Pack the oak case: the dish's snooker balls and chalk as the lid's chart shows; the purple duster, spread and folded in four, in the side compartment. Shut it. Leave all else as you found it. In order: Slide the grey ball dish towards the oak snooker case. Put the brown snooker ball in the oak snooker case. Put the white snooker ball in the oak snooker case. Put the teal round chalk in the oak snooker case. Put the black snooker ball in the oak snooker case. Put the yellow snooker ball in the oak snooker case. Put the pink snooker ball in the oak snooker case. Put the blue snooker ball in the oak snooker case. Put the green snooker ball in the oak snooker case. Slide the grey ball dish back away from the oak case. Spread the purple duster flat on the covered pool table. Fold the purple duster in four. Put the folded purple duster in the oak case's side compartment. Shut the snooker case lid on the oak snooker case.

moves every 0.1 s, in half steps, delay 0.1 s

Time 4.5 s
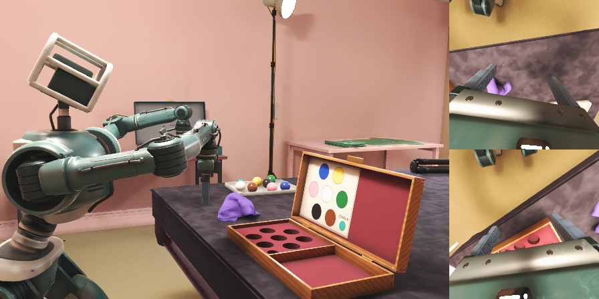C508 R490585566500600501499499600110e471541494 L462576673501600500498500600110e390539684

hold
B503502497
B512508488
B524516476
B535522465
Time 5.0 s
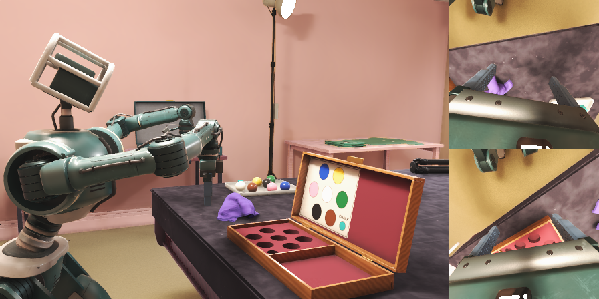C508 R494585566500600501501499600110e472541494 L468576673501600500501500600110e394539685

B543527458
B546529454
B546528455
B542526459
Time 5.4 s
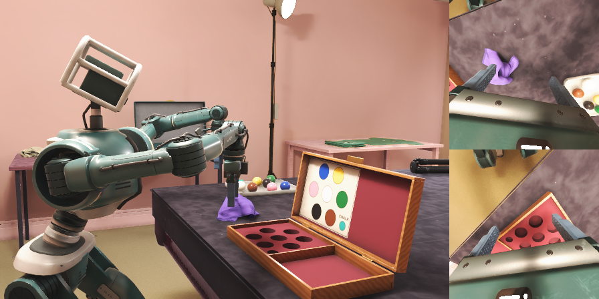C508 R514585563500600501514499599110e482541495 L503577672501600500514500599110e428539694

B535522465
B524516474
B513508486
hold
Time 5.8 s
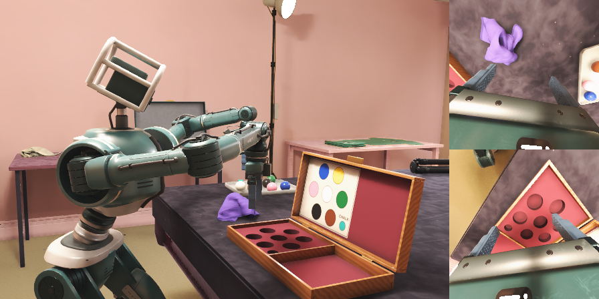C508 R529585559500600501524499597110e491541494 L528577669500600500523500597110e459539697

hold
hold
hold
hold
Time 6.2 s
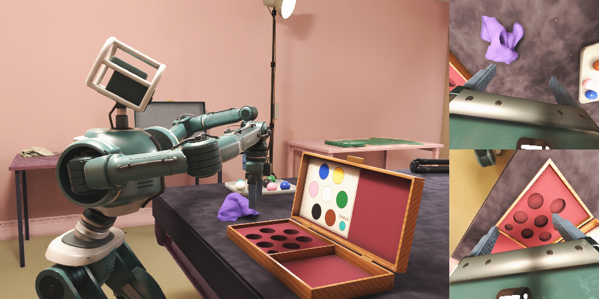C508 R528585558500600501524499597110e492541494 L528576668501600500523500597110e460539697

hold
R496500493500496500500 L501502506500496500460
R492500483500490500500 L505504511500490498460e491484498
R484500469500482500500 L507506521499482496460e483470496
R477498458500474500500 L510508531499474496460
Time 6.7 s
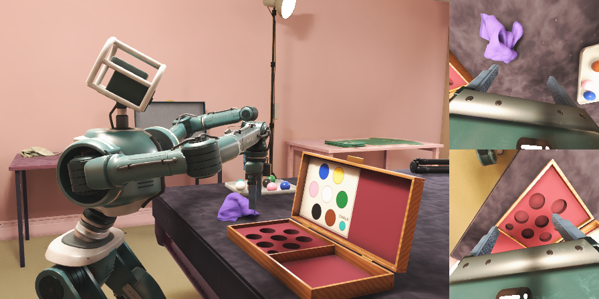C508 R528585557500600501520499598110e491541492 L529577669501600500520500598098e460538697

R473498449500468500500 L513512538499468494460
R472500443500464502500 L515514544499464494460
R469500442500462502500 L515514544501464494460
R469500442498464500500 L514514542501464494460
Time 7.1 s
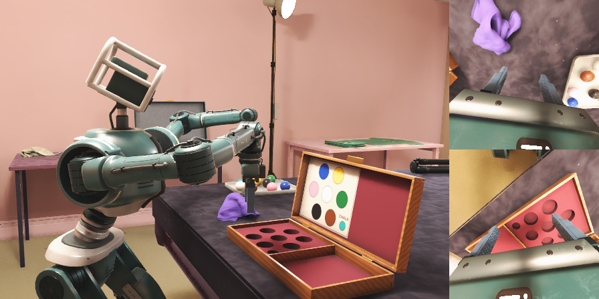C508 R522585546500600501497499600110e487542480 L532579677505600499497501600062e457535697

R471498441498464500500 L514512542499464494460
R472498443500464500500 L515512544499464494460e497506503
R469498442500464502500 L515514544501464494465e497506503
R469500442499464502500 L514514542501464494500
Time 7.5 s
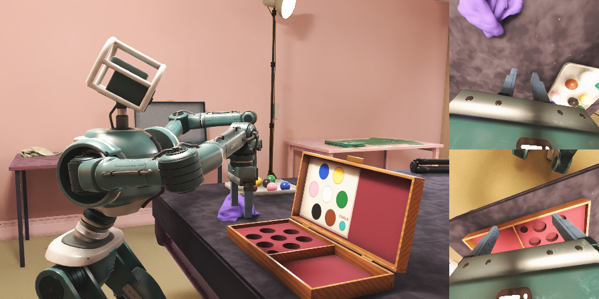C508 R515585533501600501469499595110e481544468 L535582687510600500469503595026e455535697

R469500442498464500500 L514514542501466494500
R470498444500464500500 L515514544499466494500
R472498443500464500500 L515514544499464494500
R471498441498464500500e453502458 L513514544501464494500
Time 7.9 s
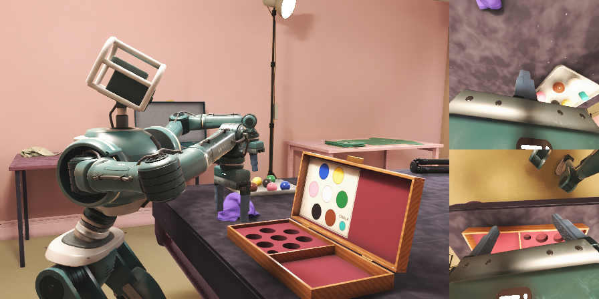C508 R509584520500600501444500583110e472546457 L538585696514599502445506583000e456536698

R469500442499464502500e448502457 L513514544501464494500
R469500442500464502500 L514512542499464494500
R471498441500464500500 L514512542499464494500
R469498442498464500500 L515514544500464492500
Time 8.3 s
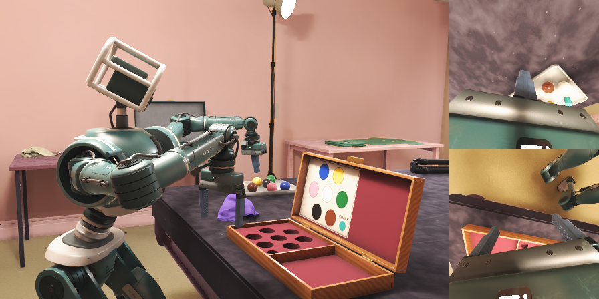C508 R502584507500600501423500564110e460548447 L541588706517598506424509565000e457537698

R470498444499464502500 L515514544500466492500
R472500443500464502500 L513514544501466494500
R473500447500466500500 L514512542499464494500
R474500453500470500500 L514512542499464494500
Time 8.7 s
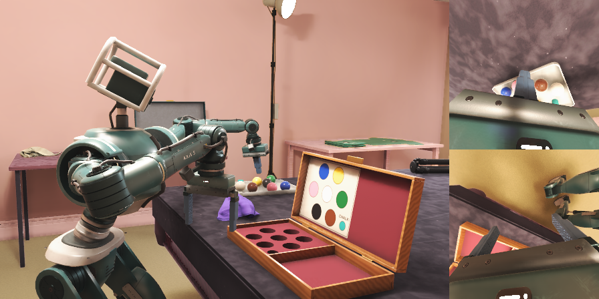C508 R495584494500600500409500540110e448550440 L545591716520597510410514542000e460540698

R481498465500478500500 L513514544501464494500
R491498480498486500500 L515514544501464494500
R496500491 L515516544499466494500
L513520544499466494500
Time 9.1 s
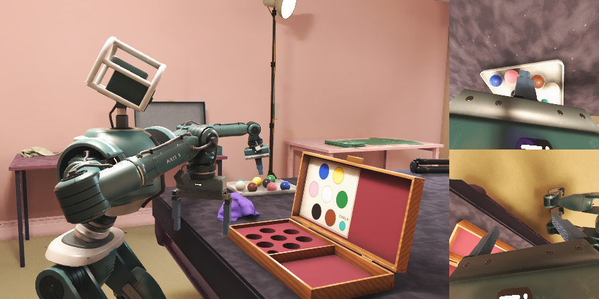C508 R491584487500600500403500524110e439551437 L548594725521597514403519516000e464548698

L512522542501464494500
L514524540501464494500
L513526538499466496500
L512526534499472496500
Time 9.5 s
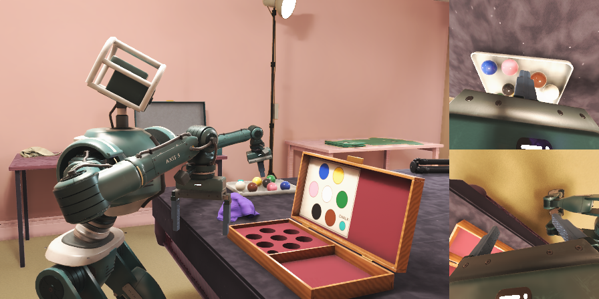C508 R491584486500600500403500523110e439551437 L551600736521596519404524485000e474564694

L510518524501480498500
L504510516501488498500
L502504508501494498500
hold
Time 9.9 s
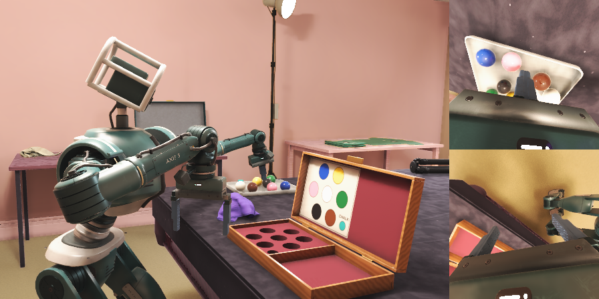C508 R491584486500600500403500523110e439551437 L553603741520596521407525473000e478566692

hold
L499508502
L497520505
L497540505
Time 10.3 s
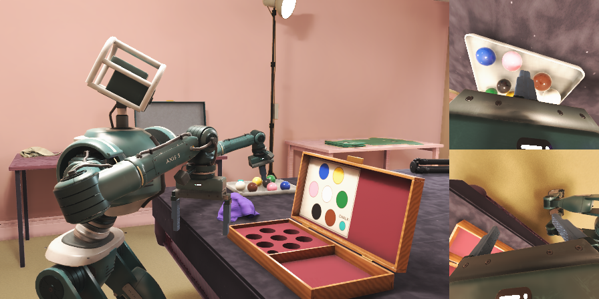C508 R491584486500600500403500524110e439551437 L553604741520595522408526472000e478566692

L499554502
L500554500
L501544498
L502528491
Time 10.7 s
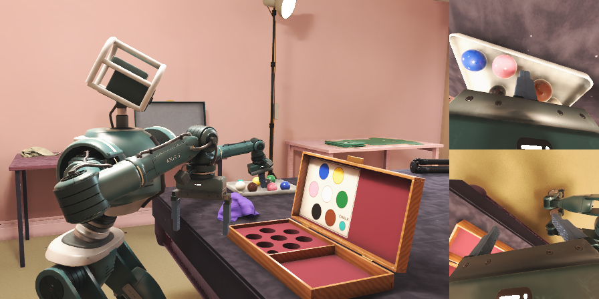C508 R491584486500600500403500523110e439551437 L552614742520596522408526472000e476569692

L504514483
L504504474
L502500467
L498500457
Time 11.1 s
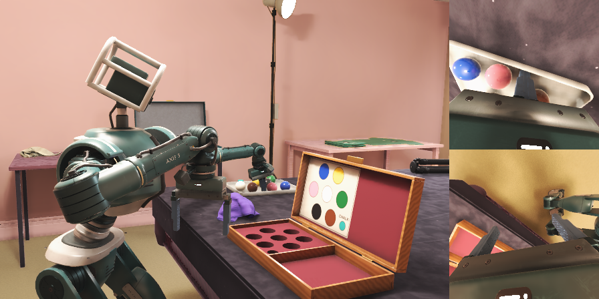C508 R491584486500600500403500524110e439551437 L553618738520595522408526472000e475571693

L498500433494502501500
L498502414491502504500
L496502406489500505500e482474511
L494502401487502505500
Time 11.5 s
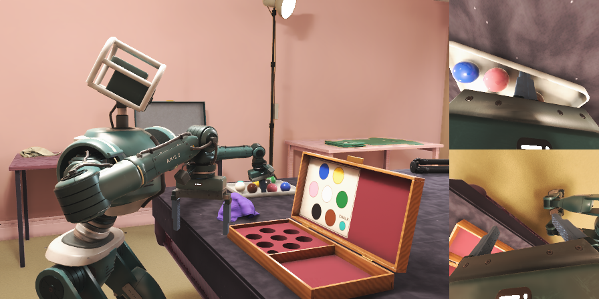C508 R491584487500600499403500523110e439551437 L552618726519596522407525471000e468565696

L494502399487502505500
L494502399487502505500
L492502399487502505500
L492504399485502506500
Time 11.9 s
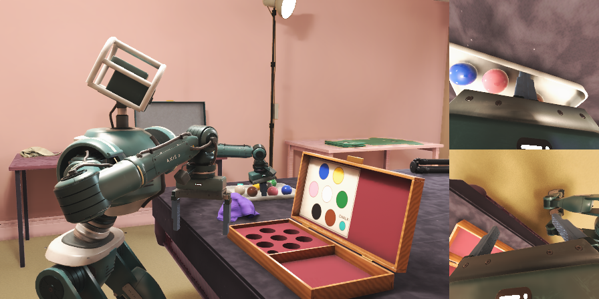C508 R491584487500600499403500523110e439551437 L550619708515597516407520470000e467562697

L492504399485502508500
L495504402487502505500
L495504413489502505500
L496504431489502505500
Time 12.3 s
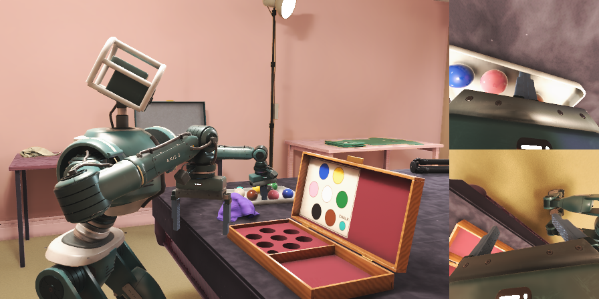C508 R491584487500600499403500523110e439551437 L549619693512599511406515469000e468565696

L496502450
L496494468
L498482482
L500458492
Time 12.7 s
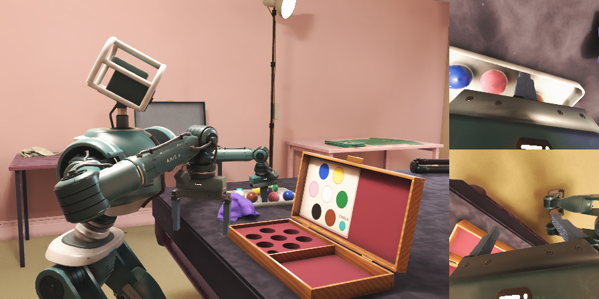C508 R491584486500600499403500524110e439551437 L548619685510599508406512469000e469568695

L499434496496500499540
L485424508495498503540
L470434520494496508540e486458510
L462458524494494510540e483506504
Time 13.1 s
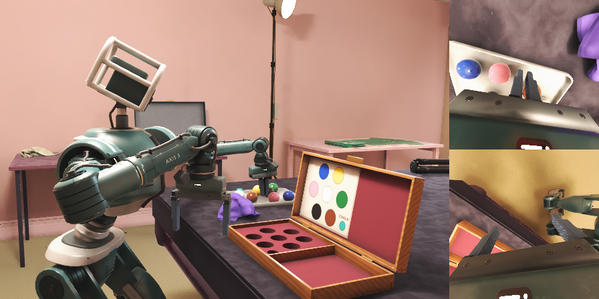C508 R491584486500600500403500524110e439551437 L547607684509599506406510468012e469563696

L456484523493494512540
L461498524494494510535
L472500519496496507500
L482500511e492506502
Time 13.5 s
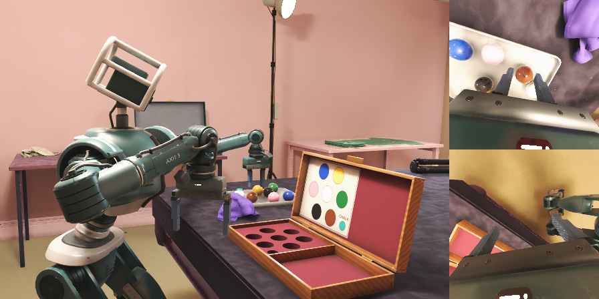C508 R491584486500600500403500524110e439551437 L538601690502600501407502464048e465569696

Le497496503
L498500500500500502500
hold
hold
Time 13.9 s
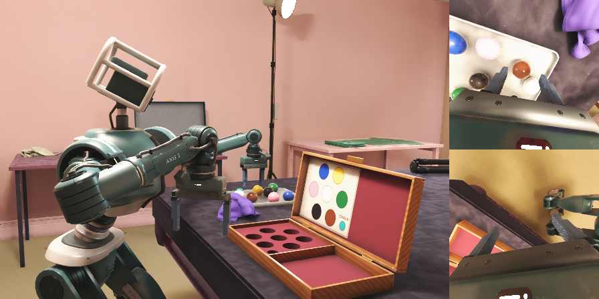C508 R491584486500600500403500524110e439551437 L536601691500600500407500463065e464569697

L501502504500496500500
L500506508500490500500
L498514517500484500500e492500502
L497526521500480500500e488508501
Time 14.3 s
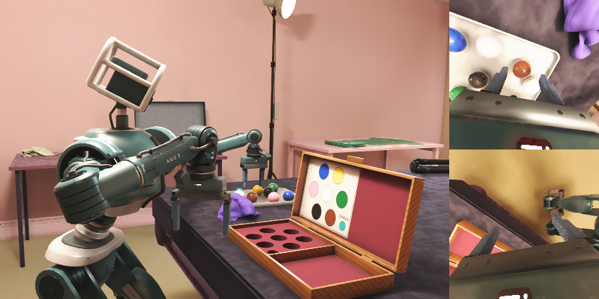C508 R491584486500600500403500524110e439551437 L536602692500600500408500460065e464569697

L497548515502486500500e489520498
L499564506502494500500
L500554500
L500534500
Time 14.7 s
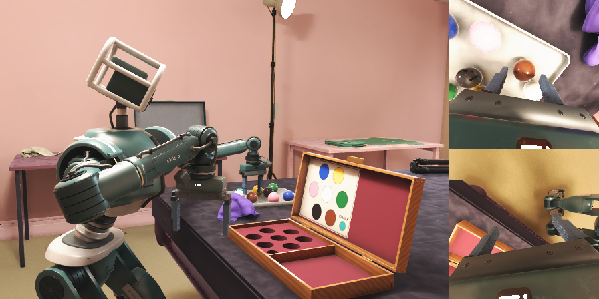C508 R491584486500600500403500523110e439551437 L535611695500600500413500451065e462573697

L500516500
hold
hold
L500500500500500500460
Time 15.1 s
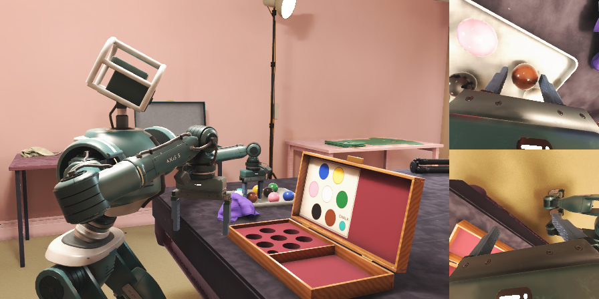C508 R491584486500600500403500524110e439551437 L535616695500600500413500451065e461575696

L500500500500500500460
L500500500500500500460
L500500500500500500460
L500498500500500500490
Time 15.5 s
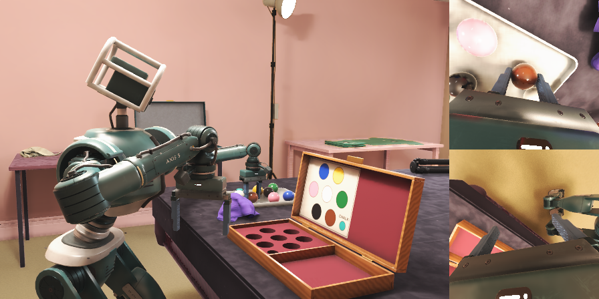C508 R491584486500600500403500524110e439551437 L535616695500600501413500451050e461575696

L500486500500500500490
L502468500500500498490
R500500500 L501442496
L501422487500502500500
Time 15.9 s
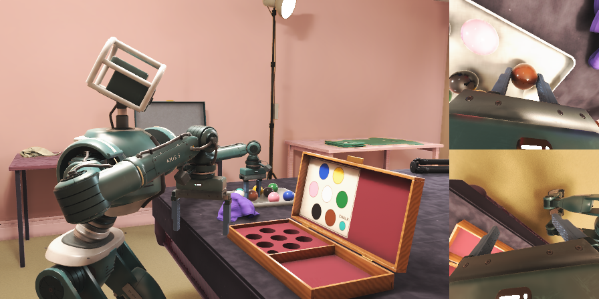C508 R491584486500600500403500524110e439551437 L535613695500600500413501451050e462574696

L502426456500510500500
L503446421500520500500
L503466403500524500500
L504476396498524500500
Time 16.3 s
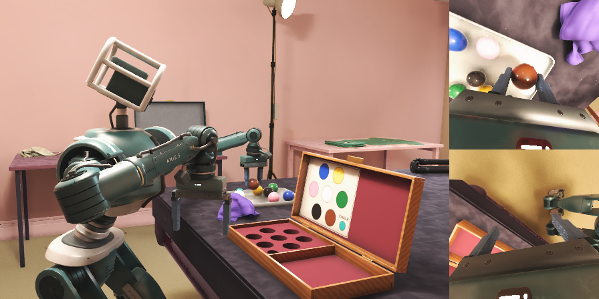C508 R491584486500600500403500524110e439551437 L536598686501600501409501458050e465566697

L503482394498524500500e518394498
L503486394498524500500e523386486
L502490390498526500500e533392474
L504488390498526499500
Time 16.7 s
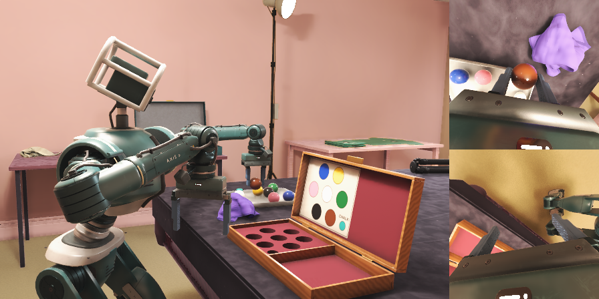C508 R491584486500600499403500524110e439551437 L536594663500600501403500475050e469545696

L504490390498526499500
L504494390498526499500
L506498387498526500500
L506500387498526500500
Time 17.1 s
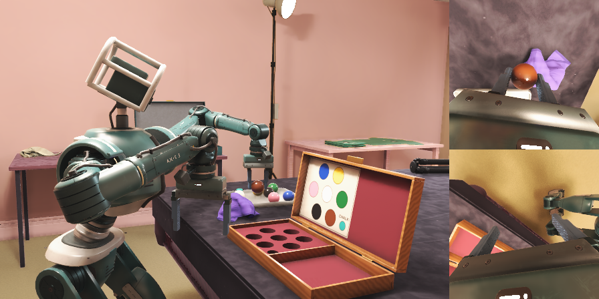C508 R491584486500600499403500524110e439551437 L536593639500600501400500495050e479526686

L504500388498526499500
L504498390498526499500
L504500390498526499500e555478423
L506504387498526499500e555488423
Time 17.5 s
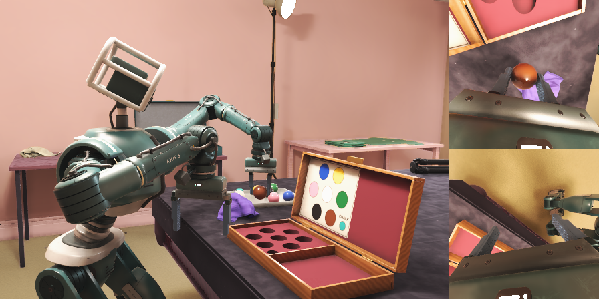C508 R491584486500600499403500524110e439551437 L536593615500600501401500515050e491515670

L506506387498526500500e556504425
L505508392500524500500e553510423
L503510403500522498500e547520433
L503510413498522499500e551556457
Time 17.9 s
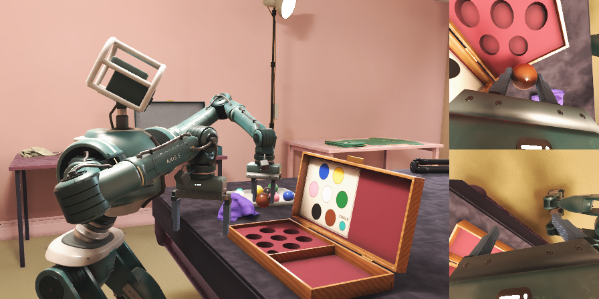C508 R491584486500600499403500524110e439551437 L537594591499600501406499533050e503515653

L502510425498518500500e556592476
L502506456498510500500e538574489
L501502485e514530497
hold
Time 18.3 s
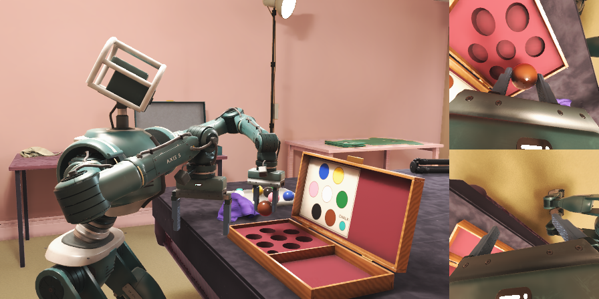C508 R491584486500600500403500524110e439551437 L537596575500600500411500545050e514530646

hold
hold
B500499498
B500499487
B501498469
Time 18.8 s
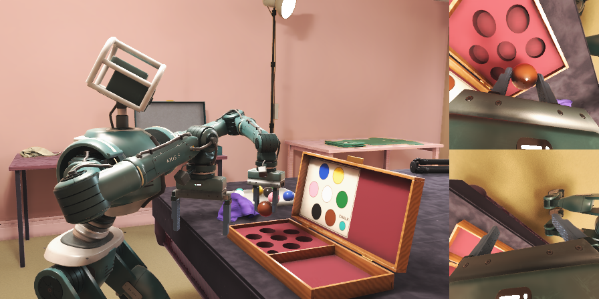C508 R491584486500600499403500524110e437551437 L537596575500600500411500545050e515530645

B501497453
B501496443
B502496440
B502497445
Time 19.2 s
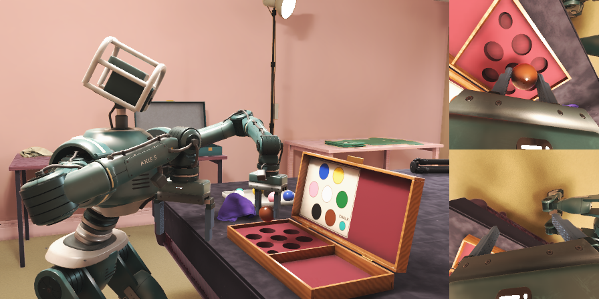C508 R480584476500600500407500536110e422551434 L537596559500600500417500556050e523530632

B501498457
B500498474
hold
hold
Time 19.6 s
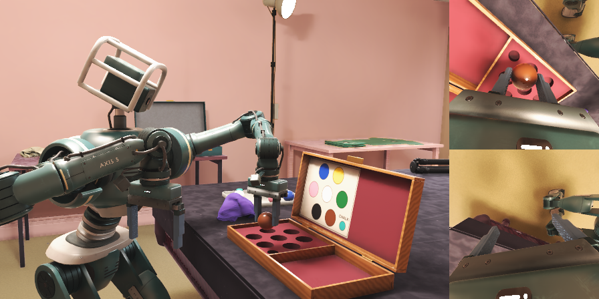C508 R466584467500600500412500548110e403551434 L534596542500600500426500567050e530529616

hold
hold
hold
hold
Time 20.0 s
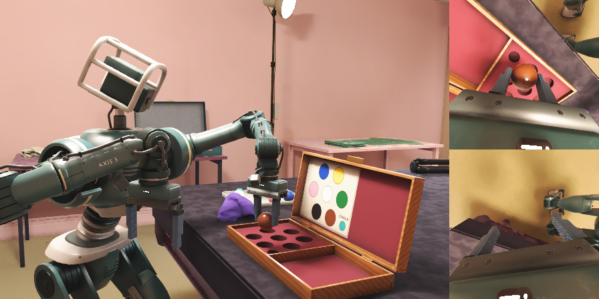C508 R467584468500600500412500548110e404551434 L534596542500600500426500567050e530530616

L502502508499500502500
L507506519497500503500e497496523
L510512533493500506500e491486539
L512516540490500509500e489488548
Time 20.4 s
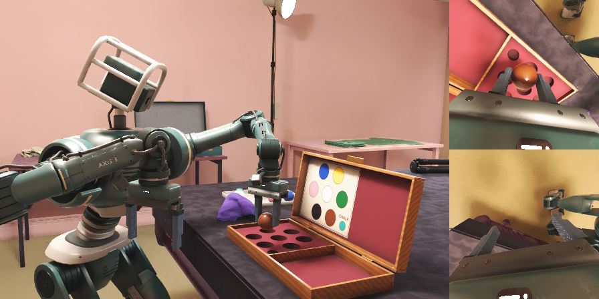C508 R467584468500600500412500548110e404551434 L535597544498600498426500567050e530529618

L511514536492500508500e491496541
L508508525495500505500e494496526
L503504512
hold
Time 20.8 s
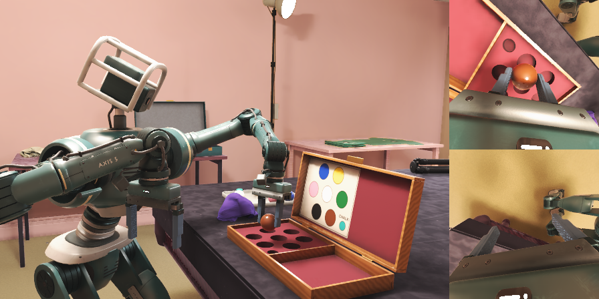C508 R467584468500600500412500548110e404551434 L537600551493599493426500567050e528528627

hold
L498506499
L493514498
L489532498e500498492
L487546499e501496485
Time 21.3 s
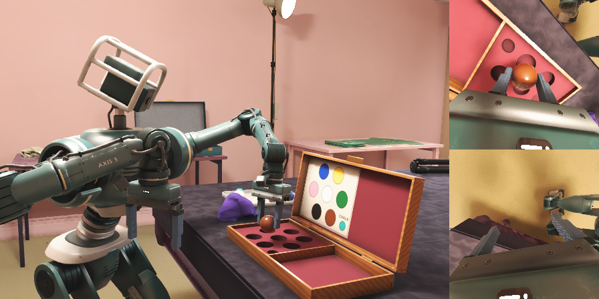C508 R467584468500600500412500548110e404551434 L536601551493600493426500567050e528528627

L492550500e505506486
L498548500e508514490
L500538500
L500524500500500500511
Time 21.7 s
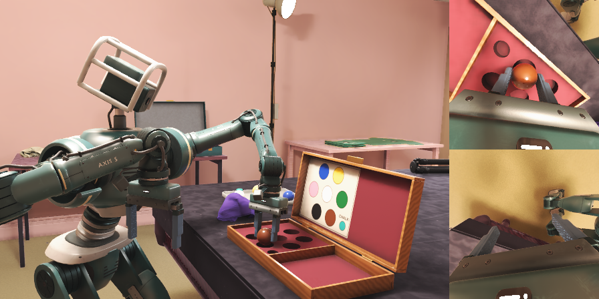C508 R467584468500600500412500548110e404551434 L535612551493599493426500567050e529529624

L500510500
hold
hold
L502502500
L502492500
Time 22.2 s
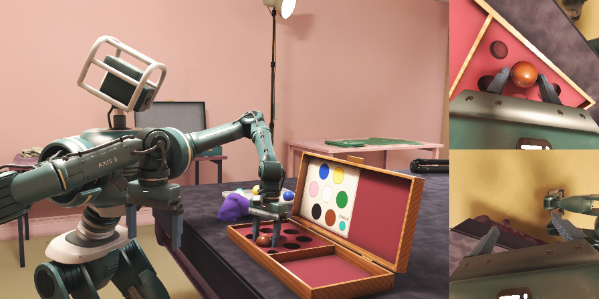C508 R466584468500600500412500548110e404551434 L534615551493599493426500567061e530530623

L502476500
L500446500
L500422502500500500504
L503410514
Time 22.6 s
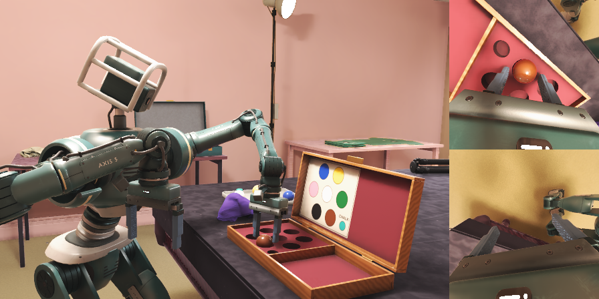C508 R467584468500600500412500548110e404551434 L535609551493599493425500567061e529527624

L507406529
L510408543500502500500e476482553
L513412554
L515416560502502500500
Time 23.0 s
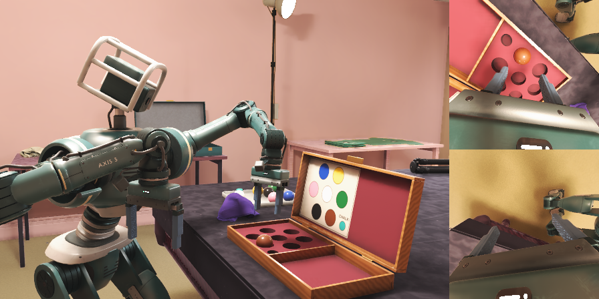C508 R466584468500600500412500548110e404551434 L536588557494600493426500567065e524521633

L513418563502504500500
L512422567
L512428573502502500500
L505440581502504500500e474514556
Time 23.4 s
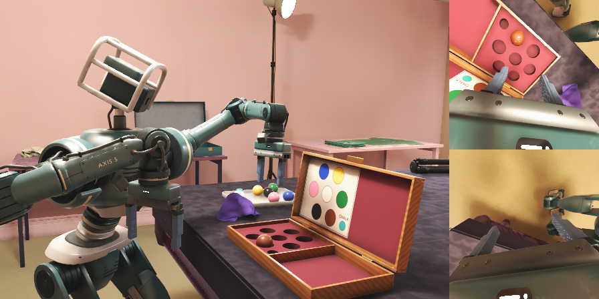C508 R467584468500600500412500548110e404551434 L539570571494600493427500569065e517519645

L499454591502504500500e472526562
L495472598502504500500e469536565
L490486601504504499500e467546566
L488494604504504499500e466554564
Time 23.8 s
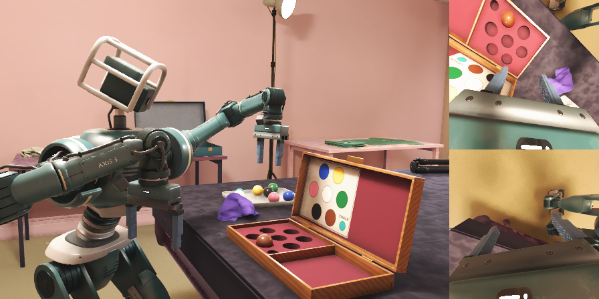C508 R467584468500600500412500548110e404551434 L540559590495600494429501571065e510524659

L487500600502504500500e469562557
L490504577502502500500
L494504551
L495504538502502500500e483516516
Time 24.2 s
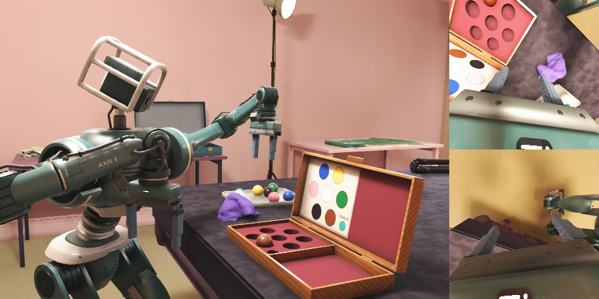C508 R467584468500600500412500548110e404551434 L537559611496600495431501572065e504536671

L495504538502502500500e476510520
L493502539e472500519
L495504538502502500500e470500520
L495506538e468502520
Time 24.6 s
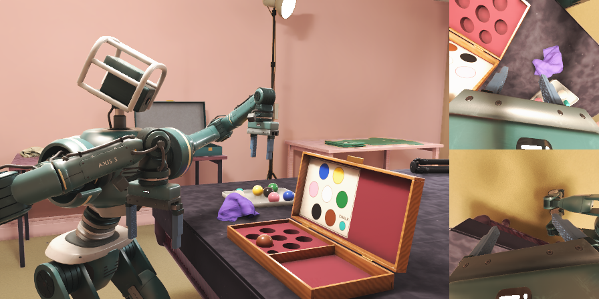C508 R467584468500600500412500548110e404551434 L536560620496600496432500573065e499539676

L495508538e471504517
L495508538e469504518
L495508538502502500500e471502515
L492508543e457492519
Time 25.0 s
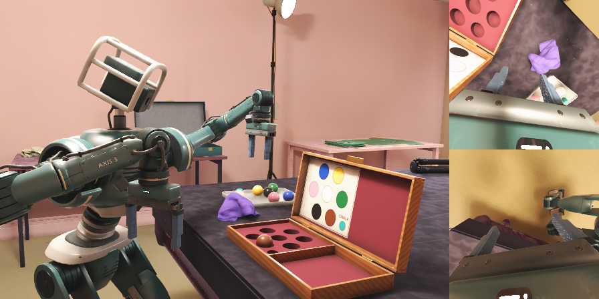C508 R467584468500600500412500548110e404551434 L535561628496600496433500574065e492540680

L490516554e431466521
L487522565500502498500e410452520
L485528576e406444511
L484536586502502500500e410452503
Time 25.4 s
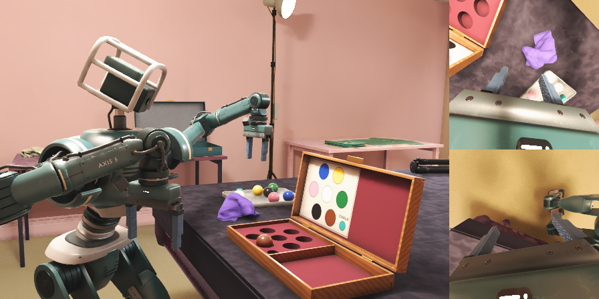C508 R467584468500600500412500548110e404551434 L533564639497600497434501575065e478534684

L483544593504502499500e423478504
L483548591501504498500e435496505
L483552591501504498500
L481552591
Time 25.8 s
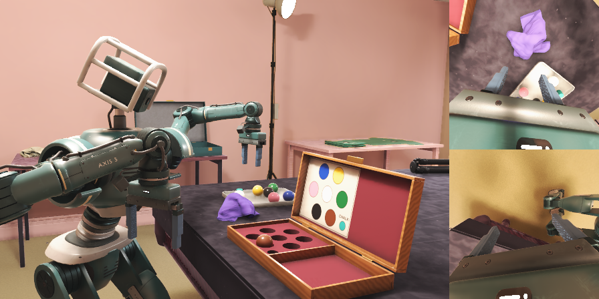C508 R467584468500600500412500548110e404551434 L530575661498600497436501577065e458529685

L482552589502502500500
L482552589502504500500e470522505
L482552589504504499500e477526506
L482552589
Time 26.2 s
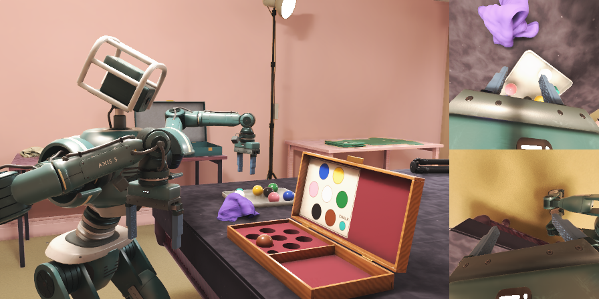C508 R467584468500600500412500548110e404551434 L526585679499600498437501578065e452531686

L483552584502502500500
L488550577502504500500
L492542562
L495530540502502500500
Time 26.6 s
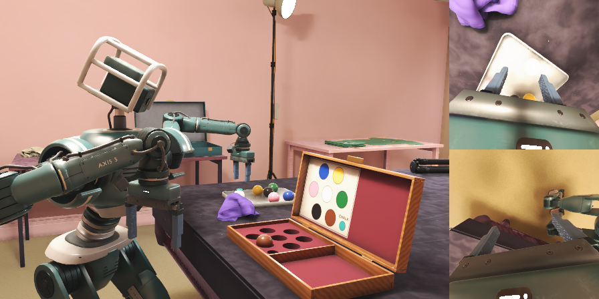C508 R467584468500600500412500548110e404551434 L523598699500600499439500580065e450536687

L499516521
L500506508
hold
L500500500
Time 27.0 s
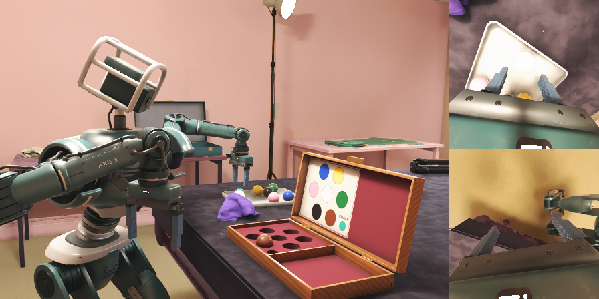C508 R467584468500600500412500548110e404551434 L523601703500600500440500580065e450536687

hold
L498506499
L495516495
L494534493
L494556493
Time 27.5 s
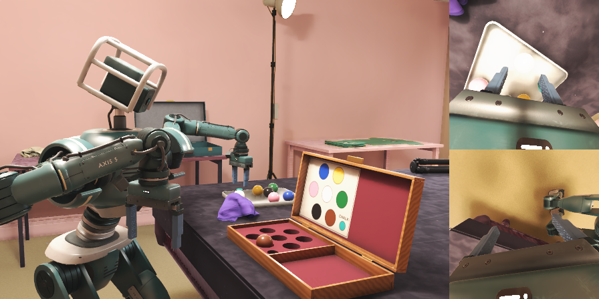C508 R467584468500600500412500548110e404551434 L522603703500600500440500580065e450537687

L497562497
L500546498
L500526500
L500510500
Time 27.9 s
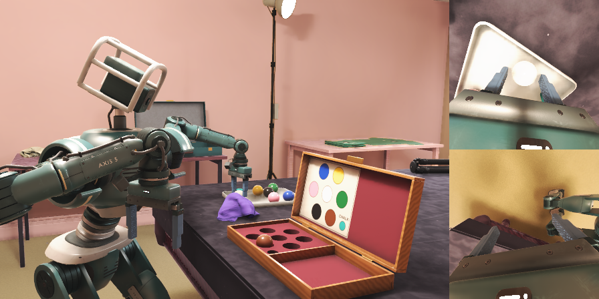C508 R467584468500600500412500548110e404551434 L522615702500600500440500580065e451539688

hold
L500500500500500500460
L500500500500500500460
L500500500500500500460
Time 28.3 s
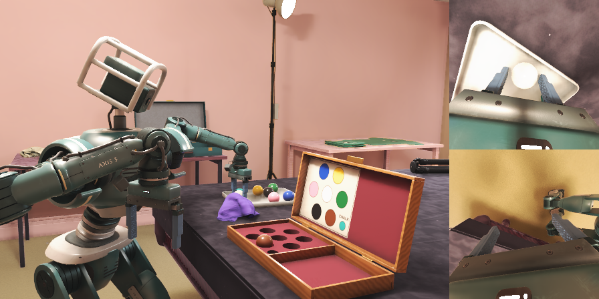C508 R467584468500600500412500548110e404551434 L522616702500600500440500580059e451539688

L500500500500500500460
L500498500500500500490
L500488500500500500490
L500474500500500500490
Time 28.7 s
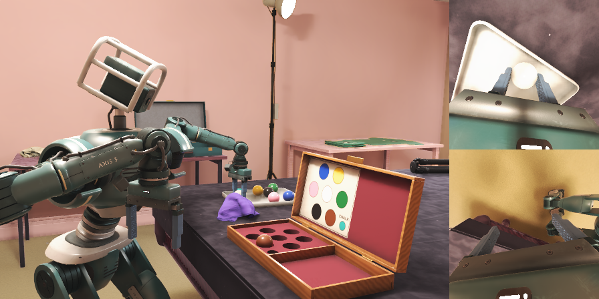C508 R467584468500600500412500548110e404551434 L522616702500600500440500580050e451539688

L500448498
L502426491
L508428463e491486496
L514442433
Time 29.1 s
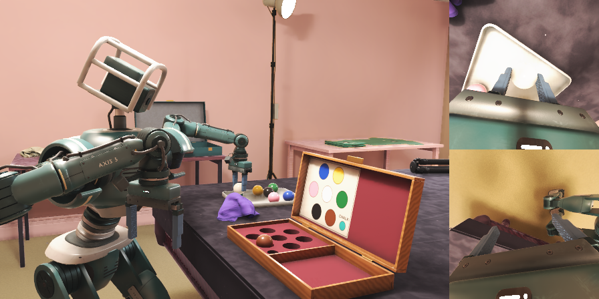C508 R467584468500600500412500548110e404551434 L522605701500600500440500580050e449536687

L519460411
L519474401
L521482398
L522486398
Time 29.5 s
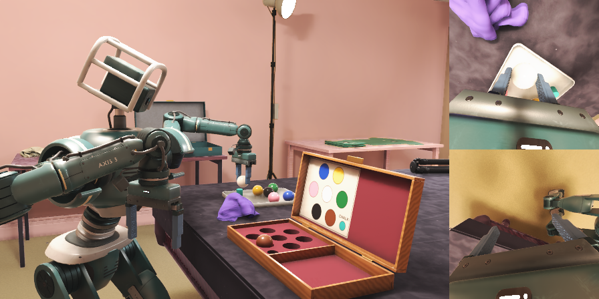C508 R467584468500600500412500548110e404551434 L525596683500600501440499580050e450534686

L522488396500500498500
L520488396
L520490396e558518502
L522494396
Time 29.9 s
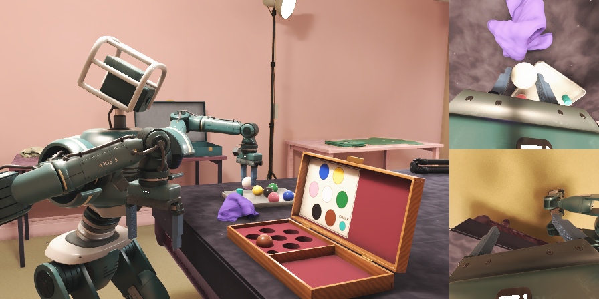C508 R466584468500600500412500548110e404551434 L530592657500600501440500580050e463535687

L522496396
L520498396
L522500396
L522502396
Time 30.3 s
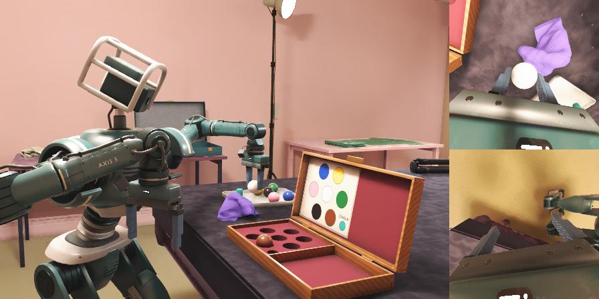C508 R467584468500600499412500548110e404551434 L534592634500600501440500580050e482542684

L520502396
L520504396
L520506396
L520508394e597568415
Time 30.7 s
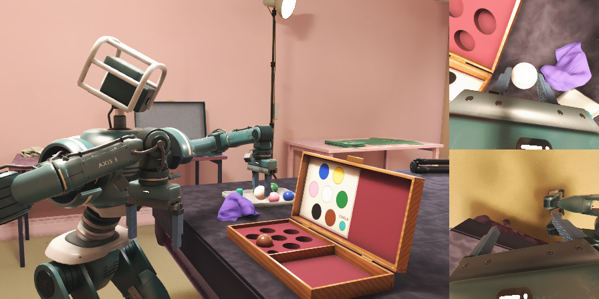C508 R467584468500600499412500548110e404551434 L539593612500600500440500580050e505560672

L520512394500500500500e584542412
L520514396e570514417
L521516398e559496422
L519518399e552488419
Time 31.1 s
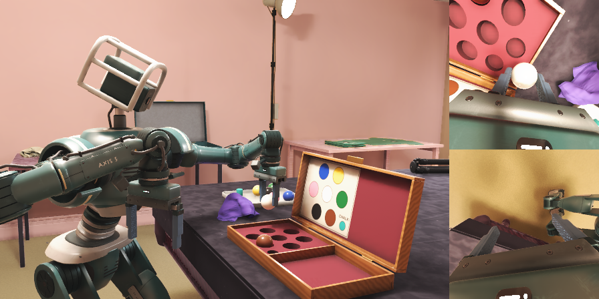C508 R467584468500600499412500548110e404551434 L542595591500600500439500579050e519565658

L518518405e543490424
L517516416e534486430
L513514441e521490452
L507514469e510500473
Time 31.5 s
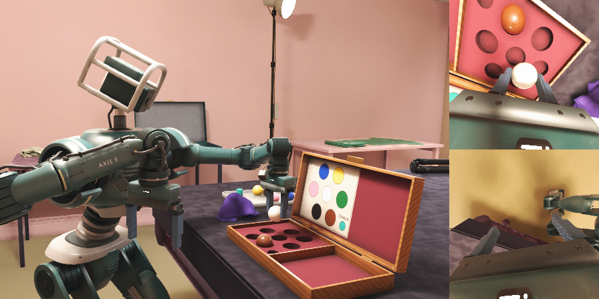C508 R467584468500600499412500548110e404551434 L546599570500600500439500580050e529563641

L502510489e502506491
L500504498500500500500
hold
hold
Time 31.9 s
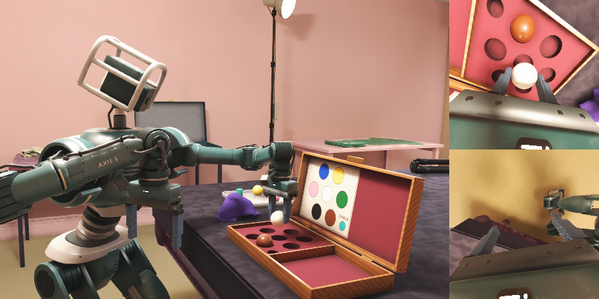C508 R467584468500600500412500548110e404551434 L547601566500600500439500580050e530563637

L500512502
L502528501
L504548499
L502560500
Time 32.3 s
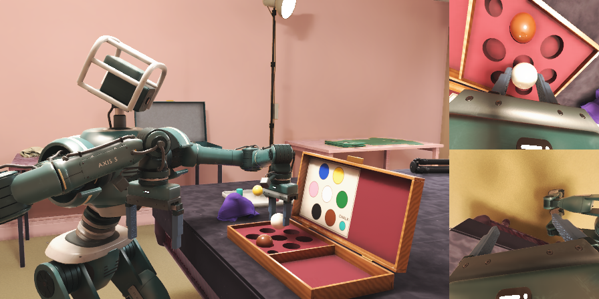C508 R467584468500600500412500548110e404551434 L547605566500600500439500580050e529565638

L502550500
L500532500500500498511
L500516500
hold
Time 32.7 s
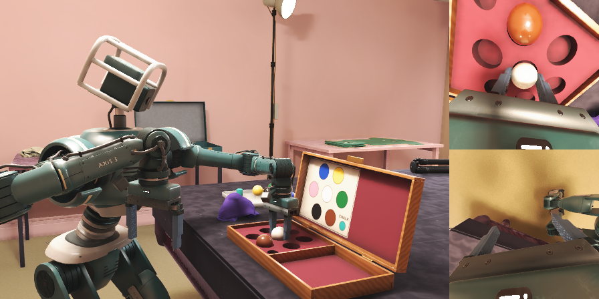C508 R467584468500600500412500548110e404551434 L548614566500600500439500579054e529568638

hold
L500502500
L500492500
L500476502500500502485
L498450509e503476503
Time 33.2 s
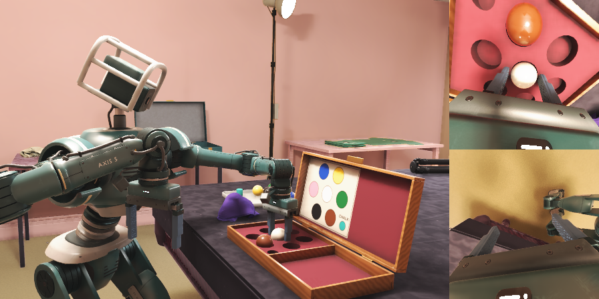C508 R467584468500600500412500548110e404551434 L548613566501600500439501580061e529568638

L497434523500498500500e499468515
L492446553500494500500e484476545
L485466584500490500500e467482574
L483482601500488500500e453482588
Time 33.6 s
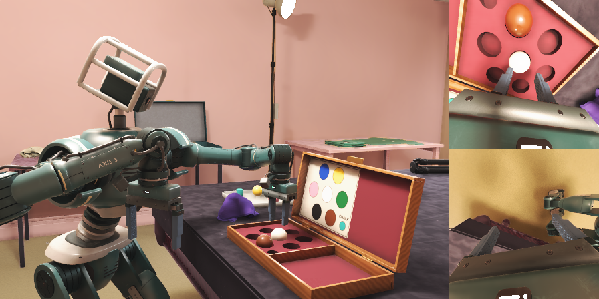C508 R467584467500600500412500548110e404551434 L547602572501600500438501578046e527563643

L483488601500488502500
L483488601500488502500
L484488603500488500500
L484490603500488500500
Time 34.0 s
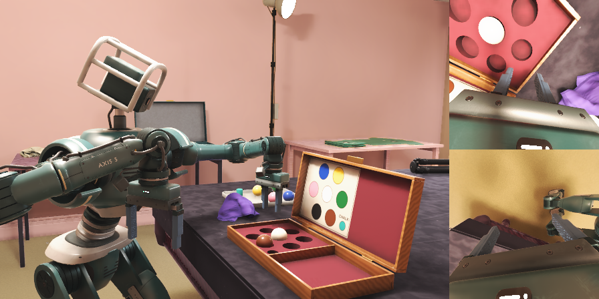C508 R467584468500600500412500548110e404551434 L543599594500600500431501572046e515559663

L483494601500488502500
L485494600502488501500
L483494601500488500500
L484496603500488500500
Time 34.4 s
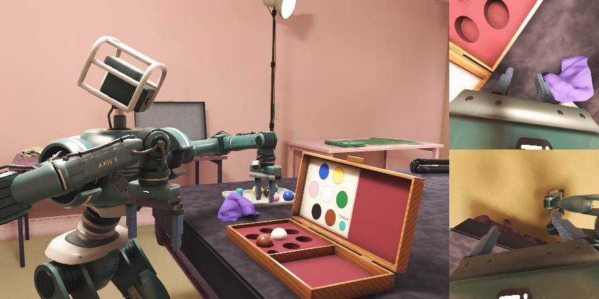C508 R467584468500600500412500548110e404551434 L540597617500600500425500566046e498554678

L484498603500488500500
L484500603500488500500e418484526
L484500603500488502500
L484500603500488500500
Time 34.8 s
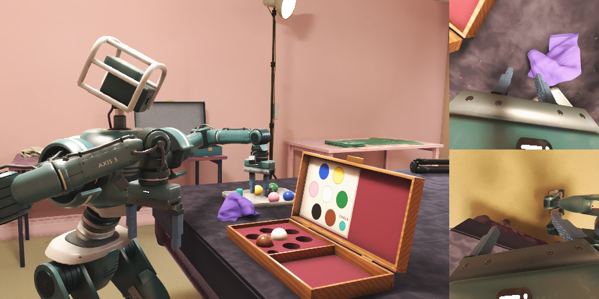C508 R467584468500600500412500548110e404551434 L537597640501600500419501558046e478548687

L483500601502488500500
L481500601502488500500
L484502603500490502500
L484502603500488500500e461500501
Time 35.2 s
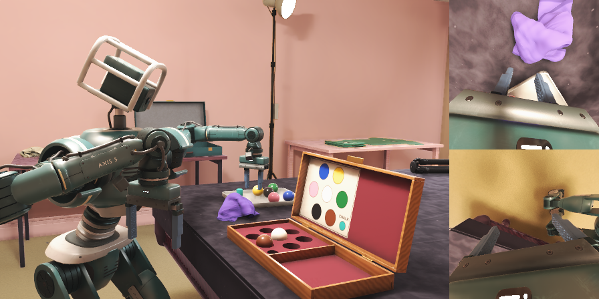C508 R467584468500600500412500548110e404551434 L533597662501600500414501551046e462545689

L483504601502488500500
L483504601502488500500
L484504603502488500500
L483506601500488500500
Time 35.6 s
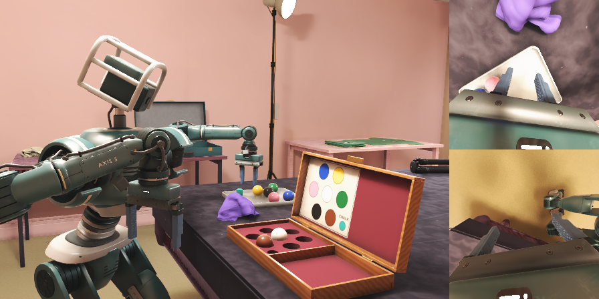C508 R467584468500600500412500548110e403551434 L529597688500600500409501542046e454544689

L481506601500488500500
L483506601502488500500
L485508600502488501500
L485506592502490501500
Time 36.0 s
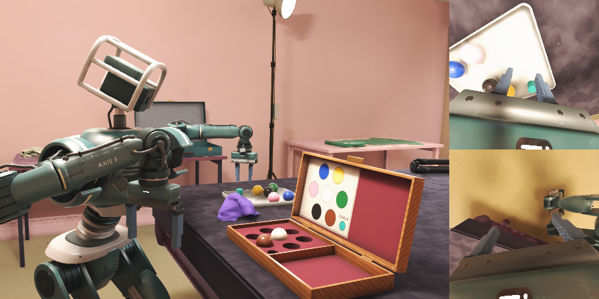C508 R466584468500600500412500548110e403551434 L526599710500600500406501533046e454544689

L487506581502492500500e519512502
L491504558502494500500
L496502534500496500500
L497500515
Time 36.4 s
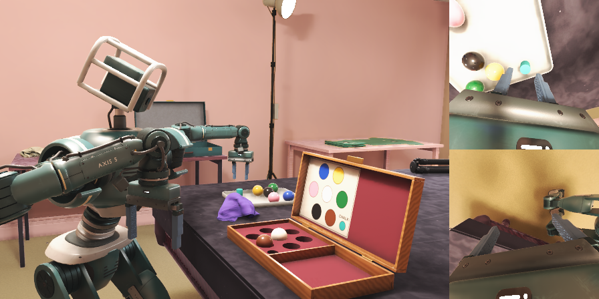C508 R467584468500600500412500548110e404551434 L523600725500600500404500528046e457546689

L499500504
hold
hold
L500504500502496500500
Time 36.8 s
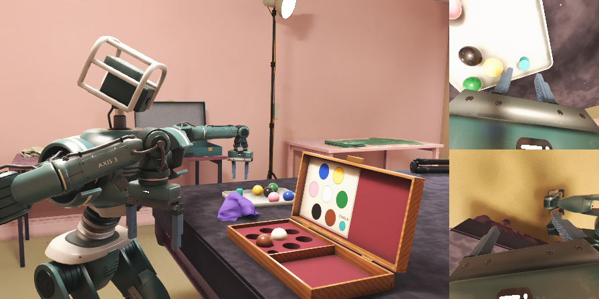C508 R467584468500600500412500548110e404551434 L523600727500600500404500527046e458546689

L500508502502490500500
L500518502500484500500
L500528502500480500500
L500546502500486500500
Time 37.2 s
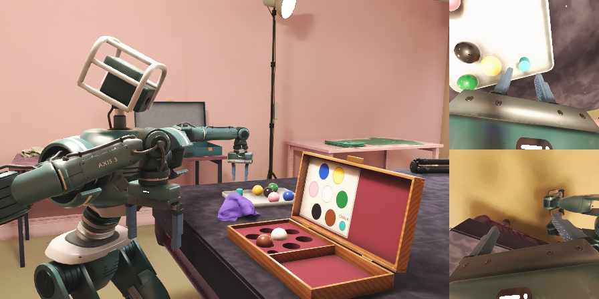C508 R467584468500600500412500548110e404551434 L523603728500600500402500519046e458547689

L500560500500494500500
L500550500
L500530500
L500512500
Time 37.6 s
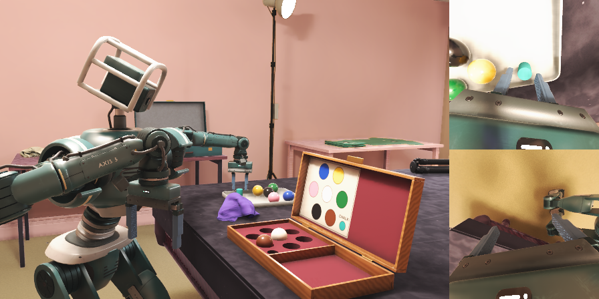C508 R467584468500600500412500548110e404551434 L523614728500600500401500514046e459550689

hold
hold
L500500500500500500460
L500500500500500500460
L500500500500500500460
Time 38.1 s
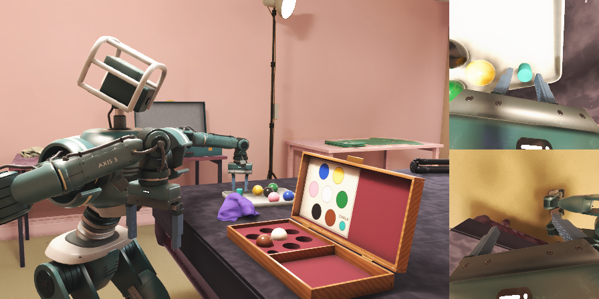C508 R467584468500600500412500548110e404551434 L523615728500600500401500514042e459550689

L500500500500500500463
hold
hold
L500494500
L500482500
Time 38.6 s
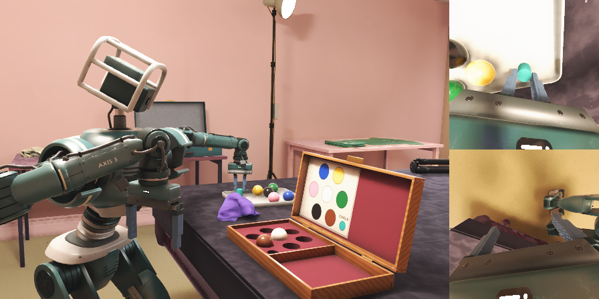C508 R467584468500600500412500548110e404551434 L523615728500600500401500514027e459550689

L500458498
L501432496
L502428475500506500500
L507440443500518500500
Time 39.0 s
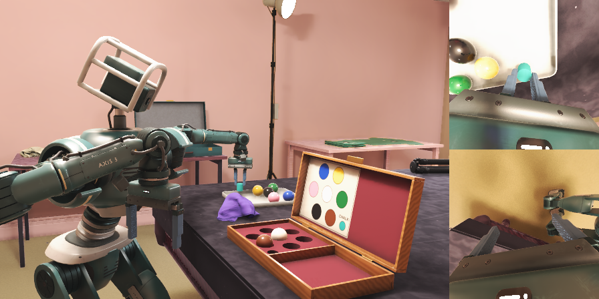C508 R467584468500600500412500548110e404551434 L523606727500600500401500514027e458547689

L510460415500526500500
L511476401498530500500
L510484397498532500500
L511488394498534500500e492504500
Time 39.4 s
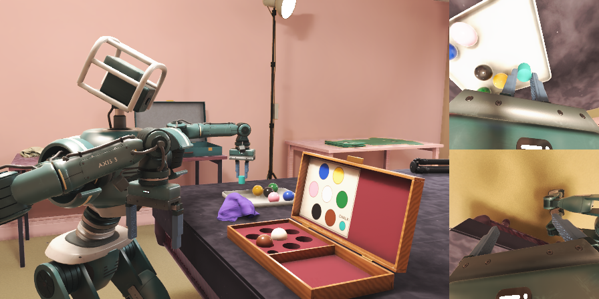C508 R467584468500600500412500548110e404551434 L525595708500600501406500534027e452543689

L511488394498534500500
L513488394498532500500
L511490394498532500500
L511492394498534500500
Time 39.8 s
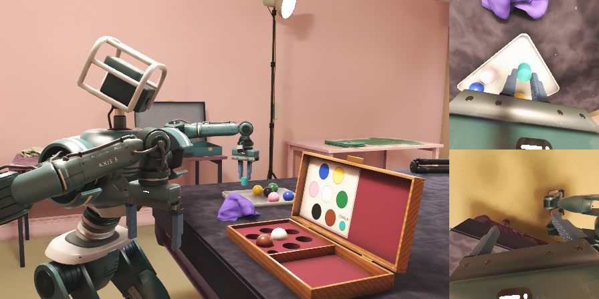C508 R467584468500600500412500548110e404551434 L527593687500600501416500554027e452544689

L511492394498532500500
L511494394498532500500e542512502
L511494394498532500500
L513496394498534500500
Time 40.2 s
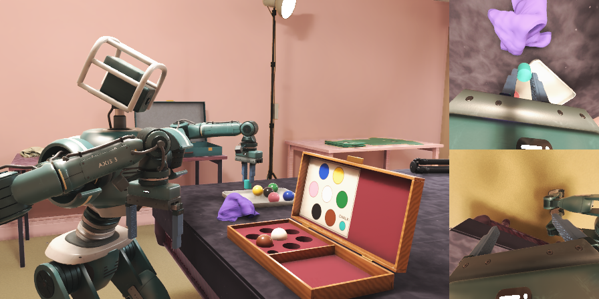C508 R467584468500600500412500548110e404551434 L529591664500600501432499573027e458544689

L511500394500534500500
L511500394500532500500
L511500394498532500500
L511500394498532500500
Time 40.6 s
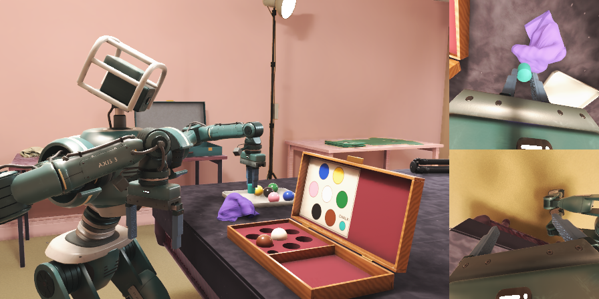C508 R467584468500600500412500548110e404551434 L531591641500600501453499588027e474547687

L511500394500532500500
L511500394500532500500
L511500394498534500500
L509502395498534500500
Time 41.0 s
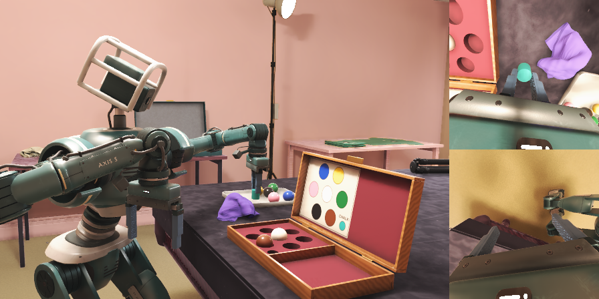C508 R467584468500600499412500548110e404551434 L533591617500600501476499597027e495552679

L509504395500532500500
L511504394500532498500e584522416
L511506394500532498500
L509508395498532500500e563508413
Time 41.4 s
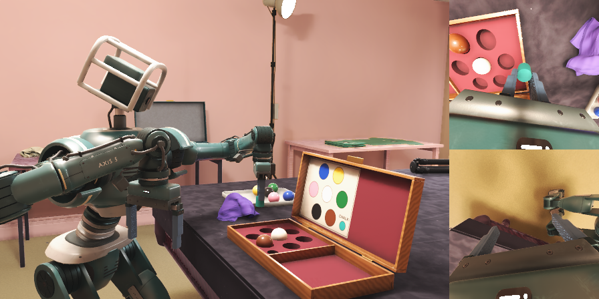C508 R467584468500600499412500548110e404551434 L535591594500600500501500600027e516559663

L509512395498532500500e554496411
L511512394500532500500e547484412
L511512394500534498500e539490408
L510512397498534499500e531496408
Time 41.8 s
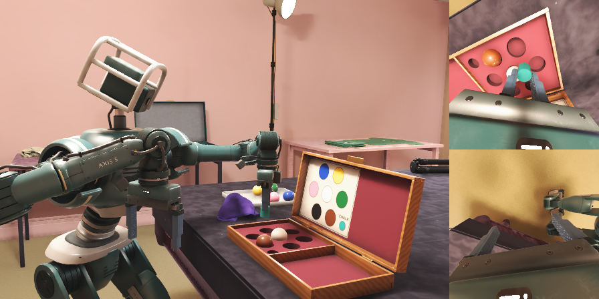C508 R467584468500600499412500548110e404551434 L538594570500600500526500597027e528558642

L510514397498532500500
L512514396500532500500
L509518403500530498500
L508524416498526499500
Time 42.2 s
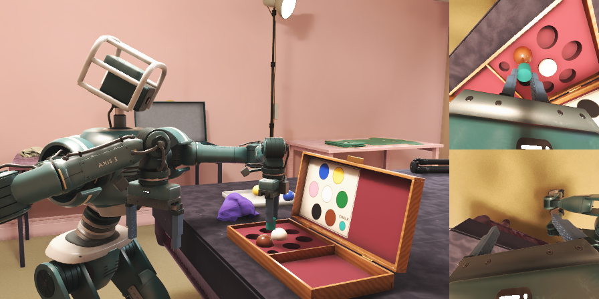C508 R467584468500600499412500548110e404551434 L540596547500600500549500587027e534558620

L506530441498518500500
L504532472500510500500
L502524493
hold
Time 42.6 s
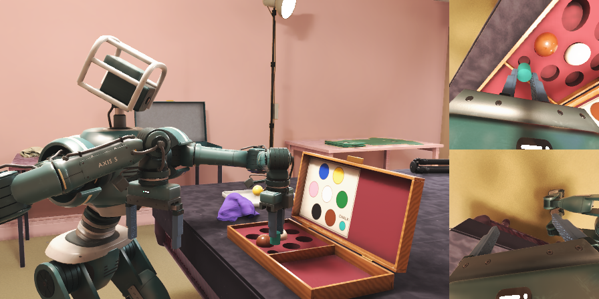C508 R467584467500600500412500548110e404551434 L541602534500600500561500579027e534561608

L500502500
hold
hold
L495508505
L490514509
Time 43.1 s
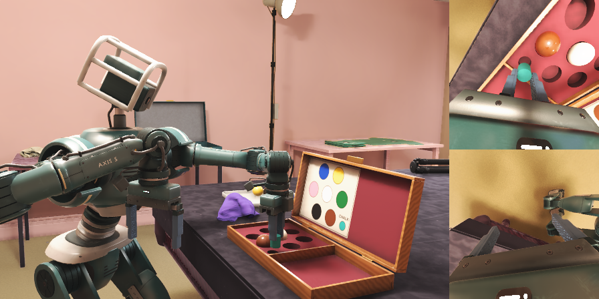C508 R467584468500600500412500548110e403551434 L541604534501600500561500579027e534561608

L491518506
L495518503
L498512500
hold
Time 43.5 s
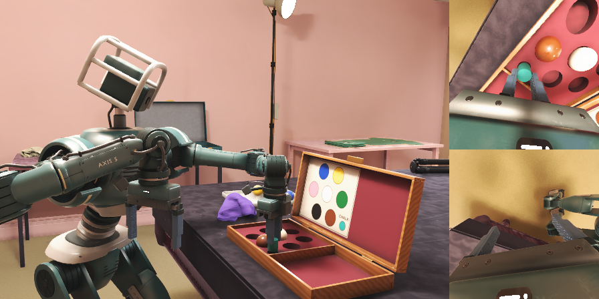C508 R467584468500600500412500548110e403551434 L539607535501600500561500579027e534563609

L500500500
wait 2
L500502500
L500506500
L500508500
L500510500
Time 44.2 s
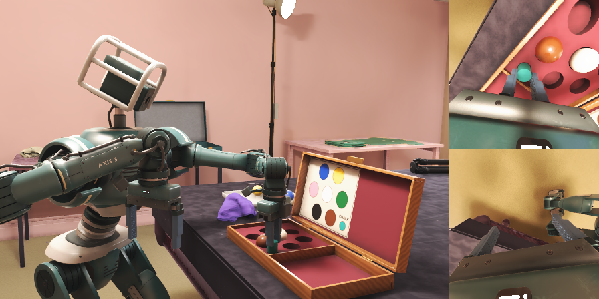C508 R467584468500600500412500548110e403551434 L539608535501600500561500579027e534564609

L500510500
L500510500
L500510500
L500510500
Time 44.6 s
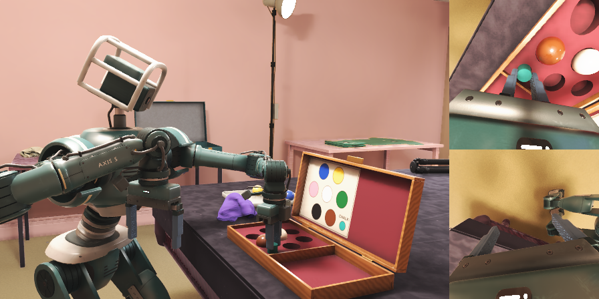C508 R467584468500600500412500548110e403551434 L539611535501600500561500579027e534565609

L500508500
L500508500
hold
hold
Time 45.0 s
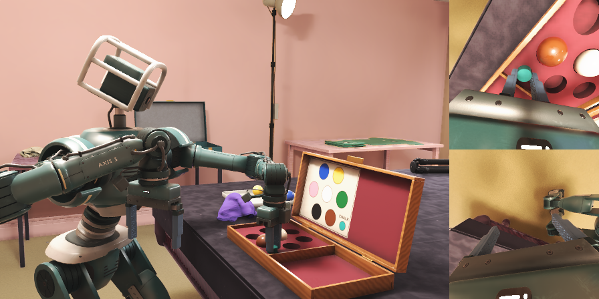C508 R467584468500600500412500548110e403551434 L539613535501600500561500579027e534566609

hold
L500500500500500500510
hold
hold
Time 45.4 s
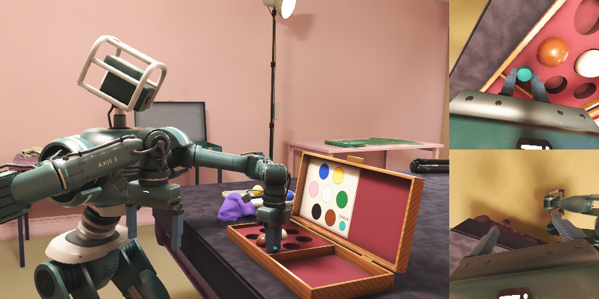C508 R467584468500600500412500548110e403551434 L539613535501600500561500579034e534566609

hold
L500492500
L500480500
L500464510500498500528e504476507
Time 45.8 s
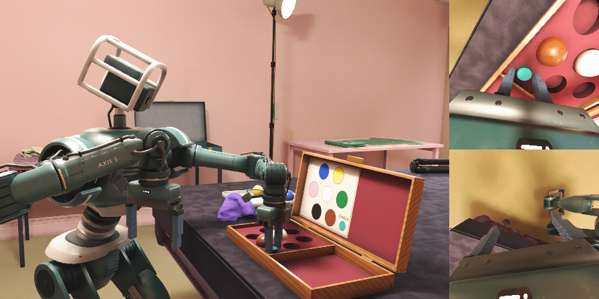C508 R467584468500600500412500548110e403551434 L539612535501600500561500579037e534566609

L501446529
L504450557500494500500
L504474585498490500500
L505494604500490502500
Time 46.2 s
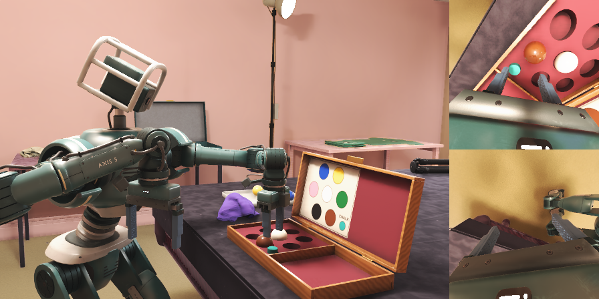C508 R467584467500600500412500548110e404551434 L540602544501600500558500581065e534561616

L506500608500490502500
L505500606500490500500
L505498606500488500500
L503498606500488502500
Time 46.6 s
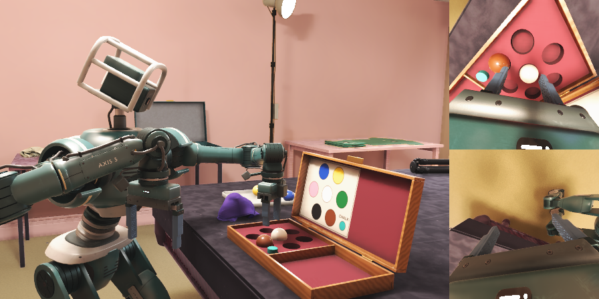C508 R467584468500600500412500548110e404551434 L541602568501600499552500586065e530561638

L503498606500490502500
L505500606502490501500
L506500608502488500500
L505498606500488500500
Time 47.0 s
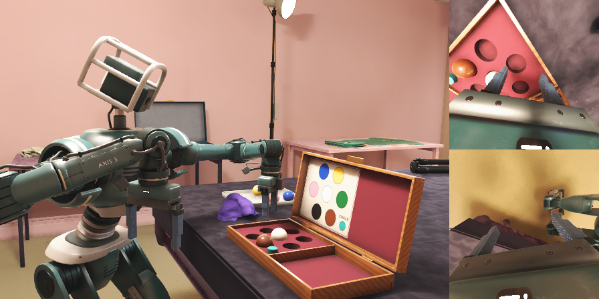C508 R467584468500600500412500548110e404551434 L542602591500600500544500590065e519560659

L507500605500490502500
L510500607500490502500
L510500607500488500500
L510498607502488500500
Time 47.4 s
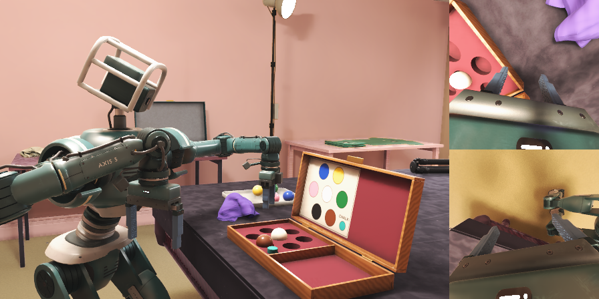C508 R467584468500600500412500548110e404551434 L544602618500600499535501593065e499554677

L510498607502490500500
L511500606500490500500e440488531
L513502606500488500500e446494523
L513500606500488500500e455494517
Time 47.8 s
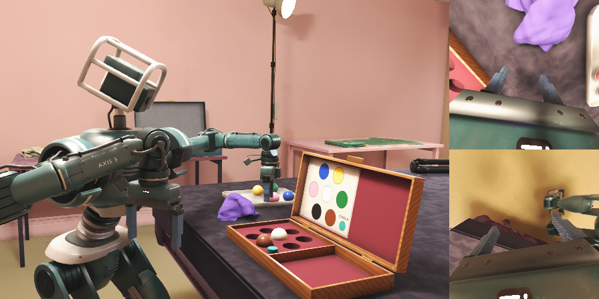C508 R467584468500600500412500548110e404551434 L547601641500600499527501596065e485551684

L511500606502490500500
L513500606502490500500
L513500604500490500500
L513500604500488500500
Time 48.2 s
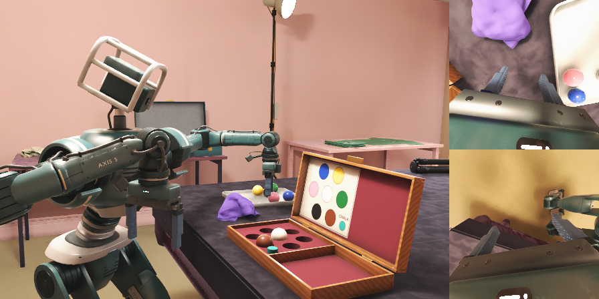C508 R467584468500600500412500548110e404551434 L550601662500600499521501598065e479550686

L513500606502488500500
L513500606502490500500
L513500606502490500500e508506498
L513500606502488500500e517512496
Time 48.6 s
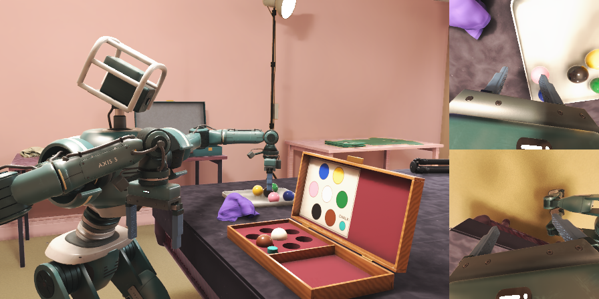C508 R467584468500600500412500548110e404551434 L553601685500600499513501599065e477549687

L513500604502488500500
L514500600502490500500
L514498593502492500500
L512500573500492500500
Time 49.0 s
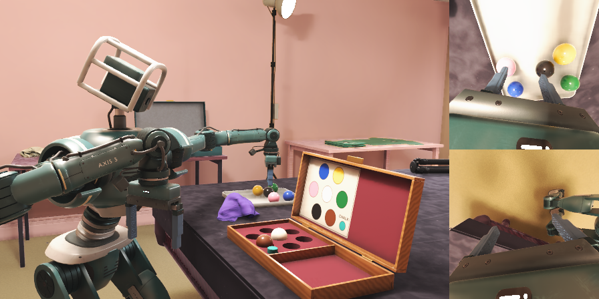C508 R467584468500600500412500548110e404551434 L556601711500600499504501600065e486551684

L507500548
L504500526502498501500
hold
hold
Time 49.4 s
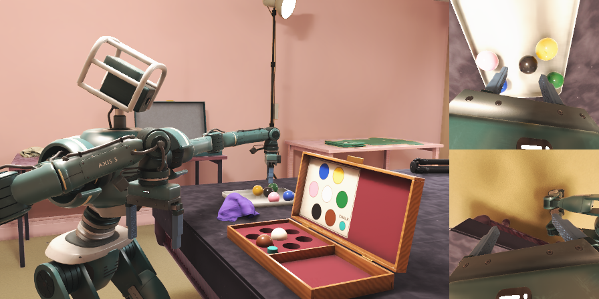C508 R467584468500600500412500548110e404551434 L557601718500600499501501600065e492553681

L502500500
hold
hold
L500504502501500496500
L499510506500500492500
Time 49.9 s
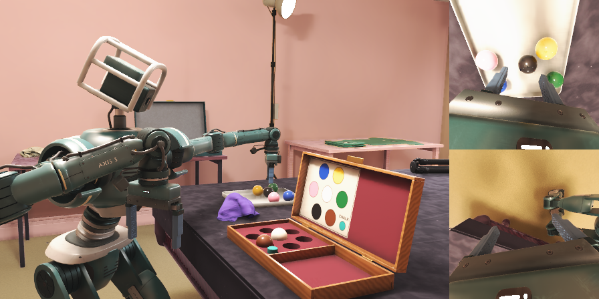C508 R467584468500600500412500548110e404551434 L557601718500600500501500600065e492553681

L497522515499500488500
L496536517500500484500
L497548511
L497552505
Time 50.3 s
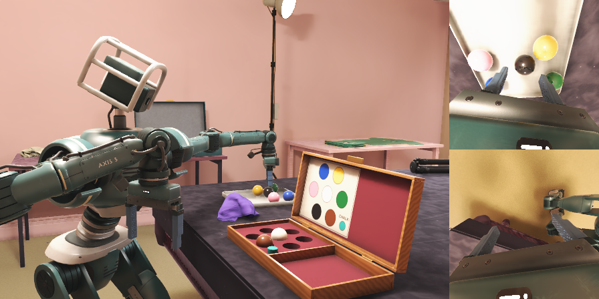C508 R467584468500600500412500548110e404551434 L557606720509600500501500600065e487552684

L502542501500500498500
L500526500
L498512500
hold
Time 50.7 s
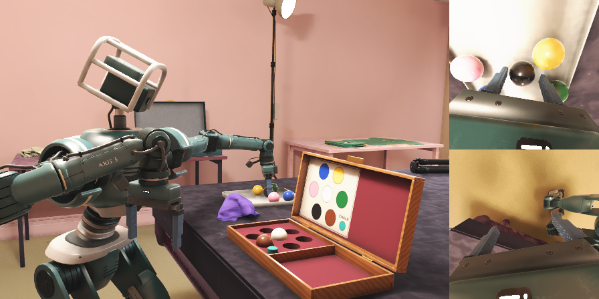C508 R467584468500600500412500548110e404551434 L557616721511599500501500600065e486552684

hold
L502498500500500500460
L500498500500500500460
L500500500500500500460
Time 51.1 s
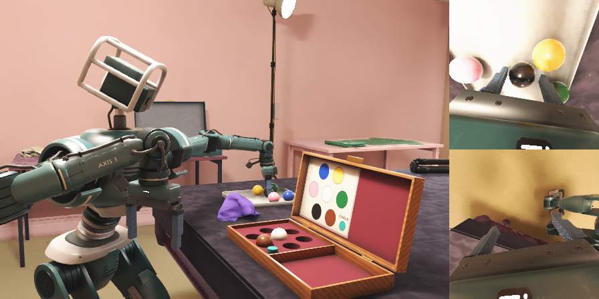C508 R467584468500600500412500548110e404551434 L557616721511599500501500600062e486552684

L499502502500500500460
L500502500500500500490
L500502500502500501490
L500500500500500502490
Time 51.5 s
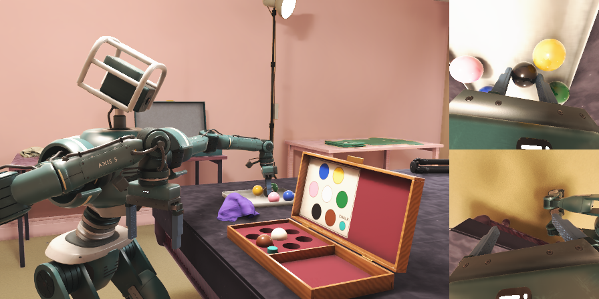C508 R467584467500600500412500548110e404551434 L557616721511599499501500600050e486552684

L500488500500500500500
L500472500
L499444496
L499424486
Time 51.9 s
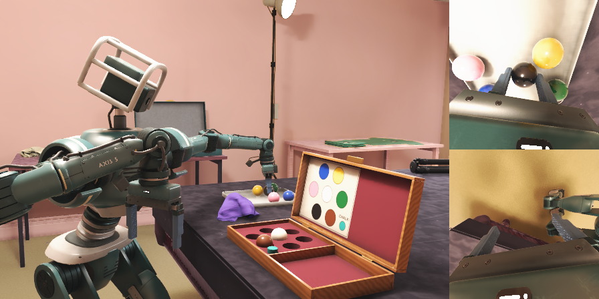C508 R467584468500600500412500548110e404551434 L557613721510599500501500600050e486552684

L493432456498502500500
L488452425499504502500
L483472403500504502500
L481486396500504502500e453496511
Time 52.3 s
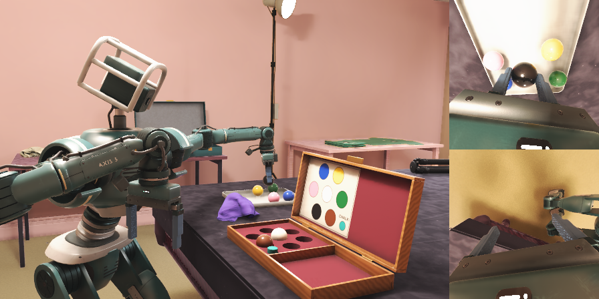C508 R467584468500600499412500548110e404551434 L555599712510599500502500600050e479549686

L482492393499506502500
L482492391497506503500
L482492391497506503500
L482494391499506502500
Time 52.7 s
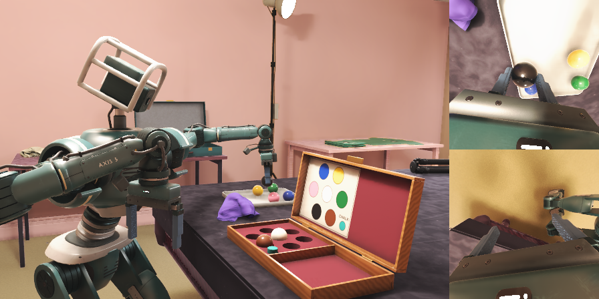C508 R467584468500600500412500548110e404551434 L551596689509600500506499600050e471548688

L482496391499506502500
L481498389499506502500
L481500389499504504500e524508496
L482500391499504504500e532510494
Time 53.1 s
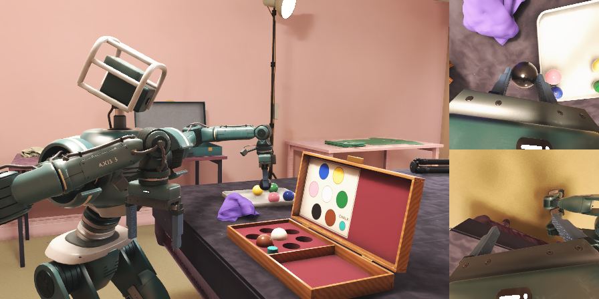C508 R467584468500600499412500548110e404551434 L547595665508600500511499599050e471547688

L482500391499506502500e535512493
L480500392499506502500
L482498393499506502500
L482500393499506502500
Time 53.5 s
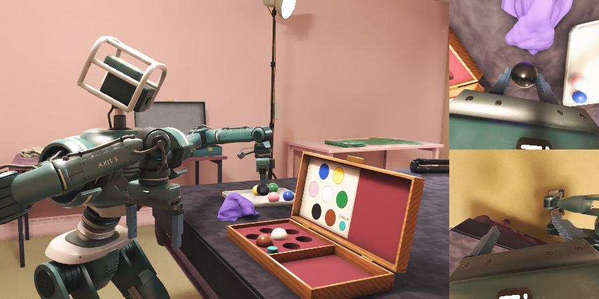C508 R467584468500600499412500548110e404551434 L542595641506600500514499599050e479549686

L482502393500506502500
L480504394500506502500
L480506394499504502500
L480506394499504502500
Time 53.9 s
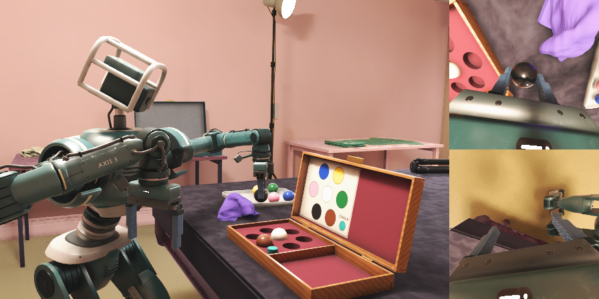C508 R467584468500600499412500548110e404551434 L538595618504600500519499598050e495553680

L482508393500506502500
L482510393500506502500
L480512394500506502500e577518418
L481512398500504502500
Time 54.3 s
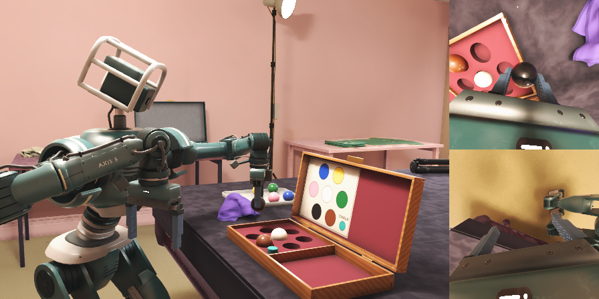C508 R467584468500600499412500548110e404551434 L533597594502600500522499597050e513559665

L483510403499504502500
L485510413499504502500
L489508437500504500500
L493504463
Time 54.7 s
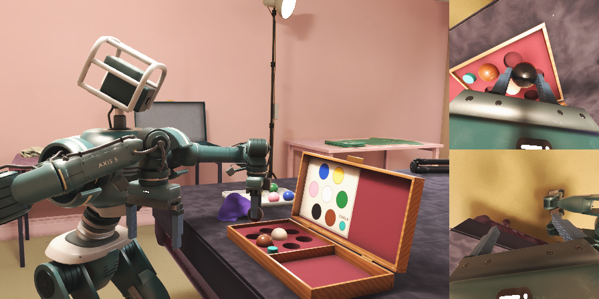C508 R467584468500600499412500548110e404551434 L529600573500600500525500597050e526562646

L496500483
hold
hold
hold
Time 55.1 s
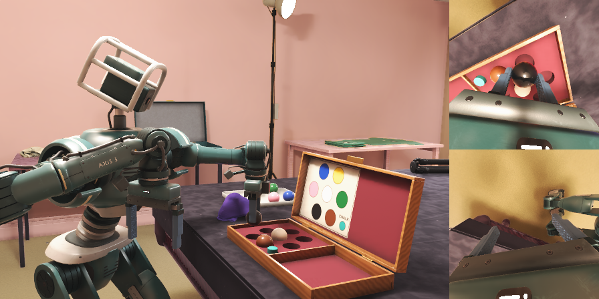C508 R467584468500600500412500548110e404551434 L528600568501600500526500596050e529563641

hold
L504512501
L507528502
L504548501
L500560500
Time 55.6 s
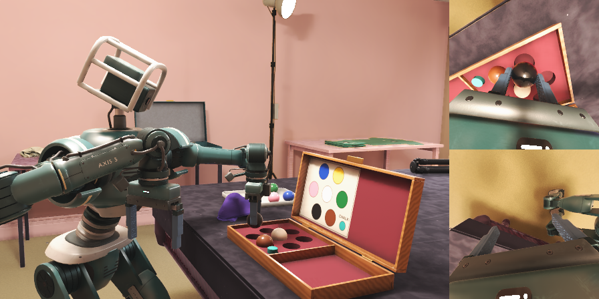C508 R467584468500600500412500548110e404551434 L529603568501600500526500596050e528564642

L500552502
L500536502500500500511
L500518500
hold
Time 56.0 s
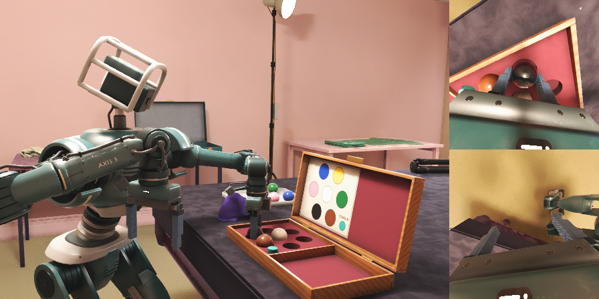C508 R467584468500600500412500548110e404551434 L529614568501600500526500596054e527569643

hold
L500502498
L500490498
L500474500500500500505e504482499
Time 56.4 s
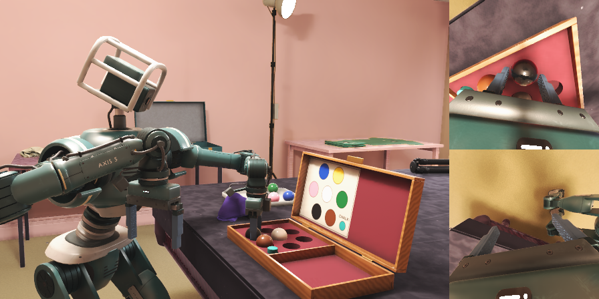C508 R467584468500600500412500548110e404551434 L529614568501600500526500596061e527569643

L501448514
L502432533
L505446565500498502500
L508472593500496502500
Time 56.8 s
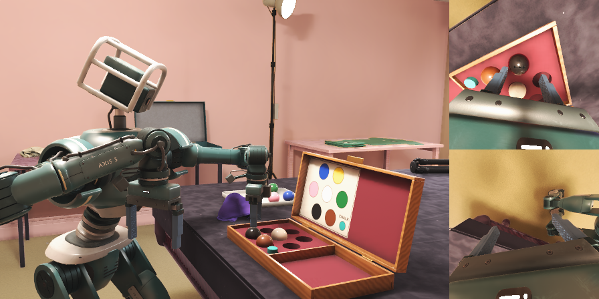C508 R467584467500600500412500548110e404551434 L530602576501600500526500597066e525562649

L510486607500494500500
L510490609500494500500
L510492607
L510492609500496502500
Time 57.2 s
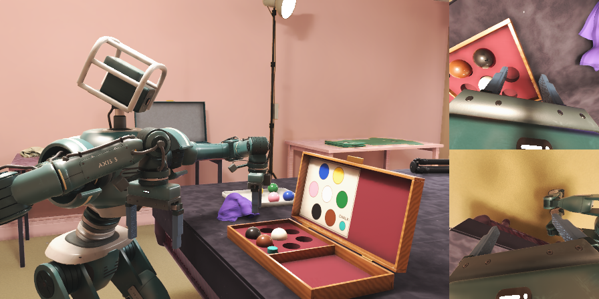C508 R467584468500600500412500548110e404551434 L532600596501600500522500598066e513559665

L510492609500494500500
L510494609500494500500
L508496607500494500500
L510498609500494500500
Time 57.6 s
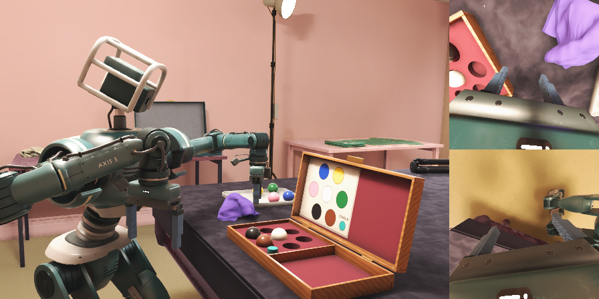C508 R467584468500600500412500548110e404551434 L534598623500600499518501598066e488551683

L510498609502496500500e426484526
L510500609502496501500
L510500609500494500500
L508500609500494500500
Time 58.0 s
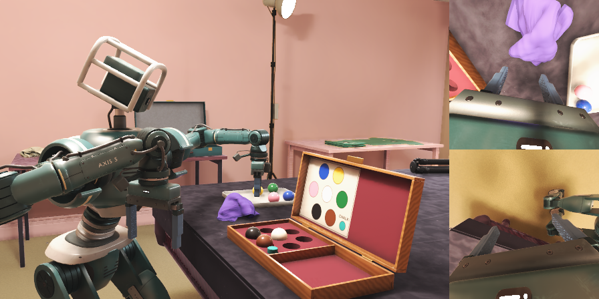C508 R467584468500600500412500548110e404551434 L537598644500600500515500599066e476548687

L508500607502496500500
L510502607502496500500e470500505
L510502609500494500500
L510502609500494500500
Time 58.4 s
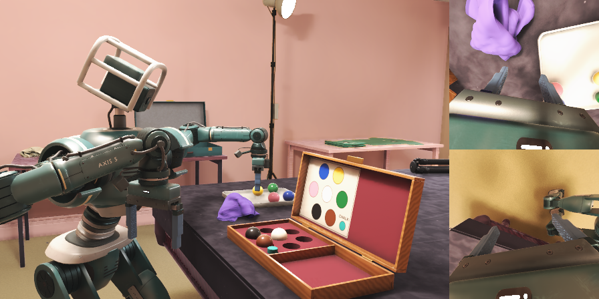C508 R467584468500600500412500548110e404551434 L539598668500600499511501599066e467546689

L510504607502494500500
L510504607
L510506607502496501500
L510506607502494501500
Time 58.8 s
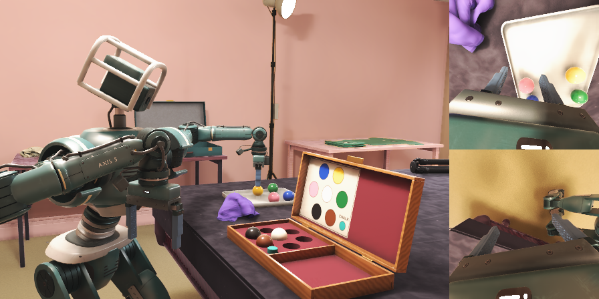C508 R466584468500600500412500548110e403551434 L541599692500600499507501600066e466546689

L510508607502494500500
L510508607502496500500
L510506600502496500500
L511506588502496500500
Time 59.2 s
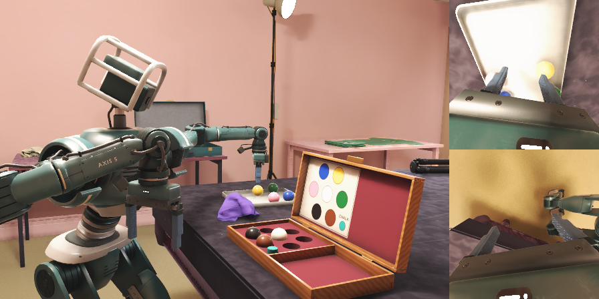C508 R466584468500600500412500548110e403551434 L543601716500600499503501600066e473547688

L507504562
L505502538500498500500
L504502517
hold
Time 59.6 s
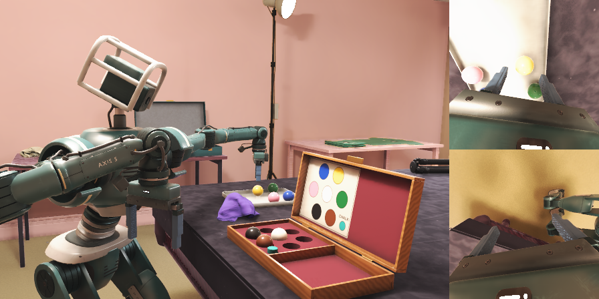C508 R467584468500600500412500548110e403551434 L544601729500600499501501600066e483549685

L502500500
hold
L502502500
L500512498
L500526498502500500500
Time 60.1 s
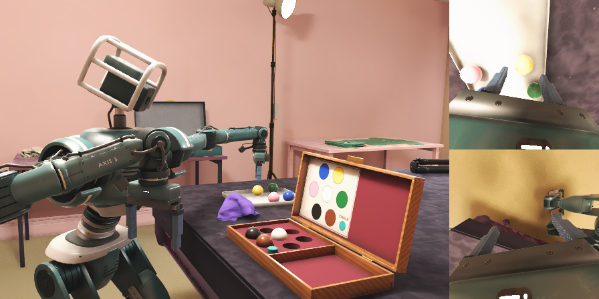C508 R467584468500600500412500548110e403551434 L545602729500600499501501600066e485549684

L500546500
L502560500
L502552500
L500534500502500500500
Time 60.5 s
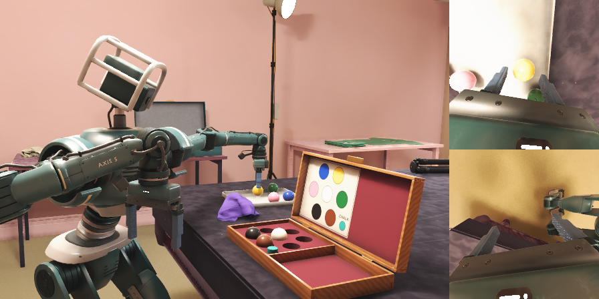C508 R467584468500600500412500548110e403551434 L545611728500600500501500600066e484551685

L500516500
hold
hold
L500498500500500500460
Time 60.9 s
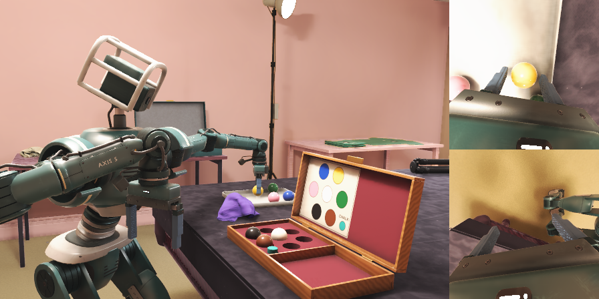C508 R467584468500600500412500548110e403551434 L545616728500600501501499600066e484551685

L500500500500500500460
L500500500500500500460
L500500500500500500460
L500498500500500500490
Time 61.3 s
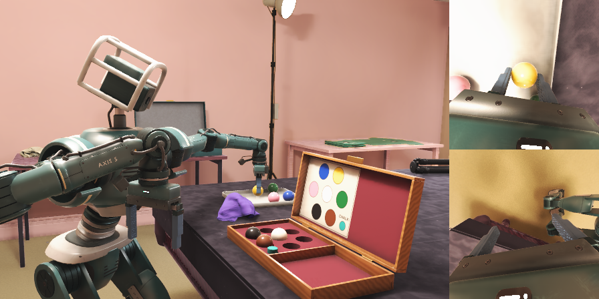C508 R467584468500600500412500548110e403551434 L545616728500600501501499600050e484551685

L500488500500500500490
L500472498500500500490
L499446496
L500428490
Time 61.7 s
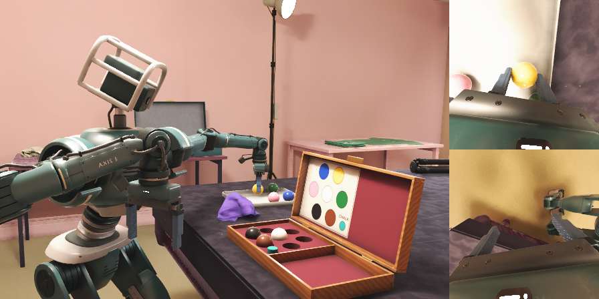C508 R467584468500600500412500548110e403551434 L545613728500600501501499600050e484551685

L498434459e470492511
L497450429e452488514
L494470409e448488513
L494484399498500500500
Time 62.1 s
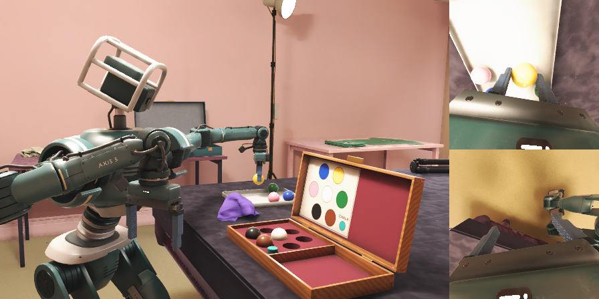C508 R467584468500600500412500548110e404551434 L545599720500600502501498600050e477548687

L495490394
L496492392
L494492392
L494494392
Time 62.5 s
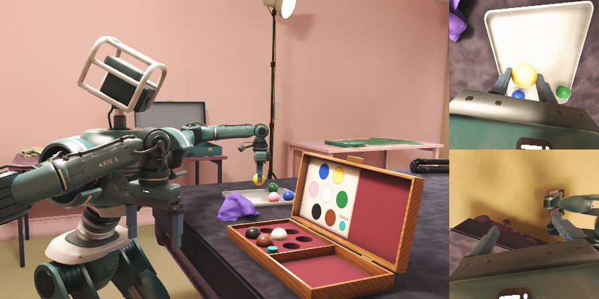C508 R467584468500600500412500548110e404551434 L543596697500600502501498600050e468546688

L496494392
L496496392
L495496394
L495498394e522514499
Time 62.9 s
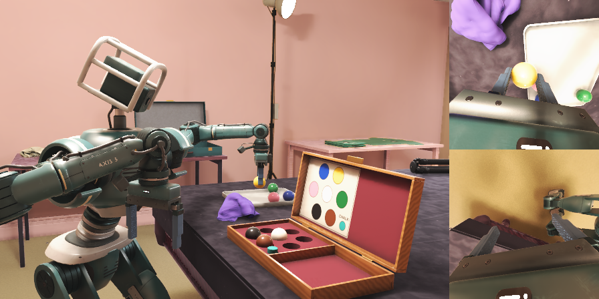C508 R467584468500600499412500548110e404551434 L541594671500600502501498600050e469545688

L495498394
L497498394
L495500394
L495500394
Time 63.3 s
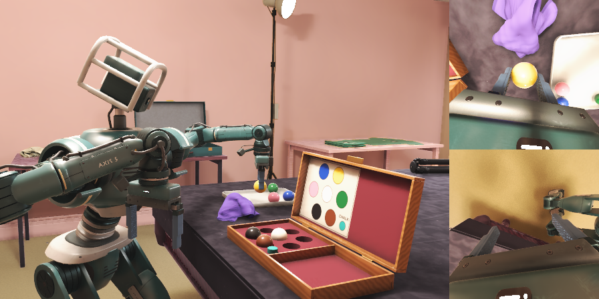C508 R467584468500600500412500548110e404551434 L540594648500600501501499600050e478548686

L495500394
L495500394
L495500394
L499500395
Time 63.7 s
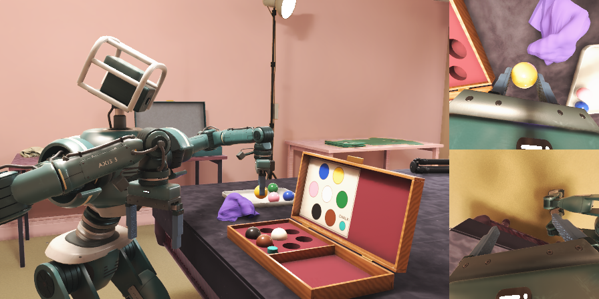C508 R467584468500600499412500548110e404551434 L539594628500600501501499600050e489551682

L517502401
L539504406
L550508410
L552510411500500498500e575520418
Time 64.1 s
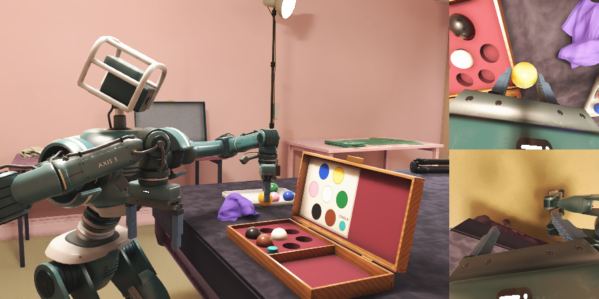C508 R467584468500600499412500548110e404551434 L542595606499600501501499600050e509557670

L552512411e566512416
L554512411
L555512413
L553512413
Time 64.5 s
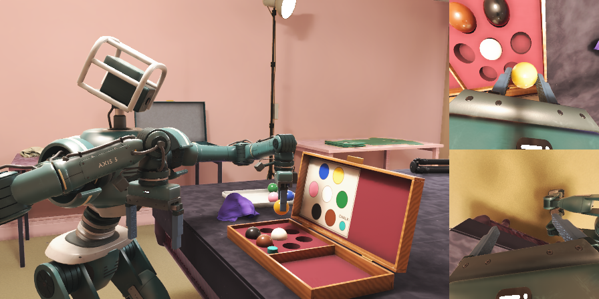C508 R467584468500600499412500548110e404551434 L554597585500600500501500600050e524562651

L550512420
L545510429501500498500
L533506449
L520502471
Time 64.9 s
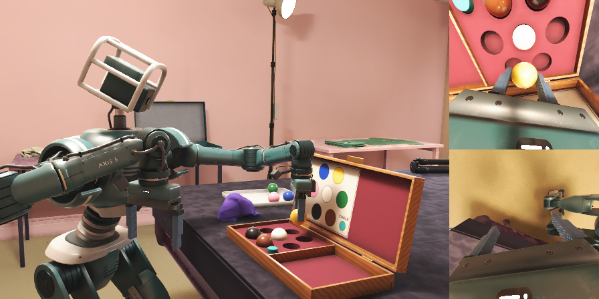C508 R467584468500600499412500548110e404551434 L565600566500600501501499600050e532563629

L510500489
hold
hold
L500500500
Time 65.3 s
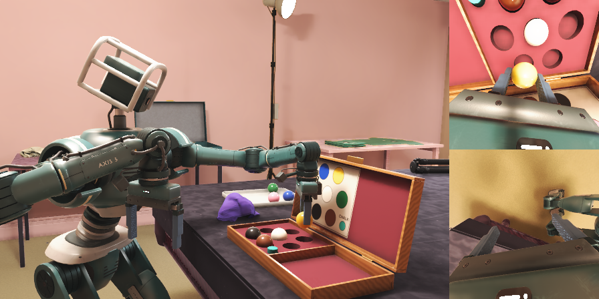C508 R467584468500600500412500548110e404551434 L567600563500600501501499600050e533563627

L500502500
L502512500
L506526499
L504548499
L500562502
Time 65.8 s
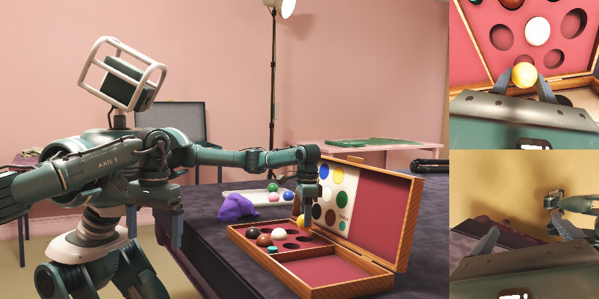C508 R467584468500600500412500548110e404551434 L568603563500600501501499600050e532564627

L500552502e496516507
L500534500500500500511e497508505
L500514500e499502502
L500504500
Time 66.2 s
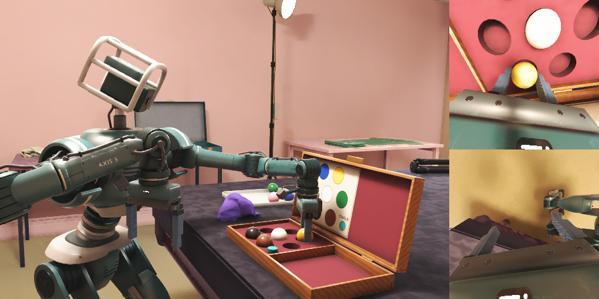C508 R467584468500600500412500548110e404551434 L568614563500600501501499600052e532568628

hold
L500500500
L500492500
L498476500500500500504
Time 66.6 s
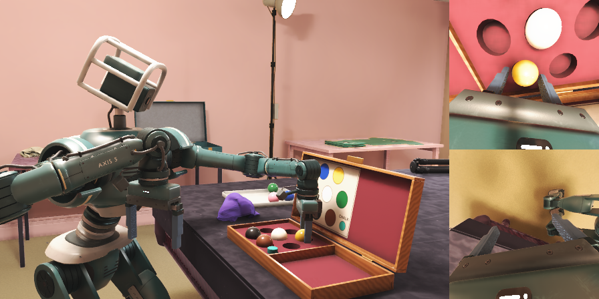C508 R467584468500600500412500548110e404551434 L568614563500600501501499600061e532568628

L494452508500496500500
L487438522500492500500
L471452550500482500500
L454478575500472500500
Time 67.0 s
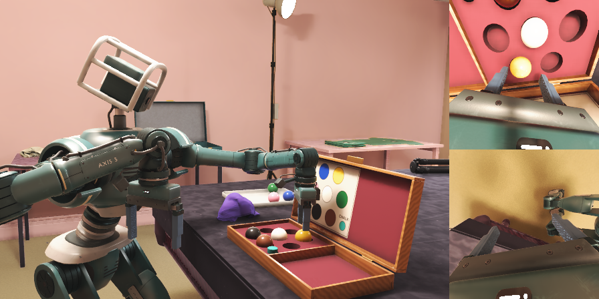C508 R467584467500600500412500548110e404551434 L565604567500600500496500600065e532565630

L447494587500468500500
L447498587500468500500
L445498587500468502500
L446498589500466502500
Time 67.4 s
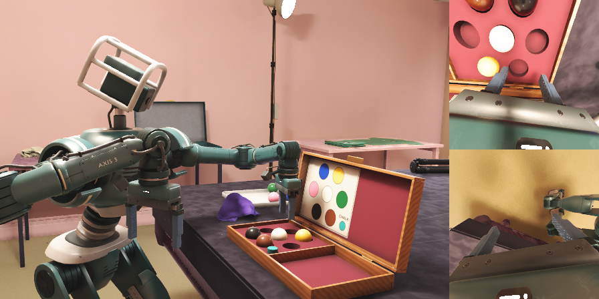C508 R467584468500600500412500548110e404551434 L554602586501600500473500596065e524564649

L450500592499466502500
L457500593499466502500
L466498597500466500500
L477500598502464500500
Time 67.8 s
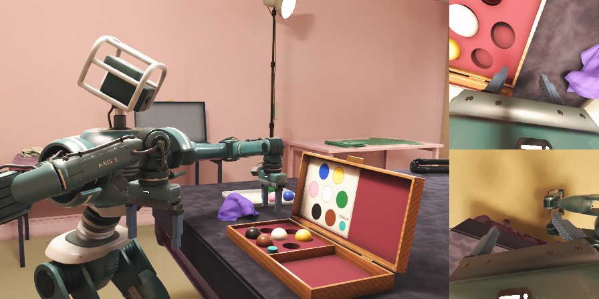C508 R467584468500600500412500548110e404551434 L543602609500600500446500584065e505557673

L488500602500464500500
L498500603500466502500
L511498602500466502500e436476532
L518500601500468500500e446488523
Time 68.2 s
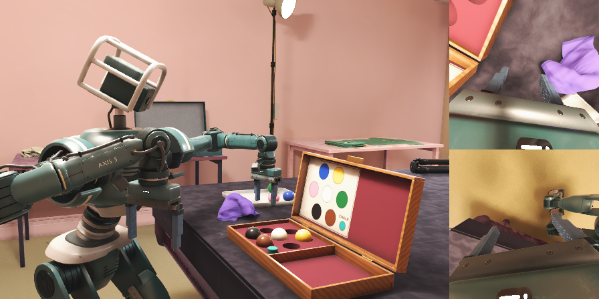C508 R466584468500600500412500548110e404551434 L542602628500600500428500569065e492551681

L524500599500468500500e457488517
L526500599502468500500
L524500599502468500500
L525500601500468500500
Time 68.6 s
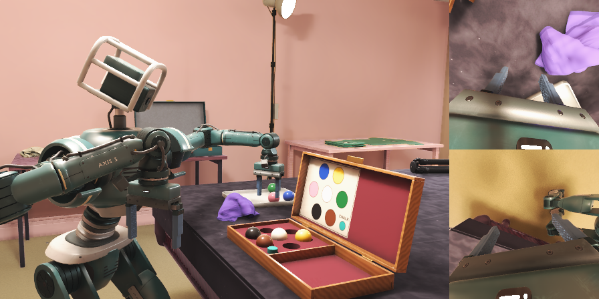C508 R467584468500600500412500548110e404551434 L548602650500600500413500549065e482548685

L527500601500466500500
L526500599502468500500
L524500599502468500500
L524500597502468500500
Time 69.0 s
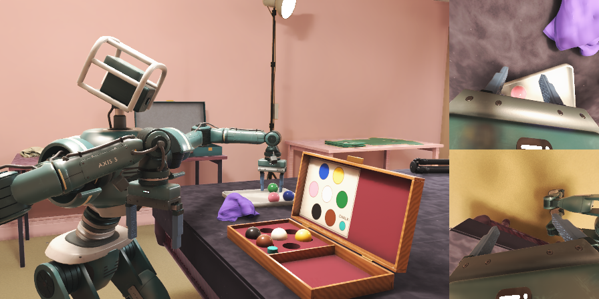C508 R467584468500600500412500548110e404551434 L554601672500600499403500526065e480546686

L524502589502470500500
L521500577502474500500
L516500556502482500500
L508500533502490500500
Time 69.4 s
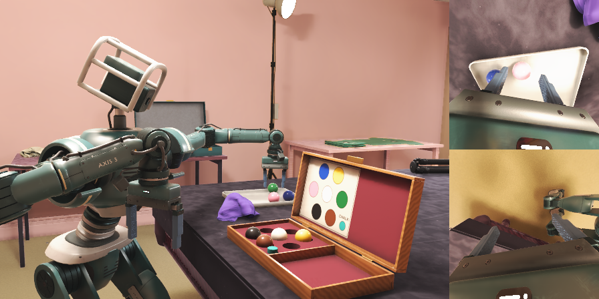C508 R467584468500600500412500548110e404551434 L559602691500600500400500504065e483547685

L504500516
L501500504500498500500
hold
hold
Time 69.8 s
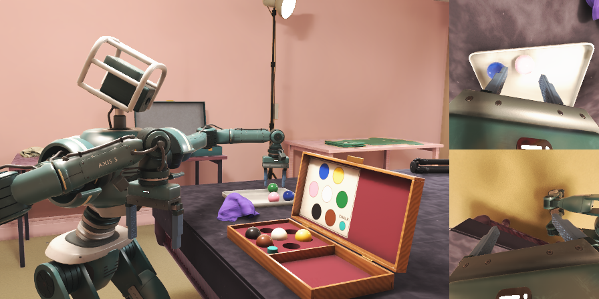C508 R467584468500600500412500548110e404551434 L559602694500600500400500501065e485548684

L502512500
L502528500
L500548500
L498560500501500498500
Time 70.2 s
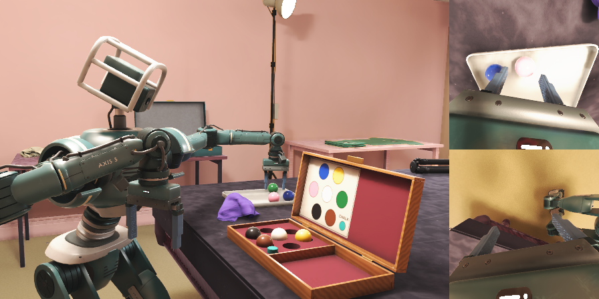C508 R467584468500600500412500548110e404551434 L560606694500600500400500501065e485548684

L500552500
L500534502
L500516500
hold
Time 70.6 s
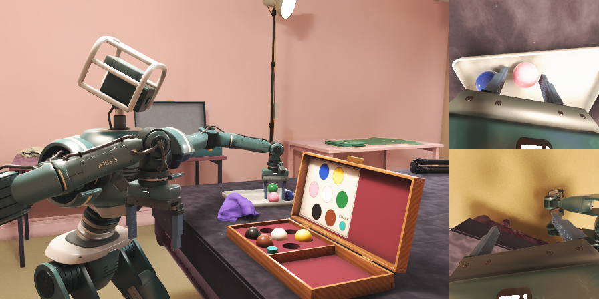C508 R467584468500600500412500548110e404551434 L560616694501600500400501501065e486549684

hold
L500500500500500500460
L500500500500500500460
L500500500500500500460
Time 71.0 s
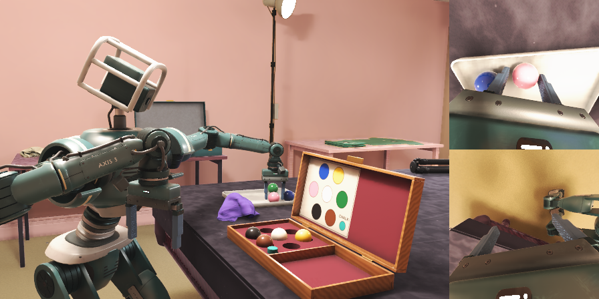C508 R467584468500600500412500548110e404551434 L560616694501600500400501501055e486549684

L502500500500500500460
L502498500500500500490
L500488500500500500490
L500472500500500500490
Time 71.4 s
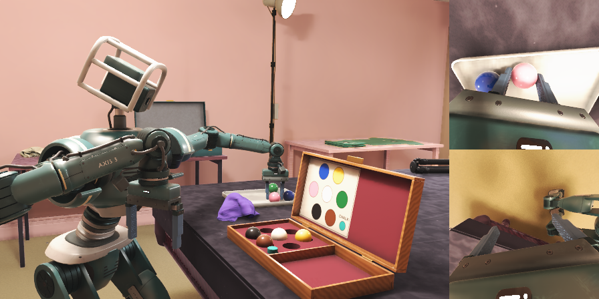C508 R467584468500600500412500548110e404551434 L560616694501600500400501501050e486549684

L500448498e495504503
L498428490500502500500
L491434461500504500500
L483456430500506500500
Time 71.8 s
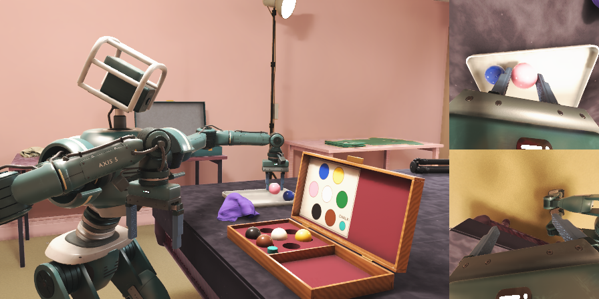C508 R467584468500600500412500548110e404551434 L559602690501600500400501502050e483548685

L478478411500510502500
L474492403499510502500
L474500401498510500500
L475500399498510500500
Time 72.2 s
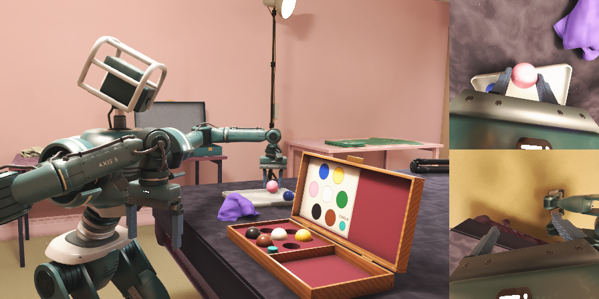C508 R467584468500600500412500548110e404551434 L554599673500600501400500509050e480547686

L475500397498510500500
L475502399498510500500
L475500399498510500500
L475500399500510500500
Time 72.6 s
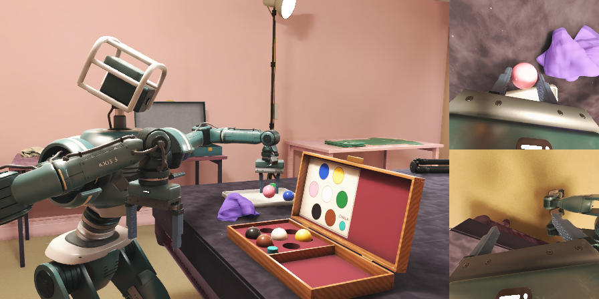C508 R467584468500600499412500548110e404551434 L547599648501600500402501517050e482547685

L475500399500510500500
L476500401498510500500
L478498400498510500500
L481500398500512502500
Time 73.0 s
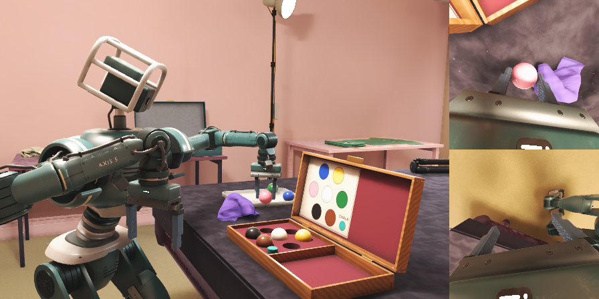C508 R467584468500600500412500548110e404551434 L542599628501600500403501524050e488549683

L487500396500512502500
L493500397500510500500
L498500398500510500500e579532437
L500500399500510500500e574524433
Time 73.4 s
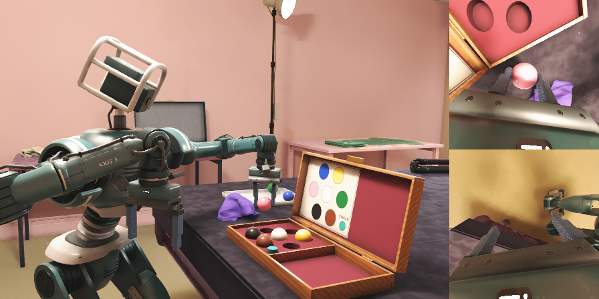C508 R467584468500600499412500548110e404551434 L540600606500600501405500532050e504557673

L504500406500510498500
L506502416500508498500
L504502439498506500500
L504500464
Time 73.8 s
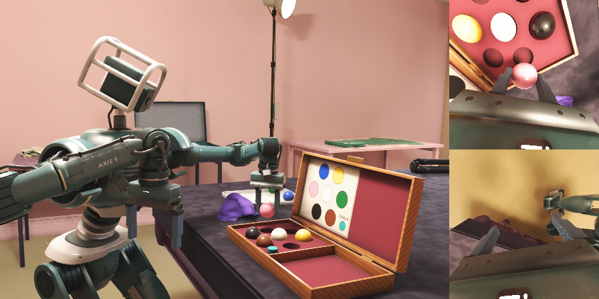C508 R467584468500600500412500548110e404551434 L540600586501600501408500538050e519563658

L503500485
hold
L500500500500502500500
hold
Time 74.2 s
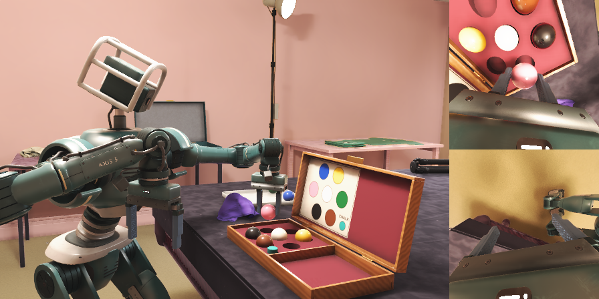C508 R467584468500600500412500548110e404551434 L541600583500600500408500539050e522564654

hold
L499510504
L498526507
L498548507
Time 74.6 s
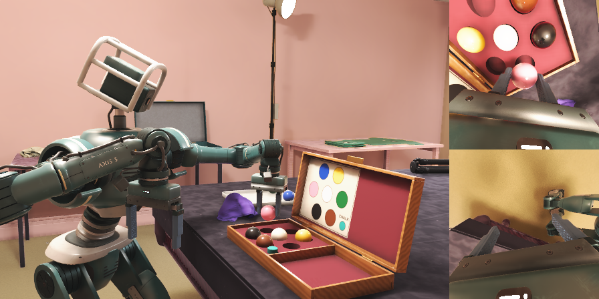C508 R467584468500600500412500548110e404551434 L541602583501600500408500540050e522564654

L499562504
L500554502
L500536500500500500511
L500516500
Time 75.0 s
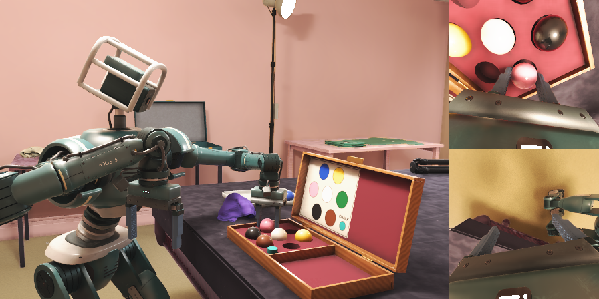C508 R467584468500600500412500548110e404551434 L540614584500600500408500540054e520568656

L500504500
hold
L500498500
L500488500
L500470502500500500504
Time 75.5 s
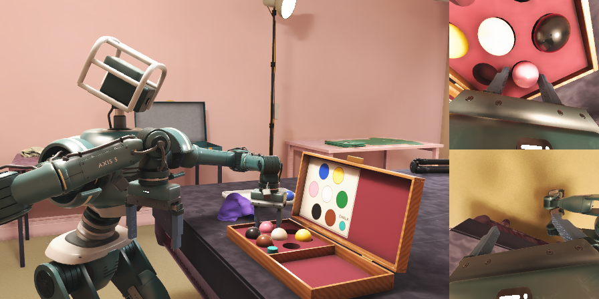C508 R467584468500600500412500548110e404551434 L540614584500600500408500539061e520568656

L497448515
L496436534
L494454567502500500500
L493480596
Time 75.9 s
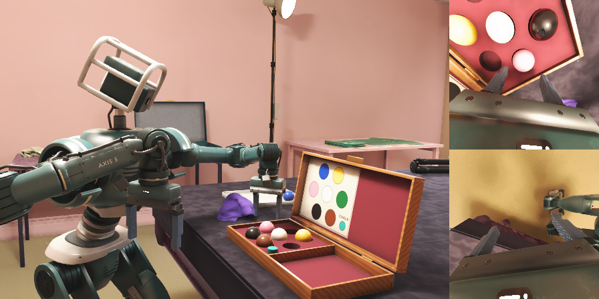C508 R467584467500600500412500548110e404551434 L540603590501600500408501540065e518564658

L495494608502500500500
L502496609
L514498608502500500500
L524500607504498499500
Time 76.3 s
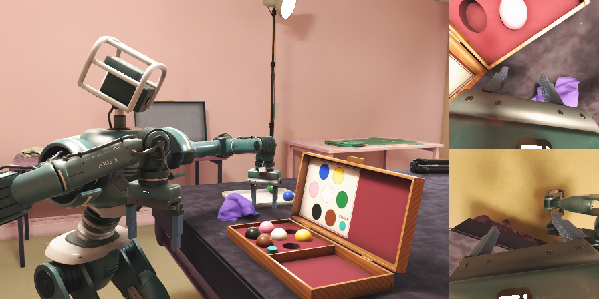C508 R467584468500600500412500548110e404551434 L540601613502600502408501540065e503557675

L534500605
L539500602502500500500
L541500601504500499500
L543500601e480494509
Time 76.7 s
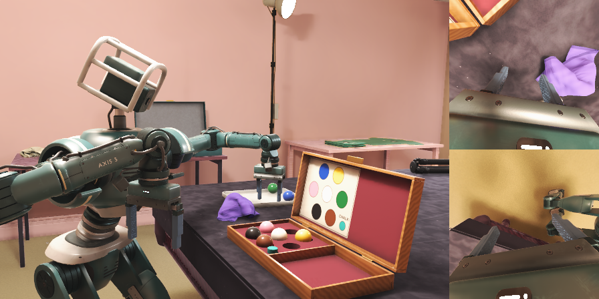C508 R467584468500600500412500548110e404551434 L549601639502600504408500539065e488549683

L543500601504500499500e489500505
L543500601e491502504
L543500601504500499500
L543500601
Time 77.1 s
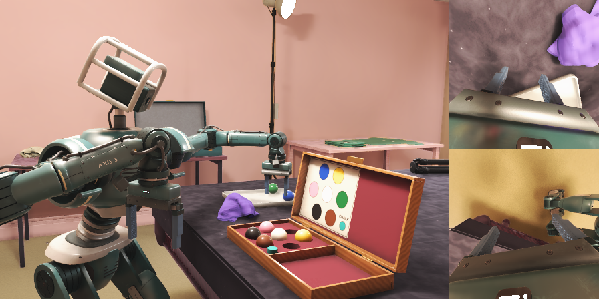C508 R467584468500600500412500548110e404551434 L558601658502600505408500539065e487549683

L543500599503500497500
L543500599503500497500
L544500598
L544500596504500499500
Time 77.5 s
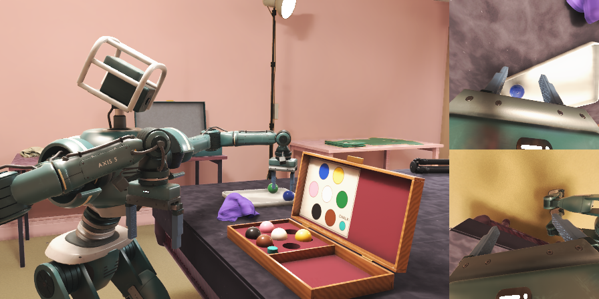C508 R466584468500600500412500548110e404551434 L568601683503600507408500539065e492551681

L543500592
L538500581504500499500
L526500557
L516500533
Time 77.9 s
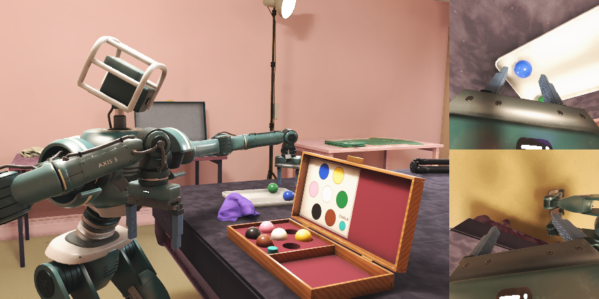C508 R467584468500600500412500548110e404551434 L576601701503600508408500539065e503556675

L510500514
L505500503
hold
hold
L502512500
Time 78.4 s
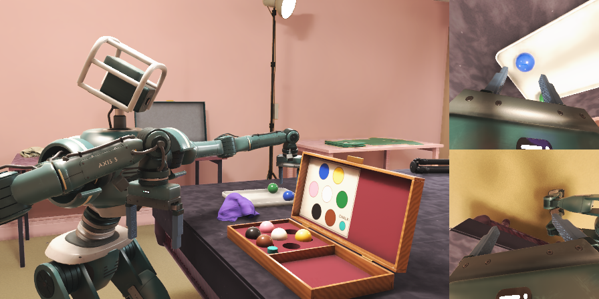C508 R467584468500600500412500548110e404551434 L577601703504600509408500539065e505556673

L502528500
L500548500500502500500
L500560500
L500552500
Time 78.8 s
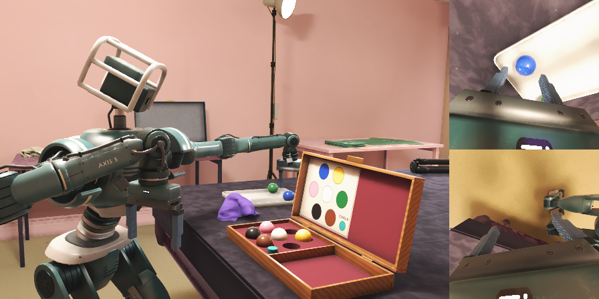C508 R467584468500600500412500548110e404551434 L577609703504600509408500539065e504558673

L502536500501500498500
L500516500
L500504500500500500500
hold
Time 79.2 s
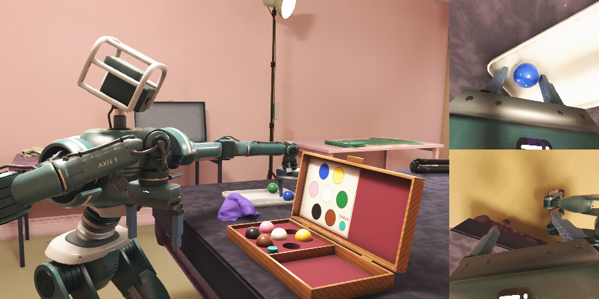C508 R467584468500600500412500548110e404551434 L577616703505599510408500539065e504559674

L500500498500500500460
L498500500500500500460
L500500502500500500460
L502500500500500500460
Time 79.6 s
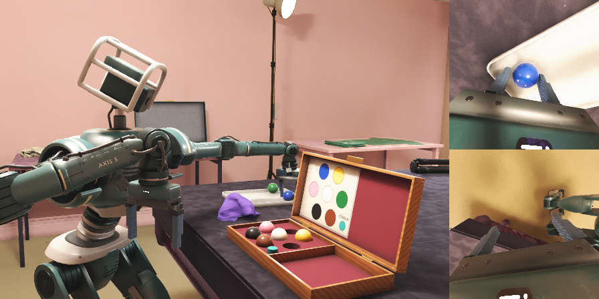C508 R466584468500600500412500548110e404551434 L577616703504599510408500539052e504559674

L502498500500500500490
L500488500500500500490
L500472500500500500490
L498446499
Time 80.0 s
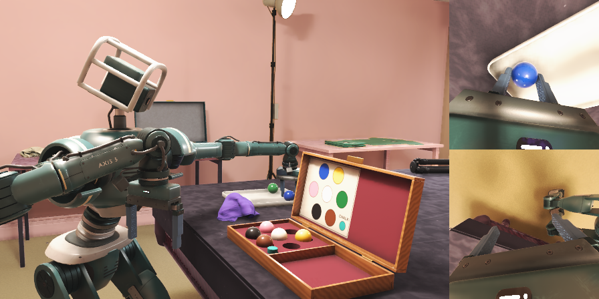C508 R467584468500600500412500548110e404551434 L578615703504599510408500540050e504559674

L496428491
L485436463500502500500
L471456433500504500500
L459478417500504500500
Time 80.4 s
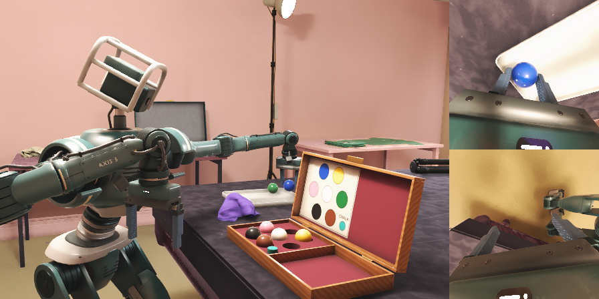C508 R467584468500600500412500548110e404551434 L576602699505599510408500540050e501556676

L455494408498506500500
L454502404e456486523
L454502404498504500500e464490515
L454502404498506500500e474490511
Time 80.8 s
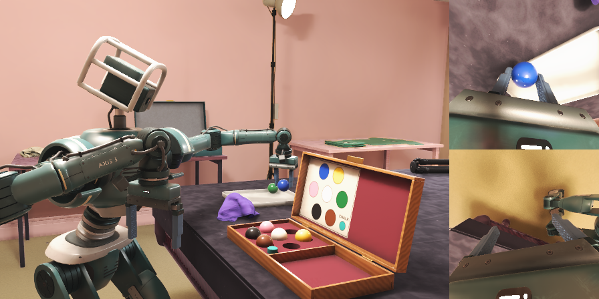C508 R467584468500600500412500548110e404551434 L566599680505599510410500543050e489550682

L454502404499506502500
L456500404498506500500
L456500404498506500500
L456500404498506500500
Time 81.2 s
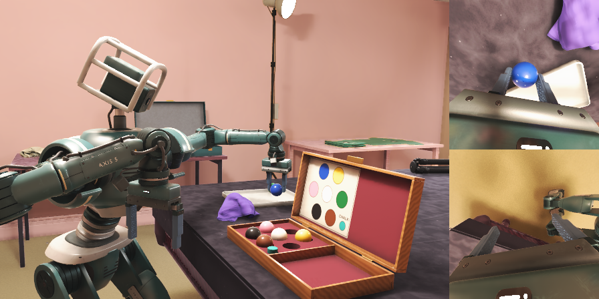C508 R467584468500600500412500548110e404551434 L555599657506599510412500548050e484548684

L456500404499506502500
L454500404499506502500
L456500404498504500500
L460500403498504500500
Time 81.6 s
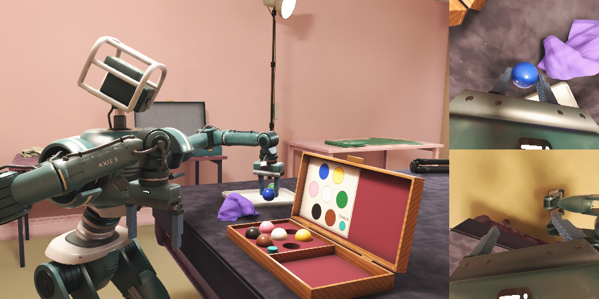C508 R467584468500600500412500548110e404551434 L546599639506599509414500551050e487549683

L468500401500506500500
L484502399500508502500
L500502397500508500500
L521502400500506500500e588538431
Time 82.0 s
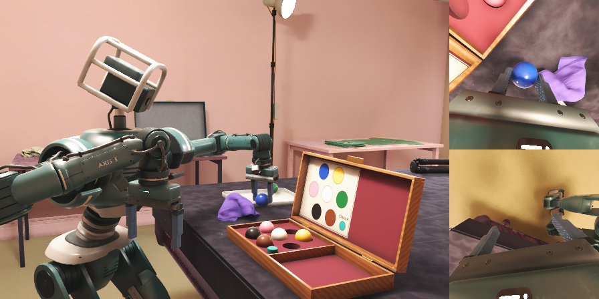C508 R466584468500600499412500548110e404551434 L539599617506599509416500555050e499555677

L539500406498506500500
L555500413500506500500
L563502421500506500500
L563502429500506498500
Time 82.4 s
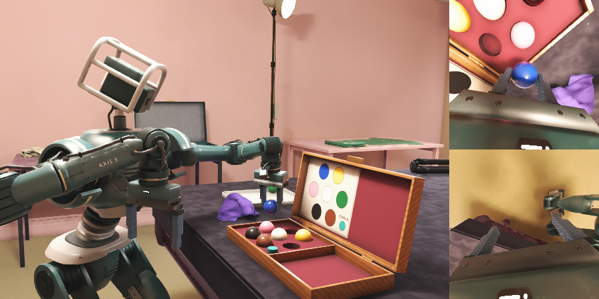C508 R467584468500600499412500548110e404552434 L547600596506599509419500559050e518563660

L558502441500504498500e537494440
L543500459500504498500e525486457
L529500474
L512500489
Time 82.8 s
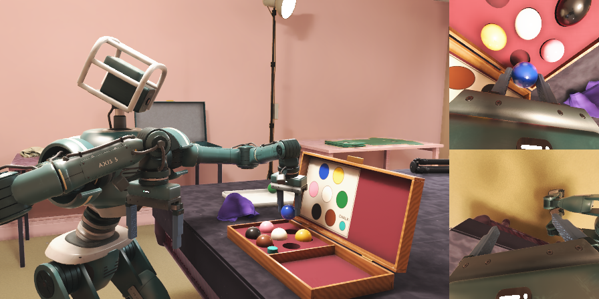C508 R467584467500600500412500548110e404551434 L559600583506599509421500561050e527563645

L503500497
hold
hold
L501512504
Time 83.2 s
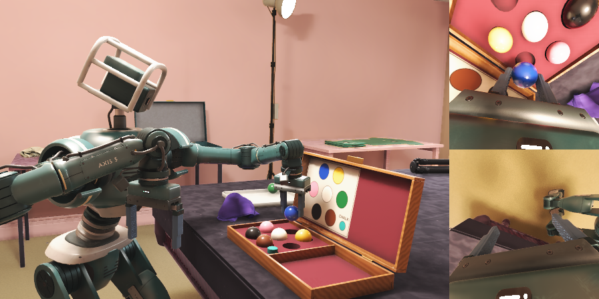C508 R467584468500600500412500548110e404551434 L560600581507599508421500562050e527563644

L502528508
L501550506
L501562504
L500554502
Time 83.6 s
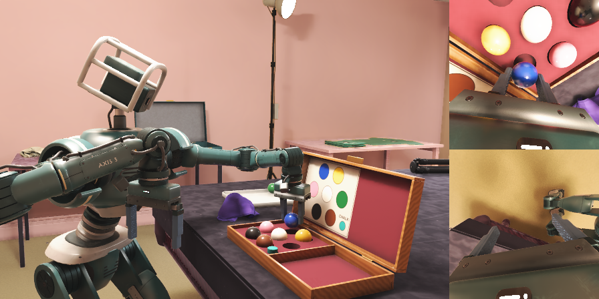C508 R467584468500600500412500548110e404551434 L561608582507599508421500562050e526565645

L500536502500500500511
L500516500
hold
hold
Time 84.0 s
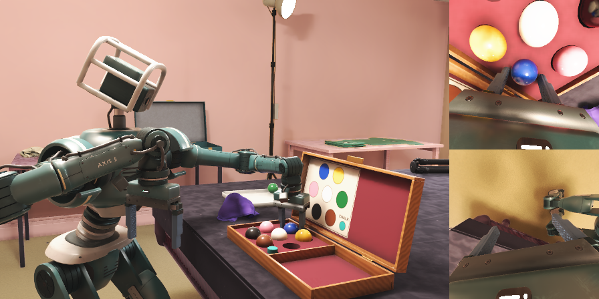C508 R466584468500600500412500548110e404551434 L561614582507599508421501562061e526568646

hold
L500494500
L500478502500500500505
L496450507500500500500
L484434520502500500500
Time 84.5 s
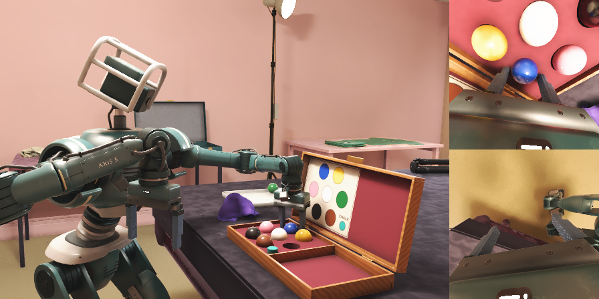C508 R467584468500600500412500548110e404551434 L561612582507599508421501562062e526567646

L466450547504500499500
L450476574504500499500
L441492586503500497500
L441496588503500497500
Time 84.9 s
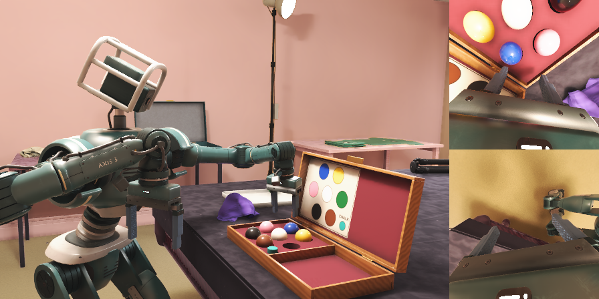C508 R467584467500600500412500548110e404551434 L554602592508599510421500562066e521563655

L450498592504500499500
L462498598506500499500
L476500603506500499500
L488498604503500497500
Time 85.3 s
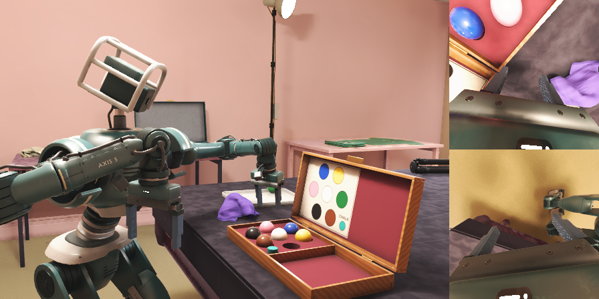C508 R467584468500600500412500548110e404551434 L543601613511599513422500562066e505557673

L501498605503498497500
L511500606505498497500e426476534
L519502604505500497500
L521500604503500497500
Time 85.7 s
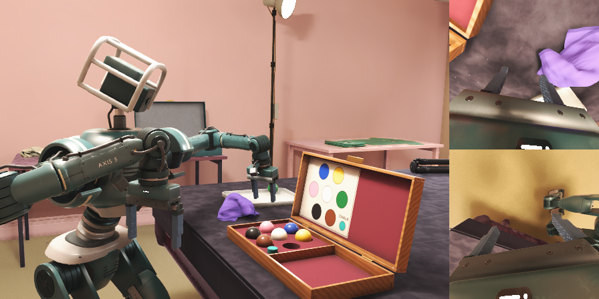C508 R466584468500600500412500548110e404551434 L543601636513598516421500562066e486550684

L519500604506500499500
L519498604505500497500
L519498604505500497500
L519500604505500497500
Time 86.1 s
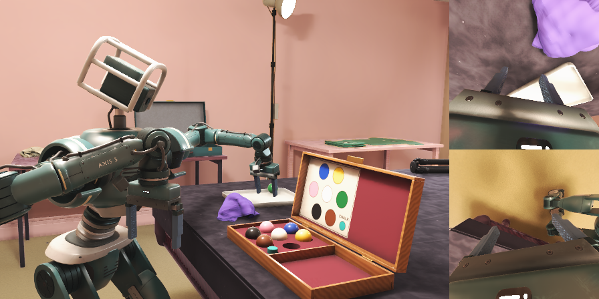C508 R467584468500600500412500548110e404551434 L548601659515597519421500562066e475546687

L519500604505500497500e480496503
L519500604505500497500e486504503
L519500604505500497500
L519500602505500495500
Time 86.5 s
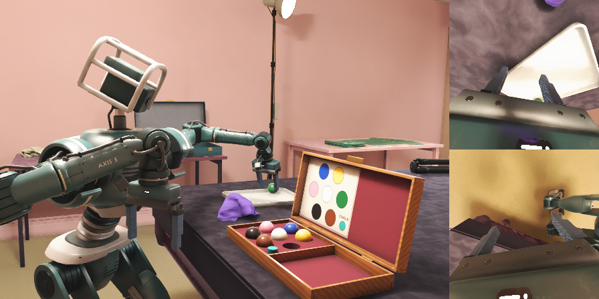C508 R467584468500600500412500548110e404551434 L552601682517596523421500562066e470545688

L519500602
L521498602503500497500
L521498602505500497500
L521500602505500497500
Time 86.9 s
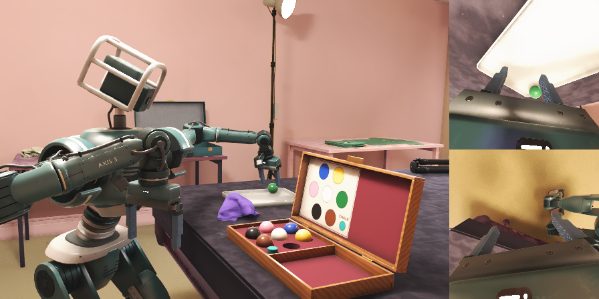C508 R466584468500600500412500548110e403551434 L557601705520595525421500562066e471545688

L521500602505500497500
L520500600505500497500
L521498594505500497500
L518498582505500497500
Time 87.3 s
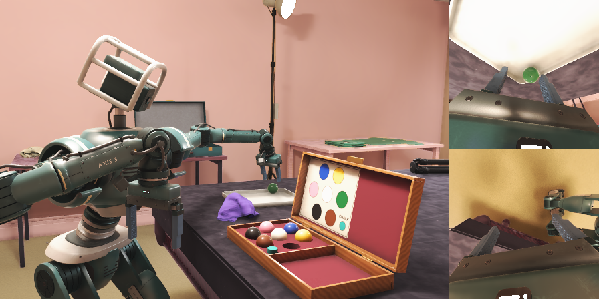C508 R467584468500600500412500548110e403551434 L561601728522593528421500562066e479548686

L514498558
L510500535
L508500515501500498500
hold
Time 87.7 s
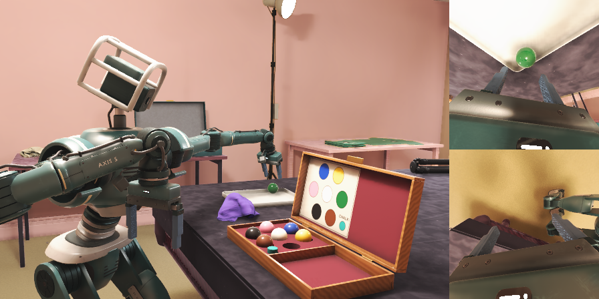C508 R467584468500600500412500548110e403551434 L564601742523593530421500562066e490551682

hold
hold
L500512498
L499528496
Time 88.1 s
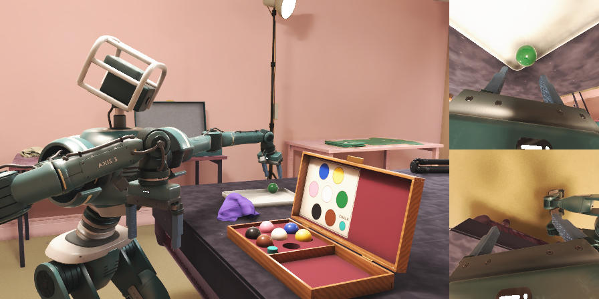C508 R467584468500600500412500548110e404551434 L565601742524592530421500562066e490552682

L499548496
L501560498
L502550500502500500500
L500534500
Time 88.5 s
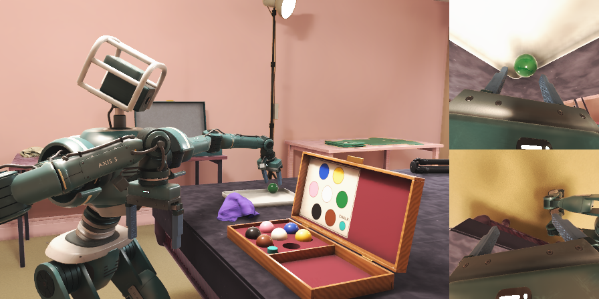C508 R467584468500600500412500548110e404551434 L565611742524592530421500562066e490552682

L498516499
hold
hold
L500500500500500500460
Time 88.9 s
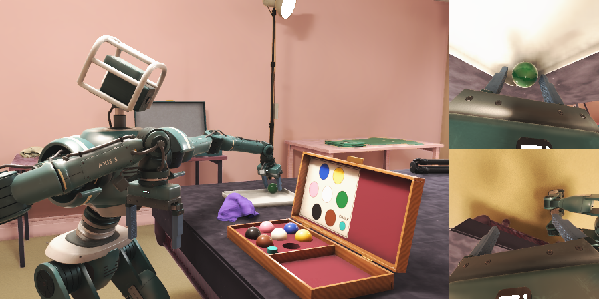C508 R467584468500600500412500548110e404551434 L564615742524592531421500562066e490553682

L500500500500500500460
L500500500500500500460
L500500500500500500460
L500500500500500500490
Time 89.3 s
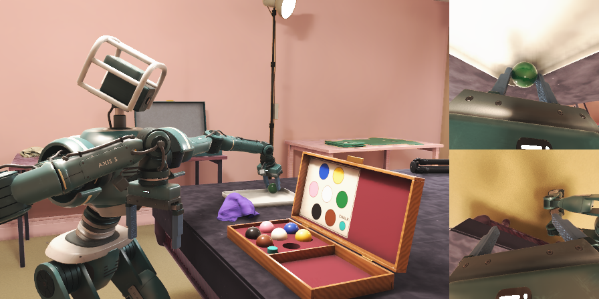C508 R467584468500600500412500548110e404551434 L564615742524592531421500561050e490553682

L500500500500500500490
L500498500500500500490
L500486500
L500470500
L501444496498500500500
L499424486
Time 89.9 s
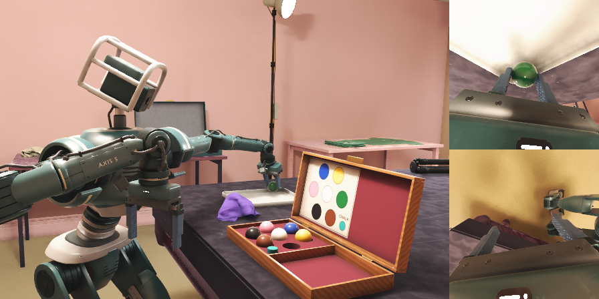C508 R467584468500600500412500548110e404551434 L564611742524592531421500562050e489552682

L493436454499500502500e459486516
L487458421497500503500e446484521
L486482400495500503500
L484496393493500504500
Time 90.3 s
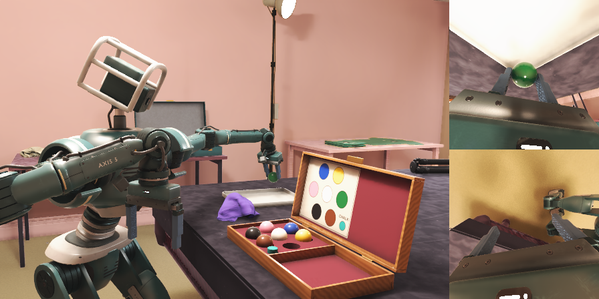C508 R467584468500600500412500548110e404551434 L563599732523593530421499562050e482549685

L483504389493500506500
L483504389493500506500
L483502389493500504500
L483502389493500504500
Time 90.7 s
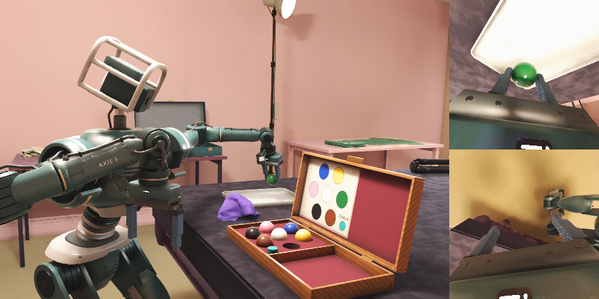C508 R467584468500600500412500548110e404551434 L559598708520594526421499562050e473546687

L483504389493500504500
L483504389493500506500e506508501
L483504387493500506500
L485502386493500504500
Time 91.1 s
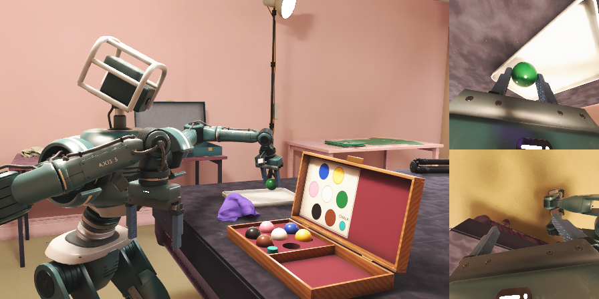C508 R467584468500600500412500548110e404551434 L555598684517596523421499562050e472545688

L483502387493500506500
L483502389493500506500
L485502388495500503500
L483502389495500503500
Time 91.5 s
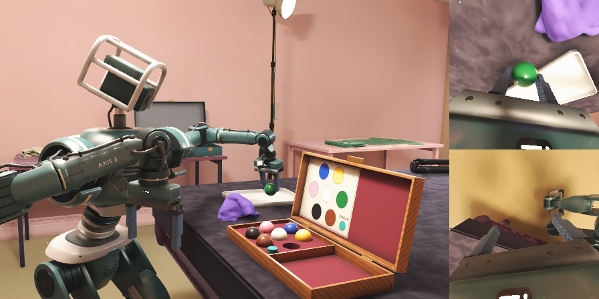C508 R467584468500600500412500548110e403551434 L551598660514597518421499562050e478547686

L483500389493500506500
L484500391493500506500
L488500390495500503500
L491500389495500503500
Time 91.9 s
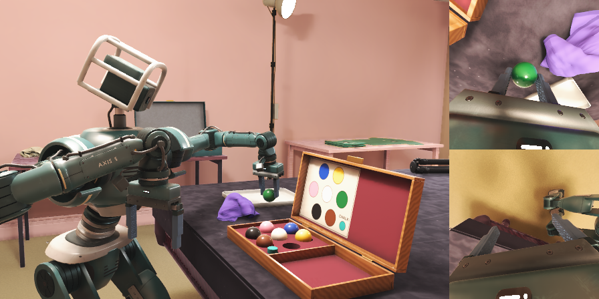C508 R467584468500600499412500548110e403551434 L547599636511598514421499562050e490550682

L496500390495500505500
L500500391495500505500
L506500389495500503500
L510500390495500503500
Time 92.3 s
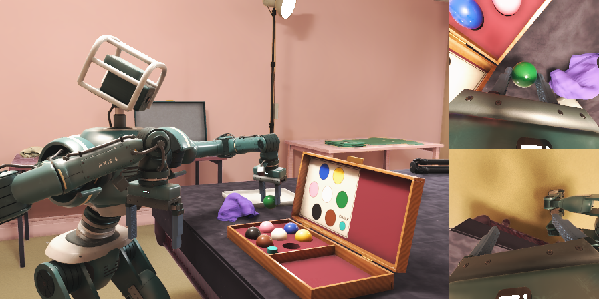C508 R467584468500600499412500548110e403551434 L546599611507599511421499562050e507557671

L515500391495500503500
L517500391495500503500e561514413
L517500391495500503500e554498411
L519498390494500501500e545488415
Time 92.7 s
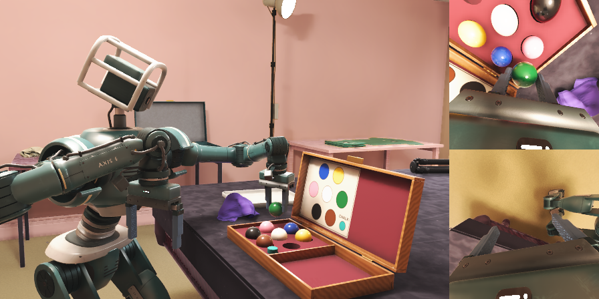C508 R467584468500600499412500548110e404551434 L549599587504600507421499561050e523563652

L519498392494500501500e538482412
L520500394495500503500e532484410
L519500399495500503500e524490412
L515500410494500501500
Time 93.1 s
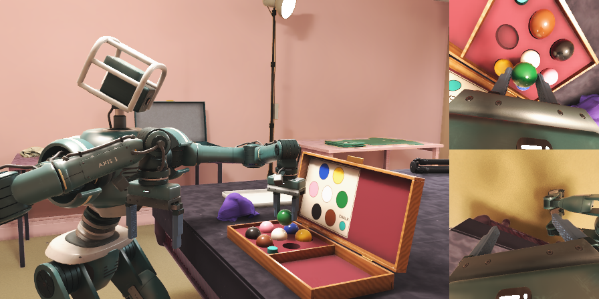C508 R467584468500600499412500548110e404551434 L553599563501600504421499561050e532560632

L510504438
L507510468496500501500
L503508489
L501502498
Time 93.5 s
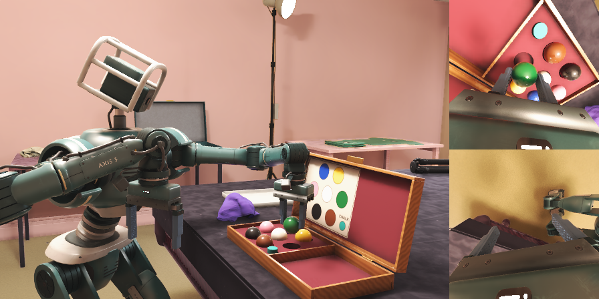C508 R467584468500600500412500548110e404551434 L555600548499600500421499561050e534560619

hold
hold
L500510502
L500526502
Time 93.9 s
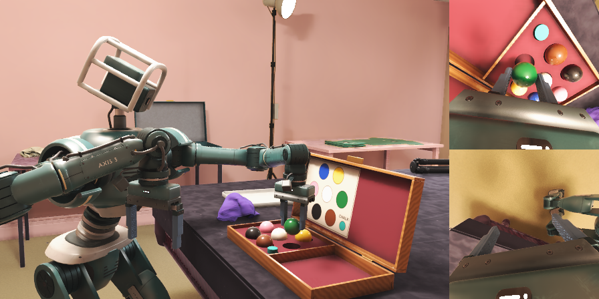C508 R467584468500600500412500548110e404551434 L555600548499600500421500561050e534560619

L500548502
L500560502
L499550502
L498534500500502498511
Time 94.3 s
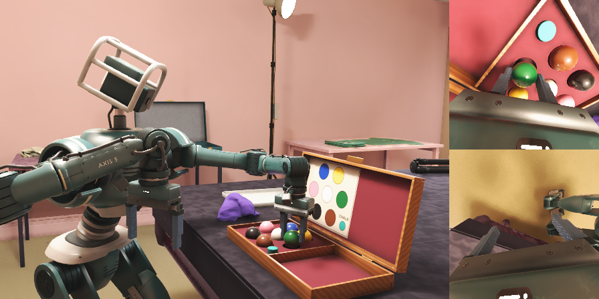C508 R467584468500600500412500548110e404551434 L555611549499600500421499561050e534564620

L500516498
L500504500500500500500
L500500500
L500498500
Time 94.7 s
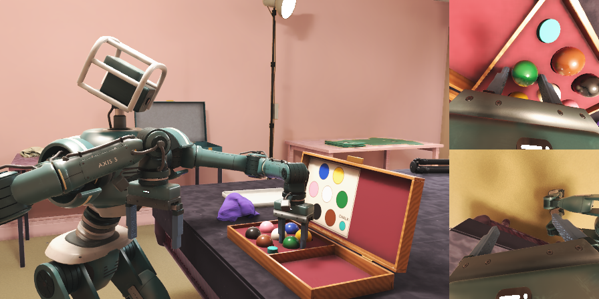C508 R467584468500600500412500548110e404551434 L555614549500600500421500562061e533567620

L500486500
L500470502500500500469
L497448513500502500500e502474510
L493436532500504500500e500468527
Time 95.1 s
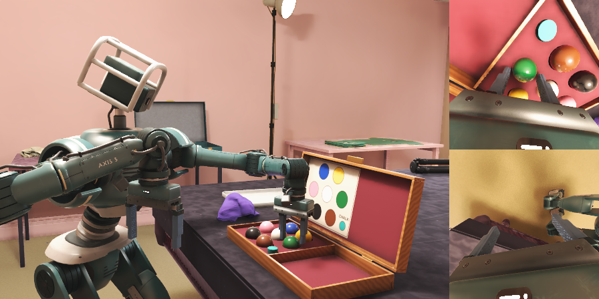C508 R467584468500600500412500548110e404551434 L555610549500600500421500562051e533565620

L491448564500508500500e492478560
L487472592500512502500e482486587
L484486605500514502500
L483488607500516502500
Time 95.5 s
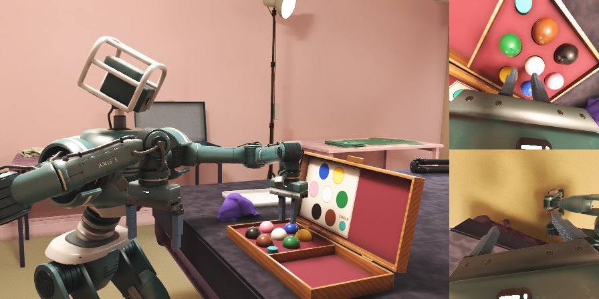C508 R467584468500600500412500548110e404551434 L553600565500600500426500567030e532560633

L483490607500516502500
L483494607500514500500
L483494607500514500500
L483494607500514502500
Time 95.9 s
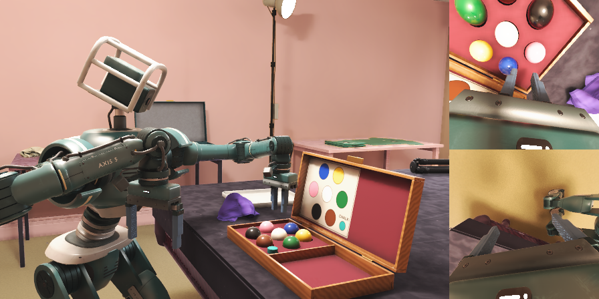C508 R467584468500600500412500548110e404551434 L549598592500600500436501576030e519558659

L483498607500514502500
L483500607500514500500
L485500607500514500500
L485500607500514502500
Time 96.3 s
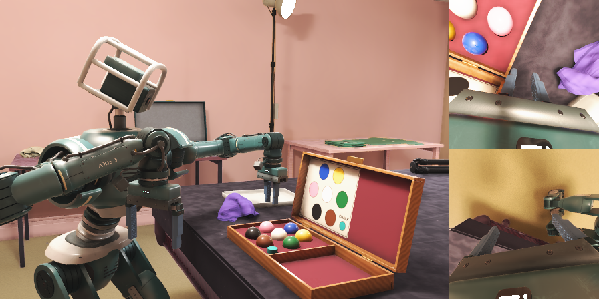C508 R467584468500600500412500548110e404551434 L545598612501600500443501582030e506556672

L483500607500514502500
L483502607500516500500
L483504607500516500500
L483506607500514500500e424486525
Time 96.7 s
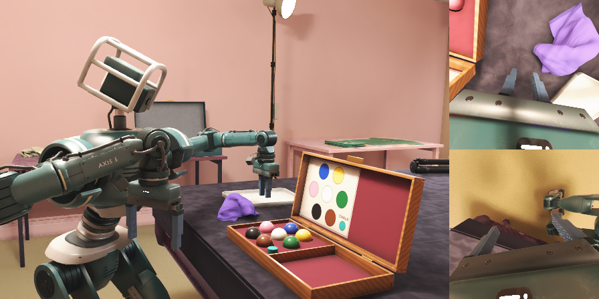C508 R467584468500600500412500548110e404551434 L542598636500600500453500588030e487551683

L483508607500514500500e427490520
L483510607502514500500e435492514
L483512607502514500500e441496510
L484514603500514500500
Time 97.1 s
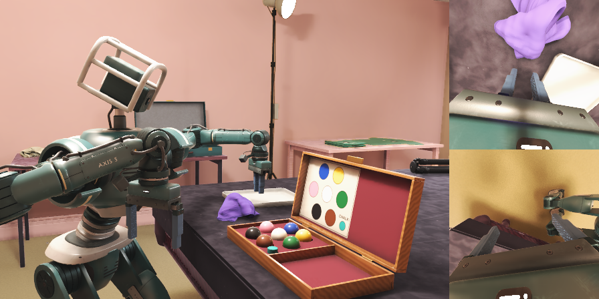C508 R467584468500600500412500548110e404551434 L538600660500600500463500593030e470549688

L486528586500512500500
L489542564502510500500
L494542536502506500500
L499532513
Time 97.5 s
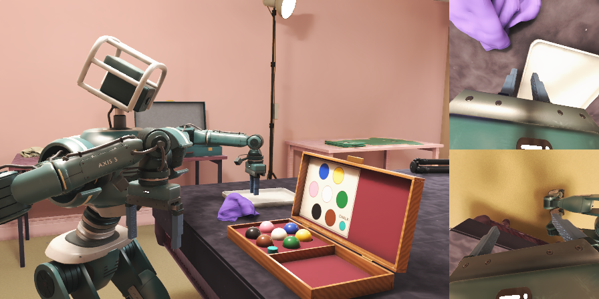C508 R467584468500600500412500548110e404551434 L536607677500600500470500596030e462548689

L500516500
L501506498
hold
hold
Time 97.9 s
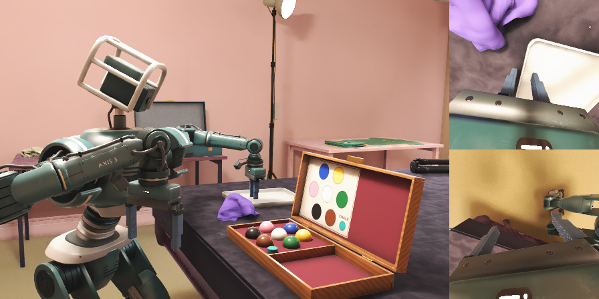C508 R467584468500600500412500548110e404551434 L536610677500600500471500596030e462548689

L500506498
L500516498
L500530500
L500538500
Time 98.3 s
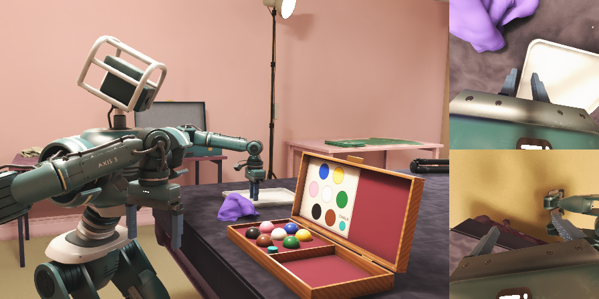C508 R467584468500600500412500548110e404551434 L536614677500600500471500596030e462548689

L500532500
L500522500
hold
L500502500
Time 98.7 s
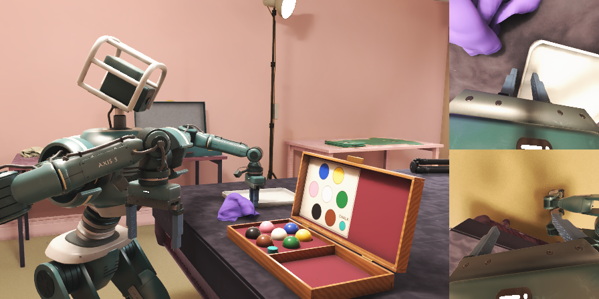C508 R467584468500600500412500548110e404551434 L536619677500600500471500596030e463548689

hold
L500500500500500500470
hold
hold
hold
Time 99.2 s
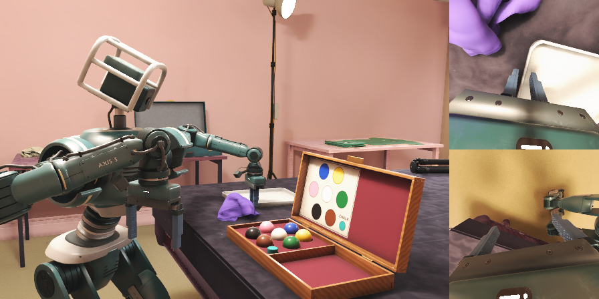C508 R467584468500600500412500548110e404551434 L536619677500600500471500596019e463548689

hold
hold
L499498504
L500496510
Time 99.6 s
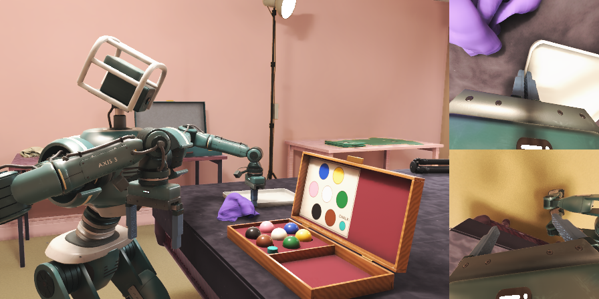C508 R467584468500600500412500548110e404551434 L536619677500600500471500596003e463548689

L502494526
L504496542500498500500
L504498559e498506500
L504500577e500506500
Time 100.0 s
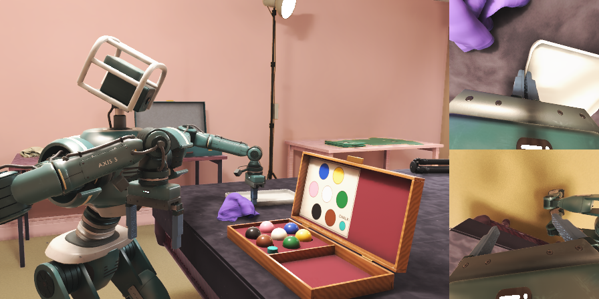C508 R467584467500600500412500548110e404551434 L537618683500600498471502596003e463549689

L505498587e506508501
L505498589
L506498591504498499500
L505502598
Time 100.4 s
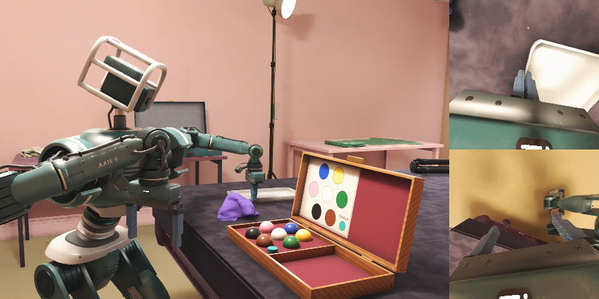C508 R467584467500600500412500548110e404551434 L538618698500600497470503595003e465550689

L507500589
L505500596
L505502579
L504498567
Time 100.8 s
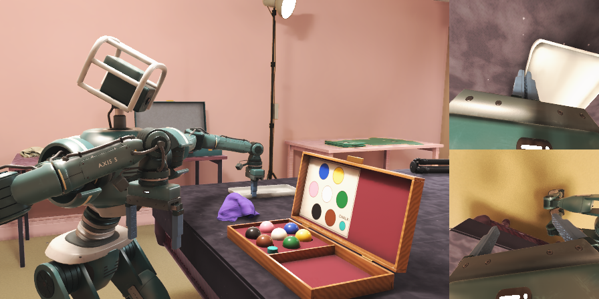C508 R467584468500600500412500548110e404551434 L539619718499600498470502595003e472551688

L505498552
L504500532506500499500
L502502518504500499526
hold
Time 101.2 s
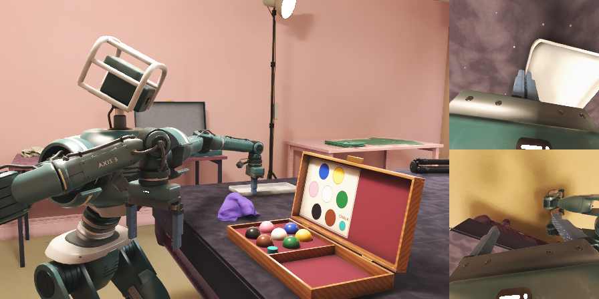C508 R467584468500600500412500548110e404551434 L540619729499600499469501595002e480553686

hold
hold
hold
hold
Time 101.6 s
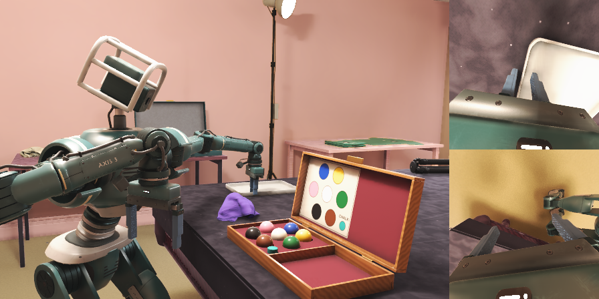C508 R467584468500600500412500548110e404551434 L540619730500600499469500595028e480553686

L500494500
L500482500
L499464494500502500512
L498444484500506500500
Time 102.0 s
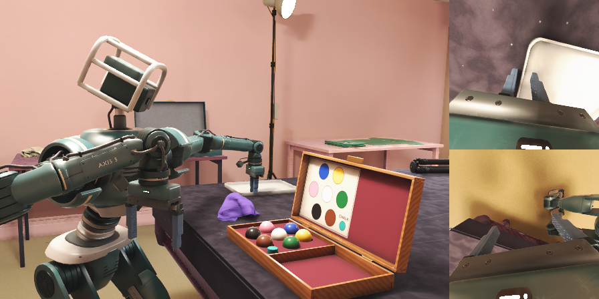C508 R467584468500600500412500548110e404551434 L540617730500600500469500595028e480553686

L498442459500514500500
L496460425500524500500
L495476404500532500500
L496482398498536500500e456498507
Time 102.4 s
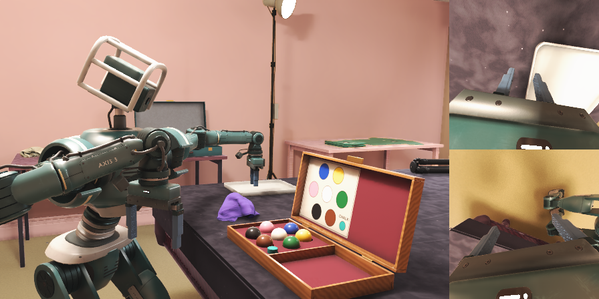C508 R467584468500600500412500548110e404551434 L539606721500600500480500598040e471549688

L496484398498536500500
L495484396498536500500
L495484396498536500500
L495486396496536501500
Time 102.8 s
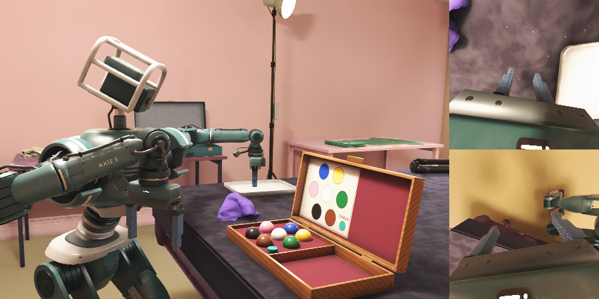C508 R467584468500600500412500548110e404551434 L538602698500600501507499600040e463548689

L495484396496536501500
L495484396498536500500
L495484396498536500500e518510500
L496482398499536502500
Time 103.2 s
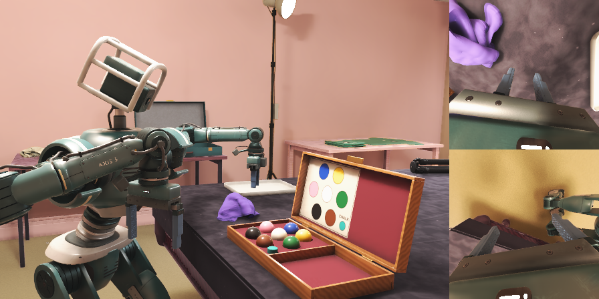C508 R467584468500600500412500548110e404551434 L536598673500600500537499593040e463548689

L496482398498536500500
L496484398498536500500
L496482398498536500500
L496482398498534500500
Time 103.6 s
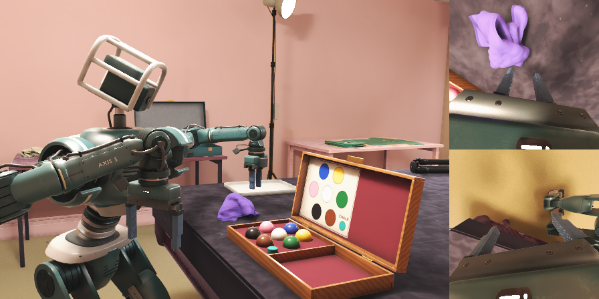C508 R466584468500600500412500548110e403551434 L535594653500600500559500581040e469549688

L496484398500534500500e566514484
L496484398500536500500e575518478
L496482398498536500500
L494482399498536500500
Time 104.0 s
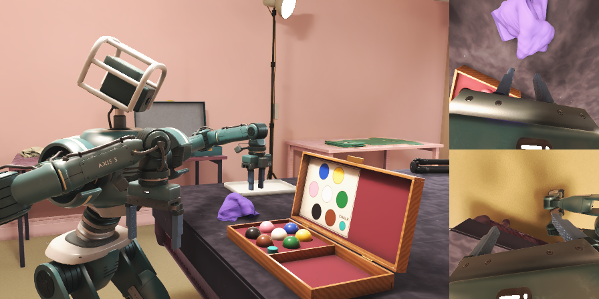C508 R467584468500600500412500548110e404551434 L534591631500600500578499562040e484552685

L494482399500536500500
L495482396500536500500
L495484402500534502500
L495486411499530502500
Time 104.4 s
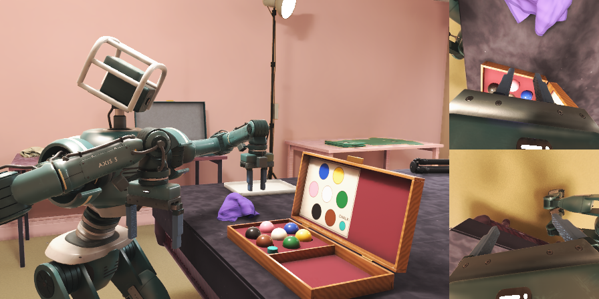C508 R467584468500600499412500548110e404551434 L532586608500600500592499538040e504554674

R500500500500500500460 L497488429498524500500
R500500500500500500460 L499492453500516500500
R500500500502500500460 L498496476500508500500
R500500500502500500460 L498498492
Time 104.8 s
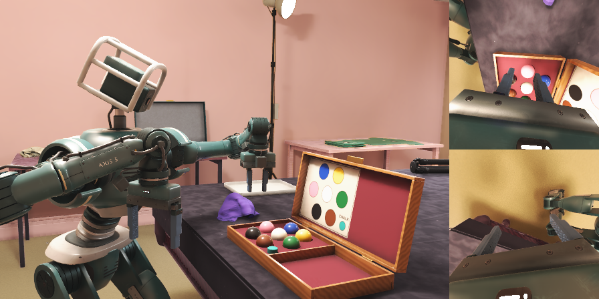C508 R467584467500600499412500548097e404551434 L531584593500600501598500521040e517556661

R500500500500500500460
R500500500500500500461 L500500500
hold
hold
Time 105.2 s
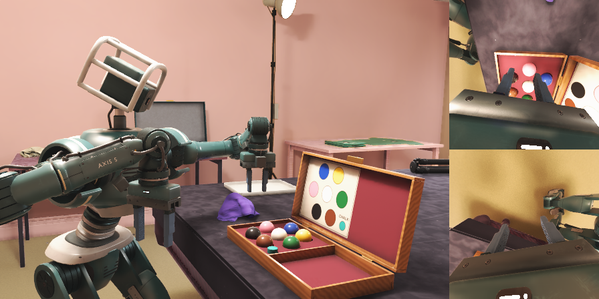C508 R467584467500600500412500548061e403551434 L531584592500600500598500520040e518556660

hold
hold
hold
B499501504
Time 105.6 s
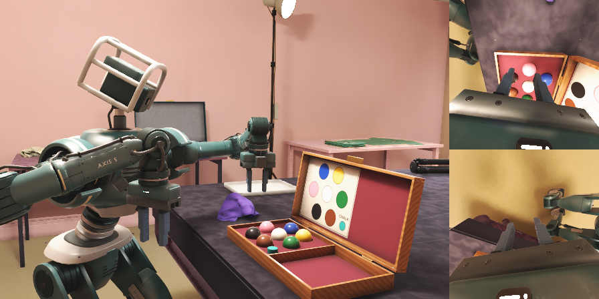C508 R467584467500600500412500548040e403551434 L531584592500600500598500520040e518556660

B496503515
B493506530
L500500502 B489509544
B486511556
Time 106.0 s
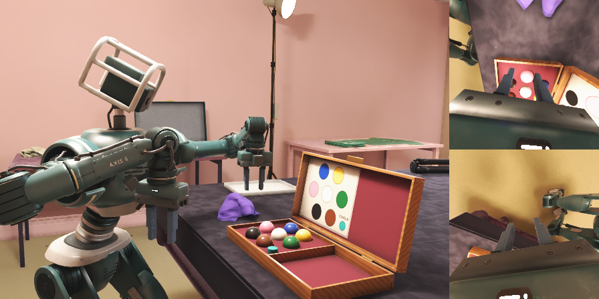C508 R472584473500600500409500542040e409551435 L528584601500600500597500526040e513556667

B484512564
B483513568
B483513569
B484512565
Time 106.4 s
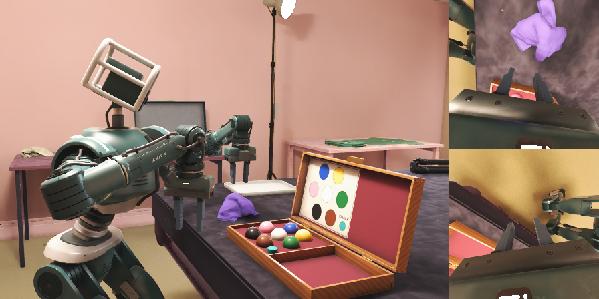C508 R485584494500600500403500524040e430551443 L516584630499600500590500545040e489556690

B486511557
B489509546
B492506533
B496503518
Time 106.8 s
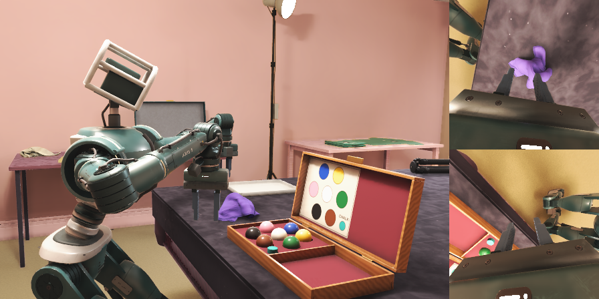C508 R493584513500600500400500508040e449551455 L501584652500600500581500559040e462556708

B500502509
B503505514
B505511529
B506516544
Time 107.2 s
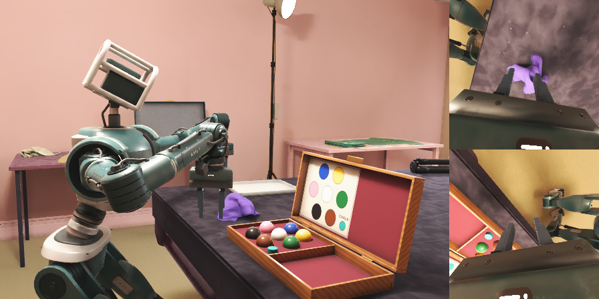C508 R497584518500600500400500503040e454551458 L498584658499600500578500562040e456556712

B507520556
B508523565
B509524569
B509524569
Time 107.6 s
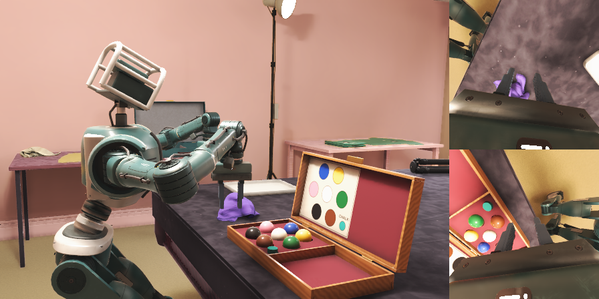C508 R511584544500600500401500485040e478551476 L487584682499600500566500575040e437556726

B508523564
B507520556
B506516545
B504511532
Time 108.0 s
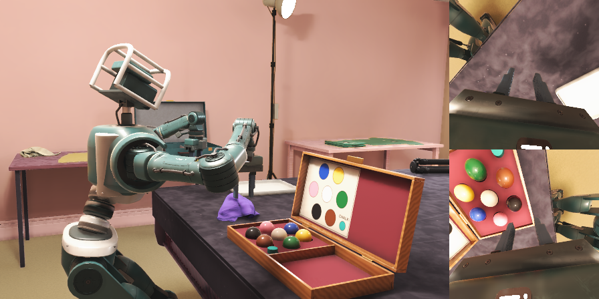C508 R520584574500600500406500467040e501551502 L470584705500600500550500586040e413556740

B502505517
hold
hold
hold
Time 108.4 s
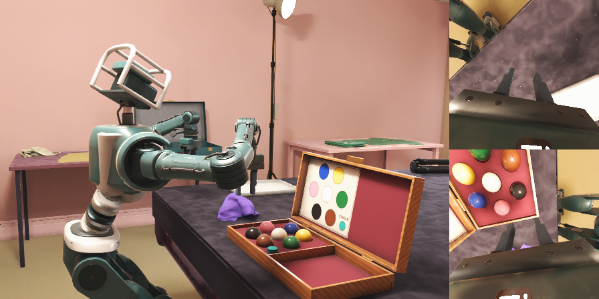C508 R522584581500600500407500462040e508551511 L466584709500600500547500588040e404556742

hold
hold
hold
R496502507500496500491 L508502492500502500512
R488504517500490500500 L518502479500504500500
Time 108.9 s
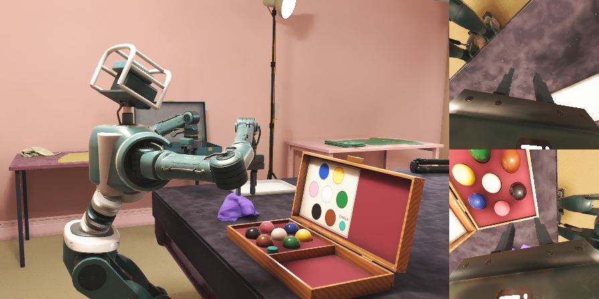C508 R521584581500600500407500462040e508551511 L466584709499600500547500588040e404556742

R478508530500482500500 L534504461500508500500e549494498
R469512542502474500500 L546506445500510500500
R463516552502468500500 L558510432500512500500
R460516557502466500500 L564510425500514500500
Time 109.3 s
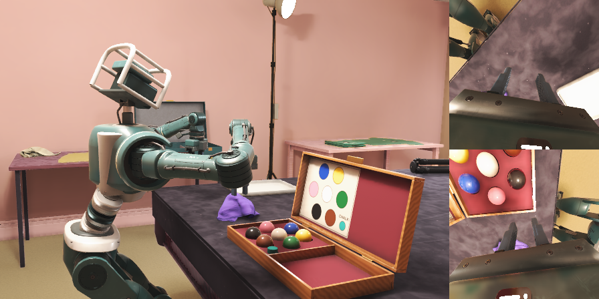C508 R516586589500600501415501448031e511551515 L475585699499600500552500585052e415555741

R459516559502464500500 L568510424500516500500
R457516560501464498500 L566510424500516498500
R457516560501464498500 L565510422500514498500
R457516560502464500500 L565508422500514498500e572438456
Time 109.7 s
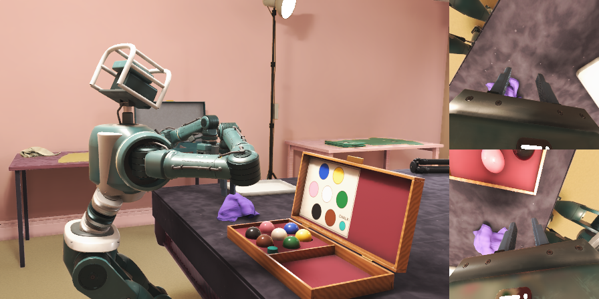C508 R507590602501600502432502427031e518553527 L489587682499600500562501578052e437556735

R459520559502464500500e521504569 L565508422500516498500
R458520557502466500500e517502570 L566506426500514498500
R462522555502468500500 L566512424500514500500
R466524547502470500500 L566510424500514498500
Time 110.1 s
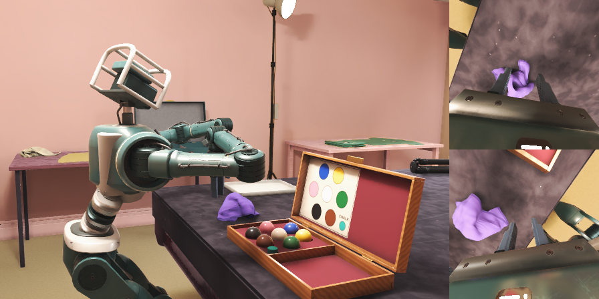C508 R497594615501600503454503411031e523554543 L504589665499600500570501571052e454548723

R476518535502480500500 L566510424500516498500
R484512520502488500500 L566512424500516498500
R494506508 L564522427500514498500
R499502502 L559534430500514498500
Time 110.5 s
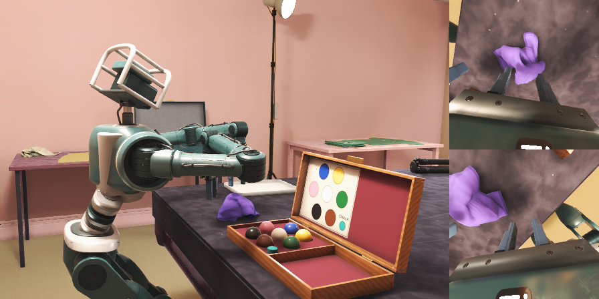C508 R493598621502600504467504406031e524556553 L518591648499600500578500562052e469549706

L552546442500512498500
R500500500 L542550455500510498500e524514445
L528542471
L515526484500504500500
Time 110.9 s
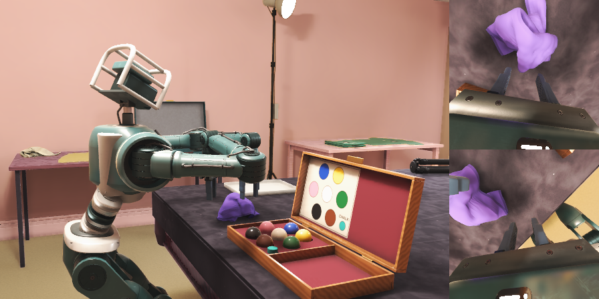C508 R493598622501600504467504406031e524556553 L528601636500600500583500556052e476552691

L505514495500502500500
L502504500
hold
hold
L500512502
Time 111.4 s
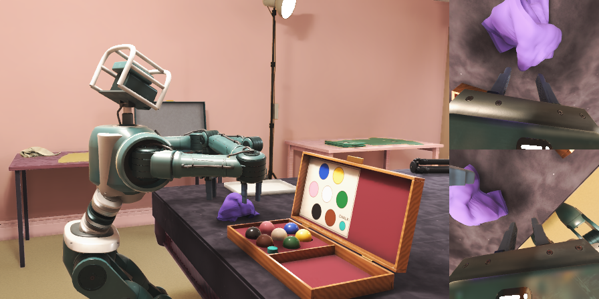C508 R493598622502600504467504406031e524556553 L529604634500600500584500555052e477554688

L499528504
L498550509
L496564509498500499500
L497558505
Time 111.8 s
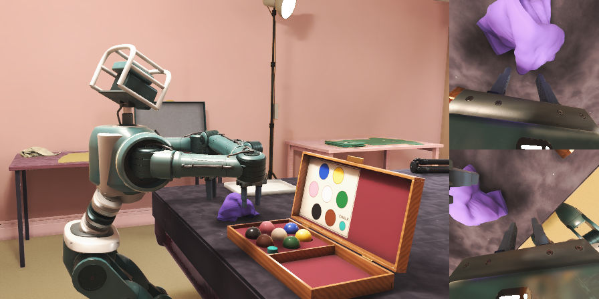C508 R493598622501600504467504406031e524556553 L529612635500600500584500555052e477559690

L499544502500500500500
L500530500
L500522500
L500512500
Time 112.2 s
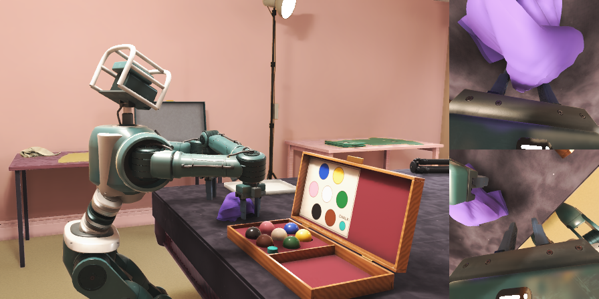C508 R493598621501600504467504406031e524556553 L529620636500600499584500555052e476563690

hold
hold
L500506500
L500510500
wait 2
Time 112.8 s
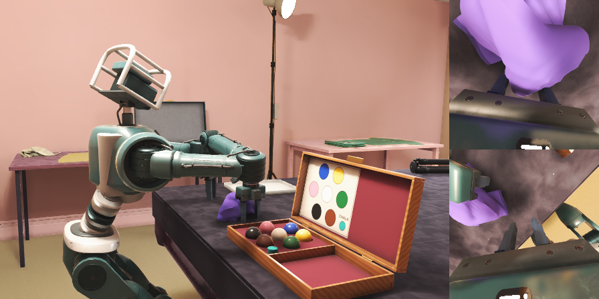C508 R492597622502600504467504406031e524556553 L529622636500600499584500555052e476564690

hold
L500510500500500502500
L500508500499500502500
L500508498499500504490
L500508498499500502490
L498508499499500502490
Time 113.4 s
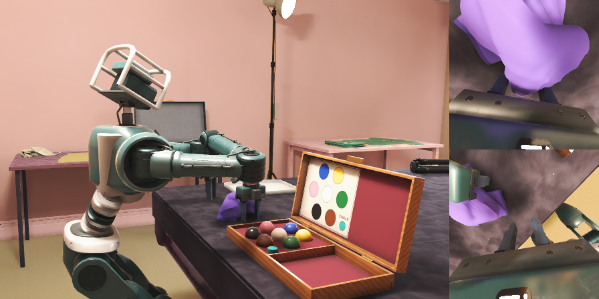C508 R492598622502600504467504406031e524556553 L529622636499600499583501555051e476564690

L493508496499502504490
L493508496499502504490
L493508496499502502490
L492508494499500502490
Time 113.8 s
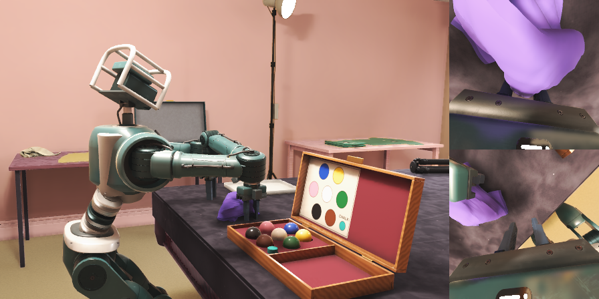C508 R493598622501600504467504406031e524556553 L530622636500600499583501555032e476564690

L493508496499500504490
L495508495499502504490
L493508496499502504492
L493508496499502504493
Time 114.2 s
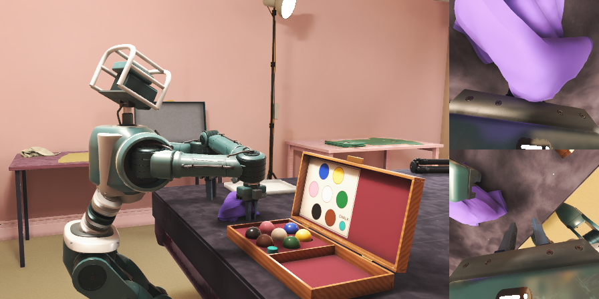C508 R493598622501600504467504406031e524556553 L530622636500600499583501556014e476564690

hold
L493508496499502502495
hold
hold
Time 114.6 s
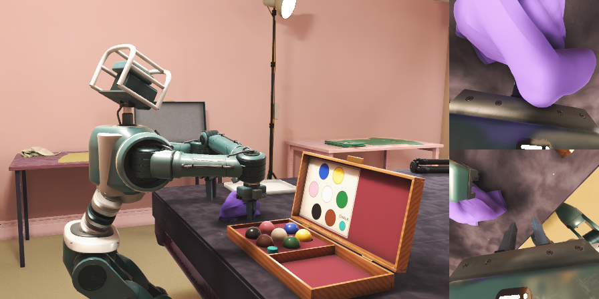C508 R493598622501600504467504406031e524556553 L530622636500600499583501555003e476564690

L493508496499500504500
hold
hold
L491506498495502505500
L490502502490502509500
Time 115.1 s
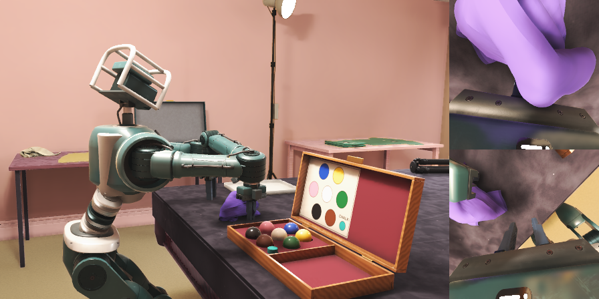C508 R493598622501600504467504406031e524556553 L530622636500600499583501556003e476564690

L489494513482500512500
R502500501 L489484521477500516500
R512502505 L490476527474500519500e488502528
R524506513 L488474528470500520500e488502528
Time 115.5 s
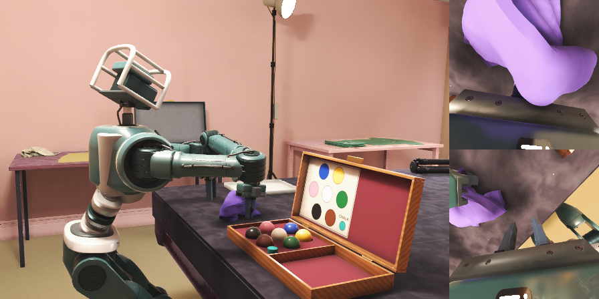C508 R493598622501600504467504406031e524556553 L528620639492599487583514554003e474566694

R545514524 L488472528468500520500
R564522536 L489474530470500520500
R569534537500498500500 L490474527471500517500
R561544530 L491476523475500516500
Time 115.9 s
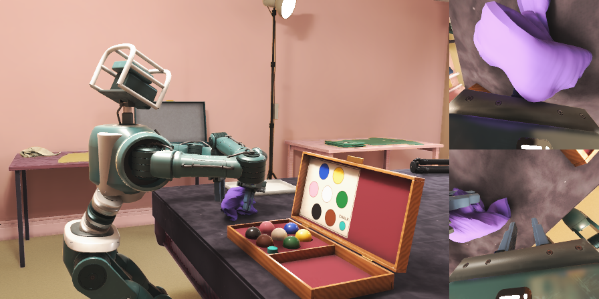C508 R504601628501600504467504406031e524559555 L525613646476590463579541547003e471568701

R542540521 L494482516482500512500
R524528513 L497490511490500509500
R510514506 L497496505495500503500
L498498500
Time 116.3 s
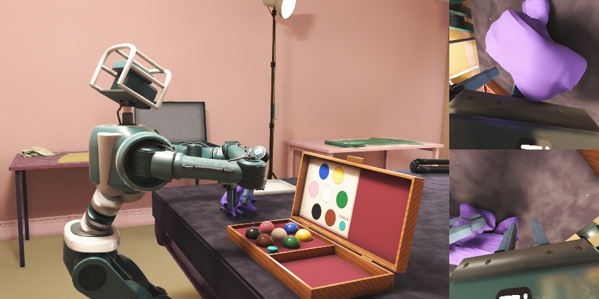C508 R512608632501600504468504405031e524562556 L524610649469583453575552541003e470569701

hold
hold
hold
hold
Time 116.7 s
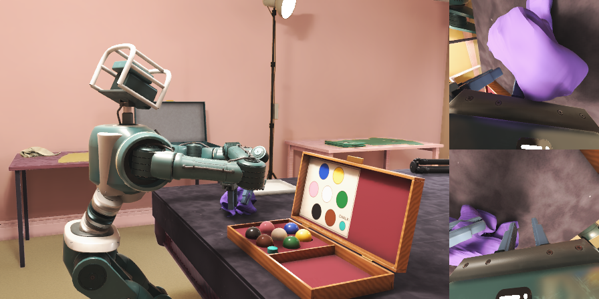C508 R512609632501600504468504405031e524562556 L524610649469582452575552541003e470569702

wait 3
L502500500496502501500
L502500501494504501500
R499502506500496498500 L504498501490508502500
R497504511499492496500 L504496501486510501500
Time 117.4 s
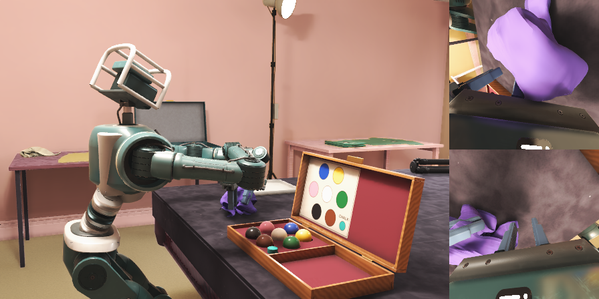C508 R512609632502600504468504405031e524562556 L524609650468580450575554538003e471569701

R493510522498484492500 L504498501484512500500
R489514531497476488500 L505498503485510499500
R488516534497474486500 L505498503490508500500
R490514533499476486500 L502498501492506502500
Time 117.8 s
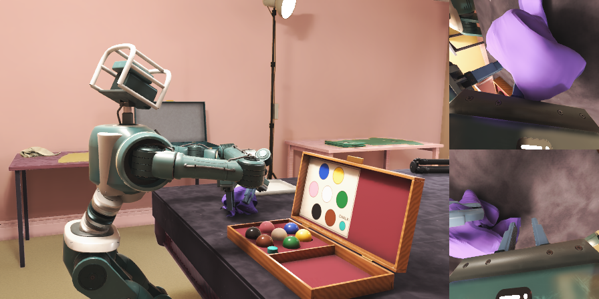C508 R510612638509600503484504401031e524562564 L526609650463574444578558525003e473570697

R492510525500482490500
R496506515499488494500
R498502507
R499500502
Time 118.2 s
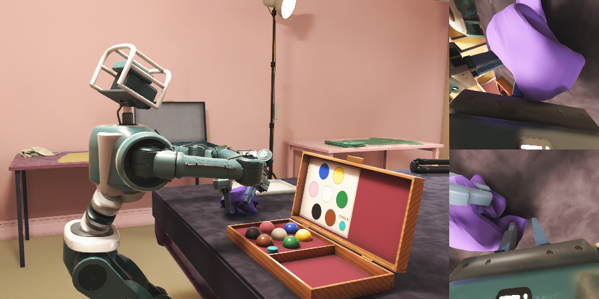C508 R509613642514599503494504400031e523562569 L526609650462573443578559523003e473570696

hold
hold
R500502500500504500500
R499506502500508500500
R497510505500518500500
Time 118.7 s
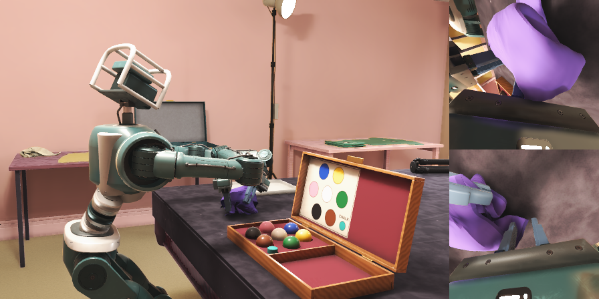C508 R509614642514599503491504400031e523562570 L526609650462573443578559523003e473570696

R497512505502526500500e498500511
R495512505502528500500
R495514505500526500500
R497522505500518500500
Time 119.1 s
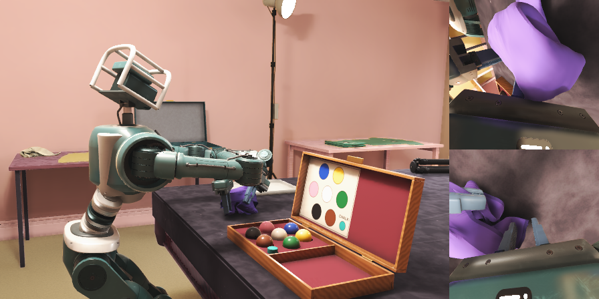C508 R508616643515599501474505404031e523563571 L526609650462573443578559523003e473570696

R499528502500510500500
R500528500
R500522500
hold
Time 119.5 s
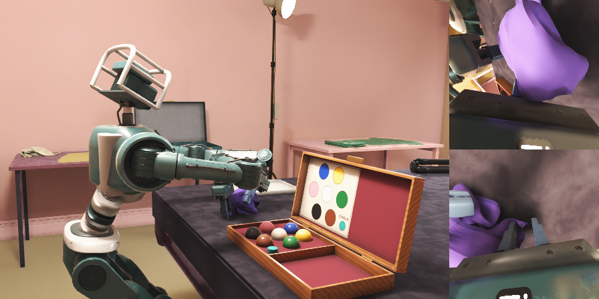C508 R508622644515599500467504406032e522566573 L526609650462573443578558523003e473570696

hold
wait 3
R500510498498500500500
R500508498496500501500
R500508498497498503469
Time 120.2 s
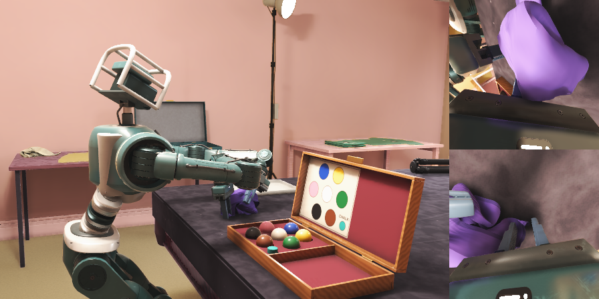C508 R508622644515599499467504406031e522566573 L526609650462573443578558523003e473570696

hold
hold
R499508494496500501500
hold
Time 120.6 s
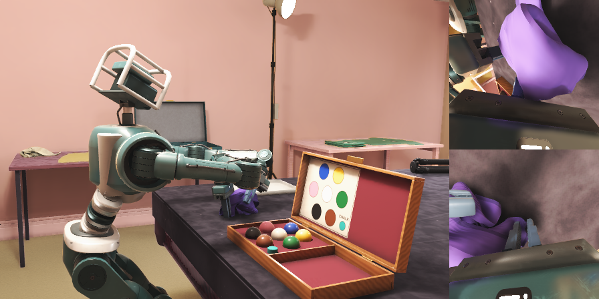C508 R508621644514599499468504405006e522566573 L526609650462573443578558523003e473570696

R499510496
R499510496498500500500
hold
hold
R497496497 L505490503500500498500
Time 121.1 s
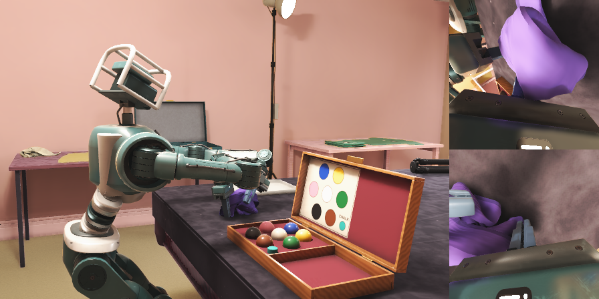C508 R508621644514599498468503405003e522566574 L526609650462573443578558523003e473570696

R497480495498502500500 L510476506499500496500
R501450496500504498500 L520454514498498492500
R505424497499508496500 L528436520497496486500
R516416498499512494500e503448503 L535430533497492478500
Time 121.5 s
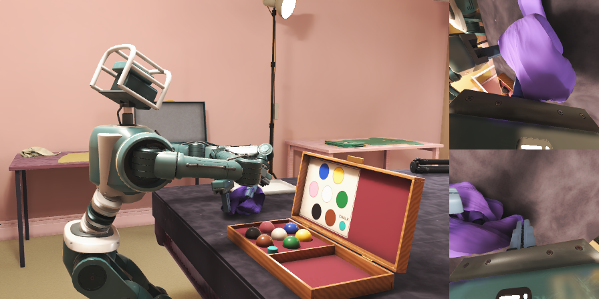C508 R508611643515599497464503407003e523561574 L530599653467574442581554523003e474565697

R529418499500516492500 L539432544497490470500
R537422499500520492500e499428496 L541434550498490466500e481462540
R541424498502520489500e495418497 L540436548500490465500
R545424499503520489500e492422492 L538438546502490465500
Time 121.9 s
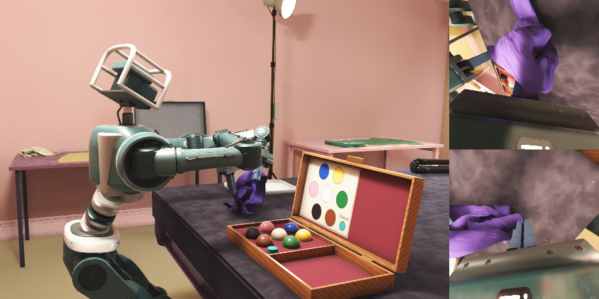C508 R514596643520598495453505412003e523551574 L537586662488578439589536528003e471559702

R547428499505520488500 L536440547506490464500
R552430502507520488500 L534442547510490465500
R554434503509520487500 L530444546513490468500
R559438504511518487500 L525446545517490469500
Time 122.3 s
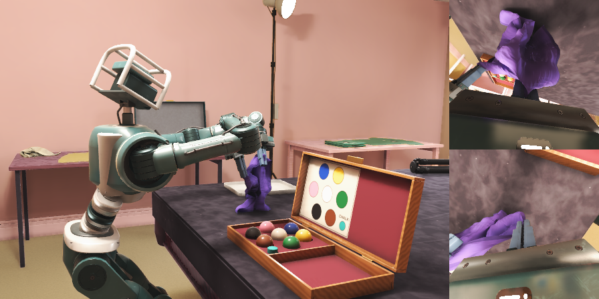C508 R526578643529596497440515421003e521536572 L546571673517581444592507538003e466551711

R561440506513518487500 L523448544520490471500
R563442507516518488500 L521450542522490472500
R566444509518518488500 L521450544524490473500
R568446510520518489500e494480493 L521454542525490477500
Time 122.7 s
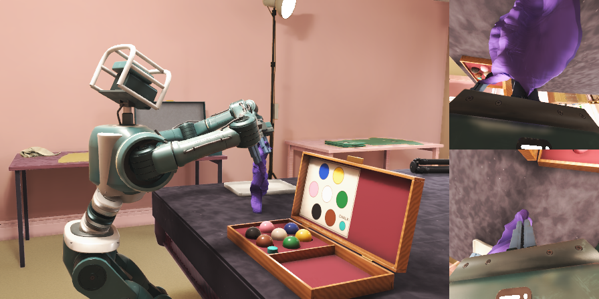C508 R539566645536593503433528431003e520532571 L550561681536583457589484543003e463547714

R571450512522518490500e495482497 L518456541528490481500
R573456513523518492500 L516458541533490484500
R576458515525518494500 L514462540536490487500
R578462516526518496500 L511466538536492489500e496460493
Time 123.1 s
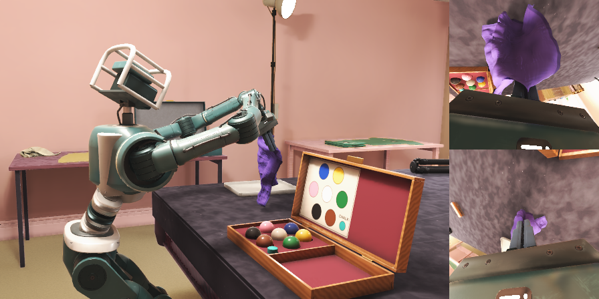C508 R553555649543589515428544447003e519529570 L554552687551583478582462543003e461540715

R578466514526518496500 L511468536537492491500
R573470511526516496500 L509470537534490494500
R568474508522516497500 L505472536530490497500
R554482501516514496500 L501480531524492498500
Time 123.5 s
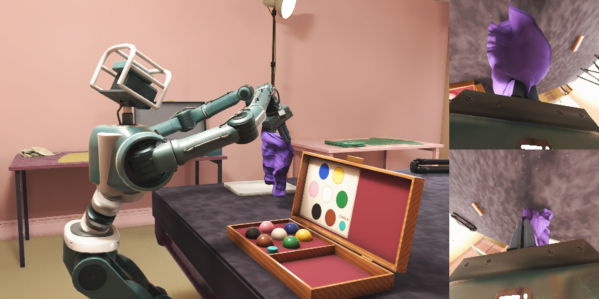C508 R568546655546584530424554465003e519529573 L557545692558582501576446537003e461533712

R539490492507510496500 L498490527516494500500
R528498487501508496500 L495496524
L493500522505498503500
L493502520
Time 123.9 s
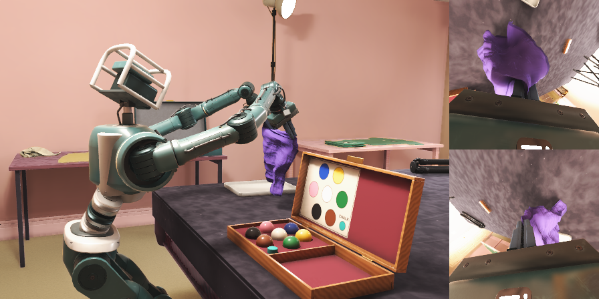C508 R572543658547581535423557471003e518529575 L558542693559580510573441534003e461530710

hold
hold
hold
R518506479
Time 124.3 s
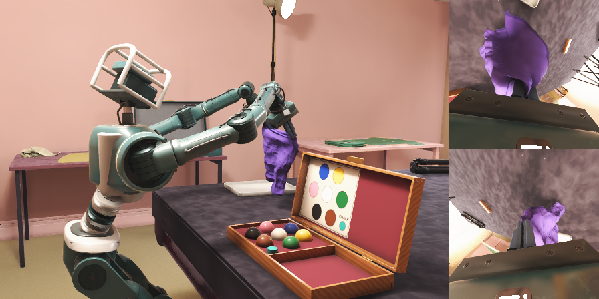C508 R572543658547581535423557471003e518529575 L558542693559580510573441534003e461530710

R519506475 L491504523
R520506472 L490504527
R522506470 L489504531
R500500500500500500500 L500500500502500501500
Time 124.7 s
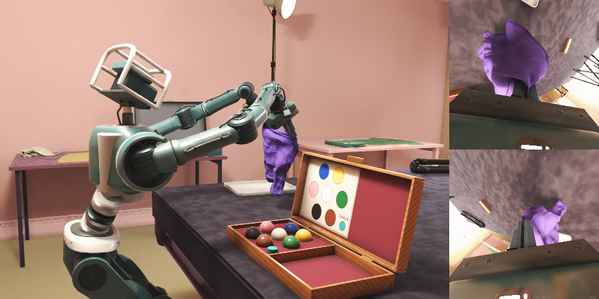C508 R572543657547581536424558471003e518530575 L558542694560580509573441534003e461530711

L500502500502498501500
hold
L497504505
hold
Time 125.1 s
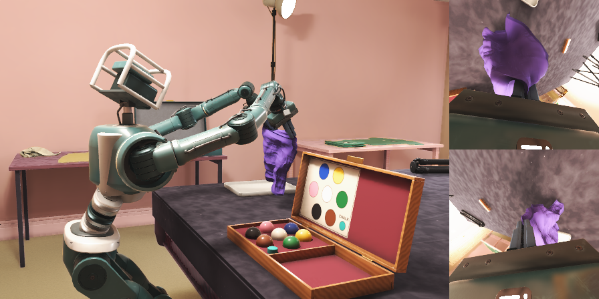C508 R571543658546581537423557471003e518530575 L559542693560579510573441534003e461530710

hold
hold
hold
hold
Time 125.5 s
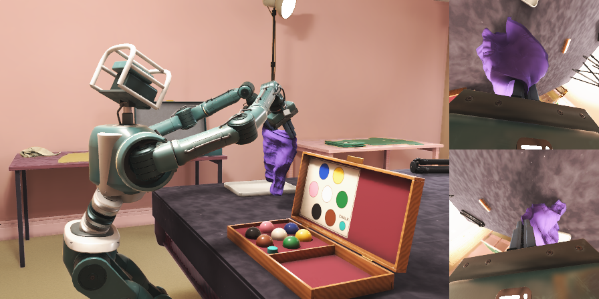C508 R571543658547581537423557471003e518530575 L559542693560579510573441534003e462530710

hold
hold
hold
hold
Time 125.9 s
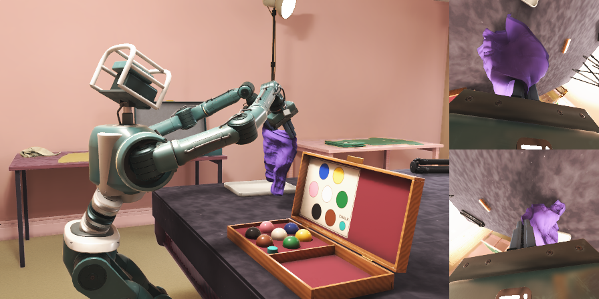C508 R572543658547581537423557471003e518530575 L559542693560579510573441534003e462530710

hold
hold
hold
hold
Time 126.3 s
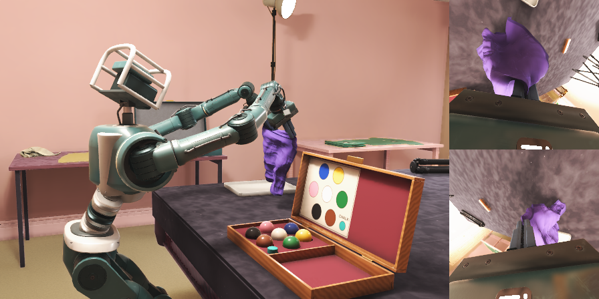C508 R572543658547581537423557471003e518530575 L559542693560579510573441534003e462530710

hold
hold
hold
hold
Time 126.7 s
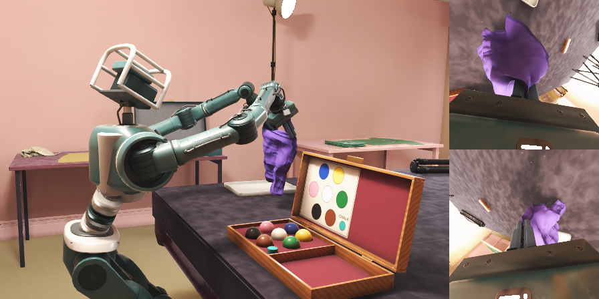C508 R572543658547581537423557471003e518530575 L559542693560579510573441534003e462530710

hold
hold
hold
hold
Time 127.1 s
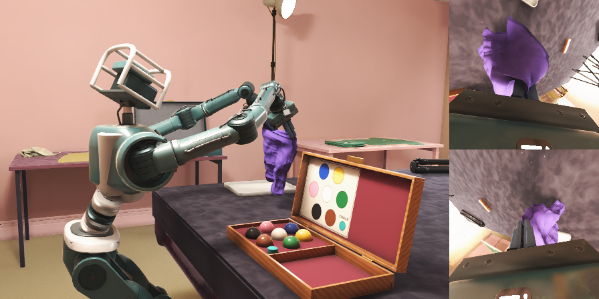C508 R572543658547581537423557471003e518530575 L559542693560579510573441534003e462530710

hold
hold
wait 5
R503506495 L497506505501500504500
R497514495500502502500 L490516500499500506500
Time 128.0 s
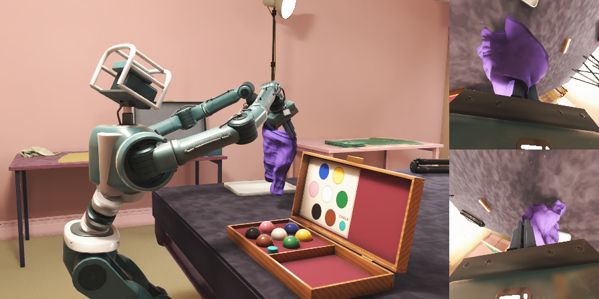C508 R571543658547581537423557471003e518530575 L559542693560579510573441534003e462530710

R490524492501502504500 L480528493493502506500
R475542490504502509500 L465546484487504507500
R460558487505502513500 L453562476483506508500
R448568480501502514500 L444570472486504512500
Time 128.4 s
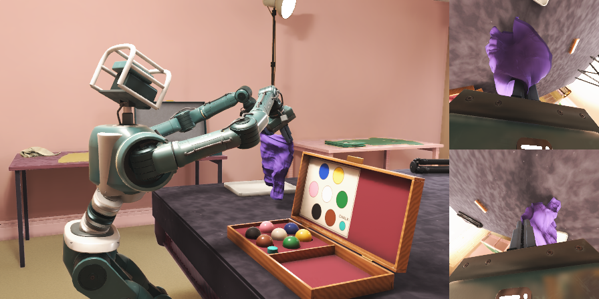C508 R567549657543582539420554473003e520533571 L553549690557582504576445536003e460533714

R440572475497500513500e511530454 L436574472489502515500e472530538
R438572472495498514500e509524459 L434574473494502516500
R436574472493498514500 L434574473494502516500
R438576472493498514500 L434576475494502518500
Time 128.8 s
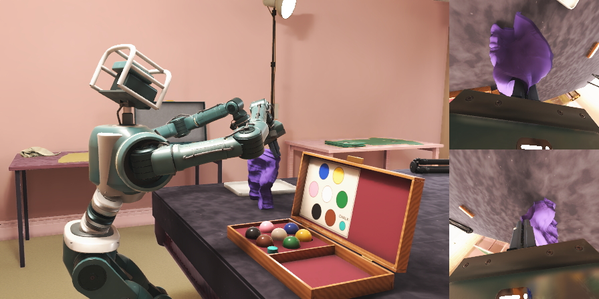C508 R552566651533587537415545472003e523541560 L538566684549587497581456538003e452543724

R438576472493498514500 L434576475494502518500
R436574472493498514500 L434574473494502518500
R436574472492498516500 L434574475494502518500
R436574472492498516500 L434576475494502518500e478526518
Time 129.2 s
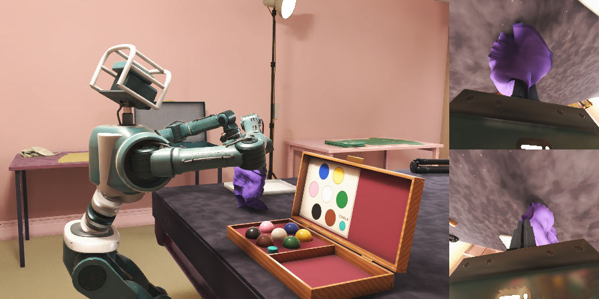C508 R540579646525590534412536469002e524547555 L526579679540591493585465538003e448548728

R436576472492498516500 L434576475494504518500
R436576472492498516500 L434574475494504518500
R436576472492498516500 L434576475492502518500
R436572472494498516500 L434574473492502518500
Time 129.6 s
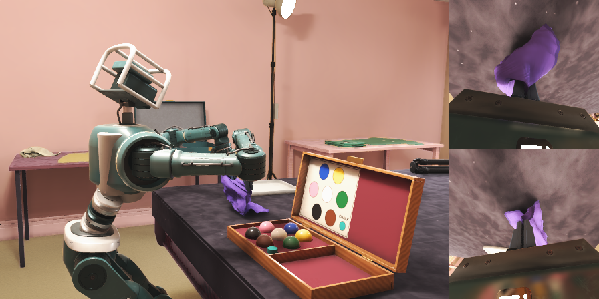C508 R527595640514595530409524466002e524554551 L513595673530595488590477538003e444554731

R433570471494498516500e496530484 L429570472493502520500
R426566468490498519500e497528486 L425564471493502522500
R422558467491498521500e496528491 L421558470493502522500
R417548465491496521500 L416548467491504523500
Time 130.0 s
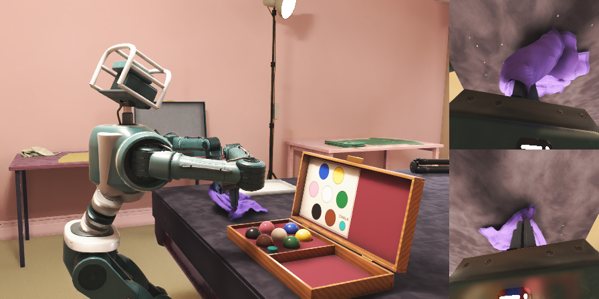C508 R512609634501597525407510464002e523561547 L498609667517597483592491538003e440561733

R412540462489496523500 L411540464491504523500
R412534462489498523500 L411532466492504525500e488514503
R417526465491498521500 L418524468492504525500
R436518472492496516500 L437516476492502518500
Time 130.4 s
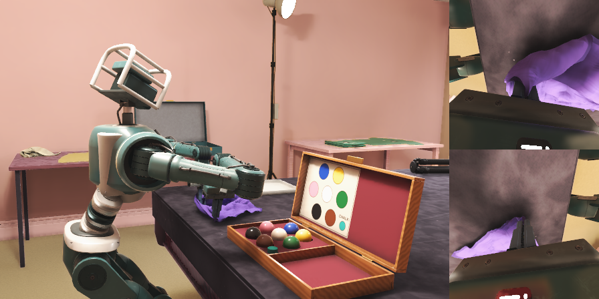C508 R494617627485597519407493463002e522567545 L480617660501597477593508535003e436565734

R458512481495498512500 L457510484495502512500
R479508489 L478506493
R492504494499498502500 L491504498499500504500
L496502501
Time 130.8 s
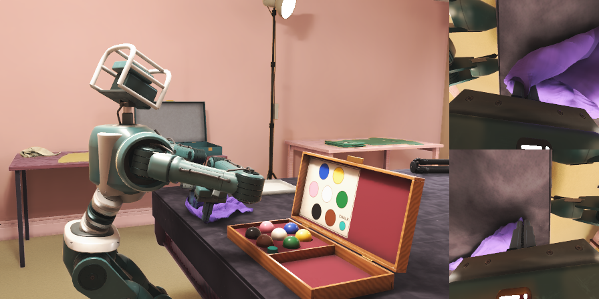C508 R487619624479596516409486462002e522569544 L472619657495596474593515534003e435567735

hold
R498502499498500500500
hold
hold
hold
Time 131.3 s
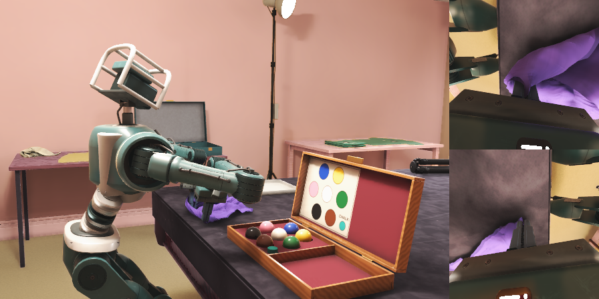C508 R486619624478596516409486462002e522569544 L472619657494596473593515535003e435567735

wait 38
R499502496498500500522 L498500500501500504522
hold
hold
R498500500500498500500 L500500500500502500500
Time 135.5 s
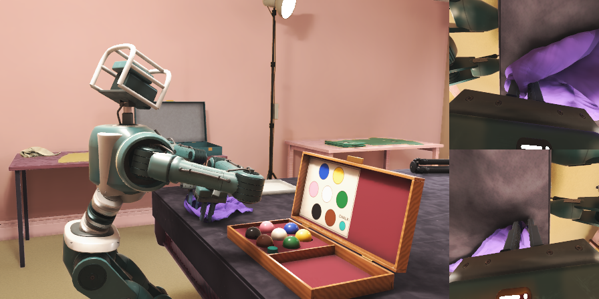C508 R487619624478596515409485462022e522569544 L472619657493596474592516535018e435567734

hold
hold
R498494500 L500496500
R498482500 L500484500
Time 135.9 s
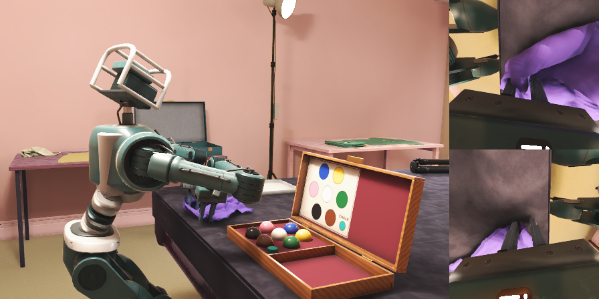C508 R486619624478596515409485461024e522569544 L472619657493596474593516534025e435567734

R500462500 L500464500
R502436501 L500438500
R515426513500498498507e508454517 L511426512502498500506
R540438538499494496500 L530432532504494499500
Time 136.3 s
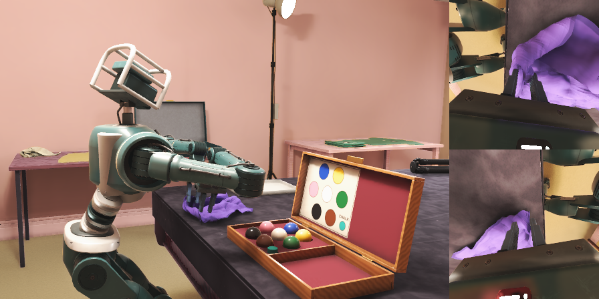C508 R487608624478596515409486461025e522565545 L472609657493596474593516534026e436564735

R563460557499492496500 L550452554506490499500
R576480566499490494500 L564474569507490496500
R581490569498488492500 L572490575509488496500
R581496571498488492500 L572498577509488496500e502488500
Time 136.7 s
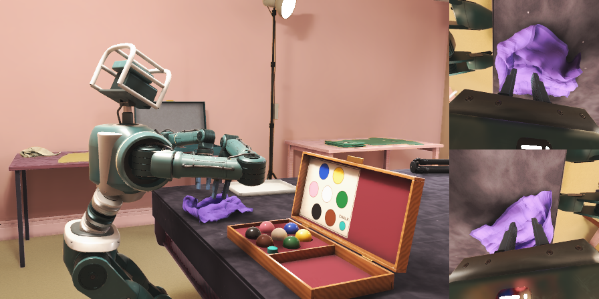C508 R501600637481597513411489455031e524559555 L484599670497598478590512541031e435558736

R581498571498488492500 L567506572509488496500
R583500570498488492500 L561520565509490496500
R579508569498488492500e489484573 L548526552507492496500
R573522563498490492500 L531524534
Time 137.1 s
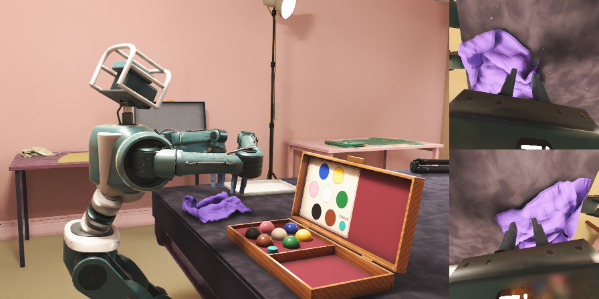C508 R519600652484598509416492447031e523557571 L499602685501599484587507549031e436557735

R557528550500492492500 L516516517503498497500
R539526532501494494500 L506508507502498500500
R523518517
hold
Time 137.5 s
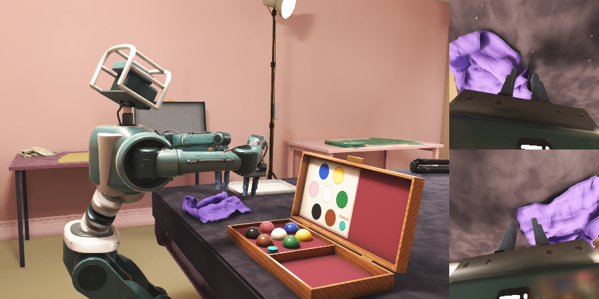C508 R530605662488599508418495442031e520557585 L502605688502599486586506551031e437559735

hold
hold
L500500502497502497489
L501502504492504494500
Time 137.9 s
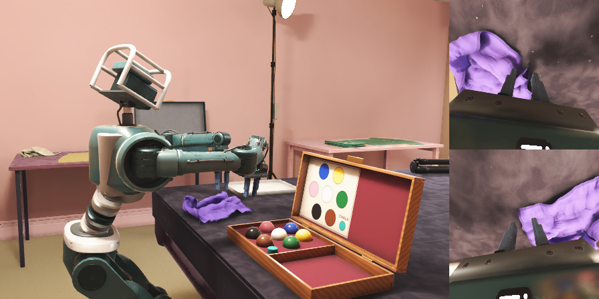C508 R530605662488599508418495442031e520557585 L502605688503599485586505551029e436559735

L500504508485506489500
L499506515478508485500
L498508519473510482500
R500502500 L498508519471512480500
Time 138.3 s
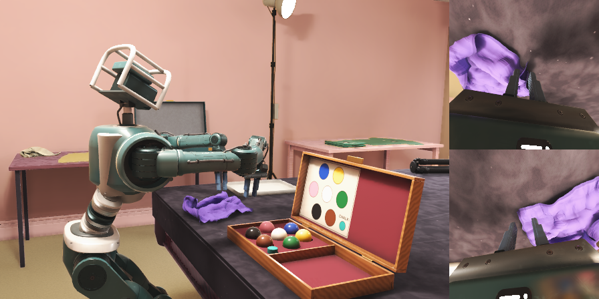C508 R530605662488599508418495443031e520557585 L502606691510596473589504546020e430561737

R501510504497500497500 L498506517472512480500
R503524505492500494500 L499508513475510483500e459512508
R504544509487498489500 L502522501483506490500e480508503
R505560513485498487500 L507534488493502496500
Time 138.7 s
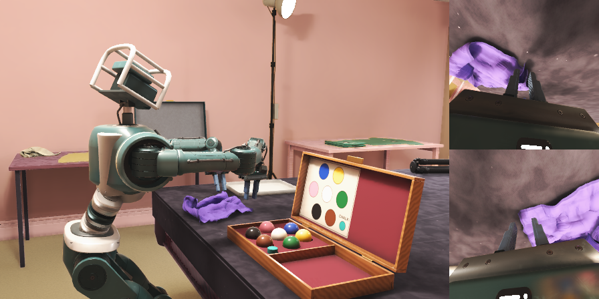C508 R531611663493600503418496442031e518558589 L502608694520586452593500538020e419565740

R502558510490500492500 L507542478
R501546504 L508542475
R502534500 L507534480
R500524500 L507526486
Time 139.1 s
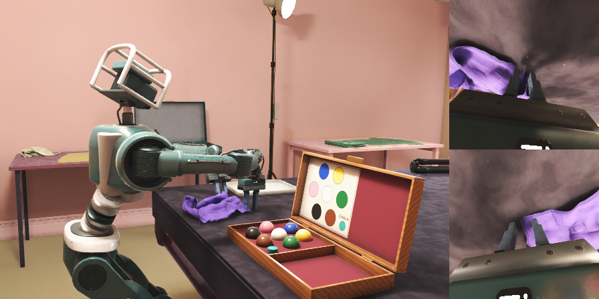C508 R531621665496600498418496443031e516561593 L503616689520585452593500537020e421568739

R500512500 L502516493
L501506498
hold
hold
R498508500500500498500 L500500500
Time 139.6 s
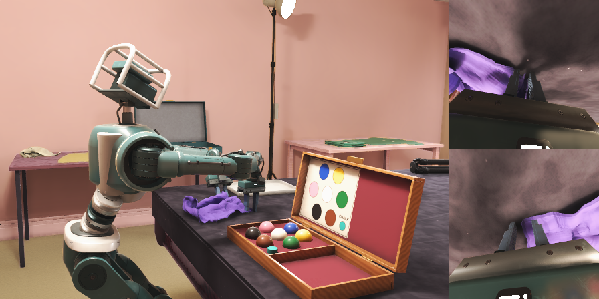C508 R532622664497600498418497443031e516563593 L504619688520585452593500538020e422570739

hold
R500508502
R500508502502500500468 L500500500500500500480
hold
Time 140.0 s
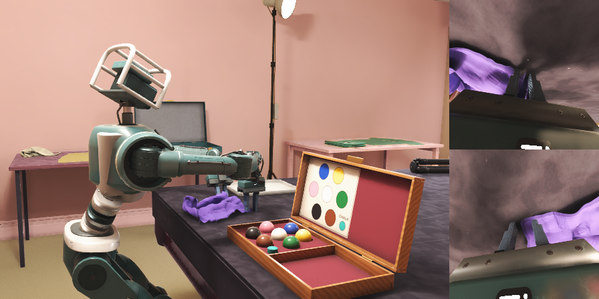C508 R532622664498600498418497443030e516563592 L504619688520585452593500538019e422570739

R502508501501500498500
hold
hold
hold
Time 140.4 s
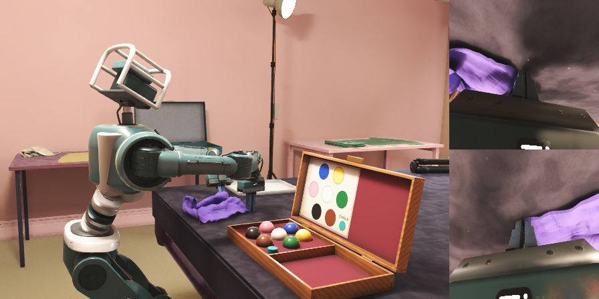C508 R531622665499600499418499442002e516563592 L504619688520585452593500538002e422570739

hold
hold
R501496496 L502490501
R503482495 L504474501
R510452498501500498500 L509450502503500497500
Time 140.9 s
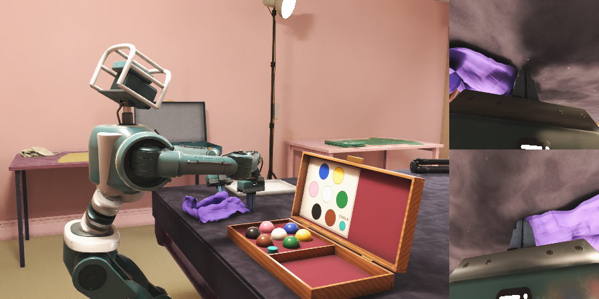C508 R531621665499600499418499443002e517563592 L504618688520585452593500538002e422570739

R516426496503502495500 L513430503507498496500
R525412492504504491500e509448486 L524418506511498495500e509484502
R535408490505506486500e508444482 L534412512517496492500e530458497
R540406488506506484500e505446480 L541410515520496491500e535446493
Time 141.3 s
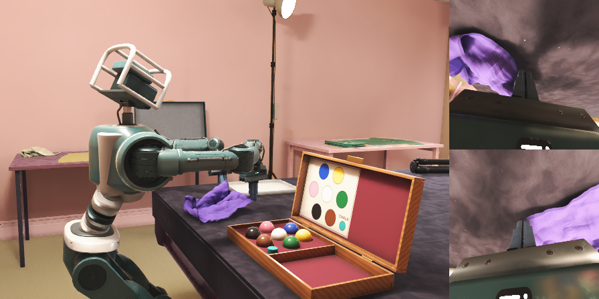C508 R535607664503600501417503444002e518555590 L507604689523587456592495538002e424566739

R542406488508506484500e505452476 L545408514520496491500e541450490
R546408485508506484500e503452479 L547410515522494488500
R548410484508508482500e500450482 L549410517524494488500
R548410484510508481500 L551412516524494488500
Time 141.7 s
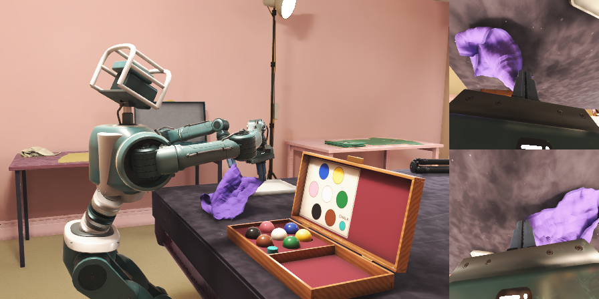C508 R544586661515599506416516448002e519544585 L516584692531591471590482540002e433554736

R552412483512508481500 L554414518526494488500
R553414483511508479500 L558416519527494485500
R553416481511508477500 L563418522527494485500
R555418480513508476500 L565422523529494485500
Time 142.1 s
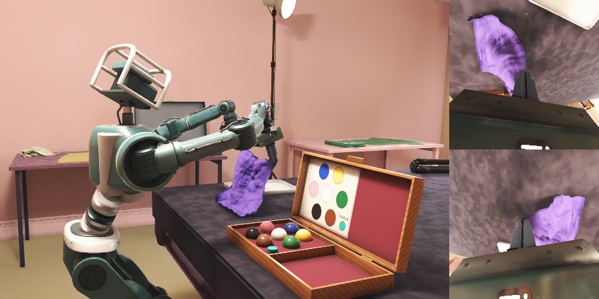C508 R555567657530594513417533456002e518534580 L528565696540591490586466539002e443543730

R554424479513510476500 L567426523531494484500e541446455
R551434479513508478500 L565434521529494485500e535454457
R543444483512506481500 L558444519525494486500e529466460
R532460488509506486500 L543464514518496489500e522476470
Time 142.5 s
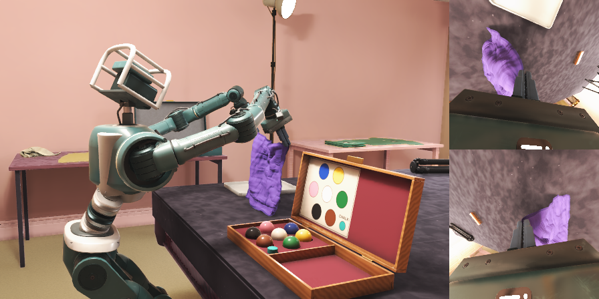C508 R568548652549585519422552466002e518527574 L544547701550585514579448533002e454531718

R519478493506504492500 L527478508513498493500
R510490498 L512490505
R504496499501500498500
hold
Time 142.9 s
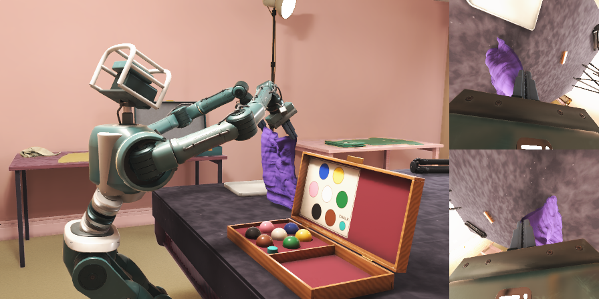C508 R572544650553582521424558470002e518527573 L549543703554582521576442530002e456529716

hold
hold
hold
R500502498
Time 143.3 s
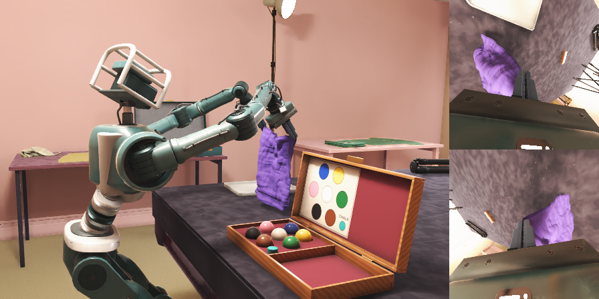C508 R572544650554581522424558470002e518527573 L549543703554582521576442530002e456529716

R501502496 L499500502
R502500493 L498500507
R502500493 L498500509
R502500491 L496500509
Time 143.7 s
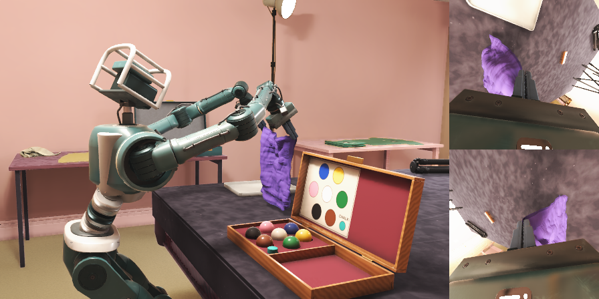C508 R572544649554581522424558470002e518527572 L549543703554582521576442530002e456529716

R504500491 L496500509
R506500490 L496500509
R504500491 L496500509
R504500491 L496500509
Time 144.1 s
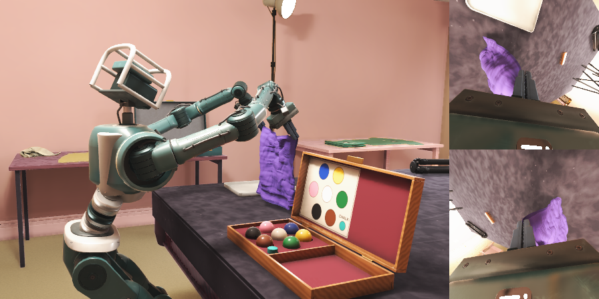C508 R573544647554581522424558470002e518527570 L548543706554582521576442530002e454530718

R504500491 L497500511
R504500491 L497500511
R504500491 L496500509
R503500489 L496500509
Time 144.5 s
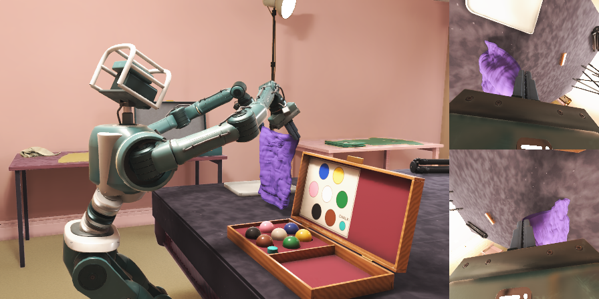C508 R574544645554581522424558470002e519527568 L547543708554582521576442530002e453530719

R503500489e500496490 L496500509
R504500491e498494492 L496500509
R504498493 L496498509
R504500493
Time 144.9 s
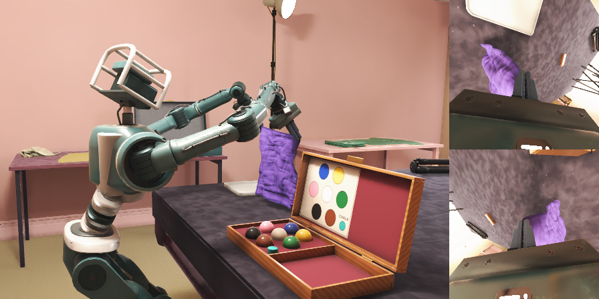C508 R574544643554581522424558470002e519527567 L547543710554582521576442530002e452530720

hold
R500500502 L500500500
R500500502
hold
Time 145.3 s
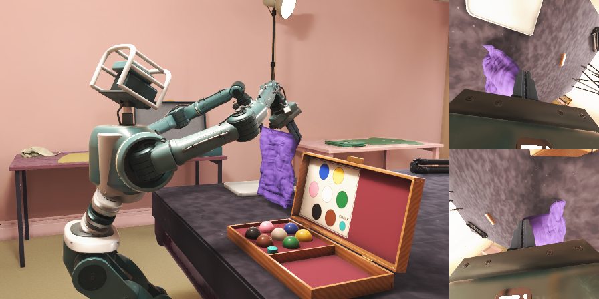C508 R574544643554581522424558470002e519527567 L547543709554582521576442530002e453530719

hold
hold
hold
hold
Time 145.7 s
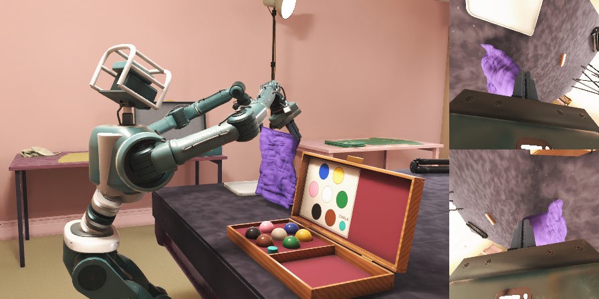C508 R574544643554581522424558470002e519527567 L547543710554582521576442530002e453530719

R493510496499500502500 L491510498500498500500
R481522490497500505500 L480522493499498502500
R465540484496502507500 L464540486498500507500
R452556479496502509500 L450556479497500511500
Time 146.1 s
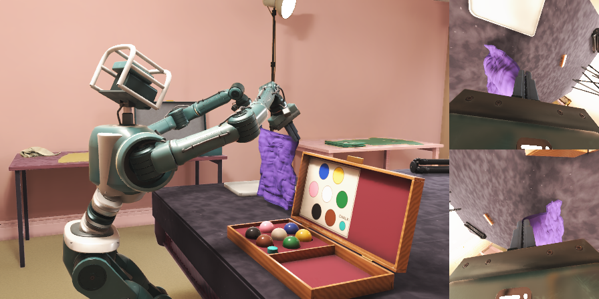C508 R572546643552583521424556469002e519528566 L545545709553582521576443531002e451531721

R443564477495500512500 L440566475495498514500
R439568476495500512500 L438568474495498514500
R437568476495500514500 L438570474495500514500
R437570476493500514500e505522468 L438572472493500514500
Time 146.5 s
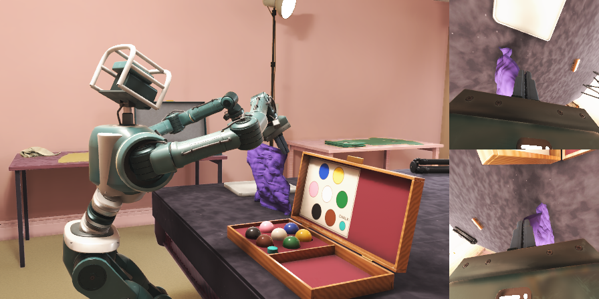C508 R561559638546587518420550467002e521533558 L533558704546587519580450533002e446537727

R436570474493500514500e504520472 L436572472493500514500
R436568474493500514500e505524476 L436570474493500514500e472522519
R439570476494500516500e504526481 L438570474494500516500e477520516
R439570476494500516500 L438570474494500516500e481524513
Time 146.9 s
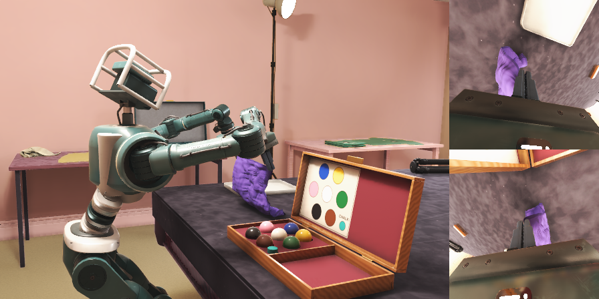C508 R546574633537592514415540465002e522538551 L519574698537592515585460535002e440543732

R439570476494502516500 L438570474494500516500e481528513
R439568476494502516500 L439568476494500516500e482526511
R438570474494500516500 L439570476494500516500e480524511
R438570474494498516500 L438570474494500516500
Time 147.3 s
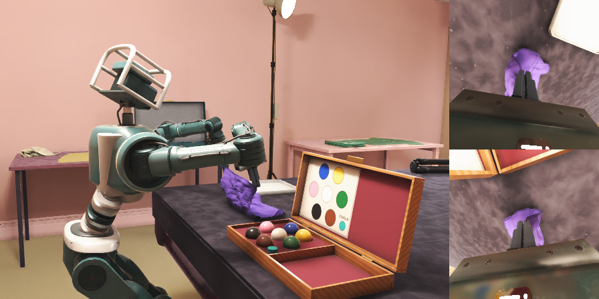C508 R533590627526596510411528464002e523544548 L505589693526596511589471536002e435549735

R438566474494500516500 L438568472494500516500
R436566474494500516500 L436566472492500518500
R432560473494500518500 L431560471492500518500
R425552471493500520500 L425552469492500518500
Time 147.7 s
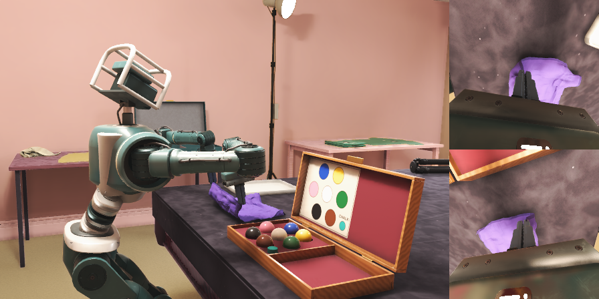C508 R517607621513599505408514463002e523554544 L489606686513599506592486538002e430557738

R420544466491500523500 L420544468491500521500
R417536465491500523500 L418536466489500523500
R418528466491500523500e499518496 L417528465491500523500e486512503
R423522469491500521500e500512500 L422520467493500520500e488506503
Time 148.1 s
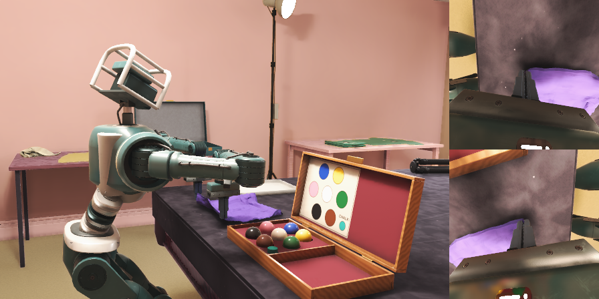C508 R501615615499600499407499463002e523558543 L474615680499600500592501538002e427560738

R440514475492500516500 L440514475494500516500e489506505
R461508485497500511500 L463510484495500512500
R482504494 L484504494
R496502499499500502500 L496500499499500502500
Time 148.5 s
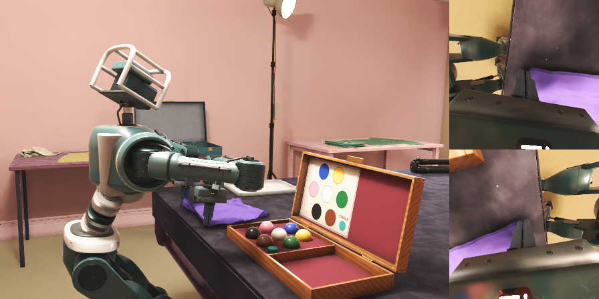C508 R488618609487599494408486463002e522561543 L461618674488599495592513538002e425562739

hold
hold
hold
R507490502 L505490503500500502500
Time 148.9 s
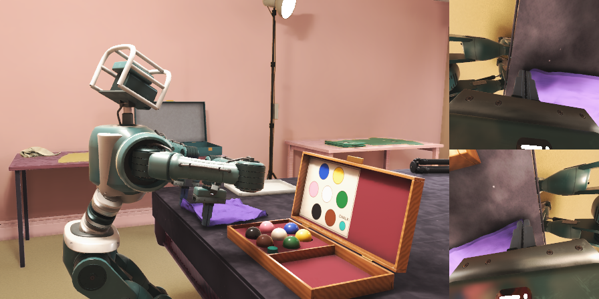C508 R488619609486599494408485463002e523561543 L460618674487599495592514538002e425562739

R514476507 L512478505
R524458515500498500500 L521460511499500502500
R534442523 L531442517499498502500
R543432526500498502500 L539432524499498502500
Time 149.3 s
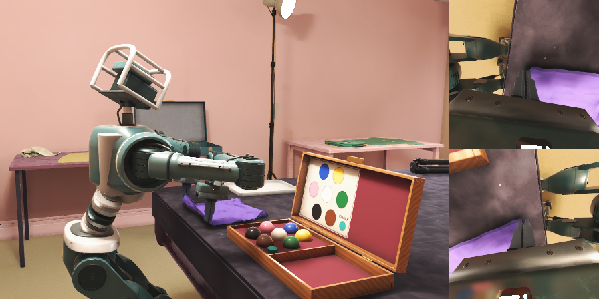C508 R491614611486599494408485463002e523558543 L462613675485599495591515538002e426560739

R550430527500496502500 L541430525499498504500
R555436532 L548438527499496504500
R563446538500496500500 L555448530499496504500
R570462543500496502500 L560462535499496506500e528478489
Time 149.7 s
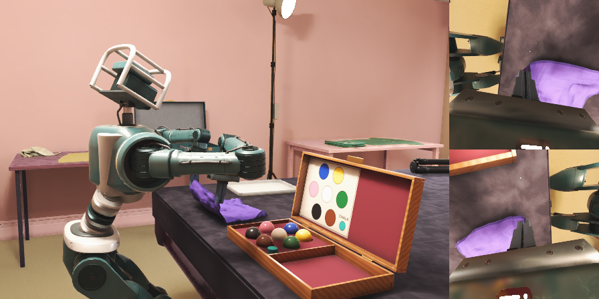C508 R501599617485599494409484461002e523552547 L472598681483598493590518540002e429554738

R574474544500496502500 L563474538499496506500
R577488545500496500500e503488545 L565488540499496504500e531486484
R579498547500496500500e500490549 L568498541499496504500e535480483
R577512547500496502500 L565512540499496504500e537486481
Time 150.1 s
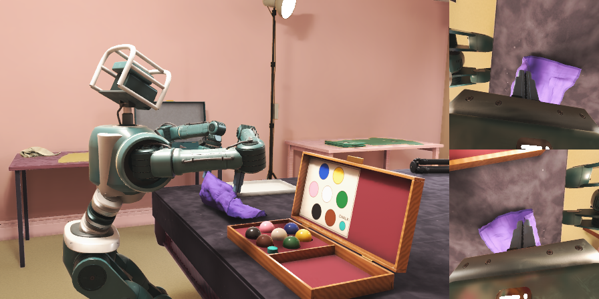C508 R518592627484598493411483458002e524549556 L486592689479597492588523542002e436550735

R572528544500496502500 L562526536499496504500
R565542538500496500500 L556540534501496504500
R558552533501496498500 L548552529501496504500
R550564529502496500500 L543562526500496502500
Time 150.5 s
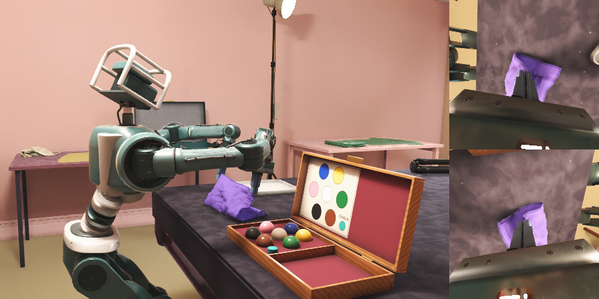C508 R534597636482598493413481455002e524551568 L499597697475596490586527544002e444550731

R545570526 L539568524500498502500
R541568525500498500500 L534566521500498502500
R537562524 L531560519500498502500
R529548516500498498500 L522544515500498502500
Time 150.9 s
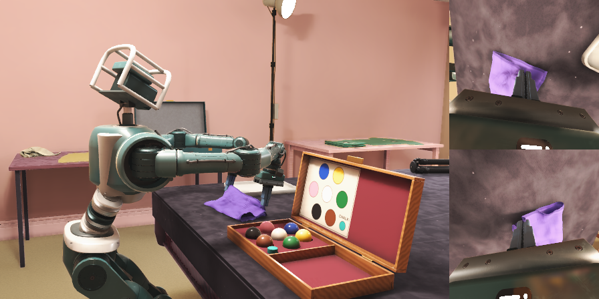C508 R544611642482598493414481453002e522557578 L508611702473596489584529546002e450556726

R519530510 L514528509
R507514504 L507512502
hold
hold
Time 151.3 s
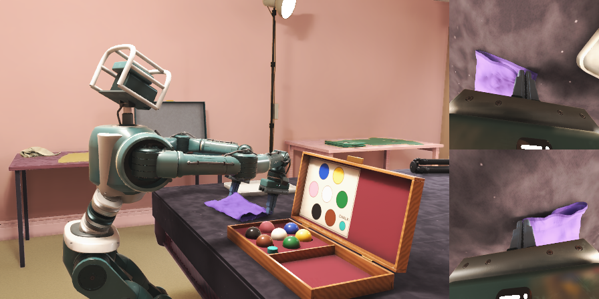C508 R548618645483598493414482452002e520561584 L512618704472595489583529547002e454560724

hold
hold
R500500500500498500525 L500500500500500500525
hold
hold
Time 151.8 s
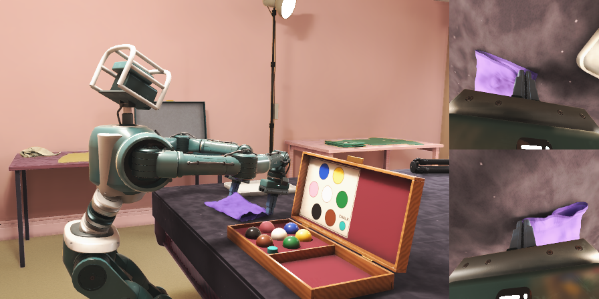C508 R548618645483598493414482452006e520561584 L512618704473596489583529547002e454560724

hold
hold
hold
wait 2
R500486500 L500488500
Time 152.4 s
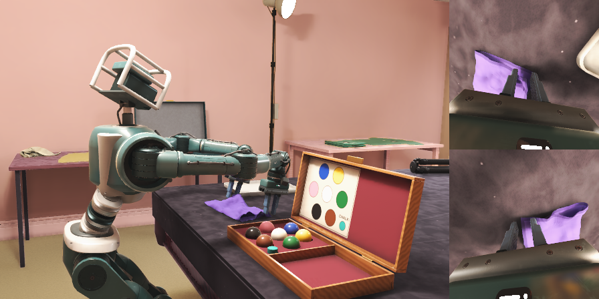C508 R548618645483598493414482452027e520561584 L512618704472596489583529547027e454560724

R500470500e502478500 L501476496498502500504e500482500
R500444500500502500500 L502466483498510499500
R502428500500506500511 L504464466499520496500
R508438498500518498500 L505476453499528494500
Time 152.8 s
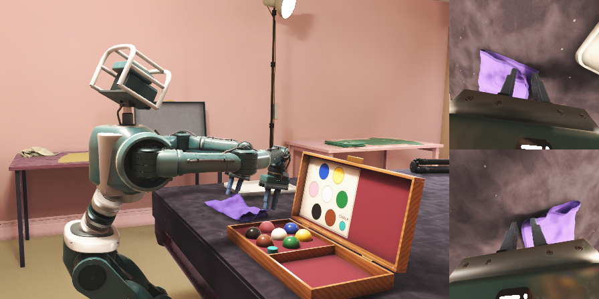C508 R548611645483598493414482452027e520557584 L512614703472596489585529544031e454557724

R514460497499530496500 L507490445499532494500
R516480496497536497500 L507498443499534494500
R516492496497536497500 L507498443498534492500
R514498497499536494500 L507498443498534492500
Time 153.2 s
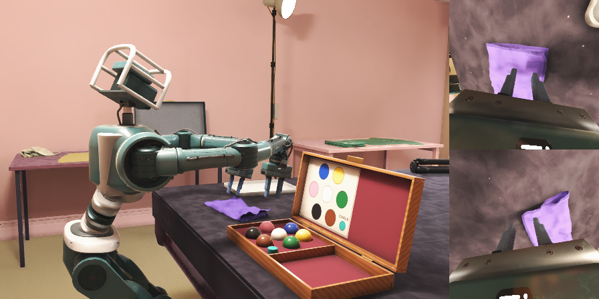C508 R551601644484599495406483470038e520552583 L513610691475597495594526522031e457556721

R514498497499536494500 L508498440499534494500
R515496494499536496500e502490491 L508498440499534494500e523492478
R516496496499536496500 L507498443498534492500
R516496496497536495500 L507498443498534492500
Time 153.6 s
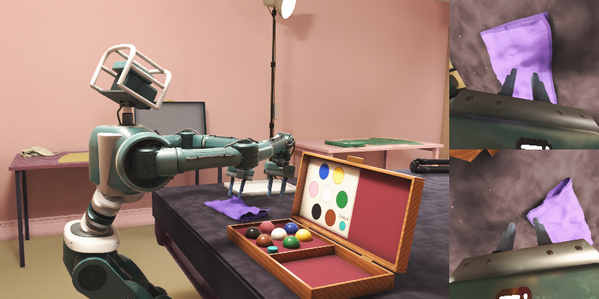C508 R554601643486599498401486497038e521551581 L515610678480598500598520497031e461555716

R514496497497536495500 L508500440499534494500
R514496497499536496500 L508500440499534494500
R516496496499536496500 L506498441499534494500
R516496496499536494500 L507496443498534492500
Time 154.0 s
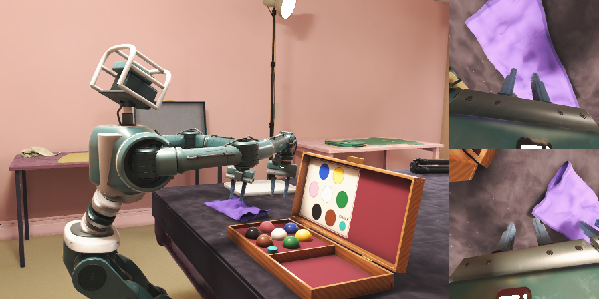C508 R557600643489599500404490525038e521550581 L516609665485599504594515471031e466555711

R516496496499536494500 L508498440496534493500e520494471
R515496494499536496500 L508498440499536494500e521492466
R515496494499536496500 L508498440499536494500e519494467
R516496496499536496500 L508498440498534492500
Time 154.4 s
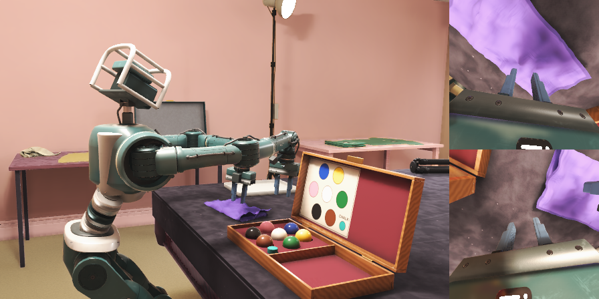C508 R561599642493600502414493551038e521550580 L518609652492599506584510446031e471554704

R514496497499536496500 L509498442498534492500
R514496497500536498500 L508498440499534494500
R516496496501536498500 L508502440501534496500
R514496497501534498500e501494498 L507504445501530496500
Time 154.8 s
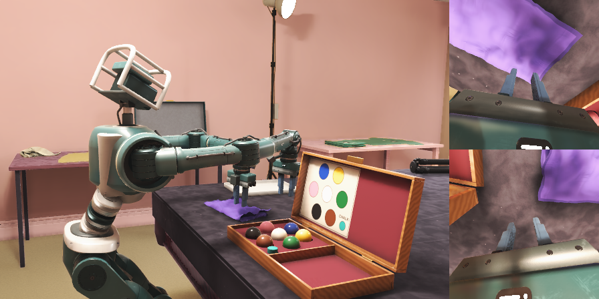C508 R564598641496600503434495575038e521549579 L520609637499600506565505424031e476554693

R512498497501530498500e501492498 L505504453501526496500
R508498498500520498500 L505504468501520496500
R506498499500512498500 L504504481501512498500
L502502491
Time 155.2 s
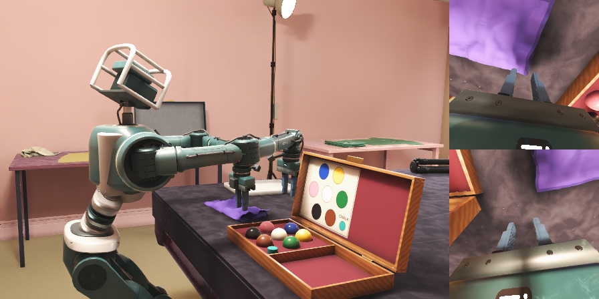C508 R566597640498600504449496586038e521548579 L521609629503600507551505414031e478554688

R500500500500502500500 L500500498500502500500
R500500500
hold
hold
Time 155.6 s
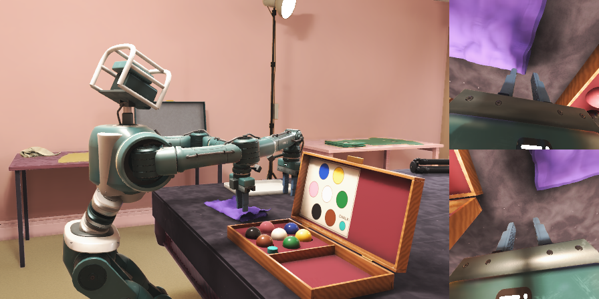C508 R567597640498600504452496588038e521548579 L521610628503600507549505413031e478554687

L498508500
L497520503
L495534503500500498500
L493544504
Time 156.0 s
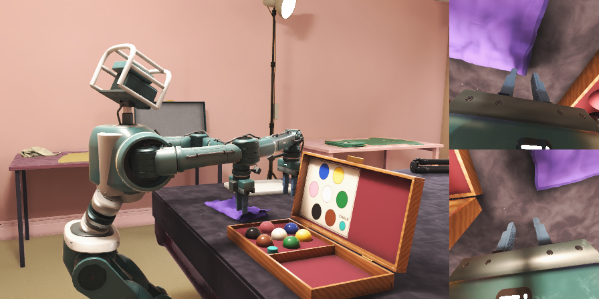C508 R567597640498600504452496587038e521548579 L520612628504600507549504413031e478555687

L495540503
L498530500
L500522500
L500516500
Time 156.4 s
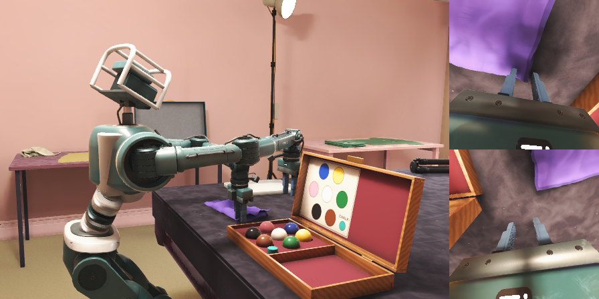C508 R567597640498600504452496587038e521548579 L519620628504600507549504413031e477559688

L498510507
L493508514500500500469
L490508519
L490506519
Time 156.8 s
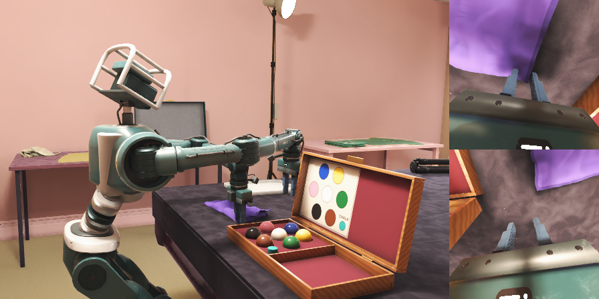C508 R567597640498600504452496587038e521548579 L519621630505600506549503413022e477560690

L495506512
hold
hold
hold
L499506504501500498500
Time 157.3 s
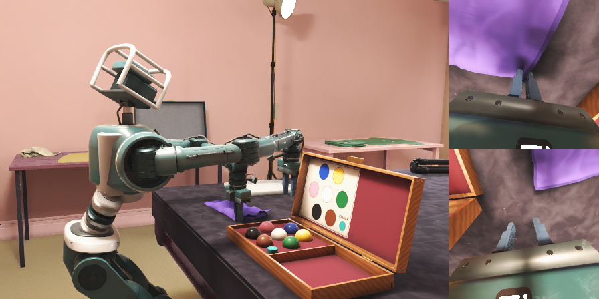C508 R567597640498600504452496587038e521548579 L518621631505600506549503413009e476560692

L499506504502500493500e499492504
L501506504501500485500
R500502500 L503504503499500478500
R490508502 L505504505499500469500
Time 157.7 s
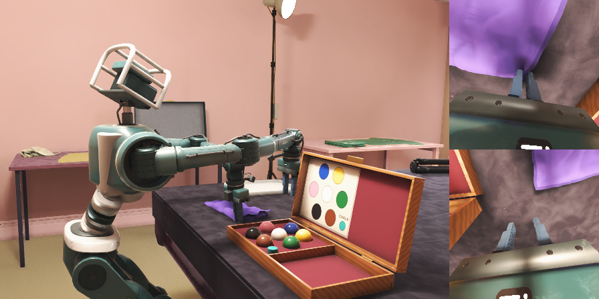C508 R567597640498600504452496587038e521548579 L518621631513599506549499413008e476559693

R479514505 L507502502498502466500
R459526510 L509502502498502466500
R443538512 L509500502498502466500
R433544514 L509500502498502466500
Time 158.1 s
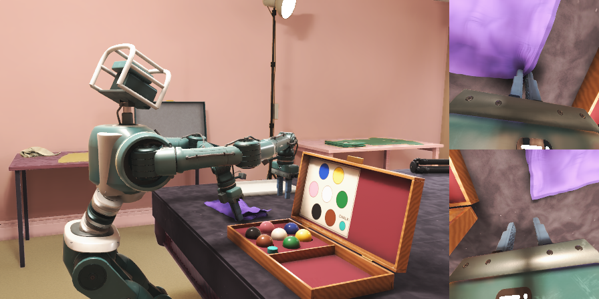C508 R558603642498600504452496587038e523551574 L519620632540592504546484413008e473558699

R435540514 L506498501498502466500
R451530512e502508489 L504498501496502468500
R471518507 L504498501498500474500
R486508503 L504498501498500482500
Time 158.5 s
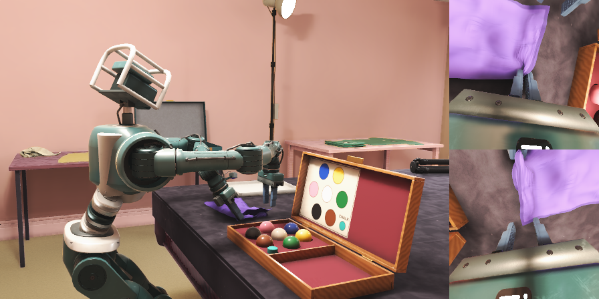C508 R547609644498600504452496587038e523554572 L520619632558582502540473412008e471559702

L504498499499500488500
hold
L500500498500500498500
hold
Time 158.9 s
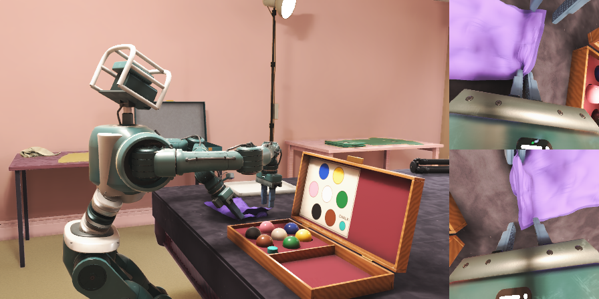C508 R546610644498600504452496587038e523554571 L520619632564577502539470413008e471560703

hold
R500510500
R502522500500498500500
R501536498
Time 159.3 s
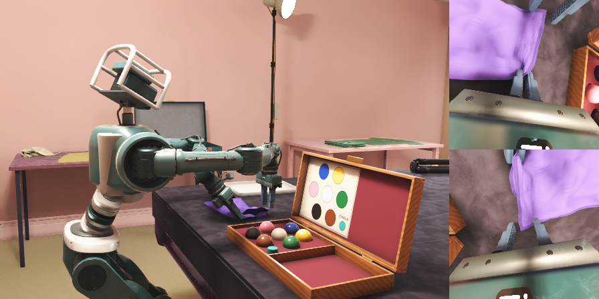C508 R547612644498600504451496587038e523555572 L520619631564577502539470413008e471560703

R500544498
R500540498
R501532498
R502522500
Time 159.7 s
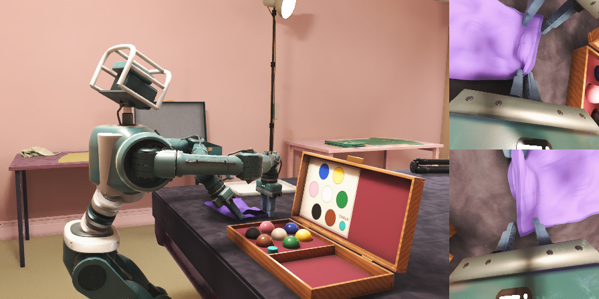C508 R547620644498600504451496587038e523559571 L520619631564577502539470413008e471560703

R500516500
R498510500
hold
hold
R498510500500500502500
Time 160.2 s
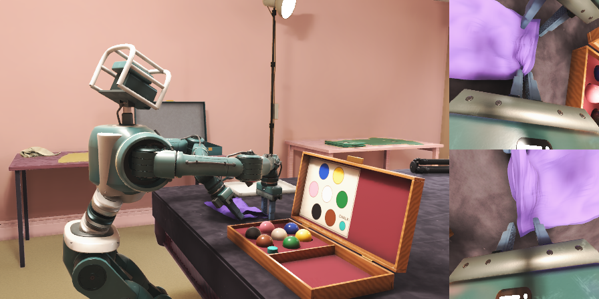C508 R547621644498600504451495587037e523560571 L520619631564577502539470413008e471560703

R499508502502500501500 L500500502
R496508507
R491508513500500502463
R490508517 L500500500
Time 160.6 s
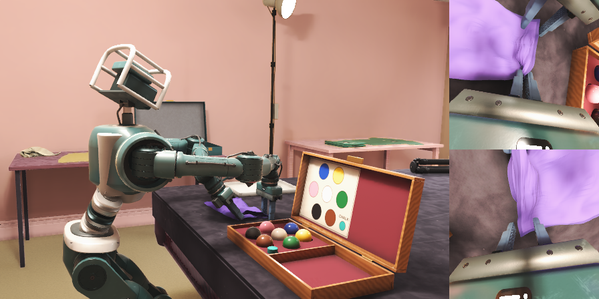C508 R547621645498600506451494587035e523561572 L520619632564577502539470413008e471560703

R489508515
R493508512
R494510508
hold
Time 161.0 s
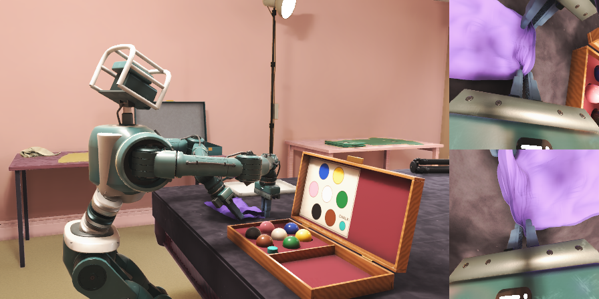C508 R545621648497600506451493587004e523561574 L520618632564577502539470413008e471560703

hold
hold
hold
R493502506 L498490507
R489488513500500502500e498488511 L495476514
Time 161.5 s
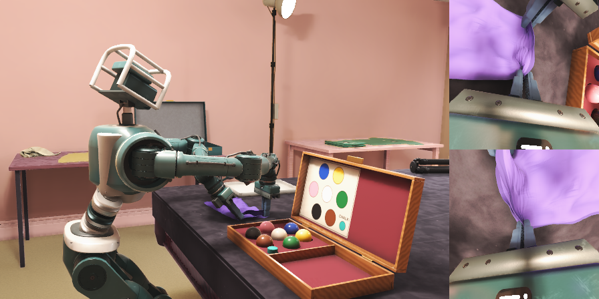C508 R545621648497600506451494587003e523561574 L520618632564577502539470413008e471560703

R483466523503500505500e498476511 L489454523499500504500
R480442529506500507500e500470516 L481436533498500507500e476452537
R476424539506500507500e495472522 L475428543498500509500e465448550
R473420548508500506500 L473426550498500509500
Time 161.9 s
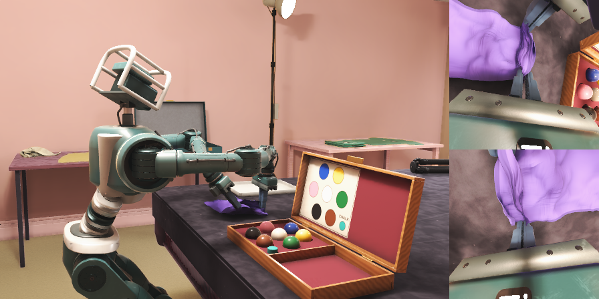C508 R541609655493599510452488587002e522555578 L516605639561579500539470413008e465550711

R468436555511500510500 L467440559497500511500
R464448564513500511500 L463452569497502513500
R460462572513500511500 L459466576495502514500
R457476576513500511500 L455480579496500515500
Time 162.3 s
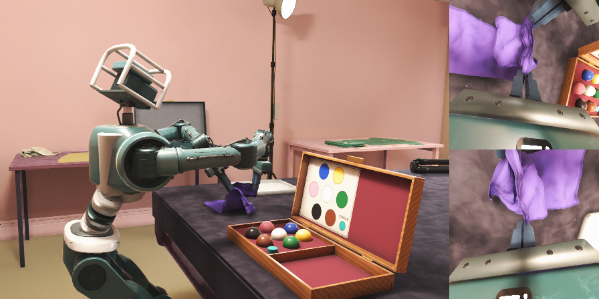C508 R533597668486597518453477585002e519551587 L508594654553584498541472413008e451544725

R455494577515500513500e478504546 L454498581497500515500
R456508574515500513500 L454512581497502515500
R461526569513500511500 L456530574495502514500
R464542562513498509500 L463546567497500513500
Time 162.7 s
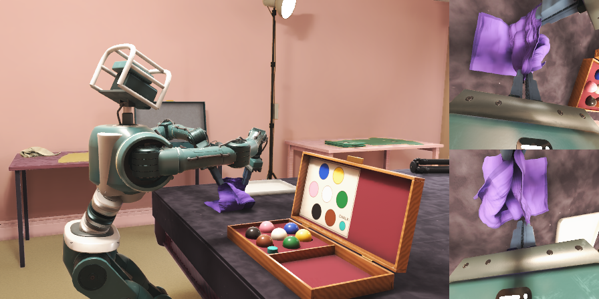C508 R523598685477593527455465582002e513554599 L498596671544590495543474414008e432547737

R470554553513500509500 L469560557498500511500
R476562545510500508500 L473568548498500509500
R477566541508500506500 L475570543498500509500
R478562536507500504500 L477566541499500506500
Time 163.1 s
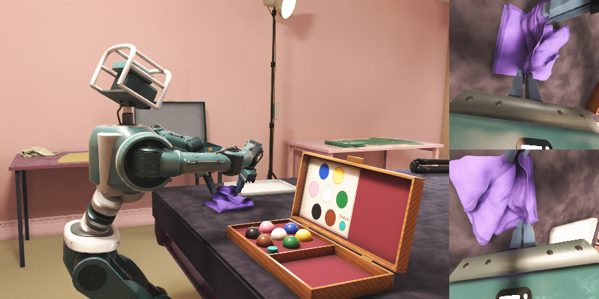C508 R518609694472590533457457579002e509561604 L493608682538592493545475414008e422552740

R486546526505500503500 L483548531499500504500
R491530514503500503500 L490530517499500504500
R496514507502500501500 L496514507
hold
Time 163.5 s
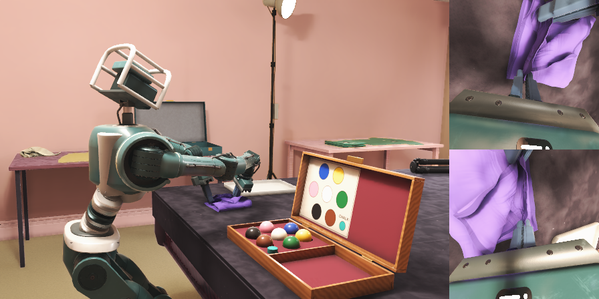C508 R515618699469588536458453578002e504567610 L490618687535594493545476414008e415557741

L500500500
hold
R500500500 L500500500
R499500502502500501500 L499500502502500500500
R496500507 L498500507502500501500
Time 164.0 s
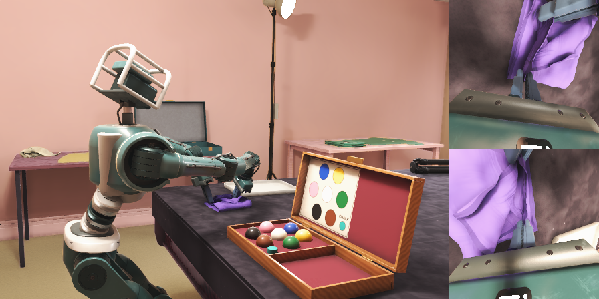C508 R515618700469588537458453578002e504567610 L489618687535594493545477414008e415557741

R496500509503500503500 L496500507502500501500
R494500510504500501513 L494500510502500501510
R492500510 L493500512502500501508
R493500514 L491500514
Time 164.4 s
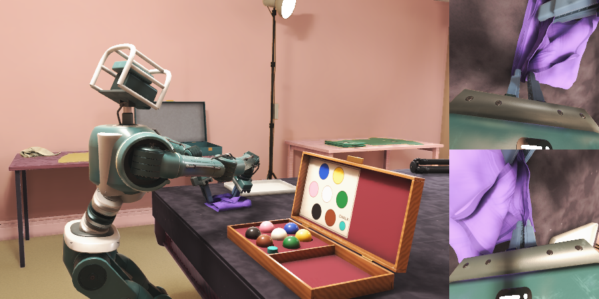C508 R514618702469587539459451577013e503568611 L488618690534594495545479413016e414557742

R490500519500500502500 L490500517
R488500519 L488500519
R488500517e479484526 L488500519
R489500515e484480518 L490500517e480492501
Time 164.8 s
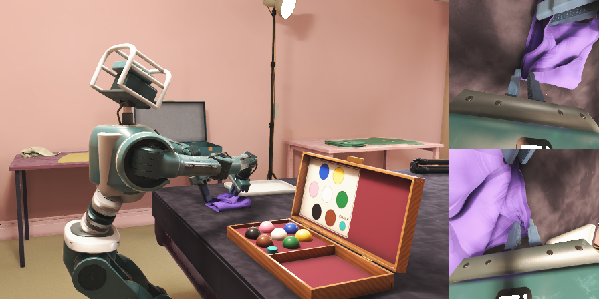C508 R512619705467586539459450577015e499567615 L486618693534594495546479413016e410557742

R494498510e490488509 L495500512
hold
hold
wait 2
R500488502 L497490505
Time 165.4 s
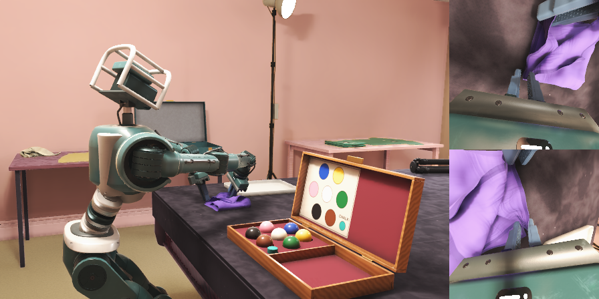C508 R510618707468586539459450577015e497564618 L485618695534594495546479413016e407555742

R499474504502500501500 L494478510500502500509
R496456509505500503500 L493468512502508501500
R499444504503500503527 L494464510505514503500
R504452481498500500500e537470464 L498464507507520502500
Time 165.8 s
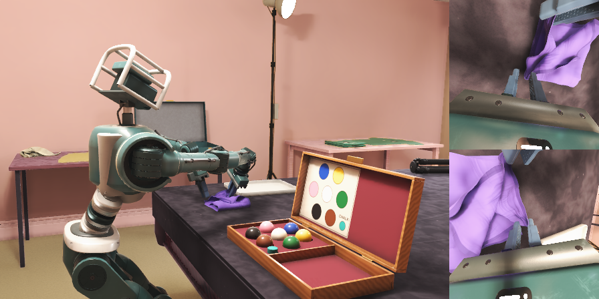C508 R510611708467585541460448576015e497560617 L484613697533594495542481411025e404554742

R511468450495500495500 L499466504507524504500
R518482423489500490500 L502466500510528506500
R522490406485500487500 L503466497512532505500
R522494398483500488500 L512476491510534508500
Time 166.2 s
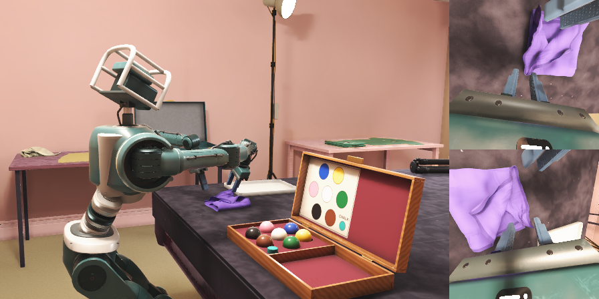C508 R512605698470588537458453578042e509556606 L484606698529595495527487405025e405552742

R524494395483500488500e543462422 L524488482507534511500
R524494395482500486500e533458426 L533498474507532511500
R524492395482500486500 L536502469506532509500
R524492397480498486500 L536504469507534511500
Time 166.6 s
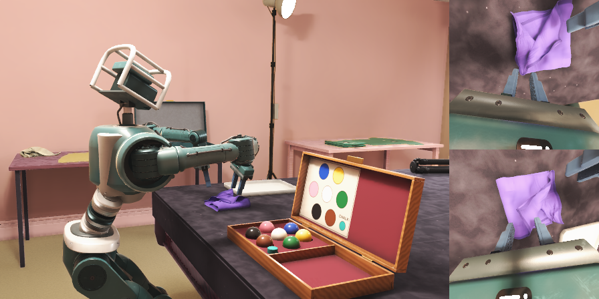C508 R518603673481595524454470583042e520546583 L489602693521598495499495400025e419549740

R524492397480498486500 L538502470507534511500
R524494395482500486500 L538502470505532511500
R524492397482500486500e506468431 L538502470505532511500e564488474
R524492404483500488500e501470438 L536502471506532509500
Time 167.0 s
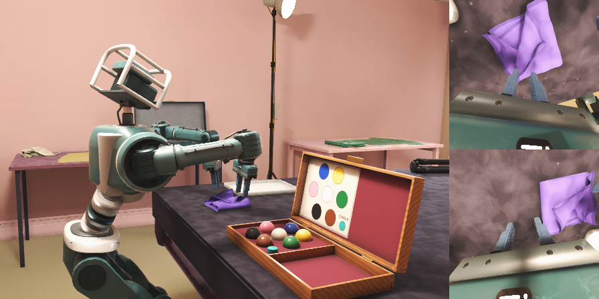C508 R522601653490599513452484586042e522542571 L496603687512599495477498403025e431548737

R520492413483500490500e499476445 L536500471506532509500
R515494435487500491500 L535502473506532509500
R511496460492500494500 L533502475504528509500
R505498478 L524502482504520507500
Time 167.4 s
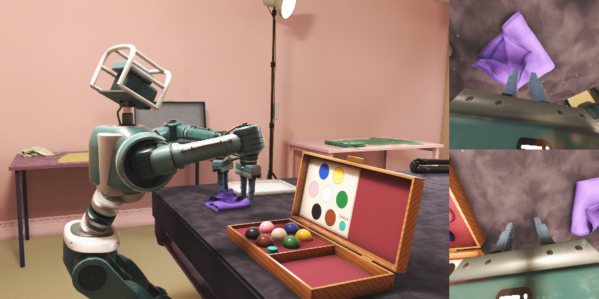C508 R526600633500600501451499587042e522537558 L505603680503600498451500413025e447546728

L516500488503514503500
L507500494
L502500500500502500500
hold
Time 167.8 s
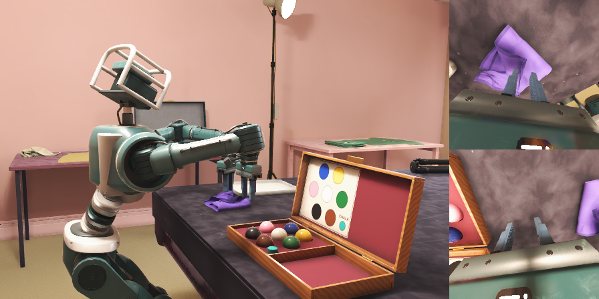C508 R527600632500600500451500587042e522537557 L508603678500600500444500417025e450546726

L500500500
hold
L500506500
L502514500500498500500
L502530500500494500500
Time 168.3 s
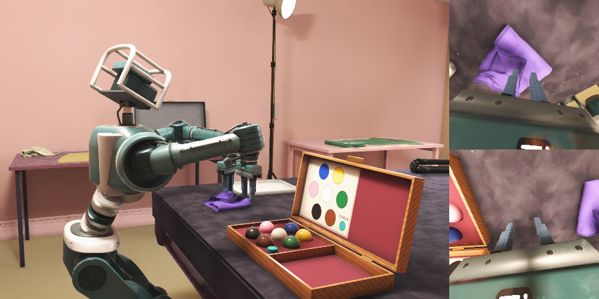C508 R527600632500600500451500587042e522537557 L508604678500600500444500417025e450546726

L502544501500490500500
L502548501500492500500
L502542501502494500500
L502532500
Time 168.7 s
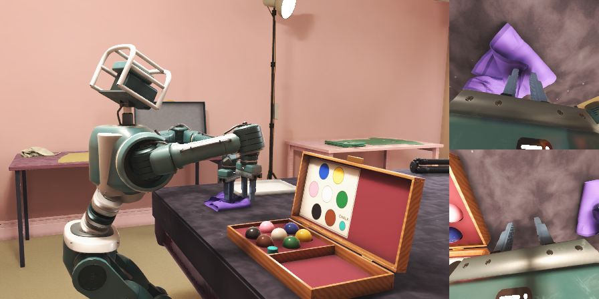C508 R527600632500600500451500587042e522537557 L509613678500600500449500414025e451550726

L500522500e500502500
L500514500
hold
hold
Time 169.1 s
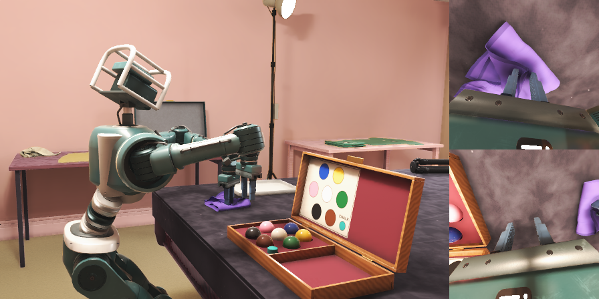C508 R527600632500600500451500587042e522537557 L509618678500600501450500414025e452552725

L500500500500500500490
L500500500500500500490
L500500500500500500490
hold
L498500500500500500490
L498500500500500500493
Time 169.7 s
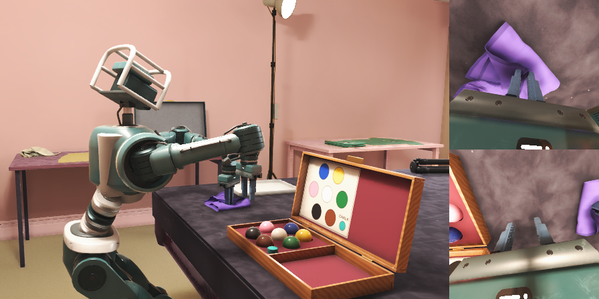C508 R527600632500600500451500587042e522537557 L509618678500600501450500414015e452552725

L500500500500500500493
L502500500500500500495
hold
hold
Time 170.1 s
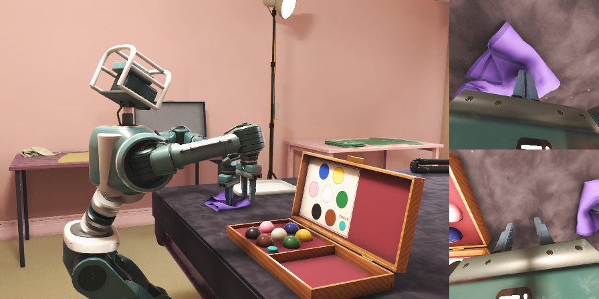C508 R527600632500600500451500587042e522537557 L509618678500600501450500414002e452552725

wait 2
L499492504500496500500
L500482510500490500500
L502468518498482500500
L504458526498474500500
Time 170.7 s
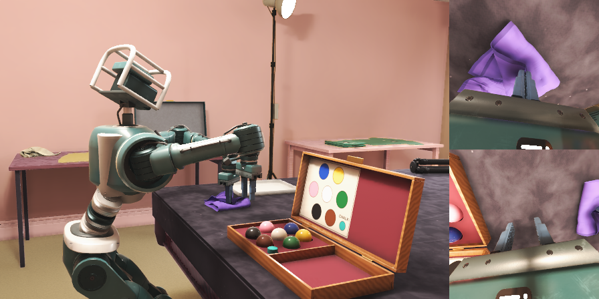C508 R527600632500600500451500587042e522537557 L509615679500600500454500411002e451551726

L504462534500468500500
L504474534500466500500
L505486536500464500500
L504494534500464500500
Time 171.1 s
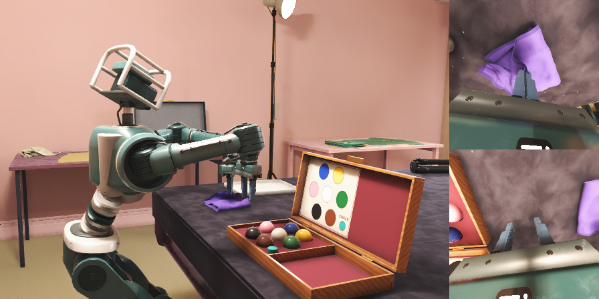C508 R527600632500600500451500587042e522537557 L510608687500600499477499403002e448548728

L504496534502464500500
L504498534502464500500e487490507
L506498534500464500500
L506500534500464500500
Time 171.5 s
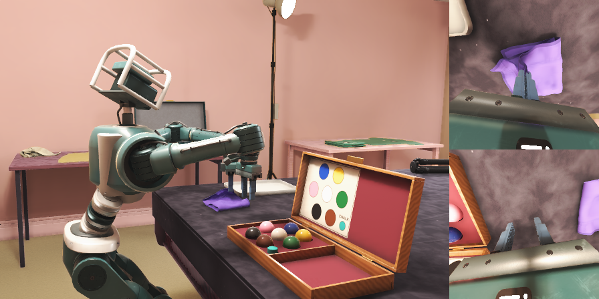C508 R527599632500600500451500587042e522537557 L511607694500600500504500400002e445547730

L503512536500466500500
L503522536502466500500
L504526532502468500500
L505526528500472500500
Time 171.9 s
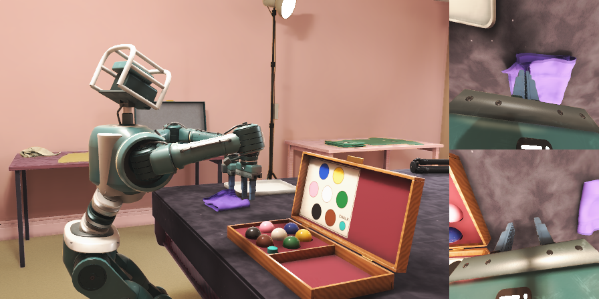C508 R527600632500600500451500587042e522537557 L512611703500600500533500406002e443549731

L503522522500478500500
L501514514500486500500
hold
hold
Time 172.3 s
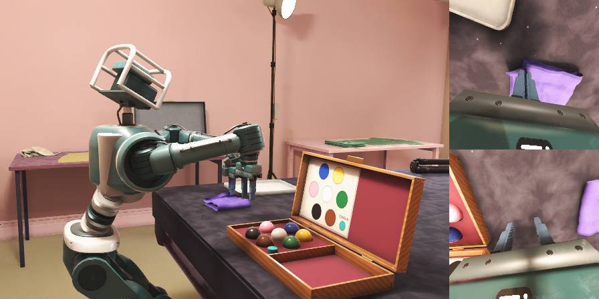C508 R527600632500600500451500587042e522537557 L513614706500600499544500410002e443551732

L500500500
hold
L500500500500500500522
hold
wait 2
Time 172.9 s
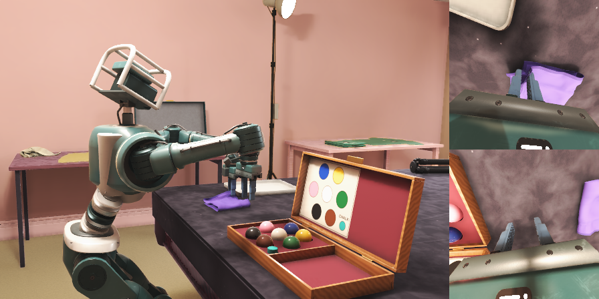C508 R527600632500600500451500587042e522537557 L513614706500600499543500410017e443551732

hold
hold
L498498500
L497488503
L498476507
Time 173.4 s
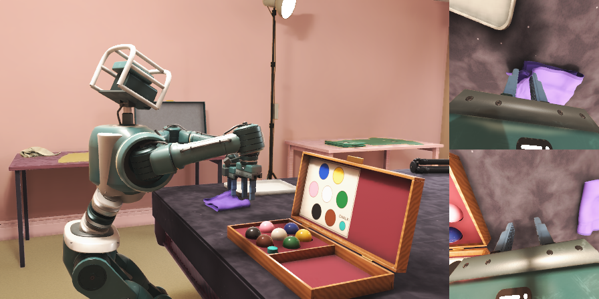C508 R527600632500600500451500587042e522537557 L513614706500600500543500410024e442551732

L498470507
L496472507
L497484505
hold
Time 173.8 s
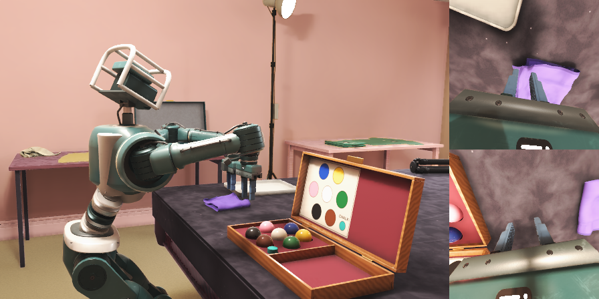C508 R527600632500600500451500587042e522537557 L512608708500600500543500410024e441549732

hold
L500500500
R500500502 L498498500500500500518
R497502511 L490494502
R491506523 L479488505e482488509
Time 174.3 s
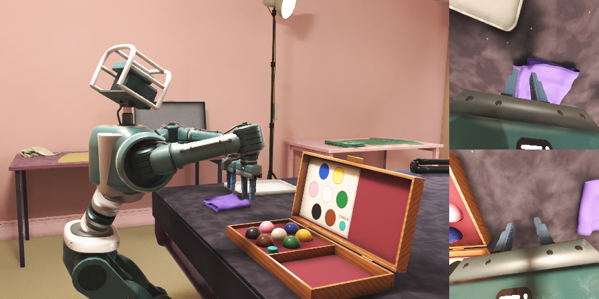C508 R527600632500600500451500587042e522537557 L512608708500600500543500410029e441549732

R484510543 L460478512
R476512563502500501500 L442468516
R470516579 L429458519
R468518588502500501500e487508583 L421454521
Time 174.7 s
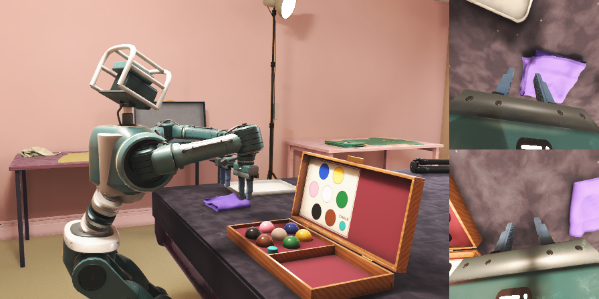C508 R524602641499600501451499587042e522538566 L503603710500600500543500410042e433546736

R466518590 L417454522
R468518590504500501500 L417454522
R470518581 L425456520
R474514570 L436462518
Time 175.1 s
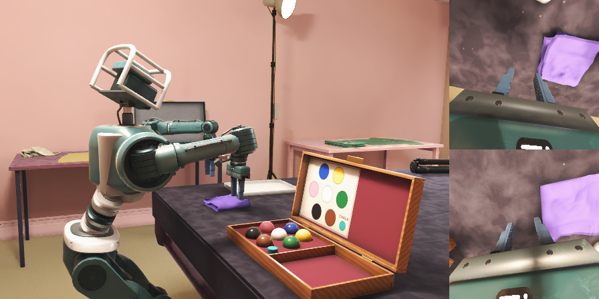C508 R516606661498600502451497587042e518541585 L485593715501600500543500410042e415545741

R481510550502500500500 L454474513
R489506531 L471484509
R495502514502500501500 L488492503
hold
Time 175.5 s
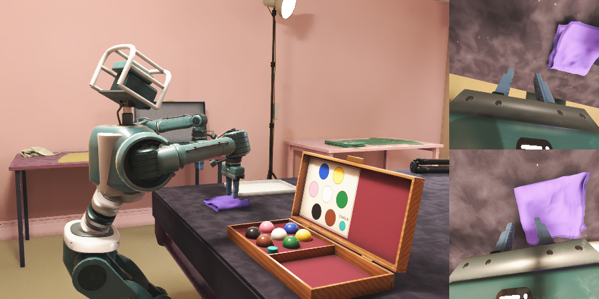C508 R512608672498600503451496587042e514545596 L475587718500600500543500410042e404545742

hold
hold
R505510503e498498500
R510522506
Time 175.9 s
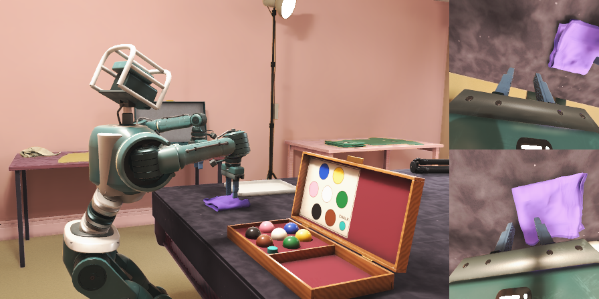C508 R512608673497600504451495587042e514545596 L474586718500600500543500410042e404545742

R514538507500502498500
R514550507502502500500
R507546504
R502536501
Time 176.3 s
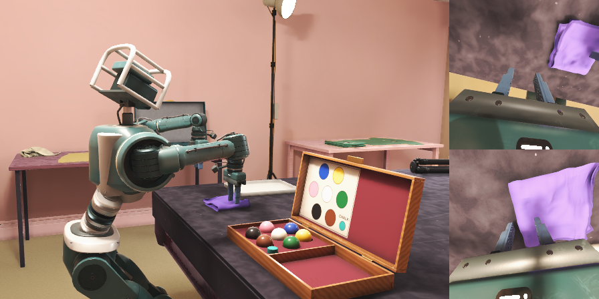C508 R515617674497600505452495588042e514550598 L474586718500600500543500410042e404545742

R500526500
R500518500
R500510500
hold
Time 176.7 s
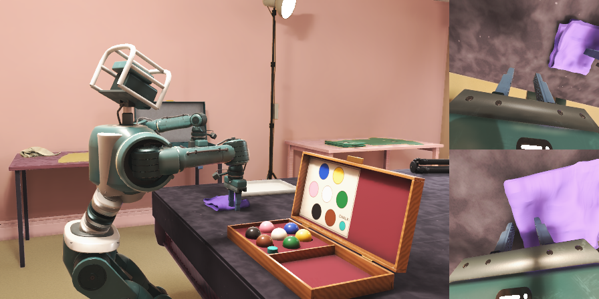C508 R515621674497600505452494588042e514552598 L474586718500600500543500410042e404545742

hold
R500506500498500499460
R500506500498500499460
R500508500498500500460
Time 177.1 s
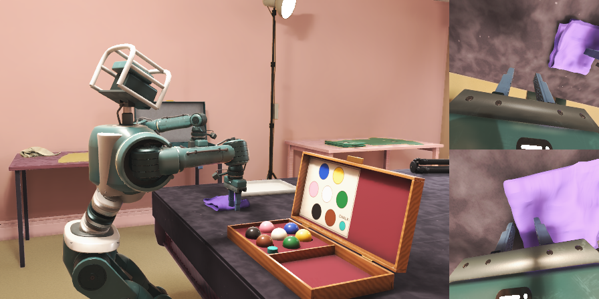C508 R514621675498600505452494587031e513552599 L474586718500600500543500410042e404545742

R503508495
hold
hold
hold
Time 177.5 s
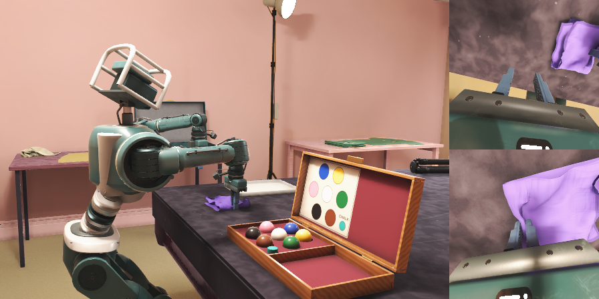C508 R515621674498600505452495588009e514552598 L474586718500600500543500410042e404545742

R497510503500500500500
hold
hold
R497510503500500500500
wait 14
R500498498496500499500
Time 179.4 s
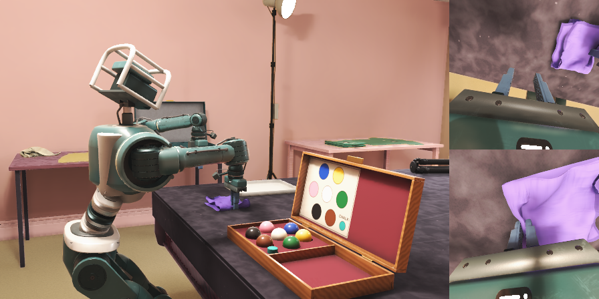C508 R515621674498600504452495588009e513552598 L474586718500600500543500410042e404545742

R502484491493500498500
R508458475493500498500e506466482
R516434457e516448463
R523422443498502499500e521446443
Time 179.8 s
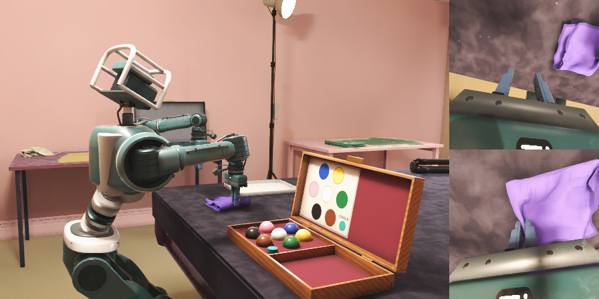C508 R516615670500600500452499588007e514549597 L474586718500600500543500410042e404545742

R527422434
R529434423500502500500
R530450410
R530470402498504500500e518480405
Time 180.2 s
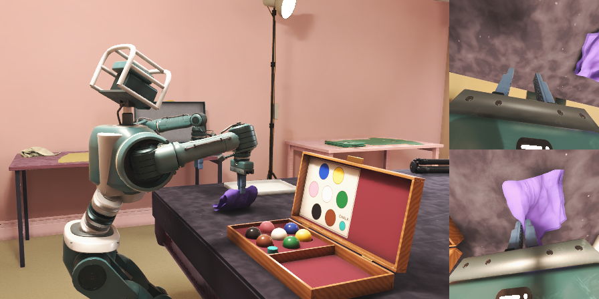C508 R523598652501600501454500589007e520537577 L474586718500600500543500410042e404545742

R529486398498504500500e511484403
R528496396499504502500e507494402
R528498396499504502500e502502399
R528500396500504500500e495502402
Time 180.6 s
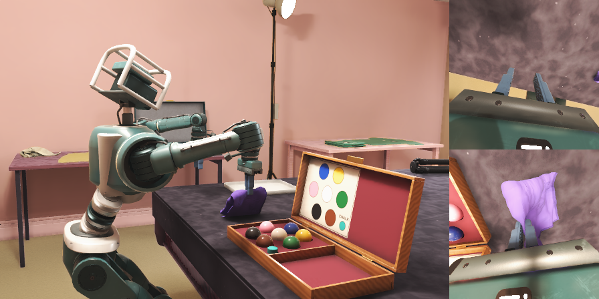C508 R529596632500600500456500590007e522535560 L474586718500600500543500410042e404546742

R528500396500506500500
R530500396
R530500396498504500500
R530500396
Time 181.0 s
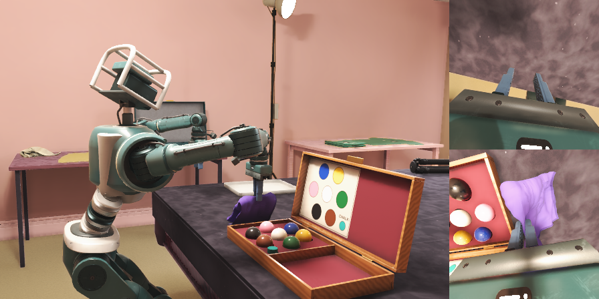C508 R536596606500600500460500592007e518538533 L474586718500600500543500410042e404545742

R533500397498504500500e468512419
R533500397e463510425
R535500397500502500500e460512429
R535500399
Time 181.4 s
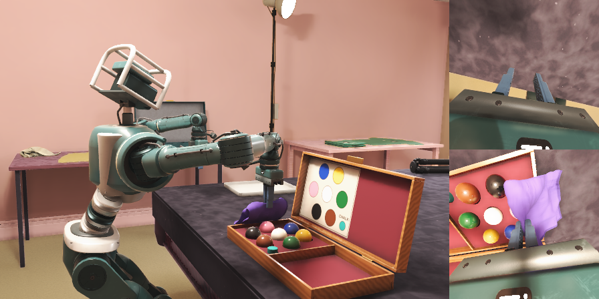C508 R542596586500600500462500592007e512540520 L474586718500600500543500410042e404545742

R537500398
R539500400498502500500
R539500400
R539500400
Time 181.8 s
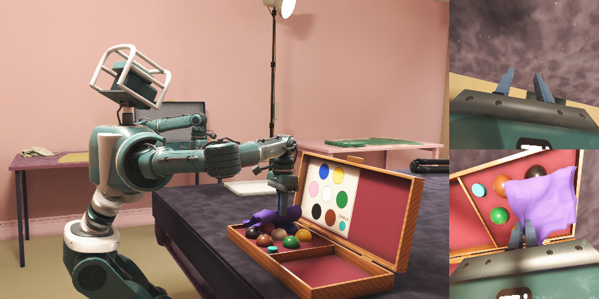C508 R550596563500600500463500593007e503544507 L474586718500600500543500410042e404545742

R539500400
R540500402e476502479
R542500401 Le496492499
R542500401
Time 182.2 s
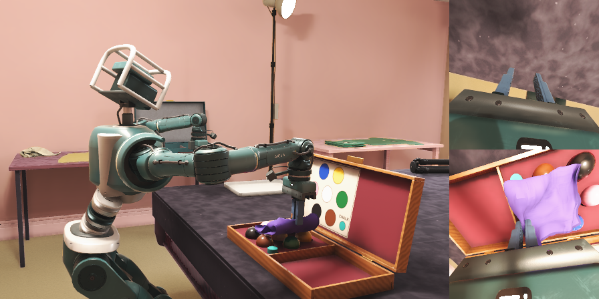C508 R560596538500600500463500593007e496547500 L474586718500600500543500410042e404545742

R539504400
R539512406
R536520413
R533532422
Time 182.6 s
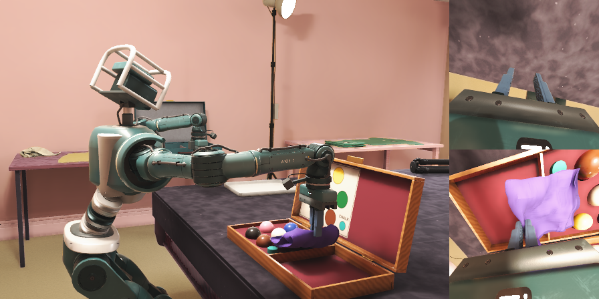C508 R568598519500600500463500593007e496548499 L474586718500600500543500410042e404544742

R530540429
R529546431
R528548436
R523548449
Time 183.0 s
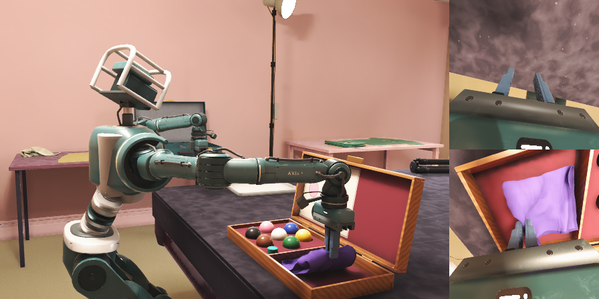C508 R575608501500600500463500593007e500551503 L474586718500600500543500410042e404544741

R516546463499500496500
R510538475
R506528484499500496525
R503516495
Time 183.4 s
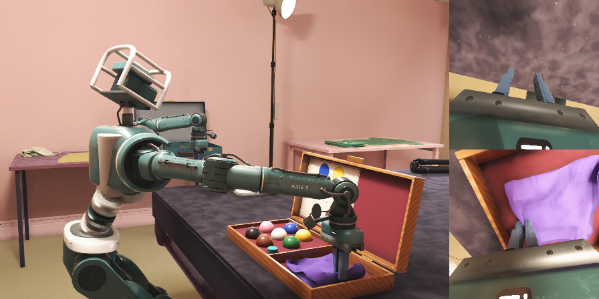C508 R578617495502600499463502593015e502554505 L474586718500600500543500410042e404544741

hold
hold
R500498500
R500488500e502488501
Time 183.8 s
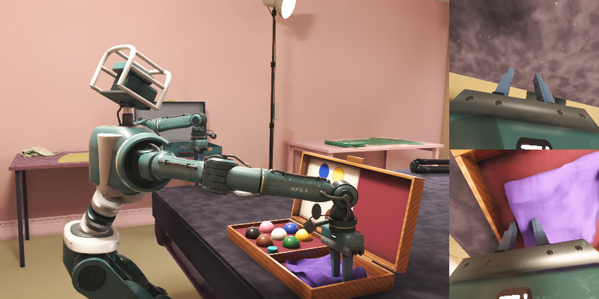C508 R578618495503600499463502593032e502554504 L474586718500600500543500410042e404544741

R500474500500500500540
R503450505500500498540
R503430514501500498540
R508418533502500493540
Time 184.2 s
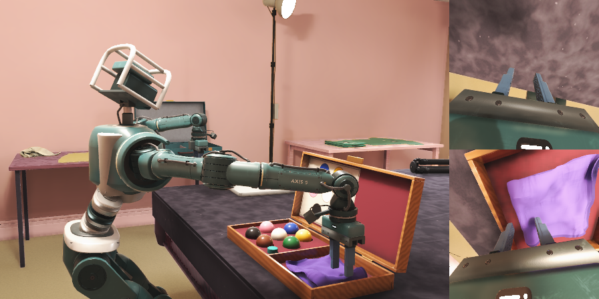C508 R578607497504600500463502593053e501550504 L474586718500600500543500410042e404544742

R512418549503500489540
R516418558507500486500
R517420562507500486500
R518420564507500486500
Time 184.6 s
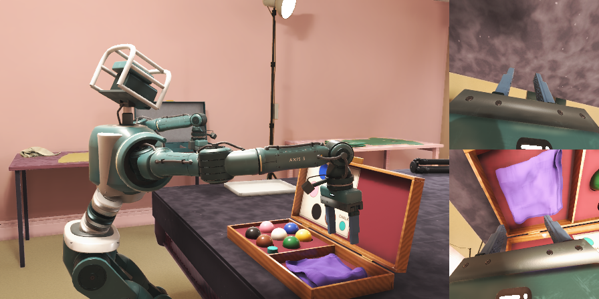C508 R581591507512599503463502593084e500547503 L474586718500600500543500410042e404544742

R518420566506500484500e504476507
R516420564507500486500e500470510
R516418564509498486500
R517420562509498486500
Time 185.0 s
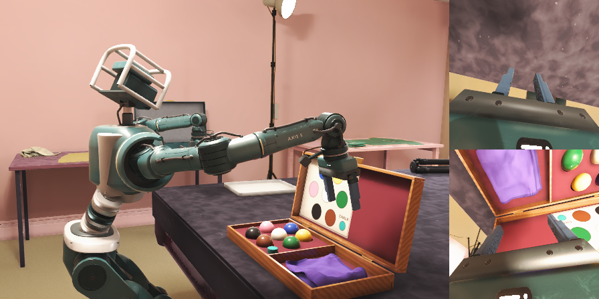C508 R585571523525596509463501593093e501540505 L474586718500600500543500410042e404544742

R517420562507500486500
R518420564506500484500
R520422567507500486500
R526432572505500488500
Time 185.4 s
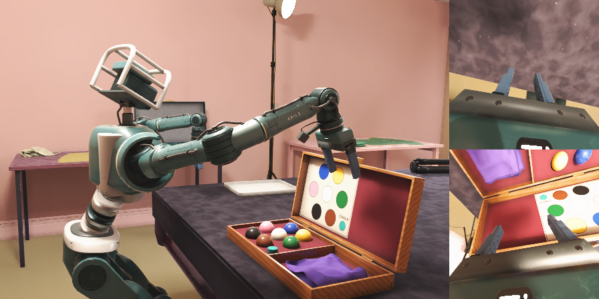C508 R588555535535593513463501593093e503535509 L474586718500600500543500410042e404544742

R531442577504500491500
R534456574502500493500e525464560
R535470568503500495500
R526484549
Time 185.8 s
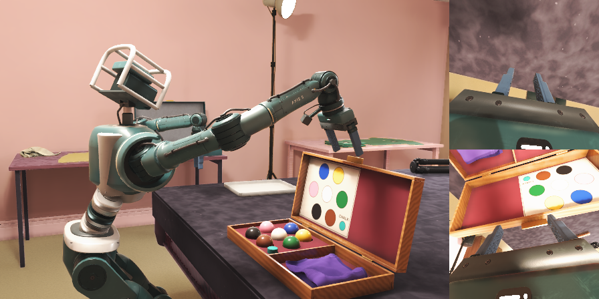C508 R596543553540590516463500593093e510526524 L474586718500600500543500410042e404544742

R517494529
R509498512
hold
hold
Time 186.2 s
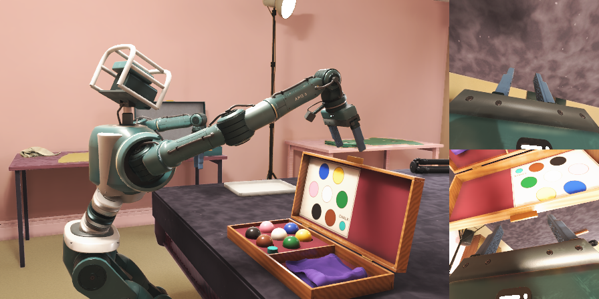C508 R598542557540590517463500593093e512525529 L474586718500600500543500410042e404544742

hold
R504508501
R511516503
R518530508498500500500
R521540509
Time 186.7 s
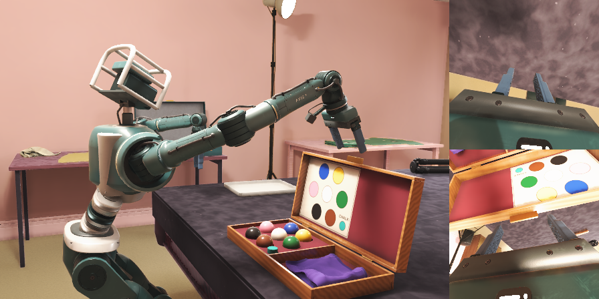C508 R600544558541590516463500593093e513527530 L474586718500600500543500410042e404544742

R518536506
R511524503
R505510503
hold
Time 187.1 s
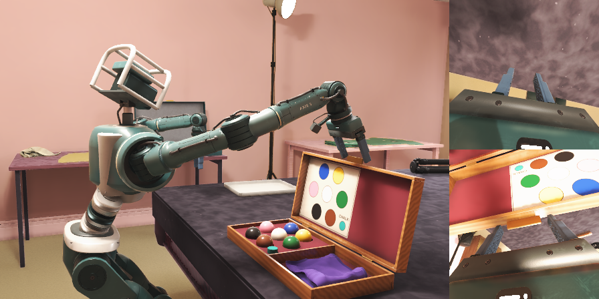C508 R604551559540590516463500593093e514529531 L474586718500600500543500410042e404544742

hold
R500500500500500500465
hold
hold
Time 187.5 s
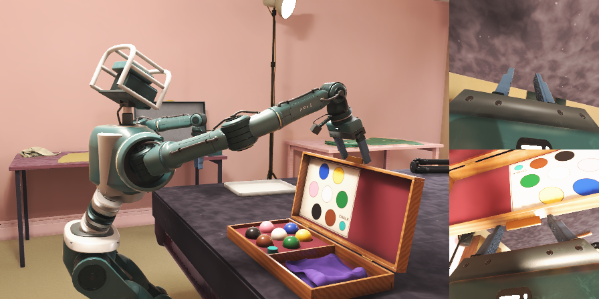C508 R604551559540590516463500593087e514529531 L474586718500600500543500410042e404544742

hold
hold
hold
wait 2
R494500499
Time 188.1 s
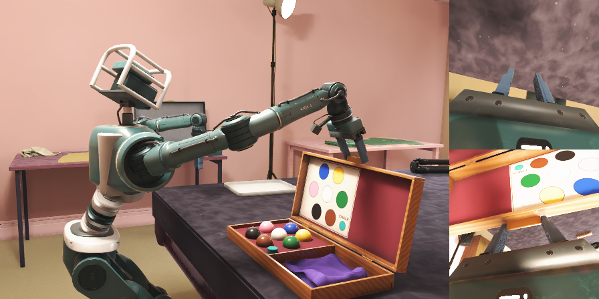C508 R604551559541590516463501593068e514529531 L474586718500600500543500410042e404544742

R485498497
R469494491
R450492481
R432494475e460504429
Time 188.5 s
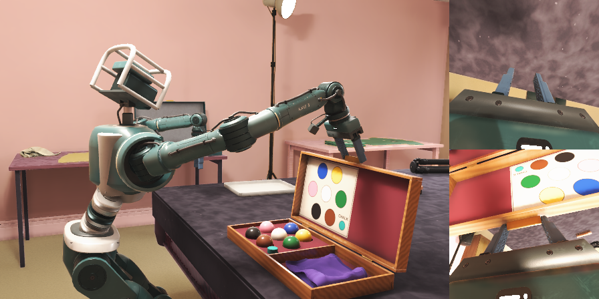C508 R599550557541590516464500593068e511530523 L475586718500600500543500410042e404544742

R418498468
R409504464
R407512465
R409520464
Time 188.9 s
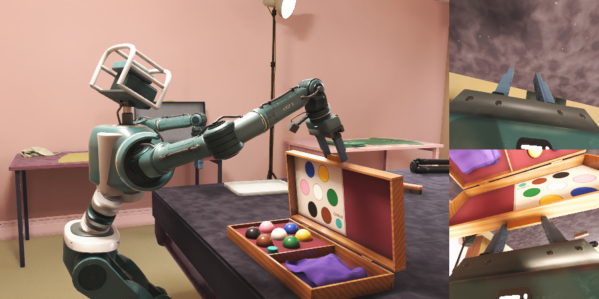C508 R584549551541589517464499593068e502533509 L474586718500600500543500410042e404544742

R411528466
R413536465
R416544467496498501500
R421550470
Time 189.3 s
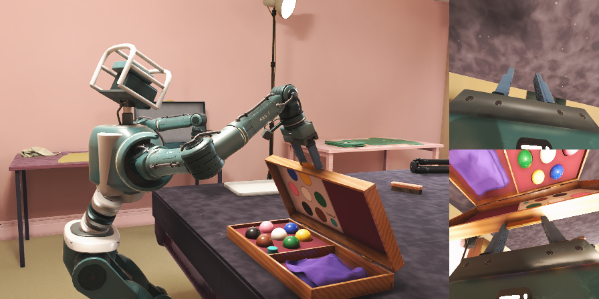C508 R562556542541590517463499593068e487546493 L474586718500600500543500410042e404544742

R425558471
R429564472
R434572475e437562478
R439580476
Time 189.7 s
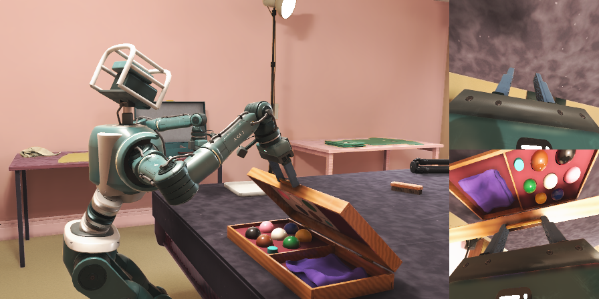C508 R548566536543589518462499593068e475556486 L474586718500600500543500410042e404544742

R446586480
R455590482
R464590486
R473584490e447530501
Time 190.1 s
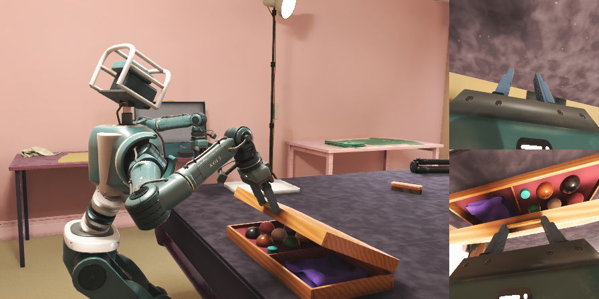C508 R534586531542589517462500593068e455572483 L474586718500600500543500410042e404544742

R484574494e460524504
R491562498e470518503
R496546499
R500532502
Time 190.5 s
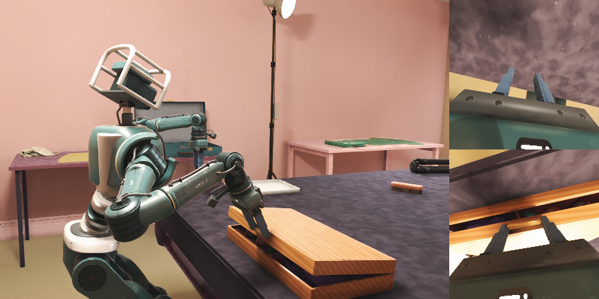C508 R529601529541590516463500593068e446577484 L474586718500600500543500410042e404544742

R502522501
R503514503
R505510503
R505510503
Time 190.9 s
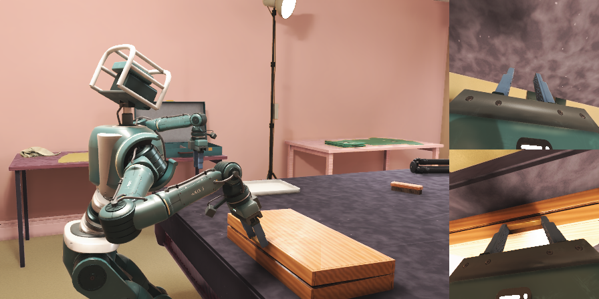C508 R529605529541590516463501593068e444577484 L474586718500600500543500410042e404544742

R505510503
R505510503
R505508503
R505512503
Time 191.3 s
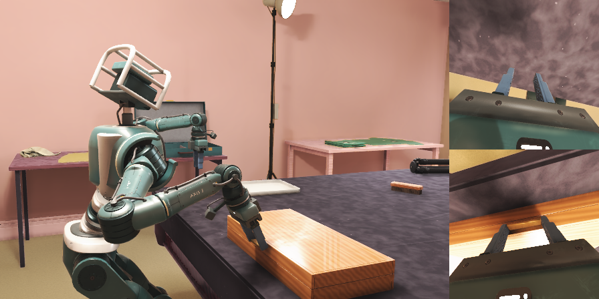C508 R529606528541590516463501593068e444577484 L474586718500600500543500410042e404544742

R503514503
R503516503500500500519
hold
hold
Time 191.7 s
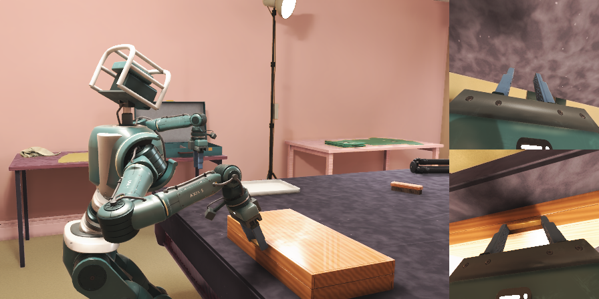C508 R529606528541590516463501593069e443577484 L474586718500600500543500410042e404544742

R506500499
hold
hold
R501494498
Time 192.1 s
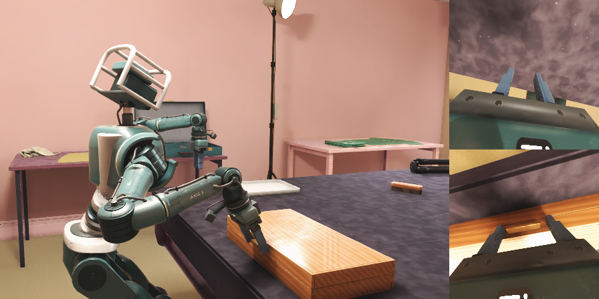C508 R528608529540590516463500593087e443577484 L474586718500600500543500410042e404544742

R497482497e499506502
R487464491500500500500e495510503
R474442486e493508504
R461426483e488506503
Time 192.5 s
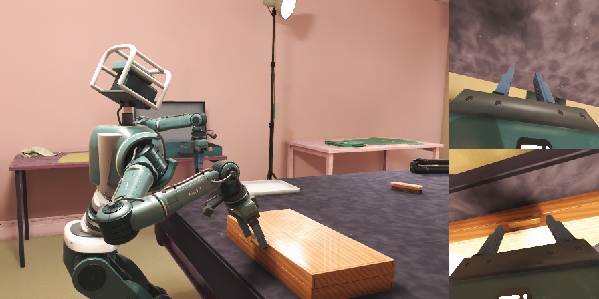C508 R526602528541590516463501593087e443578485 L474586718500600500543500410042e404544742

R453418483e490508502
R452418479e491492498
R454422480e484470492
R463438484e479460491
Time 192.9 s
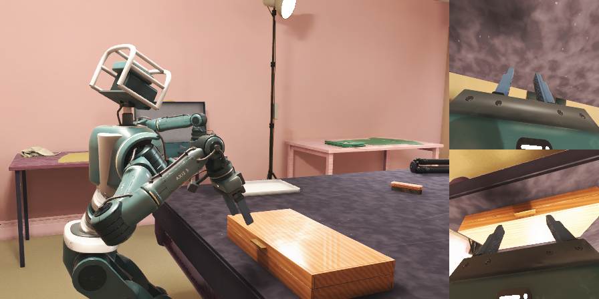C508 R516585523541590516463501593087e440579485 L474586718500600500543500410042e404544742

R475460490e480462495
R488478495e489476497
Re498488499
R500498500
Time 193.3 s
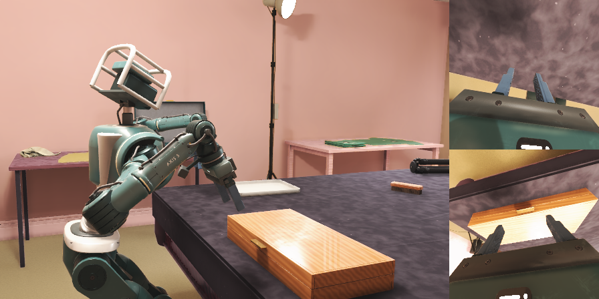C508 R511577522541590516462501593087e436572484 L474586718500600500543500410042e404544742

hold
hold
hold
hold
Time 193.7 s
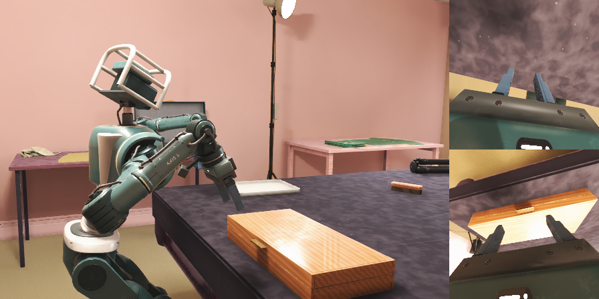C508 R511577522541590516463501593087e436571483 L474586718500600500543500410042e404544742

hold
hold
hold
hold
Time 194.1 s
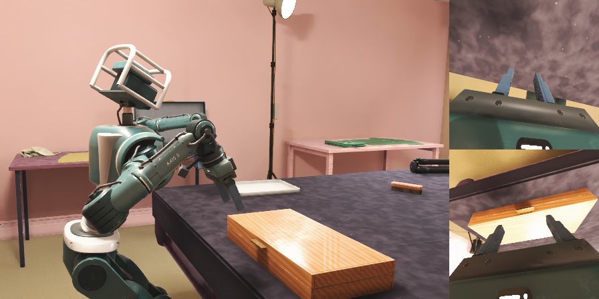C508 R511577522541590516463501593087e436571484 L474586718500600500543500410042e404544742

done
